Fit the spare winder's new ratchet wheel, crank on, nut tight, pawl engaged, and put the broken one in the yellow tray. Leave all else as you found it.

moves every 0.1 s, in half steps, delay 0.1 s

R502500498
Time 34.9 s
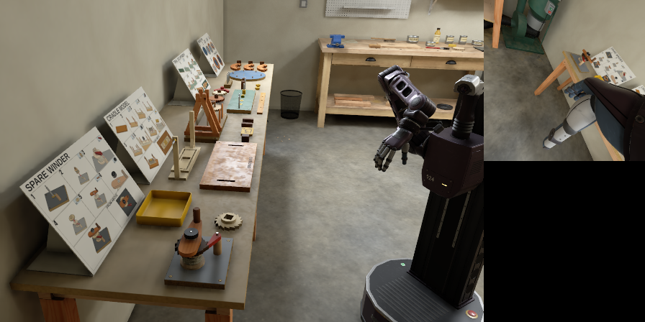C526 R624640539500600500413500451080t513490603i518589604m503590605r489590602l476588586e641591619

R502498498
R502492500e500494500
R502486500e500486500
R502478500e500476500
R502472498e500470500
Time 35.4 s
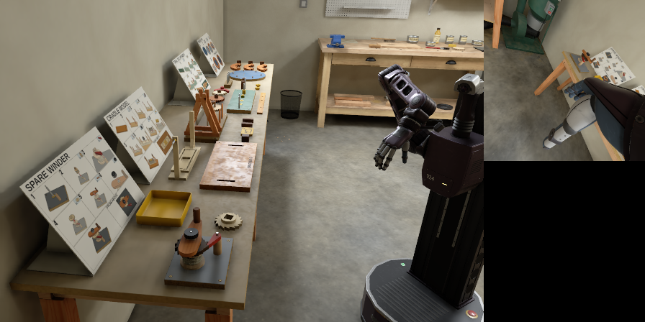C526 R624637539500600500413500451080t513490603i518589604m503590605r489590602l476588586e641588619

R502466498e500464500
R500460498e500460500
R500454498e500458500
R502446498e500456500
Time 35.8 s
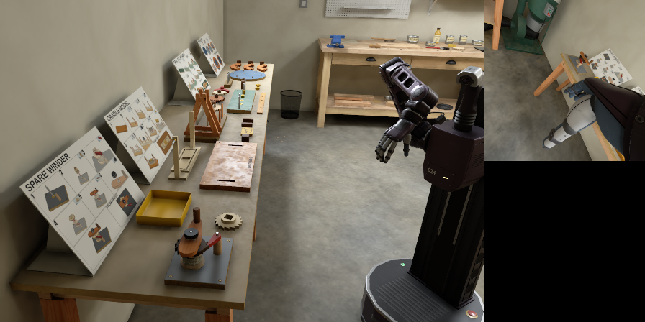C526 R624630539500600500413500451080t513490603i518589604m503590605r489590602l476588586e641580619

R502446498e502456500
R502454500e500458500
R502460500e500458500
R502460498e500458500
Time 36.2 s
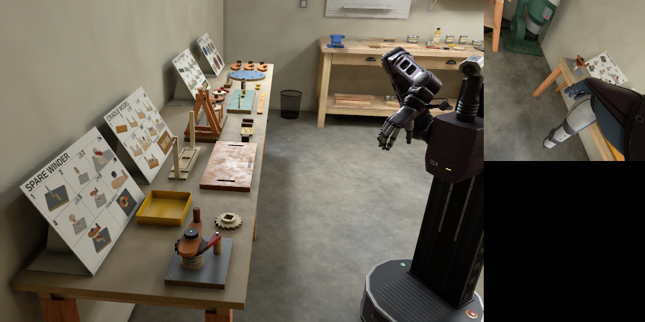C526 R624619539500600500413500451080t513490603i518589604m503590605r489590602l476588586e642571619

R502458498e500458500
R502456498e500458500
R500458498e500458500
R502456498e500458500
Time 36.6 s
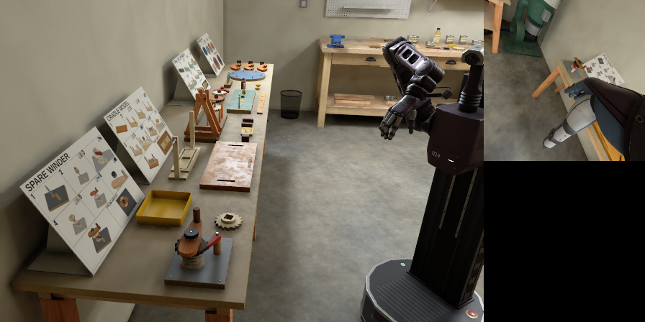C526 R624609539500600500413500451080t513490603i518589604m503590605r489590602l476588586e642562619

R502458498e500458500
R502460500e500458500
R502458500e500458500
R502456498e500458500
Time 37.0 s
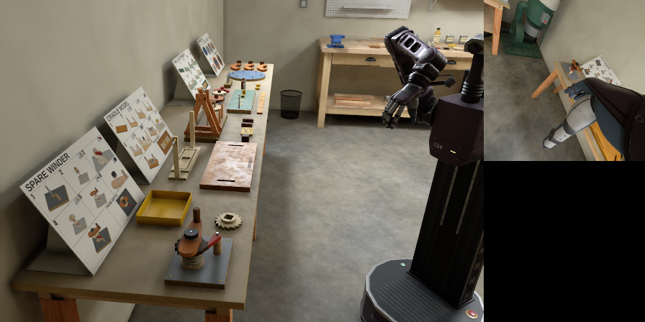C526 R624602539500600500413500451080t513490603i518589604m503590605r489590602l476588586e642553619

R502458498e500458500
R502460498e500458500
R502460498e500458500
R500454498e500456500
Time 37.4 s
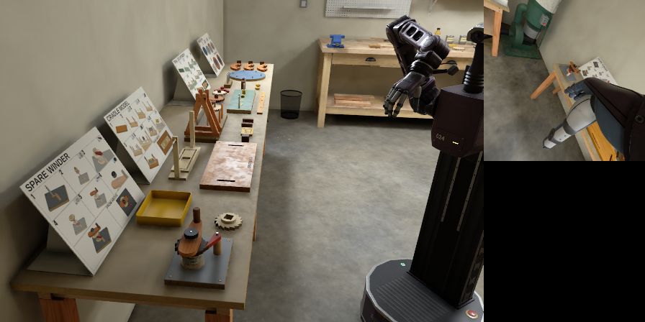C526 R624592539500600500413500451080t513490603i518589604m503590605r489590602l476588586e642545619

R502456498e500456500
R502460500e500458500
R502462498e500460500
R502460498e500460500
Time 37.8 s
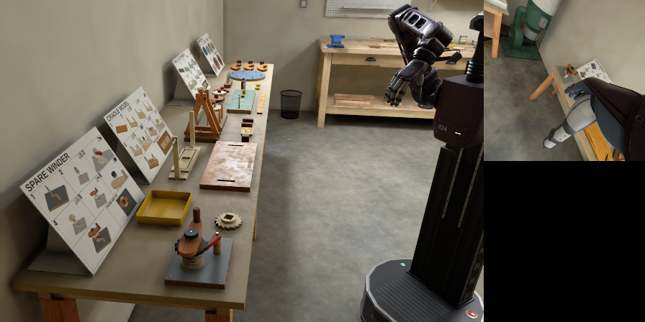C526 R624584539500600500413500451080t513490603i518589604m503590605r489590602l476588586e642536619

R502456498e500458500
R502454500e500458500
R502458498e500458500
R502458498e500458500
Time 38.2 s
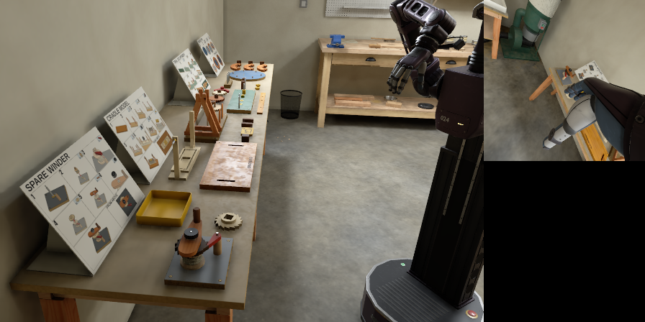C526 R624575539500600500413500451080t513490603i518589604m503590605r489590602l476588586e642527619

R502458498e500458500
R502458498e500460500
R502460498e500460500
R502460498e500460500
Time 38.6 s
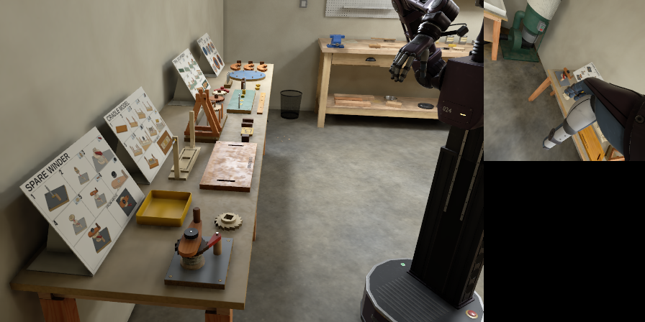C526 R624565539500600500413500451080t513490603i518589604m503590605r489590602l476588586e642518619

R502462498e500460500
R502460498e500458500
R502458500e500458500
R502458500e500458500
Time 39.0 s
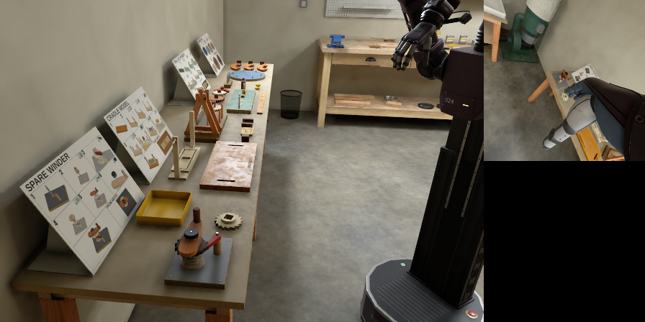C526 R624558539500600500413500451080t513490603i518589604m503590605r489590602l476588586e642509619

R502458498e500458500
R502460498e498458500
R502466498e498458500
R502474498e498464500
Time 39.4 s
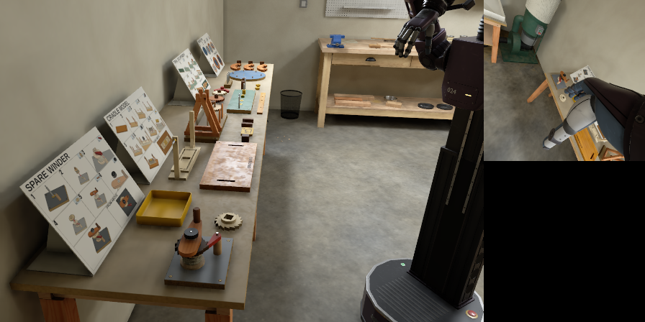C526 R624549539500600500413500451080t513490603i518589604m503590605r489590602l476588586e641501619

R502480498e500474500
R502486498e500486500
hold
hold
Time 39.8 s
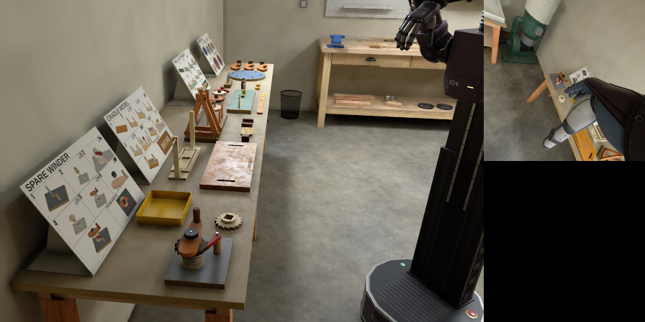C526 R624546539500600500413500451080t513490603i518589604m503590605r489590602l476588586e641497619

hold
B501501499
B504503498
B509506496
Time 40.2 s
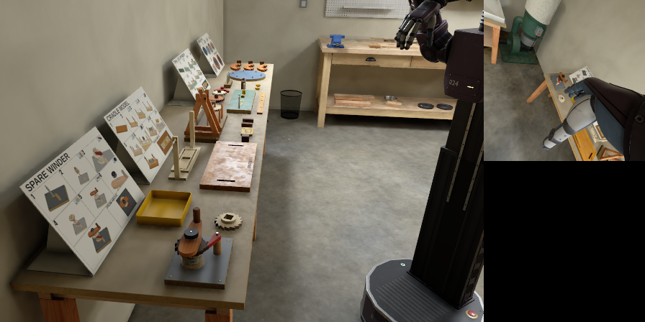C526 R623546539500600500413500451080t513490603i518589604m503590605r489590602l476588586e641497618

B514510493
B519513490
B524516487
B529519485
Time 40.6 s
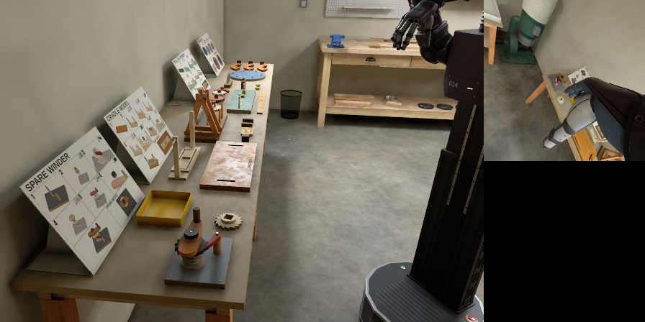C526 R618546533500600500412500453080t513490603i518589604m503590605r489590602l476588586e637497612

B533522483
B537525482
B541527480
B545529477
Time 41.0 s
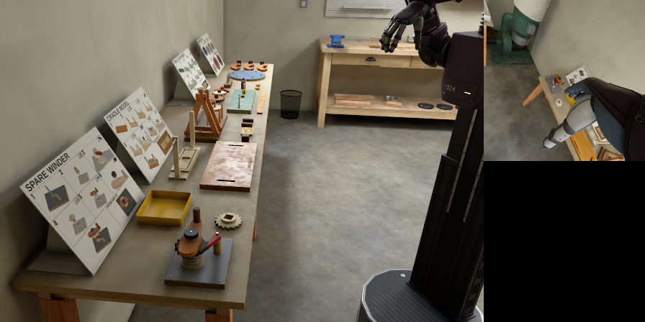C526 R605546522500600500409500458080t513490603i518589604m503590605r489590602l476588586e629497600

B548532475
B551534473
B555536472
B557537471
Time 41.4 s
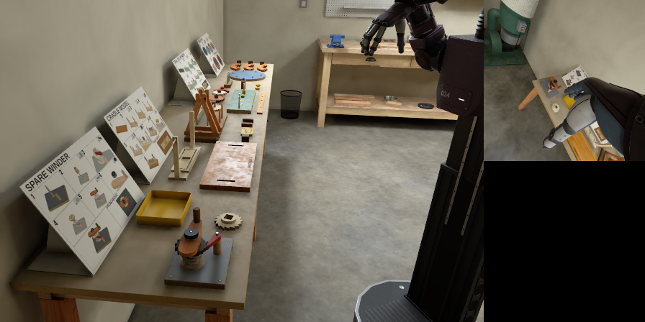C526 R587546508500600500406500465080t513490603i518589604m503590605r489590602l476588586e617497584

B559538471
B560539470
B562541469
B563541468
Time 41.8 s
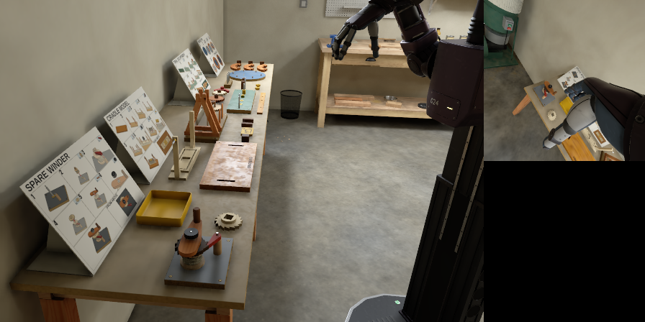C526 R564546493500600500403500474080t513490603i518589604m503590605r489590602l476588586e601497566

B563541468
B563541468
B564541467
B563540468
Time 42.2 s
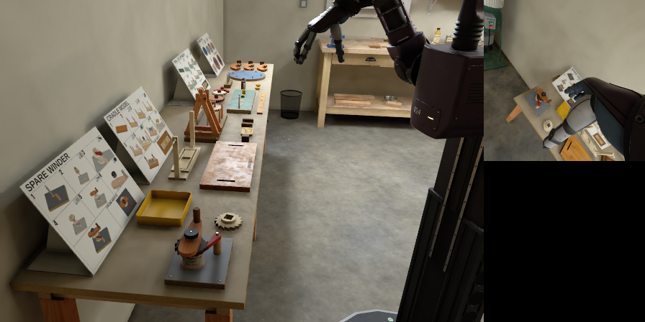C526 R539546480500600500401500483080t513490603i518589604m503590605r489590602l476588586e583497549

B562540468
B559539470
B557538471
B556537472
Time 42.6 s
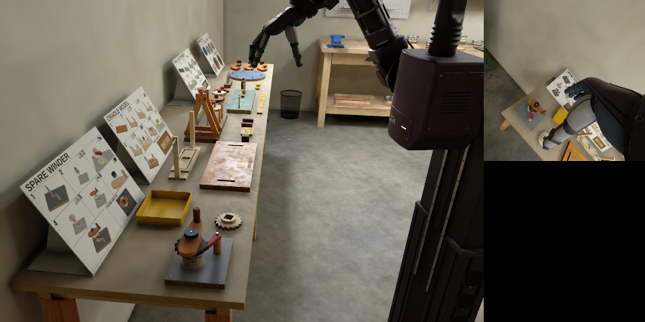C526 R511546469500600500400500493080t513490603i518589604m503590605r489590602l476588586e564497535

B553535473
B550533475
B547530476
B544528477
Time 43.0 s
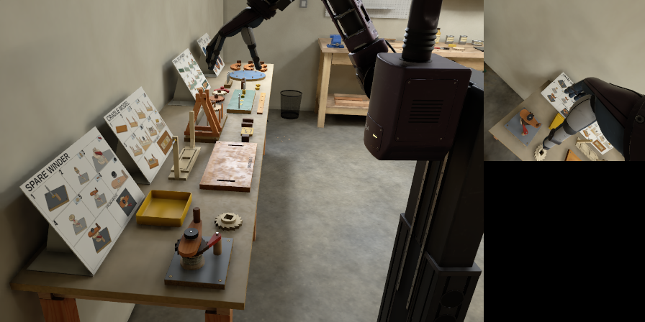C526 R489546462500600500400500501080t513490603i518589604m503590605r489590602l476588586e547497524

B540526479
B535524482
B531522484
B527518487
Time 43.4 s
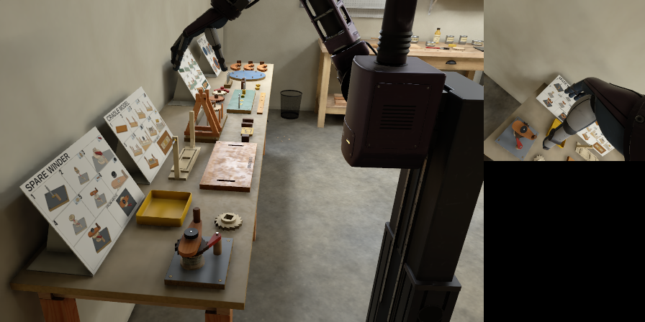C526 R475546459500600500400500506080t513490603i518589604m503590605r489590602l476588586e534497517

B522515489
B518512491
B513509493
B507505496
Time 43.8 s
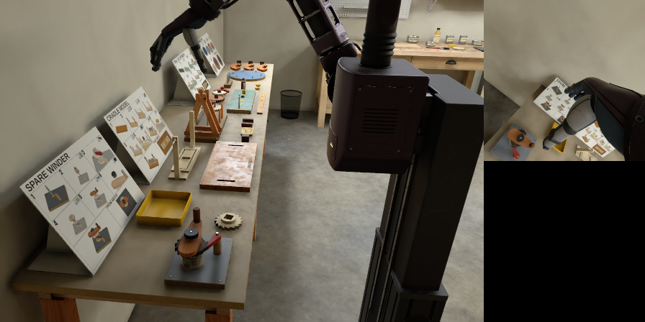C526 R467546457500600500400500508080t513490603i518589604m503590605r489590602l476588586e527497514

hold
hold
hold
hold
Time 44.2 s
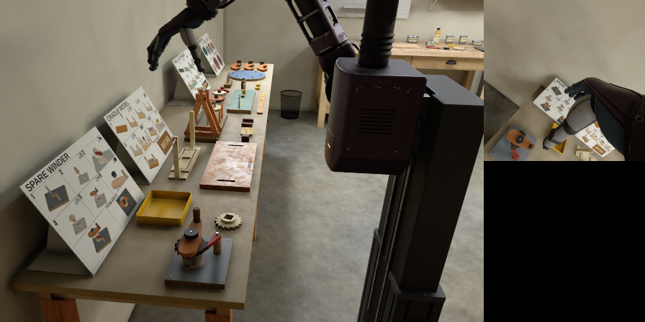C526 R467546457500600500400500509080t513490603i518589604m503590605r489590602l476588586e527497513

hold
hold
hold
hold
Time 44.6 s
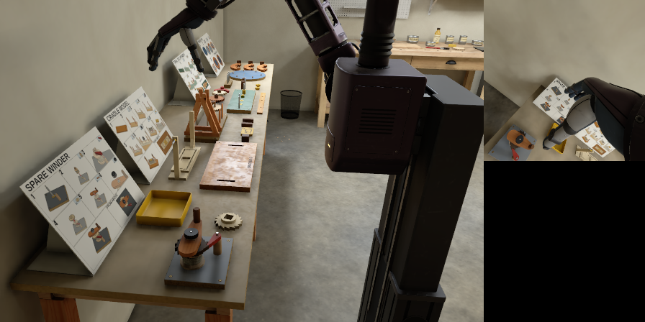C526 R467546457500600500400500509080t513490603i518589604m503590605r489590602l476588586e527497513

hold
hold
Ri501500500r500491501l500498501
Rm501500500r500464495l502480506
Ri502500500m502500500r502446473l505455497
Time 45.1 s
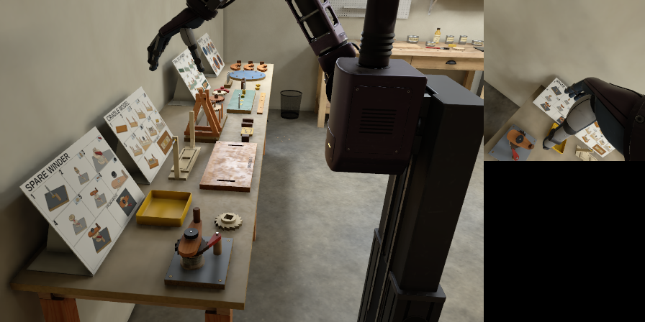C526 R467546457500600500400500509080t513490603i518589604m504590605r489577603l477582588e527497513

Rr502457456l506448473
Rr502480463l503468461
Rl502489470
Rl500500486
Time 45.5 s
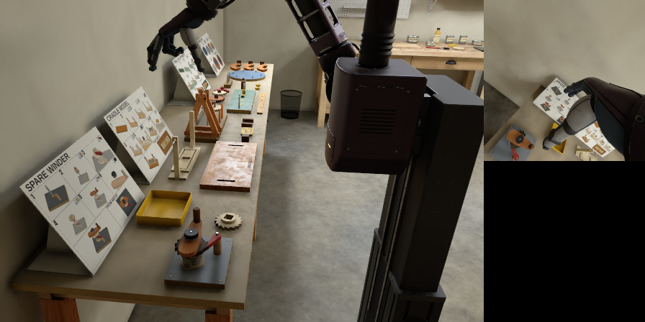C526 R467546457500600500400500509080t513490603i520589604m505590605r491534561l482532559e527497513

Rr500500495l501500495
R501500496r500500498l501500498
R501504492494502499500r500500498l500500499
R503512484487506495500r500500499
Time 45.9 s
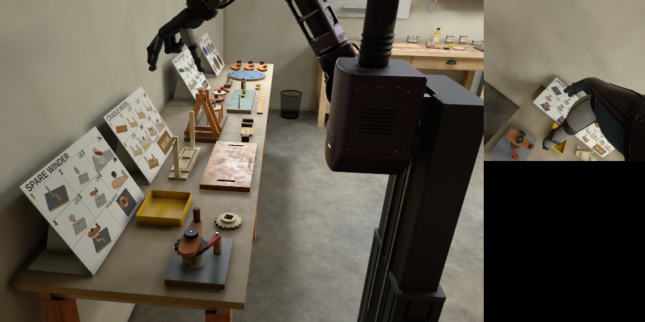C526 R467546457500600498400500509080t513489603i520589604m505590605r491533557l482532551e526497513

R506520477479510490500
R508526467470514486500e488508500
R508530459463520483500e488508500
R511534451453526477500e482512501
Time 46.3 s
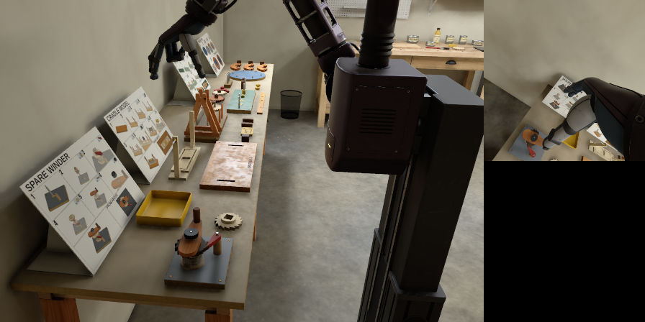C526 R468550451507598482402510516080t513489603i520589604m505590605r491533556l482532551e524499513

R512536445446534472500e477518504
R513536441442540465500e475520505
R514534437437548458500
R514530436434556449500
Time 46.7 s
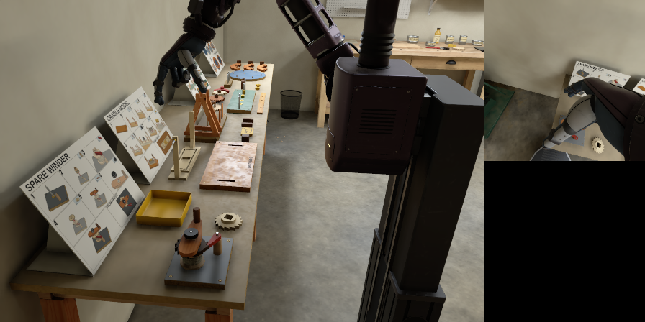C526 R471557439518580442414542531080t513489603i520589604m505590605r491533556l482532551e518503514

R509526439431564442500
R505524442429572432500
R497522449431578422500
R488522455433584414500
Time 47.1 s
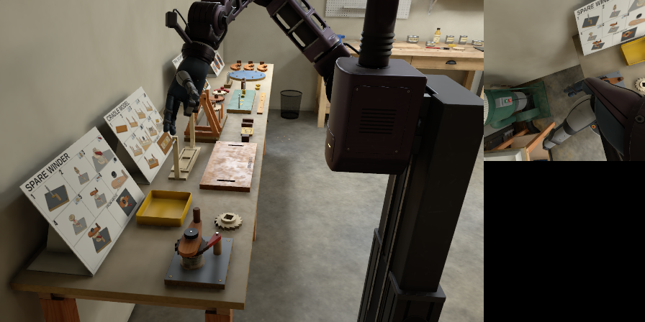C526 R472561425506534406461587529080t513489603i520589604m505590605r491533556l482532551e511510515

R480526466434588406500
R474532477436592398500
R470542488439594393500
R467554500441596389500
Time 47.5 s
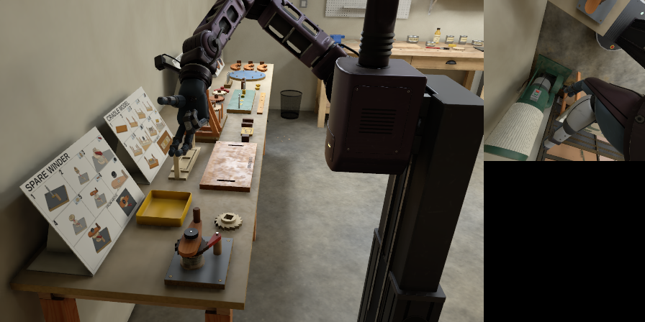C526 R466566419454503411536592484080t513489603i520589604m505590605r491533556l482532551e505518515

R468564510442598385500
R470572521442598385500e472554509
R474580530443600390500e475552505
R479588537445602392500e479548504
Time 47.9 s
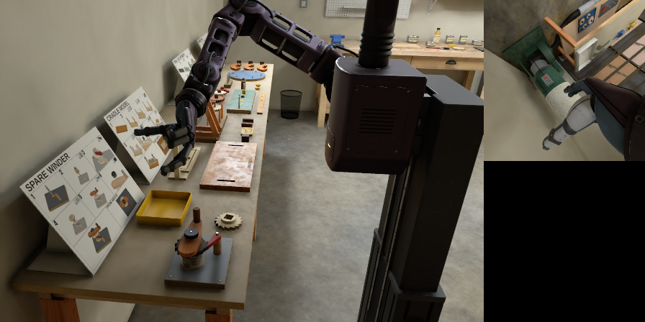C526 R456584425417539461548517414080t513489603i520589604m505590605r491533556l482532551e498529517

R483590546447602401500e481546503
R490590553452604410500e484544501
R495590558454606418500e486540501
R502586564460604429500e488538500
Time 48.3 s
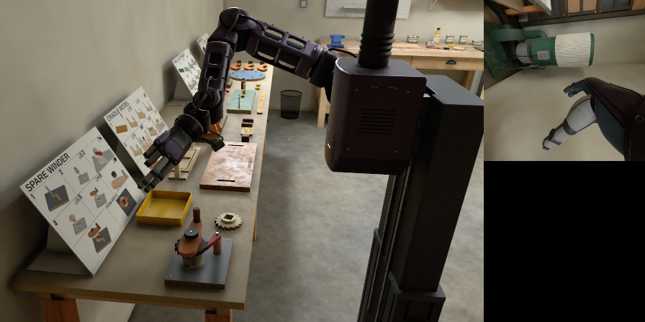C526 R454602435439579493481476405080t513489603i520589604m505590605r491533556l482532551e495539517

R510582565464602440500e489536502
R516576566471598450500e492534500
R520568565477592459500e493532503
R527562562482586468500e494528501
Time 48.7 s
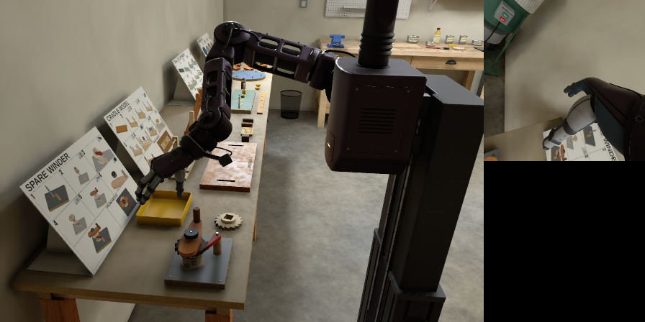C526 R457620450477597502415481451080t513489603i520589604m505590605r491533556l482532551e493547518

R530554558486578475500e494524497
R528546554491570482500e495522495
R528536548494560487500e496520497
R527528542498550489500e498518500
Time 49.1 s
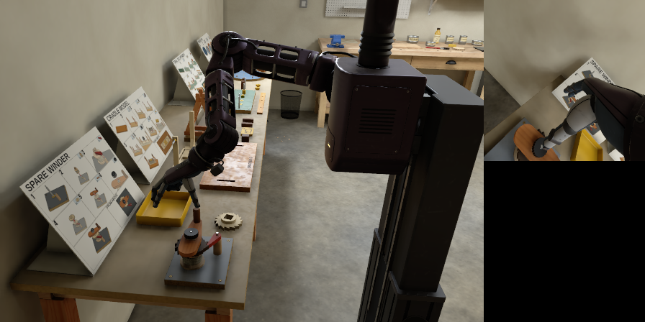C526 R463632463495600500400495505080t513489603i520589604m505590605r491533556l482532551e492552518

R524522533500540492500e498516498
R518516524501532496500e498512500
R514510515500522498500e498508498
R507504507502510498500
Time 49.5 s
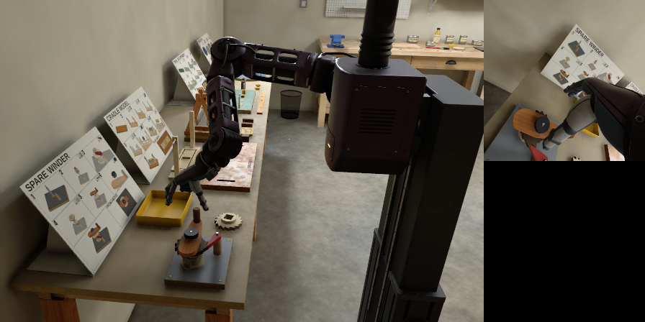C526 R468636470499600499405500533080t513489603i520589604m505590605r491533556l482532551e492554518

hold
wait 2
R503500496
Rt500502501i500498501m500498500
R502518498t500512501i500485501m500488500
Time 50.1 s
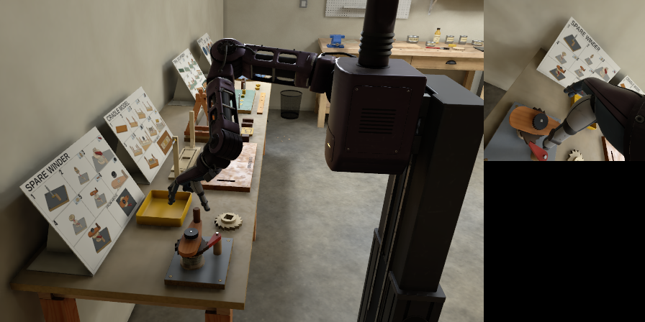C526 R468636470500600500406500535080t513490603i520589604m505589605r491533556l482532551e492554518

R502542498i500486501
R502558498t500513500i500489500m500488500
R502562498t500503500i500502499m500499500
R504562501t500516500i500493500m500491499r500501498l501501498e498542489
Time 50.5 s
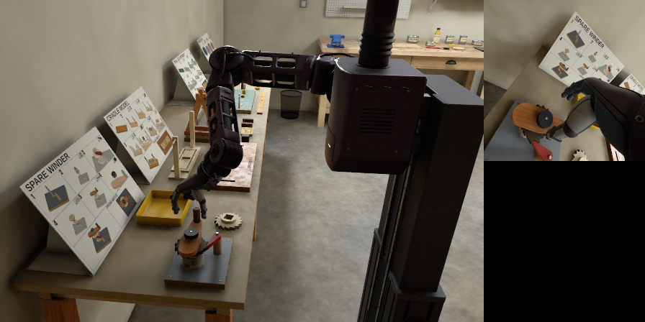C526 R468645470500600500406500535059t513503604i520574606m505576605r491533556l482532551e491563517

R504560499498500502500t500504500i500496500m500495500r500500499l501501500e500542490
R502550498m500495500e501540492
R502538498r500500501l500500501e501530492
R502522498
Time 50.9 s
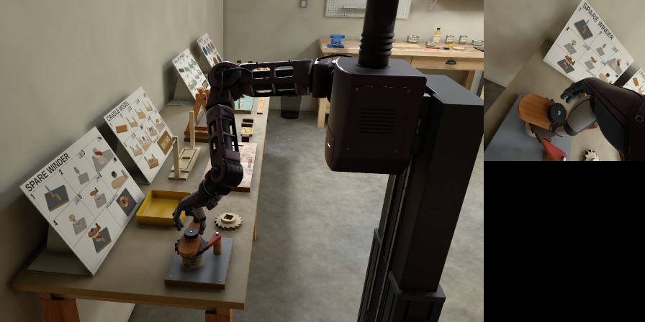C526 R469657471500600499406500535049t513509605i520571606m505571605r492534555l482533550e491571515

R502508498
hold
hold
hold
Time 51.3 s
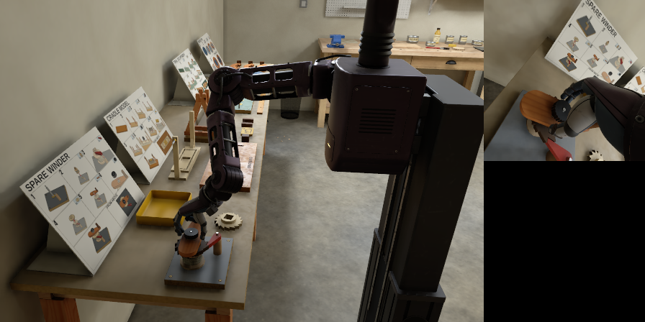C526 R469659471500600499406500535050t513508604i520571606m505571605r492534556l482533550e491572514

hold
hold
R503498496
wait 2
Rt500503500i500498500m500498500
Rt500505500i500495500m500495500
Rt500505500m500495500
Rt500505500i500495500m500495500
Rt500504500i500495500m500495500
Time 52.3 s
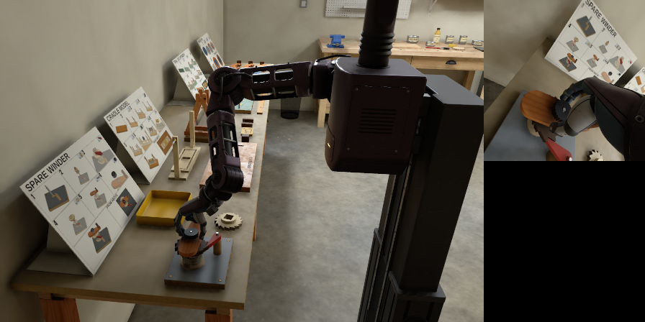C526 R469659471500600499406500535041t513512604i520566606m505566605r492534556l482533550e491572514

Rt500504500i500495500m500495500
Rt500504500i500494500m500499500
Rt500504500i500499500m500501500
Rt500501500
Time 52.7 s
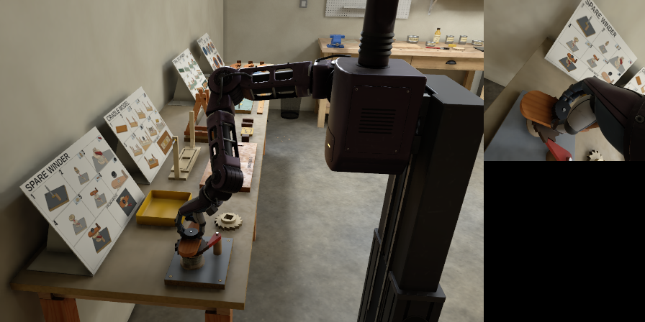C526 R469659471500600499406500535034t513517605i520562606m505564606r492534556l482533550e491572514

Rt501512497i499492498m500492498r500500499l500500499
Rt502529490i498482495m500483495r500500497l500500498
Rt505542479i497474491m499476490
Rt504538482i497477492m499479491l501500498
R502498498500490500500t503531488i498482495m500484494r500500498l501501498e502500511
R502498498500474500500t504533486i498480494m501483494r500500498e507506528
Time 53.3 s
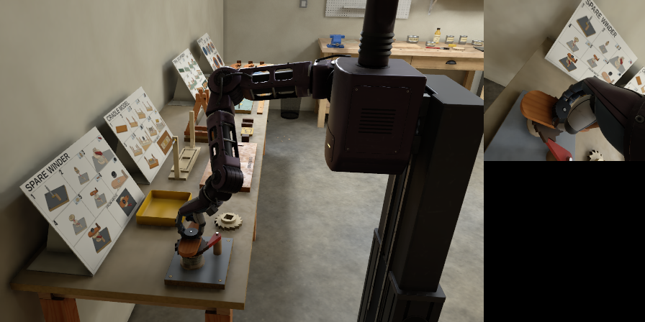C526 R469659470500600499405500532029t513519604i519561605m504562605r492534553l482533548e491572515

R502498498500442500500t503530488i499482494m501484494r500500498l500500498e516506558
R503498496500410500500t502534486i498480494m500483494r500500498l500500498e529514585
R503498496500392500500t500537482i498478492m500482492r500500498e541520597
R505498497500388502500t497541479i498476491m500481492r500500498l500500498e541514585
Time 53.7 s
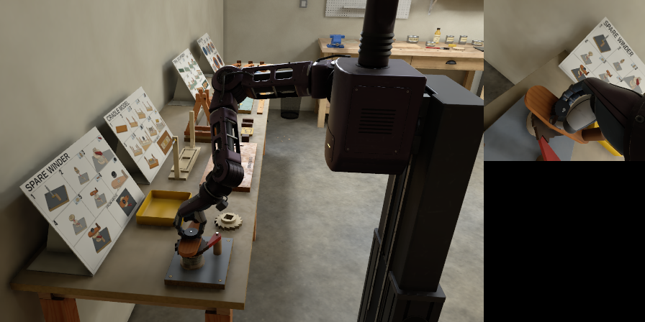C526 R469659471501600500401501487028t520520604i519560605m504560605r492534550l482534546e497575530

R503498494500416502500t496541478i498475491r500501498
R503498496500462502500l500501498
Rt499541478i497477492m501480491r500501499
R500498498
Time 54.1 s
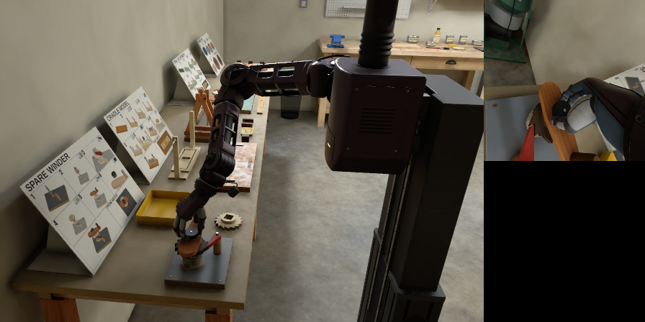C526 R469659470500600500418500443028t514519604i520559605m503561605r492535548l482534544e499574536

R500498498500500500500t501539481i497480493m501481492r500501499
Rt501519495i497491498m499490498
Rt503500500i499501500m499499500r500500501
Rt503498500i500503500m499502500r500499501
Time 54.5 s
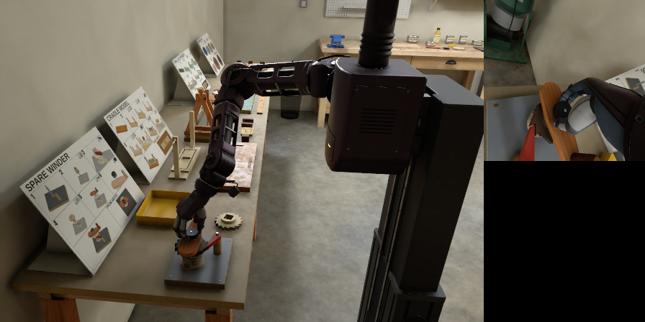C526 R469659470500600500418500443029t511518604i521559605m505562605r492535547l482535543e499574536

Rt503496500i500505500m499504500
Rt502488500i499513500m499512500r500500502l500499501
Rt501488500i499511500m500510500r500500502l500498505
Rt499493500i499506500m501504500r500499505l500499504
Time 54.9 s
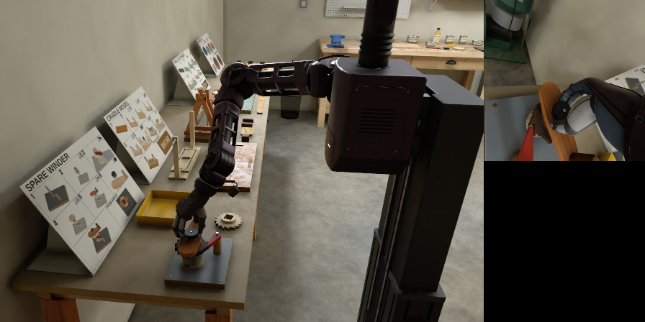C526 R469659471500600500418500443046t514510605i520568605m504570606r492535549l482534544e499574536

R500500498t499500500
R482500501i500499500m501498500r500500504l500500501
R457500502l501499503
R446498494
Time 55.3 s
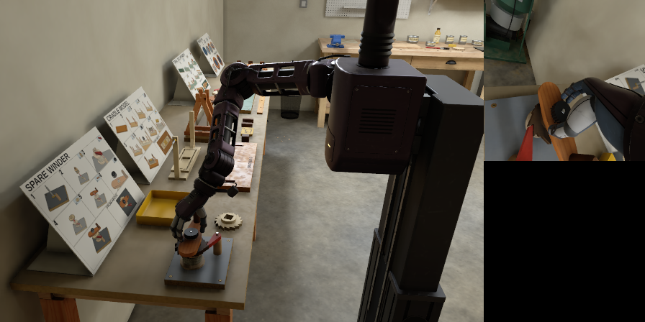C526 R466659471500600500418500443051t513507605i520571605m505571606r492534554l482533547e498573535

R451498481r500500501
R468498463t500508500e487512469
R489498449t504510501e491522472
R516498448t508510501
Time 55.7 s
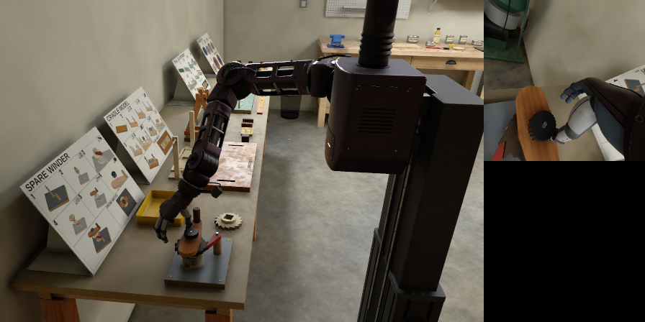C526 R457659468500600500418500443054t505504603i520571605m505571606r492534555l482532550e496574529

R540498459t512506501
R554500484t511500501
R553502512t508495501
R533500533t501495500
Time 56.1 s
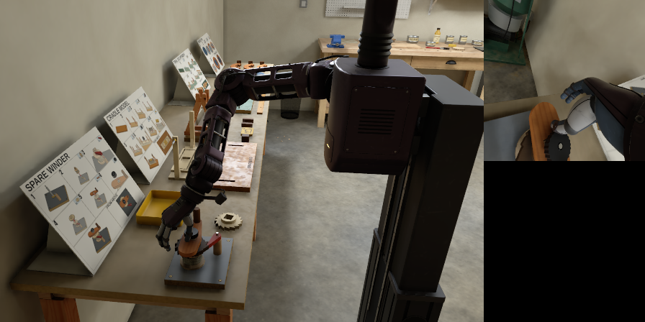C526 R466659462500600500418500443045t516513605i520571605m505571606r492534555l482532550e497577530

R510500543t497495500
R487500538t495496500
R468500531t492497500e500480508
R455500512t491501500e488480486
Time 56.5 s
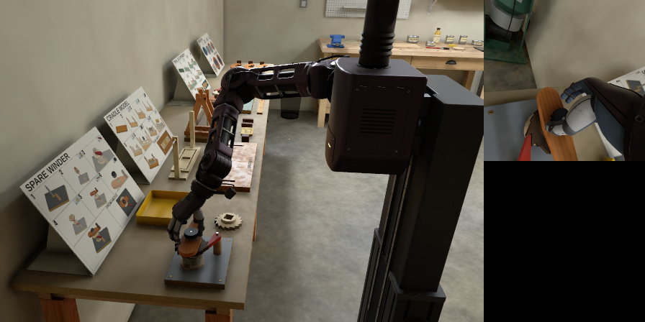C526 R465659470500600499418500443056t517502605i520571605m505571606r492534555l482532550e499575536

R452500487t492506500
R464498463t496510500
R485498448t501511500
R514496450t505510500
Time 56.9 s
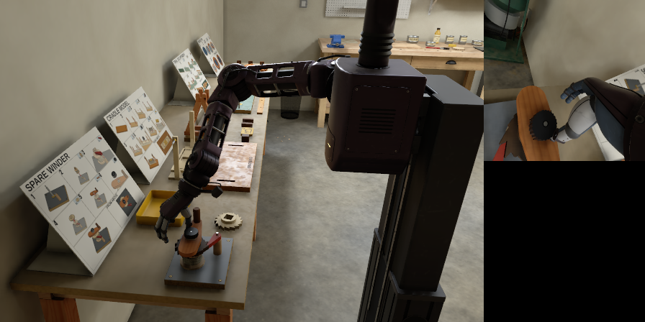C526 R457659467500600500418500443054t503505604i520571605m505571606r492534555l482532550e496574529

R538498460t509506501
R552500483t510499501
R553502510t510493501
R536502533t507490501e516502534
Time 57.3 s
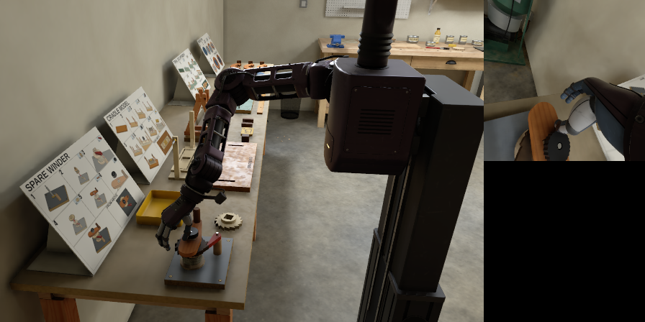C526 R464658461500600500418500443039t513519604i520571605m505571606r492534555l482532550e497576530

R514502545t502489501
R500500535t499492500
Rt496495500
Rt495497500
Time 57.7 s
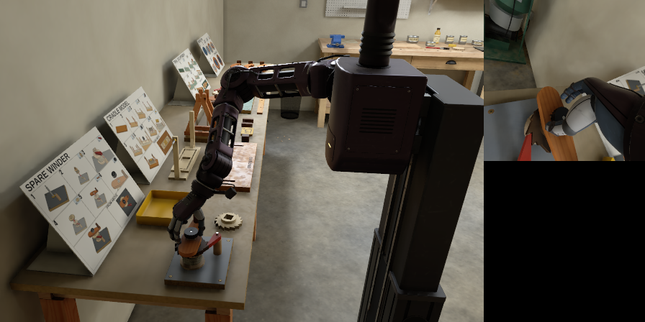C526 R467659469500600499418500443052t517506604i520571605m505571606r492534555l482532550e499575536

Rt496500500
Rt496502500
Rt497503500
Rt498504500
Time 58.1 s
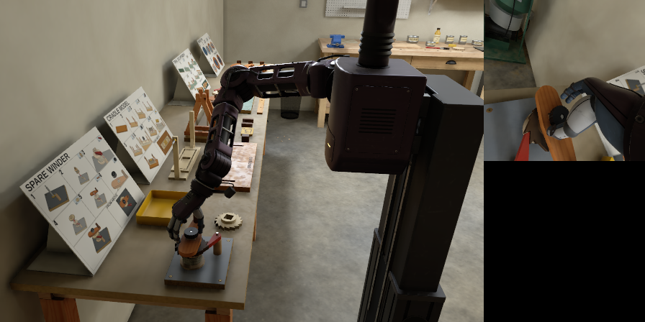C526 R467659469500600500418500443053t513505604i520571605m505571606r492534555l482532550e499575536

Rt498504500
R500500498t498504500
R487500504t498504500
R469500513t498505500
R456498506500502500500
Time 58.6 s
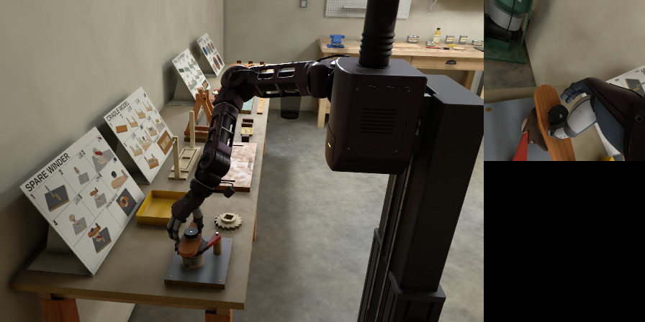C526 R463659471500600500417500444056t512502604i520571605m505571606r492534555l482532550e499575536

R454498487t498509500
R466498463t500511500
R487498449t504511500e480502456
R514498450500502500500t507509500
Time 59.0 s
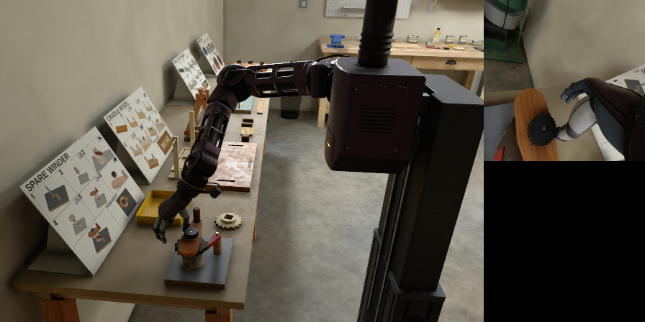C526 R457659466500600500417500444047t505511604i520571605m505571606r492534555l482532550e496573529

R538500462t509503501
R552500485t508498501
R548500513500502502500t506495501
R531500532t502494501
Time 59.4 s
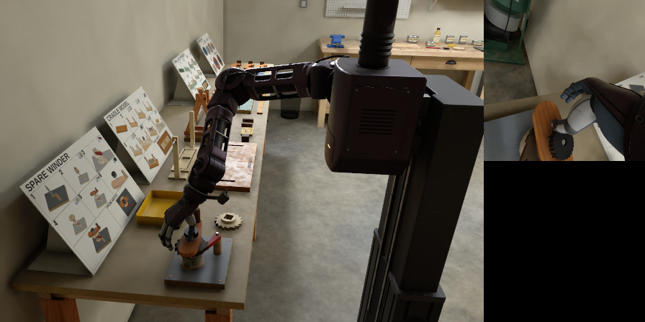C526 R466658463500600500416499445044t517514604i520571605m505571606r492534555l482532550e497576530

R510500543500502500500t499493500
R488500541t496493500
R465500532500502500500t493495500e500482508
R453500512t491499500
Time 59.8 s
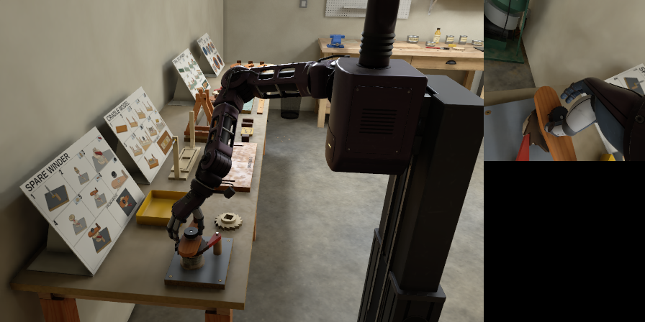C526 R463659471500600499415500447058t517500604i520571605m505571606r492534555l482532550e499575536

R452498487500502500500t491505500
R464498465t495510500
R485498448t500511500
R514498448500502500500t506511501
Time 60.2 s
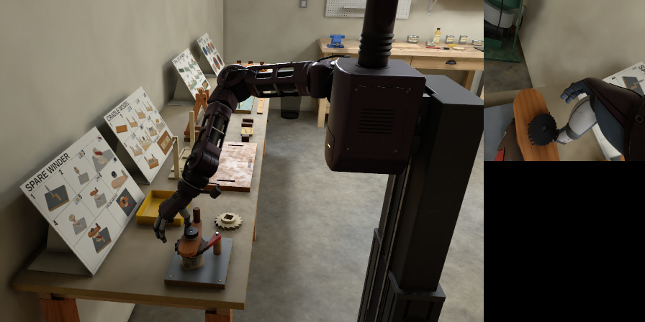C526 R457659467500600499415500447052t502506603i520571605m505571606r492534555l482532550e496574529

R538498458t511507501
R550500483t513500501
R551502510t511493501e512510523
R535502533500502502500t506490501e516502534
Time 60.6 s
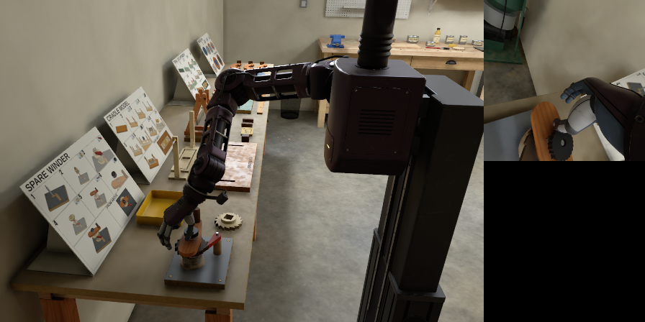C526 R466658463500600500415500448043t516515604i520571605m505571606r492534555l482532550e497576530

R513502547500502500500t502490501
R488500543500502500500t499492501
R465500532500502500500t495493500
R454498508500502500500t493498500
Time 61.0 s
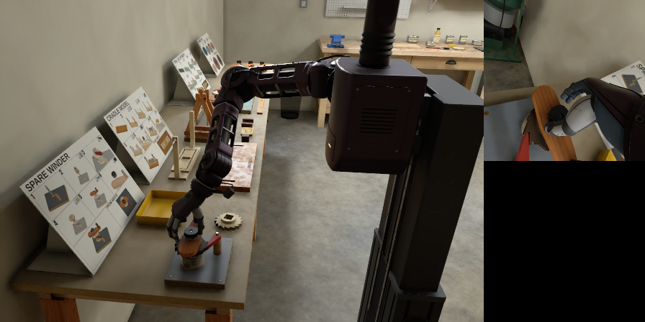C526 R464659471500600499414500449057t520502604i520571605m505571606r492534555l482532550e499575536

R452498485t492504500
R464498463t494509500
R486498446500502500500t500511500
R512498445t506511501e487506469
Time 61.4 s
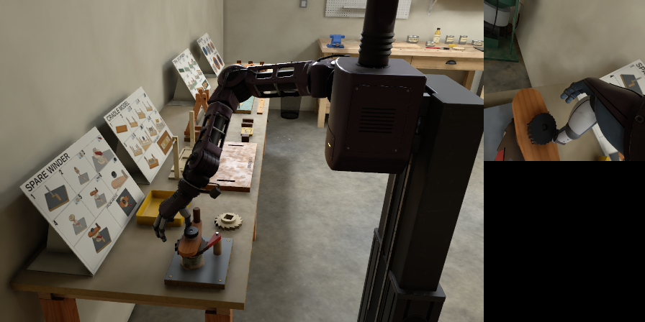C526 R457658466500600500413500450050t501508603i520571605m505571606r492534555l482532550e496574530

R537498456t512508502e496510487
R554500482500502500500t515501502e505516505
R555502508t513493501e514514525
R536502533500504502500t507490500e518508536
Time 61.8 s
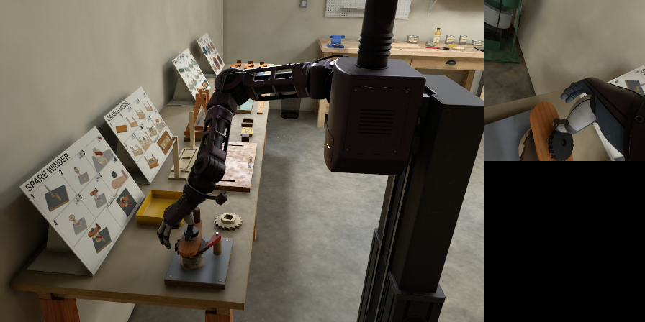C526 R465658463500600500413500451043t516515604i520571605m505571606r492534555l482532550e497576530

R512500545t501492500e517496538
R486500540t496495500
R466500528t493498500
R454498506500502500500t492501500
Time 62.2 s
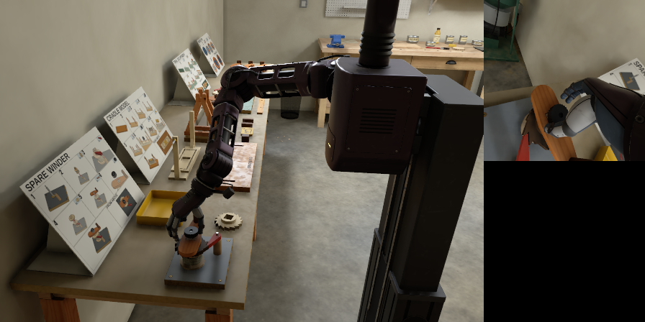C526 R464658471500600499412499452056t517502604i520571605m505571606r492534555l482532550e499575536

R452498483t493506500
R466498463500502500500t497509500
R487498449t502510501
R514498448t507509501
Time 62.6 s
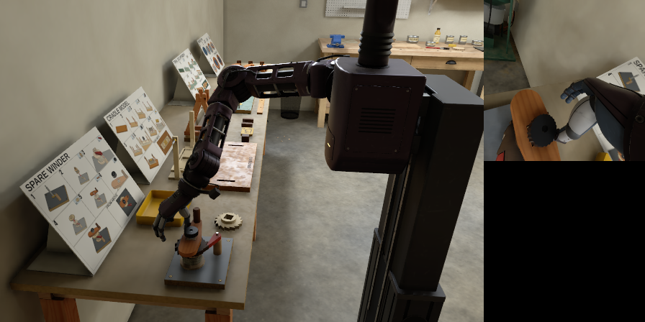C526 R457658467500600499412500453049t504509603i520571605m505571606r492534555l482532550e496575529

R538500458500502500500t509503501e495512483
R550500485t509497501
R551500512500502500500t505494501
R538498534500502500500t502494500
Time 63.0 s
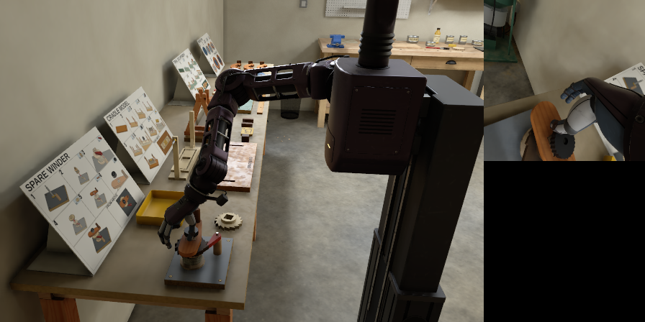C526 R466658464500600500411500454047t516512605i520571605m505571606r492534555l482532550e497576530

R528496546500502500500t500495500
R518496536500502500500t498496500
R509498516t497498500
Rt497500500
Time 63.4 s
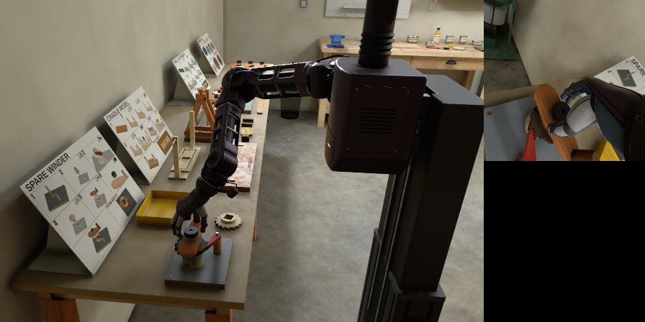C526 R469658471500600499411499455051t515507605i520571605m505571606r492534555l482532550e500576537

hold
R501500496
hold
Rt500507500i500492500m500491500
Rt500511500i500488500m500488500
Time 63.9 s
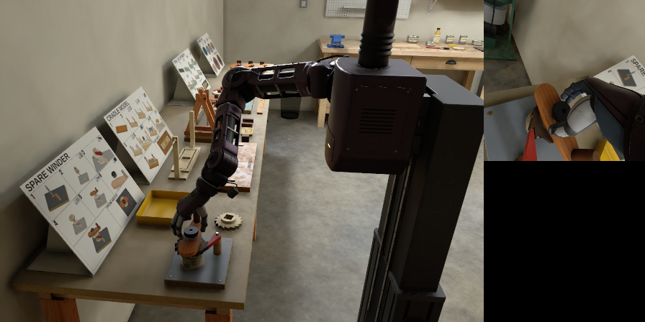C526 R469658471500600499411500455050t513508605i520571605m505571606r492534555l482532550e500577537

Rt500511500i500488500m500488500
Rt500511500i500489500m500492500
Rt500502499i500499500m500497499
Rt502521494i498491497m500489495r500500499l500501499
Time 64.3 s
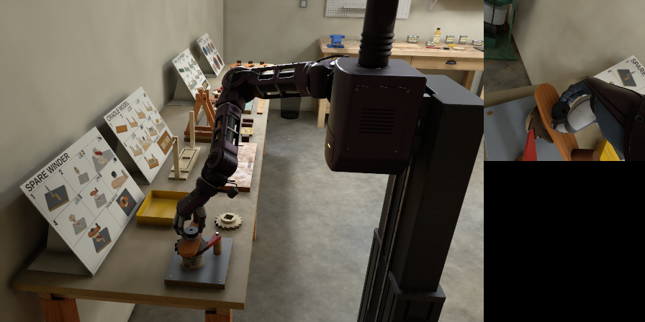C526 R469658470500600499411500455032t513516605i521559606m505561606r492534555l482532550e500576537

Rt504537484i497483493m499481491r500500497l500500498
Rt505545477i497477491m499477489
R502498498500496500500t505543478l501500498
R502496498500482500500t505543477i498476491m499475489r500500498l501500498e496482499
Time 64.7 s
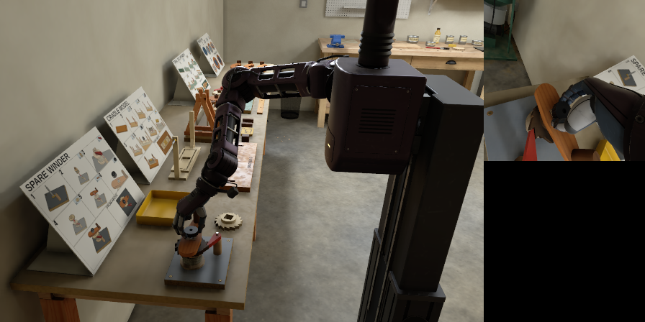C526 R469658470500600499411500455028t513519604i519559605m505561605r492534553l482532548e500576537

R500494498500468500500t505543477r500500498
R500490498500462500500r500500498l500500498
R500480498500468500500e499470506
R500462500500482500500i494479492m499474488r499500498l500500498e504468513
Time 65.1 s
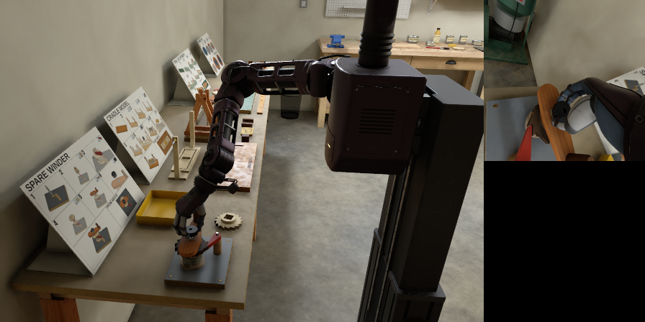C526 R469656471500600499424500435027t513519604i524557605m505561606r492534551l483533546e499570538

R497450504500496500500t505541480i494481493m499475489r499500498
R490448512500504500500t505542478i494480493m501474488r500500498l500501498
R479460527500506500500t503535484i495484494m503477490r500501498e510468520
R467482547500508500500t503530488i495486495m499479491e519486528
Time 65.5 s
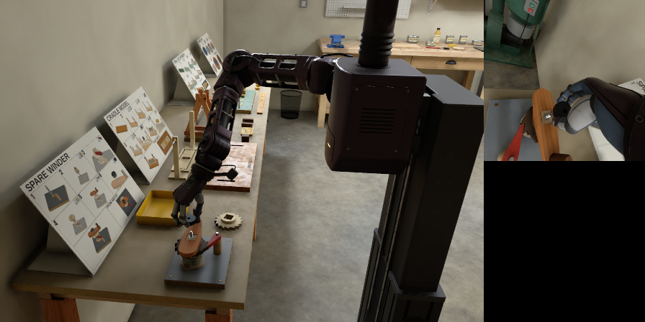C526 R467647473500600499424500434026t512520604i523556605m506562606r492534549l482533544e501563541

R453502564500510500500t504529489i495487496l500501499e521502530
R445516575500512500500r500501499e520512526
R440524578500514500500t505532487i496486495e515518519
R443532577502514502500t505537483i496483493m500477489r500501499l500501500e508524510
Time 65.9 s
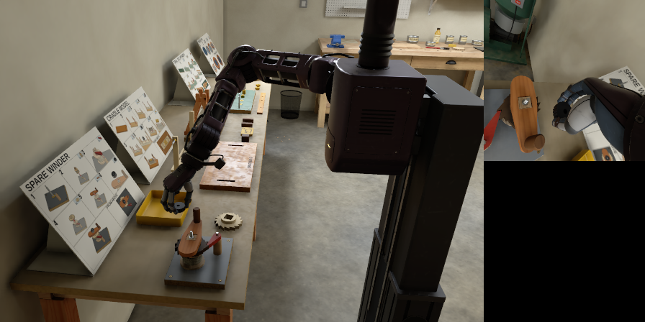C526 R457648487500600499420500440027t512519604i521556605m504561606r492535547l482534543e505564546

R446546573502514500500t506541480i496480492m500474488e507538505
R453560564500514500500t506543477i496479492m500473487e501544494
R461576554500514502500e499560486
R470590539502512502500e495572473
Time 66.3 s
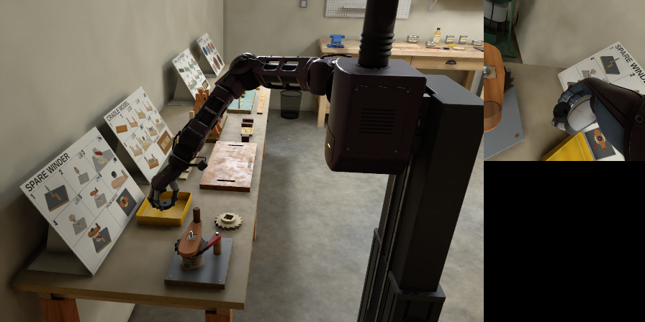C526 R445659502500600499414500449026t513519604i521556605m503561606r492536547l482535543e505573545

R481594525502512500500
R490592512500512500500
R495580505500510502500
R500560500
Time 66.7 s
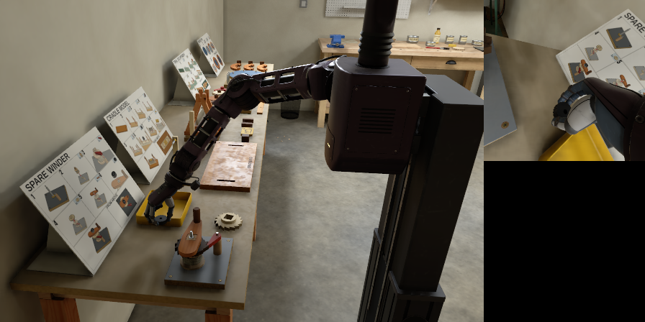C526 R441678507500600499410500456026t513519604i521556605m504561606r492536547l482535543e503588537

R500538498502504500500
R500516498t504539481i497482493m500476489
Rt503532487i497486495m500479491r500501500
hold
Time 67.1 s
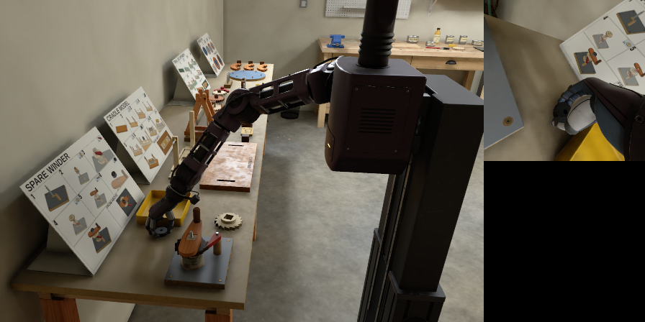C526 R441685507500600499409500459026t513519604i521556605m505561606r492536547l482535543e503591533

hold
hold
R500500498t502522493i498491497m501486495
Rt500505499i500498499m501497499
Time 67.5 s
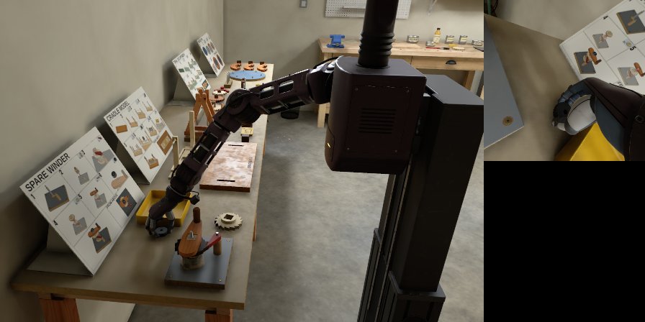C526 R441685507500600499409500459027t513519604i521556605m503561606r492537547l482535543e503591533

Rt500499500i500501500m500501500
R502498498t500497500i500503500m500503500
R502496498t500493500i500507501m500506500r500499501l500500501
R504490499t500482499i500520500m501518499r500498503l500498502
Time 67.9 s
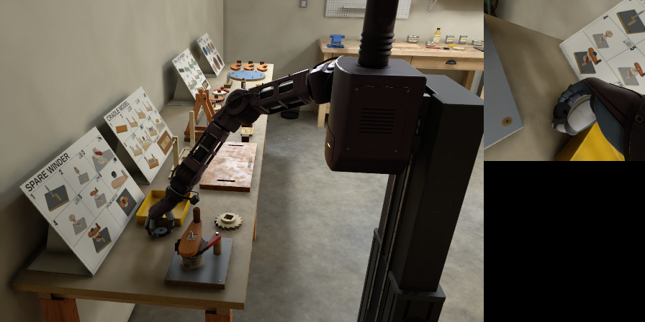C526 R441685507500600499409500459033t513516604i521559605m503564606r492536547l482535543e503591533

R505470497500502500500t500486500i499517500m501514499r500498505l500499502
R505444497500504500500t500492500i499510500m501507500r500500504l501498504
R505418495500510500500i499502500m501499500r500500502l500500503e524468557
R508404487500518500500t500501500r500500502l500500502e524462555
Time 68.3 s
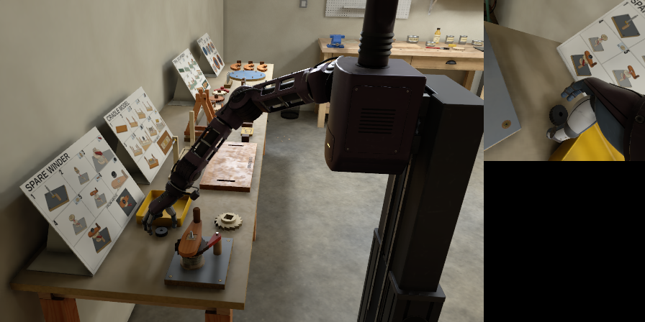C526 R441677507500600499408500461062t513502604i520576605m504578605r492535552l482533546e507588542

R515400476500520500500l500500501
R523404466500522500500t500501500l500500501
R535416454500522500500r500499503l501499503
R544430441500520500500r500500502l500500501
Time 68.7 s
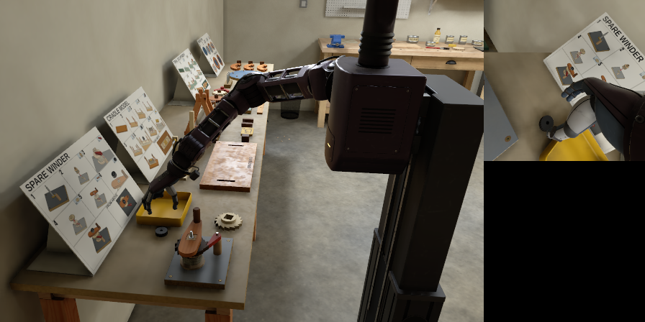C526 R446655501499600499403499477060t513502604i520575605m505576605r492534554l482533548e511582550

R552448428500520498500l500500501
R558468419500522498500r500500501l500500501e482506478
R561482416500522498500e476514467
R560488418500520500500e474522456
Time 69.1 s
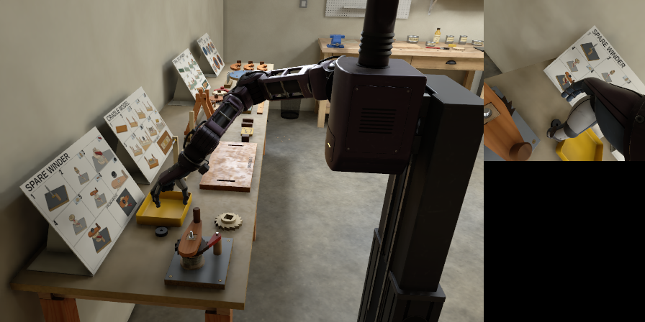C526 R456647487500600499400499491060t513503604i520575605m505576605r492534555l482533550e508583547

R555496423500518500500e471520450
R549506436500516498500e467508447
R535526454500516498500e467500447
R522546470502514498500e472498452
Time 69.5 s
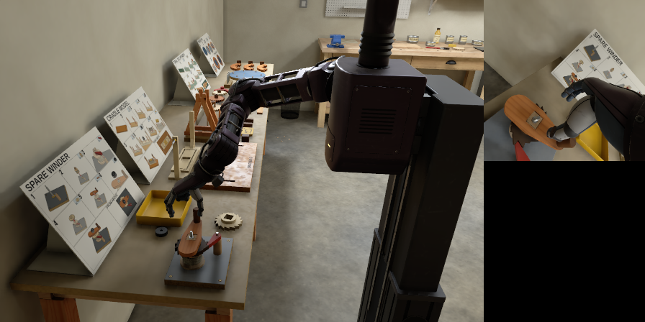C526 R467647473500600499400500504060t513503604i520575605m505576605r492534556l482533550e502585536

R511558484e483506462
R503558494500502500500e496518479
R500548498e504524489
R502536498e505520493
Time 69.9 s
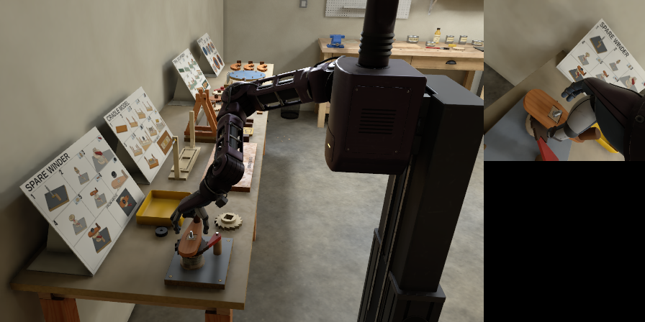C526 R469659470500600500400500509060t513503604i520575605m505576605r492534556l482533550e500588530

R502520498
hold
hold
hold
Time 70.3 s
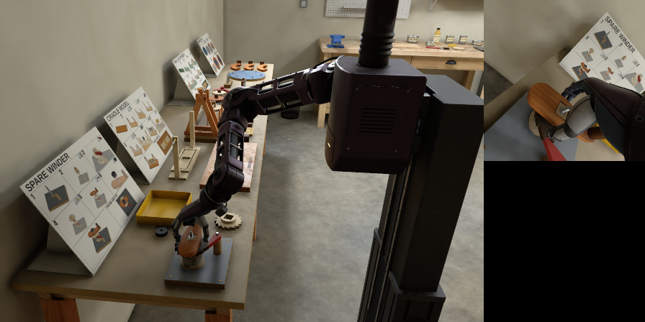C526 R469663470500600499400500509060t513503604i520575605m505576605r492534556l482533550e501590530

hold
Rt500512500i500488500m500488500
Rt500513500
Rt500512500i500489500m500488500
Rt500507500i499497500m500496499
Rt502526495i498488498m500488496r500500498l500500498
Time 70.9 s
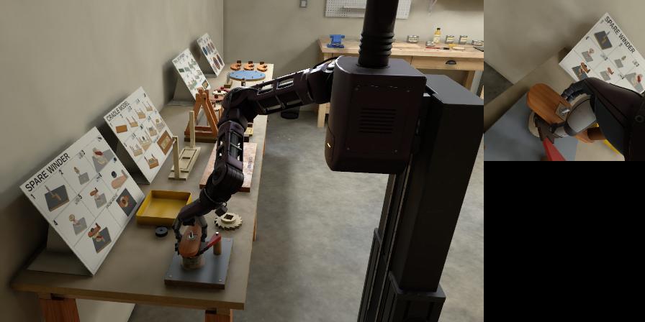C526 R469662471500600499400500509046t513509605i520568606m505568606r492534556l482533550e501589530

Rt504542485i498479495m499480492l501500498
R502486498t505547481i498476494m499476491r500500497
R502462498t505547480i498474493m499474491l501500498e491474504
R500444498i498473493r500500498e487458506
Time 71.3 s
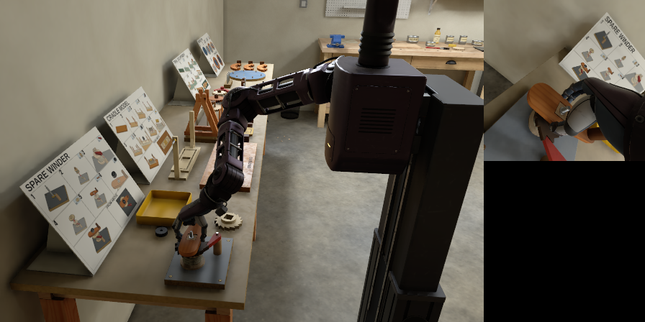C526 R469659471500600499400500509043t513512605i520568605m504568605r492534553l483533548e500587531

R498440498r499500498l500500498e489456506
R490450498r499500498l500500498e493464507
R475472501e494476501
R451500503t504547479r500500498l500500498
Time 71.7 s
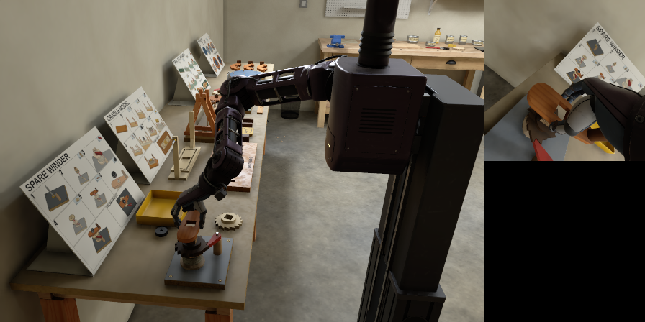C526 R467650471500600499400500509043t513512605i520568605m504568605r491534551l482533546e498580532

R428528505
R414548504
R409560507r500501498l500501499e491528460
R417570507e493536452
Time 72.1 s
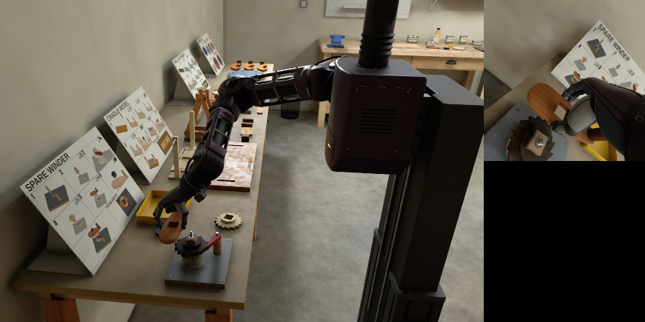C526 R451657472501600499400501509043t513512605i520568605m504568605r492534549l482533544e497583526

R430584505e499550443
R449590503e506560438
R469592500e513562439
R486582499500502502500r500501499l500501499e516558446
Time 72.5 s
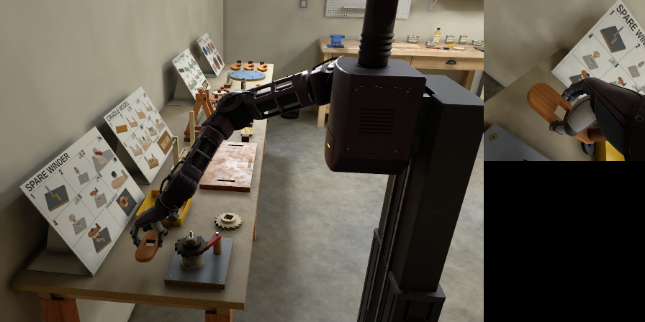C526 R438674473501600499400501509043t513512605i520568605m504568605r492534548l482534544e498595514

R496560499e516542460
R500534498
R502514498
hold
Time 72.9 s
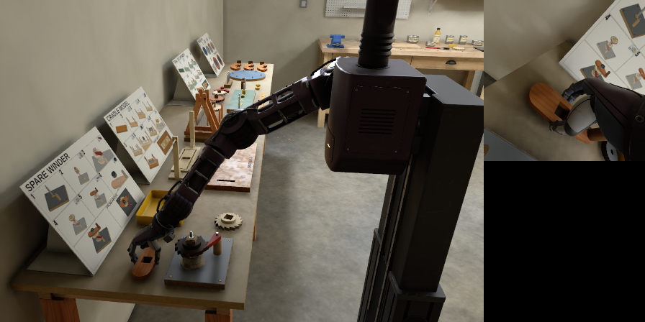C526 R436685473500600499400500510043t513512605i520568605m504568605r492535547l482535543e500601508

hold
R502500498t502537488i498480496m501480494r500501500
Rt500513498i500493499m500493499r500501500
Rt500499500i500501500m500501500r500499500
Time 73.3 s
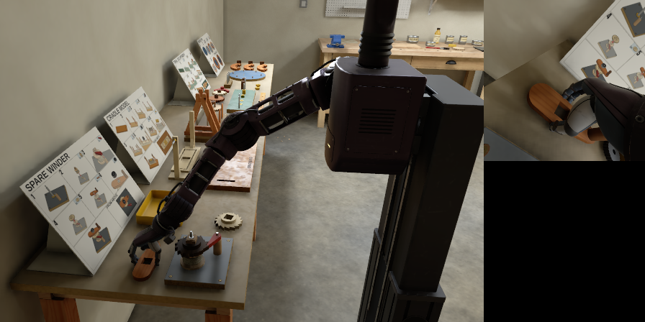C526 R436686473500600499400500510044t513511605i520568605m505568605r492536547l482535543e500601508

R502498498t500497500i500503500m499503500r500499500
R502496498t500496500i500505500m499505500
R500490498500498500500t500489499i500512500m500512500r500499503l500499503
R500468498500496500500t500492499i500508500m501508500
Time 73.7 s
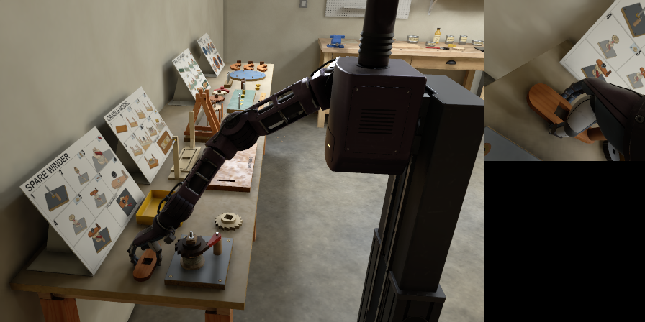C526 R437685473500600499400500509056t513505605i520574606m504574606r492535548l482535543e500600508

R504444499500492500500t500497500i500501500m501501500r500499506l501499505
R513422498500484500500t500502500l500500503
R525408499500476500500e485430566
R542408496500472500500r500500502l500500501e491428568
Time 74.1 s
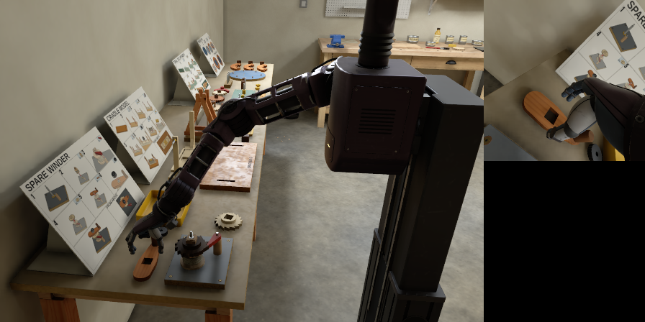C526 R439670473500600499400500499060t512503604i520576606m505576606r492534553l482534548e497590520

R558416493500470500500t500501500r500500502l501499502e502436567
R575430490500470500500e509450561
R585442490500470498500e512458553
R585454490500472498500e514466545
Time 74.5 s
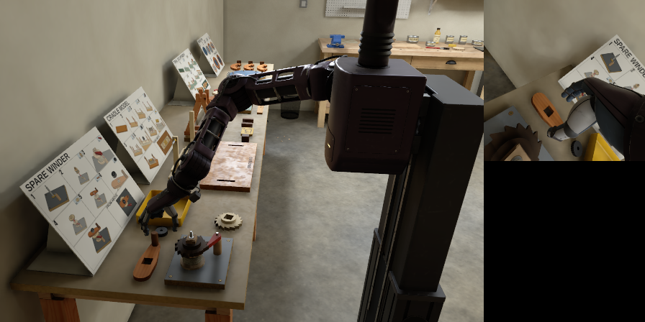C526 R453655472500600499403499478059t513503604i520576606m505575606r492534555l482533550e499578533

R581462491502474498500e514476535
R567478490500480498500e511482527
R552498492500484500500
R534524494500488500500
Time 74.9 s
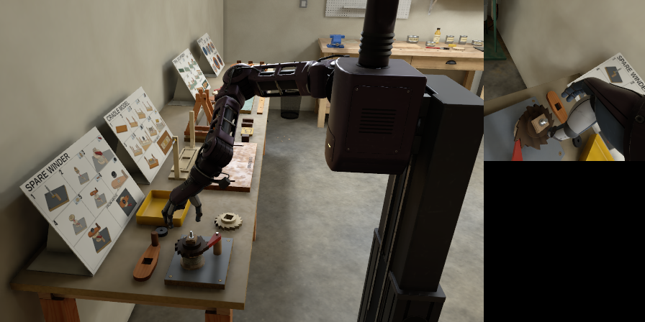C526 R467650471499600499407499463059t513503604i520576606m505575606r492534555l482533550e501575539

R517544497500490498500
R507556497500494498500
R503558496
R502550498
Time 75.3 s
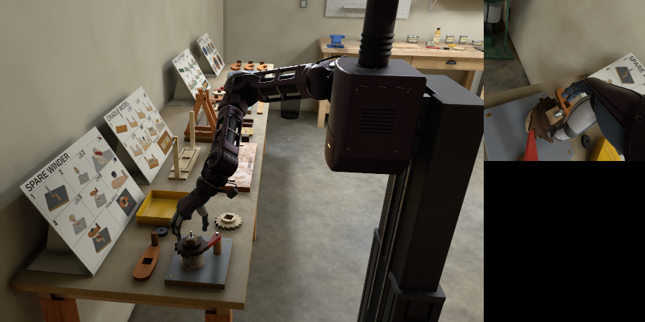C526 R469661471500600500409500459059t513503604i520576606m505575606r492534555l482533550e502583538

R500536498
R501518496
hold
hold
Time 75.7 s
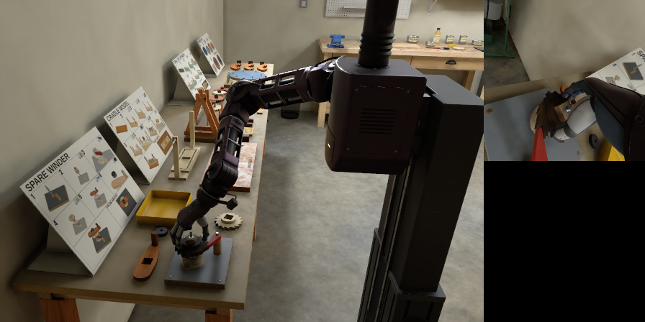C526 R469666470500600500409500459059t513503604i520576606m505575606r492534555l482533550e503586537

hold
Rt500513500i500490499m501488499
Ri500489500m501488500
Rt500512500i500489500m500488500
Rt500506499i500497500m500496499
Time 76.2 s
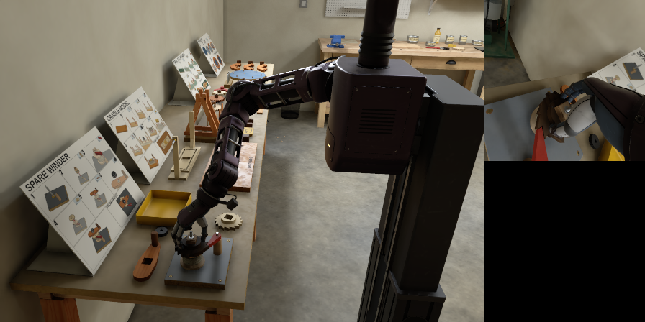C526 R469666470500600500409500459044t513510605i520567605m506568606r492534555l482533550e503586537

Rt502526494i499490498m499488496r500500498l500500499
Rt504542485i498482496m499480493l500500498
R502498498500508500500t505546480i498478494m499477491r500500497e498498498
R502498498500522500500t505547479i498476493m500474490l501500498e500510492
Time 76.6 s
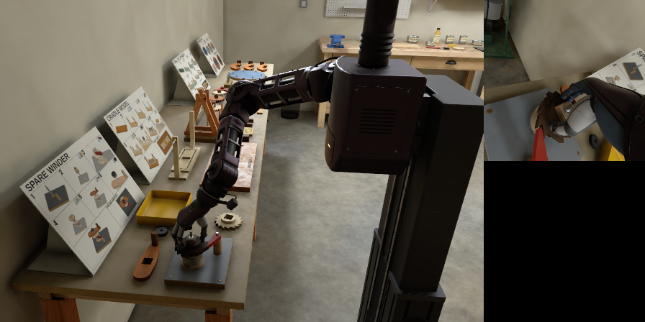C526 R469666470500600500409500459041t513513604i520566605m504567605r492534554l482533548e503586537

R500498498500546500500t504543482i498477494m500475491r500500498l501501498
R500500498500570500500t502536488i498482496m500478493r500500498e500538469
R500500498500566500500t502534489i497483497m500480494r500500498l500500498
R502500498502536500500t503537487i497482496m500478493r500500498l500500498
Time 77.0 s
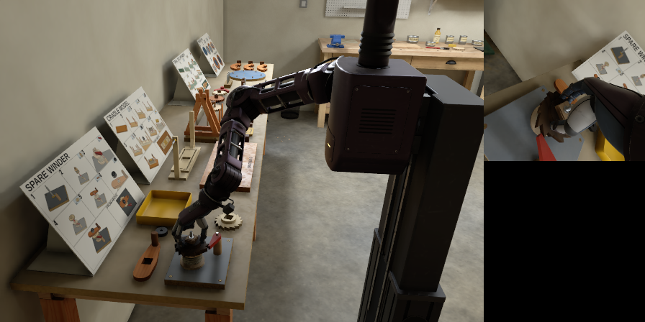C526 R469665470500600499400500495040t513513604i521565605m505567605r492534551l483534546e503593532

Rt503536487m500479493r500500498
Rt503535488i497483496r500500498l500500498
Rl500501499
Rt502537487i497482496m500478493r499501499l500501499
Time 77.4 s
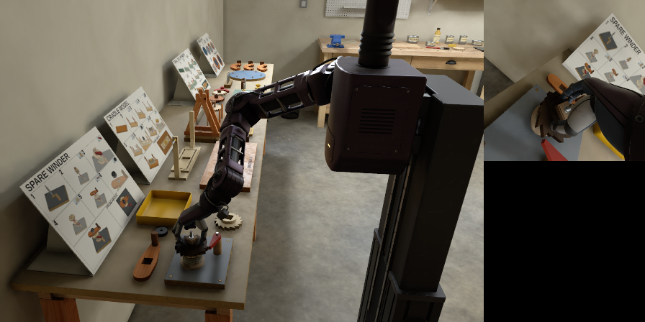C526 R469665470500600500400500504040t513513604i520565605m505567605r492533549l482534544e503593531

Rt503541484i498479495m500476492
Rt504544481i497477494m500474491r500501499l500501499
Ri497477494m500475491r500501499
R502486498t502536487i497482496m500478493
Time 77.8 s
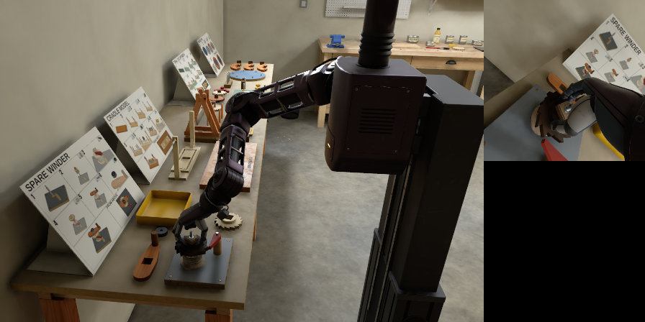C526 R469665470500600500400500504040t513513604i520565605m505567605r492534548l482535543e503593531

R502464498t502539485i498480495m500477492r500501499
R502444498t503543482i497478494m499475491r500501499
R500436498t502536488i497482496m499479493e486456510
R500436500t502534488i497483496e484448509
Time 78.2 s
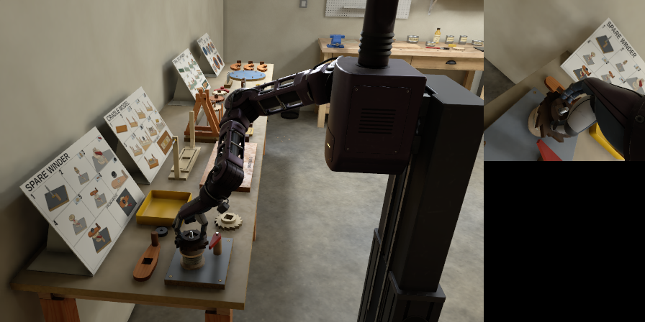C526 R469658470500600500400500504040t513513604i520565605m505567605r492536547l482535543e501588533

R500438502500502500500e488452510
R496450511e497462516
R489470526500502500500t503539485i498480495m501477492
R481494545500502500500t504543482i498478494m501475491
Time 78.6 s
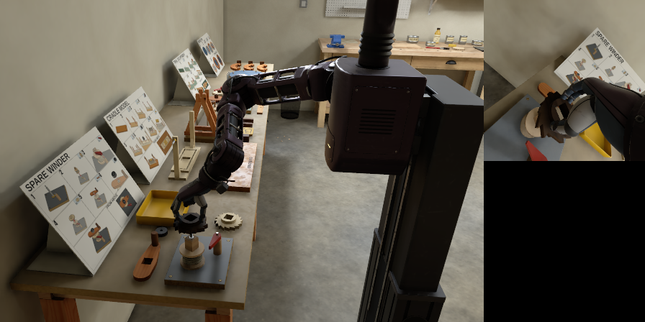C526 R468646474500600500400500505040t513513604i520565605m504567605r492536547l482535543e501579537

R473516568500504500500t504547479i498476493m500473490
R465530587500506500500
R460536594500506500500t504540484i497480495m499477492e534498547
R460536594500506500500t505537487i497483496m499479493e531496540
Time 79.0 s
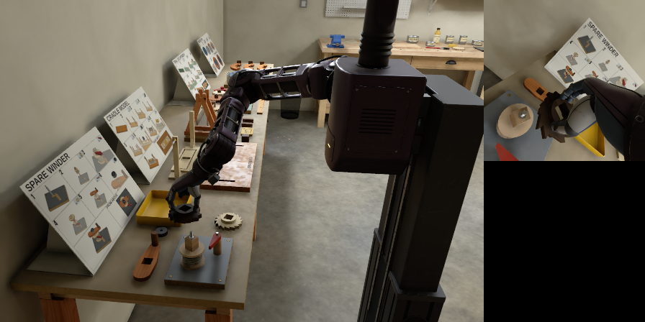C526 R461650488500600499400501508040t510513604i521564605m505567605r492536547l482535543e507579546

R458536596500506502500t506541484i497481495m499476492e530502534
R459536598500506500500t507545480i497478494m499474490e529504530
R461534599502506500500t507547479i497477494m500473490e521504520
R461534597502506502500e514506513
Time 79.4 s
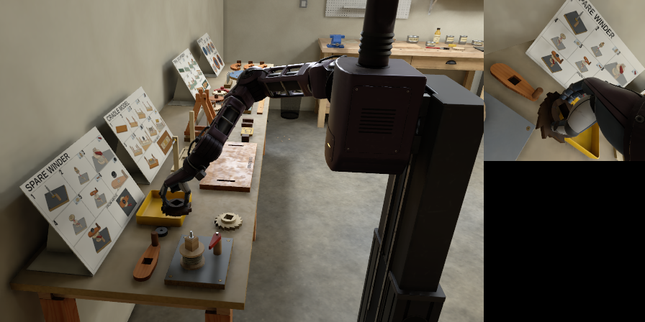C526 R452658509501600499401501512040t512513604i521564605m505567605r492536547l482535543e512579552

R460536596500506502500e511506508
R460534592500506500500i496477493m498474490
R463530587
R471524570502504502500
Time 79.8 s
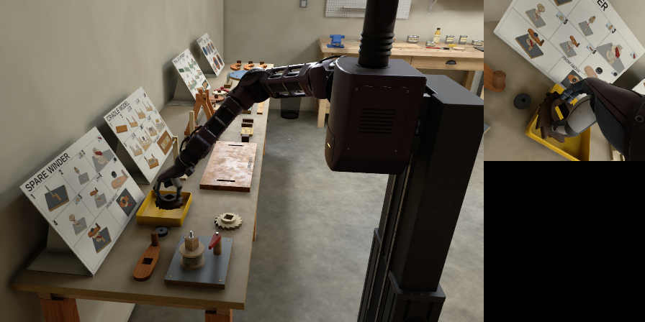C526 R443666529501600499401501516040t512513604i521564605m505567605r492536547l482535543e513581552

R481516549
R491508527500502500500
R496502509t505544481i498478494m501476491
Rt504537487i498483496m501479493r500501500
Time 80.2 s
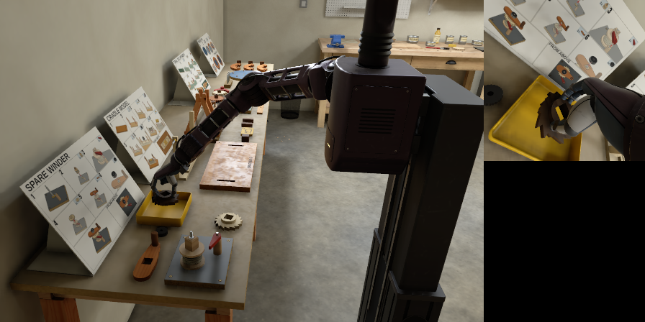C526 R439669538500600499402500518040t513513604i520564605m504566605r492536547l482535543e512583551

Rt503535488i498484496m501480494
hold
Rt503536488m501481494
hold
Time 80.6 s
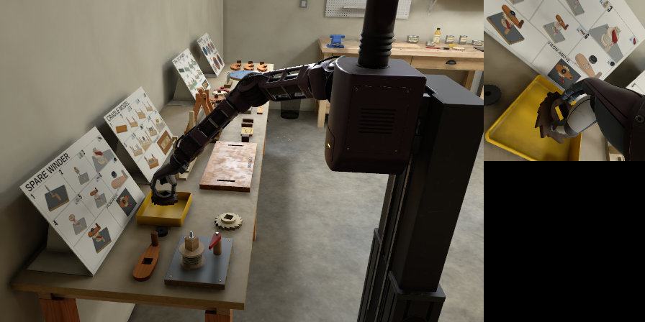C526 R439669538500600499402500518041t513512604i520565605m505567605r492536547l482535543e512583551

R505506497
R509524498
R511538498
R507548497
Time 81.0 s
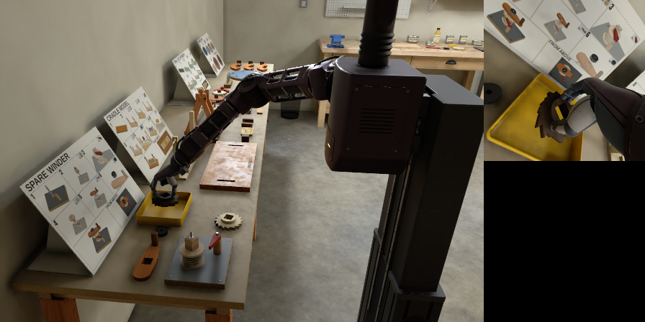C526 R440674538500600499402500518041t513513604i520565605m506567605r492536547l482535543e512586550

R503544496
R501534496
R502520498
hold
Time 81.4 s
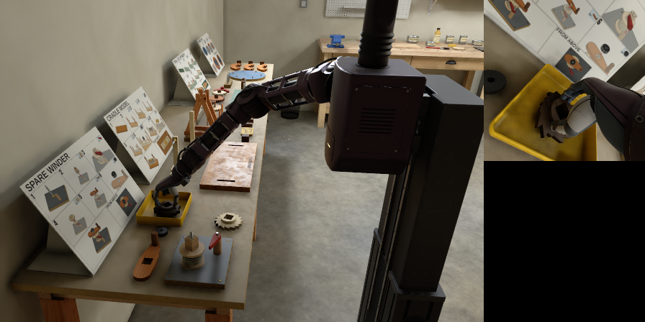C526 R440681538500600499402501518041t513513604i520565605m506567605r492536547l482535543e512592546

R502500498
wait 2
Rt501519497i499491499m500490498
R500502498t500499500i500499500m500499500
Rt500498500i500502500m500502500
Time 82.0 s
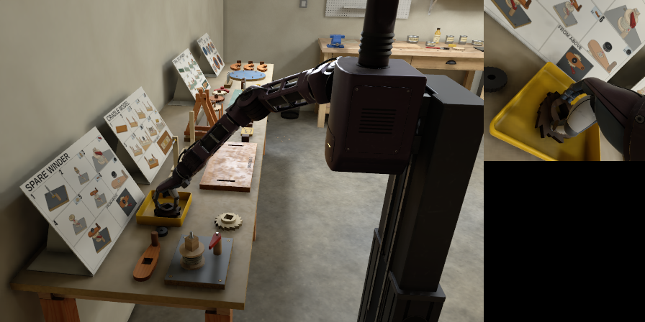C526 R440682538500600499402500518042t513511605i520565605m506567605r492536547l482535543e512592545

R502500498t500497499i500505500m500505500
R503498496t500490499i500511500m500511500r500500501l500499501
R502492498t500485499i500517499m500519499r500497503l501497502e497490504
R502470498t500490500i500510500m499518499r500499504l500498504e499474516
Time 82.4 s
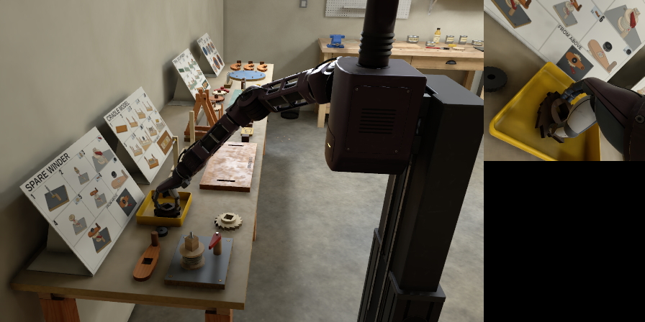C526 R440681538500600499402500518063t513501604i520576605m506578605r492536548l482534544e512592546

R502450498t500497500i500503500m499506499r500498504e505460527
R513446496m500496500r500499505
R526454491500498500500m500493500l500501503
R547474487m500495501r500500503
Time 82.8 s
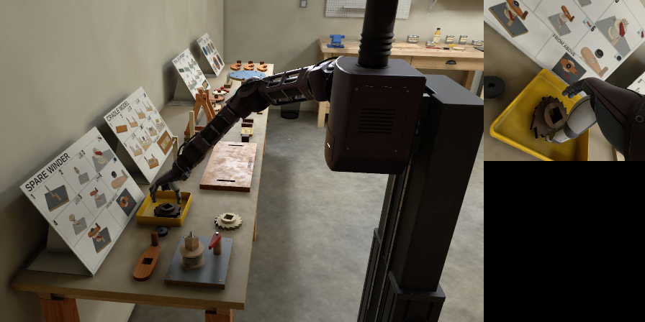C526 R442673538500600499402500518070t513498604i520580605m505583605r492534553l482533547e514584553

R565490482500496500500l501500503
R584502477500496500500
R593506473500496500500e554502539
R599506472500496500500e553502534
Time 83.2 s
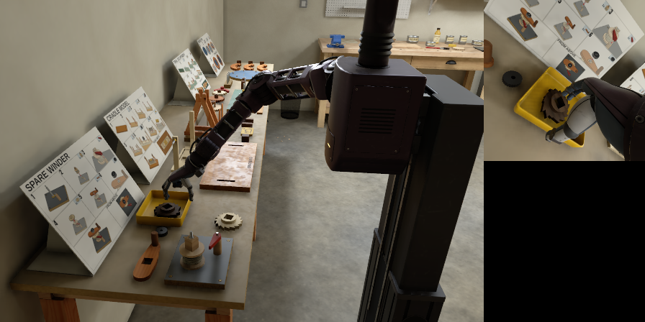C526 R459671534500600499401500515068t513498604i520579605m505579605r492534555l483533550e525584561

R599508472500494500500t500501501
R599508472
R597508471500496498500
R588508474500496498500
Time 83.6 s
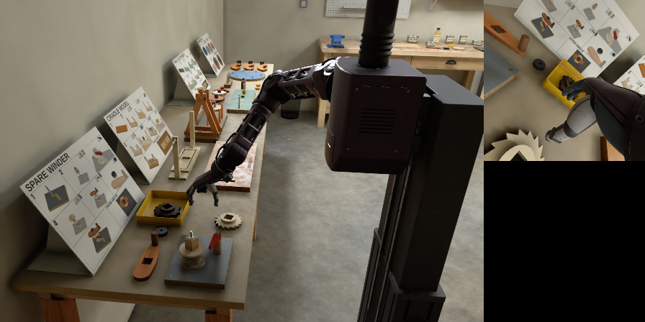C526 R477672529499600499401499512068t513499605i520579605m505579605r492534555l483533550e536586567

R577508478500496498500
R556506484500496500500e523500508
R537504489
R518500493
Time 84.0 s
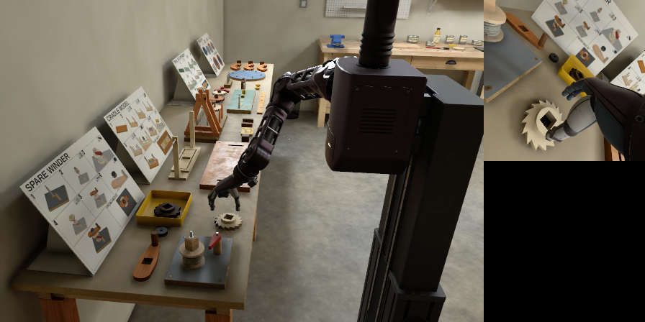C526 R491674526499600500400499510067t513499605i520579605m505579605r492534555l483533550e541587569

hold
hold
hold
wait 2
R498524500t500503500i500497500m500497500
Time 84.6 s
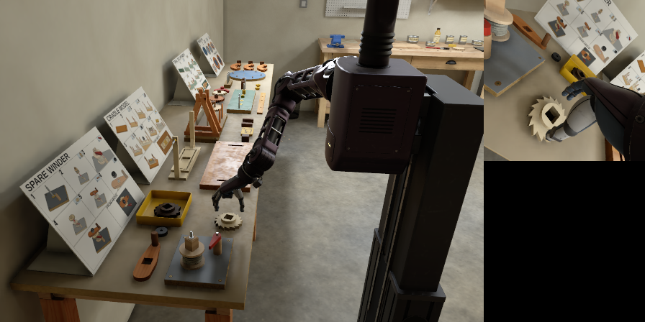C526 R493674525500600500400500510067t513499605i520579605m505579605r492534555l483533550e542587569

R498546500t500510501i499494501m500494500l500500499
R498546500t500502500i500498500m500498500l500499500
R498530500t500514500i499492500m500493499l500500499
R498516498t500497499i500501500m500501500l500500501
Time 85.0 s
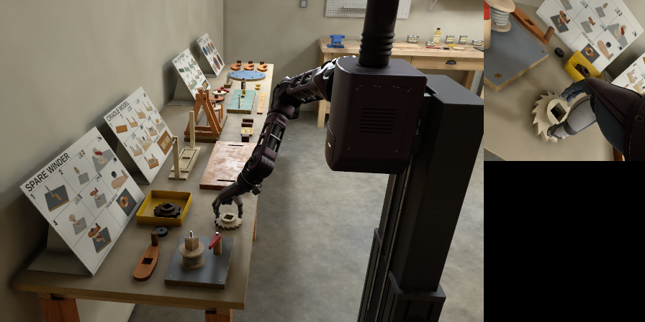C526 R492682526500600500400500510058t513505605i520575606m505575605r492534555l482533550e540592567

Ri500502500m500502500
Rt500492499
hold
Rt500498500m500502500
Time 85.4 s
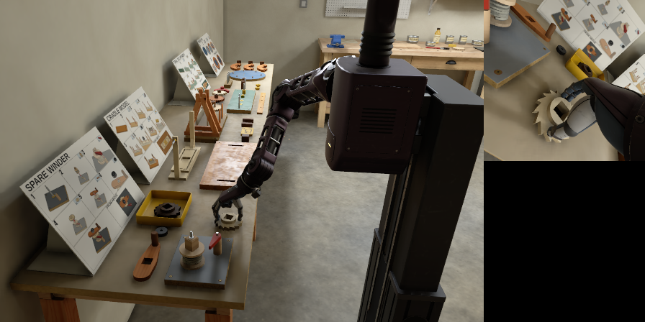C526 R492683526500600500400500509062t513501604i520576606m505575605r492534555l482533550e540592566

Rm500502500
Rt500501500m500502500
Rm500502500
hold
R498500500
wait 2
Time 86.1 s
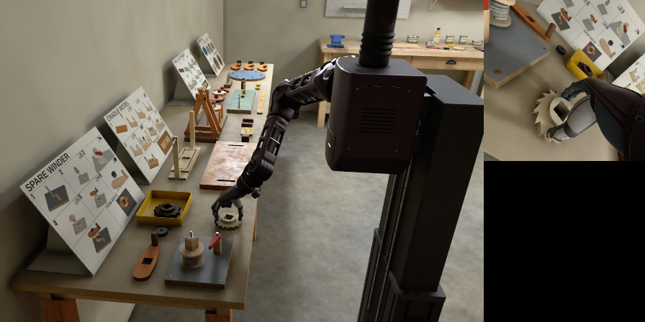C526 R492683526500600500400500510062t513502604i520576606m505577605r492534555l482533550e540592566

Rm501501501
hold
Rt500512500i500490500m500488501
Rm500488500
Rt500511500i500490500m500488500
Rt500497500i500489500m500488500
R500502498t501516498i499492499m500493498l500500499
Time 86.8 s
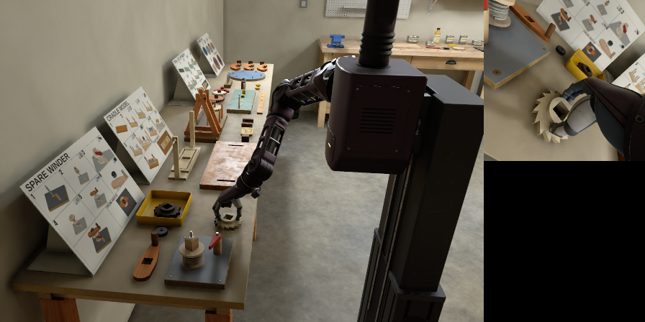C526 R492683526499600500400499509045t513509605i520566606m506566606r492534555l482533550e540592566

Rt503536490i498485497m499486495r500500498l500500498
Rt505551479i498481494m499482492
Rt506548480i498479494r500500497l501500498
R499488496t506548479i498474492m500476491l501500498
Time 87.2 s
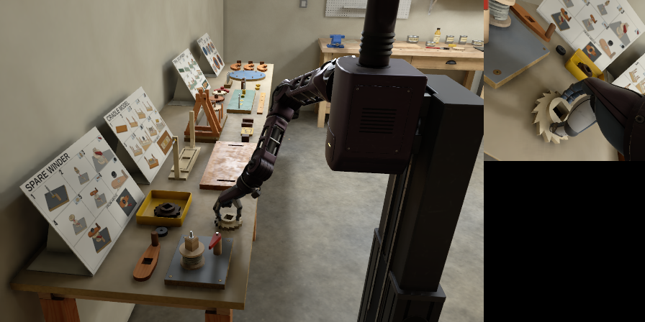C526 R492683526500600500400500509041t512512604i520566606m505566605r492534553l482533549e540592566

R498462491500502498500i497473492r500500498
R492444480500504500500t504540485i497476494m499479493r500500498l500500498
R483440458500506500500t504535489i497480496m499482495r499500498l500500498e480482500
R473444438500508500500t504540485i498478494m499480493r499500498e456494484
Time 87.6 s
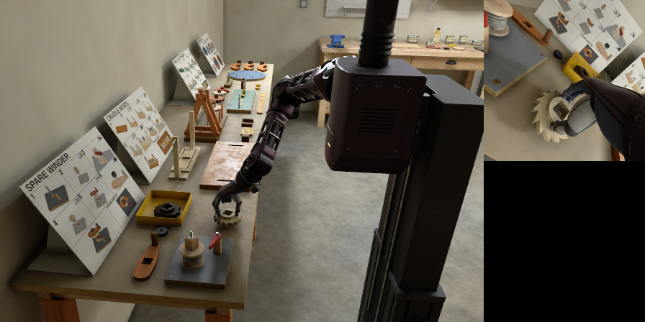C526 R491675523500600499401500512041t513512605i520566605m505566605r492534551l483533546e539589567

R466446422500508500500t505544482i498475493m500478492r500500498l500500498e444502473
R461448415500510500500t505547479i498473492m500476491r500501498e436510462
R461448413500510500500l500501498e433510455
R463448414500510500500m499476491e432510449
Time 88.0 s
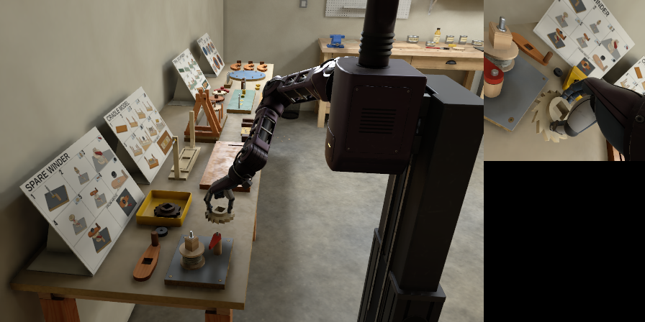C526 R483662505500600499402500519041t513512605i522566605m506566605r492534548l482533544e526590560

R467450418500508500500r500501499e427494446
R469452417498506500500e397442430
R465450416500508500500e379402406
R462450422502510500500e397400397
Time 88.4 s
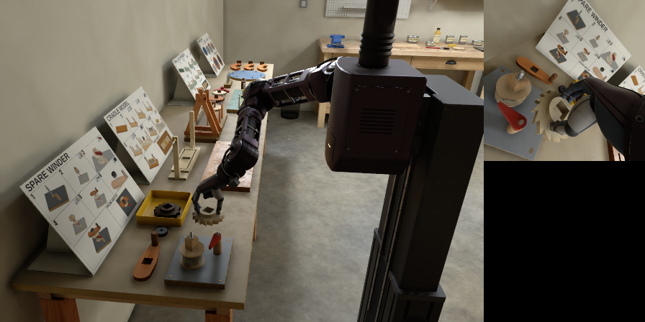C526 R477653490500600498403500524041t512512605i522566605m505566605r492535547l482534543e506580544

R465454424502510500500e427422403
R474466432500508500500e452446420
R481490448t506543482i496476493m499478492r499501499l500501499e468466433
R487512463500504500500t505537487i496479495m500482494e478482445
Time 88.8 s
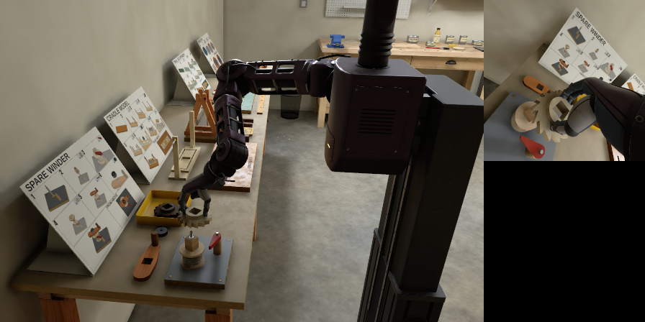C526 R470645475499600499405500530041t512512605i522566605m505566605r492535547l482534543e494568526

R494526478t505536488i496480495e486496457
R498526489500502500500t505537488i497479495e491496472
R501516496t504536488i498480495m499482495
Rm499483495
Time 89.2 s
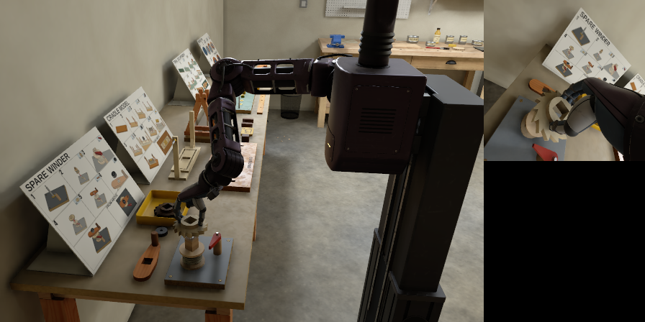C526 R468650471499600499405500532041t514512605i520566605m505565605r491536547l482535542e492567519

Rt502536488
hold
hold
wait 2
R502498498
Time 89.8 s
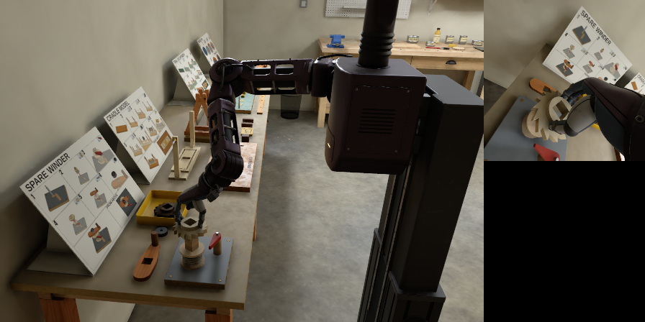C526 R468650471499600499405500532041t515512605i520566605m504565605r491536547l482535542e492567519

Rt500536488
hold
hold
R501510504488492498500
R500522510476484496500
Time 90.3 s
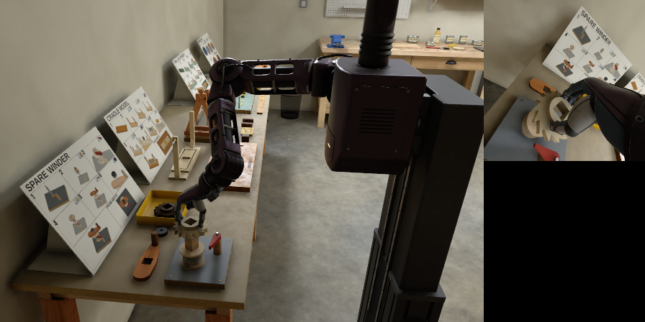C526 R468650471500600498405500531041t512512604i520566605m504566605r491536547l482535542e492568521

R501526514472486495500t503538487i498479495m501481494e526526566
R502524513474494497500t504542484i498476494m500479493e531536565
R501520506482498499500t504541485i498477494
R502516498t503536489i497480496m500482495
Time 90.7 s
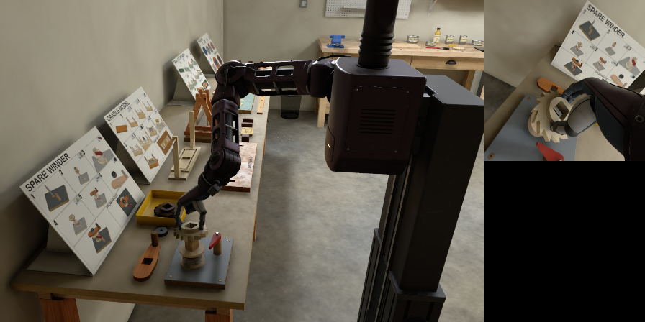C526 R468656474504598480403508523041t512512604i521566605m505566605r491536547l482535542e498574533

hold
R501502494i497480495
R501502492t504538487i498479495m499481494
R504502491502500500500t504536488i498480495m499482494
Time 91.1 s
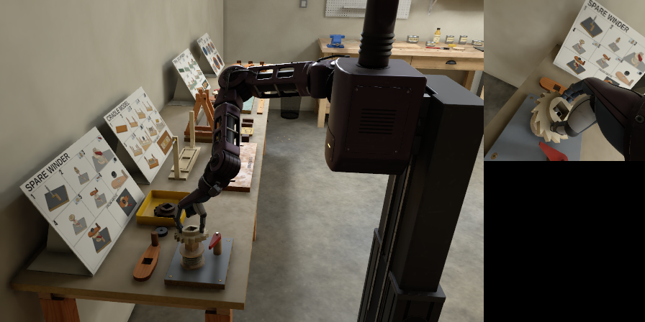C526 R468657473504598479403509523041t511512604i520566605m506566605r491536547l482535542e498575533

R504502489510500502500t505540485i498478494m499480493
R505504487518500503500t506544482i498476493m500478492
R505504487524500504500t505540485i498478494m500480493
R504504489524500502500t506544482i497476493m500478492
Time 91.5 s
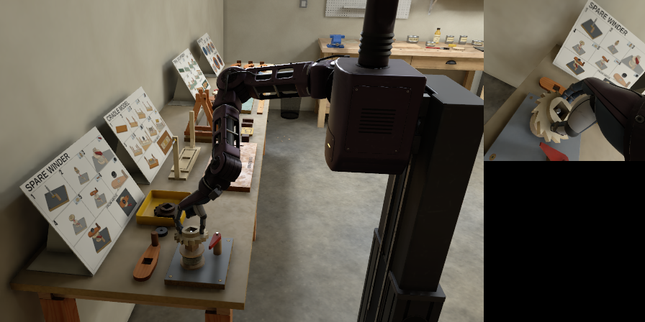C526 R469657472501599489403504524041t511512604i521565605m506565605r491536547l482535542e495575527

R504508491518500501500t507548478i497474492m499476491e485494461
R503510494512500500500e488492467
hold
R502510498502500498500
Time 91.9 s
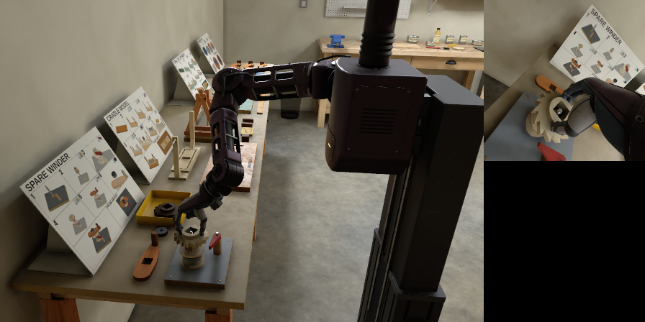C526 R469658471499600499403500524041t511512604i521565605m506565605r491536547l482535542e493574521

hold
hold
R502494498
R502480498
R500472498t507545481i496475493m499478493
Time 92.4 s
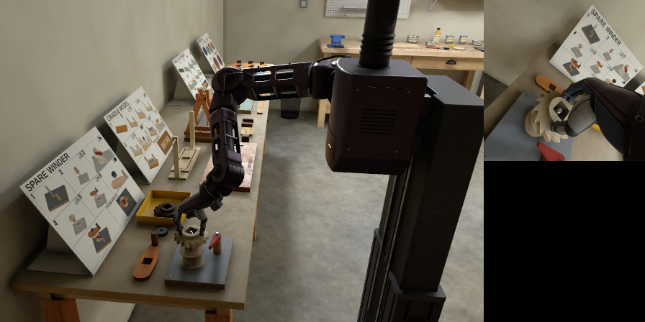C526 R469657471500600499403500524041t512512604i521565605m506565605r491536547l482535542e493572521

R500476498t506538487i497479495m499482495r500501500
Rt506535489i497481496m499484496
R503496496t504536488i498480495m499483495
hold
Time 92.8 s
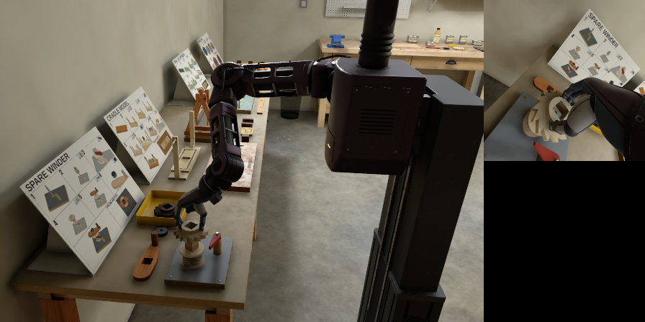C526 R469653471500600499403500524041t515512605i520566606m505565606r491537547l482535542e493571522

hold
R500498498
hold
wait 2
R503500494512498502500t501536488m501483495
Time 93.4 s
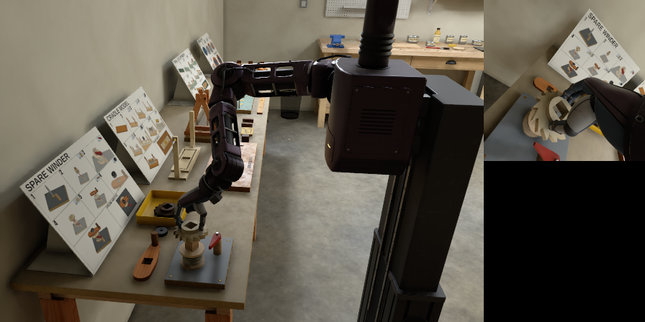C526 R469653471500600499403501524041t515512604i520566605m504565606r491537547l482535542e493570522

R504502489526498505500e486496446
R505510485529498506500e483496426
R503518482528498505500e485490416
R502518490518500503500e491496437
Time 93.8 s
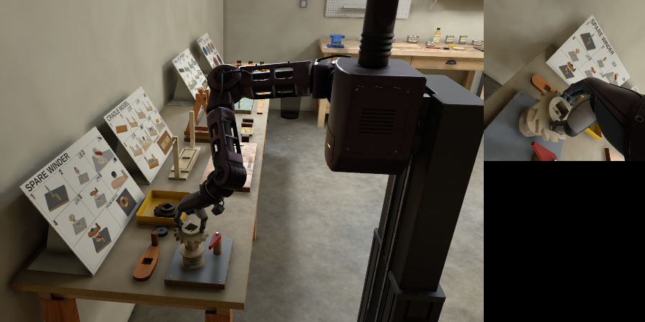C526 R469655470497599517403493522041t514512604i520566605m506565606r491537547l482535542e490569508

R503514496t502538487i497478495m499482494
R502508500t502537488i498479495
R502504502t501536488m500483494
R501502506i498480495
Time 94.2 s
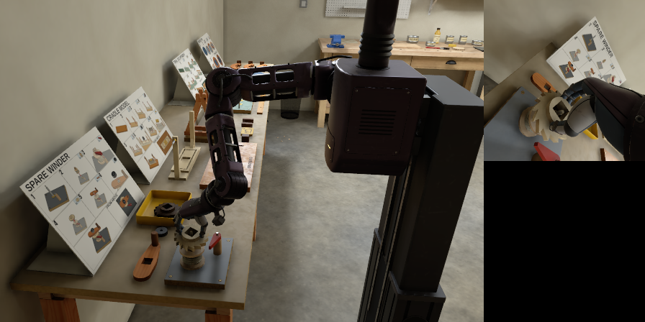C526 R469657469496598520403491522041t513512604i520566605m505565605r491537547l482535542e490570505

R500502508t502540485i497477494m500481493
R500504510490500498500t504544482i497475493m499478492
R500504510482500497500t506548479i497473492m499476491
R500506510476500496500
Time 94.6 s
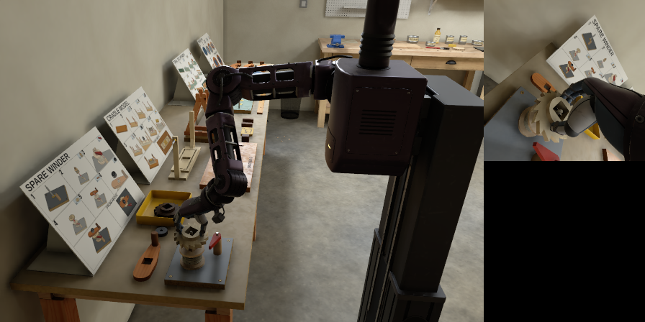C526 R469657471497599512403494522041t512512604i521566605m507565605r491537547l482535542e490570510

R500510508476500496500e511512551
R501512504483500495500e512520545
R502514502489500496500e510520532
Re507518518
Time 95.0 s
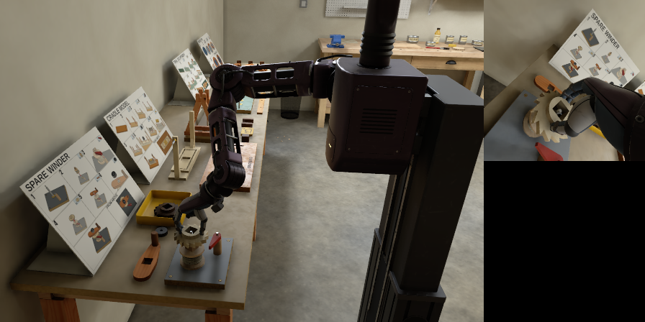C526 R469657471498600501403498523041t512512604i521565605m507565605r491537547l482535542e492571518

hold
hold
hold
R502500500
R502484500t507548478m498477492
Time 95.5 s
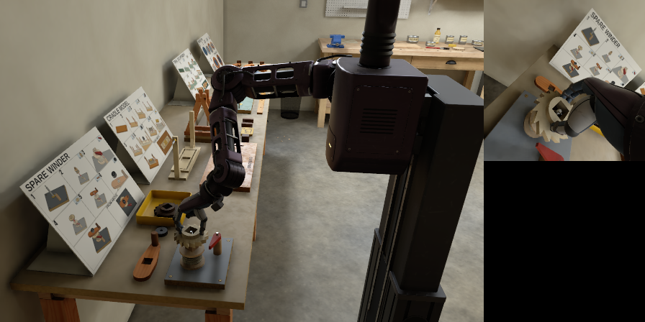C526 R469657471498600500403498523041t512512604i521565605m507565605r491537547l482535542e492572519

R500476498498500498500
R503476496t507542484i497477494m498481494
R503486496t506536488i497480495m498484495
hold
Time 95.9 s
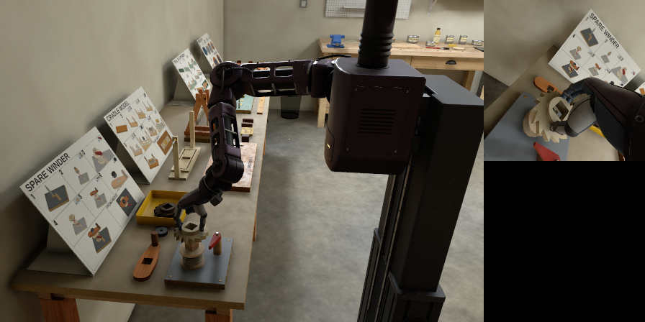C526 R469653471500600500403500523041t513512605i521565605m506565605r491537547l482535542e492569521

hold
hold
hold
hold
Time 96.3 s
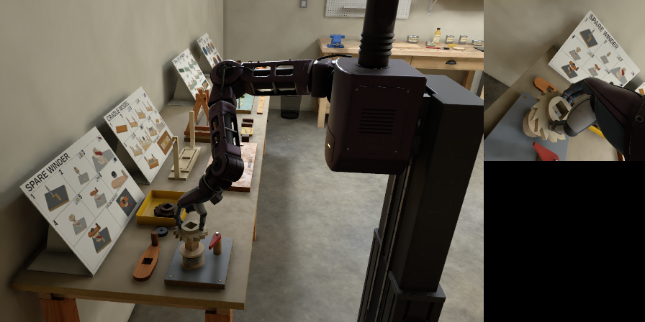C526 R469653471500600500403500523041t515512604i520566605m505565605r491537547l482535542e492569521

R498500498502496488500t501536488
R492502499504492478500e497478495
R489510496505494472500t501538487i498479495m500483495
R489516496505498474500e498502491
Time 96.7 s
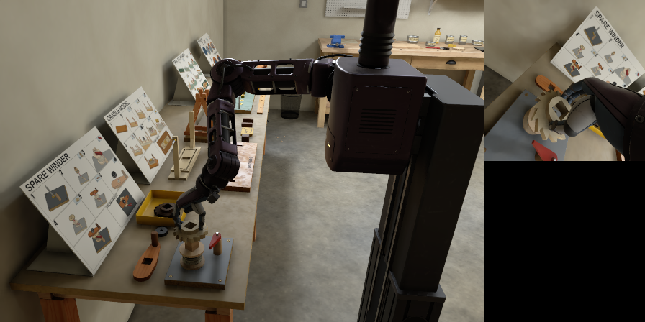C526 R468654472510599502402510519041t514512604i520566605m505565605r491537547l482535542e492566519

R493518495501500484500e502522500
R498516498t502536488i498480495m500484495e503522505
R504510501e503516505
hold
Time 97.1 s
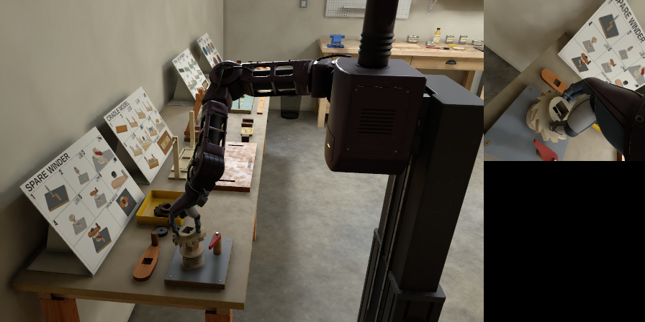C526 R467657471520598503404519519041t513512604i520566605m505565605r491537547l482535542e492570520

R508502500t503540485i497477494m500481494
R512502500t504544482i497475493m499479493
R514504501499500508500t505548479i497473492m499477492
R514506501499500518500
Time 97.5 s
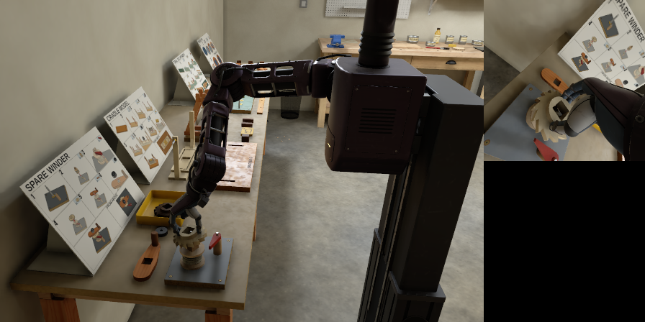C526 R467657471519598503404518519041t513512604i519566605m505565605r491537547l482535542e493571521

R514506501498500524500t504547479
R512508500496500522500
R508508500495500517500
R506510499496500511500
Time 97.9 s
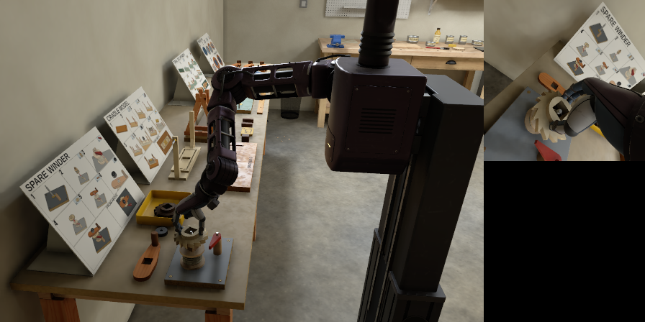C526 R468658471502600500402502519041t514512604i519566605m504565605r491537547l482535542e494574522

hold
hold
hold
R502494498
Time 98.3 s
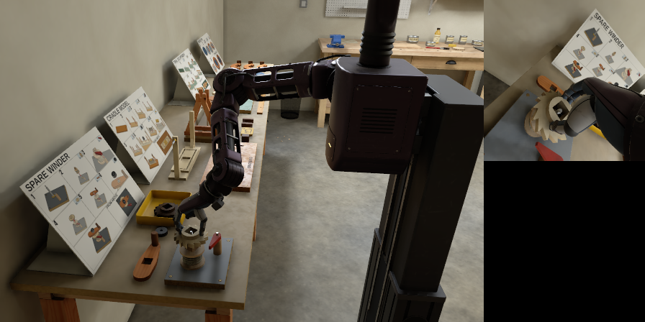C526 R469658471500600499402500519041t514512604i519566605m504565605r491537547l482535542e494575523

R502480498e496478499
R500472498t502545481i499475493m501479493e496478497
R503476496t500538487i499479495m501483495
R503486496t500536488i499480495m501484495
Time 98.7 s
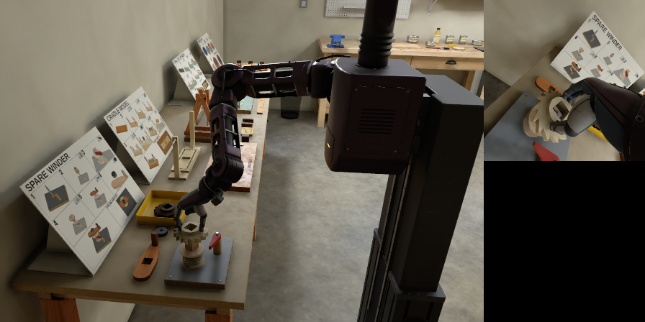C526 R469653471500600499402500519041t510512604i520566605m506566606r491537547l482535542e493571523

Rt503535489
R500498498502500500500t505535489m500482495
hold
R502500498t507536489m499482495
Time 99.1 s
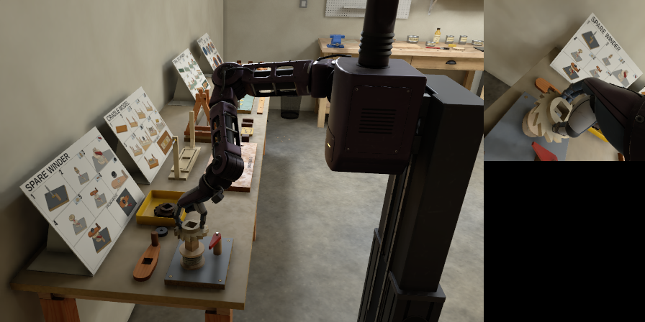C526 R469653471500600500402500519041t508512604i521565605m507566606r491537547l482535542e493571523

hold
hold
Rt507536489
R500498498500502500500
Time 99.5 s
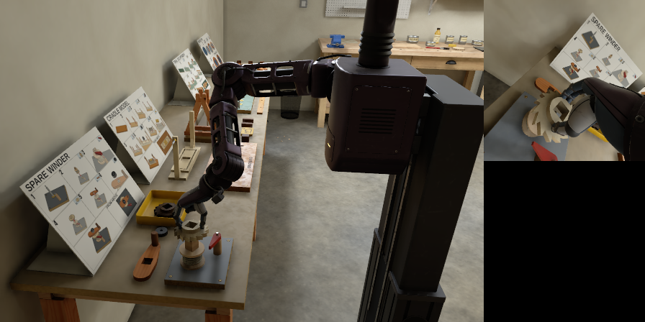C526 R469653472500600500402500519041t510512604i521565605m506566606r491537547l482535542e493571523

R500498498502512500500
R503500496504524501500t506537488e491498472
R503500494506532499500
R501498496506532501500e489496459
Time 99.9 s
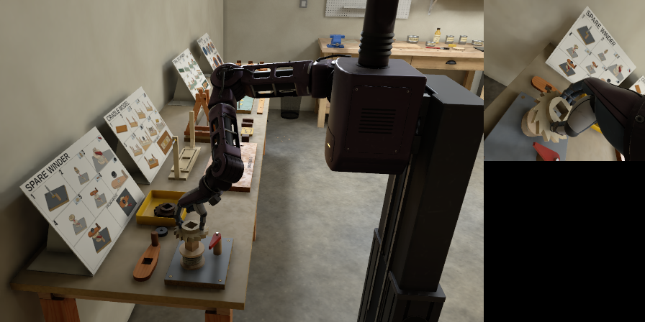C526 R469653471500600502406500533041t513511604i521565605m506565606r491537547l482535542e492571519

R505500497500520510500e490484466
R511502498498506522500e490478457
R514510499497500528500e490478447
R514518499497500526500e490480433
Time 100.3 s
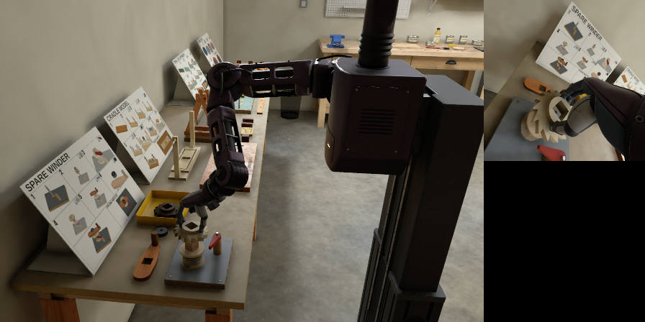C526 R470654471488599501410488541041t513511605i521565605m506565606r491537547l482535542e490567509

R508520500497500516500e495496448
R504516499e499504475
R500510500e501510496
Rt505539486i497479495m499483494e500506498
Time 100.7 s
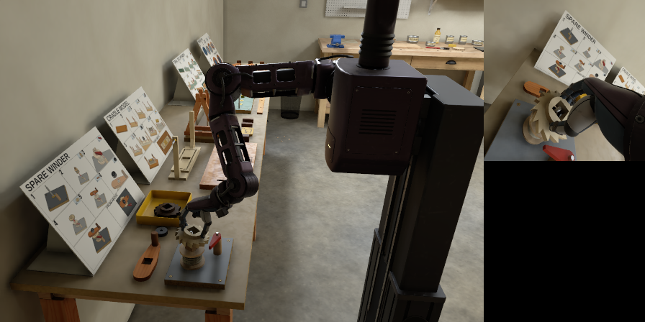C526 R470657471480598500411482542041t513511605i521565605m506565605r491537547l482535542e489567503

R496506499t506543483i497477494m499480493
R493506497t506547480i497474493m499479493e502512513
R489506496502500490500t505548478i497473492m499478492e503516525
R489508496503500482500e503512527
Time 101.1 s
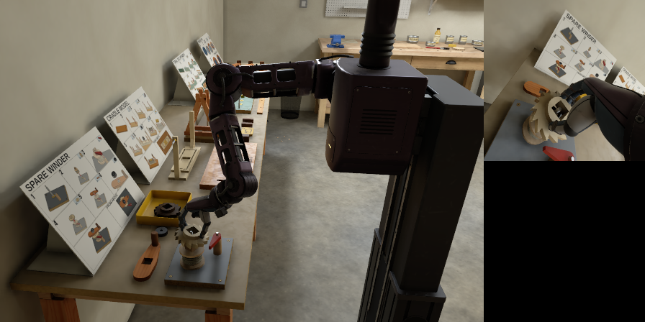C526 R470657471483599500410485542041t514511605i520565605m506564605r491537547l482535542e490568505

R491508496504500478500t505548478e503512525
R490508498504500478500e504514523
R492512499501500482500e503514515
R496514497501500486500
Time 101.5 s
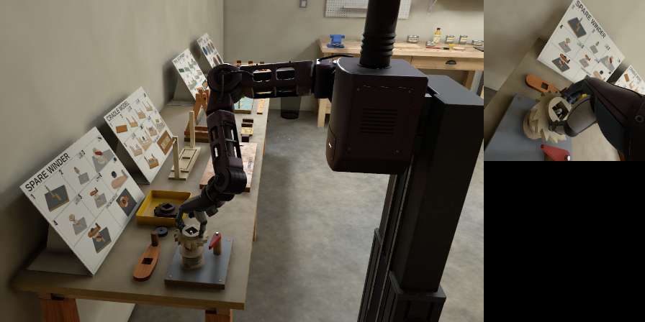C526 R469657471498600503409497541041t514511605i520565605m505564604r491537547l482535542e490569509

R498516498
hold
Rt504548479i498475493m499478492
hold
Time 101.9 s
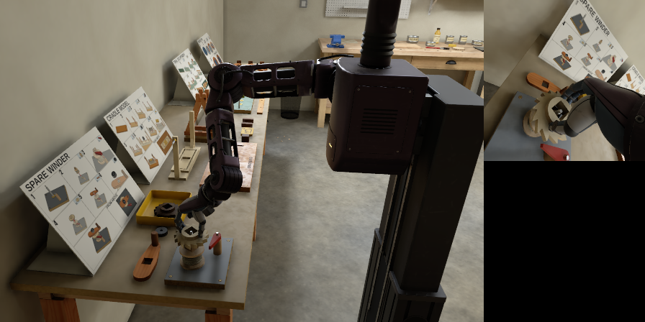C526 R469657471499600504409498541041t514511605i520565605m505564604r491537547l482535542e490569509

hold
R502500500
R502484500
R500476500
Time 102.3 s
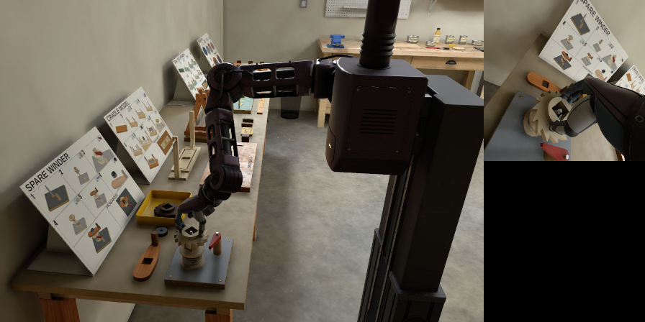C526 R469656471500600503409499541040t513511605i521565605m504564605r491537547l482535542e490568510

R500478498t504542484i497478494m500481493
R505488497t503536489i497481496m500484495
R503494496
hold
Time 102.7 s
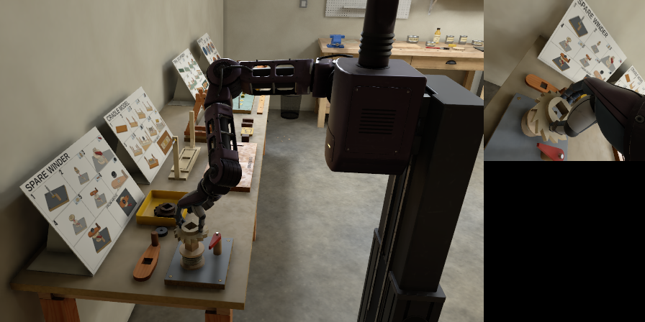C526 R469653471501600503409499541041t513511605i520565606m504564605r491537547l482535542e490566511

hold
hold
hold
R502492500498490502500
R502488500493478503500
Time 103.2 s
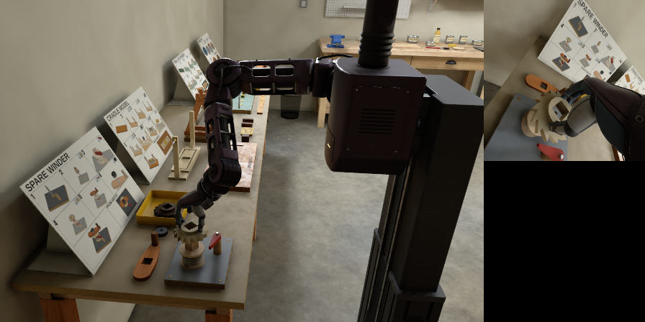C526 R468653471500600503408499539041t513511604i520565606m504564605r491537547l482535542e490565512

R502488502491476502500
R501490506492480500500e510502543
R493492513496486501500e511504541
R483492523
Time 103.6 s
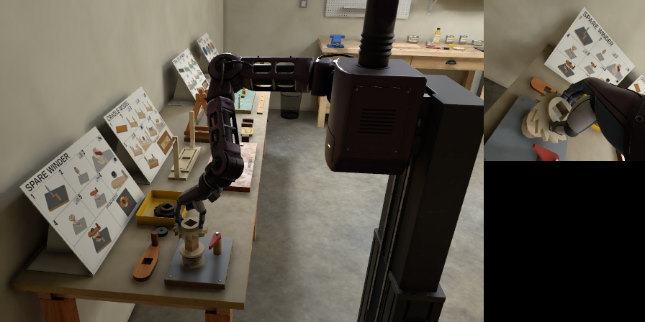C526 R468651472499600498403500526041t513511604i520565606m504564605r491537547l482535542e492564520

R471494533
R466496540e510498543
R471496535500500500500e515508539
R481496525e513510531
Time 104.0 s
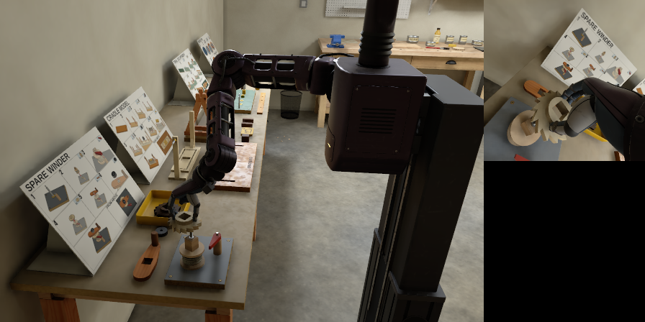C526 R462650479499600497403500525041t513511604i520565606m504564605r491537547l482535542e494564528

R492498511e506506513
Re501498504
R503498496t502536488m500483494
hold
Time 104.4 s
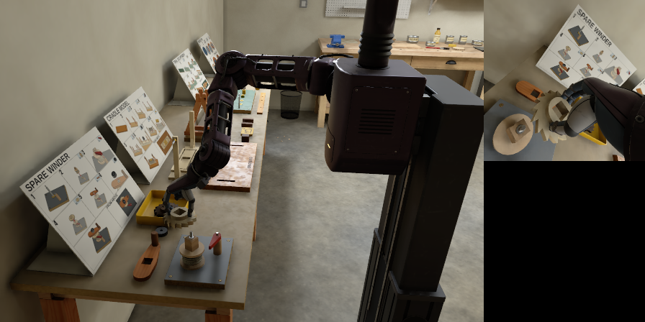C526 R460650482499600497403500524041t513511604i520565606m504564605r491537547l482535542e495564530

hold
R516500479500502500500
R532502459500504502500
R537502452500504502500
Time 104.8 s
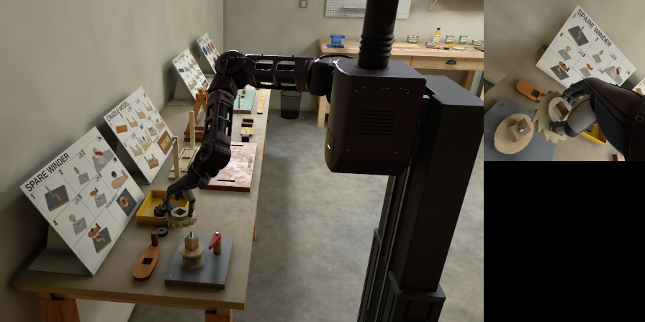C526 R462650480499600497403500525041t513511604i520565606m504564605r491537547l482535542e494566527

R532502459498504500500
R524502470
R518502481500502500500
R510502490
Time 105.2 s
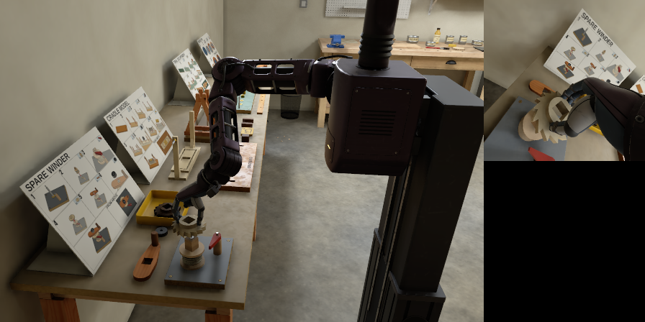C526 R468650472499600496404500528041t513511604i520565606m504564605r491537547l482535542e493568523

R505504495498500500500
R502510502488500500500e507504518
R500518508478500498500
R500522512472500497500
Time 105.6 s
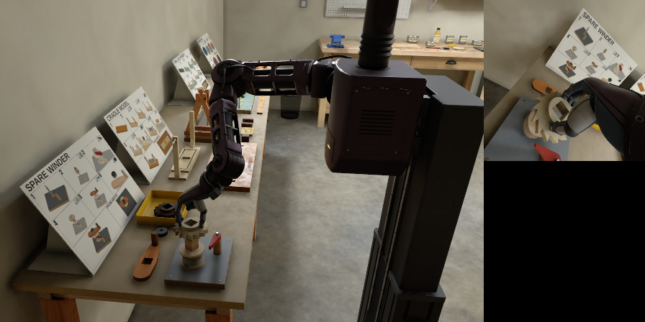C526 R469652472499600491404502528041t513511604i520565606m504564605r491537547l482535542e494570526

R500522512472500497500e527532552
R501514506t501536489e520524536
R502504500494500499500
hold
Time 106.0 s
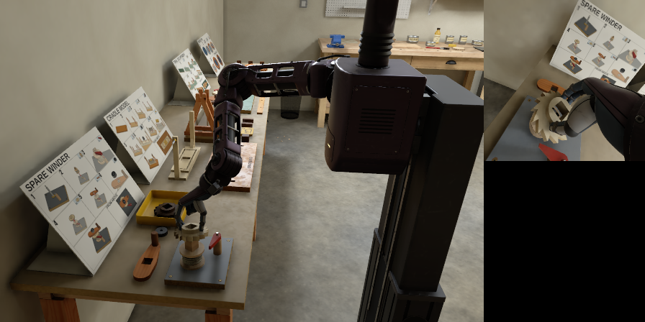C526 R468656474501597476404508527041t512511604i520565606m504564605r491537547l482535542e498574533

Rt503536489
hold
hold
R500502498500502500500
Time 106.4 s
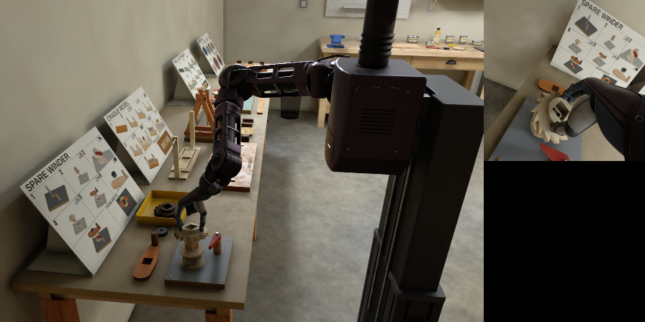C526 R468656474502597475404508527041t512511604i520565606m504564605r491537547l482535542e498574534

R498506498500504500500
R499508496
R500508498
hold
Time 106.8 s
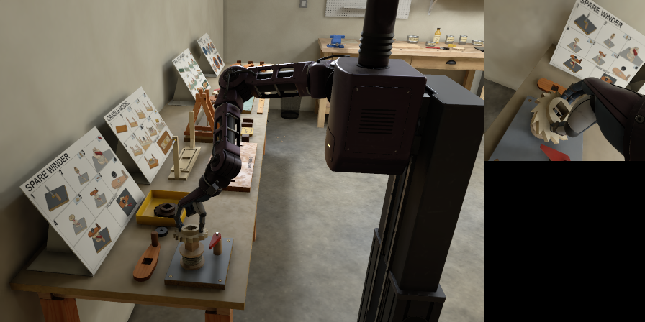C526 R468657473501597475405509529041t512511604i520565606m504564605r491537547l482535542e498576533

R502502498t504539487i499480495m500481493
R501504492t505543484i498478494m500479492
R502504488t505546481i498476493m500477491
R502504488504500501500t506548479i497475492m500476490
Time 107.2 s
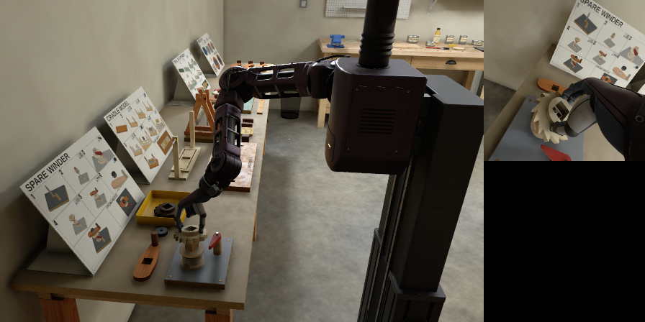C526 R468657473501597475405509529041t512511604i520565605m504564605r491537547l482535542e498576533

R502504490506500501500
R502504488510500500500
R504506489516500501500
R504506489520500504500
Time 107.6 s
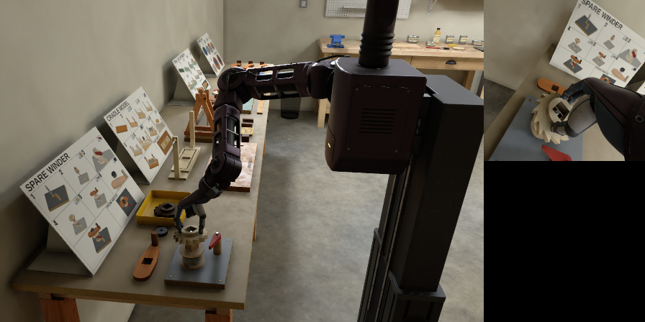C526 R468657472501598481405507530040t511511604i520565605m503564604r491537547l482535542e496576529

R504508489522500504500e484500456
R501508494518500503500t506545483i498477494m501479492
R500506498514500503500t507548479i498475493m501477491
Rt506546481i498477493m501479491
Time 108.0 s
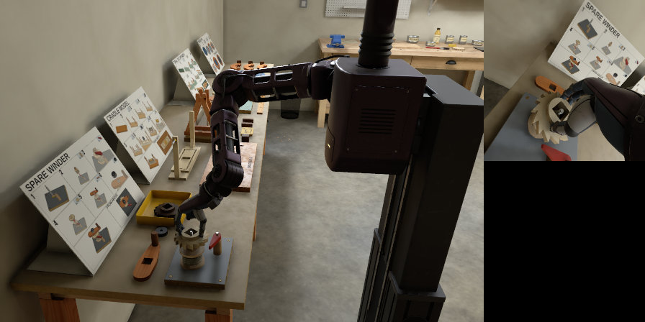C526 R468659471499600494405500530040t512511605i520565605m503564604r491537547l482535542e494576522

Rt504539487i498481495m501482494
Rt504537489i498482496m501483495
hold
Rm500483494
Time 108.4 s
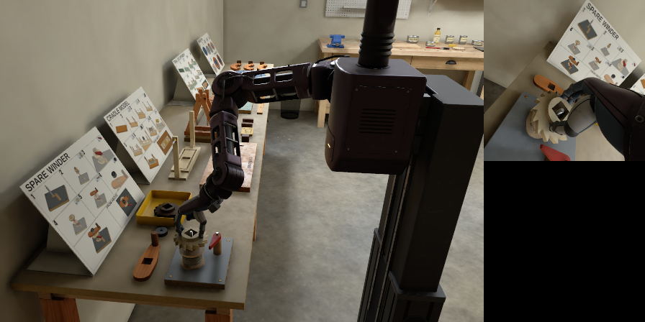C526 R468659472498600496405499530041t513511605i520565605m504564605r491537547l482535542e494576521

hold
R503500496500498500500
R503504496500484500500
R502508498500468500500
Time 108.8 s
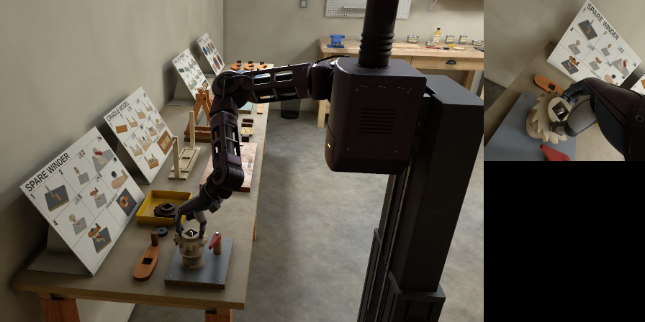C526 R468660471499600496403499522041t514511605i520565605m504564605r491537547l482535542e494576522

R500512498500462500500
R500516498500460500500e513512529
R500520498500460500500e521528539
R500522498500462500500e524534537
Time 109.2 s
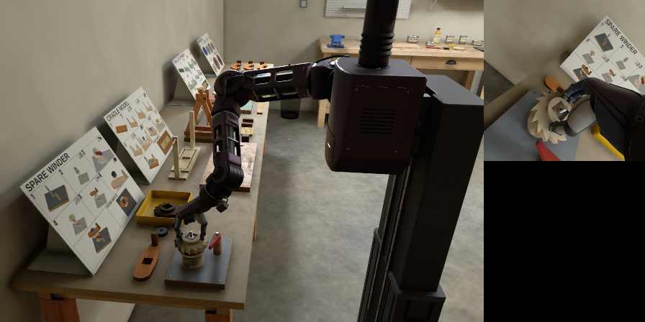C526 R468664471500600496400500494041t514511605i520565605m504564605r491537547l482535542e496578528

R502518498500470500500e519528528
R503514496500480502500e513520517
R501506496500490502500t502537489e507510507
hold
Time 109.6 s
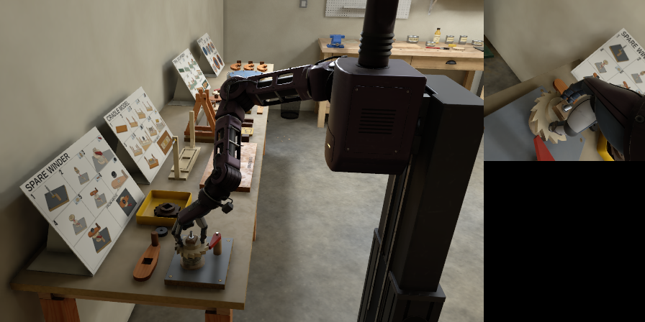C526 R468666471500600496402499481041t514511605i520565605m504563605r491537547l482535542e499582532

hold
Rt502541486i498479495m501481493
Rt503545482i498477493m501479491
Rt504549478i497475492m500477490
hold
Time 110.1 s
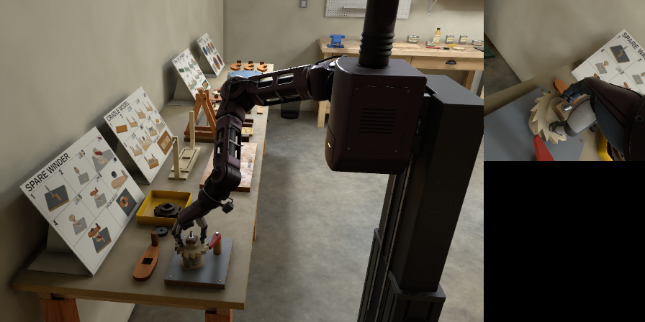C526 R468666471500600496402499481041t513511605i521564605m505563604r491537547l482535542e499582532

Ri497475493
Rt505548479
Rt503536489i499482496m501483494
R500504498t500511499i499494499m501495499
Rt500499500i499501500m500501500
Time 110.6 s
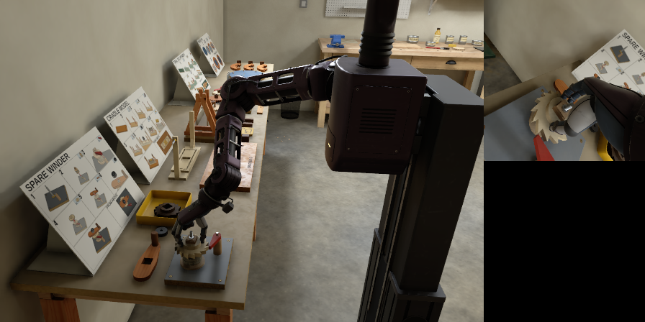C526 R468666471500600496402499481041t513511605i520565605m503564605r491537547l482535542e499582532

Rt500497500i499504500m499503500
R502502498t500495499i500505500m499505500
R502500498t500486499i500516500m501518501r500500501l500499502
R500492498t500486499i501512500m502520500r500499504l501498503
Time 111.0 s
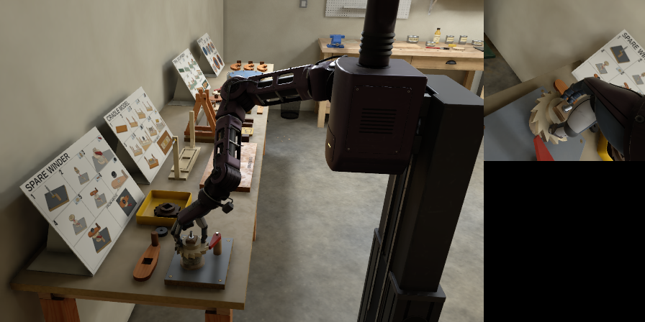C526 R468666471500600496402499481049t513507604i519570605m503567604r491537547l482535542e499582532

R500466498t500489499i500506499m502519499r500498504l500499504
R500440498t500500501m502505499r500498506l500499503
R500428500500504500500t500504501i500499500m501495500r500499503e492444509
R494432499500506498500t500505501r500501503l501499503e493444507
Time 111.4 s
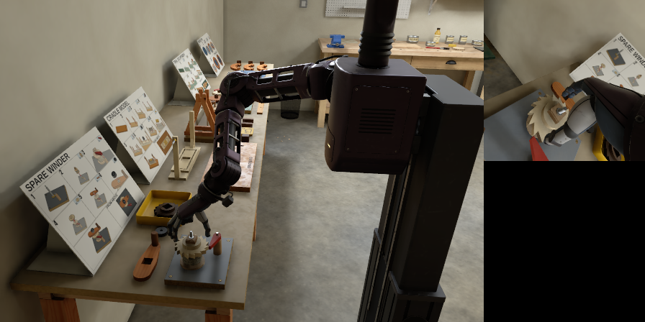C526 R468658471500600496402499481074t512495604i519579605m505586604r491534552l481533546e498575534

R478456498502508498500m500495501r500500502
R459484500502510500500t500502500r500499502
R432514504502514500500r500499501l500500501
R414532504502518498500m500499500l500500501e483518458
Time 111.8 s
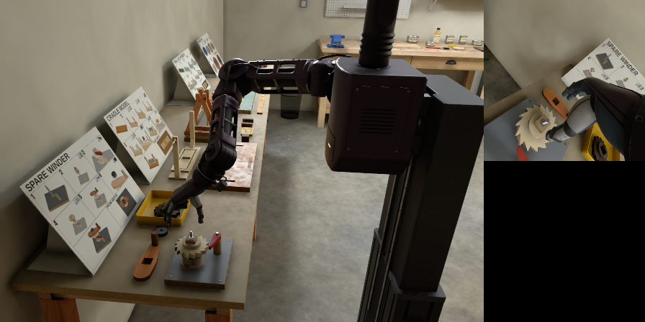C526 R462650472500600497401499488067t513500605i520579605m505579605r491534555l482532549e497571532

R403542506504522501500e482524446
R406546505504522501500e485534440
R426554502502520500500e491546441
R449558503502516500500e501558453
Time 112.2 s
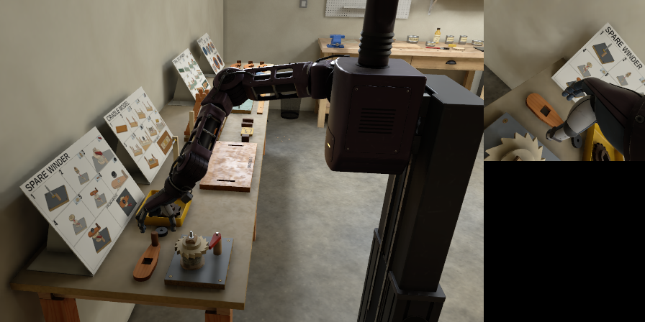C526 R442659473501600499400501503066t513500605i520579605m505579605r491534555l482532550e494578520

R473552501502512502500e508562469
R492540500502508502500e511552484
R500522500e507530493
hold
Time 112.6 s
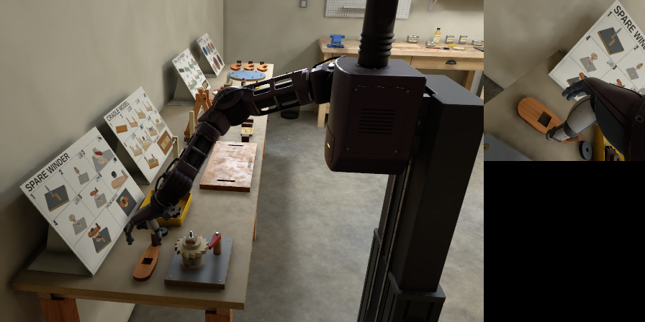C526 R437669474500600499401500511066t513500605i520579605m505579605r491534555l482532550e495588516

hold
hold
hold
R502524498
R502548498t500513501i500494501m500494500l500501499
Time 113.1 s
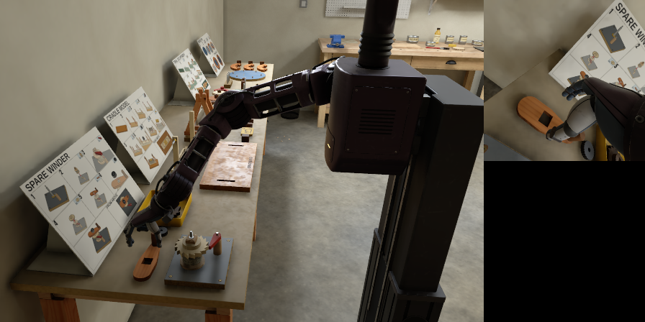C526 R436670474500600499401500511066t513500605i520579605m505579605r491534555l482532550e496589515

R503562496t500503500i500497500m500497500l500501500
R502558498t501517499i500491500m500491499r500500499l501500499
R502548498t500496499i500501499m500501500r500500501l501500501
R502534498
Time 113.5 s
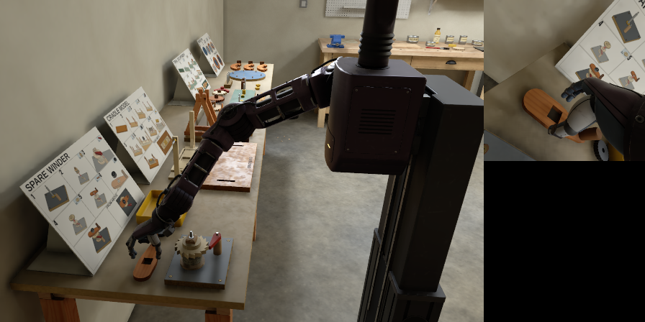C526 R437682474500600500401500511048t513511605i520572606m505572605r491534555l482533549e499598509

R505518497r500500501l500500501
R502504498t500496500
hold
hold
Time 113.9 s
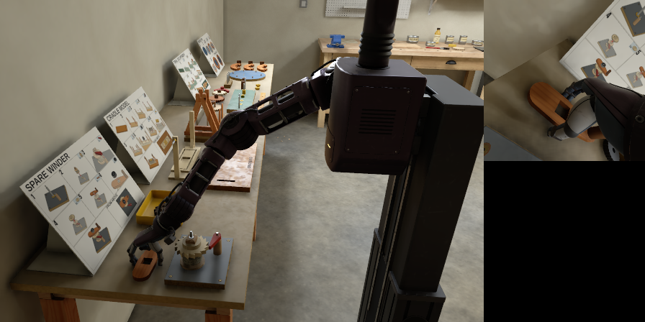C526 R437686473500600499401500511060t512503605i520576605m505575605r491534556l482533550e500600508

hold
Rt500506500i500493500m500494500
Rt500512500i500487500m500488500
Ri500487500m500488500
Rt500511500i500489500m500489500
R502500498t501517498i499494499m500494498r500500499l500500499
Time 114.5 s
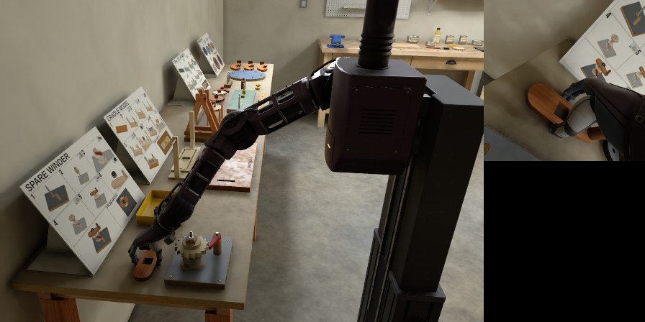C526 R437686474500600500401500511046t512508605i520567605m505567606r491534556l482533550e500600508

Rt503536490i499486497m499486495r500500497l500500498
R502496498t506549480i498478494m499480492l501500498
R502476498t505547481m499478492l501500498e490478512
R502450498t505547480i498473493m499475491r500500498l501501498
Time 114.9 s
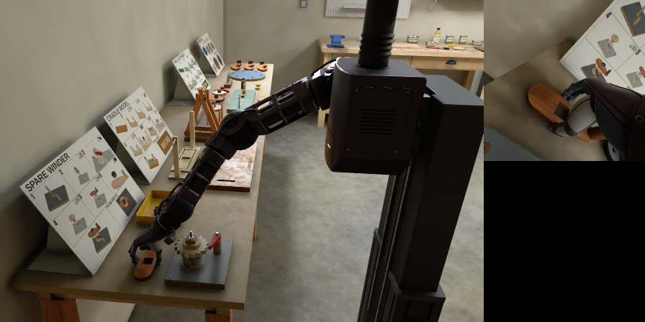C526 R437685474500600499401500511043t513511605i520567605m505568605r492534553l482533548e499598509

R506426499500502500500r500500498
R515410497500504500500r500500498l500500498
R527404495500504500500e487434548
R542408494r500500498l500500498e491436547
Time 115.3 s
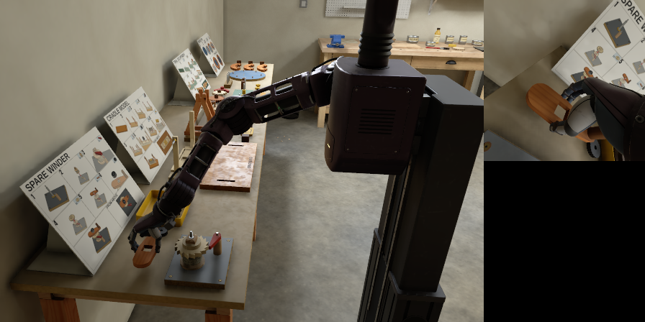C526 R439669473499600499401500512043t512511605i521567605m505567605r492534551l482533546e496587518

R558424493500504498500e498446544
R573440491e503462539
R586458488500504500500t506547479i497473493r500501498l500501499e506478532
R590472486500504500500e506490522
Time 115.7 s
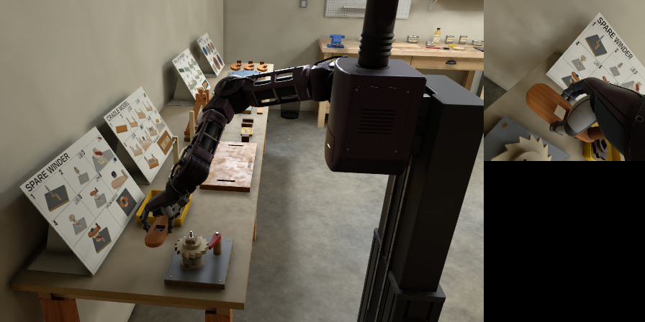C526 R451655472500600499401500515043t512511605i521567605m505567605r492534550l482534544e496578527

R581482489e502490511
R565488490500502498500e496482499
R544500492e495490493
R525512495500502498500r500501499l500501499e498504491
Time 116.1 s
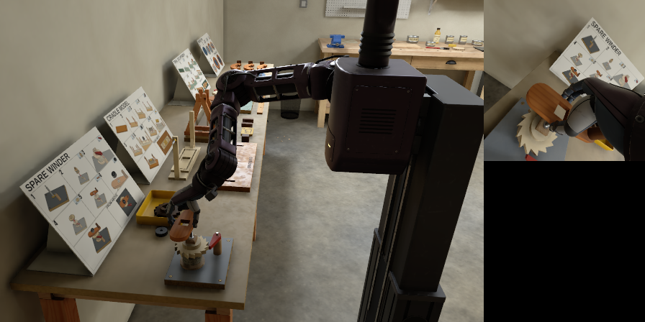C526 R467651471499600499401500517043t513511605i520567605m505567605r492535548l482534544e496576527

R511512496
hold
hold
hold
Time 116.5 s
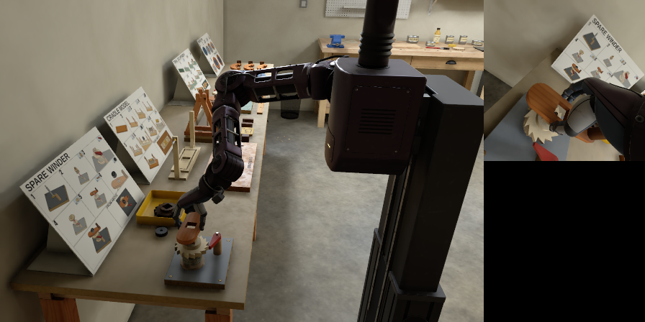C526 R469653471500600499402500518043t513511605i520567605m505567605r492536547l482535543e496577527

R504510499495498507500
R508522501487498516500
R511526504484498521500
R511524506484500521500
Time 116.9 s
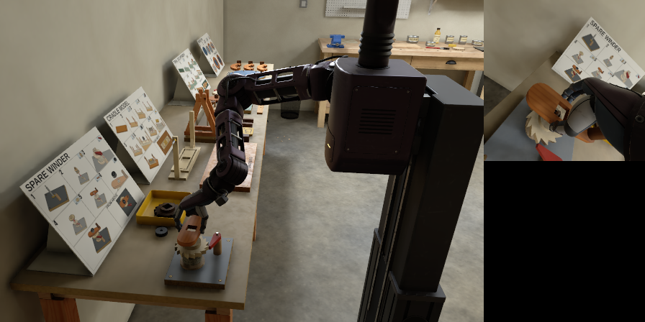C526 R470657471489599490402491517043t513511605i520567605m505567605r492536547l482535543e498582530

R507520503
R504516499497500506500
R501510496500500502500
R499504496
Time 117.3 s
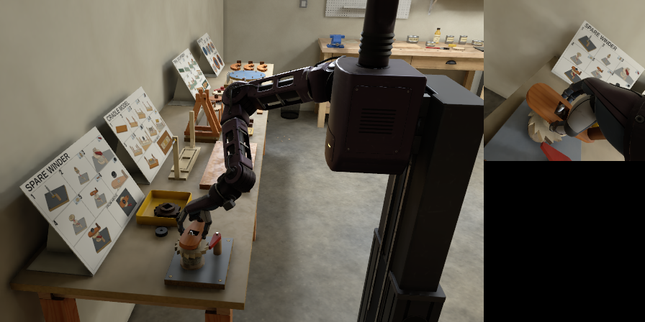C526 R470660471485598487402487517043t513511605i520567605m505567605r492536547l482535543e500586532

R497502495
R493502493500500498500
R492502490506500491500e487488481
R492504490511500484500e482480476
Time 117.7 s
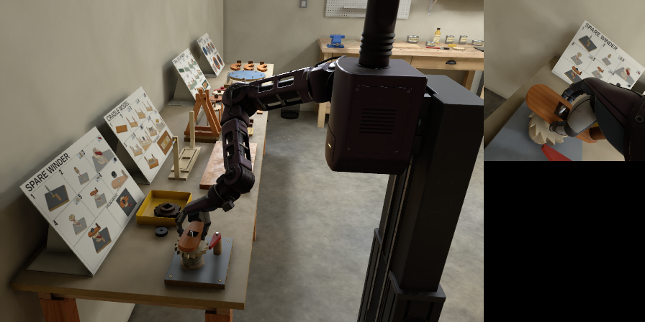C526 R469660471487598488402489517043t513511605i520567605m505567605r492536547l482535543e499586530

R495504493514500480500e484482477
R497502493514500482500
R501504496511500486500
R502504498506498489500
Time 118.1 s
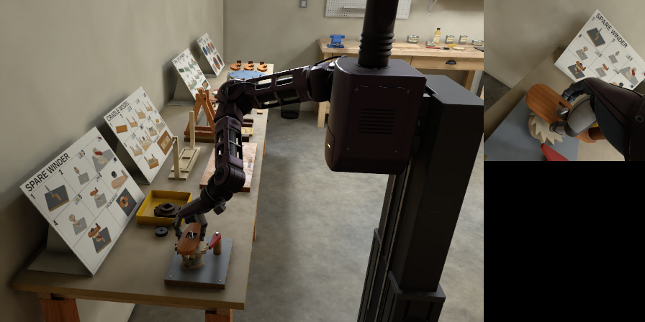C526 R469662470501600498401501517043t513511605i520567605m504567605r492536547l482535543e497583526

R502506498503498494500
R502508498
hold
hold
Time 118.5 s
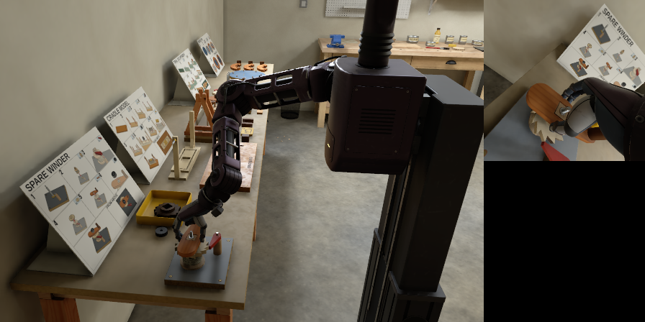C526 R469663471502600498401502516043t513511605i520567605m504567605r492536547l482535543e497583525

R502502498
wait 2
R502504498t501526494i498486498m501487497
Rt500499500i500499500m500499500
Rt500498500i500502500m500502500
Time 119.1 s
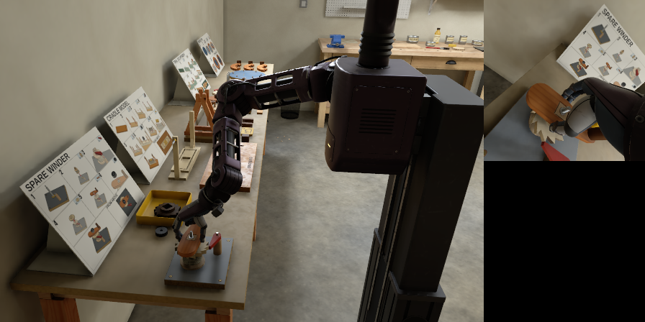C526 R468663471502600499401502516046t513509605i520568605m505568605r492536547l482535543e497583525

R502502498t500497500i500504500m499504500
R503498496t500492499i500508500m500508500r500500501l500500501
R502490498t500495499i500507500m500507500r500498503l500498504
R502466498t500499500i500502500m500502500r500499505l500499503e493472503
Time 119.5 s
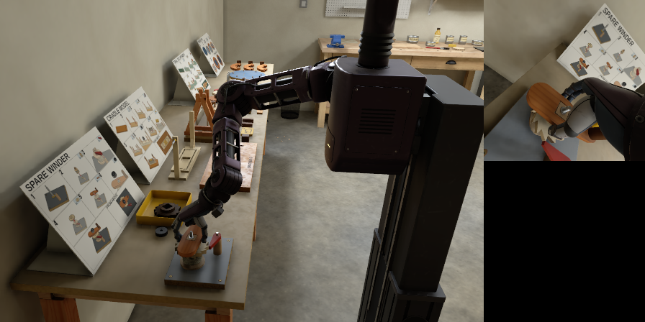C526 R469662471502600499401502516060t513503604i520576605m505576605r492534549l482534545e497583525

R500442500t500503500i500497500m500497500r500499503l501498504
R498438502500496500500i500496500r500500502l500500502
R494448509500490500500t500502500r500500502
R483474523500486500500l500500501
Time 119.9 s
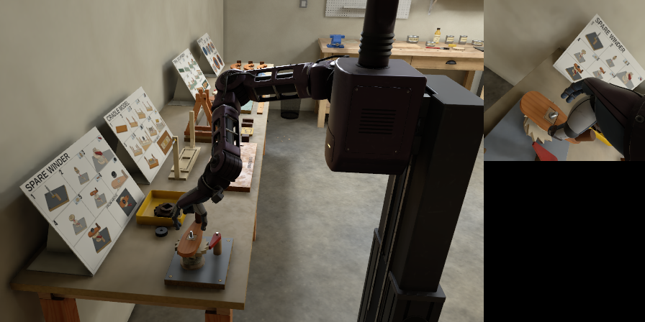C526 R467650472502600498401502512053t513506604i520572605m505572605r492534553l481534548e496575529

R472502540502482500500t500501500r500500502l500500501
R459526557502476500500r500500502l500500501e519492540
R448542570500470502500m501500500l500500501
R445548575500468502500l501499502e530516546
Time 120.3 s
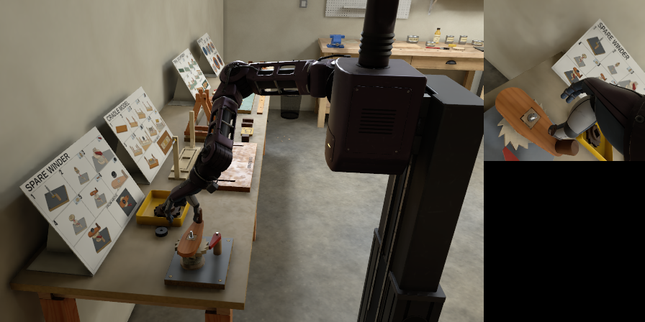C526 R459655483502600499400502496053t513507604i520572605m505572605r492534555l481534549e500573538

R445550577500468502500r500500501e526520535
R442548579500468502500e518524522
R445550575500468502500e511524508
R453548564500470502500
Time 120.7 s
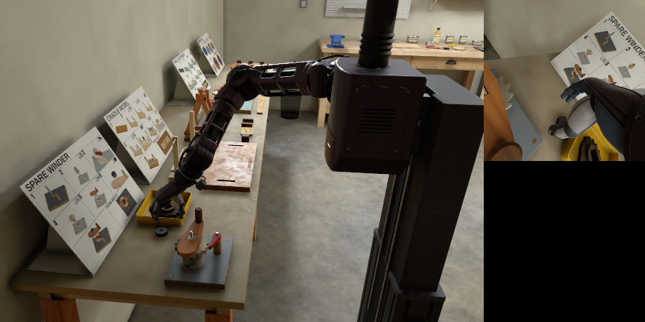C526 R446667501501600499405501470052t513507604i520572605m506572605r492534556l482533550e504577542

R462546550500474502500
R476538528500482502500
R490530510502488502500
R500518502502494502500
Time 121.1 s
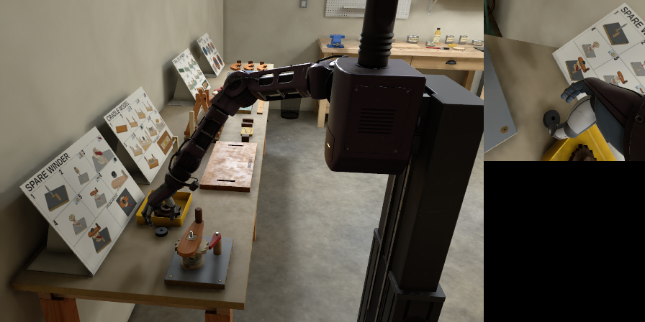C526 R441675507501600500409500459052t513507604i520572605m506572605r492534556l482533550e501581537

hold
hold
hold
hold
R499524504t500506500i500498500m500498500
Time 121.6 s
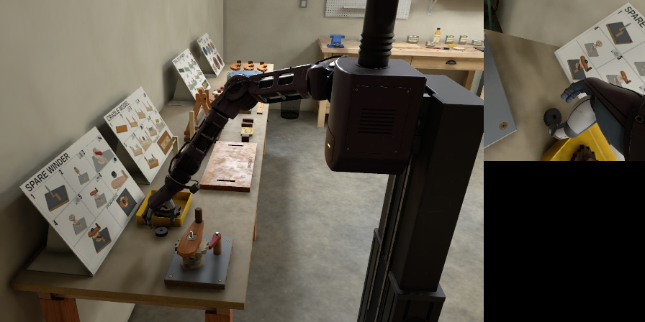C526 R441676507500600500409500458052t513507604i520572605m506572605r492534556l482533550e502582537

R496546509t501520498i499491499m499491499r500500498l500500498
R497548506t500509500i500496500m500496500r500500499l500500499
R500536500t500497500i501500500m500499500r500500501l500501500
R502520498i501503500r500500501l500500501
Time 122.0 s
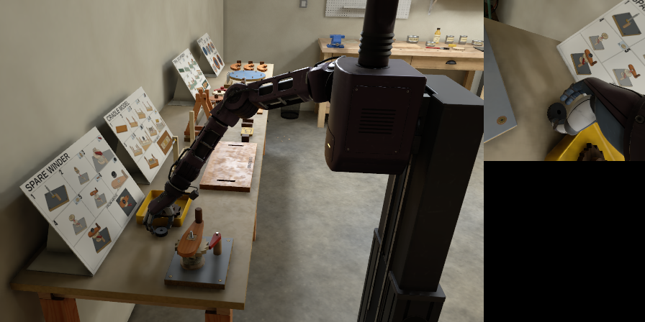C526 R440685508500600500409500458037t513517604i520567605m505567605r492534555l482533549e502590532

Rt500492501
Rt500497500
Rt500499500
hold
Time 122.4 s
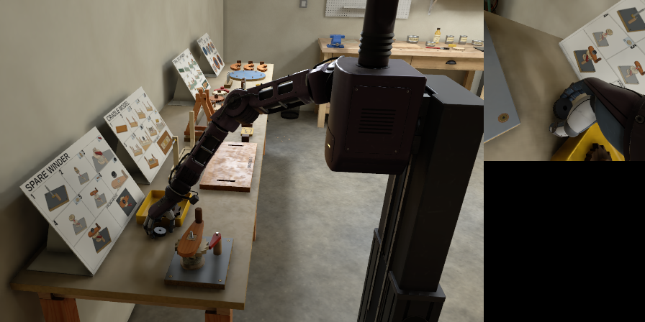C526 R440686508500600500409500458046t513510604i520569605m505568605r492534555l482533550e502591531

hold
hold
hold
R500470498t500497500i500503500m500503500
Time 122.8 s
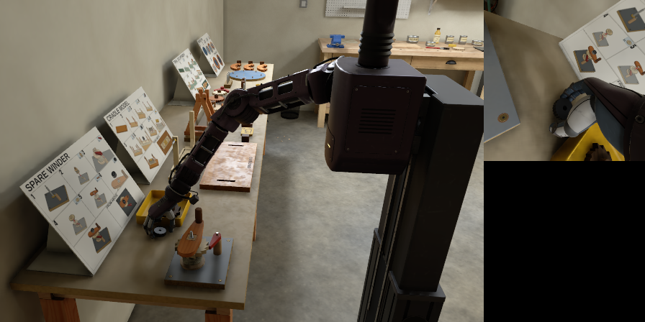C526 R440686508500600500409500458046t513510604i520569605m505568605r492534555l482533550e502591531

R498446498
R496446497
R496466497
R497482495
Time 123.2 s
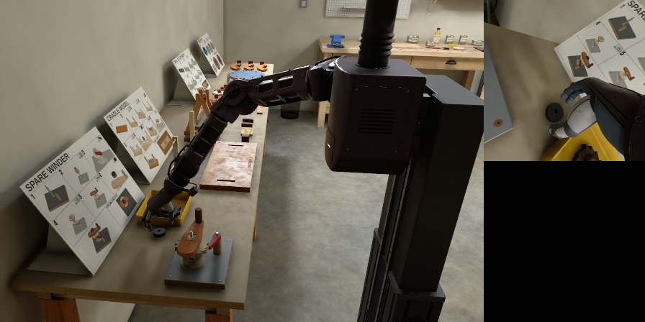C526 R440677508500600500409500458051t513508604i520571605m505571605r492534555l482533550e501582535

hold
hold
hold
hold
R501524496t500505500i499497500m500499500
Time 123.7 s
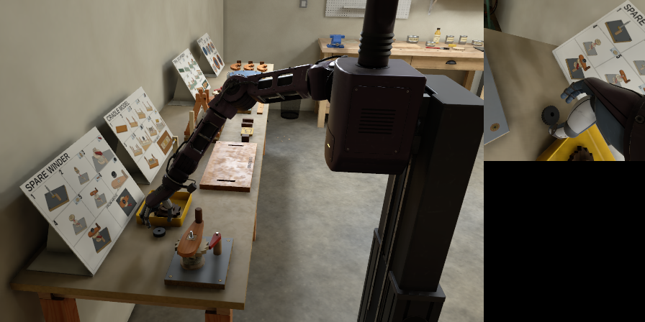C526 R439676508500600500409500458051t513507604i520571605m505571605r492534555l482533550e500582535

R499548496t501514499i499493500m500494499r500500498l500500499
R501550496t500506500i500497500m500498500r499500500l501500500
R501534496t500498500l501500500
R500516498r500500501l500500501
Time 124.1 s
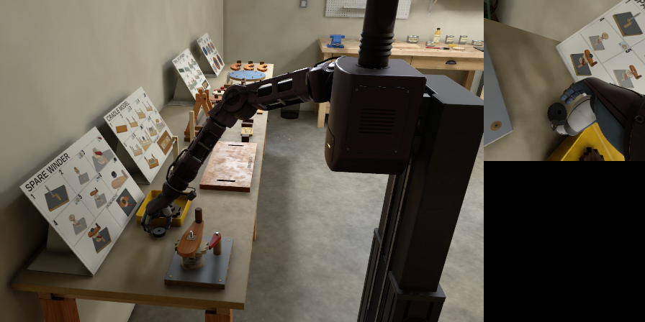C526 R439684508500600500409500458039t513516604i520567605m505568605r491534555l482533550e501590529

R502504498i500501500
hold
hold
hold
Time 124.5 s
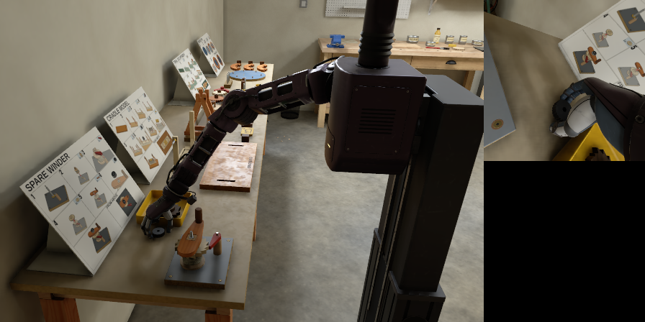C526 R439685508500600500409500458045t513511604i520568605m505569605r492534555l482533550e501591529

Rt500512500i500488500m500489500
hold
Rt500512500i500488500m500488500
Rt501507499i499498499m500498499l500500499
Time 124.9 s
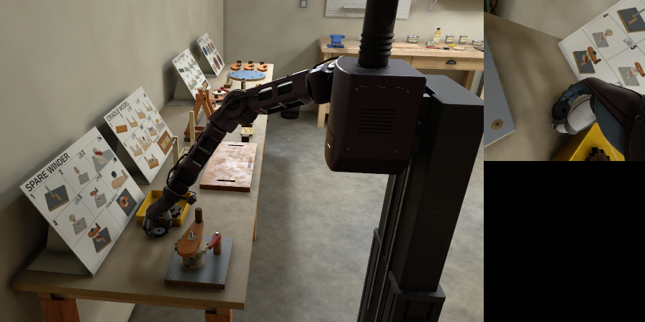C526 R439685508500600500409500458031t512516605i521559606m506561606r492534555l482533550e501591529

Rt503526492i498491497m499491496r500500498l500500498
Rt505542481i497483494m499483492l501500498
R503486496500498500500t505543478i498479493m499479491r500500497l501500498
R505462495500492500500t505543477i498475491m499476489l501501498
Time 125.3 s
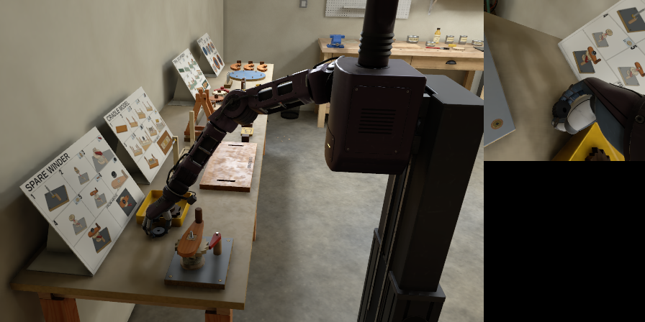C526 R439685508500600500409500458029t513520604i520561605m505562605r492534553l482533548e501590530

R513444484500486500500r500500498
R526440468500480500500i496475491r500500498l500500498
R538442450500476500500i495479492m504475489r500500498l500500498
R548444438498472500500
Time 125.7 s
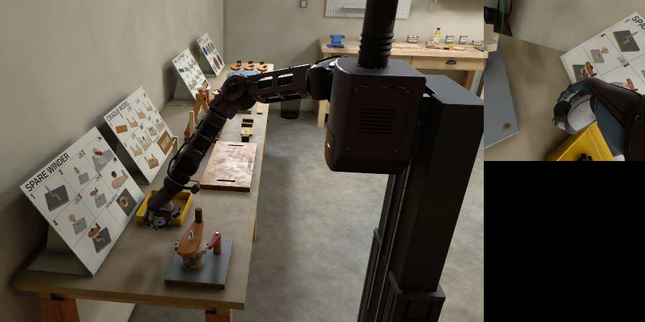C526 R444673502500600500416500446026t513521604i522557605m502562605r492534551l482533546e500579536

R554444431498470500500r500500498l500500498
R556444431500468500500i494482493r500500498
R556446431500470498500t510541477i494484494m494473488l500501498
R556446431500470498500t513540479i495486495r500501498
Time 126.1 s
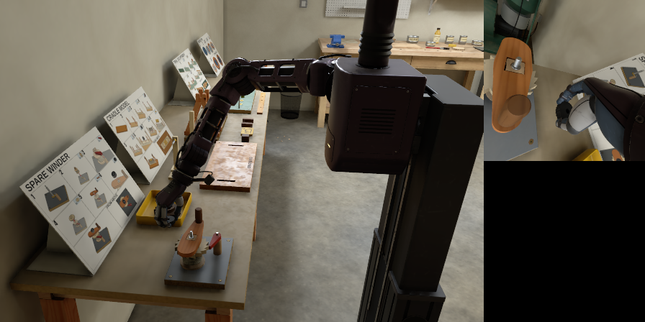C526 R455661488500600500429499429000t511540598i519545601m509551601r492534549l482534544e500568539

R554446431500470498500t506520489i498489496m496486495
R551450434500472500500t500482509i501509504m498505505r500500505l500499505
R543462445498476500500
R524480468
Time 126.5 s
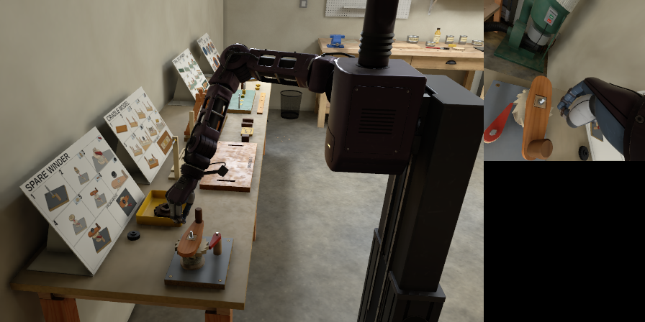C526 R465651475500600499445499417005t512533603i519550604m507551605r492534552l482533547e498559536

R510494488500496498500m499502501
Rm499501500r500500502l500500501
R500500498l500500501
Rl500500501
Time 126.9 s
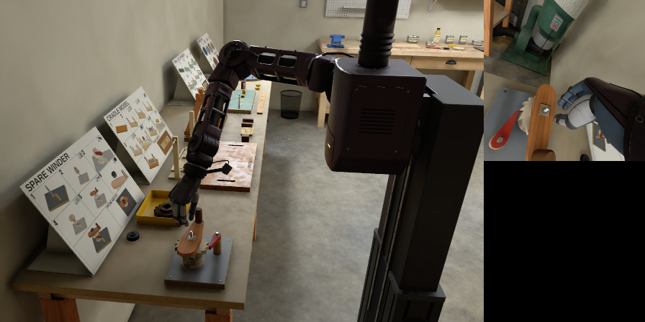C526 R466651474500600499446500416015t512526605i519553605m505554605r492534554l482533549e498558535

Rr500500501l501500501
R488496508496510499500
R471492523491522496500
R457490533487530493500
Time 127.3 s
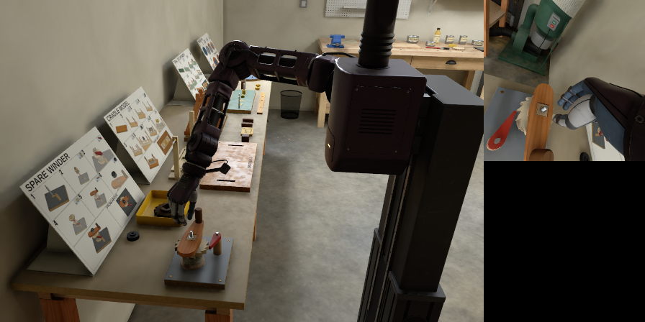C526 R463650476502600496440498420015t512525605i519553605m505554605r492534555l482533550e499559537

R453490536485532493500
R451488535485534493500
R451488535485536493500
R451488535485536493500
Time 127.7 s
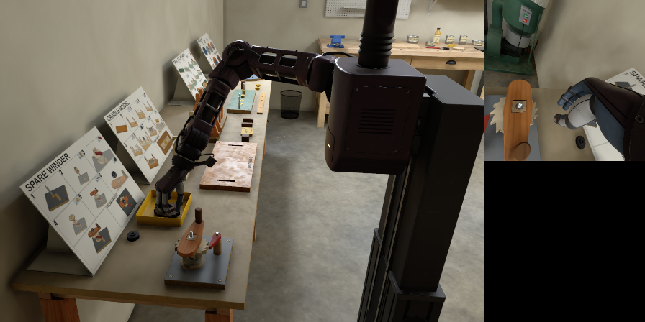C526 R453648484505599484422494438015t512525605i519553605m505554605r492534555l483533550e500559540

R453490536485534493500
R452490538485534493500
R452488538485534493500
R453488536485536493500
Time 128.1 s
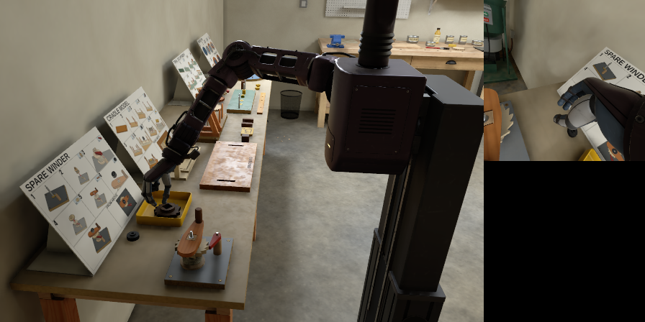C526 R442646492505596472409493460015t512525605i519553605m505554605r492534555l483533550e500559540

R453490536485536491500
R453490536487534492500
R451488535487534493500
R455490534487534493500
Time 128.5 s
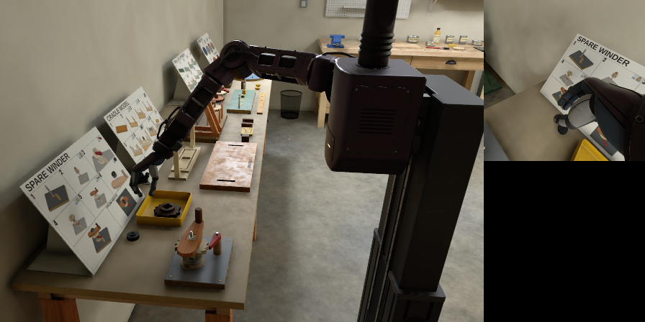C526 R430643500502591460401497488015t512525605i519553605m505554605r492534555l483533550e498559536

R461492533487532493500
R469492525489524496500
R479492514493516497500
R489496506496510499500
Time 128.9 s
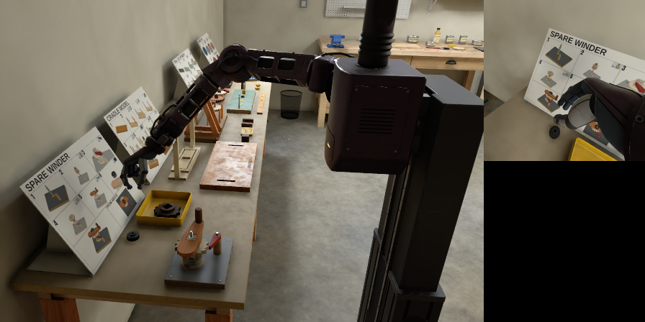C526 R424642504499588453400500502015t512525605i519553605m505554605r492534555l483533550e498561535

hold
hold
hold
Rt500499500
Rt500494501i500507502m500496497
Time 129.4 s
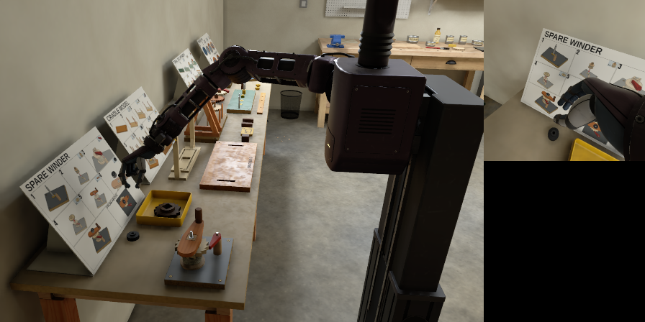C526 R423642505497588453400500505016t512525605i520554605m505554605r492534555l483533550e498562536

Rt500483502i498520503m499485485
Rt500472500i497529500m499484471
Rt501471497i495527496m500488464
Ri495517496m501497474
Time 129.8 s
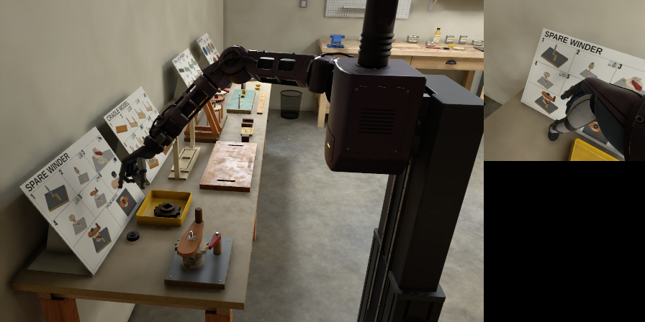C526 R423642505497588453400500505046t512500606i517581606m504536576r492534555l483533550e498562536

Rt500489497
Rm500500495
Rm500500498
hold
R503500496
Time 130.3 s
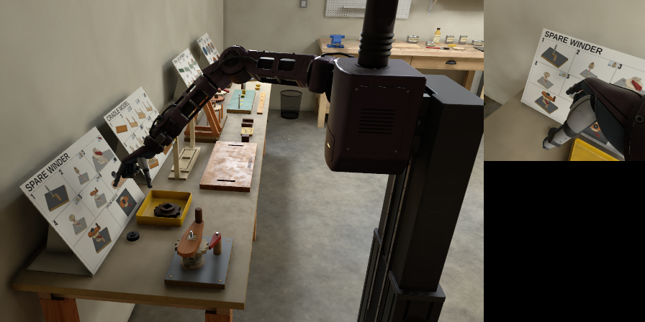C526 R423642505497588453400500505061t512489603i513589604m505537563r492534555l483533550e498562536

R503510496e500514502
R502526498e500530502
R502540500e498540500
R500550498e498550498
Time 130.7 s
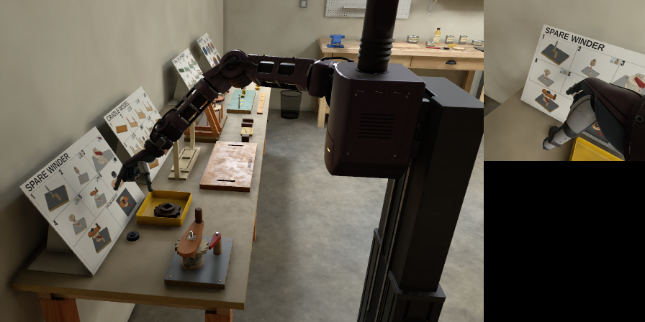C526 R423647505497588453400500505061t512489603i513589604m505537563r492534555l483533550e498567536

R501554496e500556500
R503548496e500550502
R502546498e500548500
R502544498e500546500
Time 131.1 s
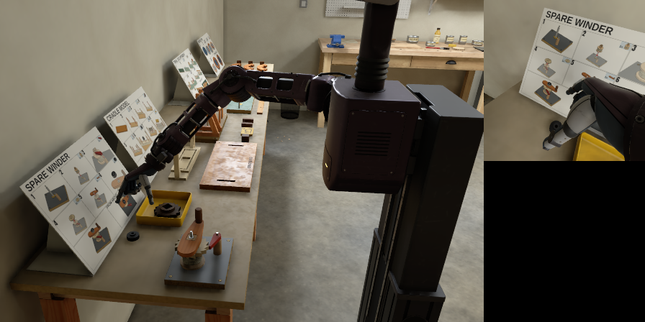C526 R423658505497588453400499505061t512489603i513589604m505537563r492534555l483533550e498578536

R502542498e500544500
R502536498e500538502
R502540498e500542502
R502542498e500544500
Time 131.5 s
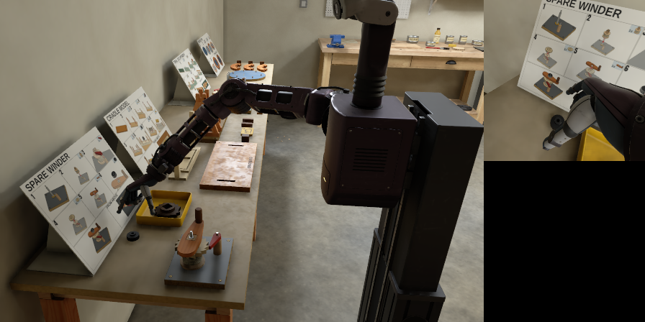C526 R423667505497588453400500505061t512489603i513589604m505537563r492534555l483533550e498587536

R500532498e500536500
R500518498e502522502
Re500510502
hold
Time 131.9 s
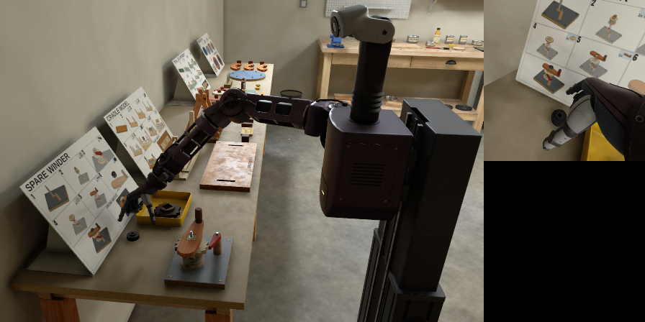C526 R423672505497588453400499505061t512489603i513589604m505537563r492534555l483533550e498592536

hold
hold
hold
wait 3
R498504498500500498500t500506501i499494501
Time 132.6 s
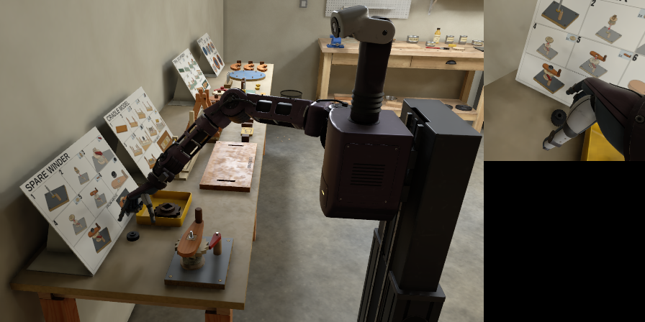C526 R423672505497588453400500505061t512489603i513589604m505537563r492534555l483533550e498592536

R493510497t500517502i499483502
R491516496t500517501
R492520499t500506501i500496501
R492522500t501513500i501488500m500500499r500500499l500500499
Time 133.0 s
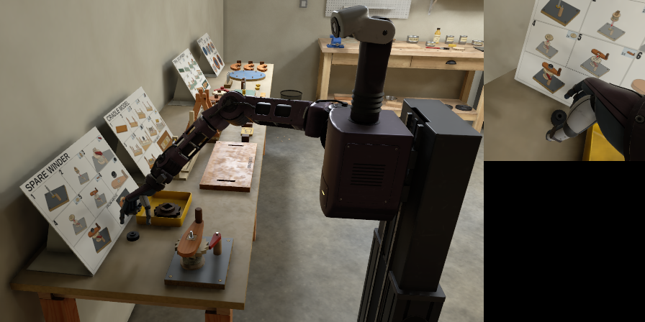C526 R422675505499588453400501504038t512504605i512574606m505537563r492534555l483533550e497595533

R492522500t500503500i500498500m500500499r499500500l500500501e501534494
R492526499i500500499m500500501
R494528499502500500500t500505499i500496499m500500501l500500501
R498526498t500499500i500500499
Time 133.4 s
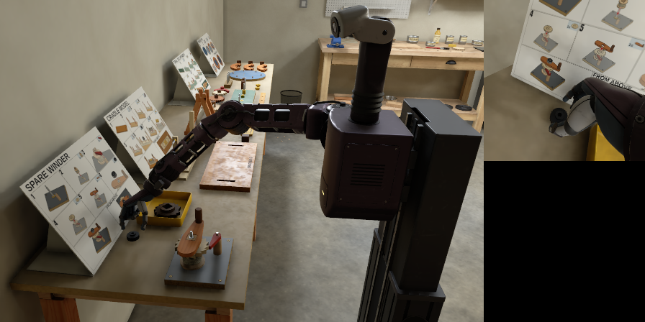C526 R420680505498588453400501504033t512509605i513572606m505537562r491534555l482533550e496602530

R502524498
R502520500
R502516498
R500508498
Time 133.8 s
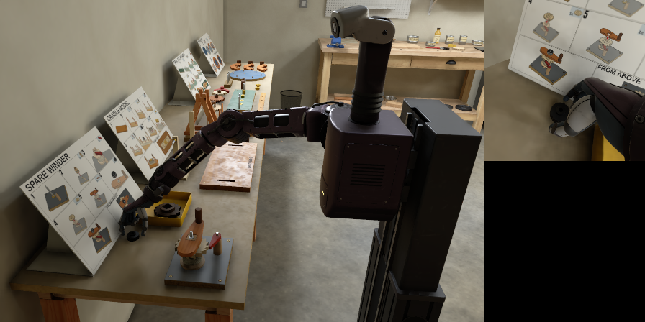C526 R419685505499589454400501504032t513509605i513571605m505537563r491534555l482533550e496607529

hold
R503500496
hold
hold
hold
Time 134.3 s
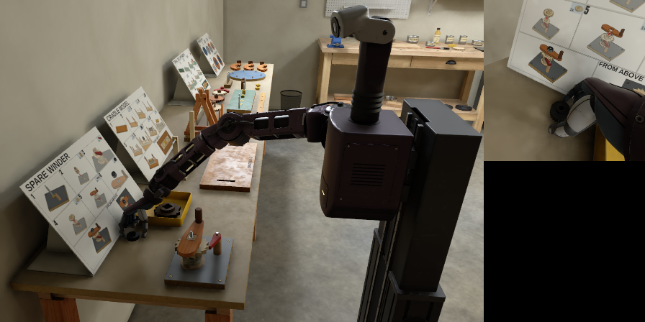C526 R420686505499589454400501504033t513508605i513571605m505537563r491534555l482533550e496607529

Rt500511500i500487501
hold
Rt499511500i500488500
Rt500503499i500495499
Rt501516496i502480494m500500498r500500499l500500499
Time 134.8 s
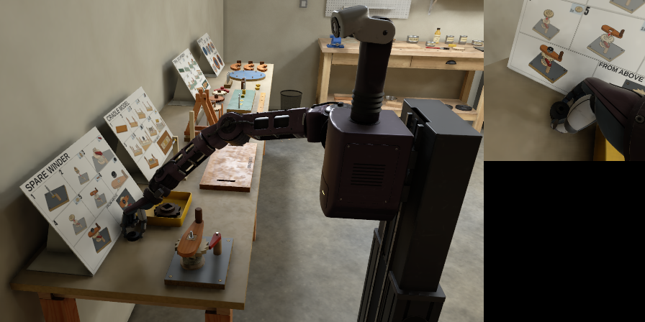C526 R419685505498589454400500504021t513516605i512563606m505537563r491534555l482533550e496607529

Rt503533487i505465485m500500497r500500497l500500498
Rt505545477i508456474
Ri508457475m500500497l501500498
R500496498m500500497r500500498l501501498
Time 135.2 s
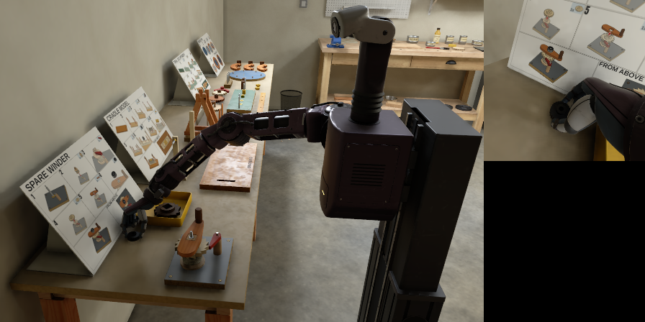C526 R420686505499589454400501504018t513518604i514561605m505537560r491534553l482533548e496607529

R500494498t504536484i506460480r500500498
R500488498t503526491i505464486m500500497r500500498l500500498
R500484498t502517495i504471491r500500498l500500498
R502486498t502517495i503473492m500500498r500500498
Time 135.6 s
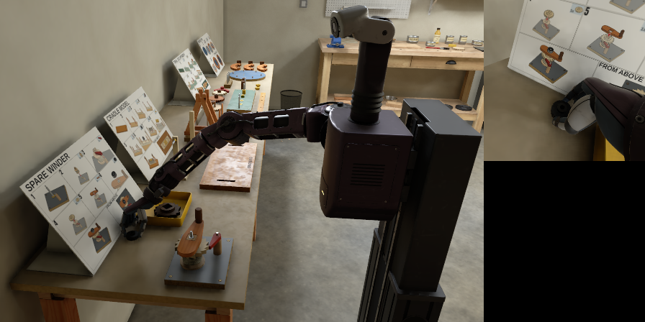C526 R419684505498589454400501504018t513519604i513562605m505537556r491534551l482534546e496606529

Rt502522494i502476493m500500498r500501498l500501498
hold
hold
R502496498i504478493m500501498r500501498l500501498
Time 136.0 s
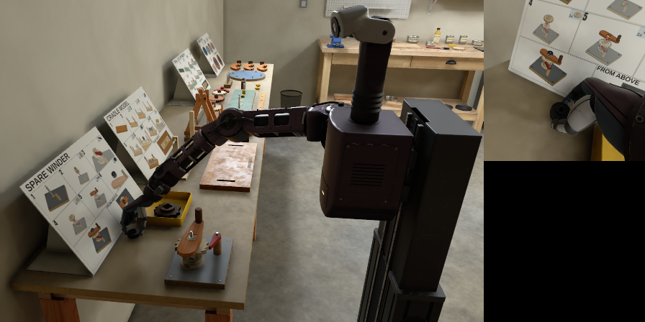C526 R419683505498589454400501504019t513516604i512559605m505537554r491534549l482535544e496605530

R502484498e503492507
R500470498e503478505
R502456498e502462502
R503446496e500448502
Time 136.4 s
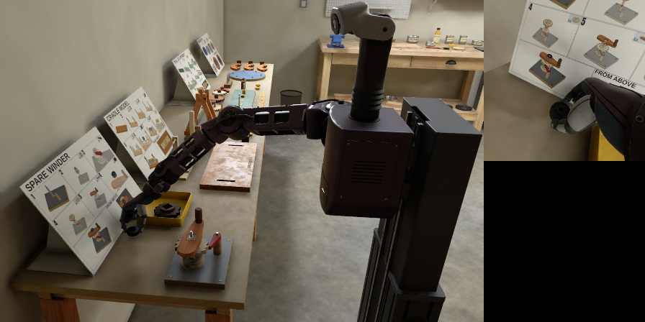C526 R419679505498589454400501504020t513516604i513560605m505538552r492535547l481535542e497600531

R502444498e500448502
R502450498e500454500
R500452498e500456500
R500458498e500462498
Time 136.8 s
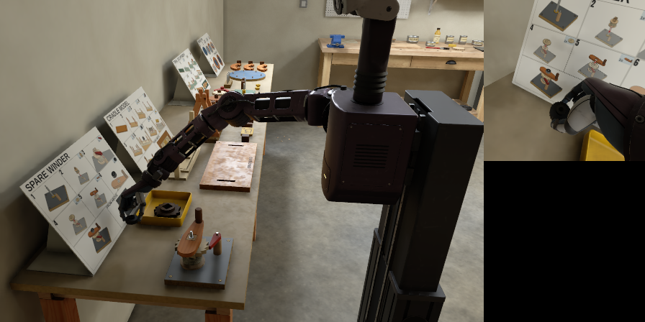C526 R419668505498589454400501504020t513516604i513560605m505538552r492535547l481535542e497589531

R503460496e500462498
R503456496e500458498
R502452498e500454500
R502454498e500458500
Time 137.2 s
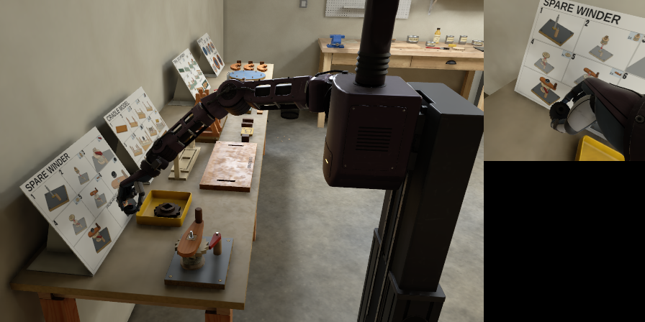C526 R419659505498589454400501504020t513516604i513560605m505538552r492535547l481535542e497580531

R502466498e501468496
R502482498e501484496
hold
hold
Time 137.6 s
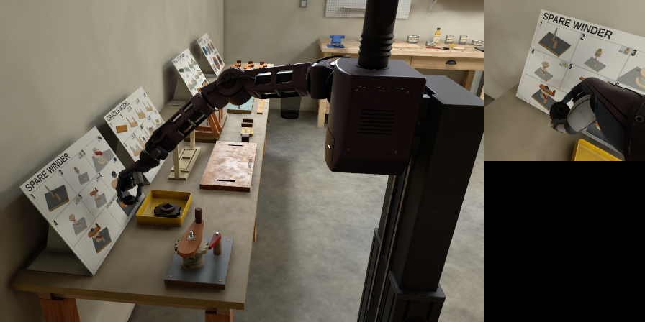C526 R420653505499589454400501504020t513516604i513560605m505538552r492535547l481535542e497576530

hold
hold
R506498499502498500500
R531504506512494502500t503524493r500501500
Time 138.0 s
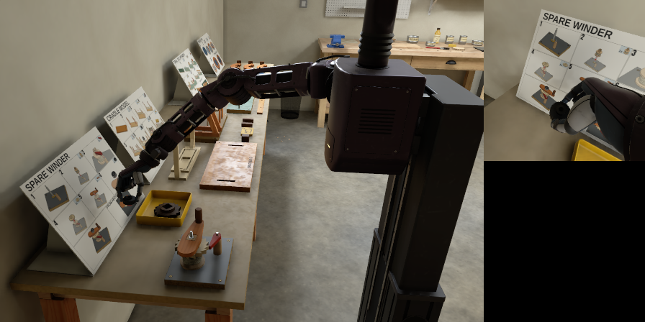C526 R420654505499589454400501504020t513516604i513560605m505538552r492535547l481535542e497576531

R558508515524488504500
R578512521532484504500t503526492i503476492
R583514522534484504500t503531490i504472489
R584514520534484504500t503535487i504467486
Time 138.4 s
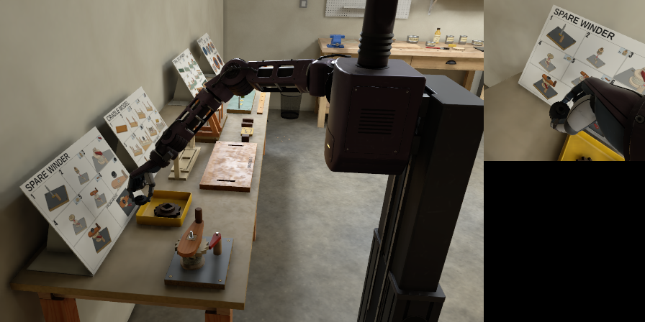C526 R432656510499595470400498495020t514516604i514560605m505538552r492536547l481535542e501568541

R584514520534482504500t504539484i507464483
R584516520534482504500t504542480i508461479
R583518522534482504500t505545476i509458475
R583516522534482504500
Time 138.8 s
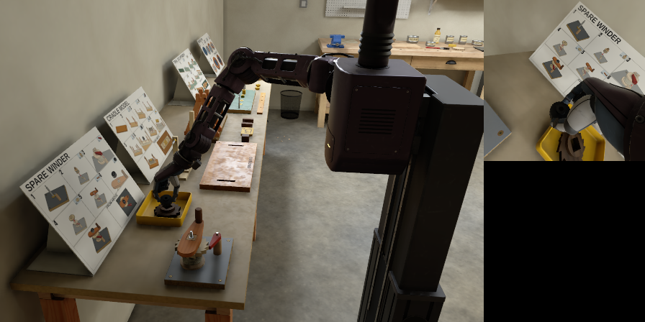C526 R449660515497600494402496482019t514518604i512560605m505538552r492536547l481535542e506564548

R585518522534484502500t504543478
R584522520534484502500t503540479i510454473
R578524519536484505500t502538480i510452473e533530531
R561520513535488509500e528536524
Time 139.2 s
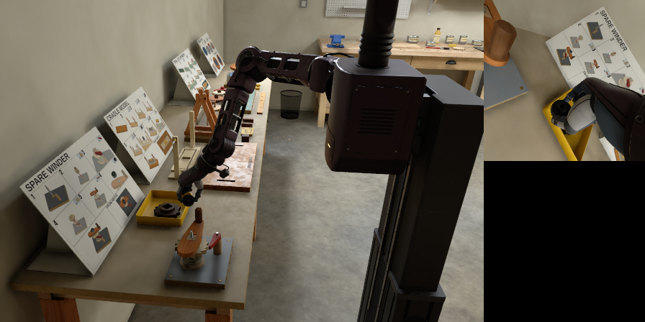C526 R466664521493598518405499470016t515522603i511564605m505538552r492536547l481535542e512567555

R541518508535492511500t501535483i509454476e520546512
R528516503534496513500t500528489i507460483r500501499e514552503
R526518501536496515500t499520493i505466489m500501499l500500499e513556498
R526518503536496515500t499516496i504472492e515562495
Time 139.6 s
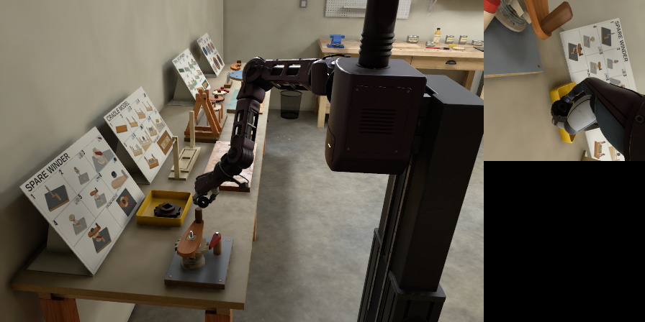C526 R474668524483589542407499464017t514520604i513563605m505538552r492537546l481535542e516578556

R526520503536496515500t500519495i502475493l501500500e516564491
R524522502536496515500t503524493i500479493m500499501e518566489
R523524498534496513500e536576493
R520522493528496511500e577594504
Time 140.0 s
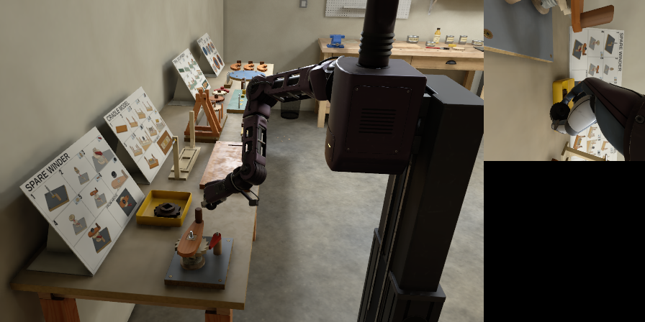C526 R479672526473573562408499461020t511515604i513559605m505538552r492537546l482535542e521593554

R516516501524498511500t504527492i504477492r500499501l500500501e602594509
R512514510524498511500t504533488i505471488e593580501
R511514508523498508500t505537485i505467485e567560490
R510516502521496508500t506541482i505463481e550548483
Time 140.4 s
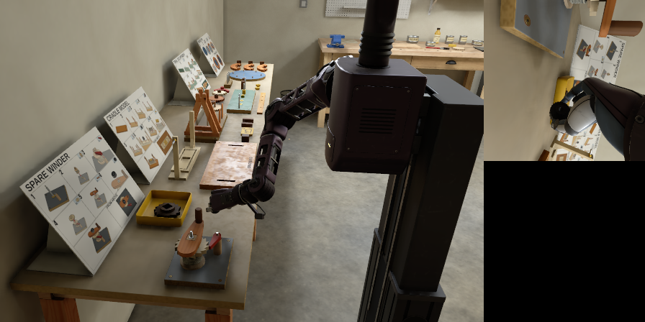C526 R482675527467559574409500460019t512516604i514559605m505538553r492536547l482535543e538610555

R508522500513498507500e538538483
R510530500t504533488i505470488m500501499r500501499l500500499e529528485
R508532501t502525493i504477493e521522488
R504528499500498500500t501524494i504479494e515518486
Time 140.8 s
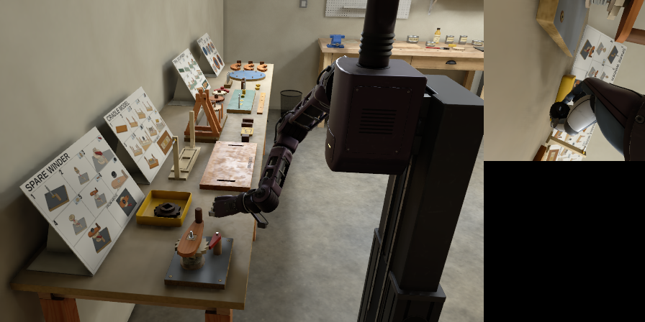C526 R484680528465552578409500459020t514516604i512559605m505538552r492537547l481535542e545616551

R500518498
hold
Rt502525492i502475491m500499501l500500501
Rt504530490i503471489
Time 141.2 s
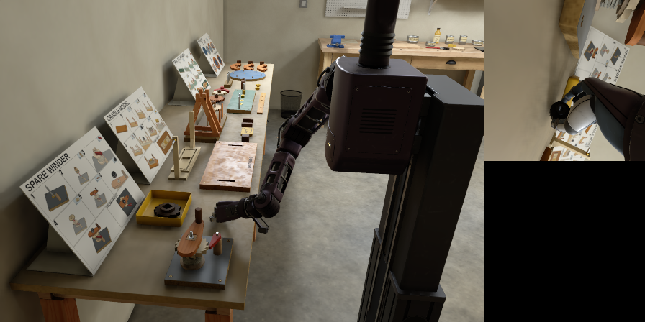C526 R484683528464552578409500458020t513517604i515560606m505538552r492537546l481535542e546617550

Rt503523493i501477492
Rt503523494i503477493
hold
Rt501523494
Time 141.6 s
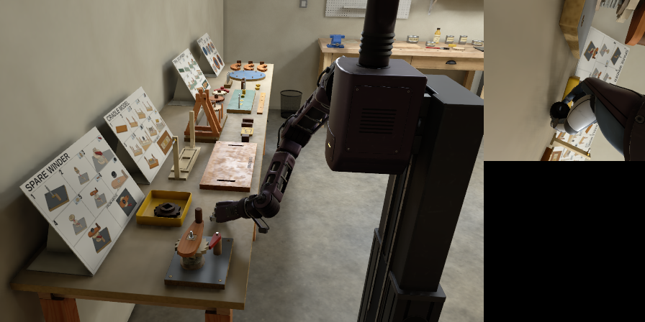C526 R484683528464552578409500458019t514517605i512560605m505538553r492537546l481535543e546617550

hold
R498500498
hold
hold
Rt500519495i503482495
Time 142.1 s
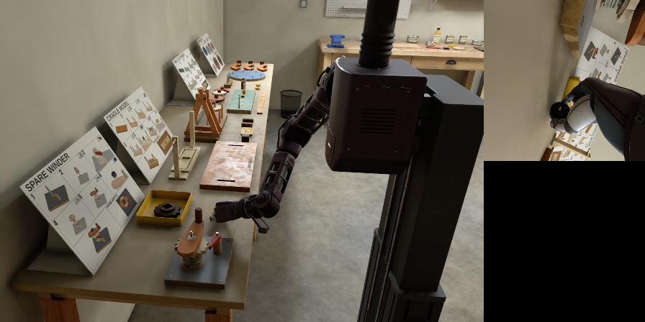C526 R484683528464552578409500458020t514516605i512560605m505538553r492537546l481535543e546617550

Rt500507499i501493499
Rt500499500i500501500
Rt500497500i500503500
Rt500495500i500505500
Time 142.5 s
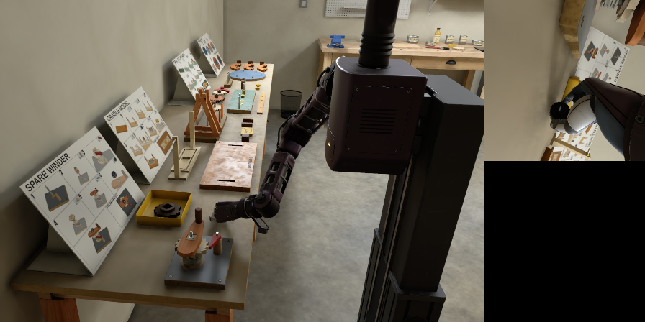C526 R484683528464552578409500458022t514515605i512561606m505538553r492537546l481535543e546617550

Rt500491500i501511500m500499504r500498502l500500502
Rt499493500i500508500m500498506r500497504l501498504
Rt499497500m500499507r500498504l501498505
Ri500501500m500500505r500499503l500499503
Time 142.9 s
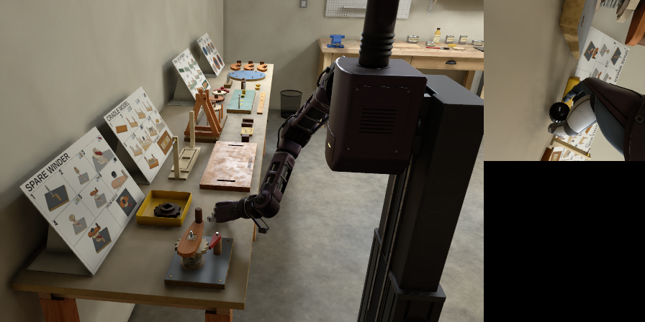C526 R484683528464552578409500458034t513507605i512571606m505536557r492534549l482534545e546617550

Ri501500500m500501504r500500505l500500501
Rl500500501
Rt500501500
Rr500500502l501499503
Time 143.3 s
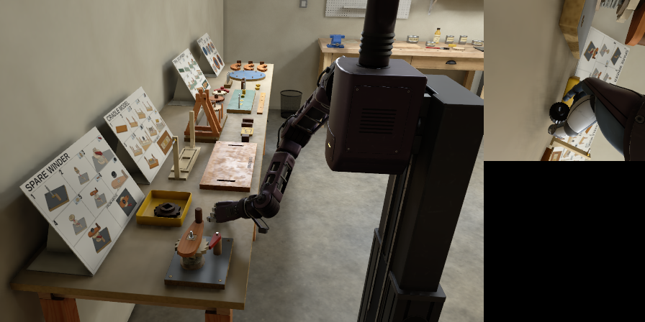C526 R484683528464552578409500458034t513507605i513571606m505537562r492534554l482534548e546617550

hold
R500496502487500493500l500500501e514494513
R499492504474500489500
R501490506466500485500
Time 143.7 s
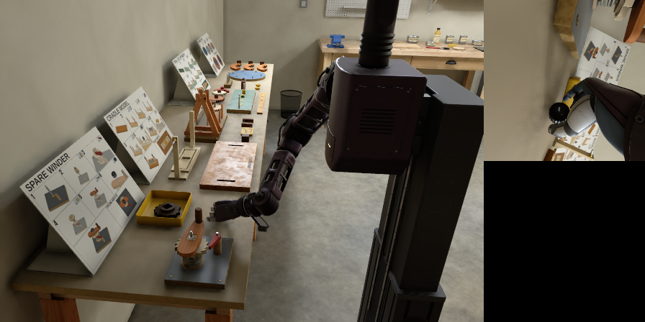C526 R484683528467560573409500458033t513508605i513571606m505537562r492534556l482533550e548616553

R499490504464500485500
R500492502465500483500
R497494504465500483500
R497494504464500485500
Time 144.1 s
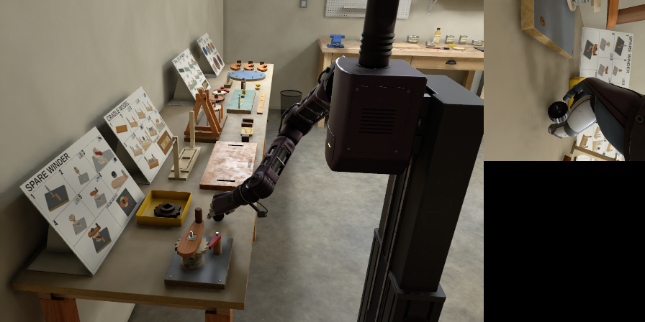C526 R484682529476582552409500458033t513508605i513571606m505537562r492534556l482533550e549608560

R497494504464500485500
R497494504466500485500
R497496504466500484500
R499498504465500483500
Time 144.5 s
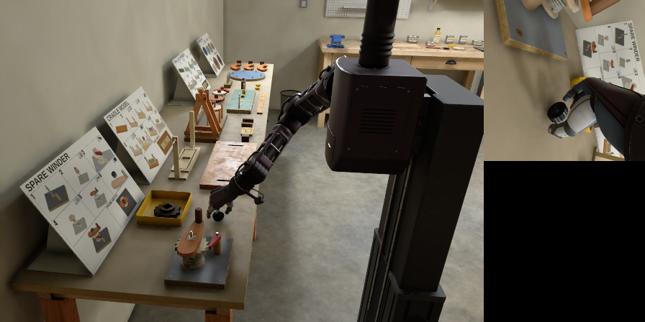C526 R484682529485593532409500458033t513508605i513571606m505537562r492534556l482533550e549602565

R499498506464500485500
R497498506464500485500
R497498504465500483500
R497500504465500483500
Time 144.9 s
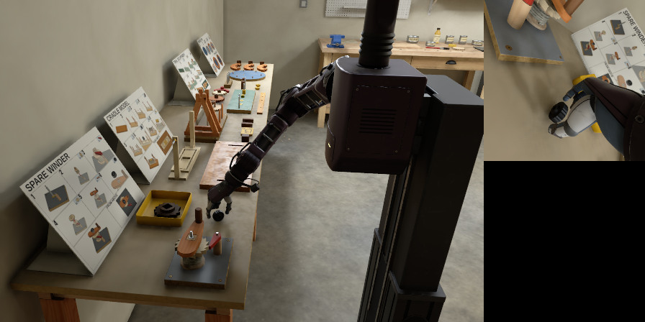C526 R484682529497600507409500458033t513508605i513571606m505537562r492534556l482533550e547595567

R498502502464500485500
R498502502466500485500
R497502504468500486500e412446483
R497500507468502486500
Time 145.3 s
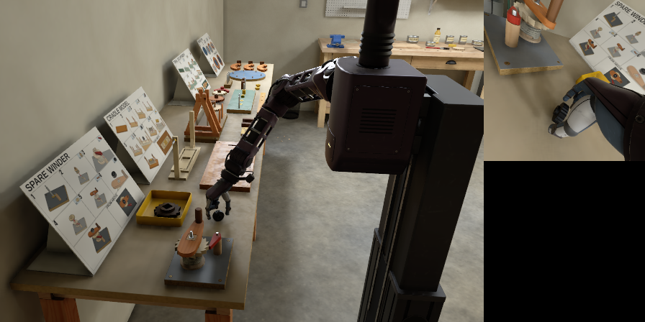C526 R483682529507598482409499458033t513508605i513571606m505537562r492534556l482533550e534586566

R499502506466500484500e436480472
R499504506465500483500
R503506505465498483500e475524473
R502502500476498487500
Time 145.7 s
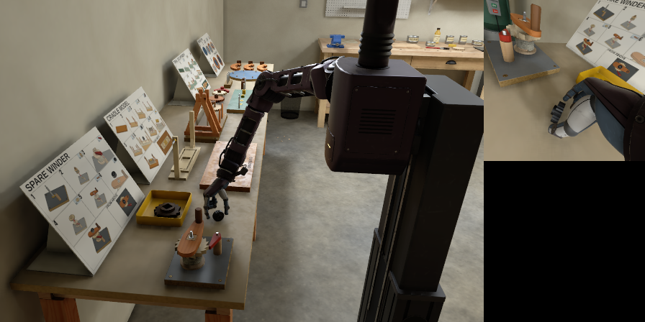C526 R482683531518589459409499458033t513508605i513571606m505537562r492534556l482533550e524586560

R505500497
hold
hold
hold
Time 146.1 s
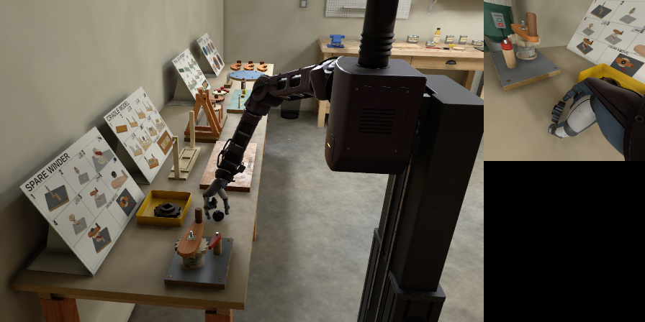C526 R483683530521587455409500458033t513508605i513571606m505537562r492534556l482533550e523587559

R503502496t500502500i500499500e509508504
R505504495t500511500i500489500
Rt500511500
Rt500511500i500488500
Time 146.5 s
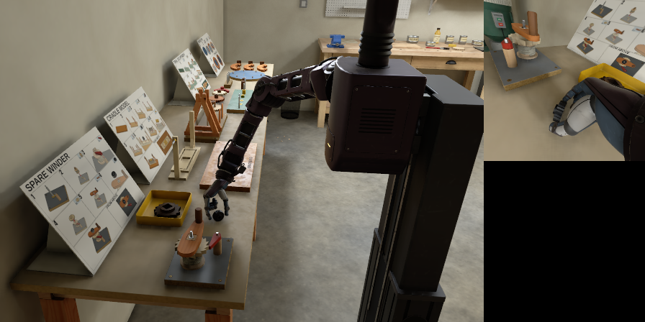C526 R483683530521587455409500458021t513516605i513563606m505537562r492534556l482533550e524588560

Rt500503500i500498500
Rt501516496i502482495m500500499r500500499
Rt503533487i505466485m500500497r500500497l501500498
Rt505544477i507457475
Rm500500497
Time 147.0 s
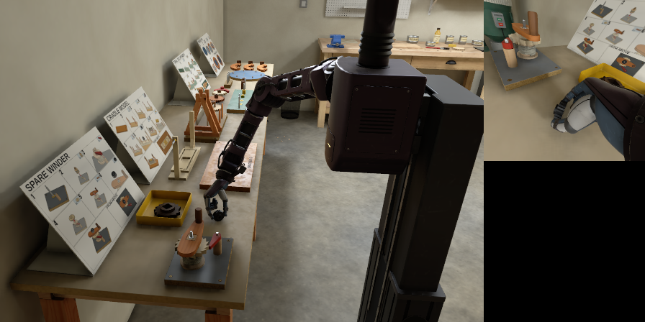C526 R483683530521587455409500458018t513518604i513560605m505537560r492534553l482533548e524588560

Rt506545476i508457474m500500497r500500498l500500498
R502498498t506542478i508454474r500500498
Rt505539479i508452473m500500497r500500498l500500498
R502498498
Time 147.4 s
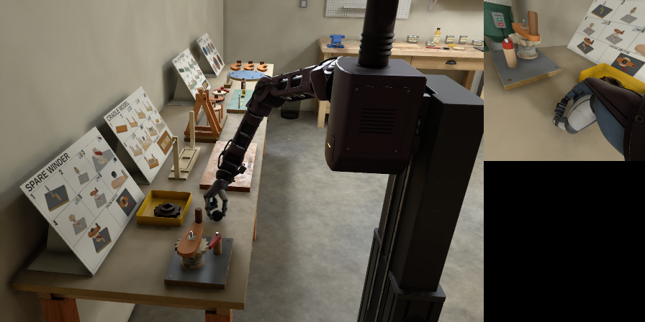C526 R484683530521587455409500458016t513522604i512564605m505537557r492534551l482533546e524588560

Rt505538480m500500498r500500498l500501498
Rm500500498r500500498
hold
R503494496m500501498r499501498l500501498
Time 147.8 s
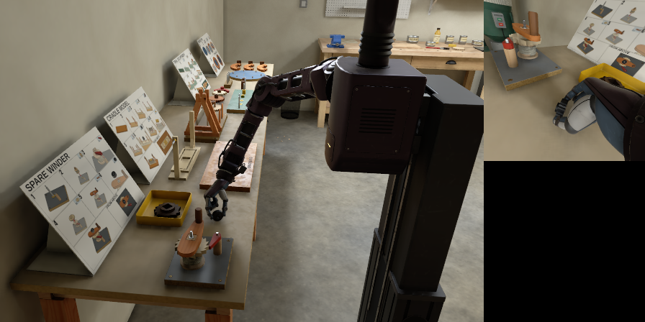C526 R484683530521587455409500458016t513522604i512564605m505537554r492534549l482534544e525588560

R503484496504500503500
R505480495511500506500e522478522
R505486493522500510500e532482526
R505492493530502514500r500501499
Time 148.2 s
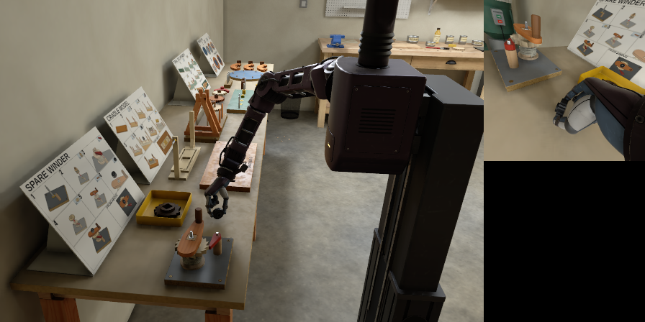C526 R484681529517591462409500458016t513522604i512564605m505538553r491535548l482535543e528584564

R503496493532500514500
R506498491534500515500
R504498491534500515500
R505498493534500515500
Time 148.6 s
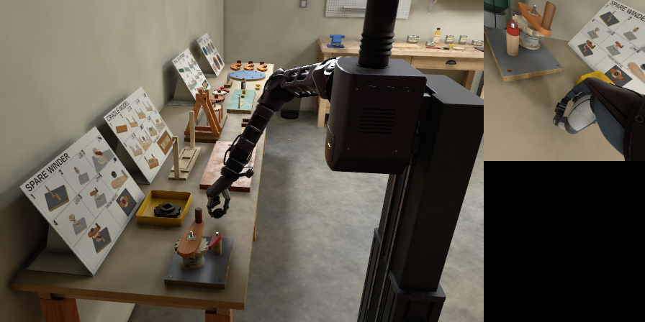C526 R485680529507599485409500458016t513522604i512564605m505538553r491535547l482535543e537585568

R505498495534500515500
R505500495534500515500
R503500493534500516500
R503500493535500517500
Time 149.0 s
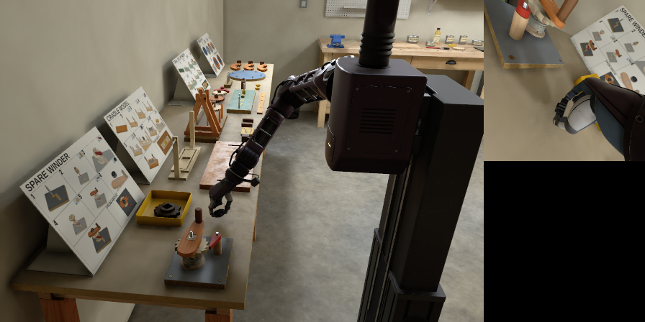C526 R485680529496599509409500458016t513522604i512564605m505538553r491535547l482535543e545592568

R505502493534500516500
R506502491534500515500
R503502493534500515500
R503504493534500515500
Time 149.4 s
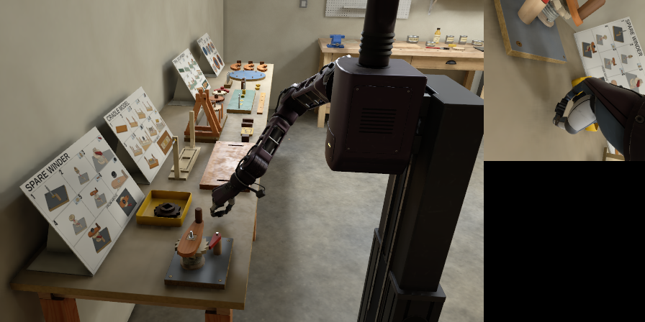C526 R486681528483592536409500458016t513522604i512564605m505538553r491535547l482535543e546598566

R503504493534500515500
R505504493534500515500
R505504493535500517500
R503506493535500517500
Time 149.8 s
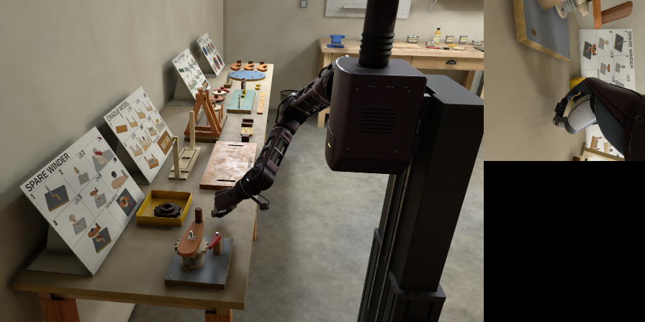C526 R486681528473578557409499458016t513522604i512564605m505538553r491535547l482535543e545605561

R503506493534500515500
R503504494532500514500
R503504494528500511500e507536473
R503506494522500510500
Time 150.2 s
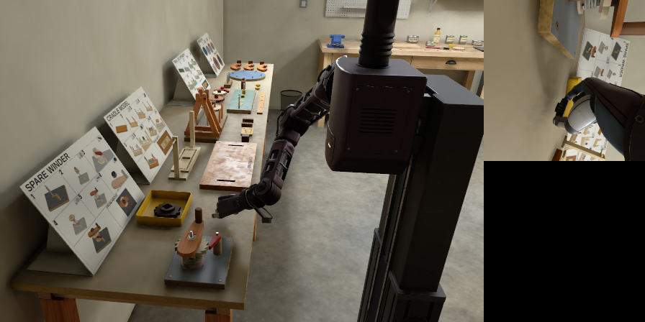C526 R487682528467561572409500458016t513522604i512564605m505538553r491535547l482535543e545612555

R505510495515500507500e514526480
R503514496e513520484
R503518496504500501500e513516486
R500516498e508512489
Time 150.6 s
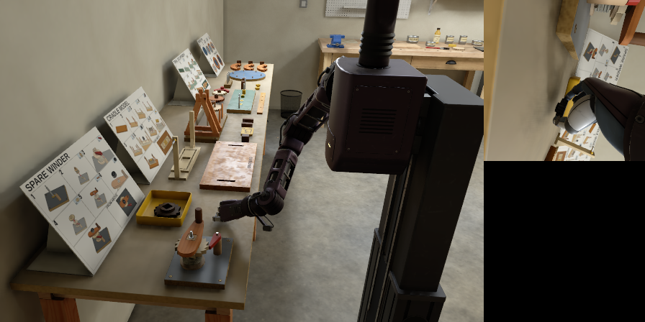C526 R487684527465556575409500458016t513522604i512564605m505538553r491535547l482535543e548617552

R500510498
hold
hold
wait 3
R498500500
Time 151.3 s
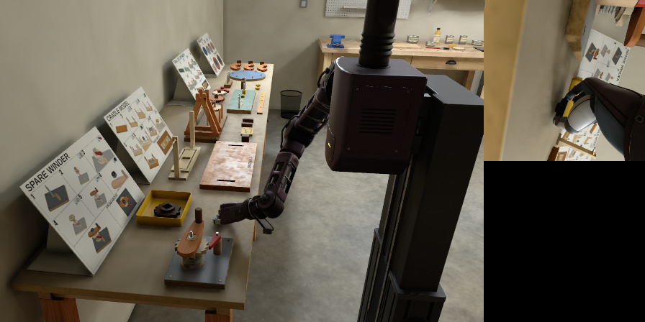C526 R487685527465556575409500458016t513522604i512564605m505538553r491535547l482535543e549618551

hold
hold
hold
Rt502521493i503472492
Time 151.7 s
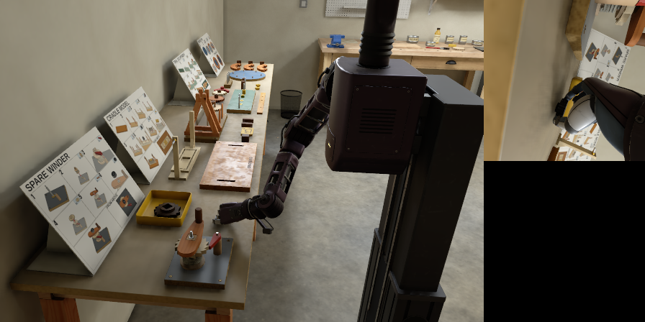C526 R487686528465556575409500458016t513522604i512564605m505538553r491535547l482535543e549618551

Rt499500500i500499500
Rt500498500i501503500e508504500
R500500498t500498499i501505500
Rt501487500i501511500m500499502r500500501l500500501
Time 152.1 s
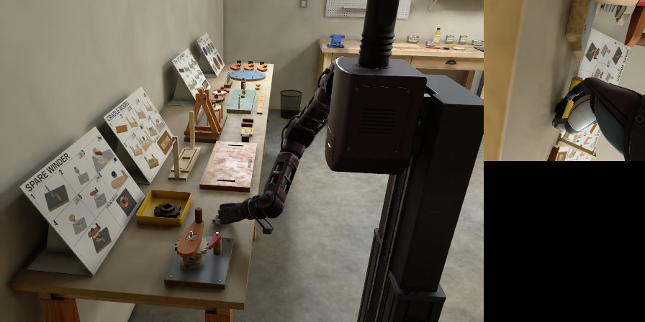C526 R487686528465556575409500458022t512518604i512568605m505538553r491535547l482535543e550618551

Rt500485500i500511500m500499506r500499505l500498504
Rt500490500i500505500m500498506r500499504l500499503
Rt500497500i500497500m500499506l501499505
Rm500500504r500498503l501499503
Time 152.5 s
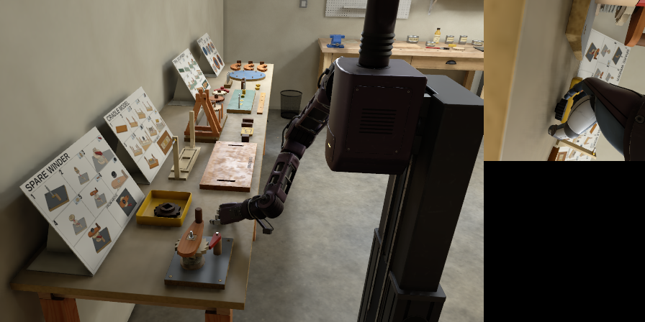C526 R487686528465556575409500458036t513506604i512575605m505536559r492534551l482534546e550618551

Rm500501503l501499503
Rr500499502
Rr500500502l500500501
R500486500l500500501e515500505
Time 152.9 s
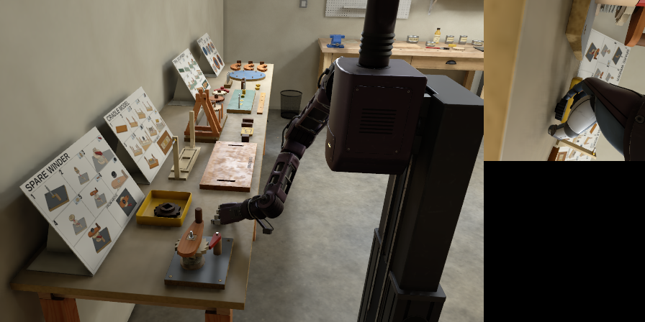C526 R487686528465556575409500458035t513507604i513572605m505537562r492533554l482533549e550618551

R500466500498502500500e524494513
R500462500493502497500r500501501e521486520
R500474500481500492500
R498486502474500489500
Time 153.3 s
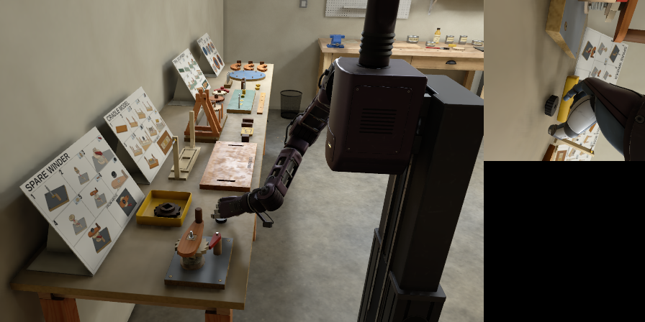C526 R487680528467562572409500459035t513507604i513572605m505537562r492533555l482533550e553616554

R495490503468500486500
R497490504466500484500
R498490502464500485500
R498490502464500485500
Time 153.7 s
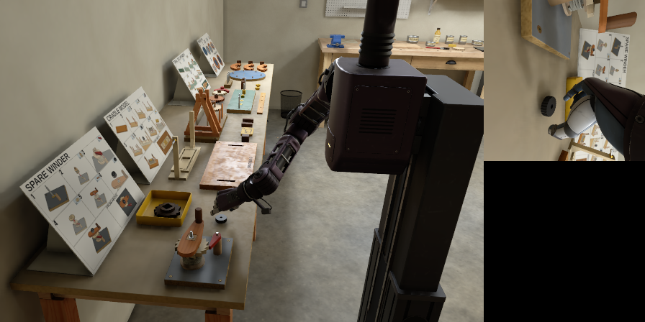C526 R487678528475580554409500459035t513507604i513572605m505537562r492534555l482533550e554609561

R497490504464500485500
R497490504465498483500
R497492504466498484500
R497492504466500485500
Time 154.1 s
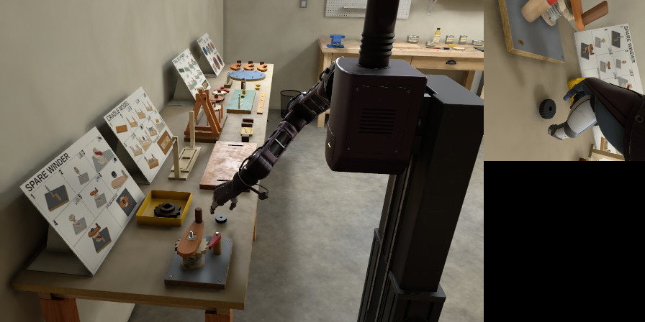C526 R487677528485594532409500458035t513507604i513572605m505537562r492534555l482533550e553601566

R497492504464500485500
R499492504466500485500
R499494504470500486500
R498496502476500489500
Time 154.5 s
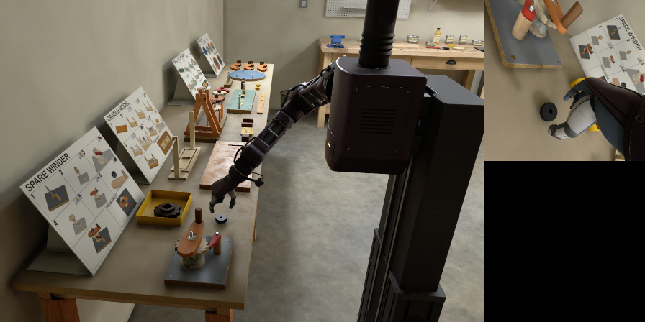C526 R487676529496600509409500458035t513507604i513572605m505537562r492534555l482533550e552594569

R498496502481500492500
R500496500489500496500
hold
hold
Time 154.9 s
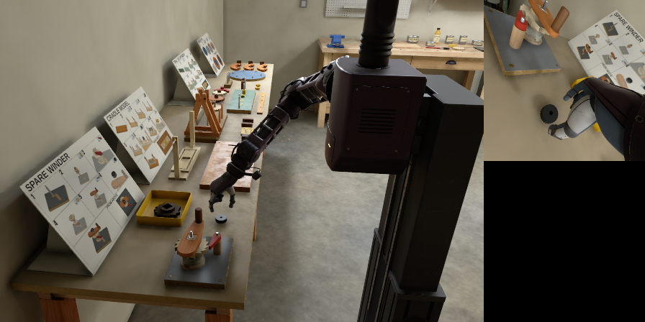C526 R486675529499600500409499458035t513507604i513572605m505537562r492534555l482533550e551592570

hold
Ri500501500m500500501
Rt500496501i502505501m499500510
Rt500490501i504511501m499511529
Rt500485500i505512500m499537540
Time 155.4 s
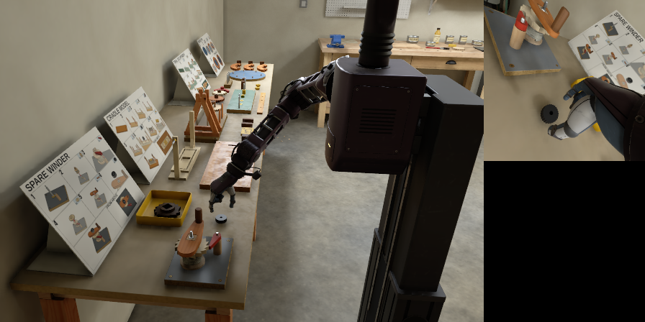C526 R486675529499600500409499458042t513502605i514578606m504537574r492534555l482533550e551592570

Rt500487498i506511498m501549531
Rm501541514
Ri502504499m501523502
hold
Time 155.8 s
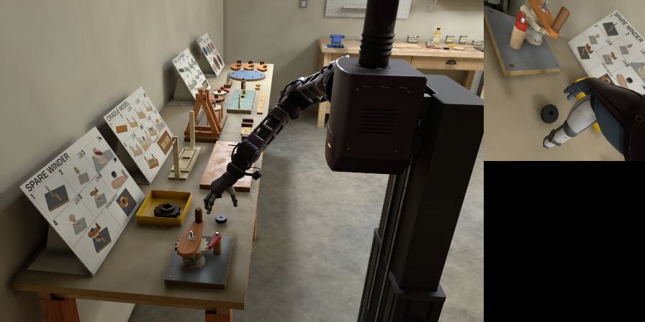C526 R487675529499600500409499458080t513490603i520589604m505587606r492534555l482533550e551592570

hold
hold
R497506493500500498500t500503501i500498501m500498500
R496514491t500517501i500488501m500488499
R497520493500502498500m500488500
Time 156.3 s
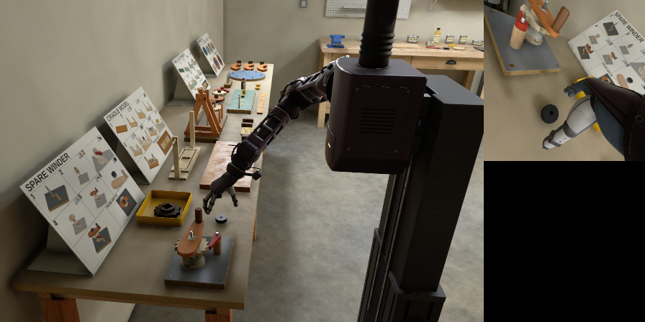C526 R486677528500600500409500458079t513494604i520585605m505586605r492534555l482533550e550593569

R499524496t500513500i500489500m500489500
R501524496t500505500i500490500m500488500
R500524498t500507500i500498500m500497500
R500522500t501524497i499490500m500490499r500500498l500500499
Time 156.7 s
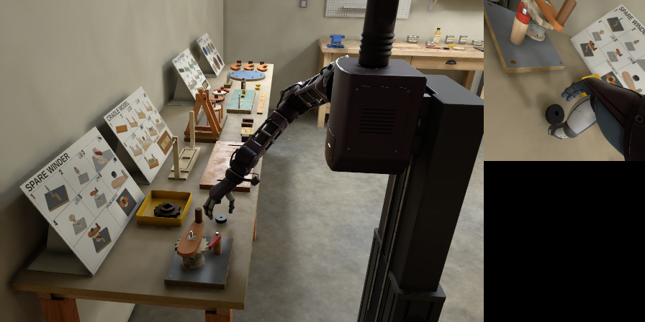C526 R486681528501600500409501459052t513507604i520572606m505572605r492534555l482533550e549596568

R500520498t500506500i500498500m500497500r500501500l501500500
R500514498t501517497i499489499m500488498r500500499l500500499
R500508498t499488501i501501500m500501500r500500501l500500501
hold
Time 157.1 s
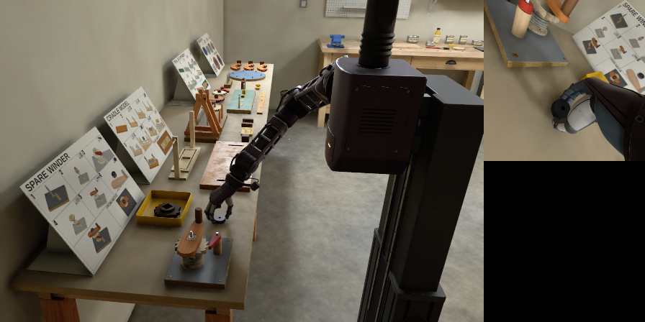C526 R486685528501600500409501459034t513520604i519566605m505566605r492534555l482533549e549598566

Rt499487501
Rt500495500
Rt500499500
Rt501501500
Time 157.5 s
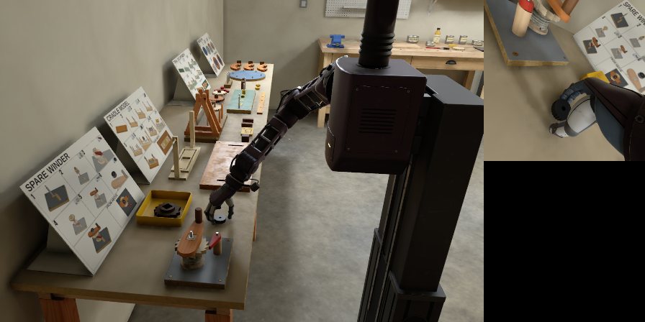C526 R486685528501600500409501459047t513509605i520569606m505569605r492534555l482533550e549598566

hold
Rt500506500i500494500m500494500
Rt500512500i500488500m500488500
Rt500512500i500488500m500488500
Rt500511500i500493500m500490500
Rt501509498i499495499m500497499l500500499
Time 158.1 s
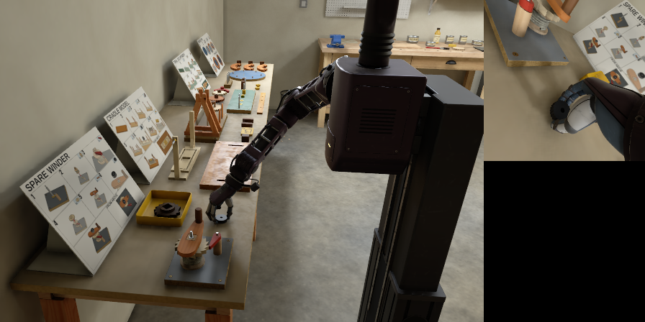C526 R486685528501600500409501459032t512515605i521560606m505560606r492534555l482533550e549598566

Rt503528491i498487496m500490495r500500498l500500498
Rt505542480i497478492m499482491l501500498
Rt506544477i497476491m499479490r500500497l501500498
R500496498500498500500t506545476i496473489m499476489l501501498
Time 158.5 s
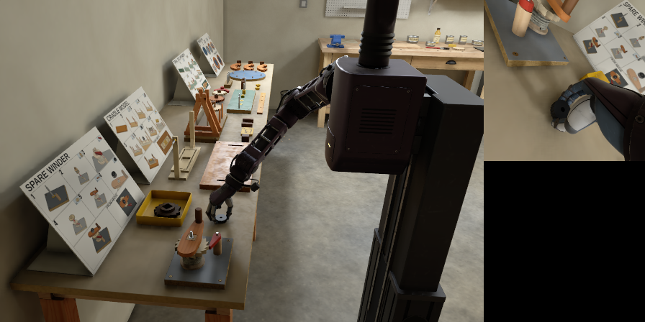C526 R486685528501600500409501459028t513519604i522560606m504560605r492534553l482533548e549598566

R500470498500494500500i495472489r500500498
R499440496500490500500r500500498l500500498
R496412489500484500500r500500498l500500498
R494398478500480500500
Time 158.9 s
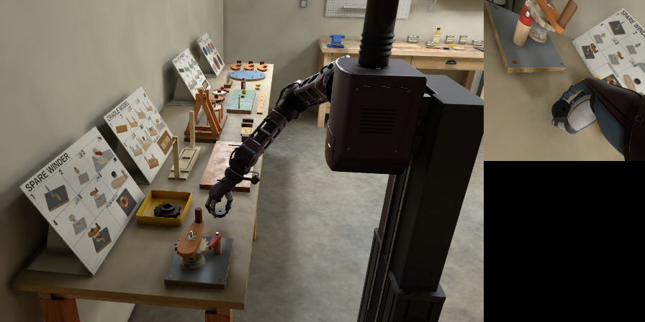C526 R485674527500600500412500453027t516519604i515561606m498557604r492534551l482533546e548590570

R491396462500476500500t502543476i501470488r500500498l500500498
R486402444500476500500e476452508
R477416428500476498500t497543476m506482491r500501498l500501498e462472497
R472430413500476498500e448490486
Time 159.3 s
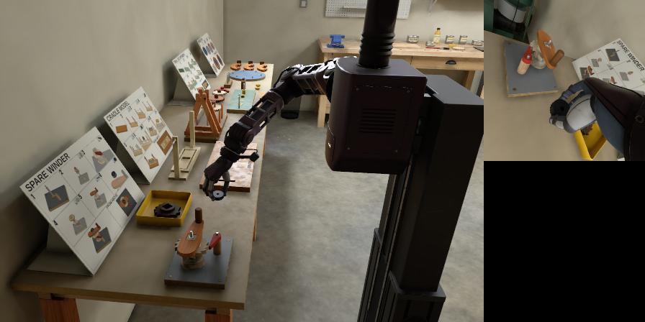C526 R482652514501600500423501437027t515519604i523560606m502557604r492534548l482534543e544581572

R468452400498474498500t498542478i494472489e434506473
R467468396498476500500t502541480i493475490m501480491r499501499l500501499e423510463
R465480392500476500500t508538483i491479492e417516452
R465486392500476500500t516532488i491484494m498481493
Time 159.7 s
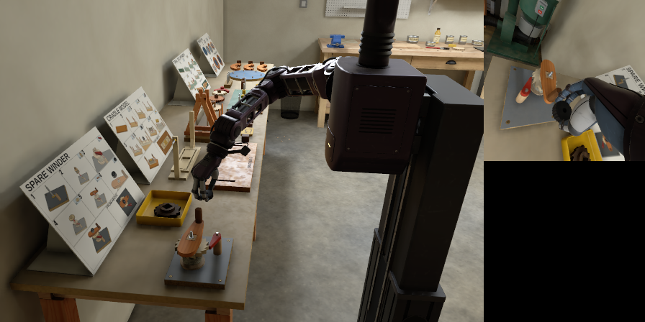C526 R476647496501600500434501425025t497521602i521555605m507562606r491535547l482535543e528583564

R467490392500476500500t521531489i496484494m497479492r500501499
R470494399500478500500t522532489
R477510418500482500500m499480492
R484526442500486502500t511536485i496479493
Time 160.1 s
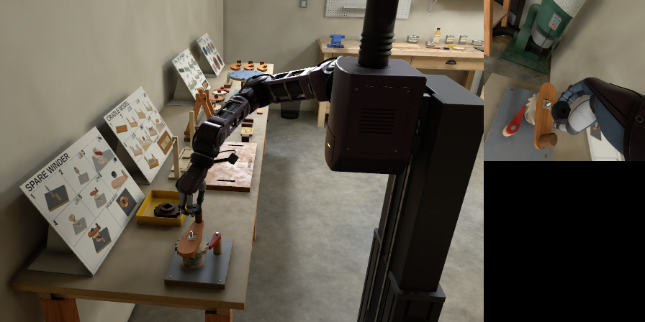C526 R469647474502600501448502415029t516517605i521559606m505558605r491536547l482535542e513586551

R492536468498488502500t505541481i496476491m500481491
R499534486500492502500t502544478i496474490m500480491
R501520496500496500500t502545477i496473489
Rt502546476m500479490
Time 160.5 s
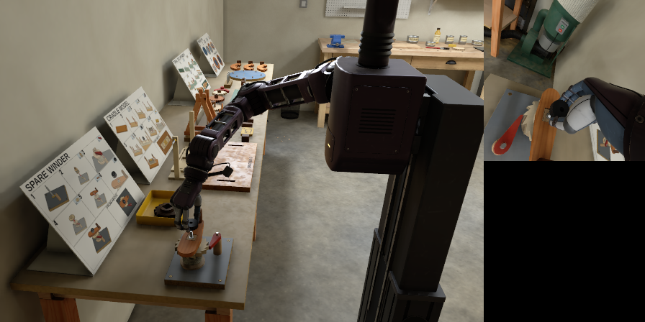C526 R468653471502600500452501412028t516517605i524559606m506558605r491536547l482535542e511590546

hold
Rt504544477i491474489m498480490
R502500498t507542480i490477490m497480491
Rt509538483i491479492m497481492
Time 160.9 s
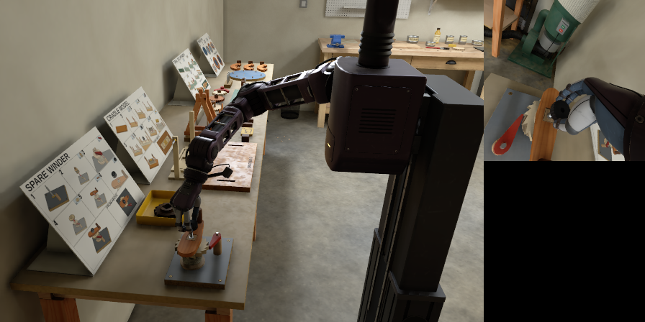C526 R468653471502600500452501412028t509518604i523557605m506559605r491536547l482535542e511590546

Rt510538484i494479492
Rt509537484
Rt507539483
R503498496t505540482i495477491
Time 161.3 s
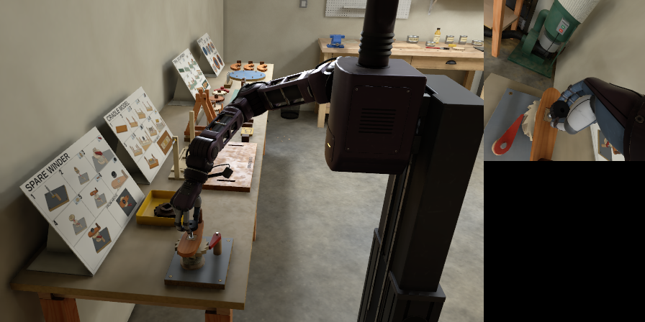C526 R468653471502600500452501412028t515517605i522558606m504558605r491536547l482535542e511590546

hold
hold
Rt503544478i499475490m501481491
Rt502546476i499473490m501480491
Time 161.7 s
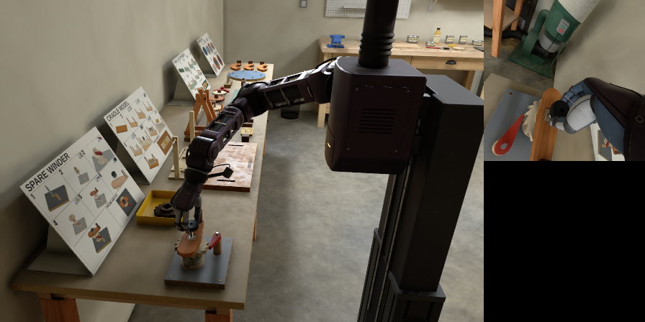C526 R468653471502600500452501412028t517517605i519559606m503557605r491536547l482535542e511590546

R502502498t501546475i498473489m501480490
R502508498500500502500t502545477m500481491
R500512498t504542479i494475490
R500516498t504544478i501475491
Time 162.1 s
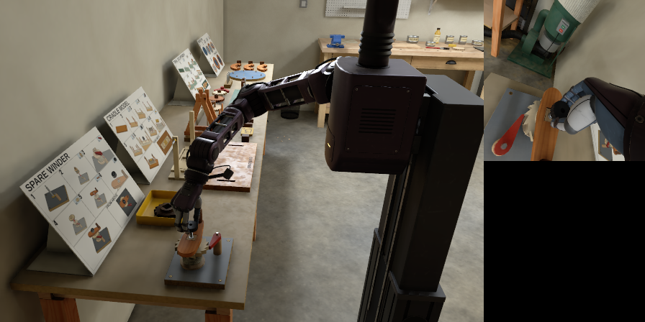C526 R468654471501600500452500412029t515517605i513559605m502558605r491536547l482535542e511591546

R502516498t503546476m503479490
R502520498t501546475i503474490
R502522498t500545476m500479490
R501510496t504541481i491478491m494480492
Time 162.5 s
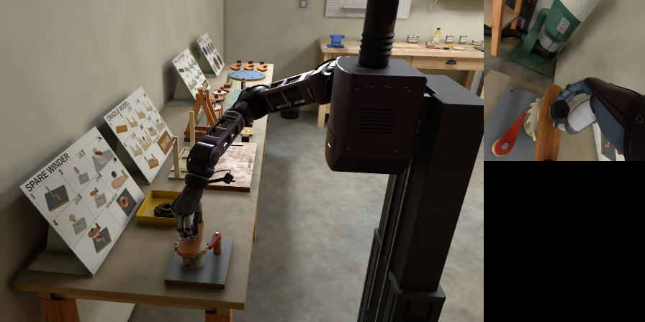C526 R469658471501600500452500412025t505519604i529553604m511561605r491536547l482535542e512593545

R500504498500518500500t511533487i488484493m494484494r500501499
R498502498502552500500t515527491i490487495m497486495
R494502501502578500500t516530490i495485495m499482494
R496502501502590500500t513539483i497480492m499479491r500500501
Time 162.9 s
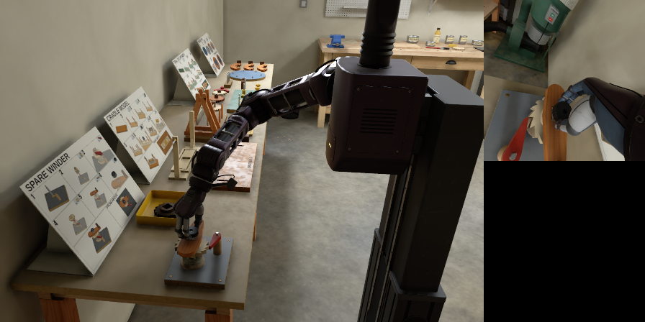C526 R469658470501600500428501431029t511517604i519558605m506560605r492537546l482535542e515599545

R498502502502592500500t509545477i497476490m498477490e520558469
R500500498502592502500t506546476i497474490
R500500498502570502500m498478490
R502500500500538502500t503546475i501475490
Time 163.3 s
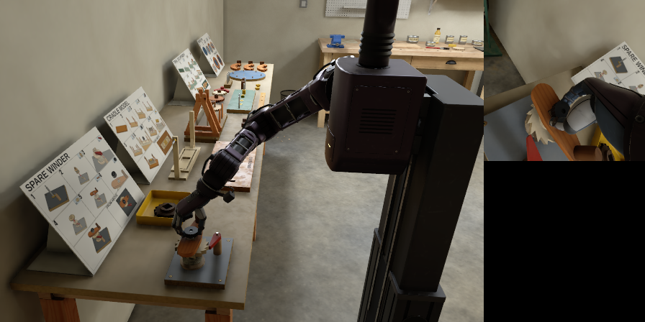C526 R468658471501600500401501484028t517517604i516559605m505558605r492537547l482535542e518610537

hold
hold
Rt501546476i498474490
Rt499526492i498486496m498488496
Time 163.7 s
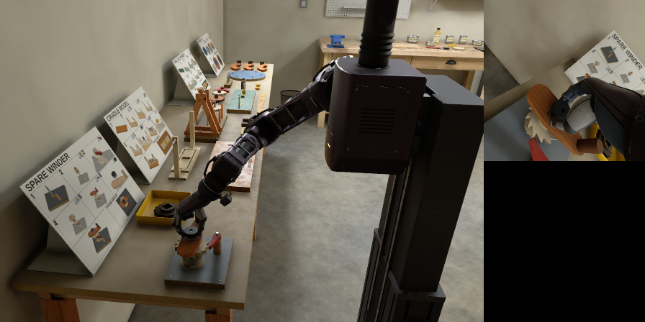C526 R468658471500600500401500489028t515517604i525557605m508559605r492537547l482535542e519611536

Rt501500500i498500500m499500500
Rt503498500i496503500m499501500
Rt503496500i498505500m501503500
Rt501491499i499510499m500509499r500500501l500499501
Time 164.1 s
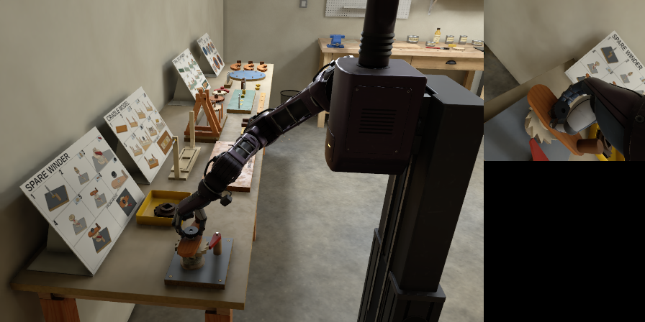C526 R468658471500600500401500489034t516514605i521561606m507562606r492537547l482535542e519611536

Rt499490499i499514499m499513499r500498505l500499503
Rt497494500i500508500m499508500r500499503l500498505
Rt497499500i500502500m499502500r500498505l500500504
R490500486500496500500r500499504l500500502
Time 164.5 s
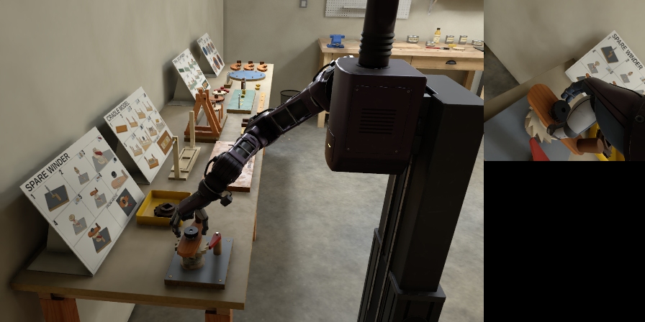C526 R468658471500600500401500489053t514506604i520572605m506572605r492535551l481533547e519611536

R476502467500488500500t499502500l501500501
R463502458500484500500r500500502l501499503
R457500468500482500500
R457500490500482500500r500500501
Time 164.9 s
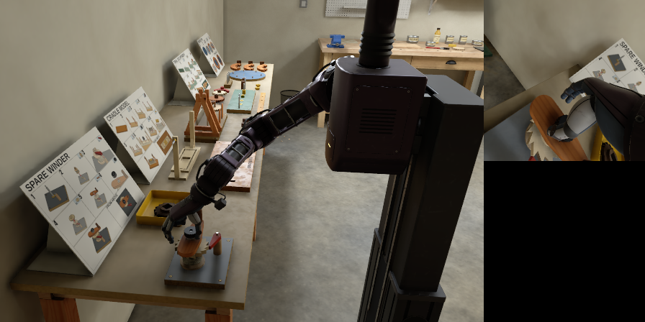C526 R462659464501600500402501479054t515504604i520571605m506571605r492534555l482533549e514610531

R459500513500482500500t498506500e482474509
R474500532500482500500t496506500
R492500545500482500500t492504500
R516502544500480500500t490499500
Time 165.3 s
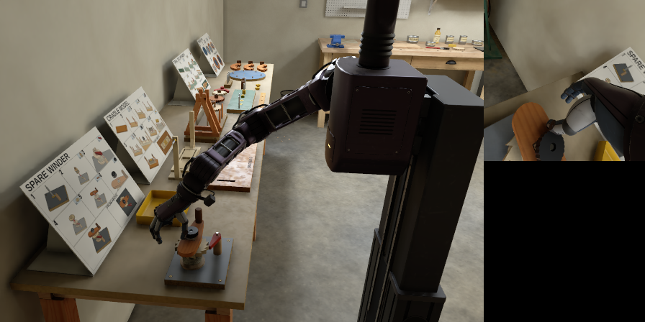C526 R456658468501600500406501467042t517516604i520571605m506571605r492534555l482533550e512605534

R539504532500480500500t491493500
R551504510500480500500t495490500
R552502483500480500500t499490501
R537500464500486500500t502492501
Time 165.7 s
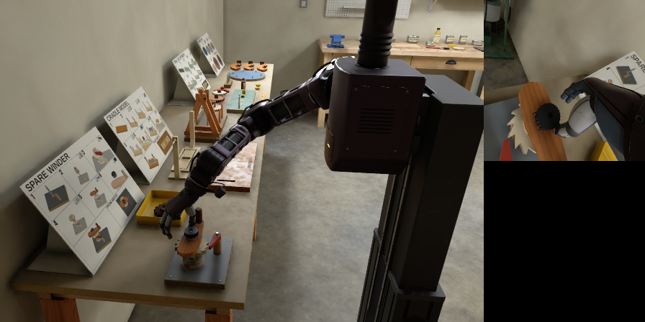C526 R464659472501600500411501454050t506508604i520571605m506571605r492534555l482533550e516604541

R517498452t505496501
R495498452500498500500t506500500
R472500462t507504500
R459500482t505508500
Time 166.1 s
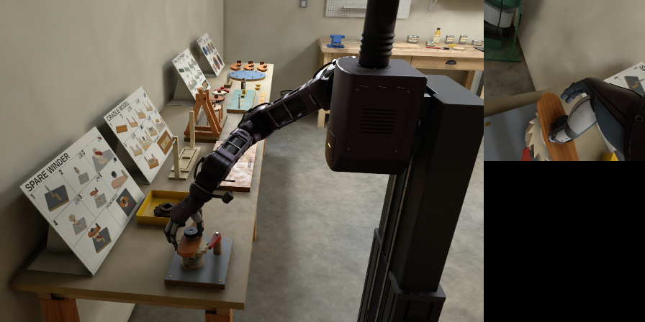C526 R464659462501600500413501451058t515500604i520571605m506571605r492534555l482533550e513606535

R452500505t502510500e481484490
R460498529t497510500e490480508
R477500549t493508500e505482527
R502502553
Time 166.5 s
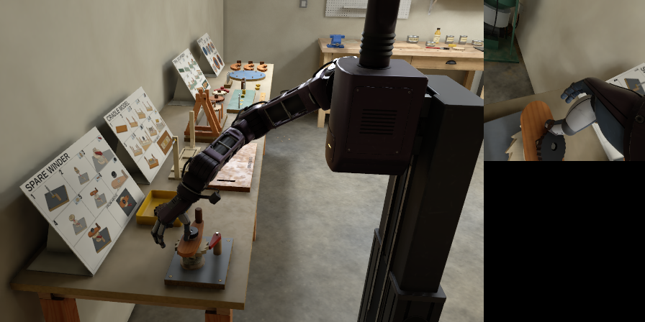C526 R457658467501600500413500451039t519519603i520571605m506571605r492534555l482533550e511603535

R530504546t489495501
R549506523t491488501
R554504494t496484501
R542500469t501486500
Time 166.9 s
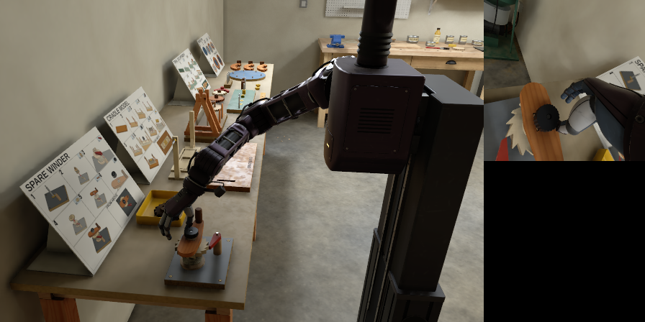C526 R465659471501600500413500451049t504509604i520571605m506571605r492534555l482533550e516604541

R519500453t506491500
R495500452t508496501
R471500460t508501501
R457500482t506505501
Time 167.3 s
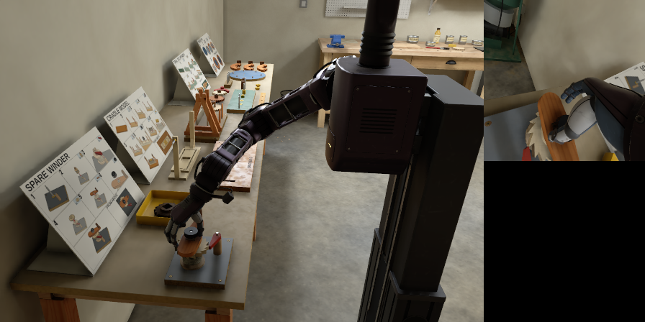C526 R464659463501600500413501451060t513498604i520571605m506571605r492534555l482533550e514606535

R452500505t502509501
R462498529t498511500
R479500547t494509500e503482529
R502502553t489504500e513484539
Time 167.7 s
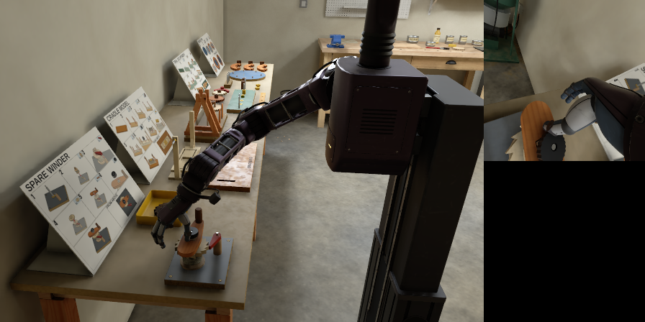C526 R457659465501600499413500451043t523515604i520571605m506571605r492534555l482533550e511604535

R528504548t489495500
R548506527t489488500
R557506499t495483501
R544502482t500485500
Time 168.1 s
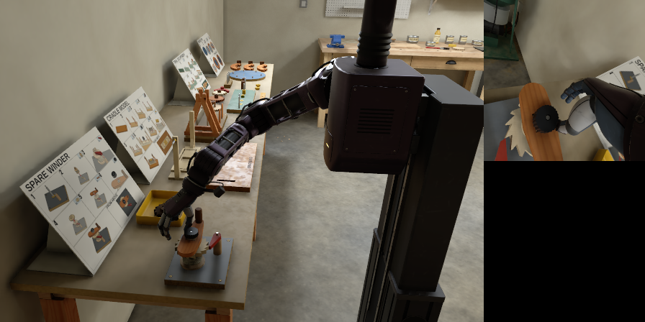C526 R465659471501600500413500451049t505509604i520571605m506571605r492534555l482533550e516604541

R522500482t505490500
Rt505496500
R500500500t505502501
Rt503505501
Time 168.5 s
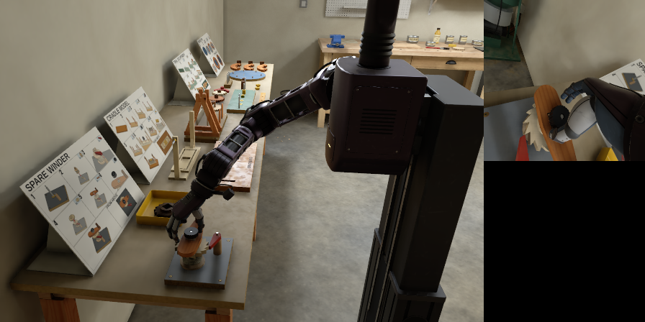C526 R466659469501600500413501451055t511503604i520571605m506571605r492534555l482533550e517605541

hold
Rt501504500
Rt501504500
hold
Rt501504500
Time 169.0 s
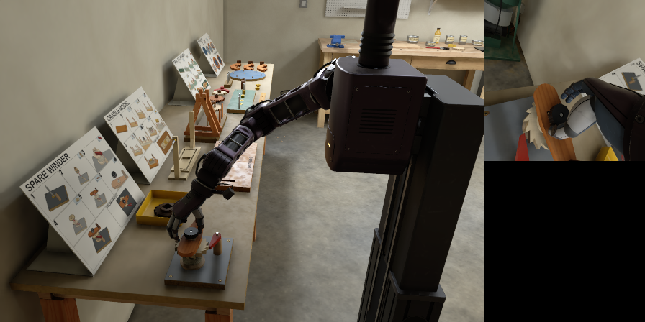C526 R466659470501600500413501451052t512506604i520571605m506571605r492534555l482533550e517605541

R499500494t501505500
R501500476
R498500459
R480500456t502507500
R462498466t502509500
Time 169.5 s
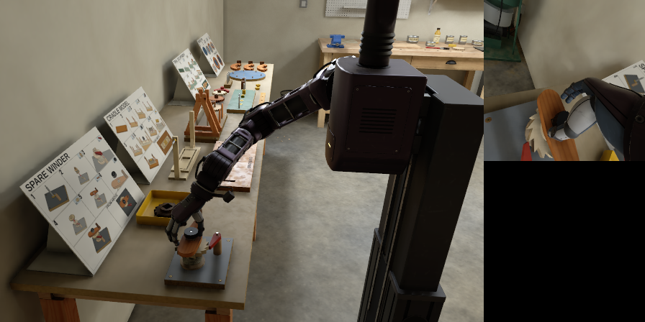C526 R466659464501600500413501451055t514503604i520571605m506571605r492534555l482533550e514606536

R453498491t500510500
R456500518t497509500
R472500540
R493502550t494501500
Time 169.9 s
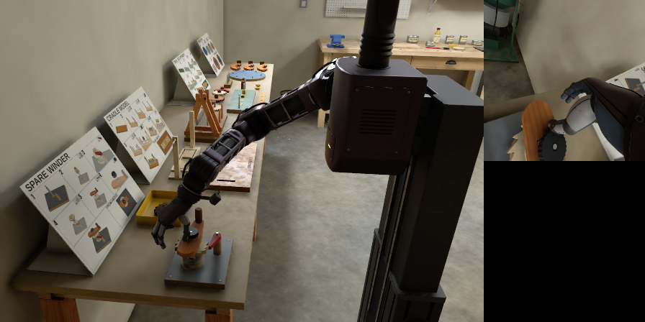C526 R457659465501600500413501451041t517517604i520571605m506571605r492534555l482533550e512604534

R518502544t493495500e519490538
R541502530t494491501e524496537
R550502505t498488501e522506522
R548500483t501487501e515512507
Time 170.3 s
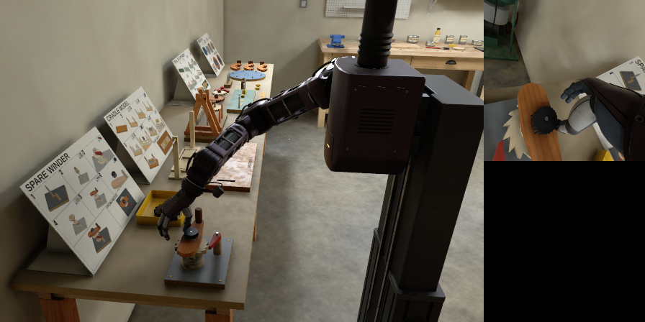C526 R462659472501600500413501451044t507514604i520571605m506571605r492534555l482533550e516604541

R530500479t504490500
R513500486t507494500
R503500494t506498500
Rt505500500
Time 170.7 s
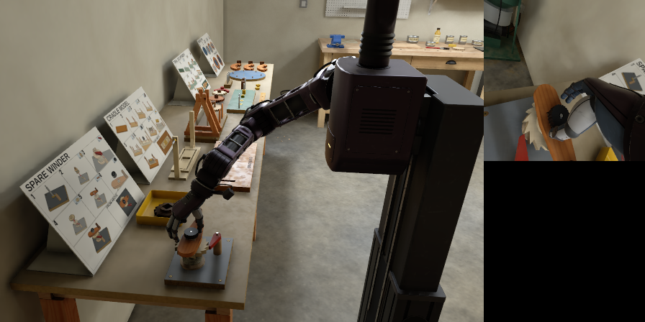C526 R466659469501600500413501451055t511503604i520571605m506571605r492534555l482533550e516605541

Rt504502500
Rt501504500
Rt499504500
Rt498504500
R501500494t498504500
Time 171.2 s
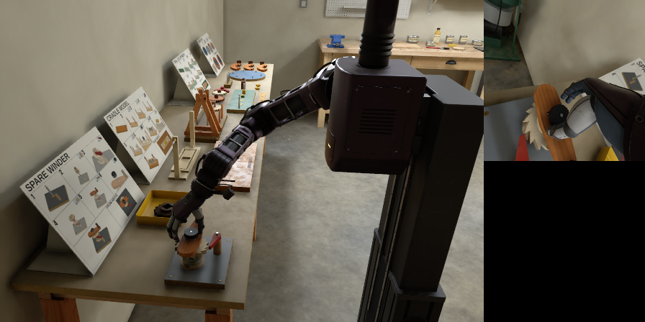C526 R466659470501600500413501451053t514505604i520571605m506571605r492534555l482533550e517605541

R499500473500496500500t498504500
R492500454500492500500t499505500
R472500454500490500500
R459500468502490502500t501510500
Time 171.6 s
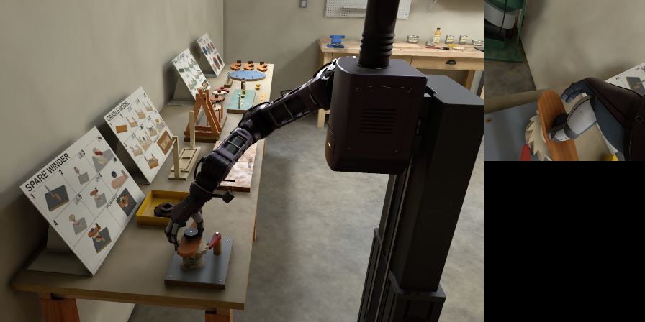C526 R465659463501600500415501447056t515502604i520571605m506571605r492534555l482533550e513606536

R486498477502490502500t497511500
R525500486500490500500t495509500
R547500509500490500500t497504500
R545498533500490500500t500498500
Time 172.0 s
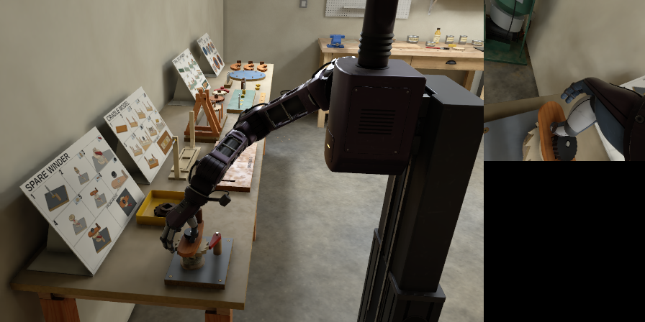C526 R467659461501600500419501441045t512513604i520571605m506571605r492534555l482533550e513606536

R521498551500490500500t501496500
R500500553500486500500t501496500e512468545
R494502531500458498500
R498502510500428498500
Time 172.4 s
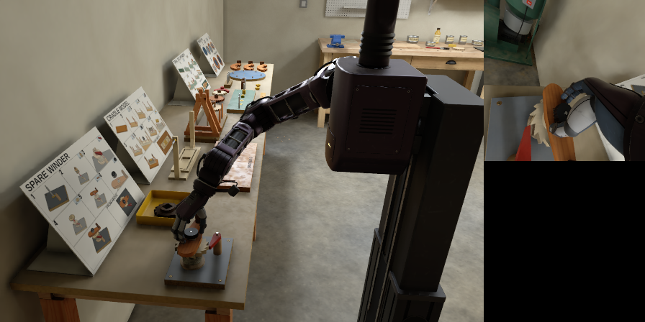C526 R469660471501600500430501429049t513509604i520571605m506571605r492534555l482533550e515599545

R498498500500416500500t500499500
R498498500500418500500
R498498498500418500500
R501498496498410500500
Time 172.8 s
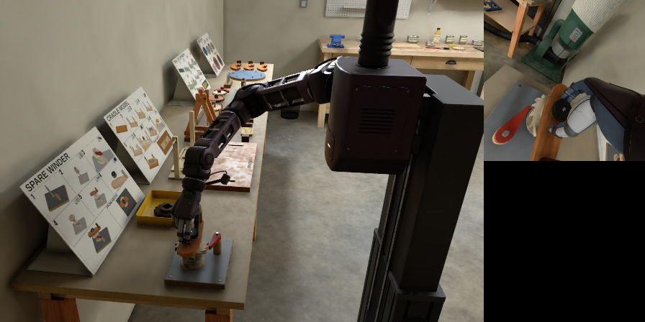C526 R468660471501600501482502402050t513508604i520571605m506571605r492534555l482533550e508590542

R503498494498398500500
R503498494496420499500
R503498494498462500500
hold
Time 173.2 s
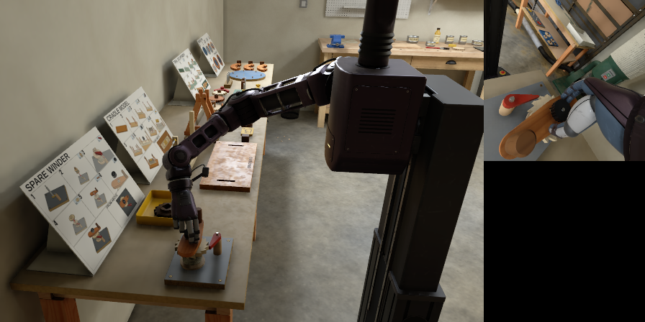C526 R468659471501600500533499406050t513508604i520571605m506571605r492534555l482533550e504593533

hold
hold
R500498498
Rt500509500i500491500m500492500
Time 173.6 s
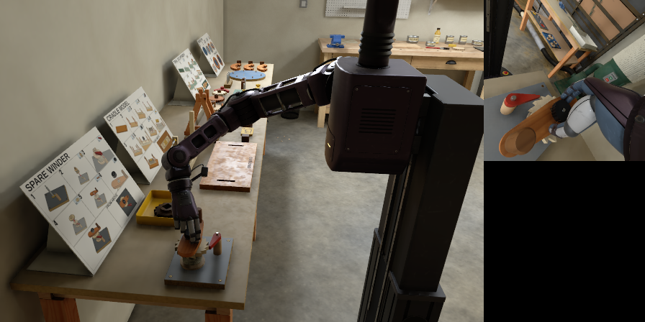C526 R469659471501600500533500406050t513508604i520571605m506571605r492534555l482533550e504593533

Rt500513500i500488500m500488500
Ri500488500m500488500
Rt500510500i500490500m500489500
Rt500502500i500499500m500501500
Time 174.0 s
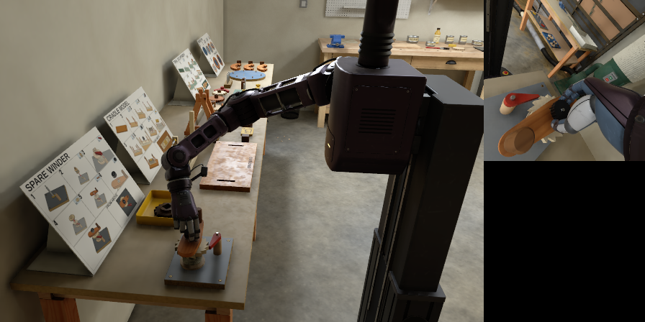C526 R469659471501600500533500406032t512516605i520561606m506560606r492534555l482533550e504593533

Rt501504499m500501499r500500498l500500498
R502502500500512500500t501505499i499500499
R502502498502550500500t501509498i499494499m500495499r500500497
R502500498502584500500t501508499l501500498e523482551
R502498498500590500500
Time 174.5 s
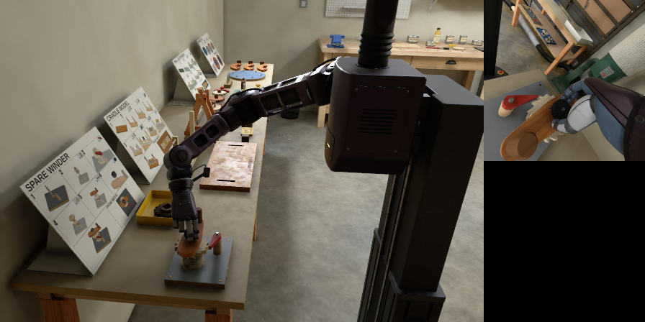C526 R468660471501600501511501401032t512517604i520562605m506561605r492534553l482533548e506591539

R502500498500582500500r500500498l500500498e518486536
R505500497500578500500
R505500497500578500500
R503500496500580502500
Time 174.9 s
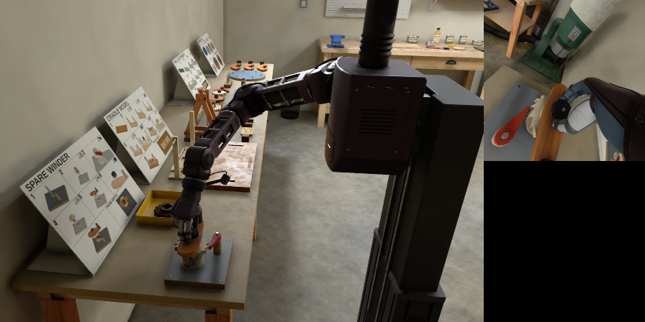C526 R469660471502600501447501415032t510517605i520561606m506561606r492534551l482533546e511592545

R503500496502590502500t505508499r500501499l500501499
R503498496502600502500
R501498496500606502500
R501498496500604500500e509558443
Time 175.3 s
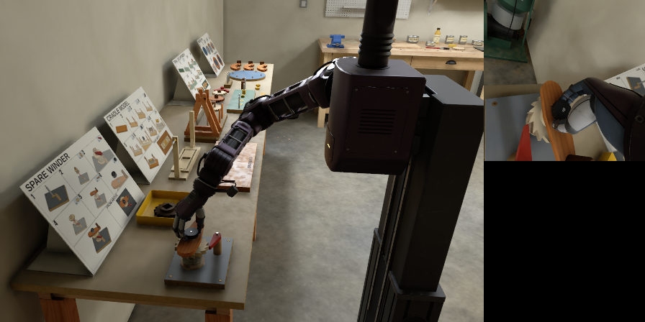C526 R469659471501600500409501459032t512517605i520561606m506561606r492535550l482534545e518607540

R503498493500580500500e470504454
R504498489502554500500e419426466
R503498493502540500500e397382462
R502500498502538500500e410382450
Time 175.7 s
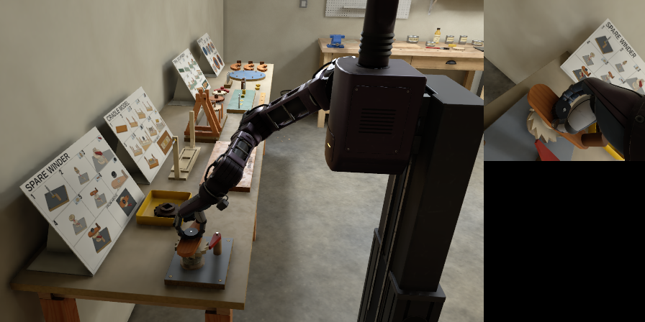C526 R469659470501600499401501510032t513517605i520561606m506562606r492535550l482534545e505597532

R502500500502538498500e432404440
R502500500502546498500e443414422
R502500502502570498500e449412395
R502498502502592498500e460424377
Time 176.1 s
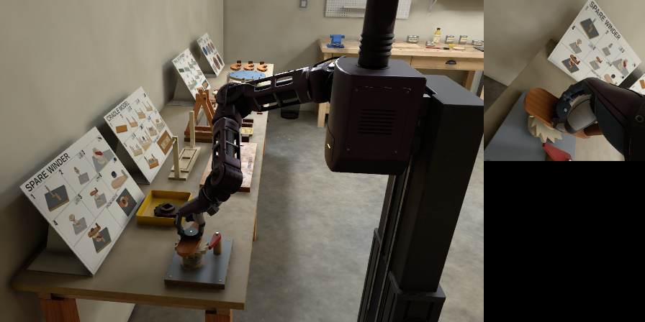C526 R469660470500600499409501541031t514518605i520561606m506562606r492535550l482534545e492577515

R502498500504604499500t499507499m499494499e479450386
R504498501502606498500t498505499i499496499e491472405
R504498501502604500500t498506499e499488420
R504498499502592500500t499507499e503496442
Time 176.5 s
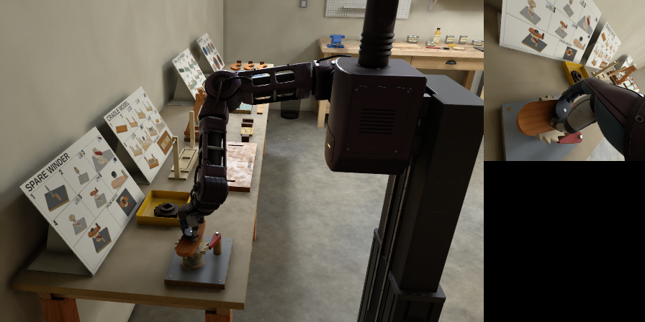C526 R468660471500600500460500592031t514517605i520560605m506562606r492535550l482534545e490570495

R507498497500554500500t500506499i500498500m500496499l500500501
R507498497t503507499m500495498
Rt504508499i499497500m499494498
Ri499496499m499493498
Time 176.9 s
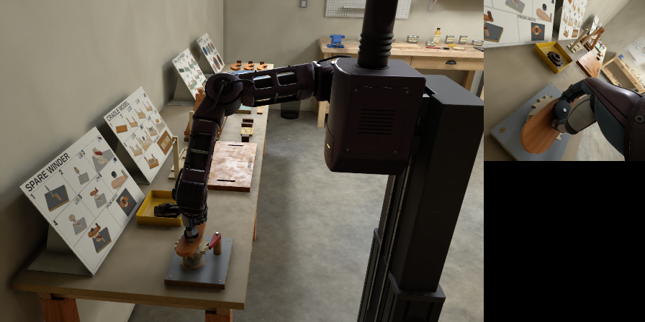C526 R468659471500600500493500600032t512517605i521560606m506562606r492535550l482534546e490570491

Rt502505499i499497499m500496499
R502500498500496498500t500501500i500499500m501499500
R502500498500490498500t499498500i500501500m501502500
R502498498500484500500t499496500i500504500m500504500
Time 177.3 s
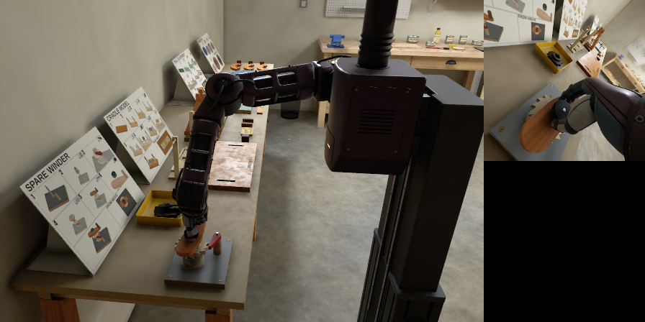C526 R469659471501600500489500599034t512516605i521562606m506563606r492535550l482534546e490570491

R502498498500474500500t499493500i500508500m500507500r500500501e499498516
R502500498500446500500t500495500i499507500r500499502l500500501e498502532
R502500500500420500500t501498500i499503500m500502500r500499504e499504551
R502500500498408500500r500499504l500500501
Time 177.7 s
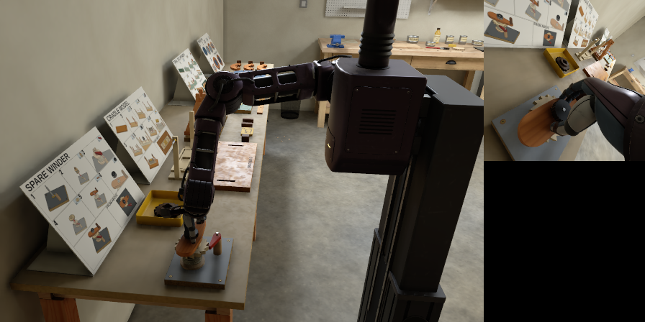C526 R469660471501600501462500593046t512510605i520569606m506569606r492534551l482534546e490570497

R502500498498408500500l501499503e499484547
R503500496498408500500e503494562
R502498498500408502500r500500501e510514585
R500498498498408502500l500500501e518524597
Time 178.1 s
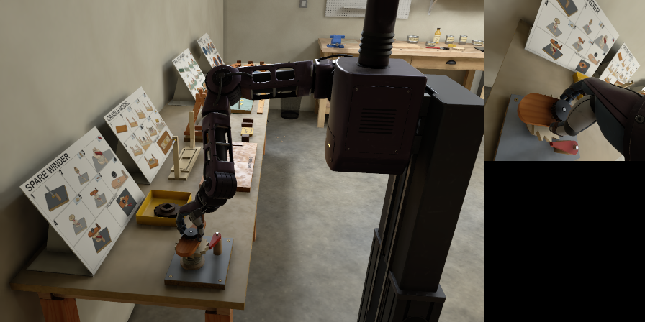C526 R469659471501600500413501549045t512511605i520568606m506568606r492533555l482533549e490569510

R500500500498420502500e521516585
R502500500500454502500
R502500498500484500500
hold
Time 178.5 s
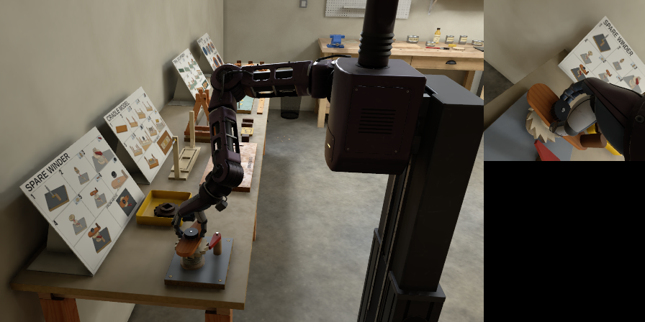C526 R469659471500600500400500504045t512511605i520568606m506568606r492533555l482533550e493571521

hold
hold
hold
R500498500
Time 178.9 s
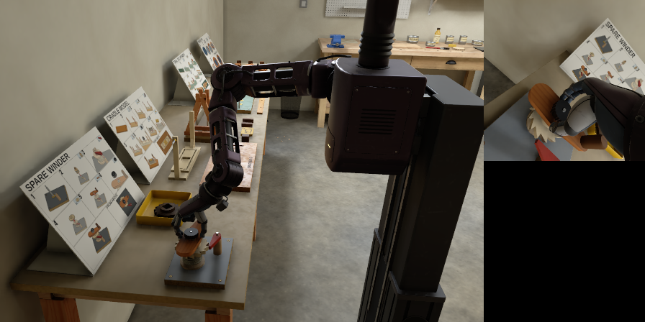C526 R469659471501600500400501505045t512511605i520568606m506568606r492533555l482533550e493571521

hold
hold
Rt500502500i500498500m499497500
Rt500505500i500495500m499494500
R502500498
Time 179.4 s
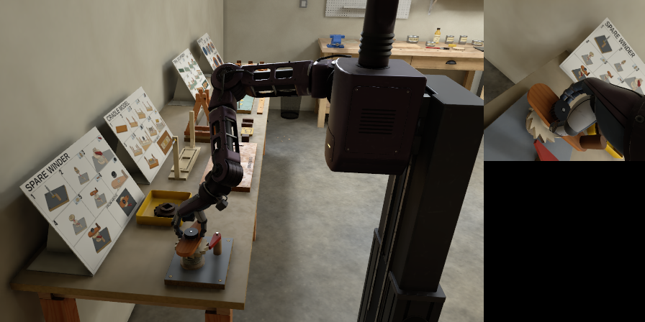C526 R468659471501600500400501505043t513512605i520567606m505567606r492533555l482533550e493571521

Rt500505500i500494500m500494500
Rt500505500i500494500m500494500
Rt500499500i500494500m500494500
Rt501511498i499493499m500494498
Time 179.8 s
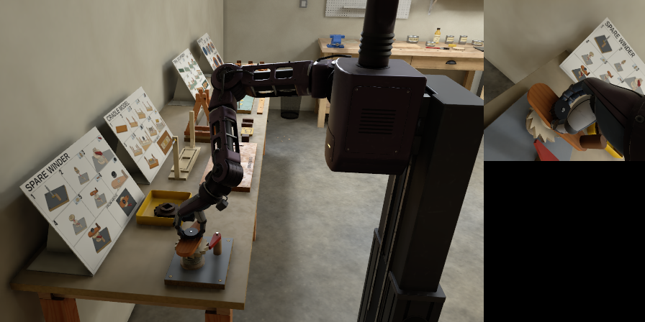C526 R468659471501600500400501505033t512515605i520561606m505560606r492533555l482533550e493571521

R502500498t503530490i498485496m500486494r500500498l500500498
Rt505544479i497478492m499479490
R502498498500520500500t506545477i497477491m499478489r500500497l501500498
R502498498500546500500t506545476i497474490m500476489l501501498
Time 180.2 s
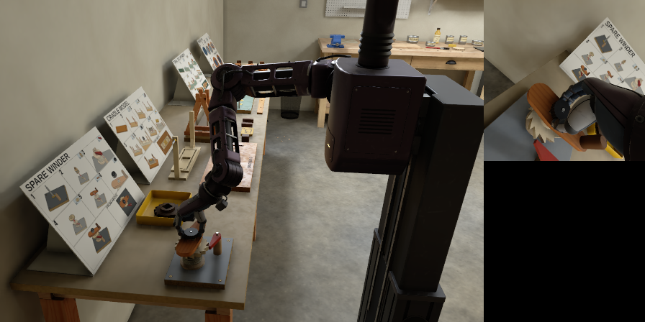C526 R469659471501600500400501506029t512518604i519560606m504559605r492533554l482533548e493572521

R500498498502562500500r500500498
R500498500502568500500t509544476r500500498l500500498e494522458
R502498500502568500500t511545476i500473490m506479490r500500498l500500498e487494441
R502498500502568500500e485474430
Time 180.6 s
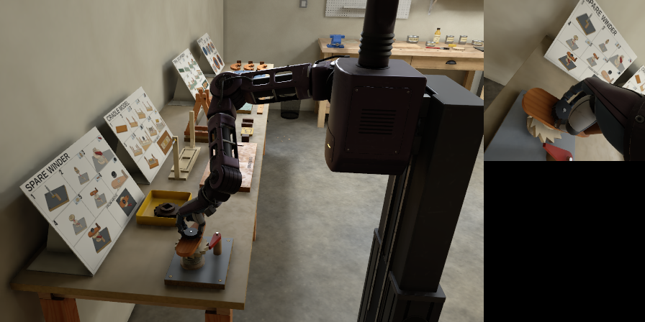C526 R468660471501600500412501548027t507519604i517560606m498556605r492533551l482534546e491575513

R502498500502550500500r500500498l500500498e490476447
hold
Ri490474489r500501498l500501498
hold
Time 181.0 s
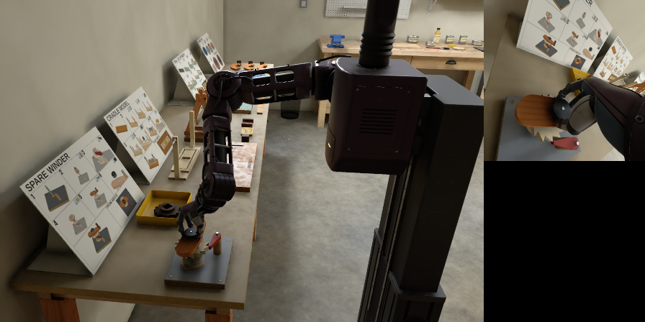C526 R469660471501600501429500570022t505521603i526558605m499554604r492534549l482534544e490573506

Rt516542476i491473488m506481490
hold
Rt517542479i496474490m506482490r499501499l500501500
R497498493498492500500t506520495i500487497m503493497l500501500
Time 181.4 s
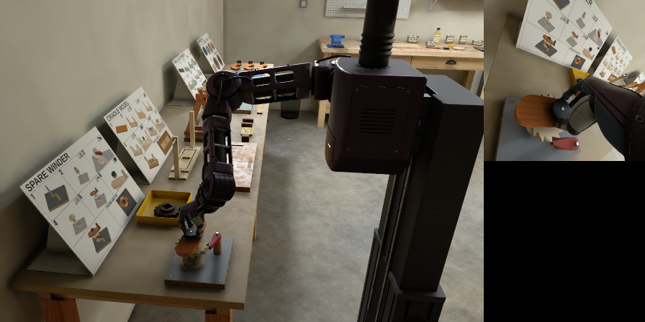C526 R469660472501600501429500570023t506520604i517560606m499552604r492534548l482535543e490573506

R496498491498478500500t497500500i503500500m498502501r500500501l500499500
R492498488498470500500t496497499i501503500m495504500r501499501l500499500
R496498491500472500500t497496499i502504500m497506501
R499500494500476500500t502488499i501511499m499515500r500500502l501499502e499488504
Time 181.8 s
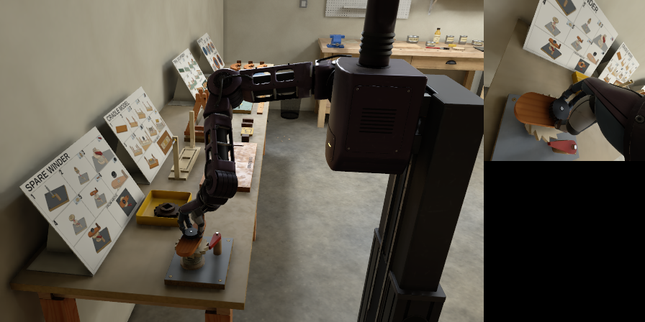C526 R469659471501600500418501557031t504516603i521563606m498557605r492534548l482534543e490571508

R503500496500482500500t506487500i499510499m503518500r500499502l501499504
R502498500500488500500t507492501i499505500m505513500r499500504l500499504
R502498500500490500500t505499501i499500500m504504500r499499503
R502500498500476500500m504498500r500499503e504506523
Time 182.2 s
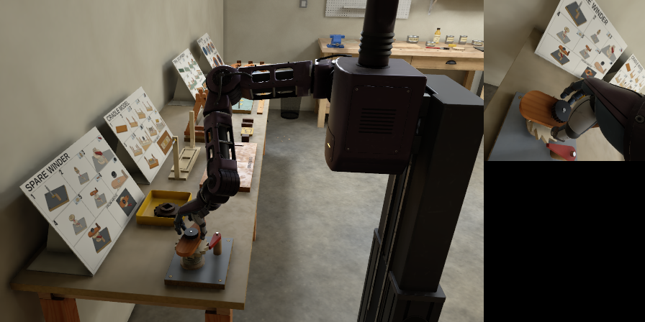C526 R468659471501600500413501549054t510505604i521572605m502573605r492534551l482533547e490569509

R503500496500454500500r500500502l500500501e510516553
R502500498498438500500t501501500m502499500l500500501e519524575
R502498500498434500500r500500501l500500501e524526578
R504482501500452502500r500500501l500500501
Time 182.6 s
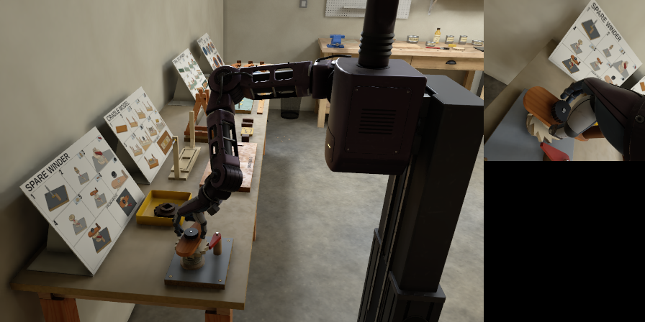C526 R469659471501600500401501516050t512507604i520570605m505571605r492533554l482533548e493573522

R508458500500478502500r500500501l500500501
R523454496500490500500r500501501l501500502
R542466494500488500500
R564480496500482500500
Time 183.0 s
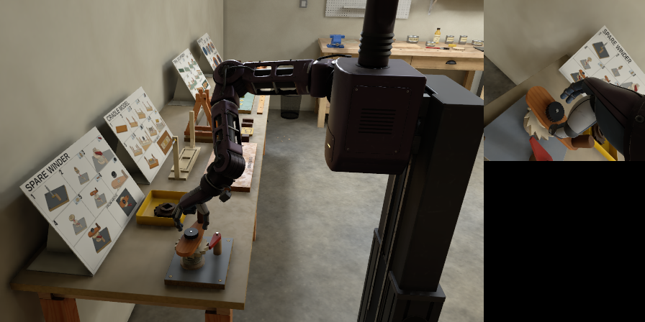C526 R472652471501600500400501498050t512508604i520570605m505571605r492534555l482533550e495568527

R586492498500476500500
R590500497500474500500e506510511
R582504495500476500500e503512505
R560518495500484498500
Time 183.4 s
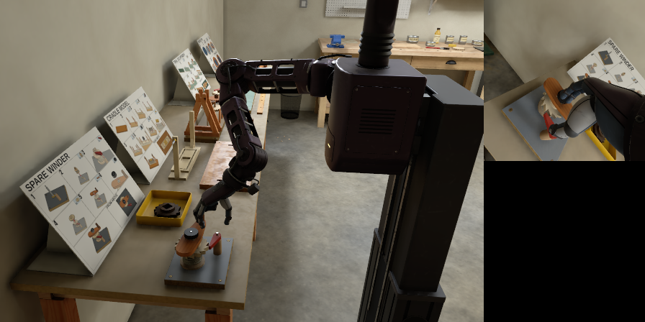C526 R488651471500600500402500481050t512508604i520570605m505571605r492534555l482533550e496570530

R537538497500492498500
R517556497e513558505
R504566499500498500500e526574515
R500560500e529568520
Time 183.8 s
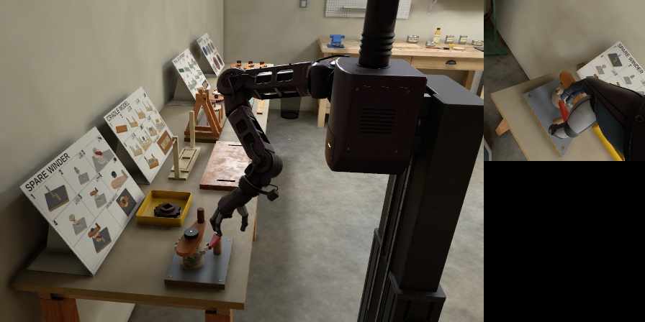C526 R495659471501600500403501476050t512508604i520570605m505571605r492534555l482533550e499582531

R500544500e527554517
R498528502e523536517
R493516505e519520520
R489508506e513510517
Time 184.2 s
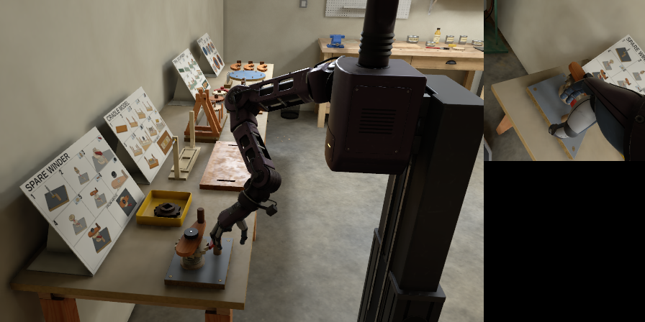C526 R495668472501600500403501475050t512508604i520570605m505571605r492534555l482533550e504590535

R488504508e511506516
R491500506e512504514
R493500505e512506514
R495500503
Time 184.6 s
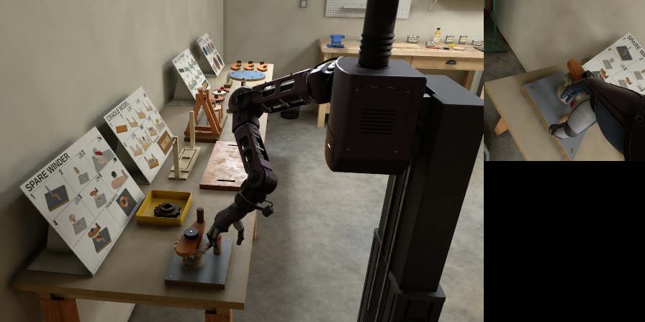C526 R492669473501600500403501475050t512508604i520570605m505570605r492534555l482533550e506591538

R498500502
Rm500501501
hold
Rm499502501
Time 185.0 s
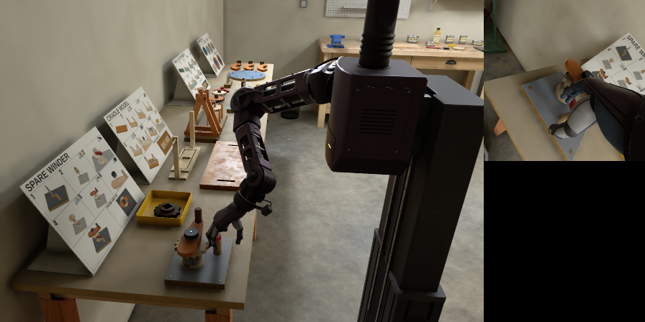C526 R492669473500600500403500475049t512508604i520570605m506569605r492534555l482533550e506592538

hold
Rt500499500i499502500m498504500
R503502496t500487500i499514500m498518499
R507502493t500482499i500518499m498527498
R512496490m498529497
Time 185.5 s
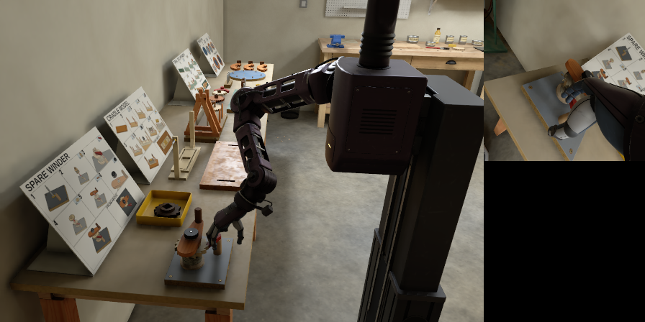C526 R493669473500600500403500475071t512497604i520583606m506580606r492534555l482533550e506592538

R510490488m497523496
R508468489m497516496
R504440491i500501500
R500426498m500505498e488454512
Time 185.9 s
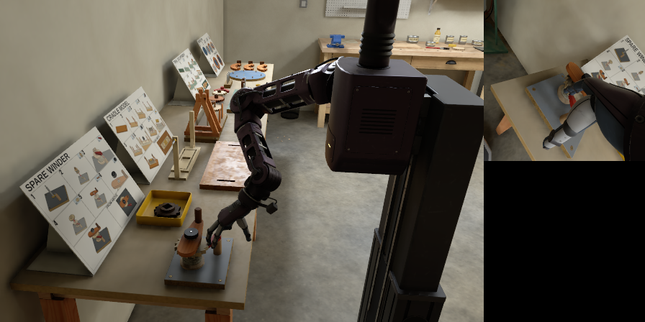C526 R495662471500600500403500475080t512490603i520589604m503602602r492534555l482533550e505590538

R502426511m502491502e492446521
R500440531500502500500m502488503
R499458549500504500500m502490503
R497476571500506500500m501495501
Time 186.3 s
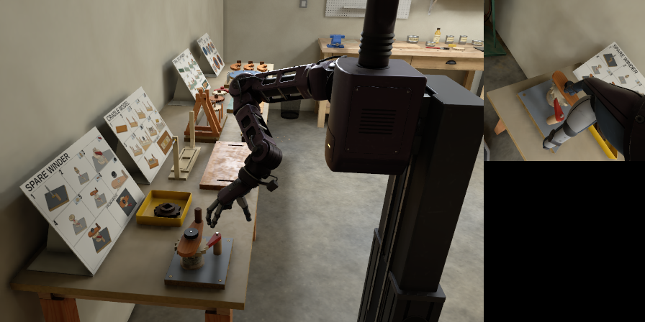C526 R495650477500600500403500477080t512490603i520589604m505592605r492534555l482533550e507580546

R496488589500506500500e562462579
R496494597500506500500m500499500e584470585
R494496597500506500500e597478581
R495496593502506500500e601490568
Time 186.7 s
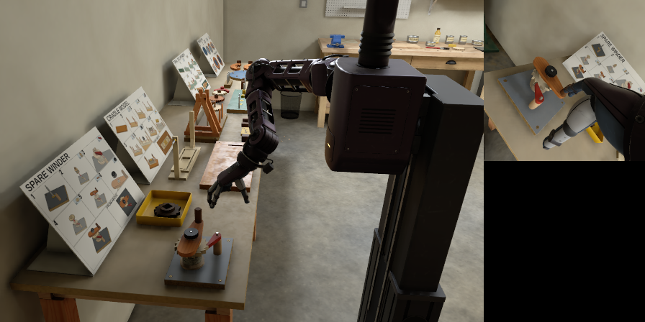C526 R493648497501600499402500481080t512490603i520589604m505590605r492534555l482533550e523574563

R495496580502504500500
R497496560500504500500
R496498542
R496498522
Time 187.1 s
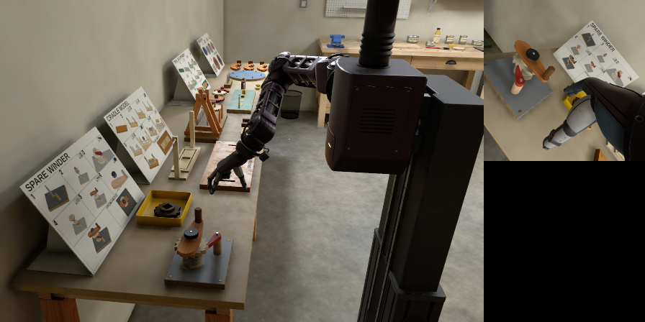C526 R492647512500600500401500484080t512490603i520589604m505590605r492534555l482533550e537572571

R499500506
hold
R500500498
hold
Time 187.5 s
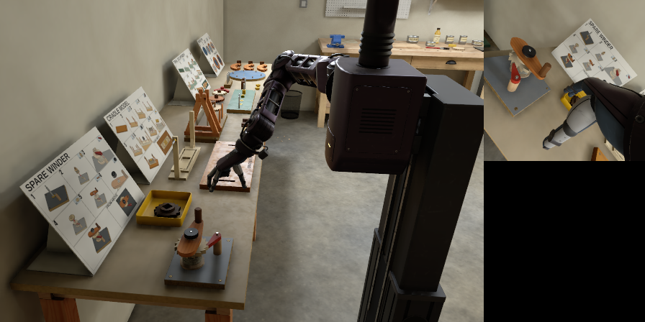C526 R492647513500600500401500484080t512490603i520589604m505590605r492534555l482533550e538571572

hold
hold
hold
R501500496
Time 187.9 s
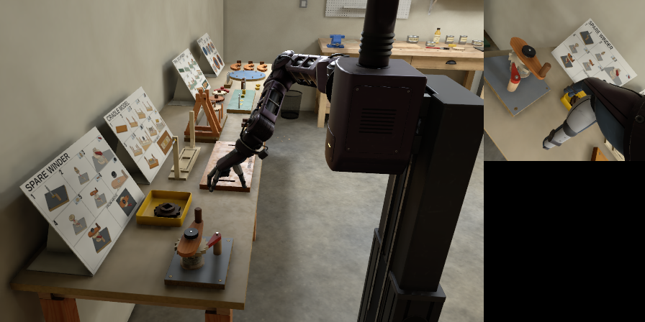C526 R492647513500600500401500484080t512490603i520589604m505590605r492534555l482533550e538571572

hold
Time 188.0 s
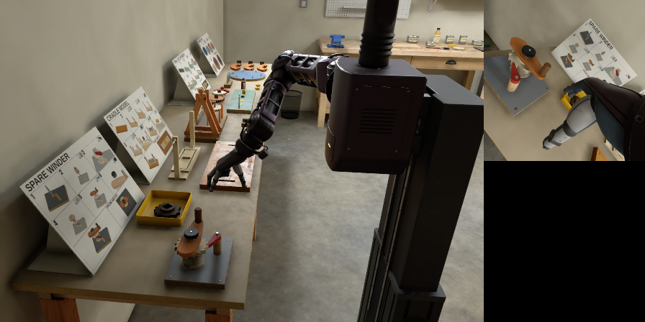C526 R492647513500600500401500484080t512490603i520589604m505590605r492534555l482533550e538571572

hold
hold
hold
hold
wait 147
done
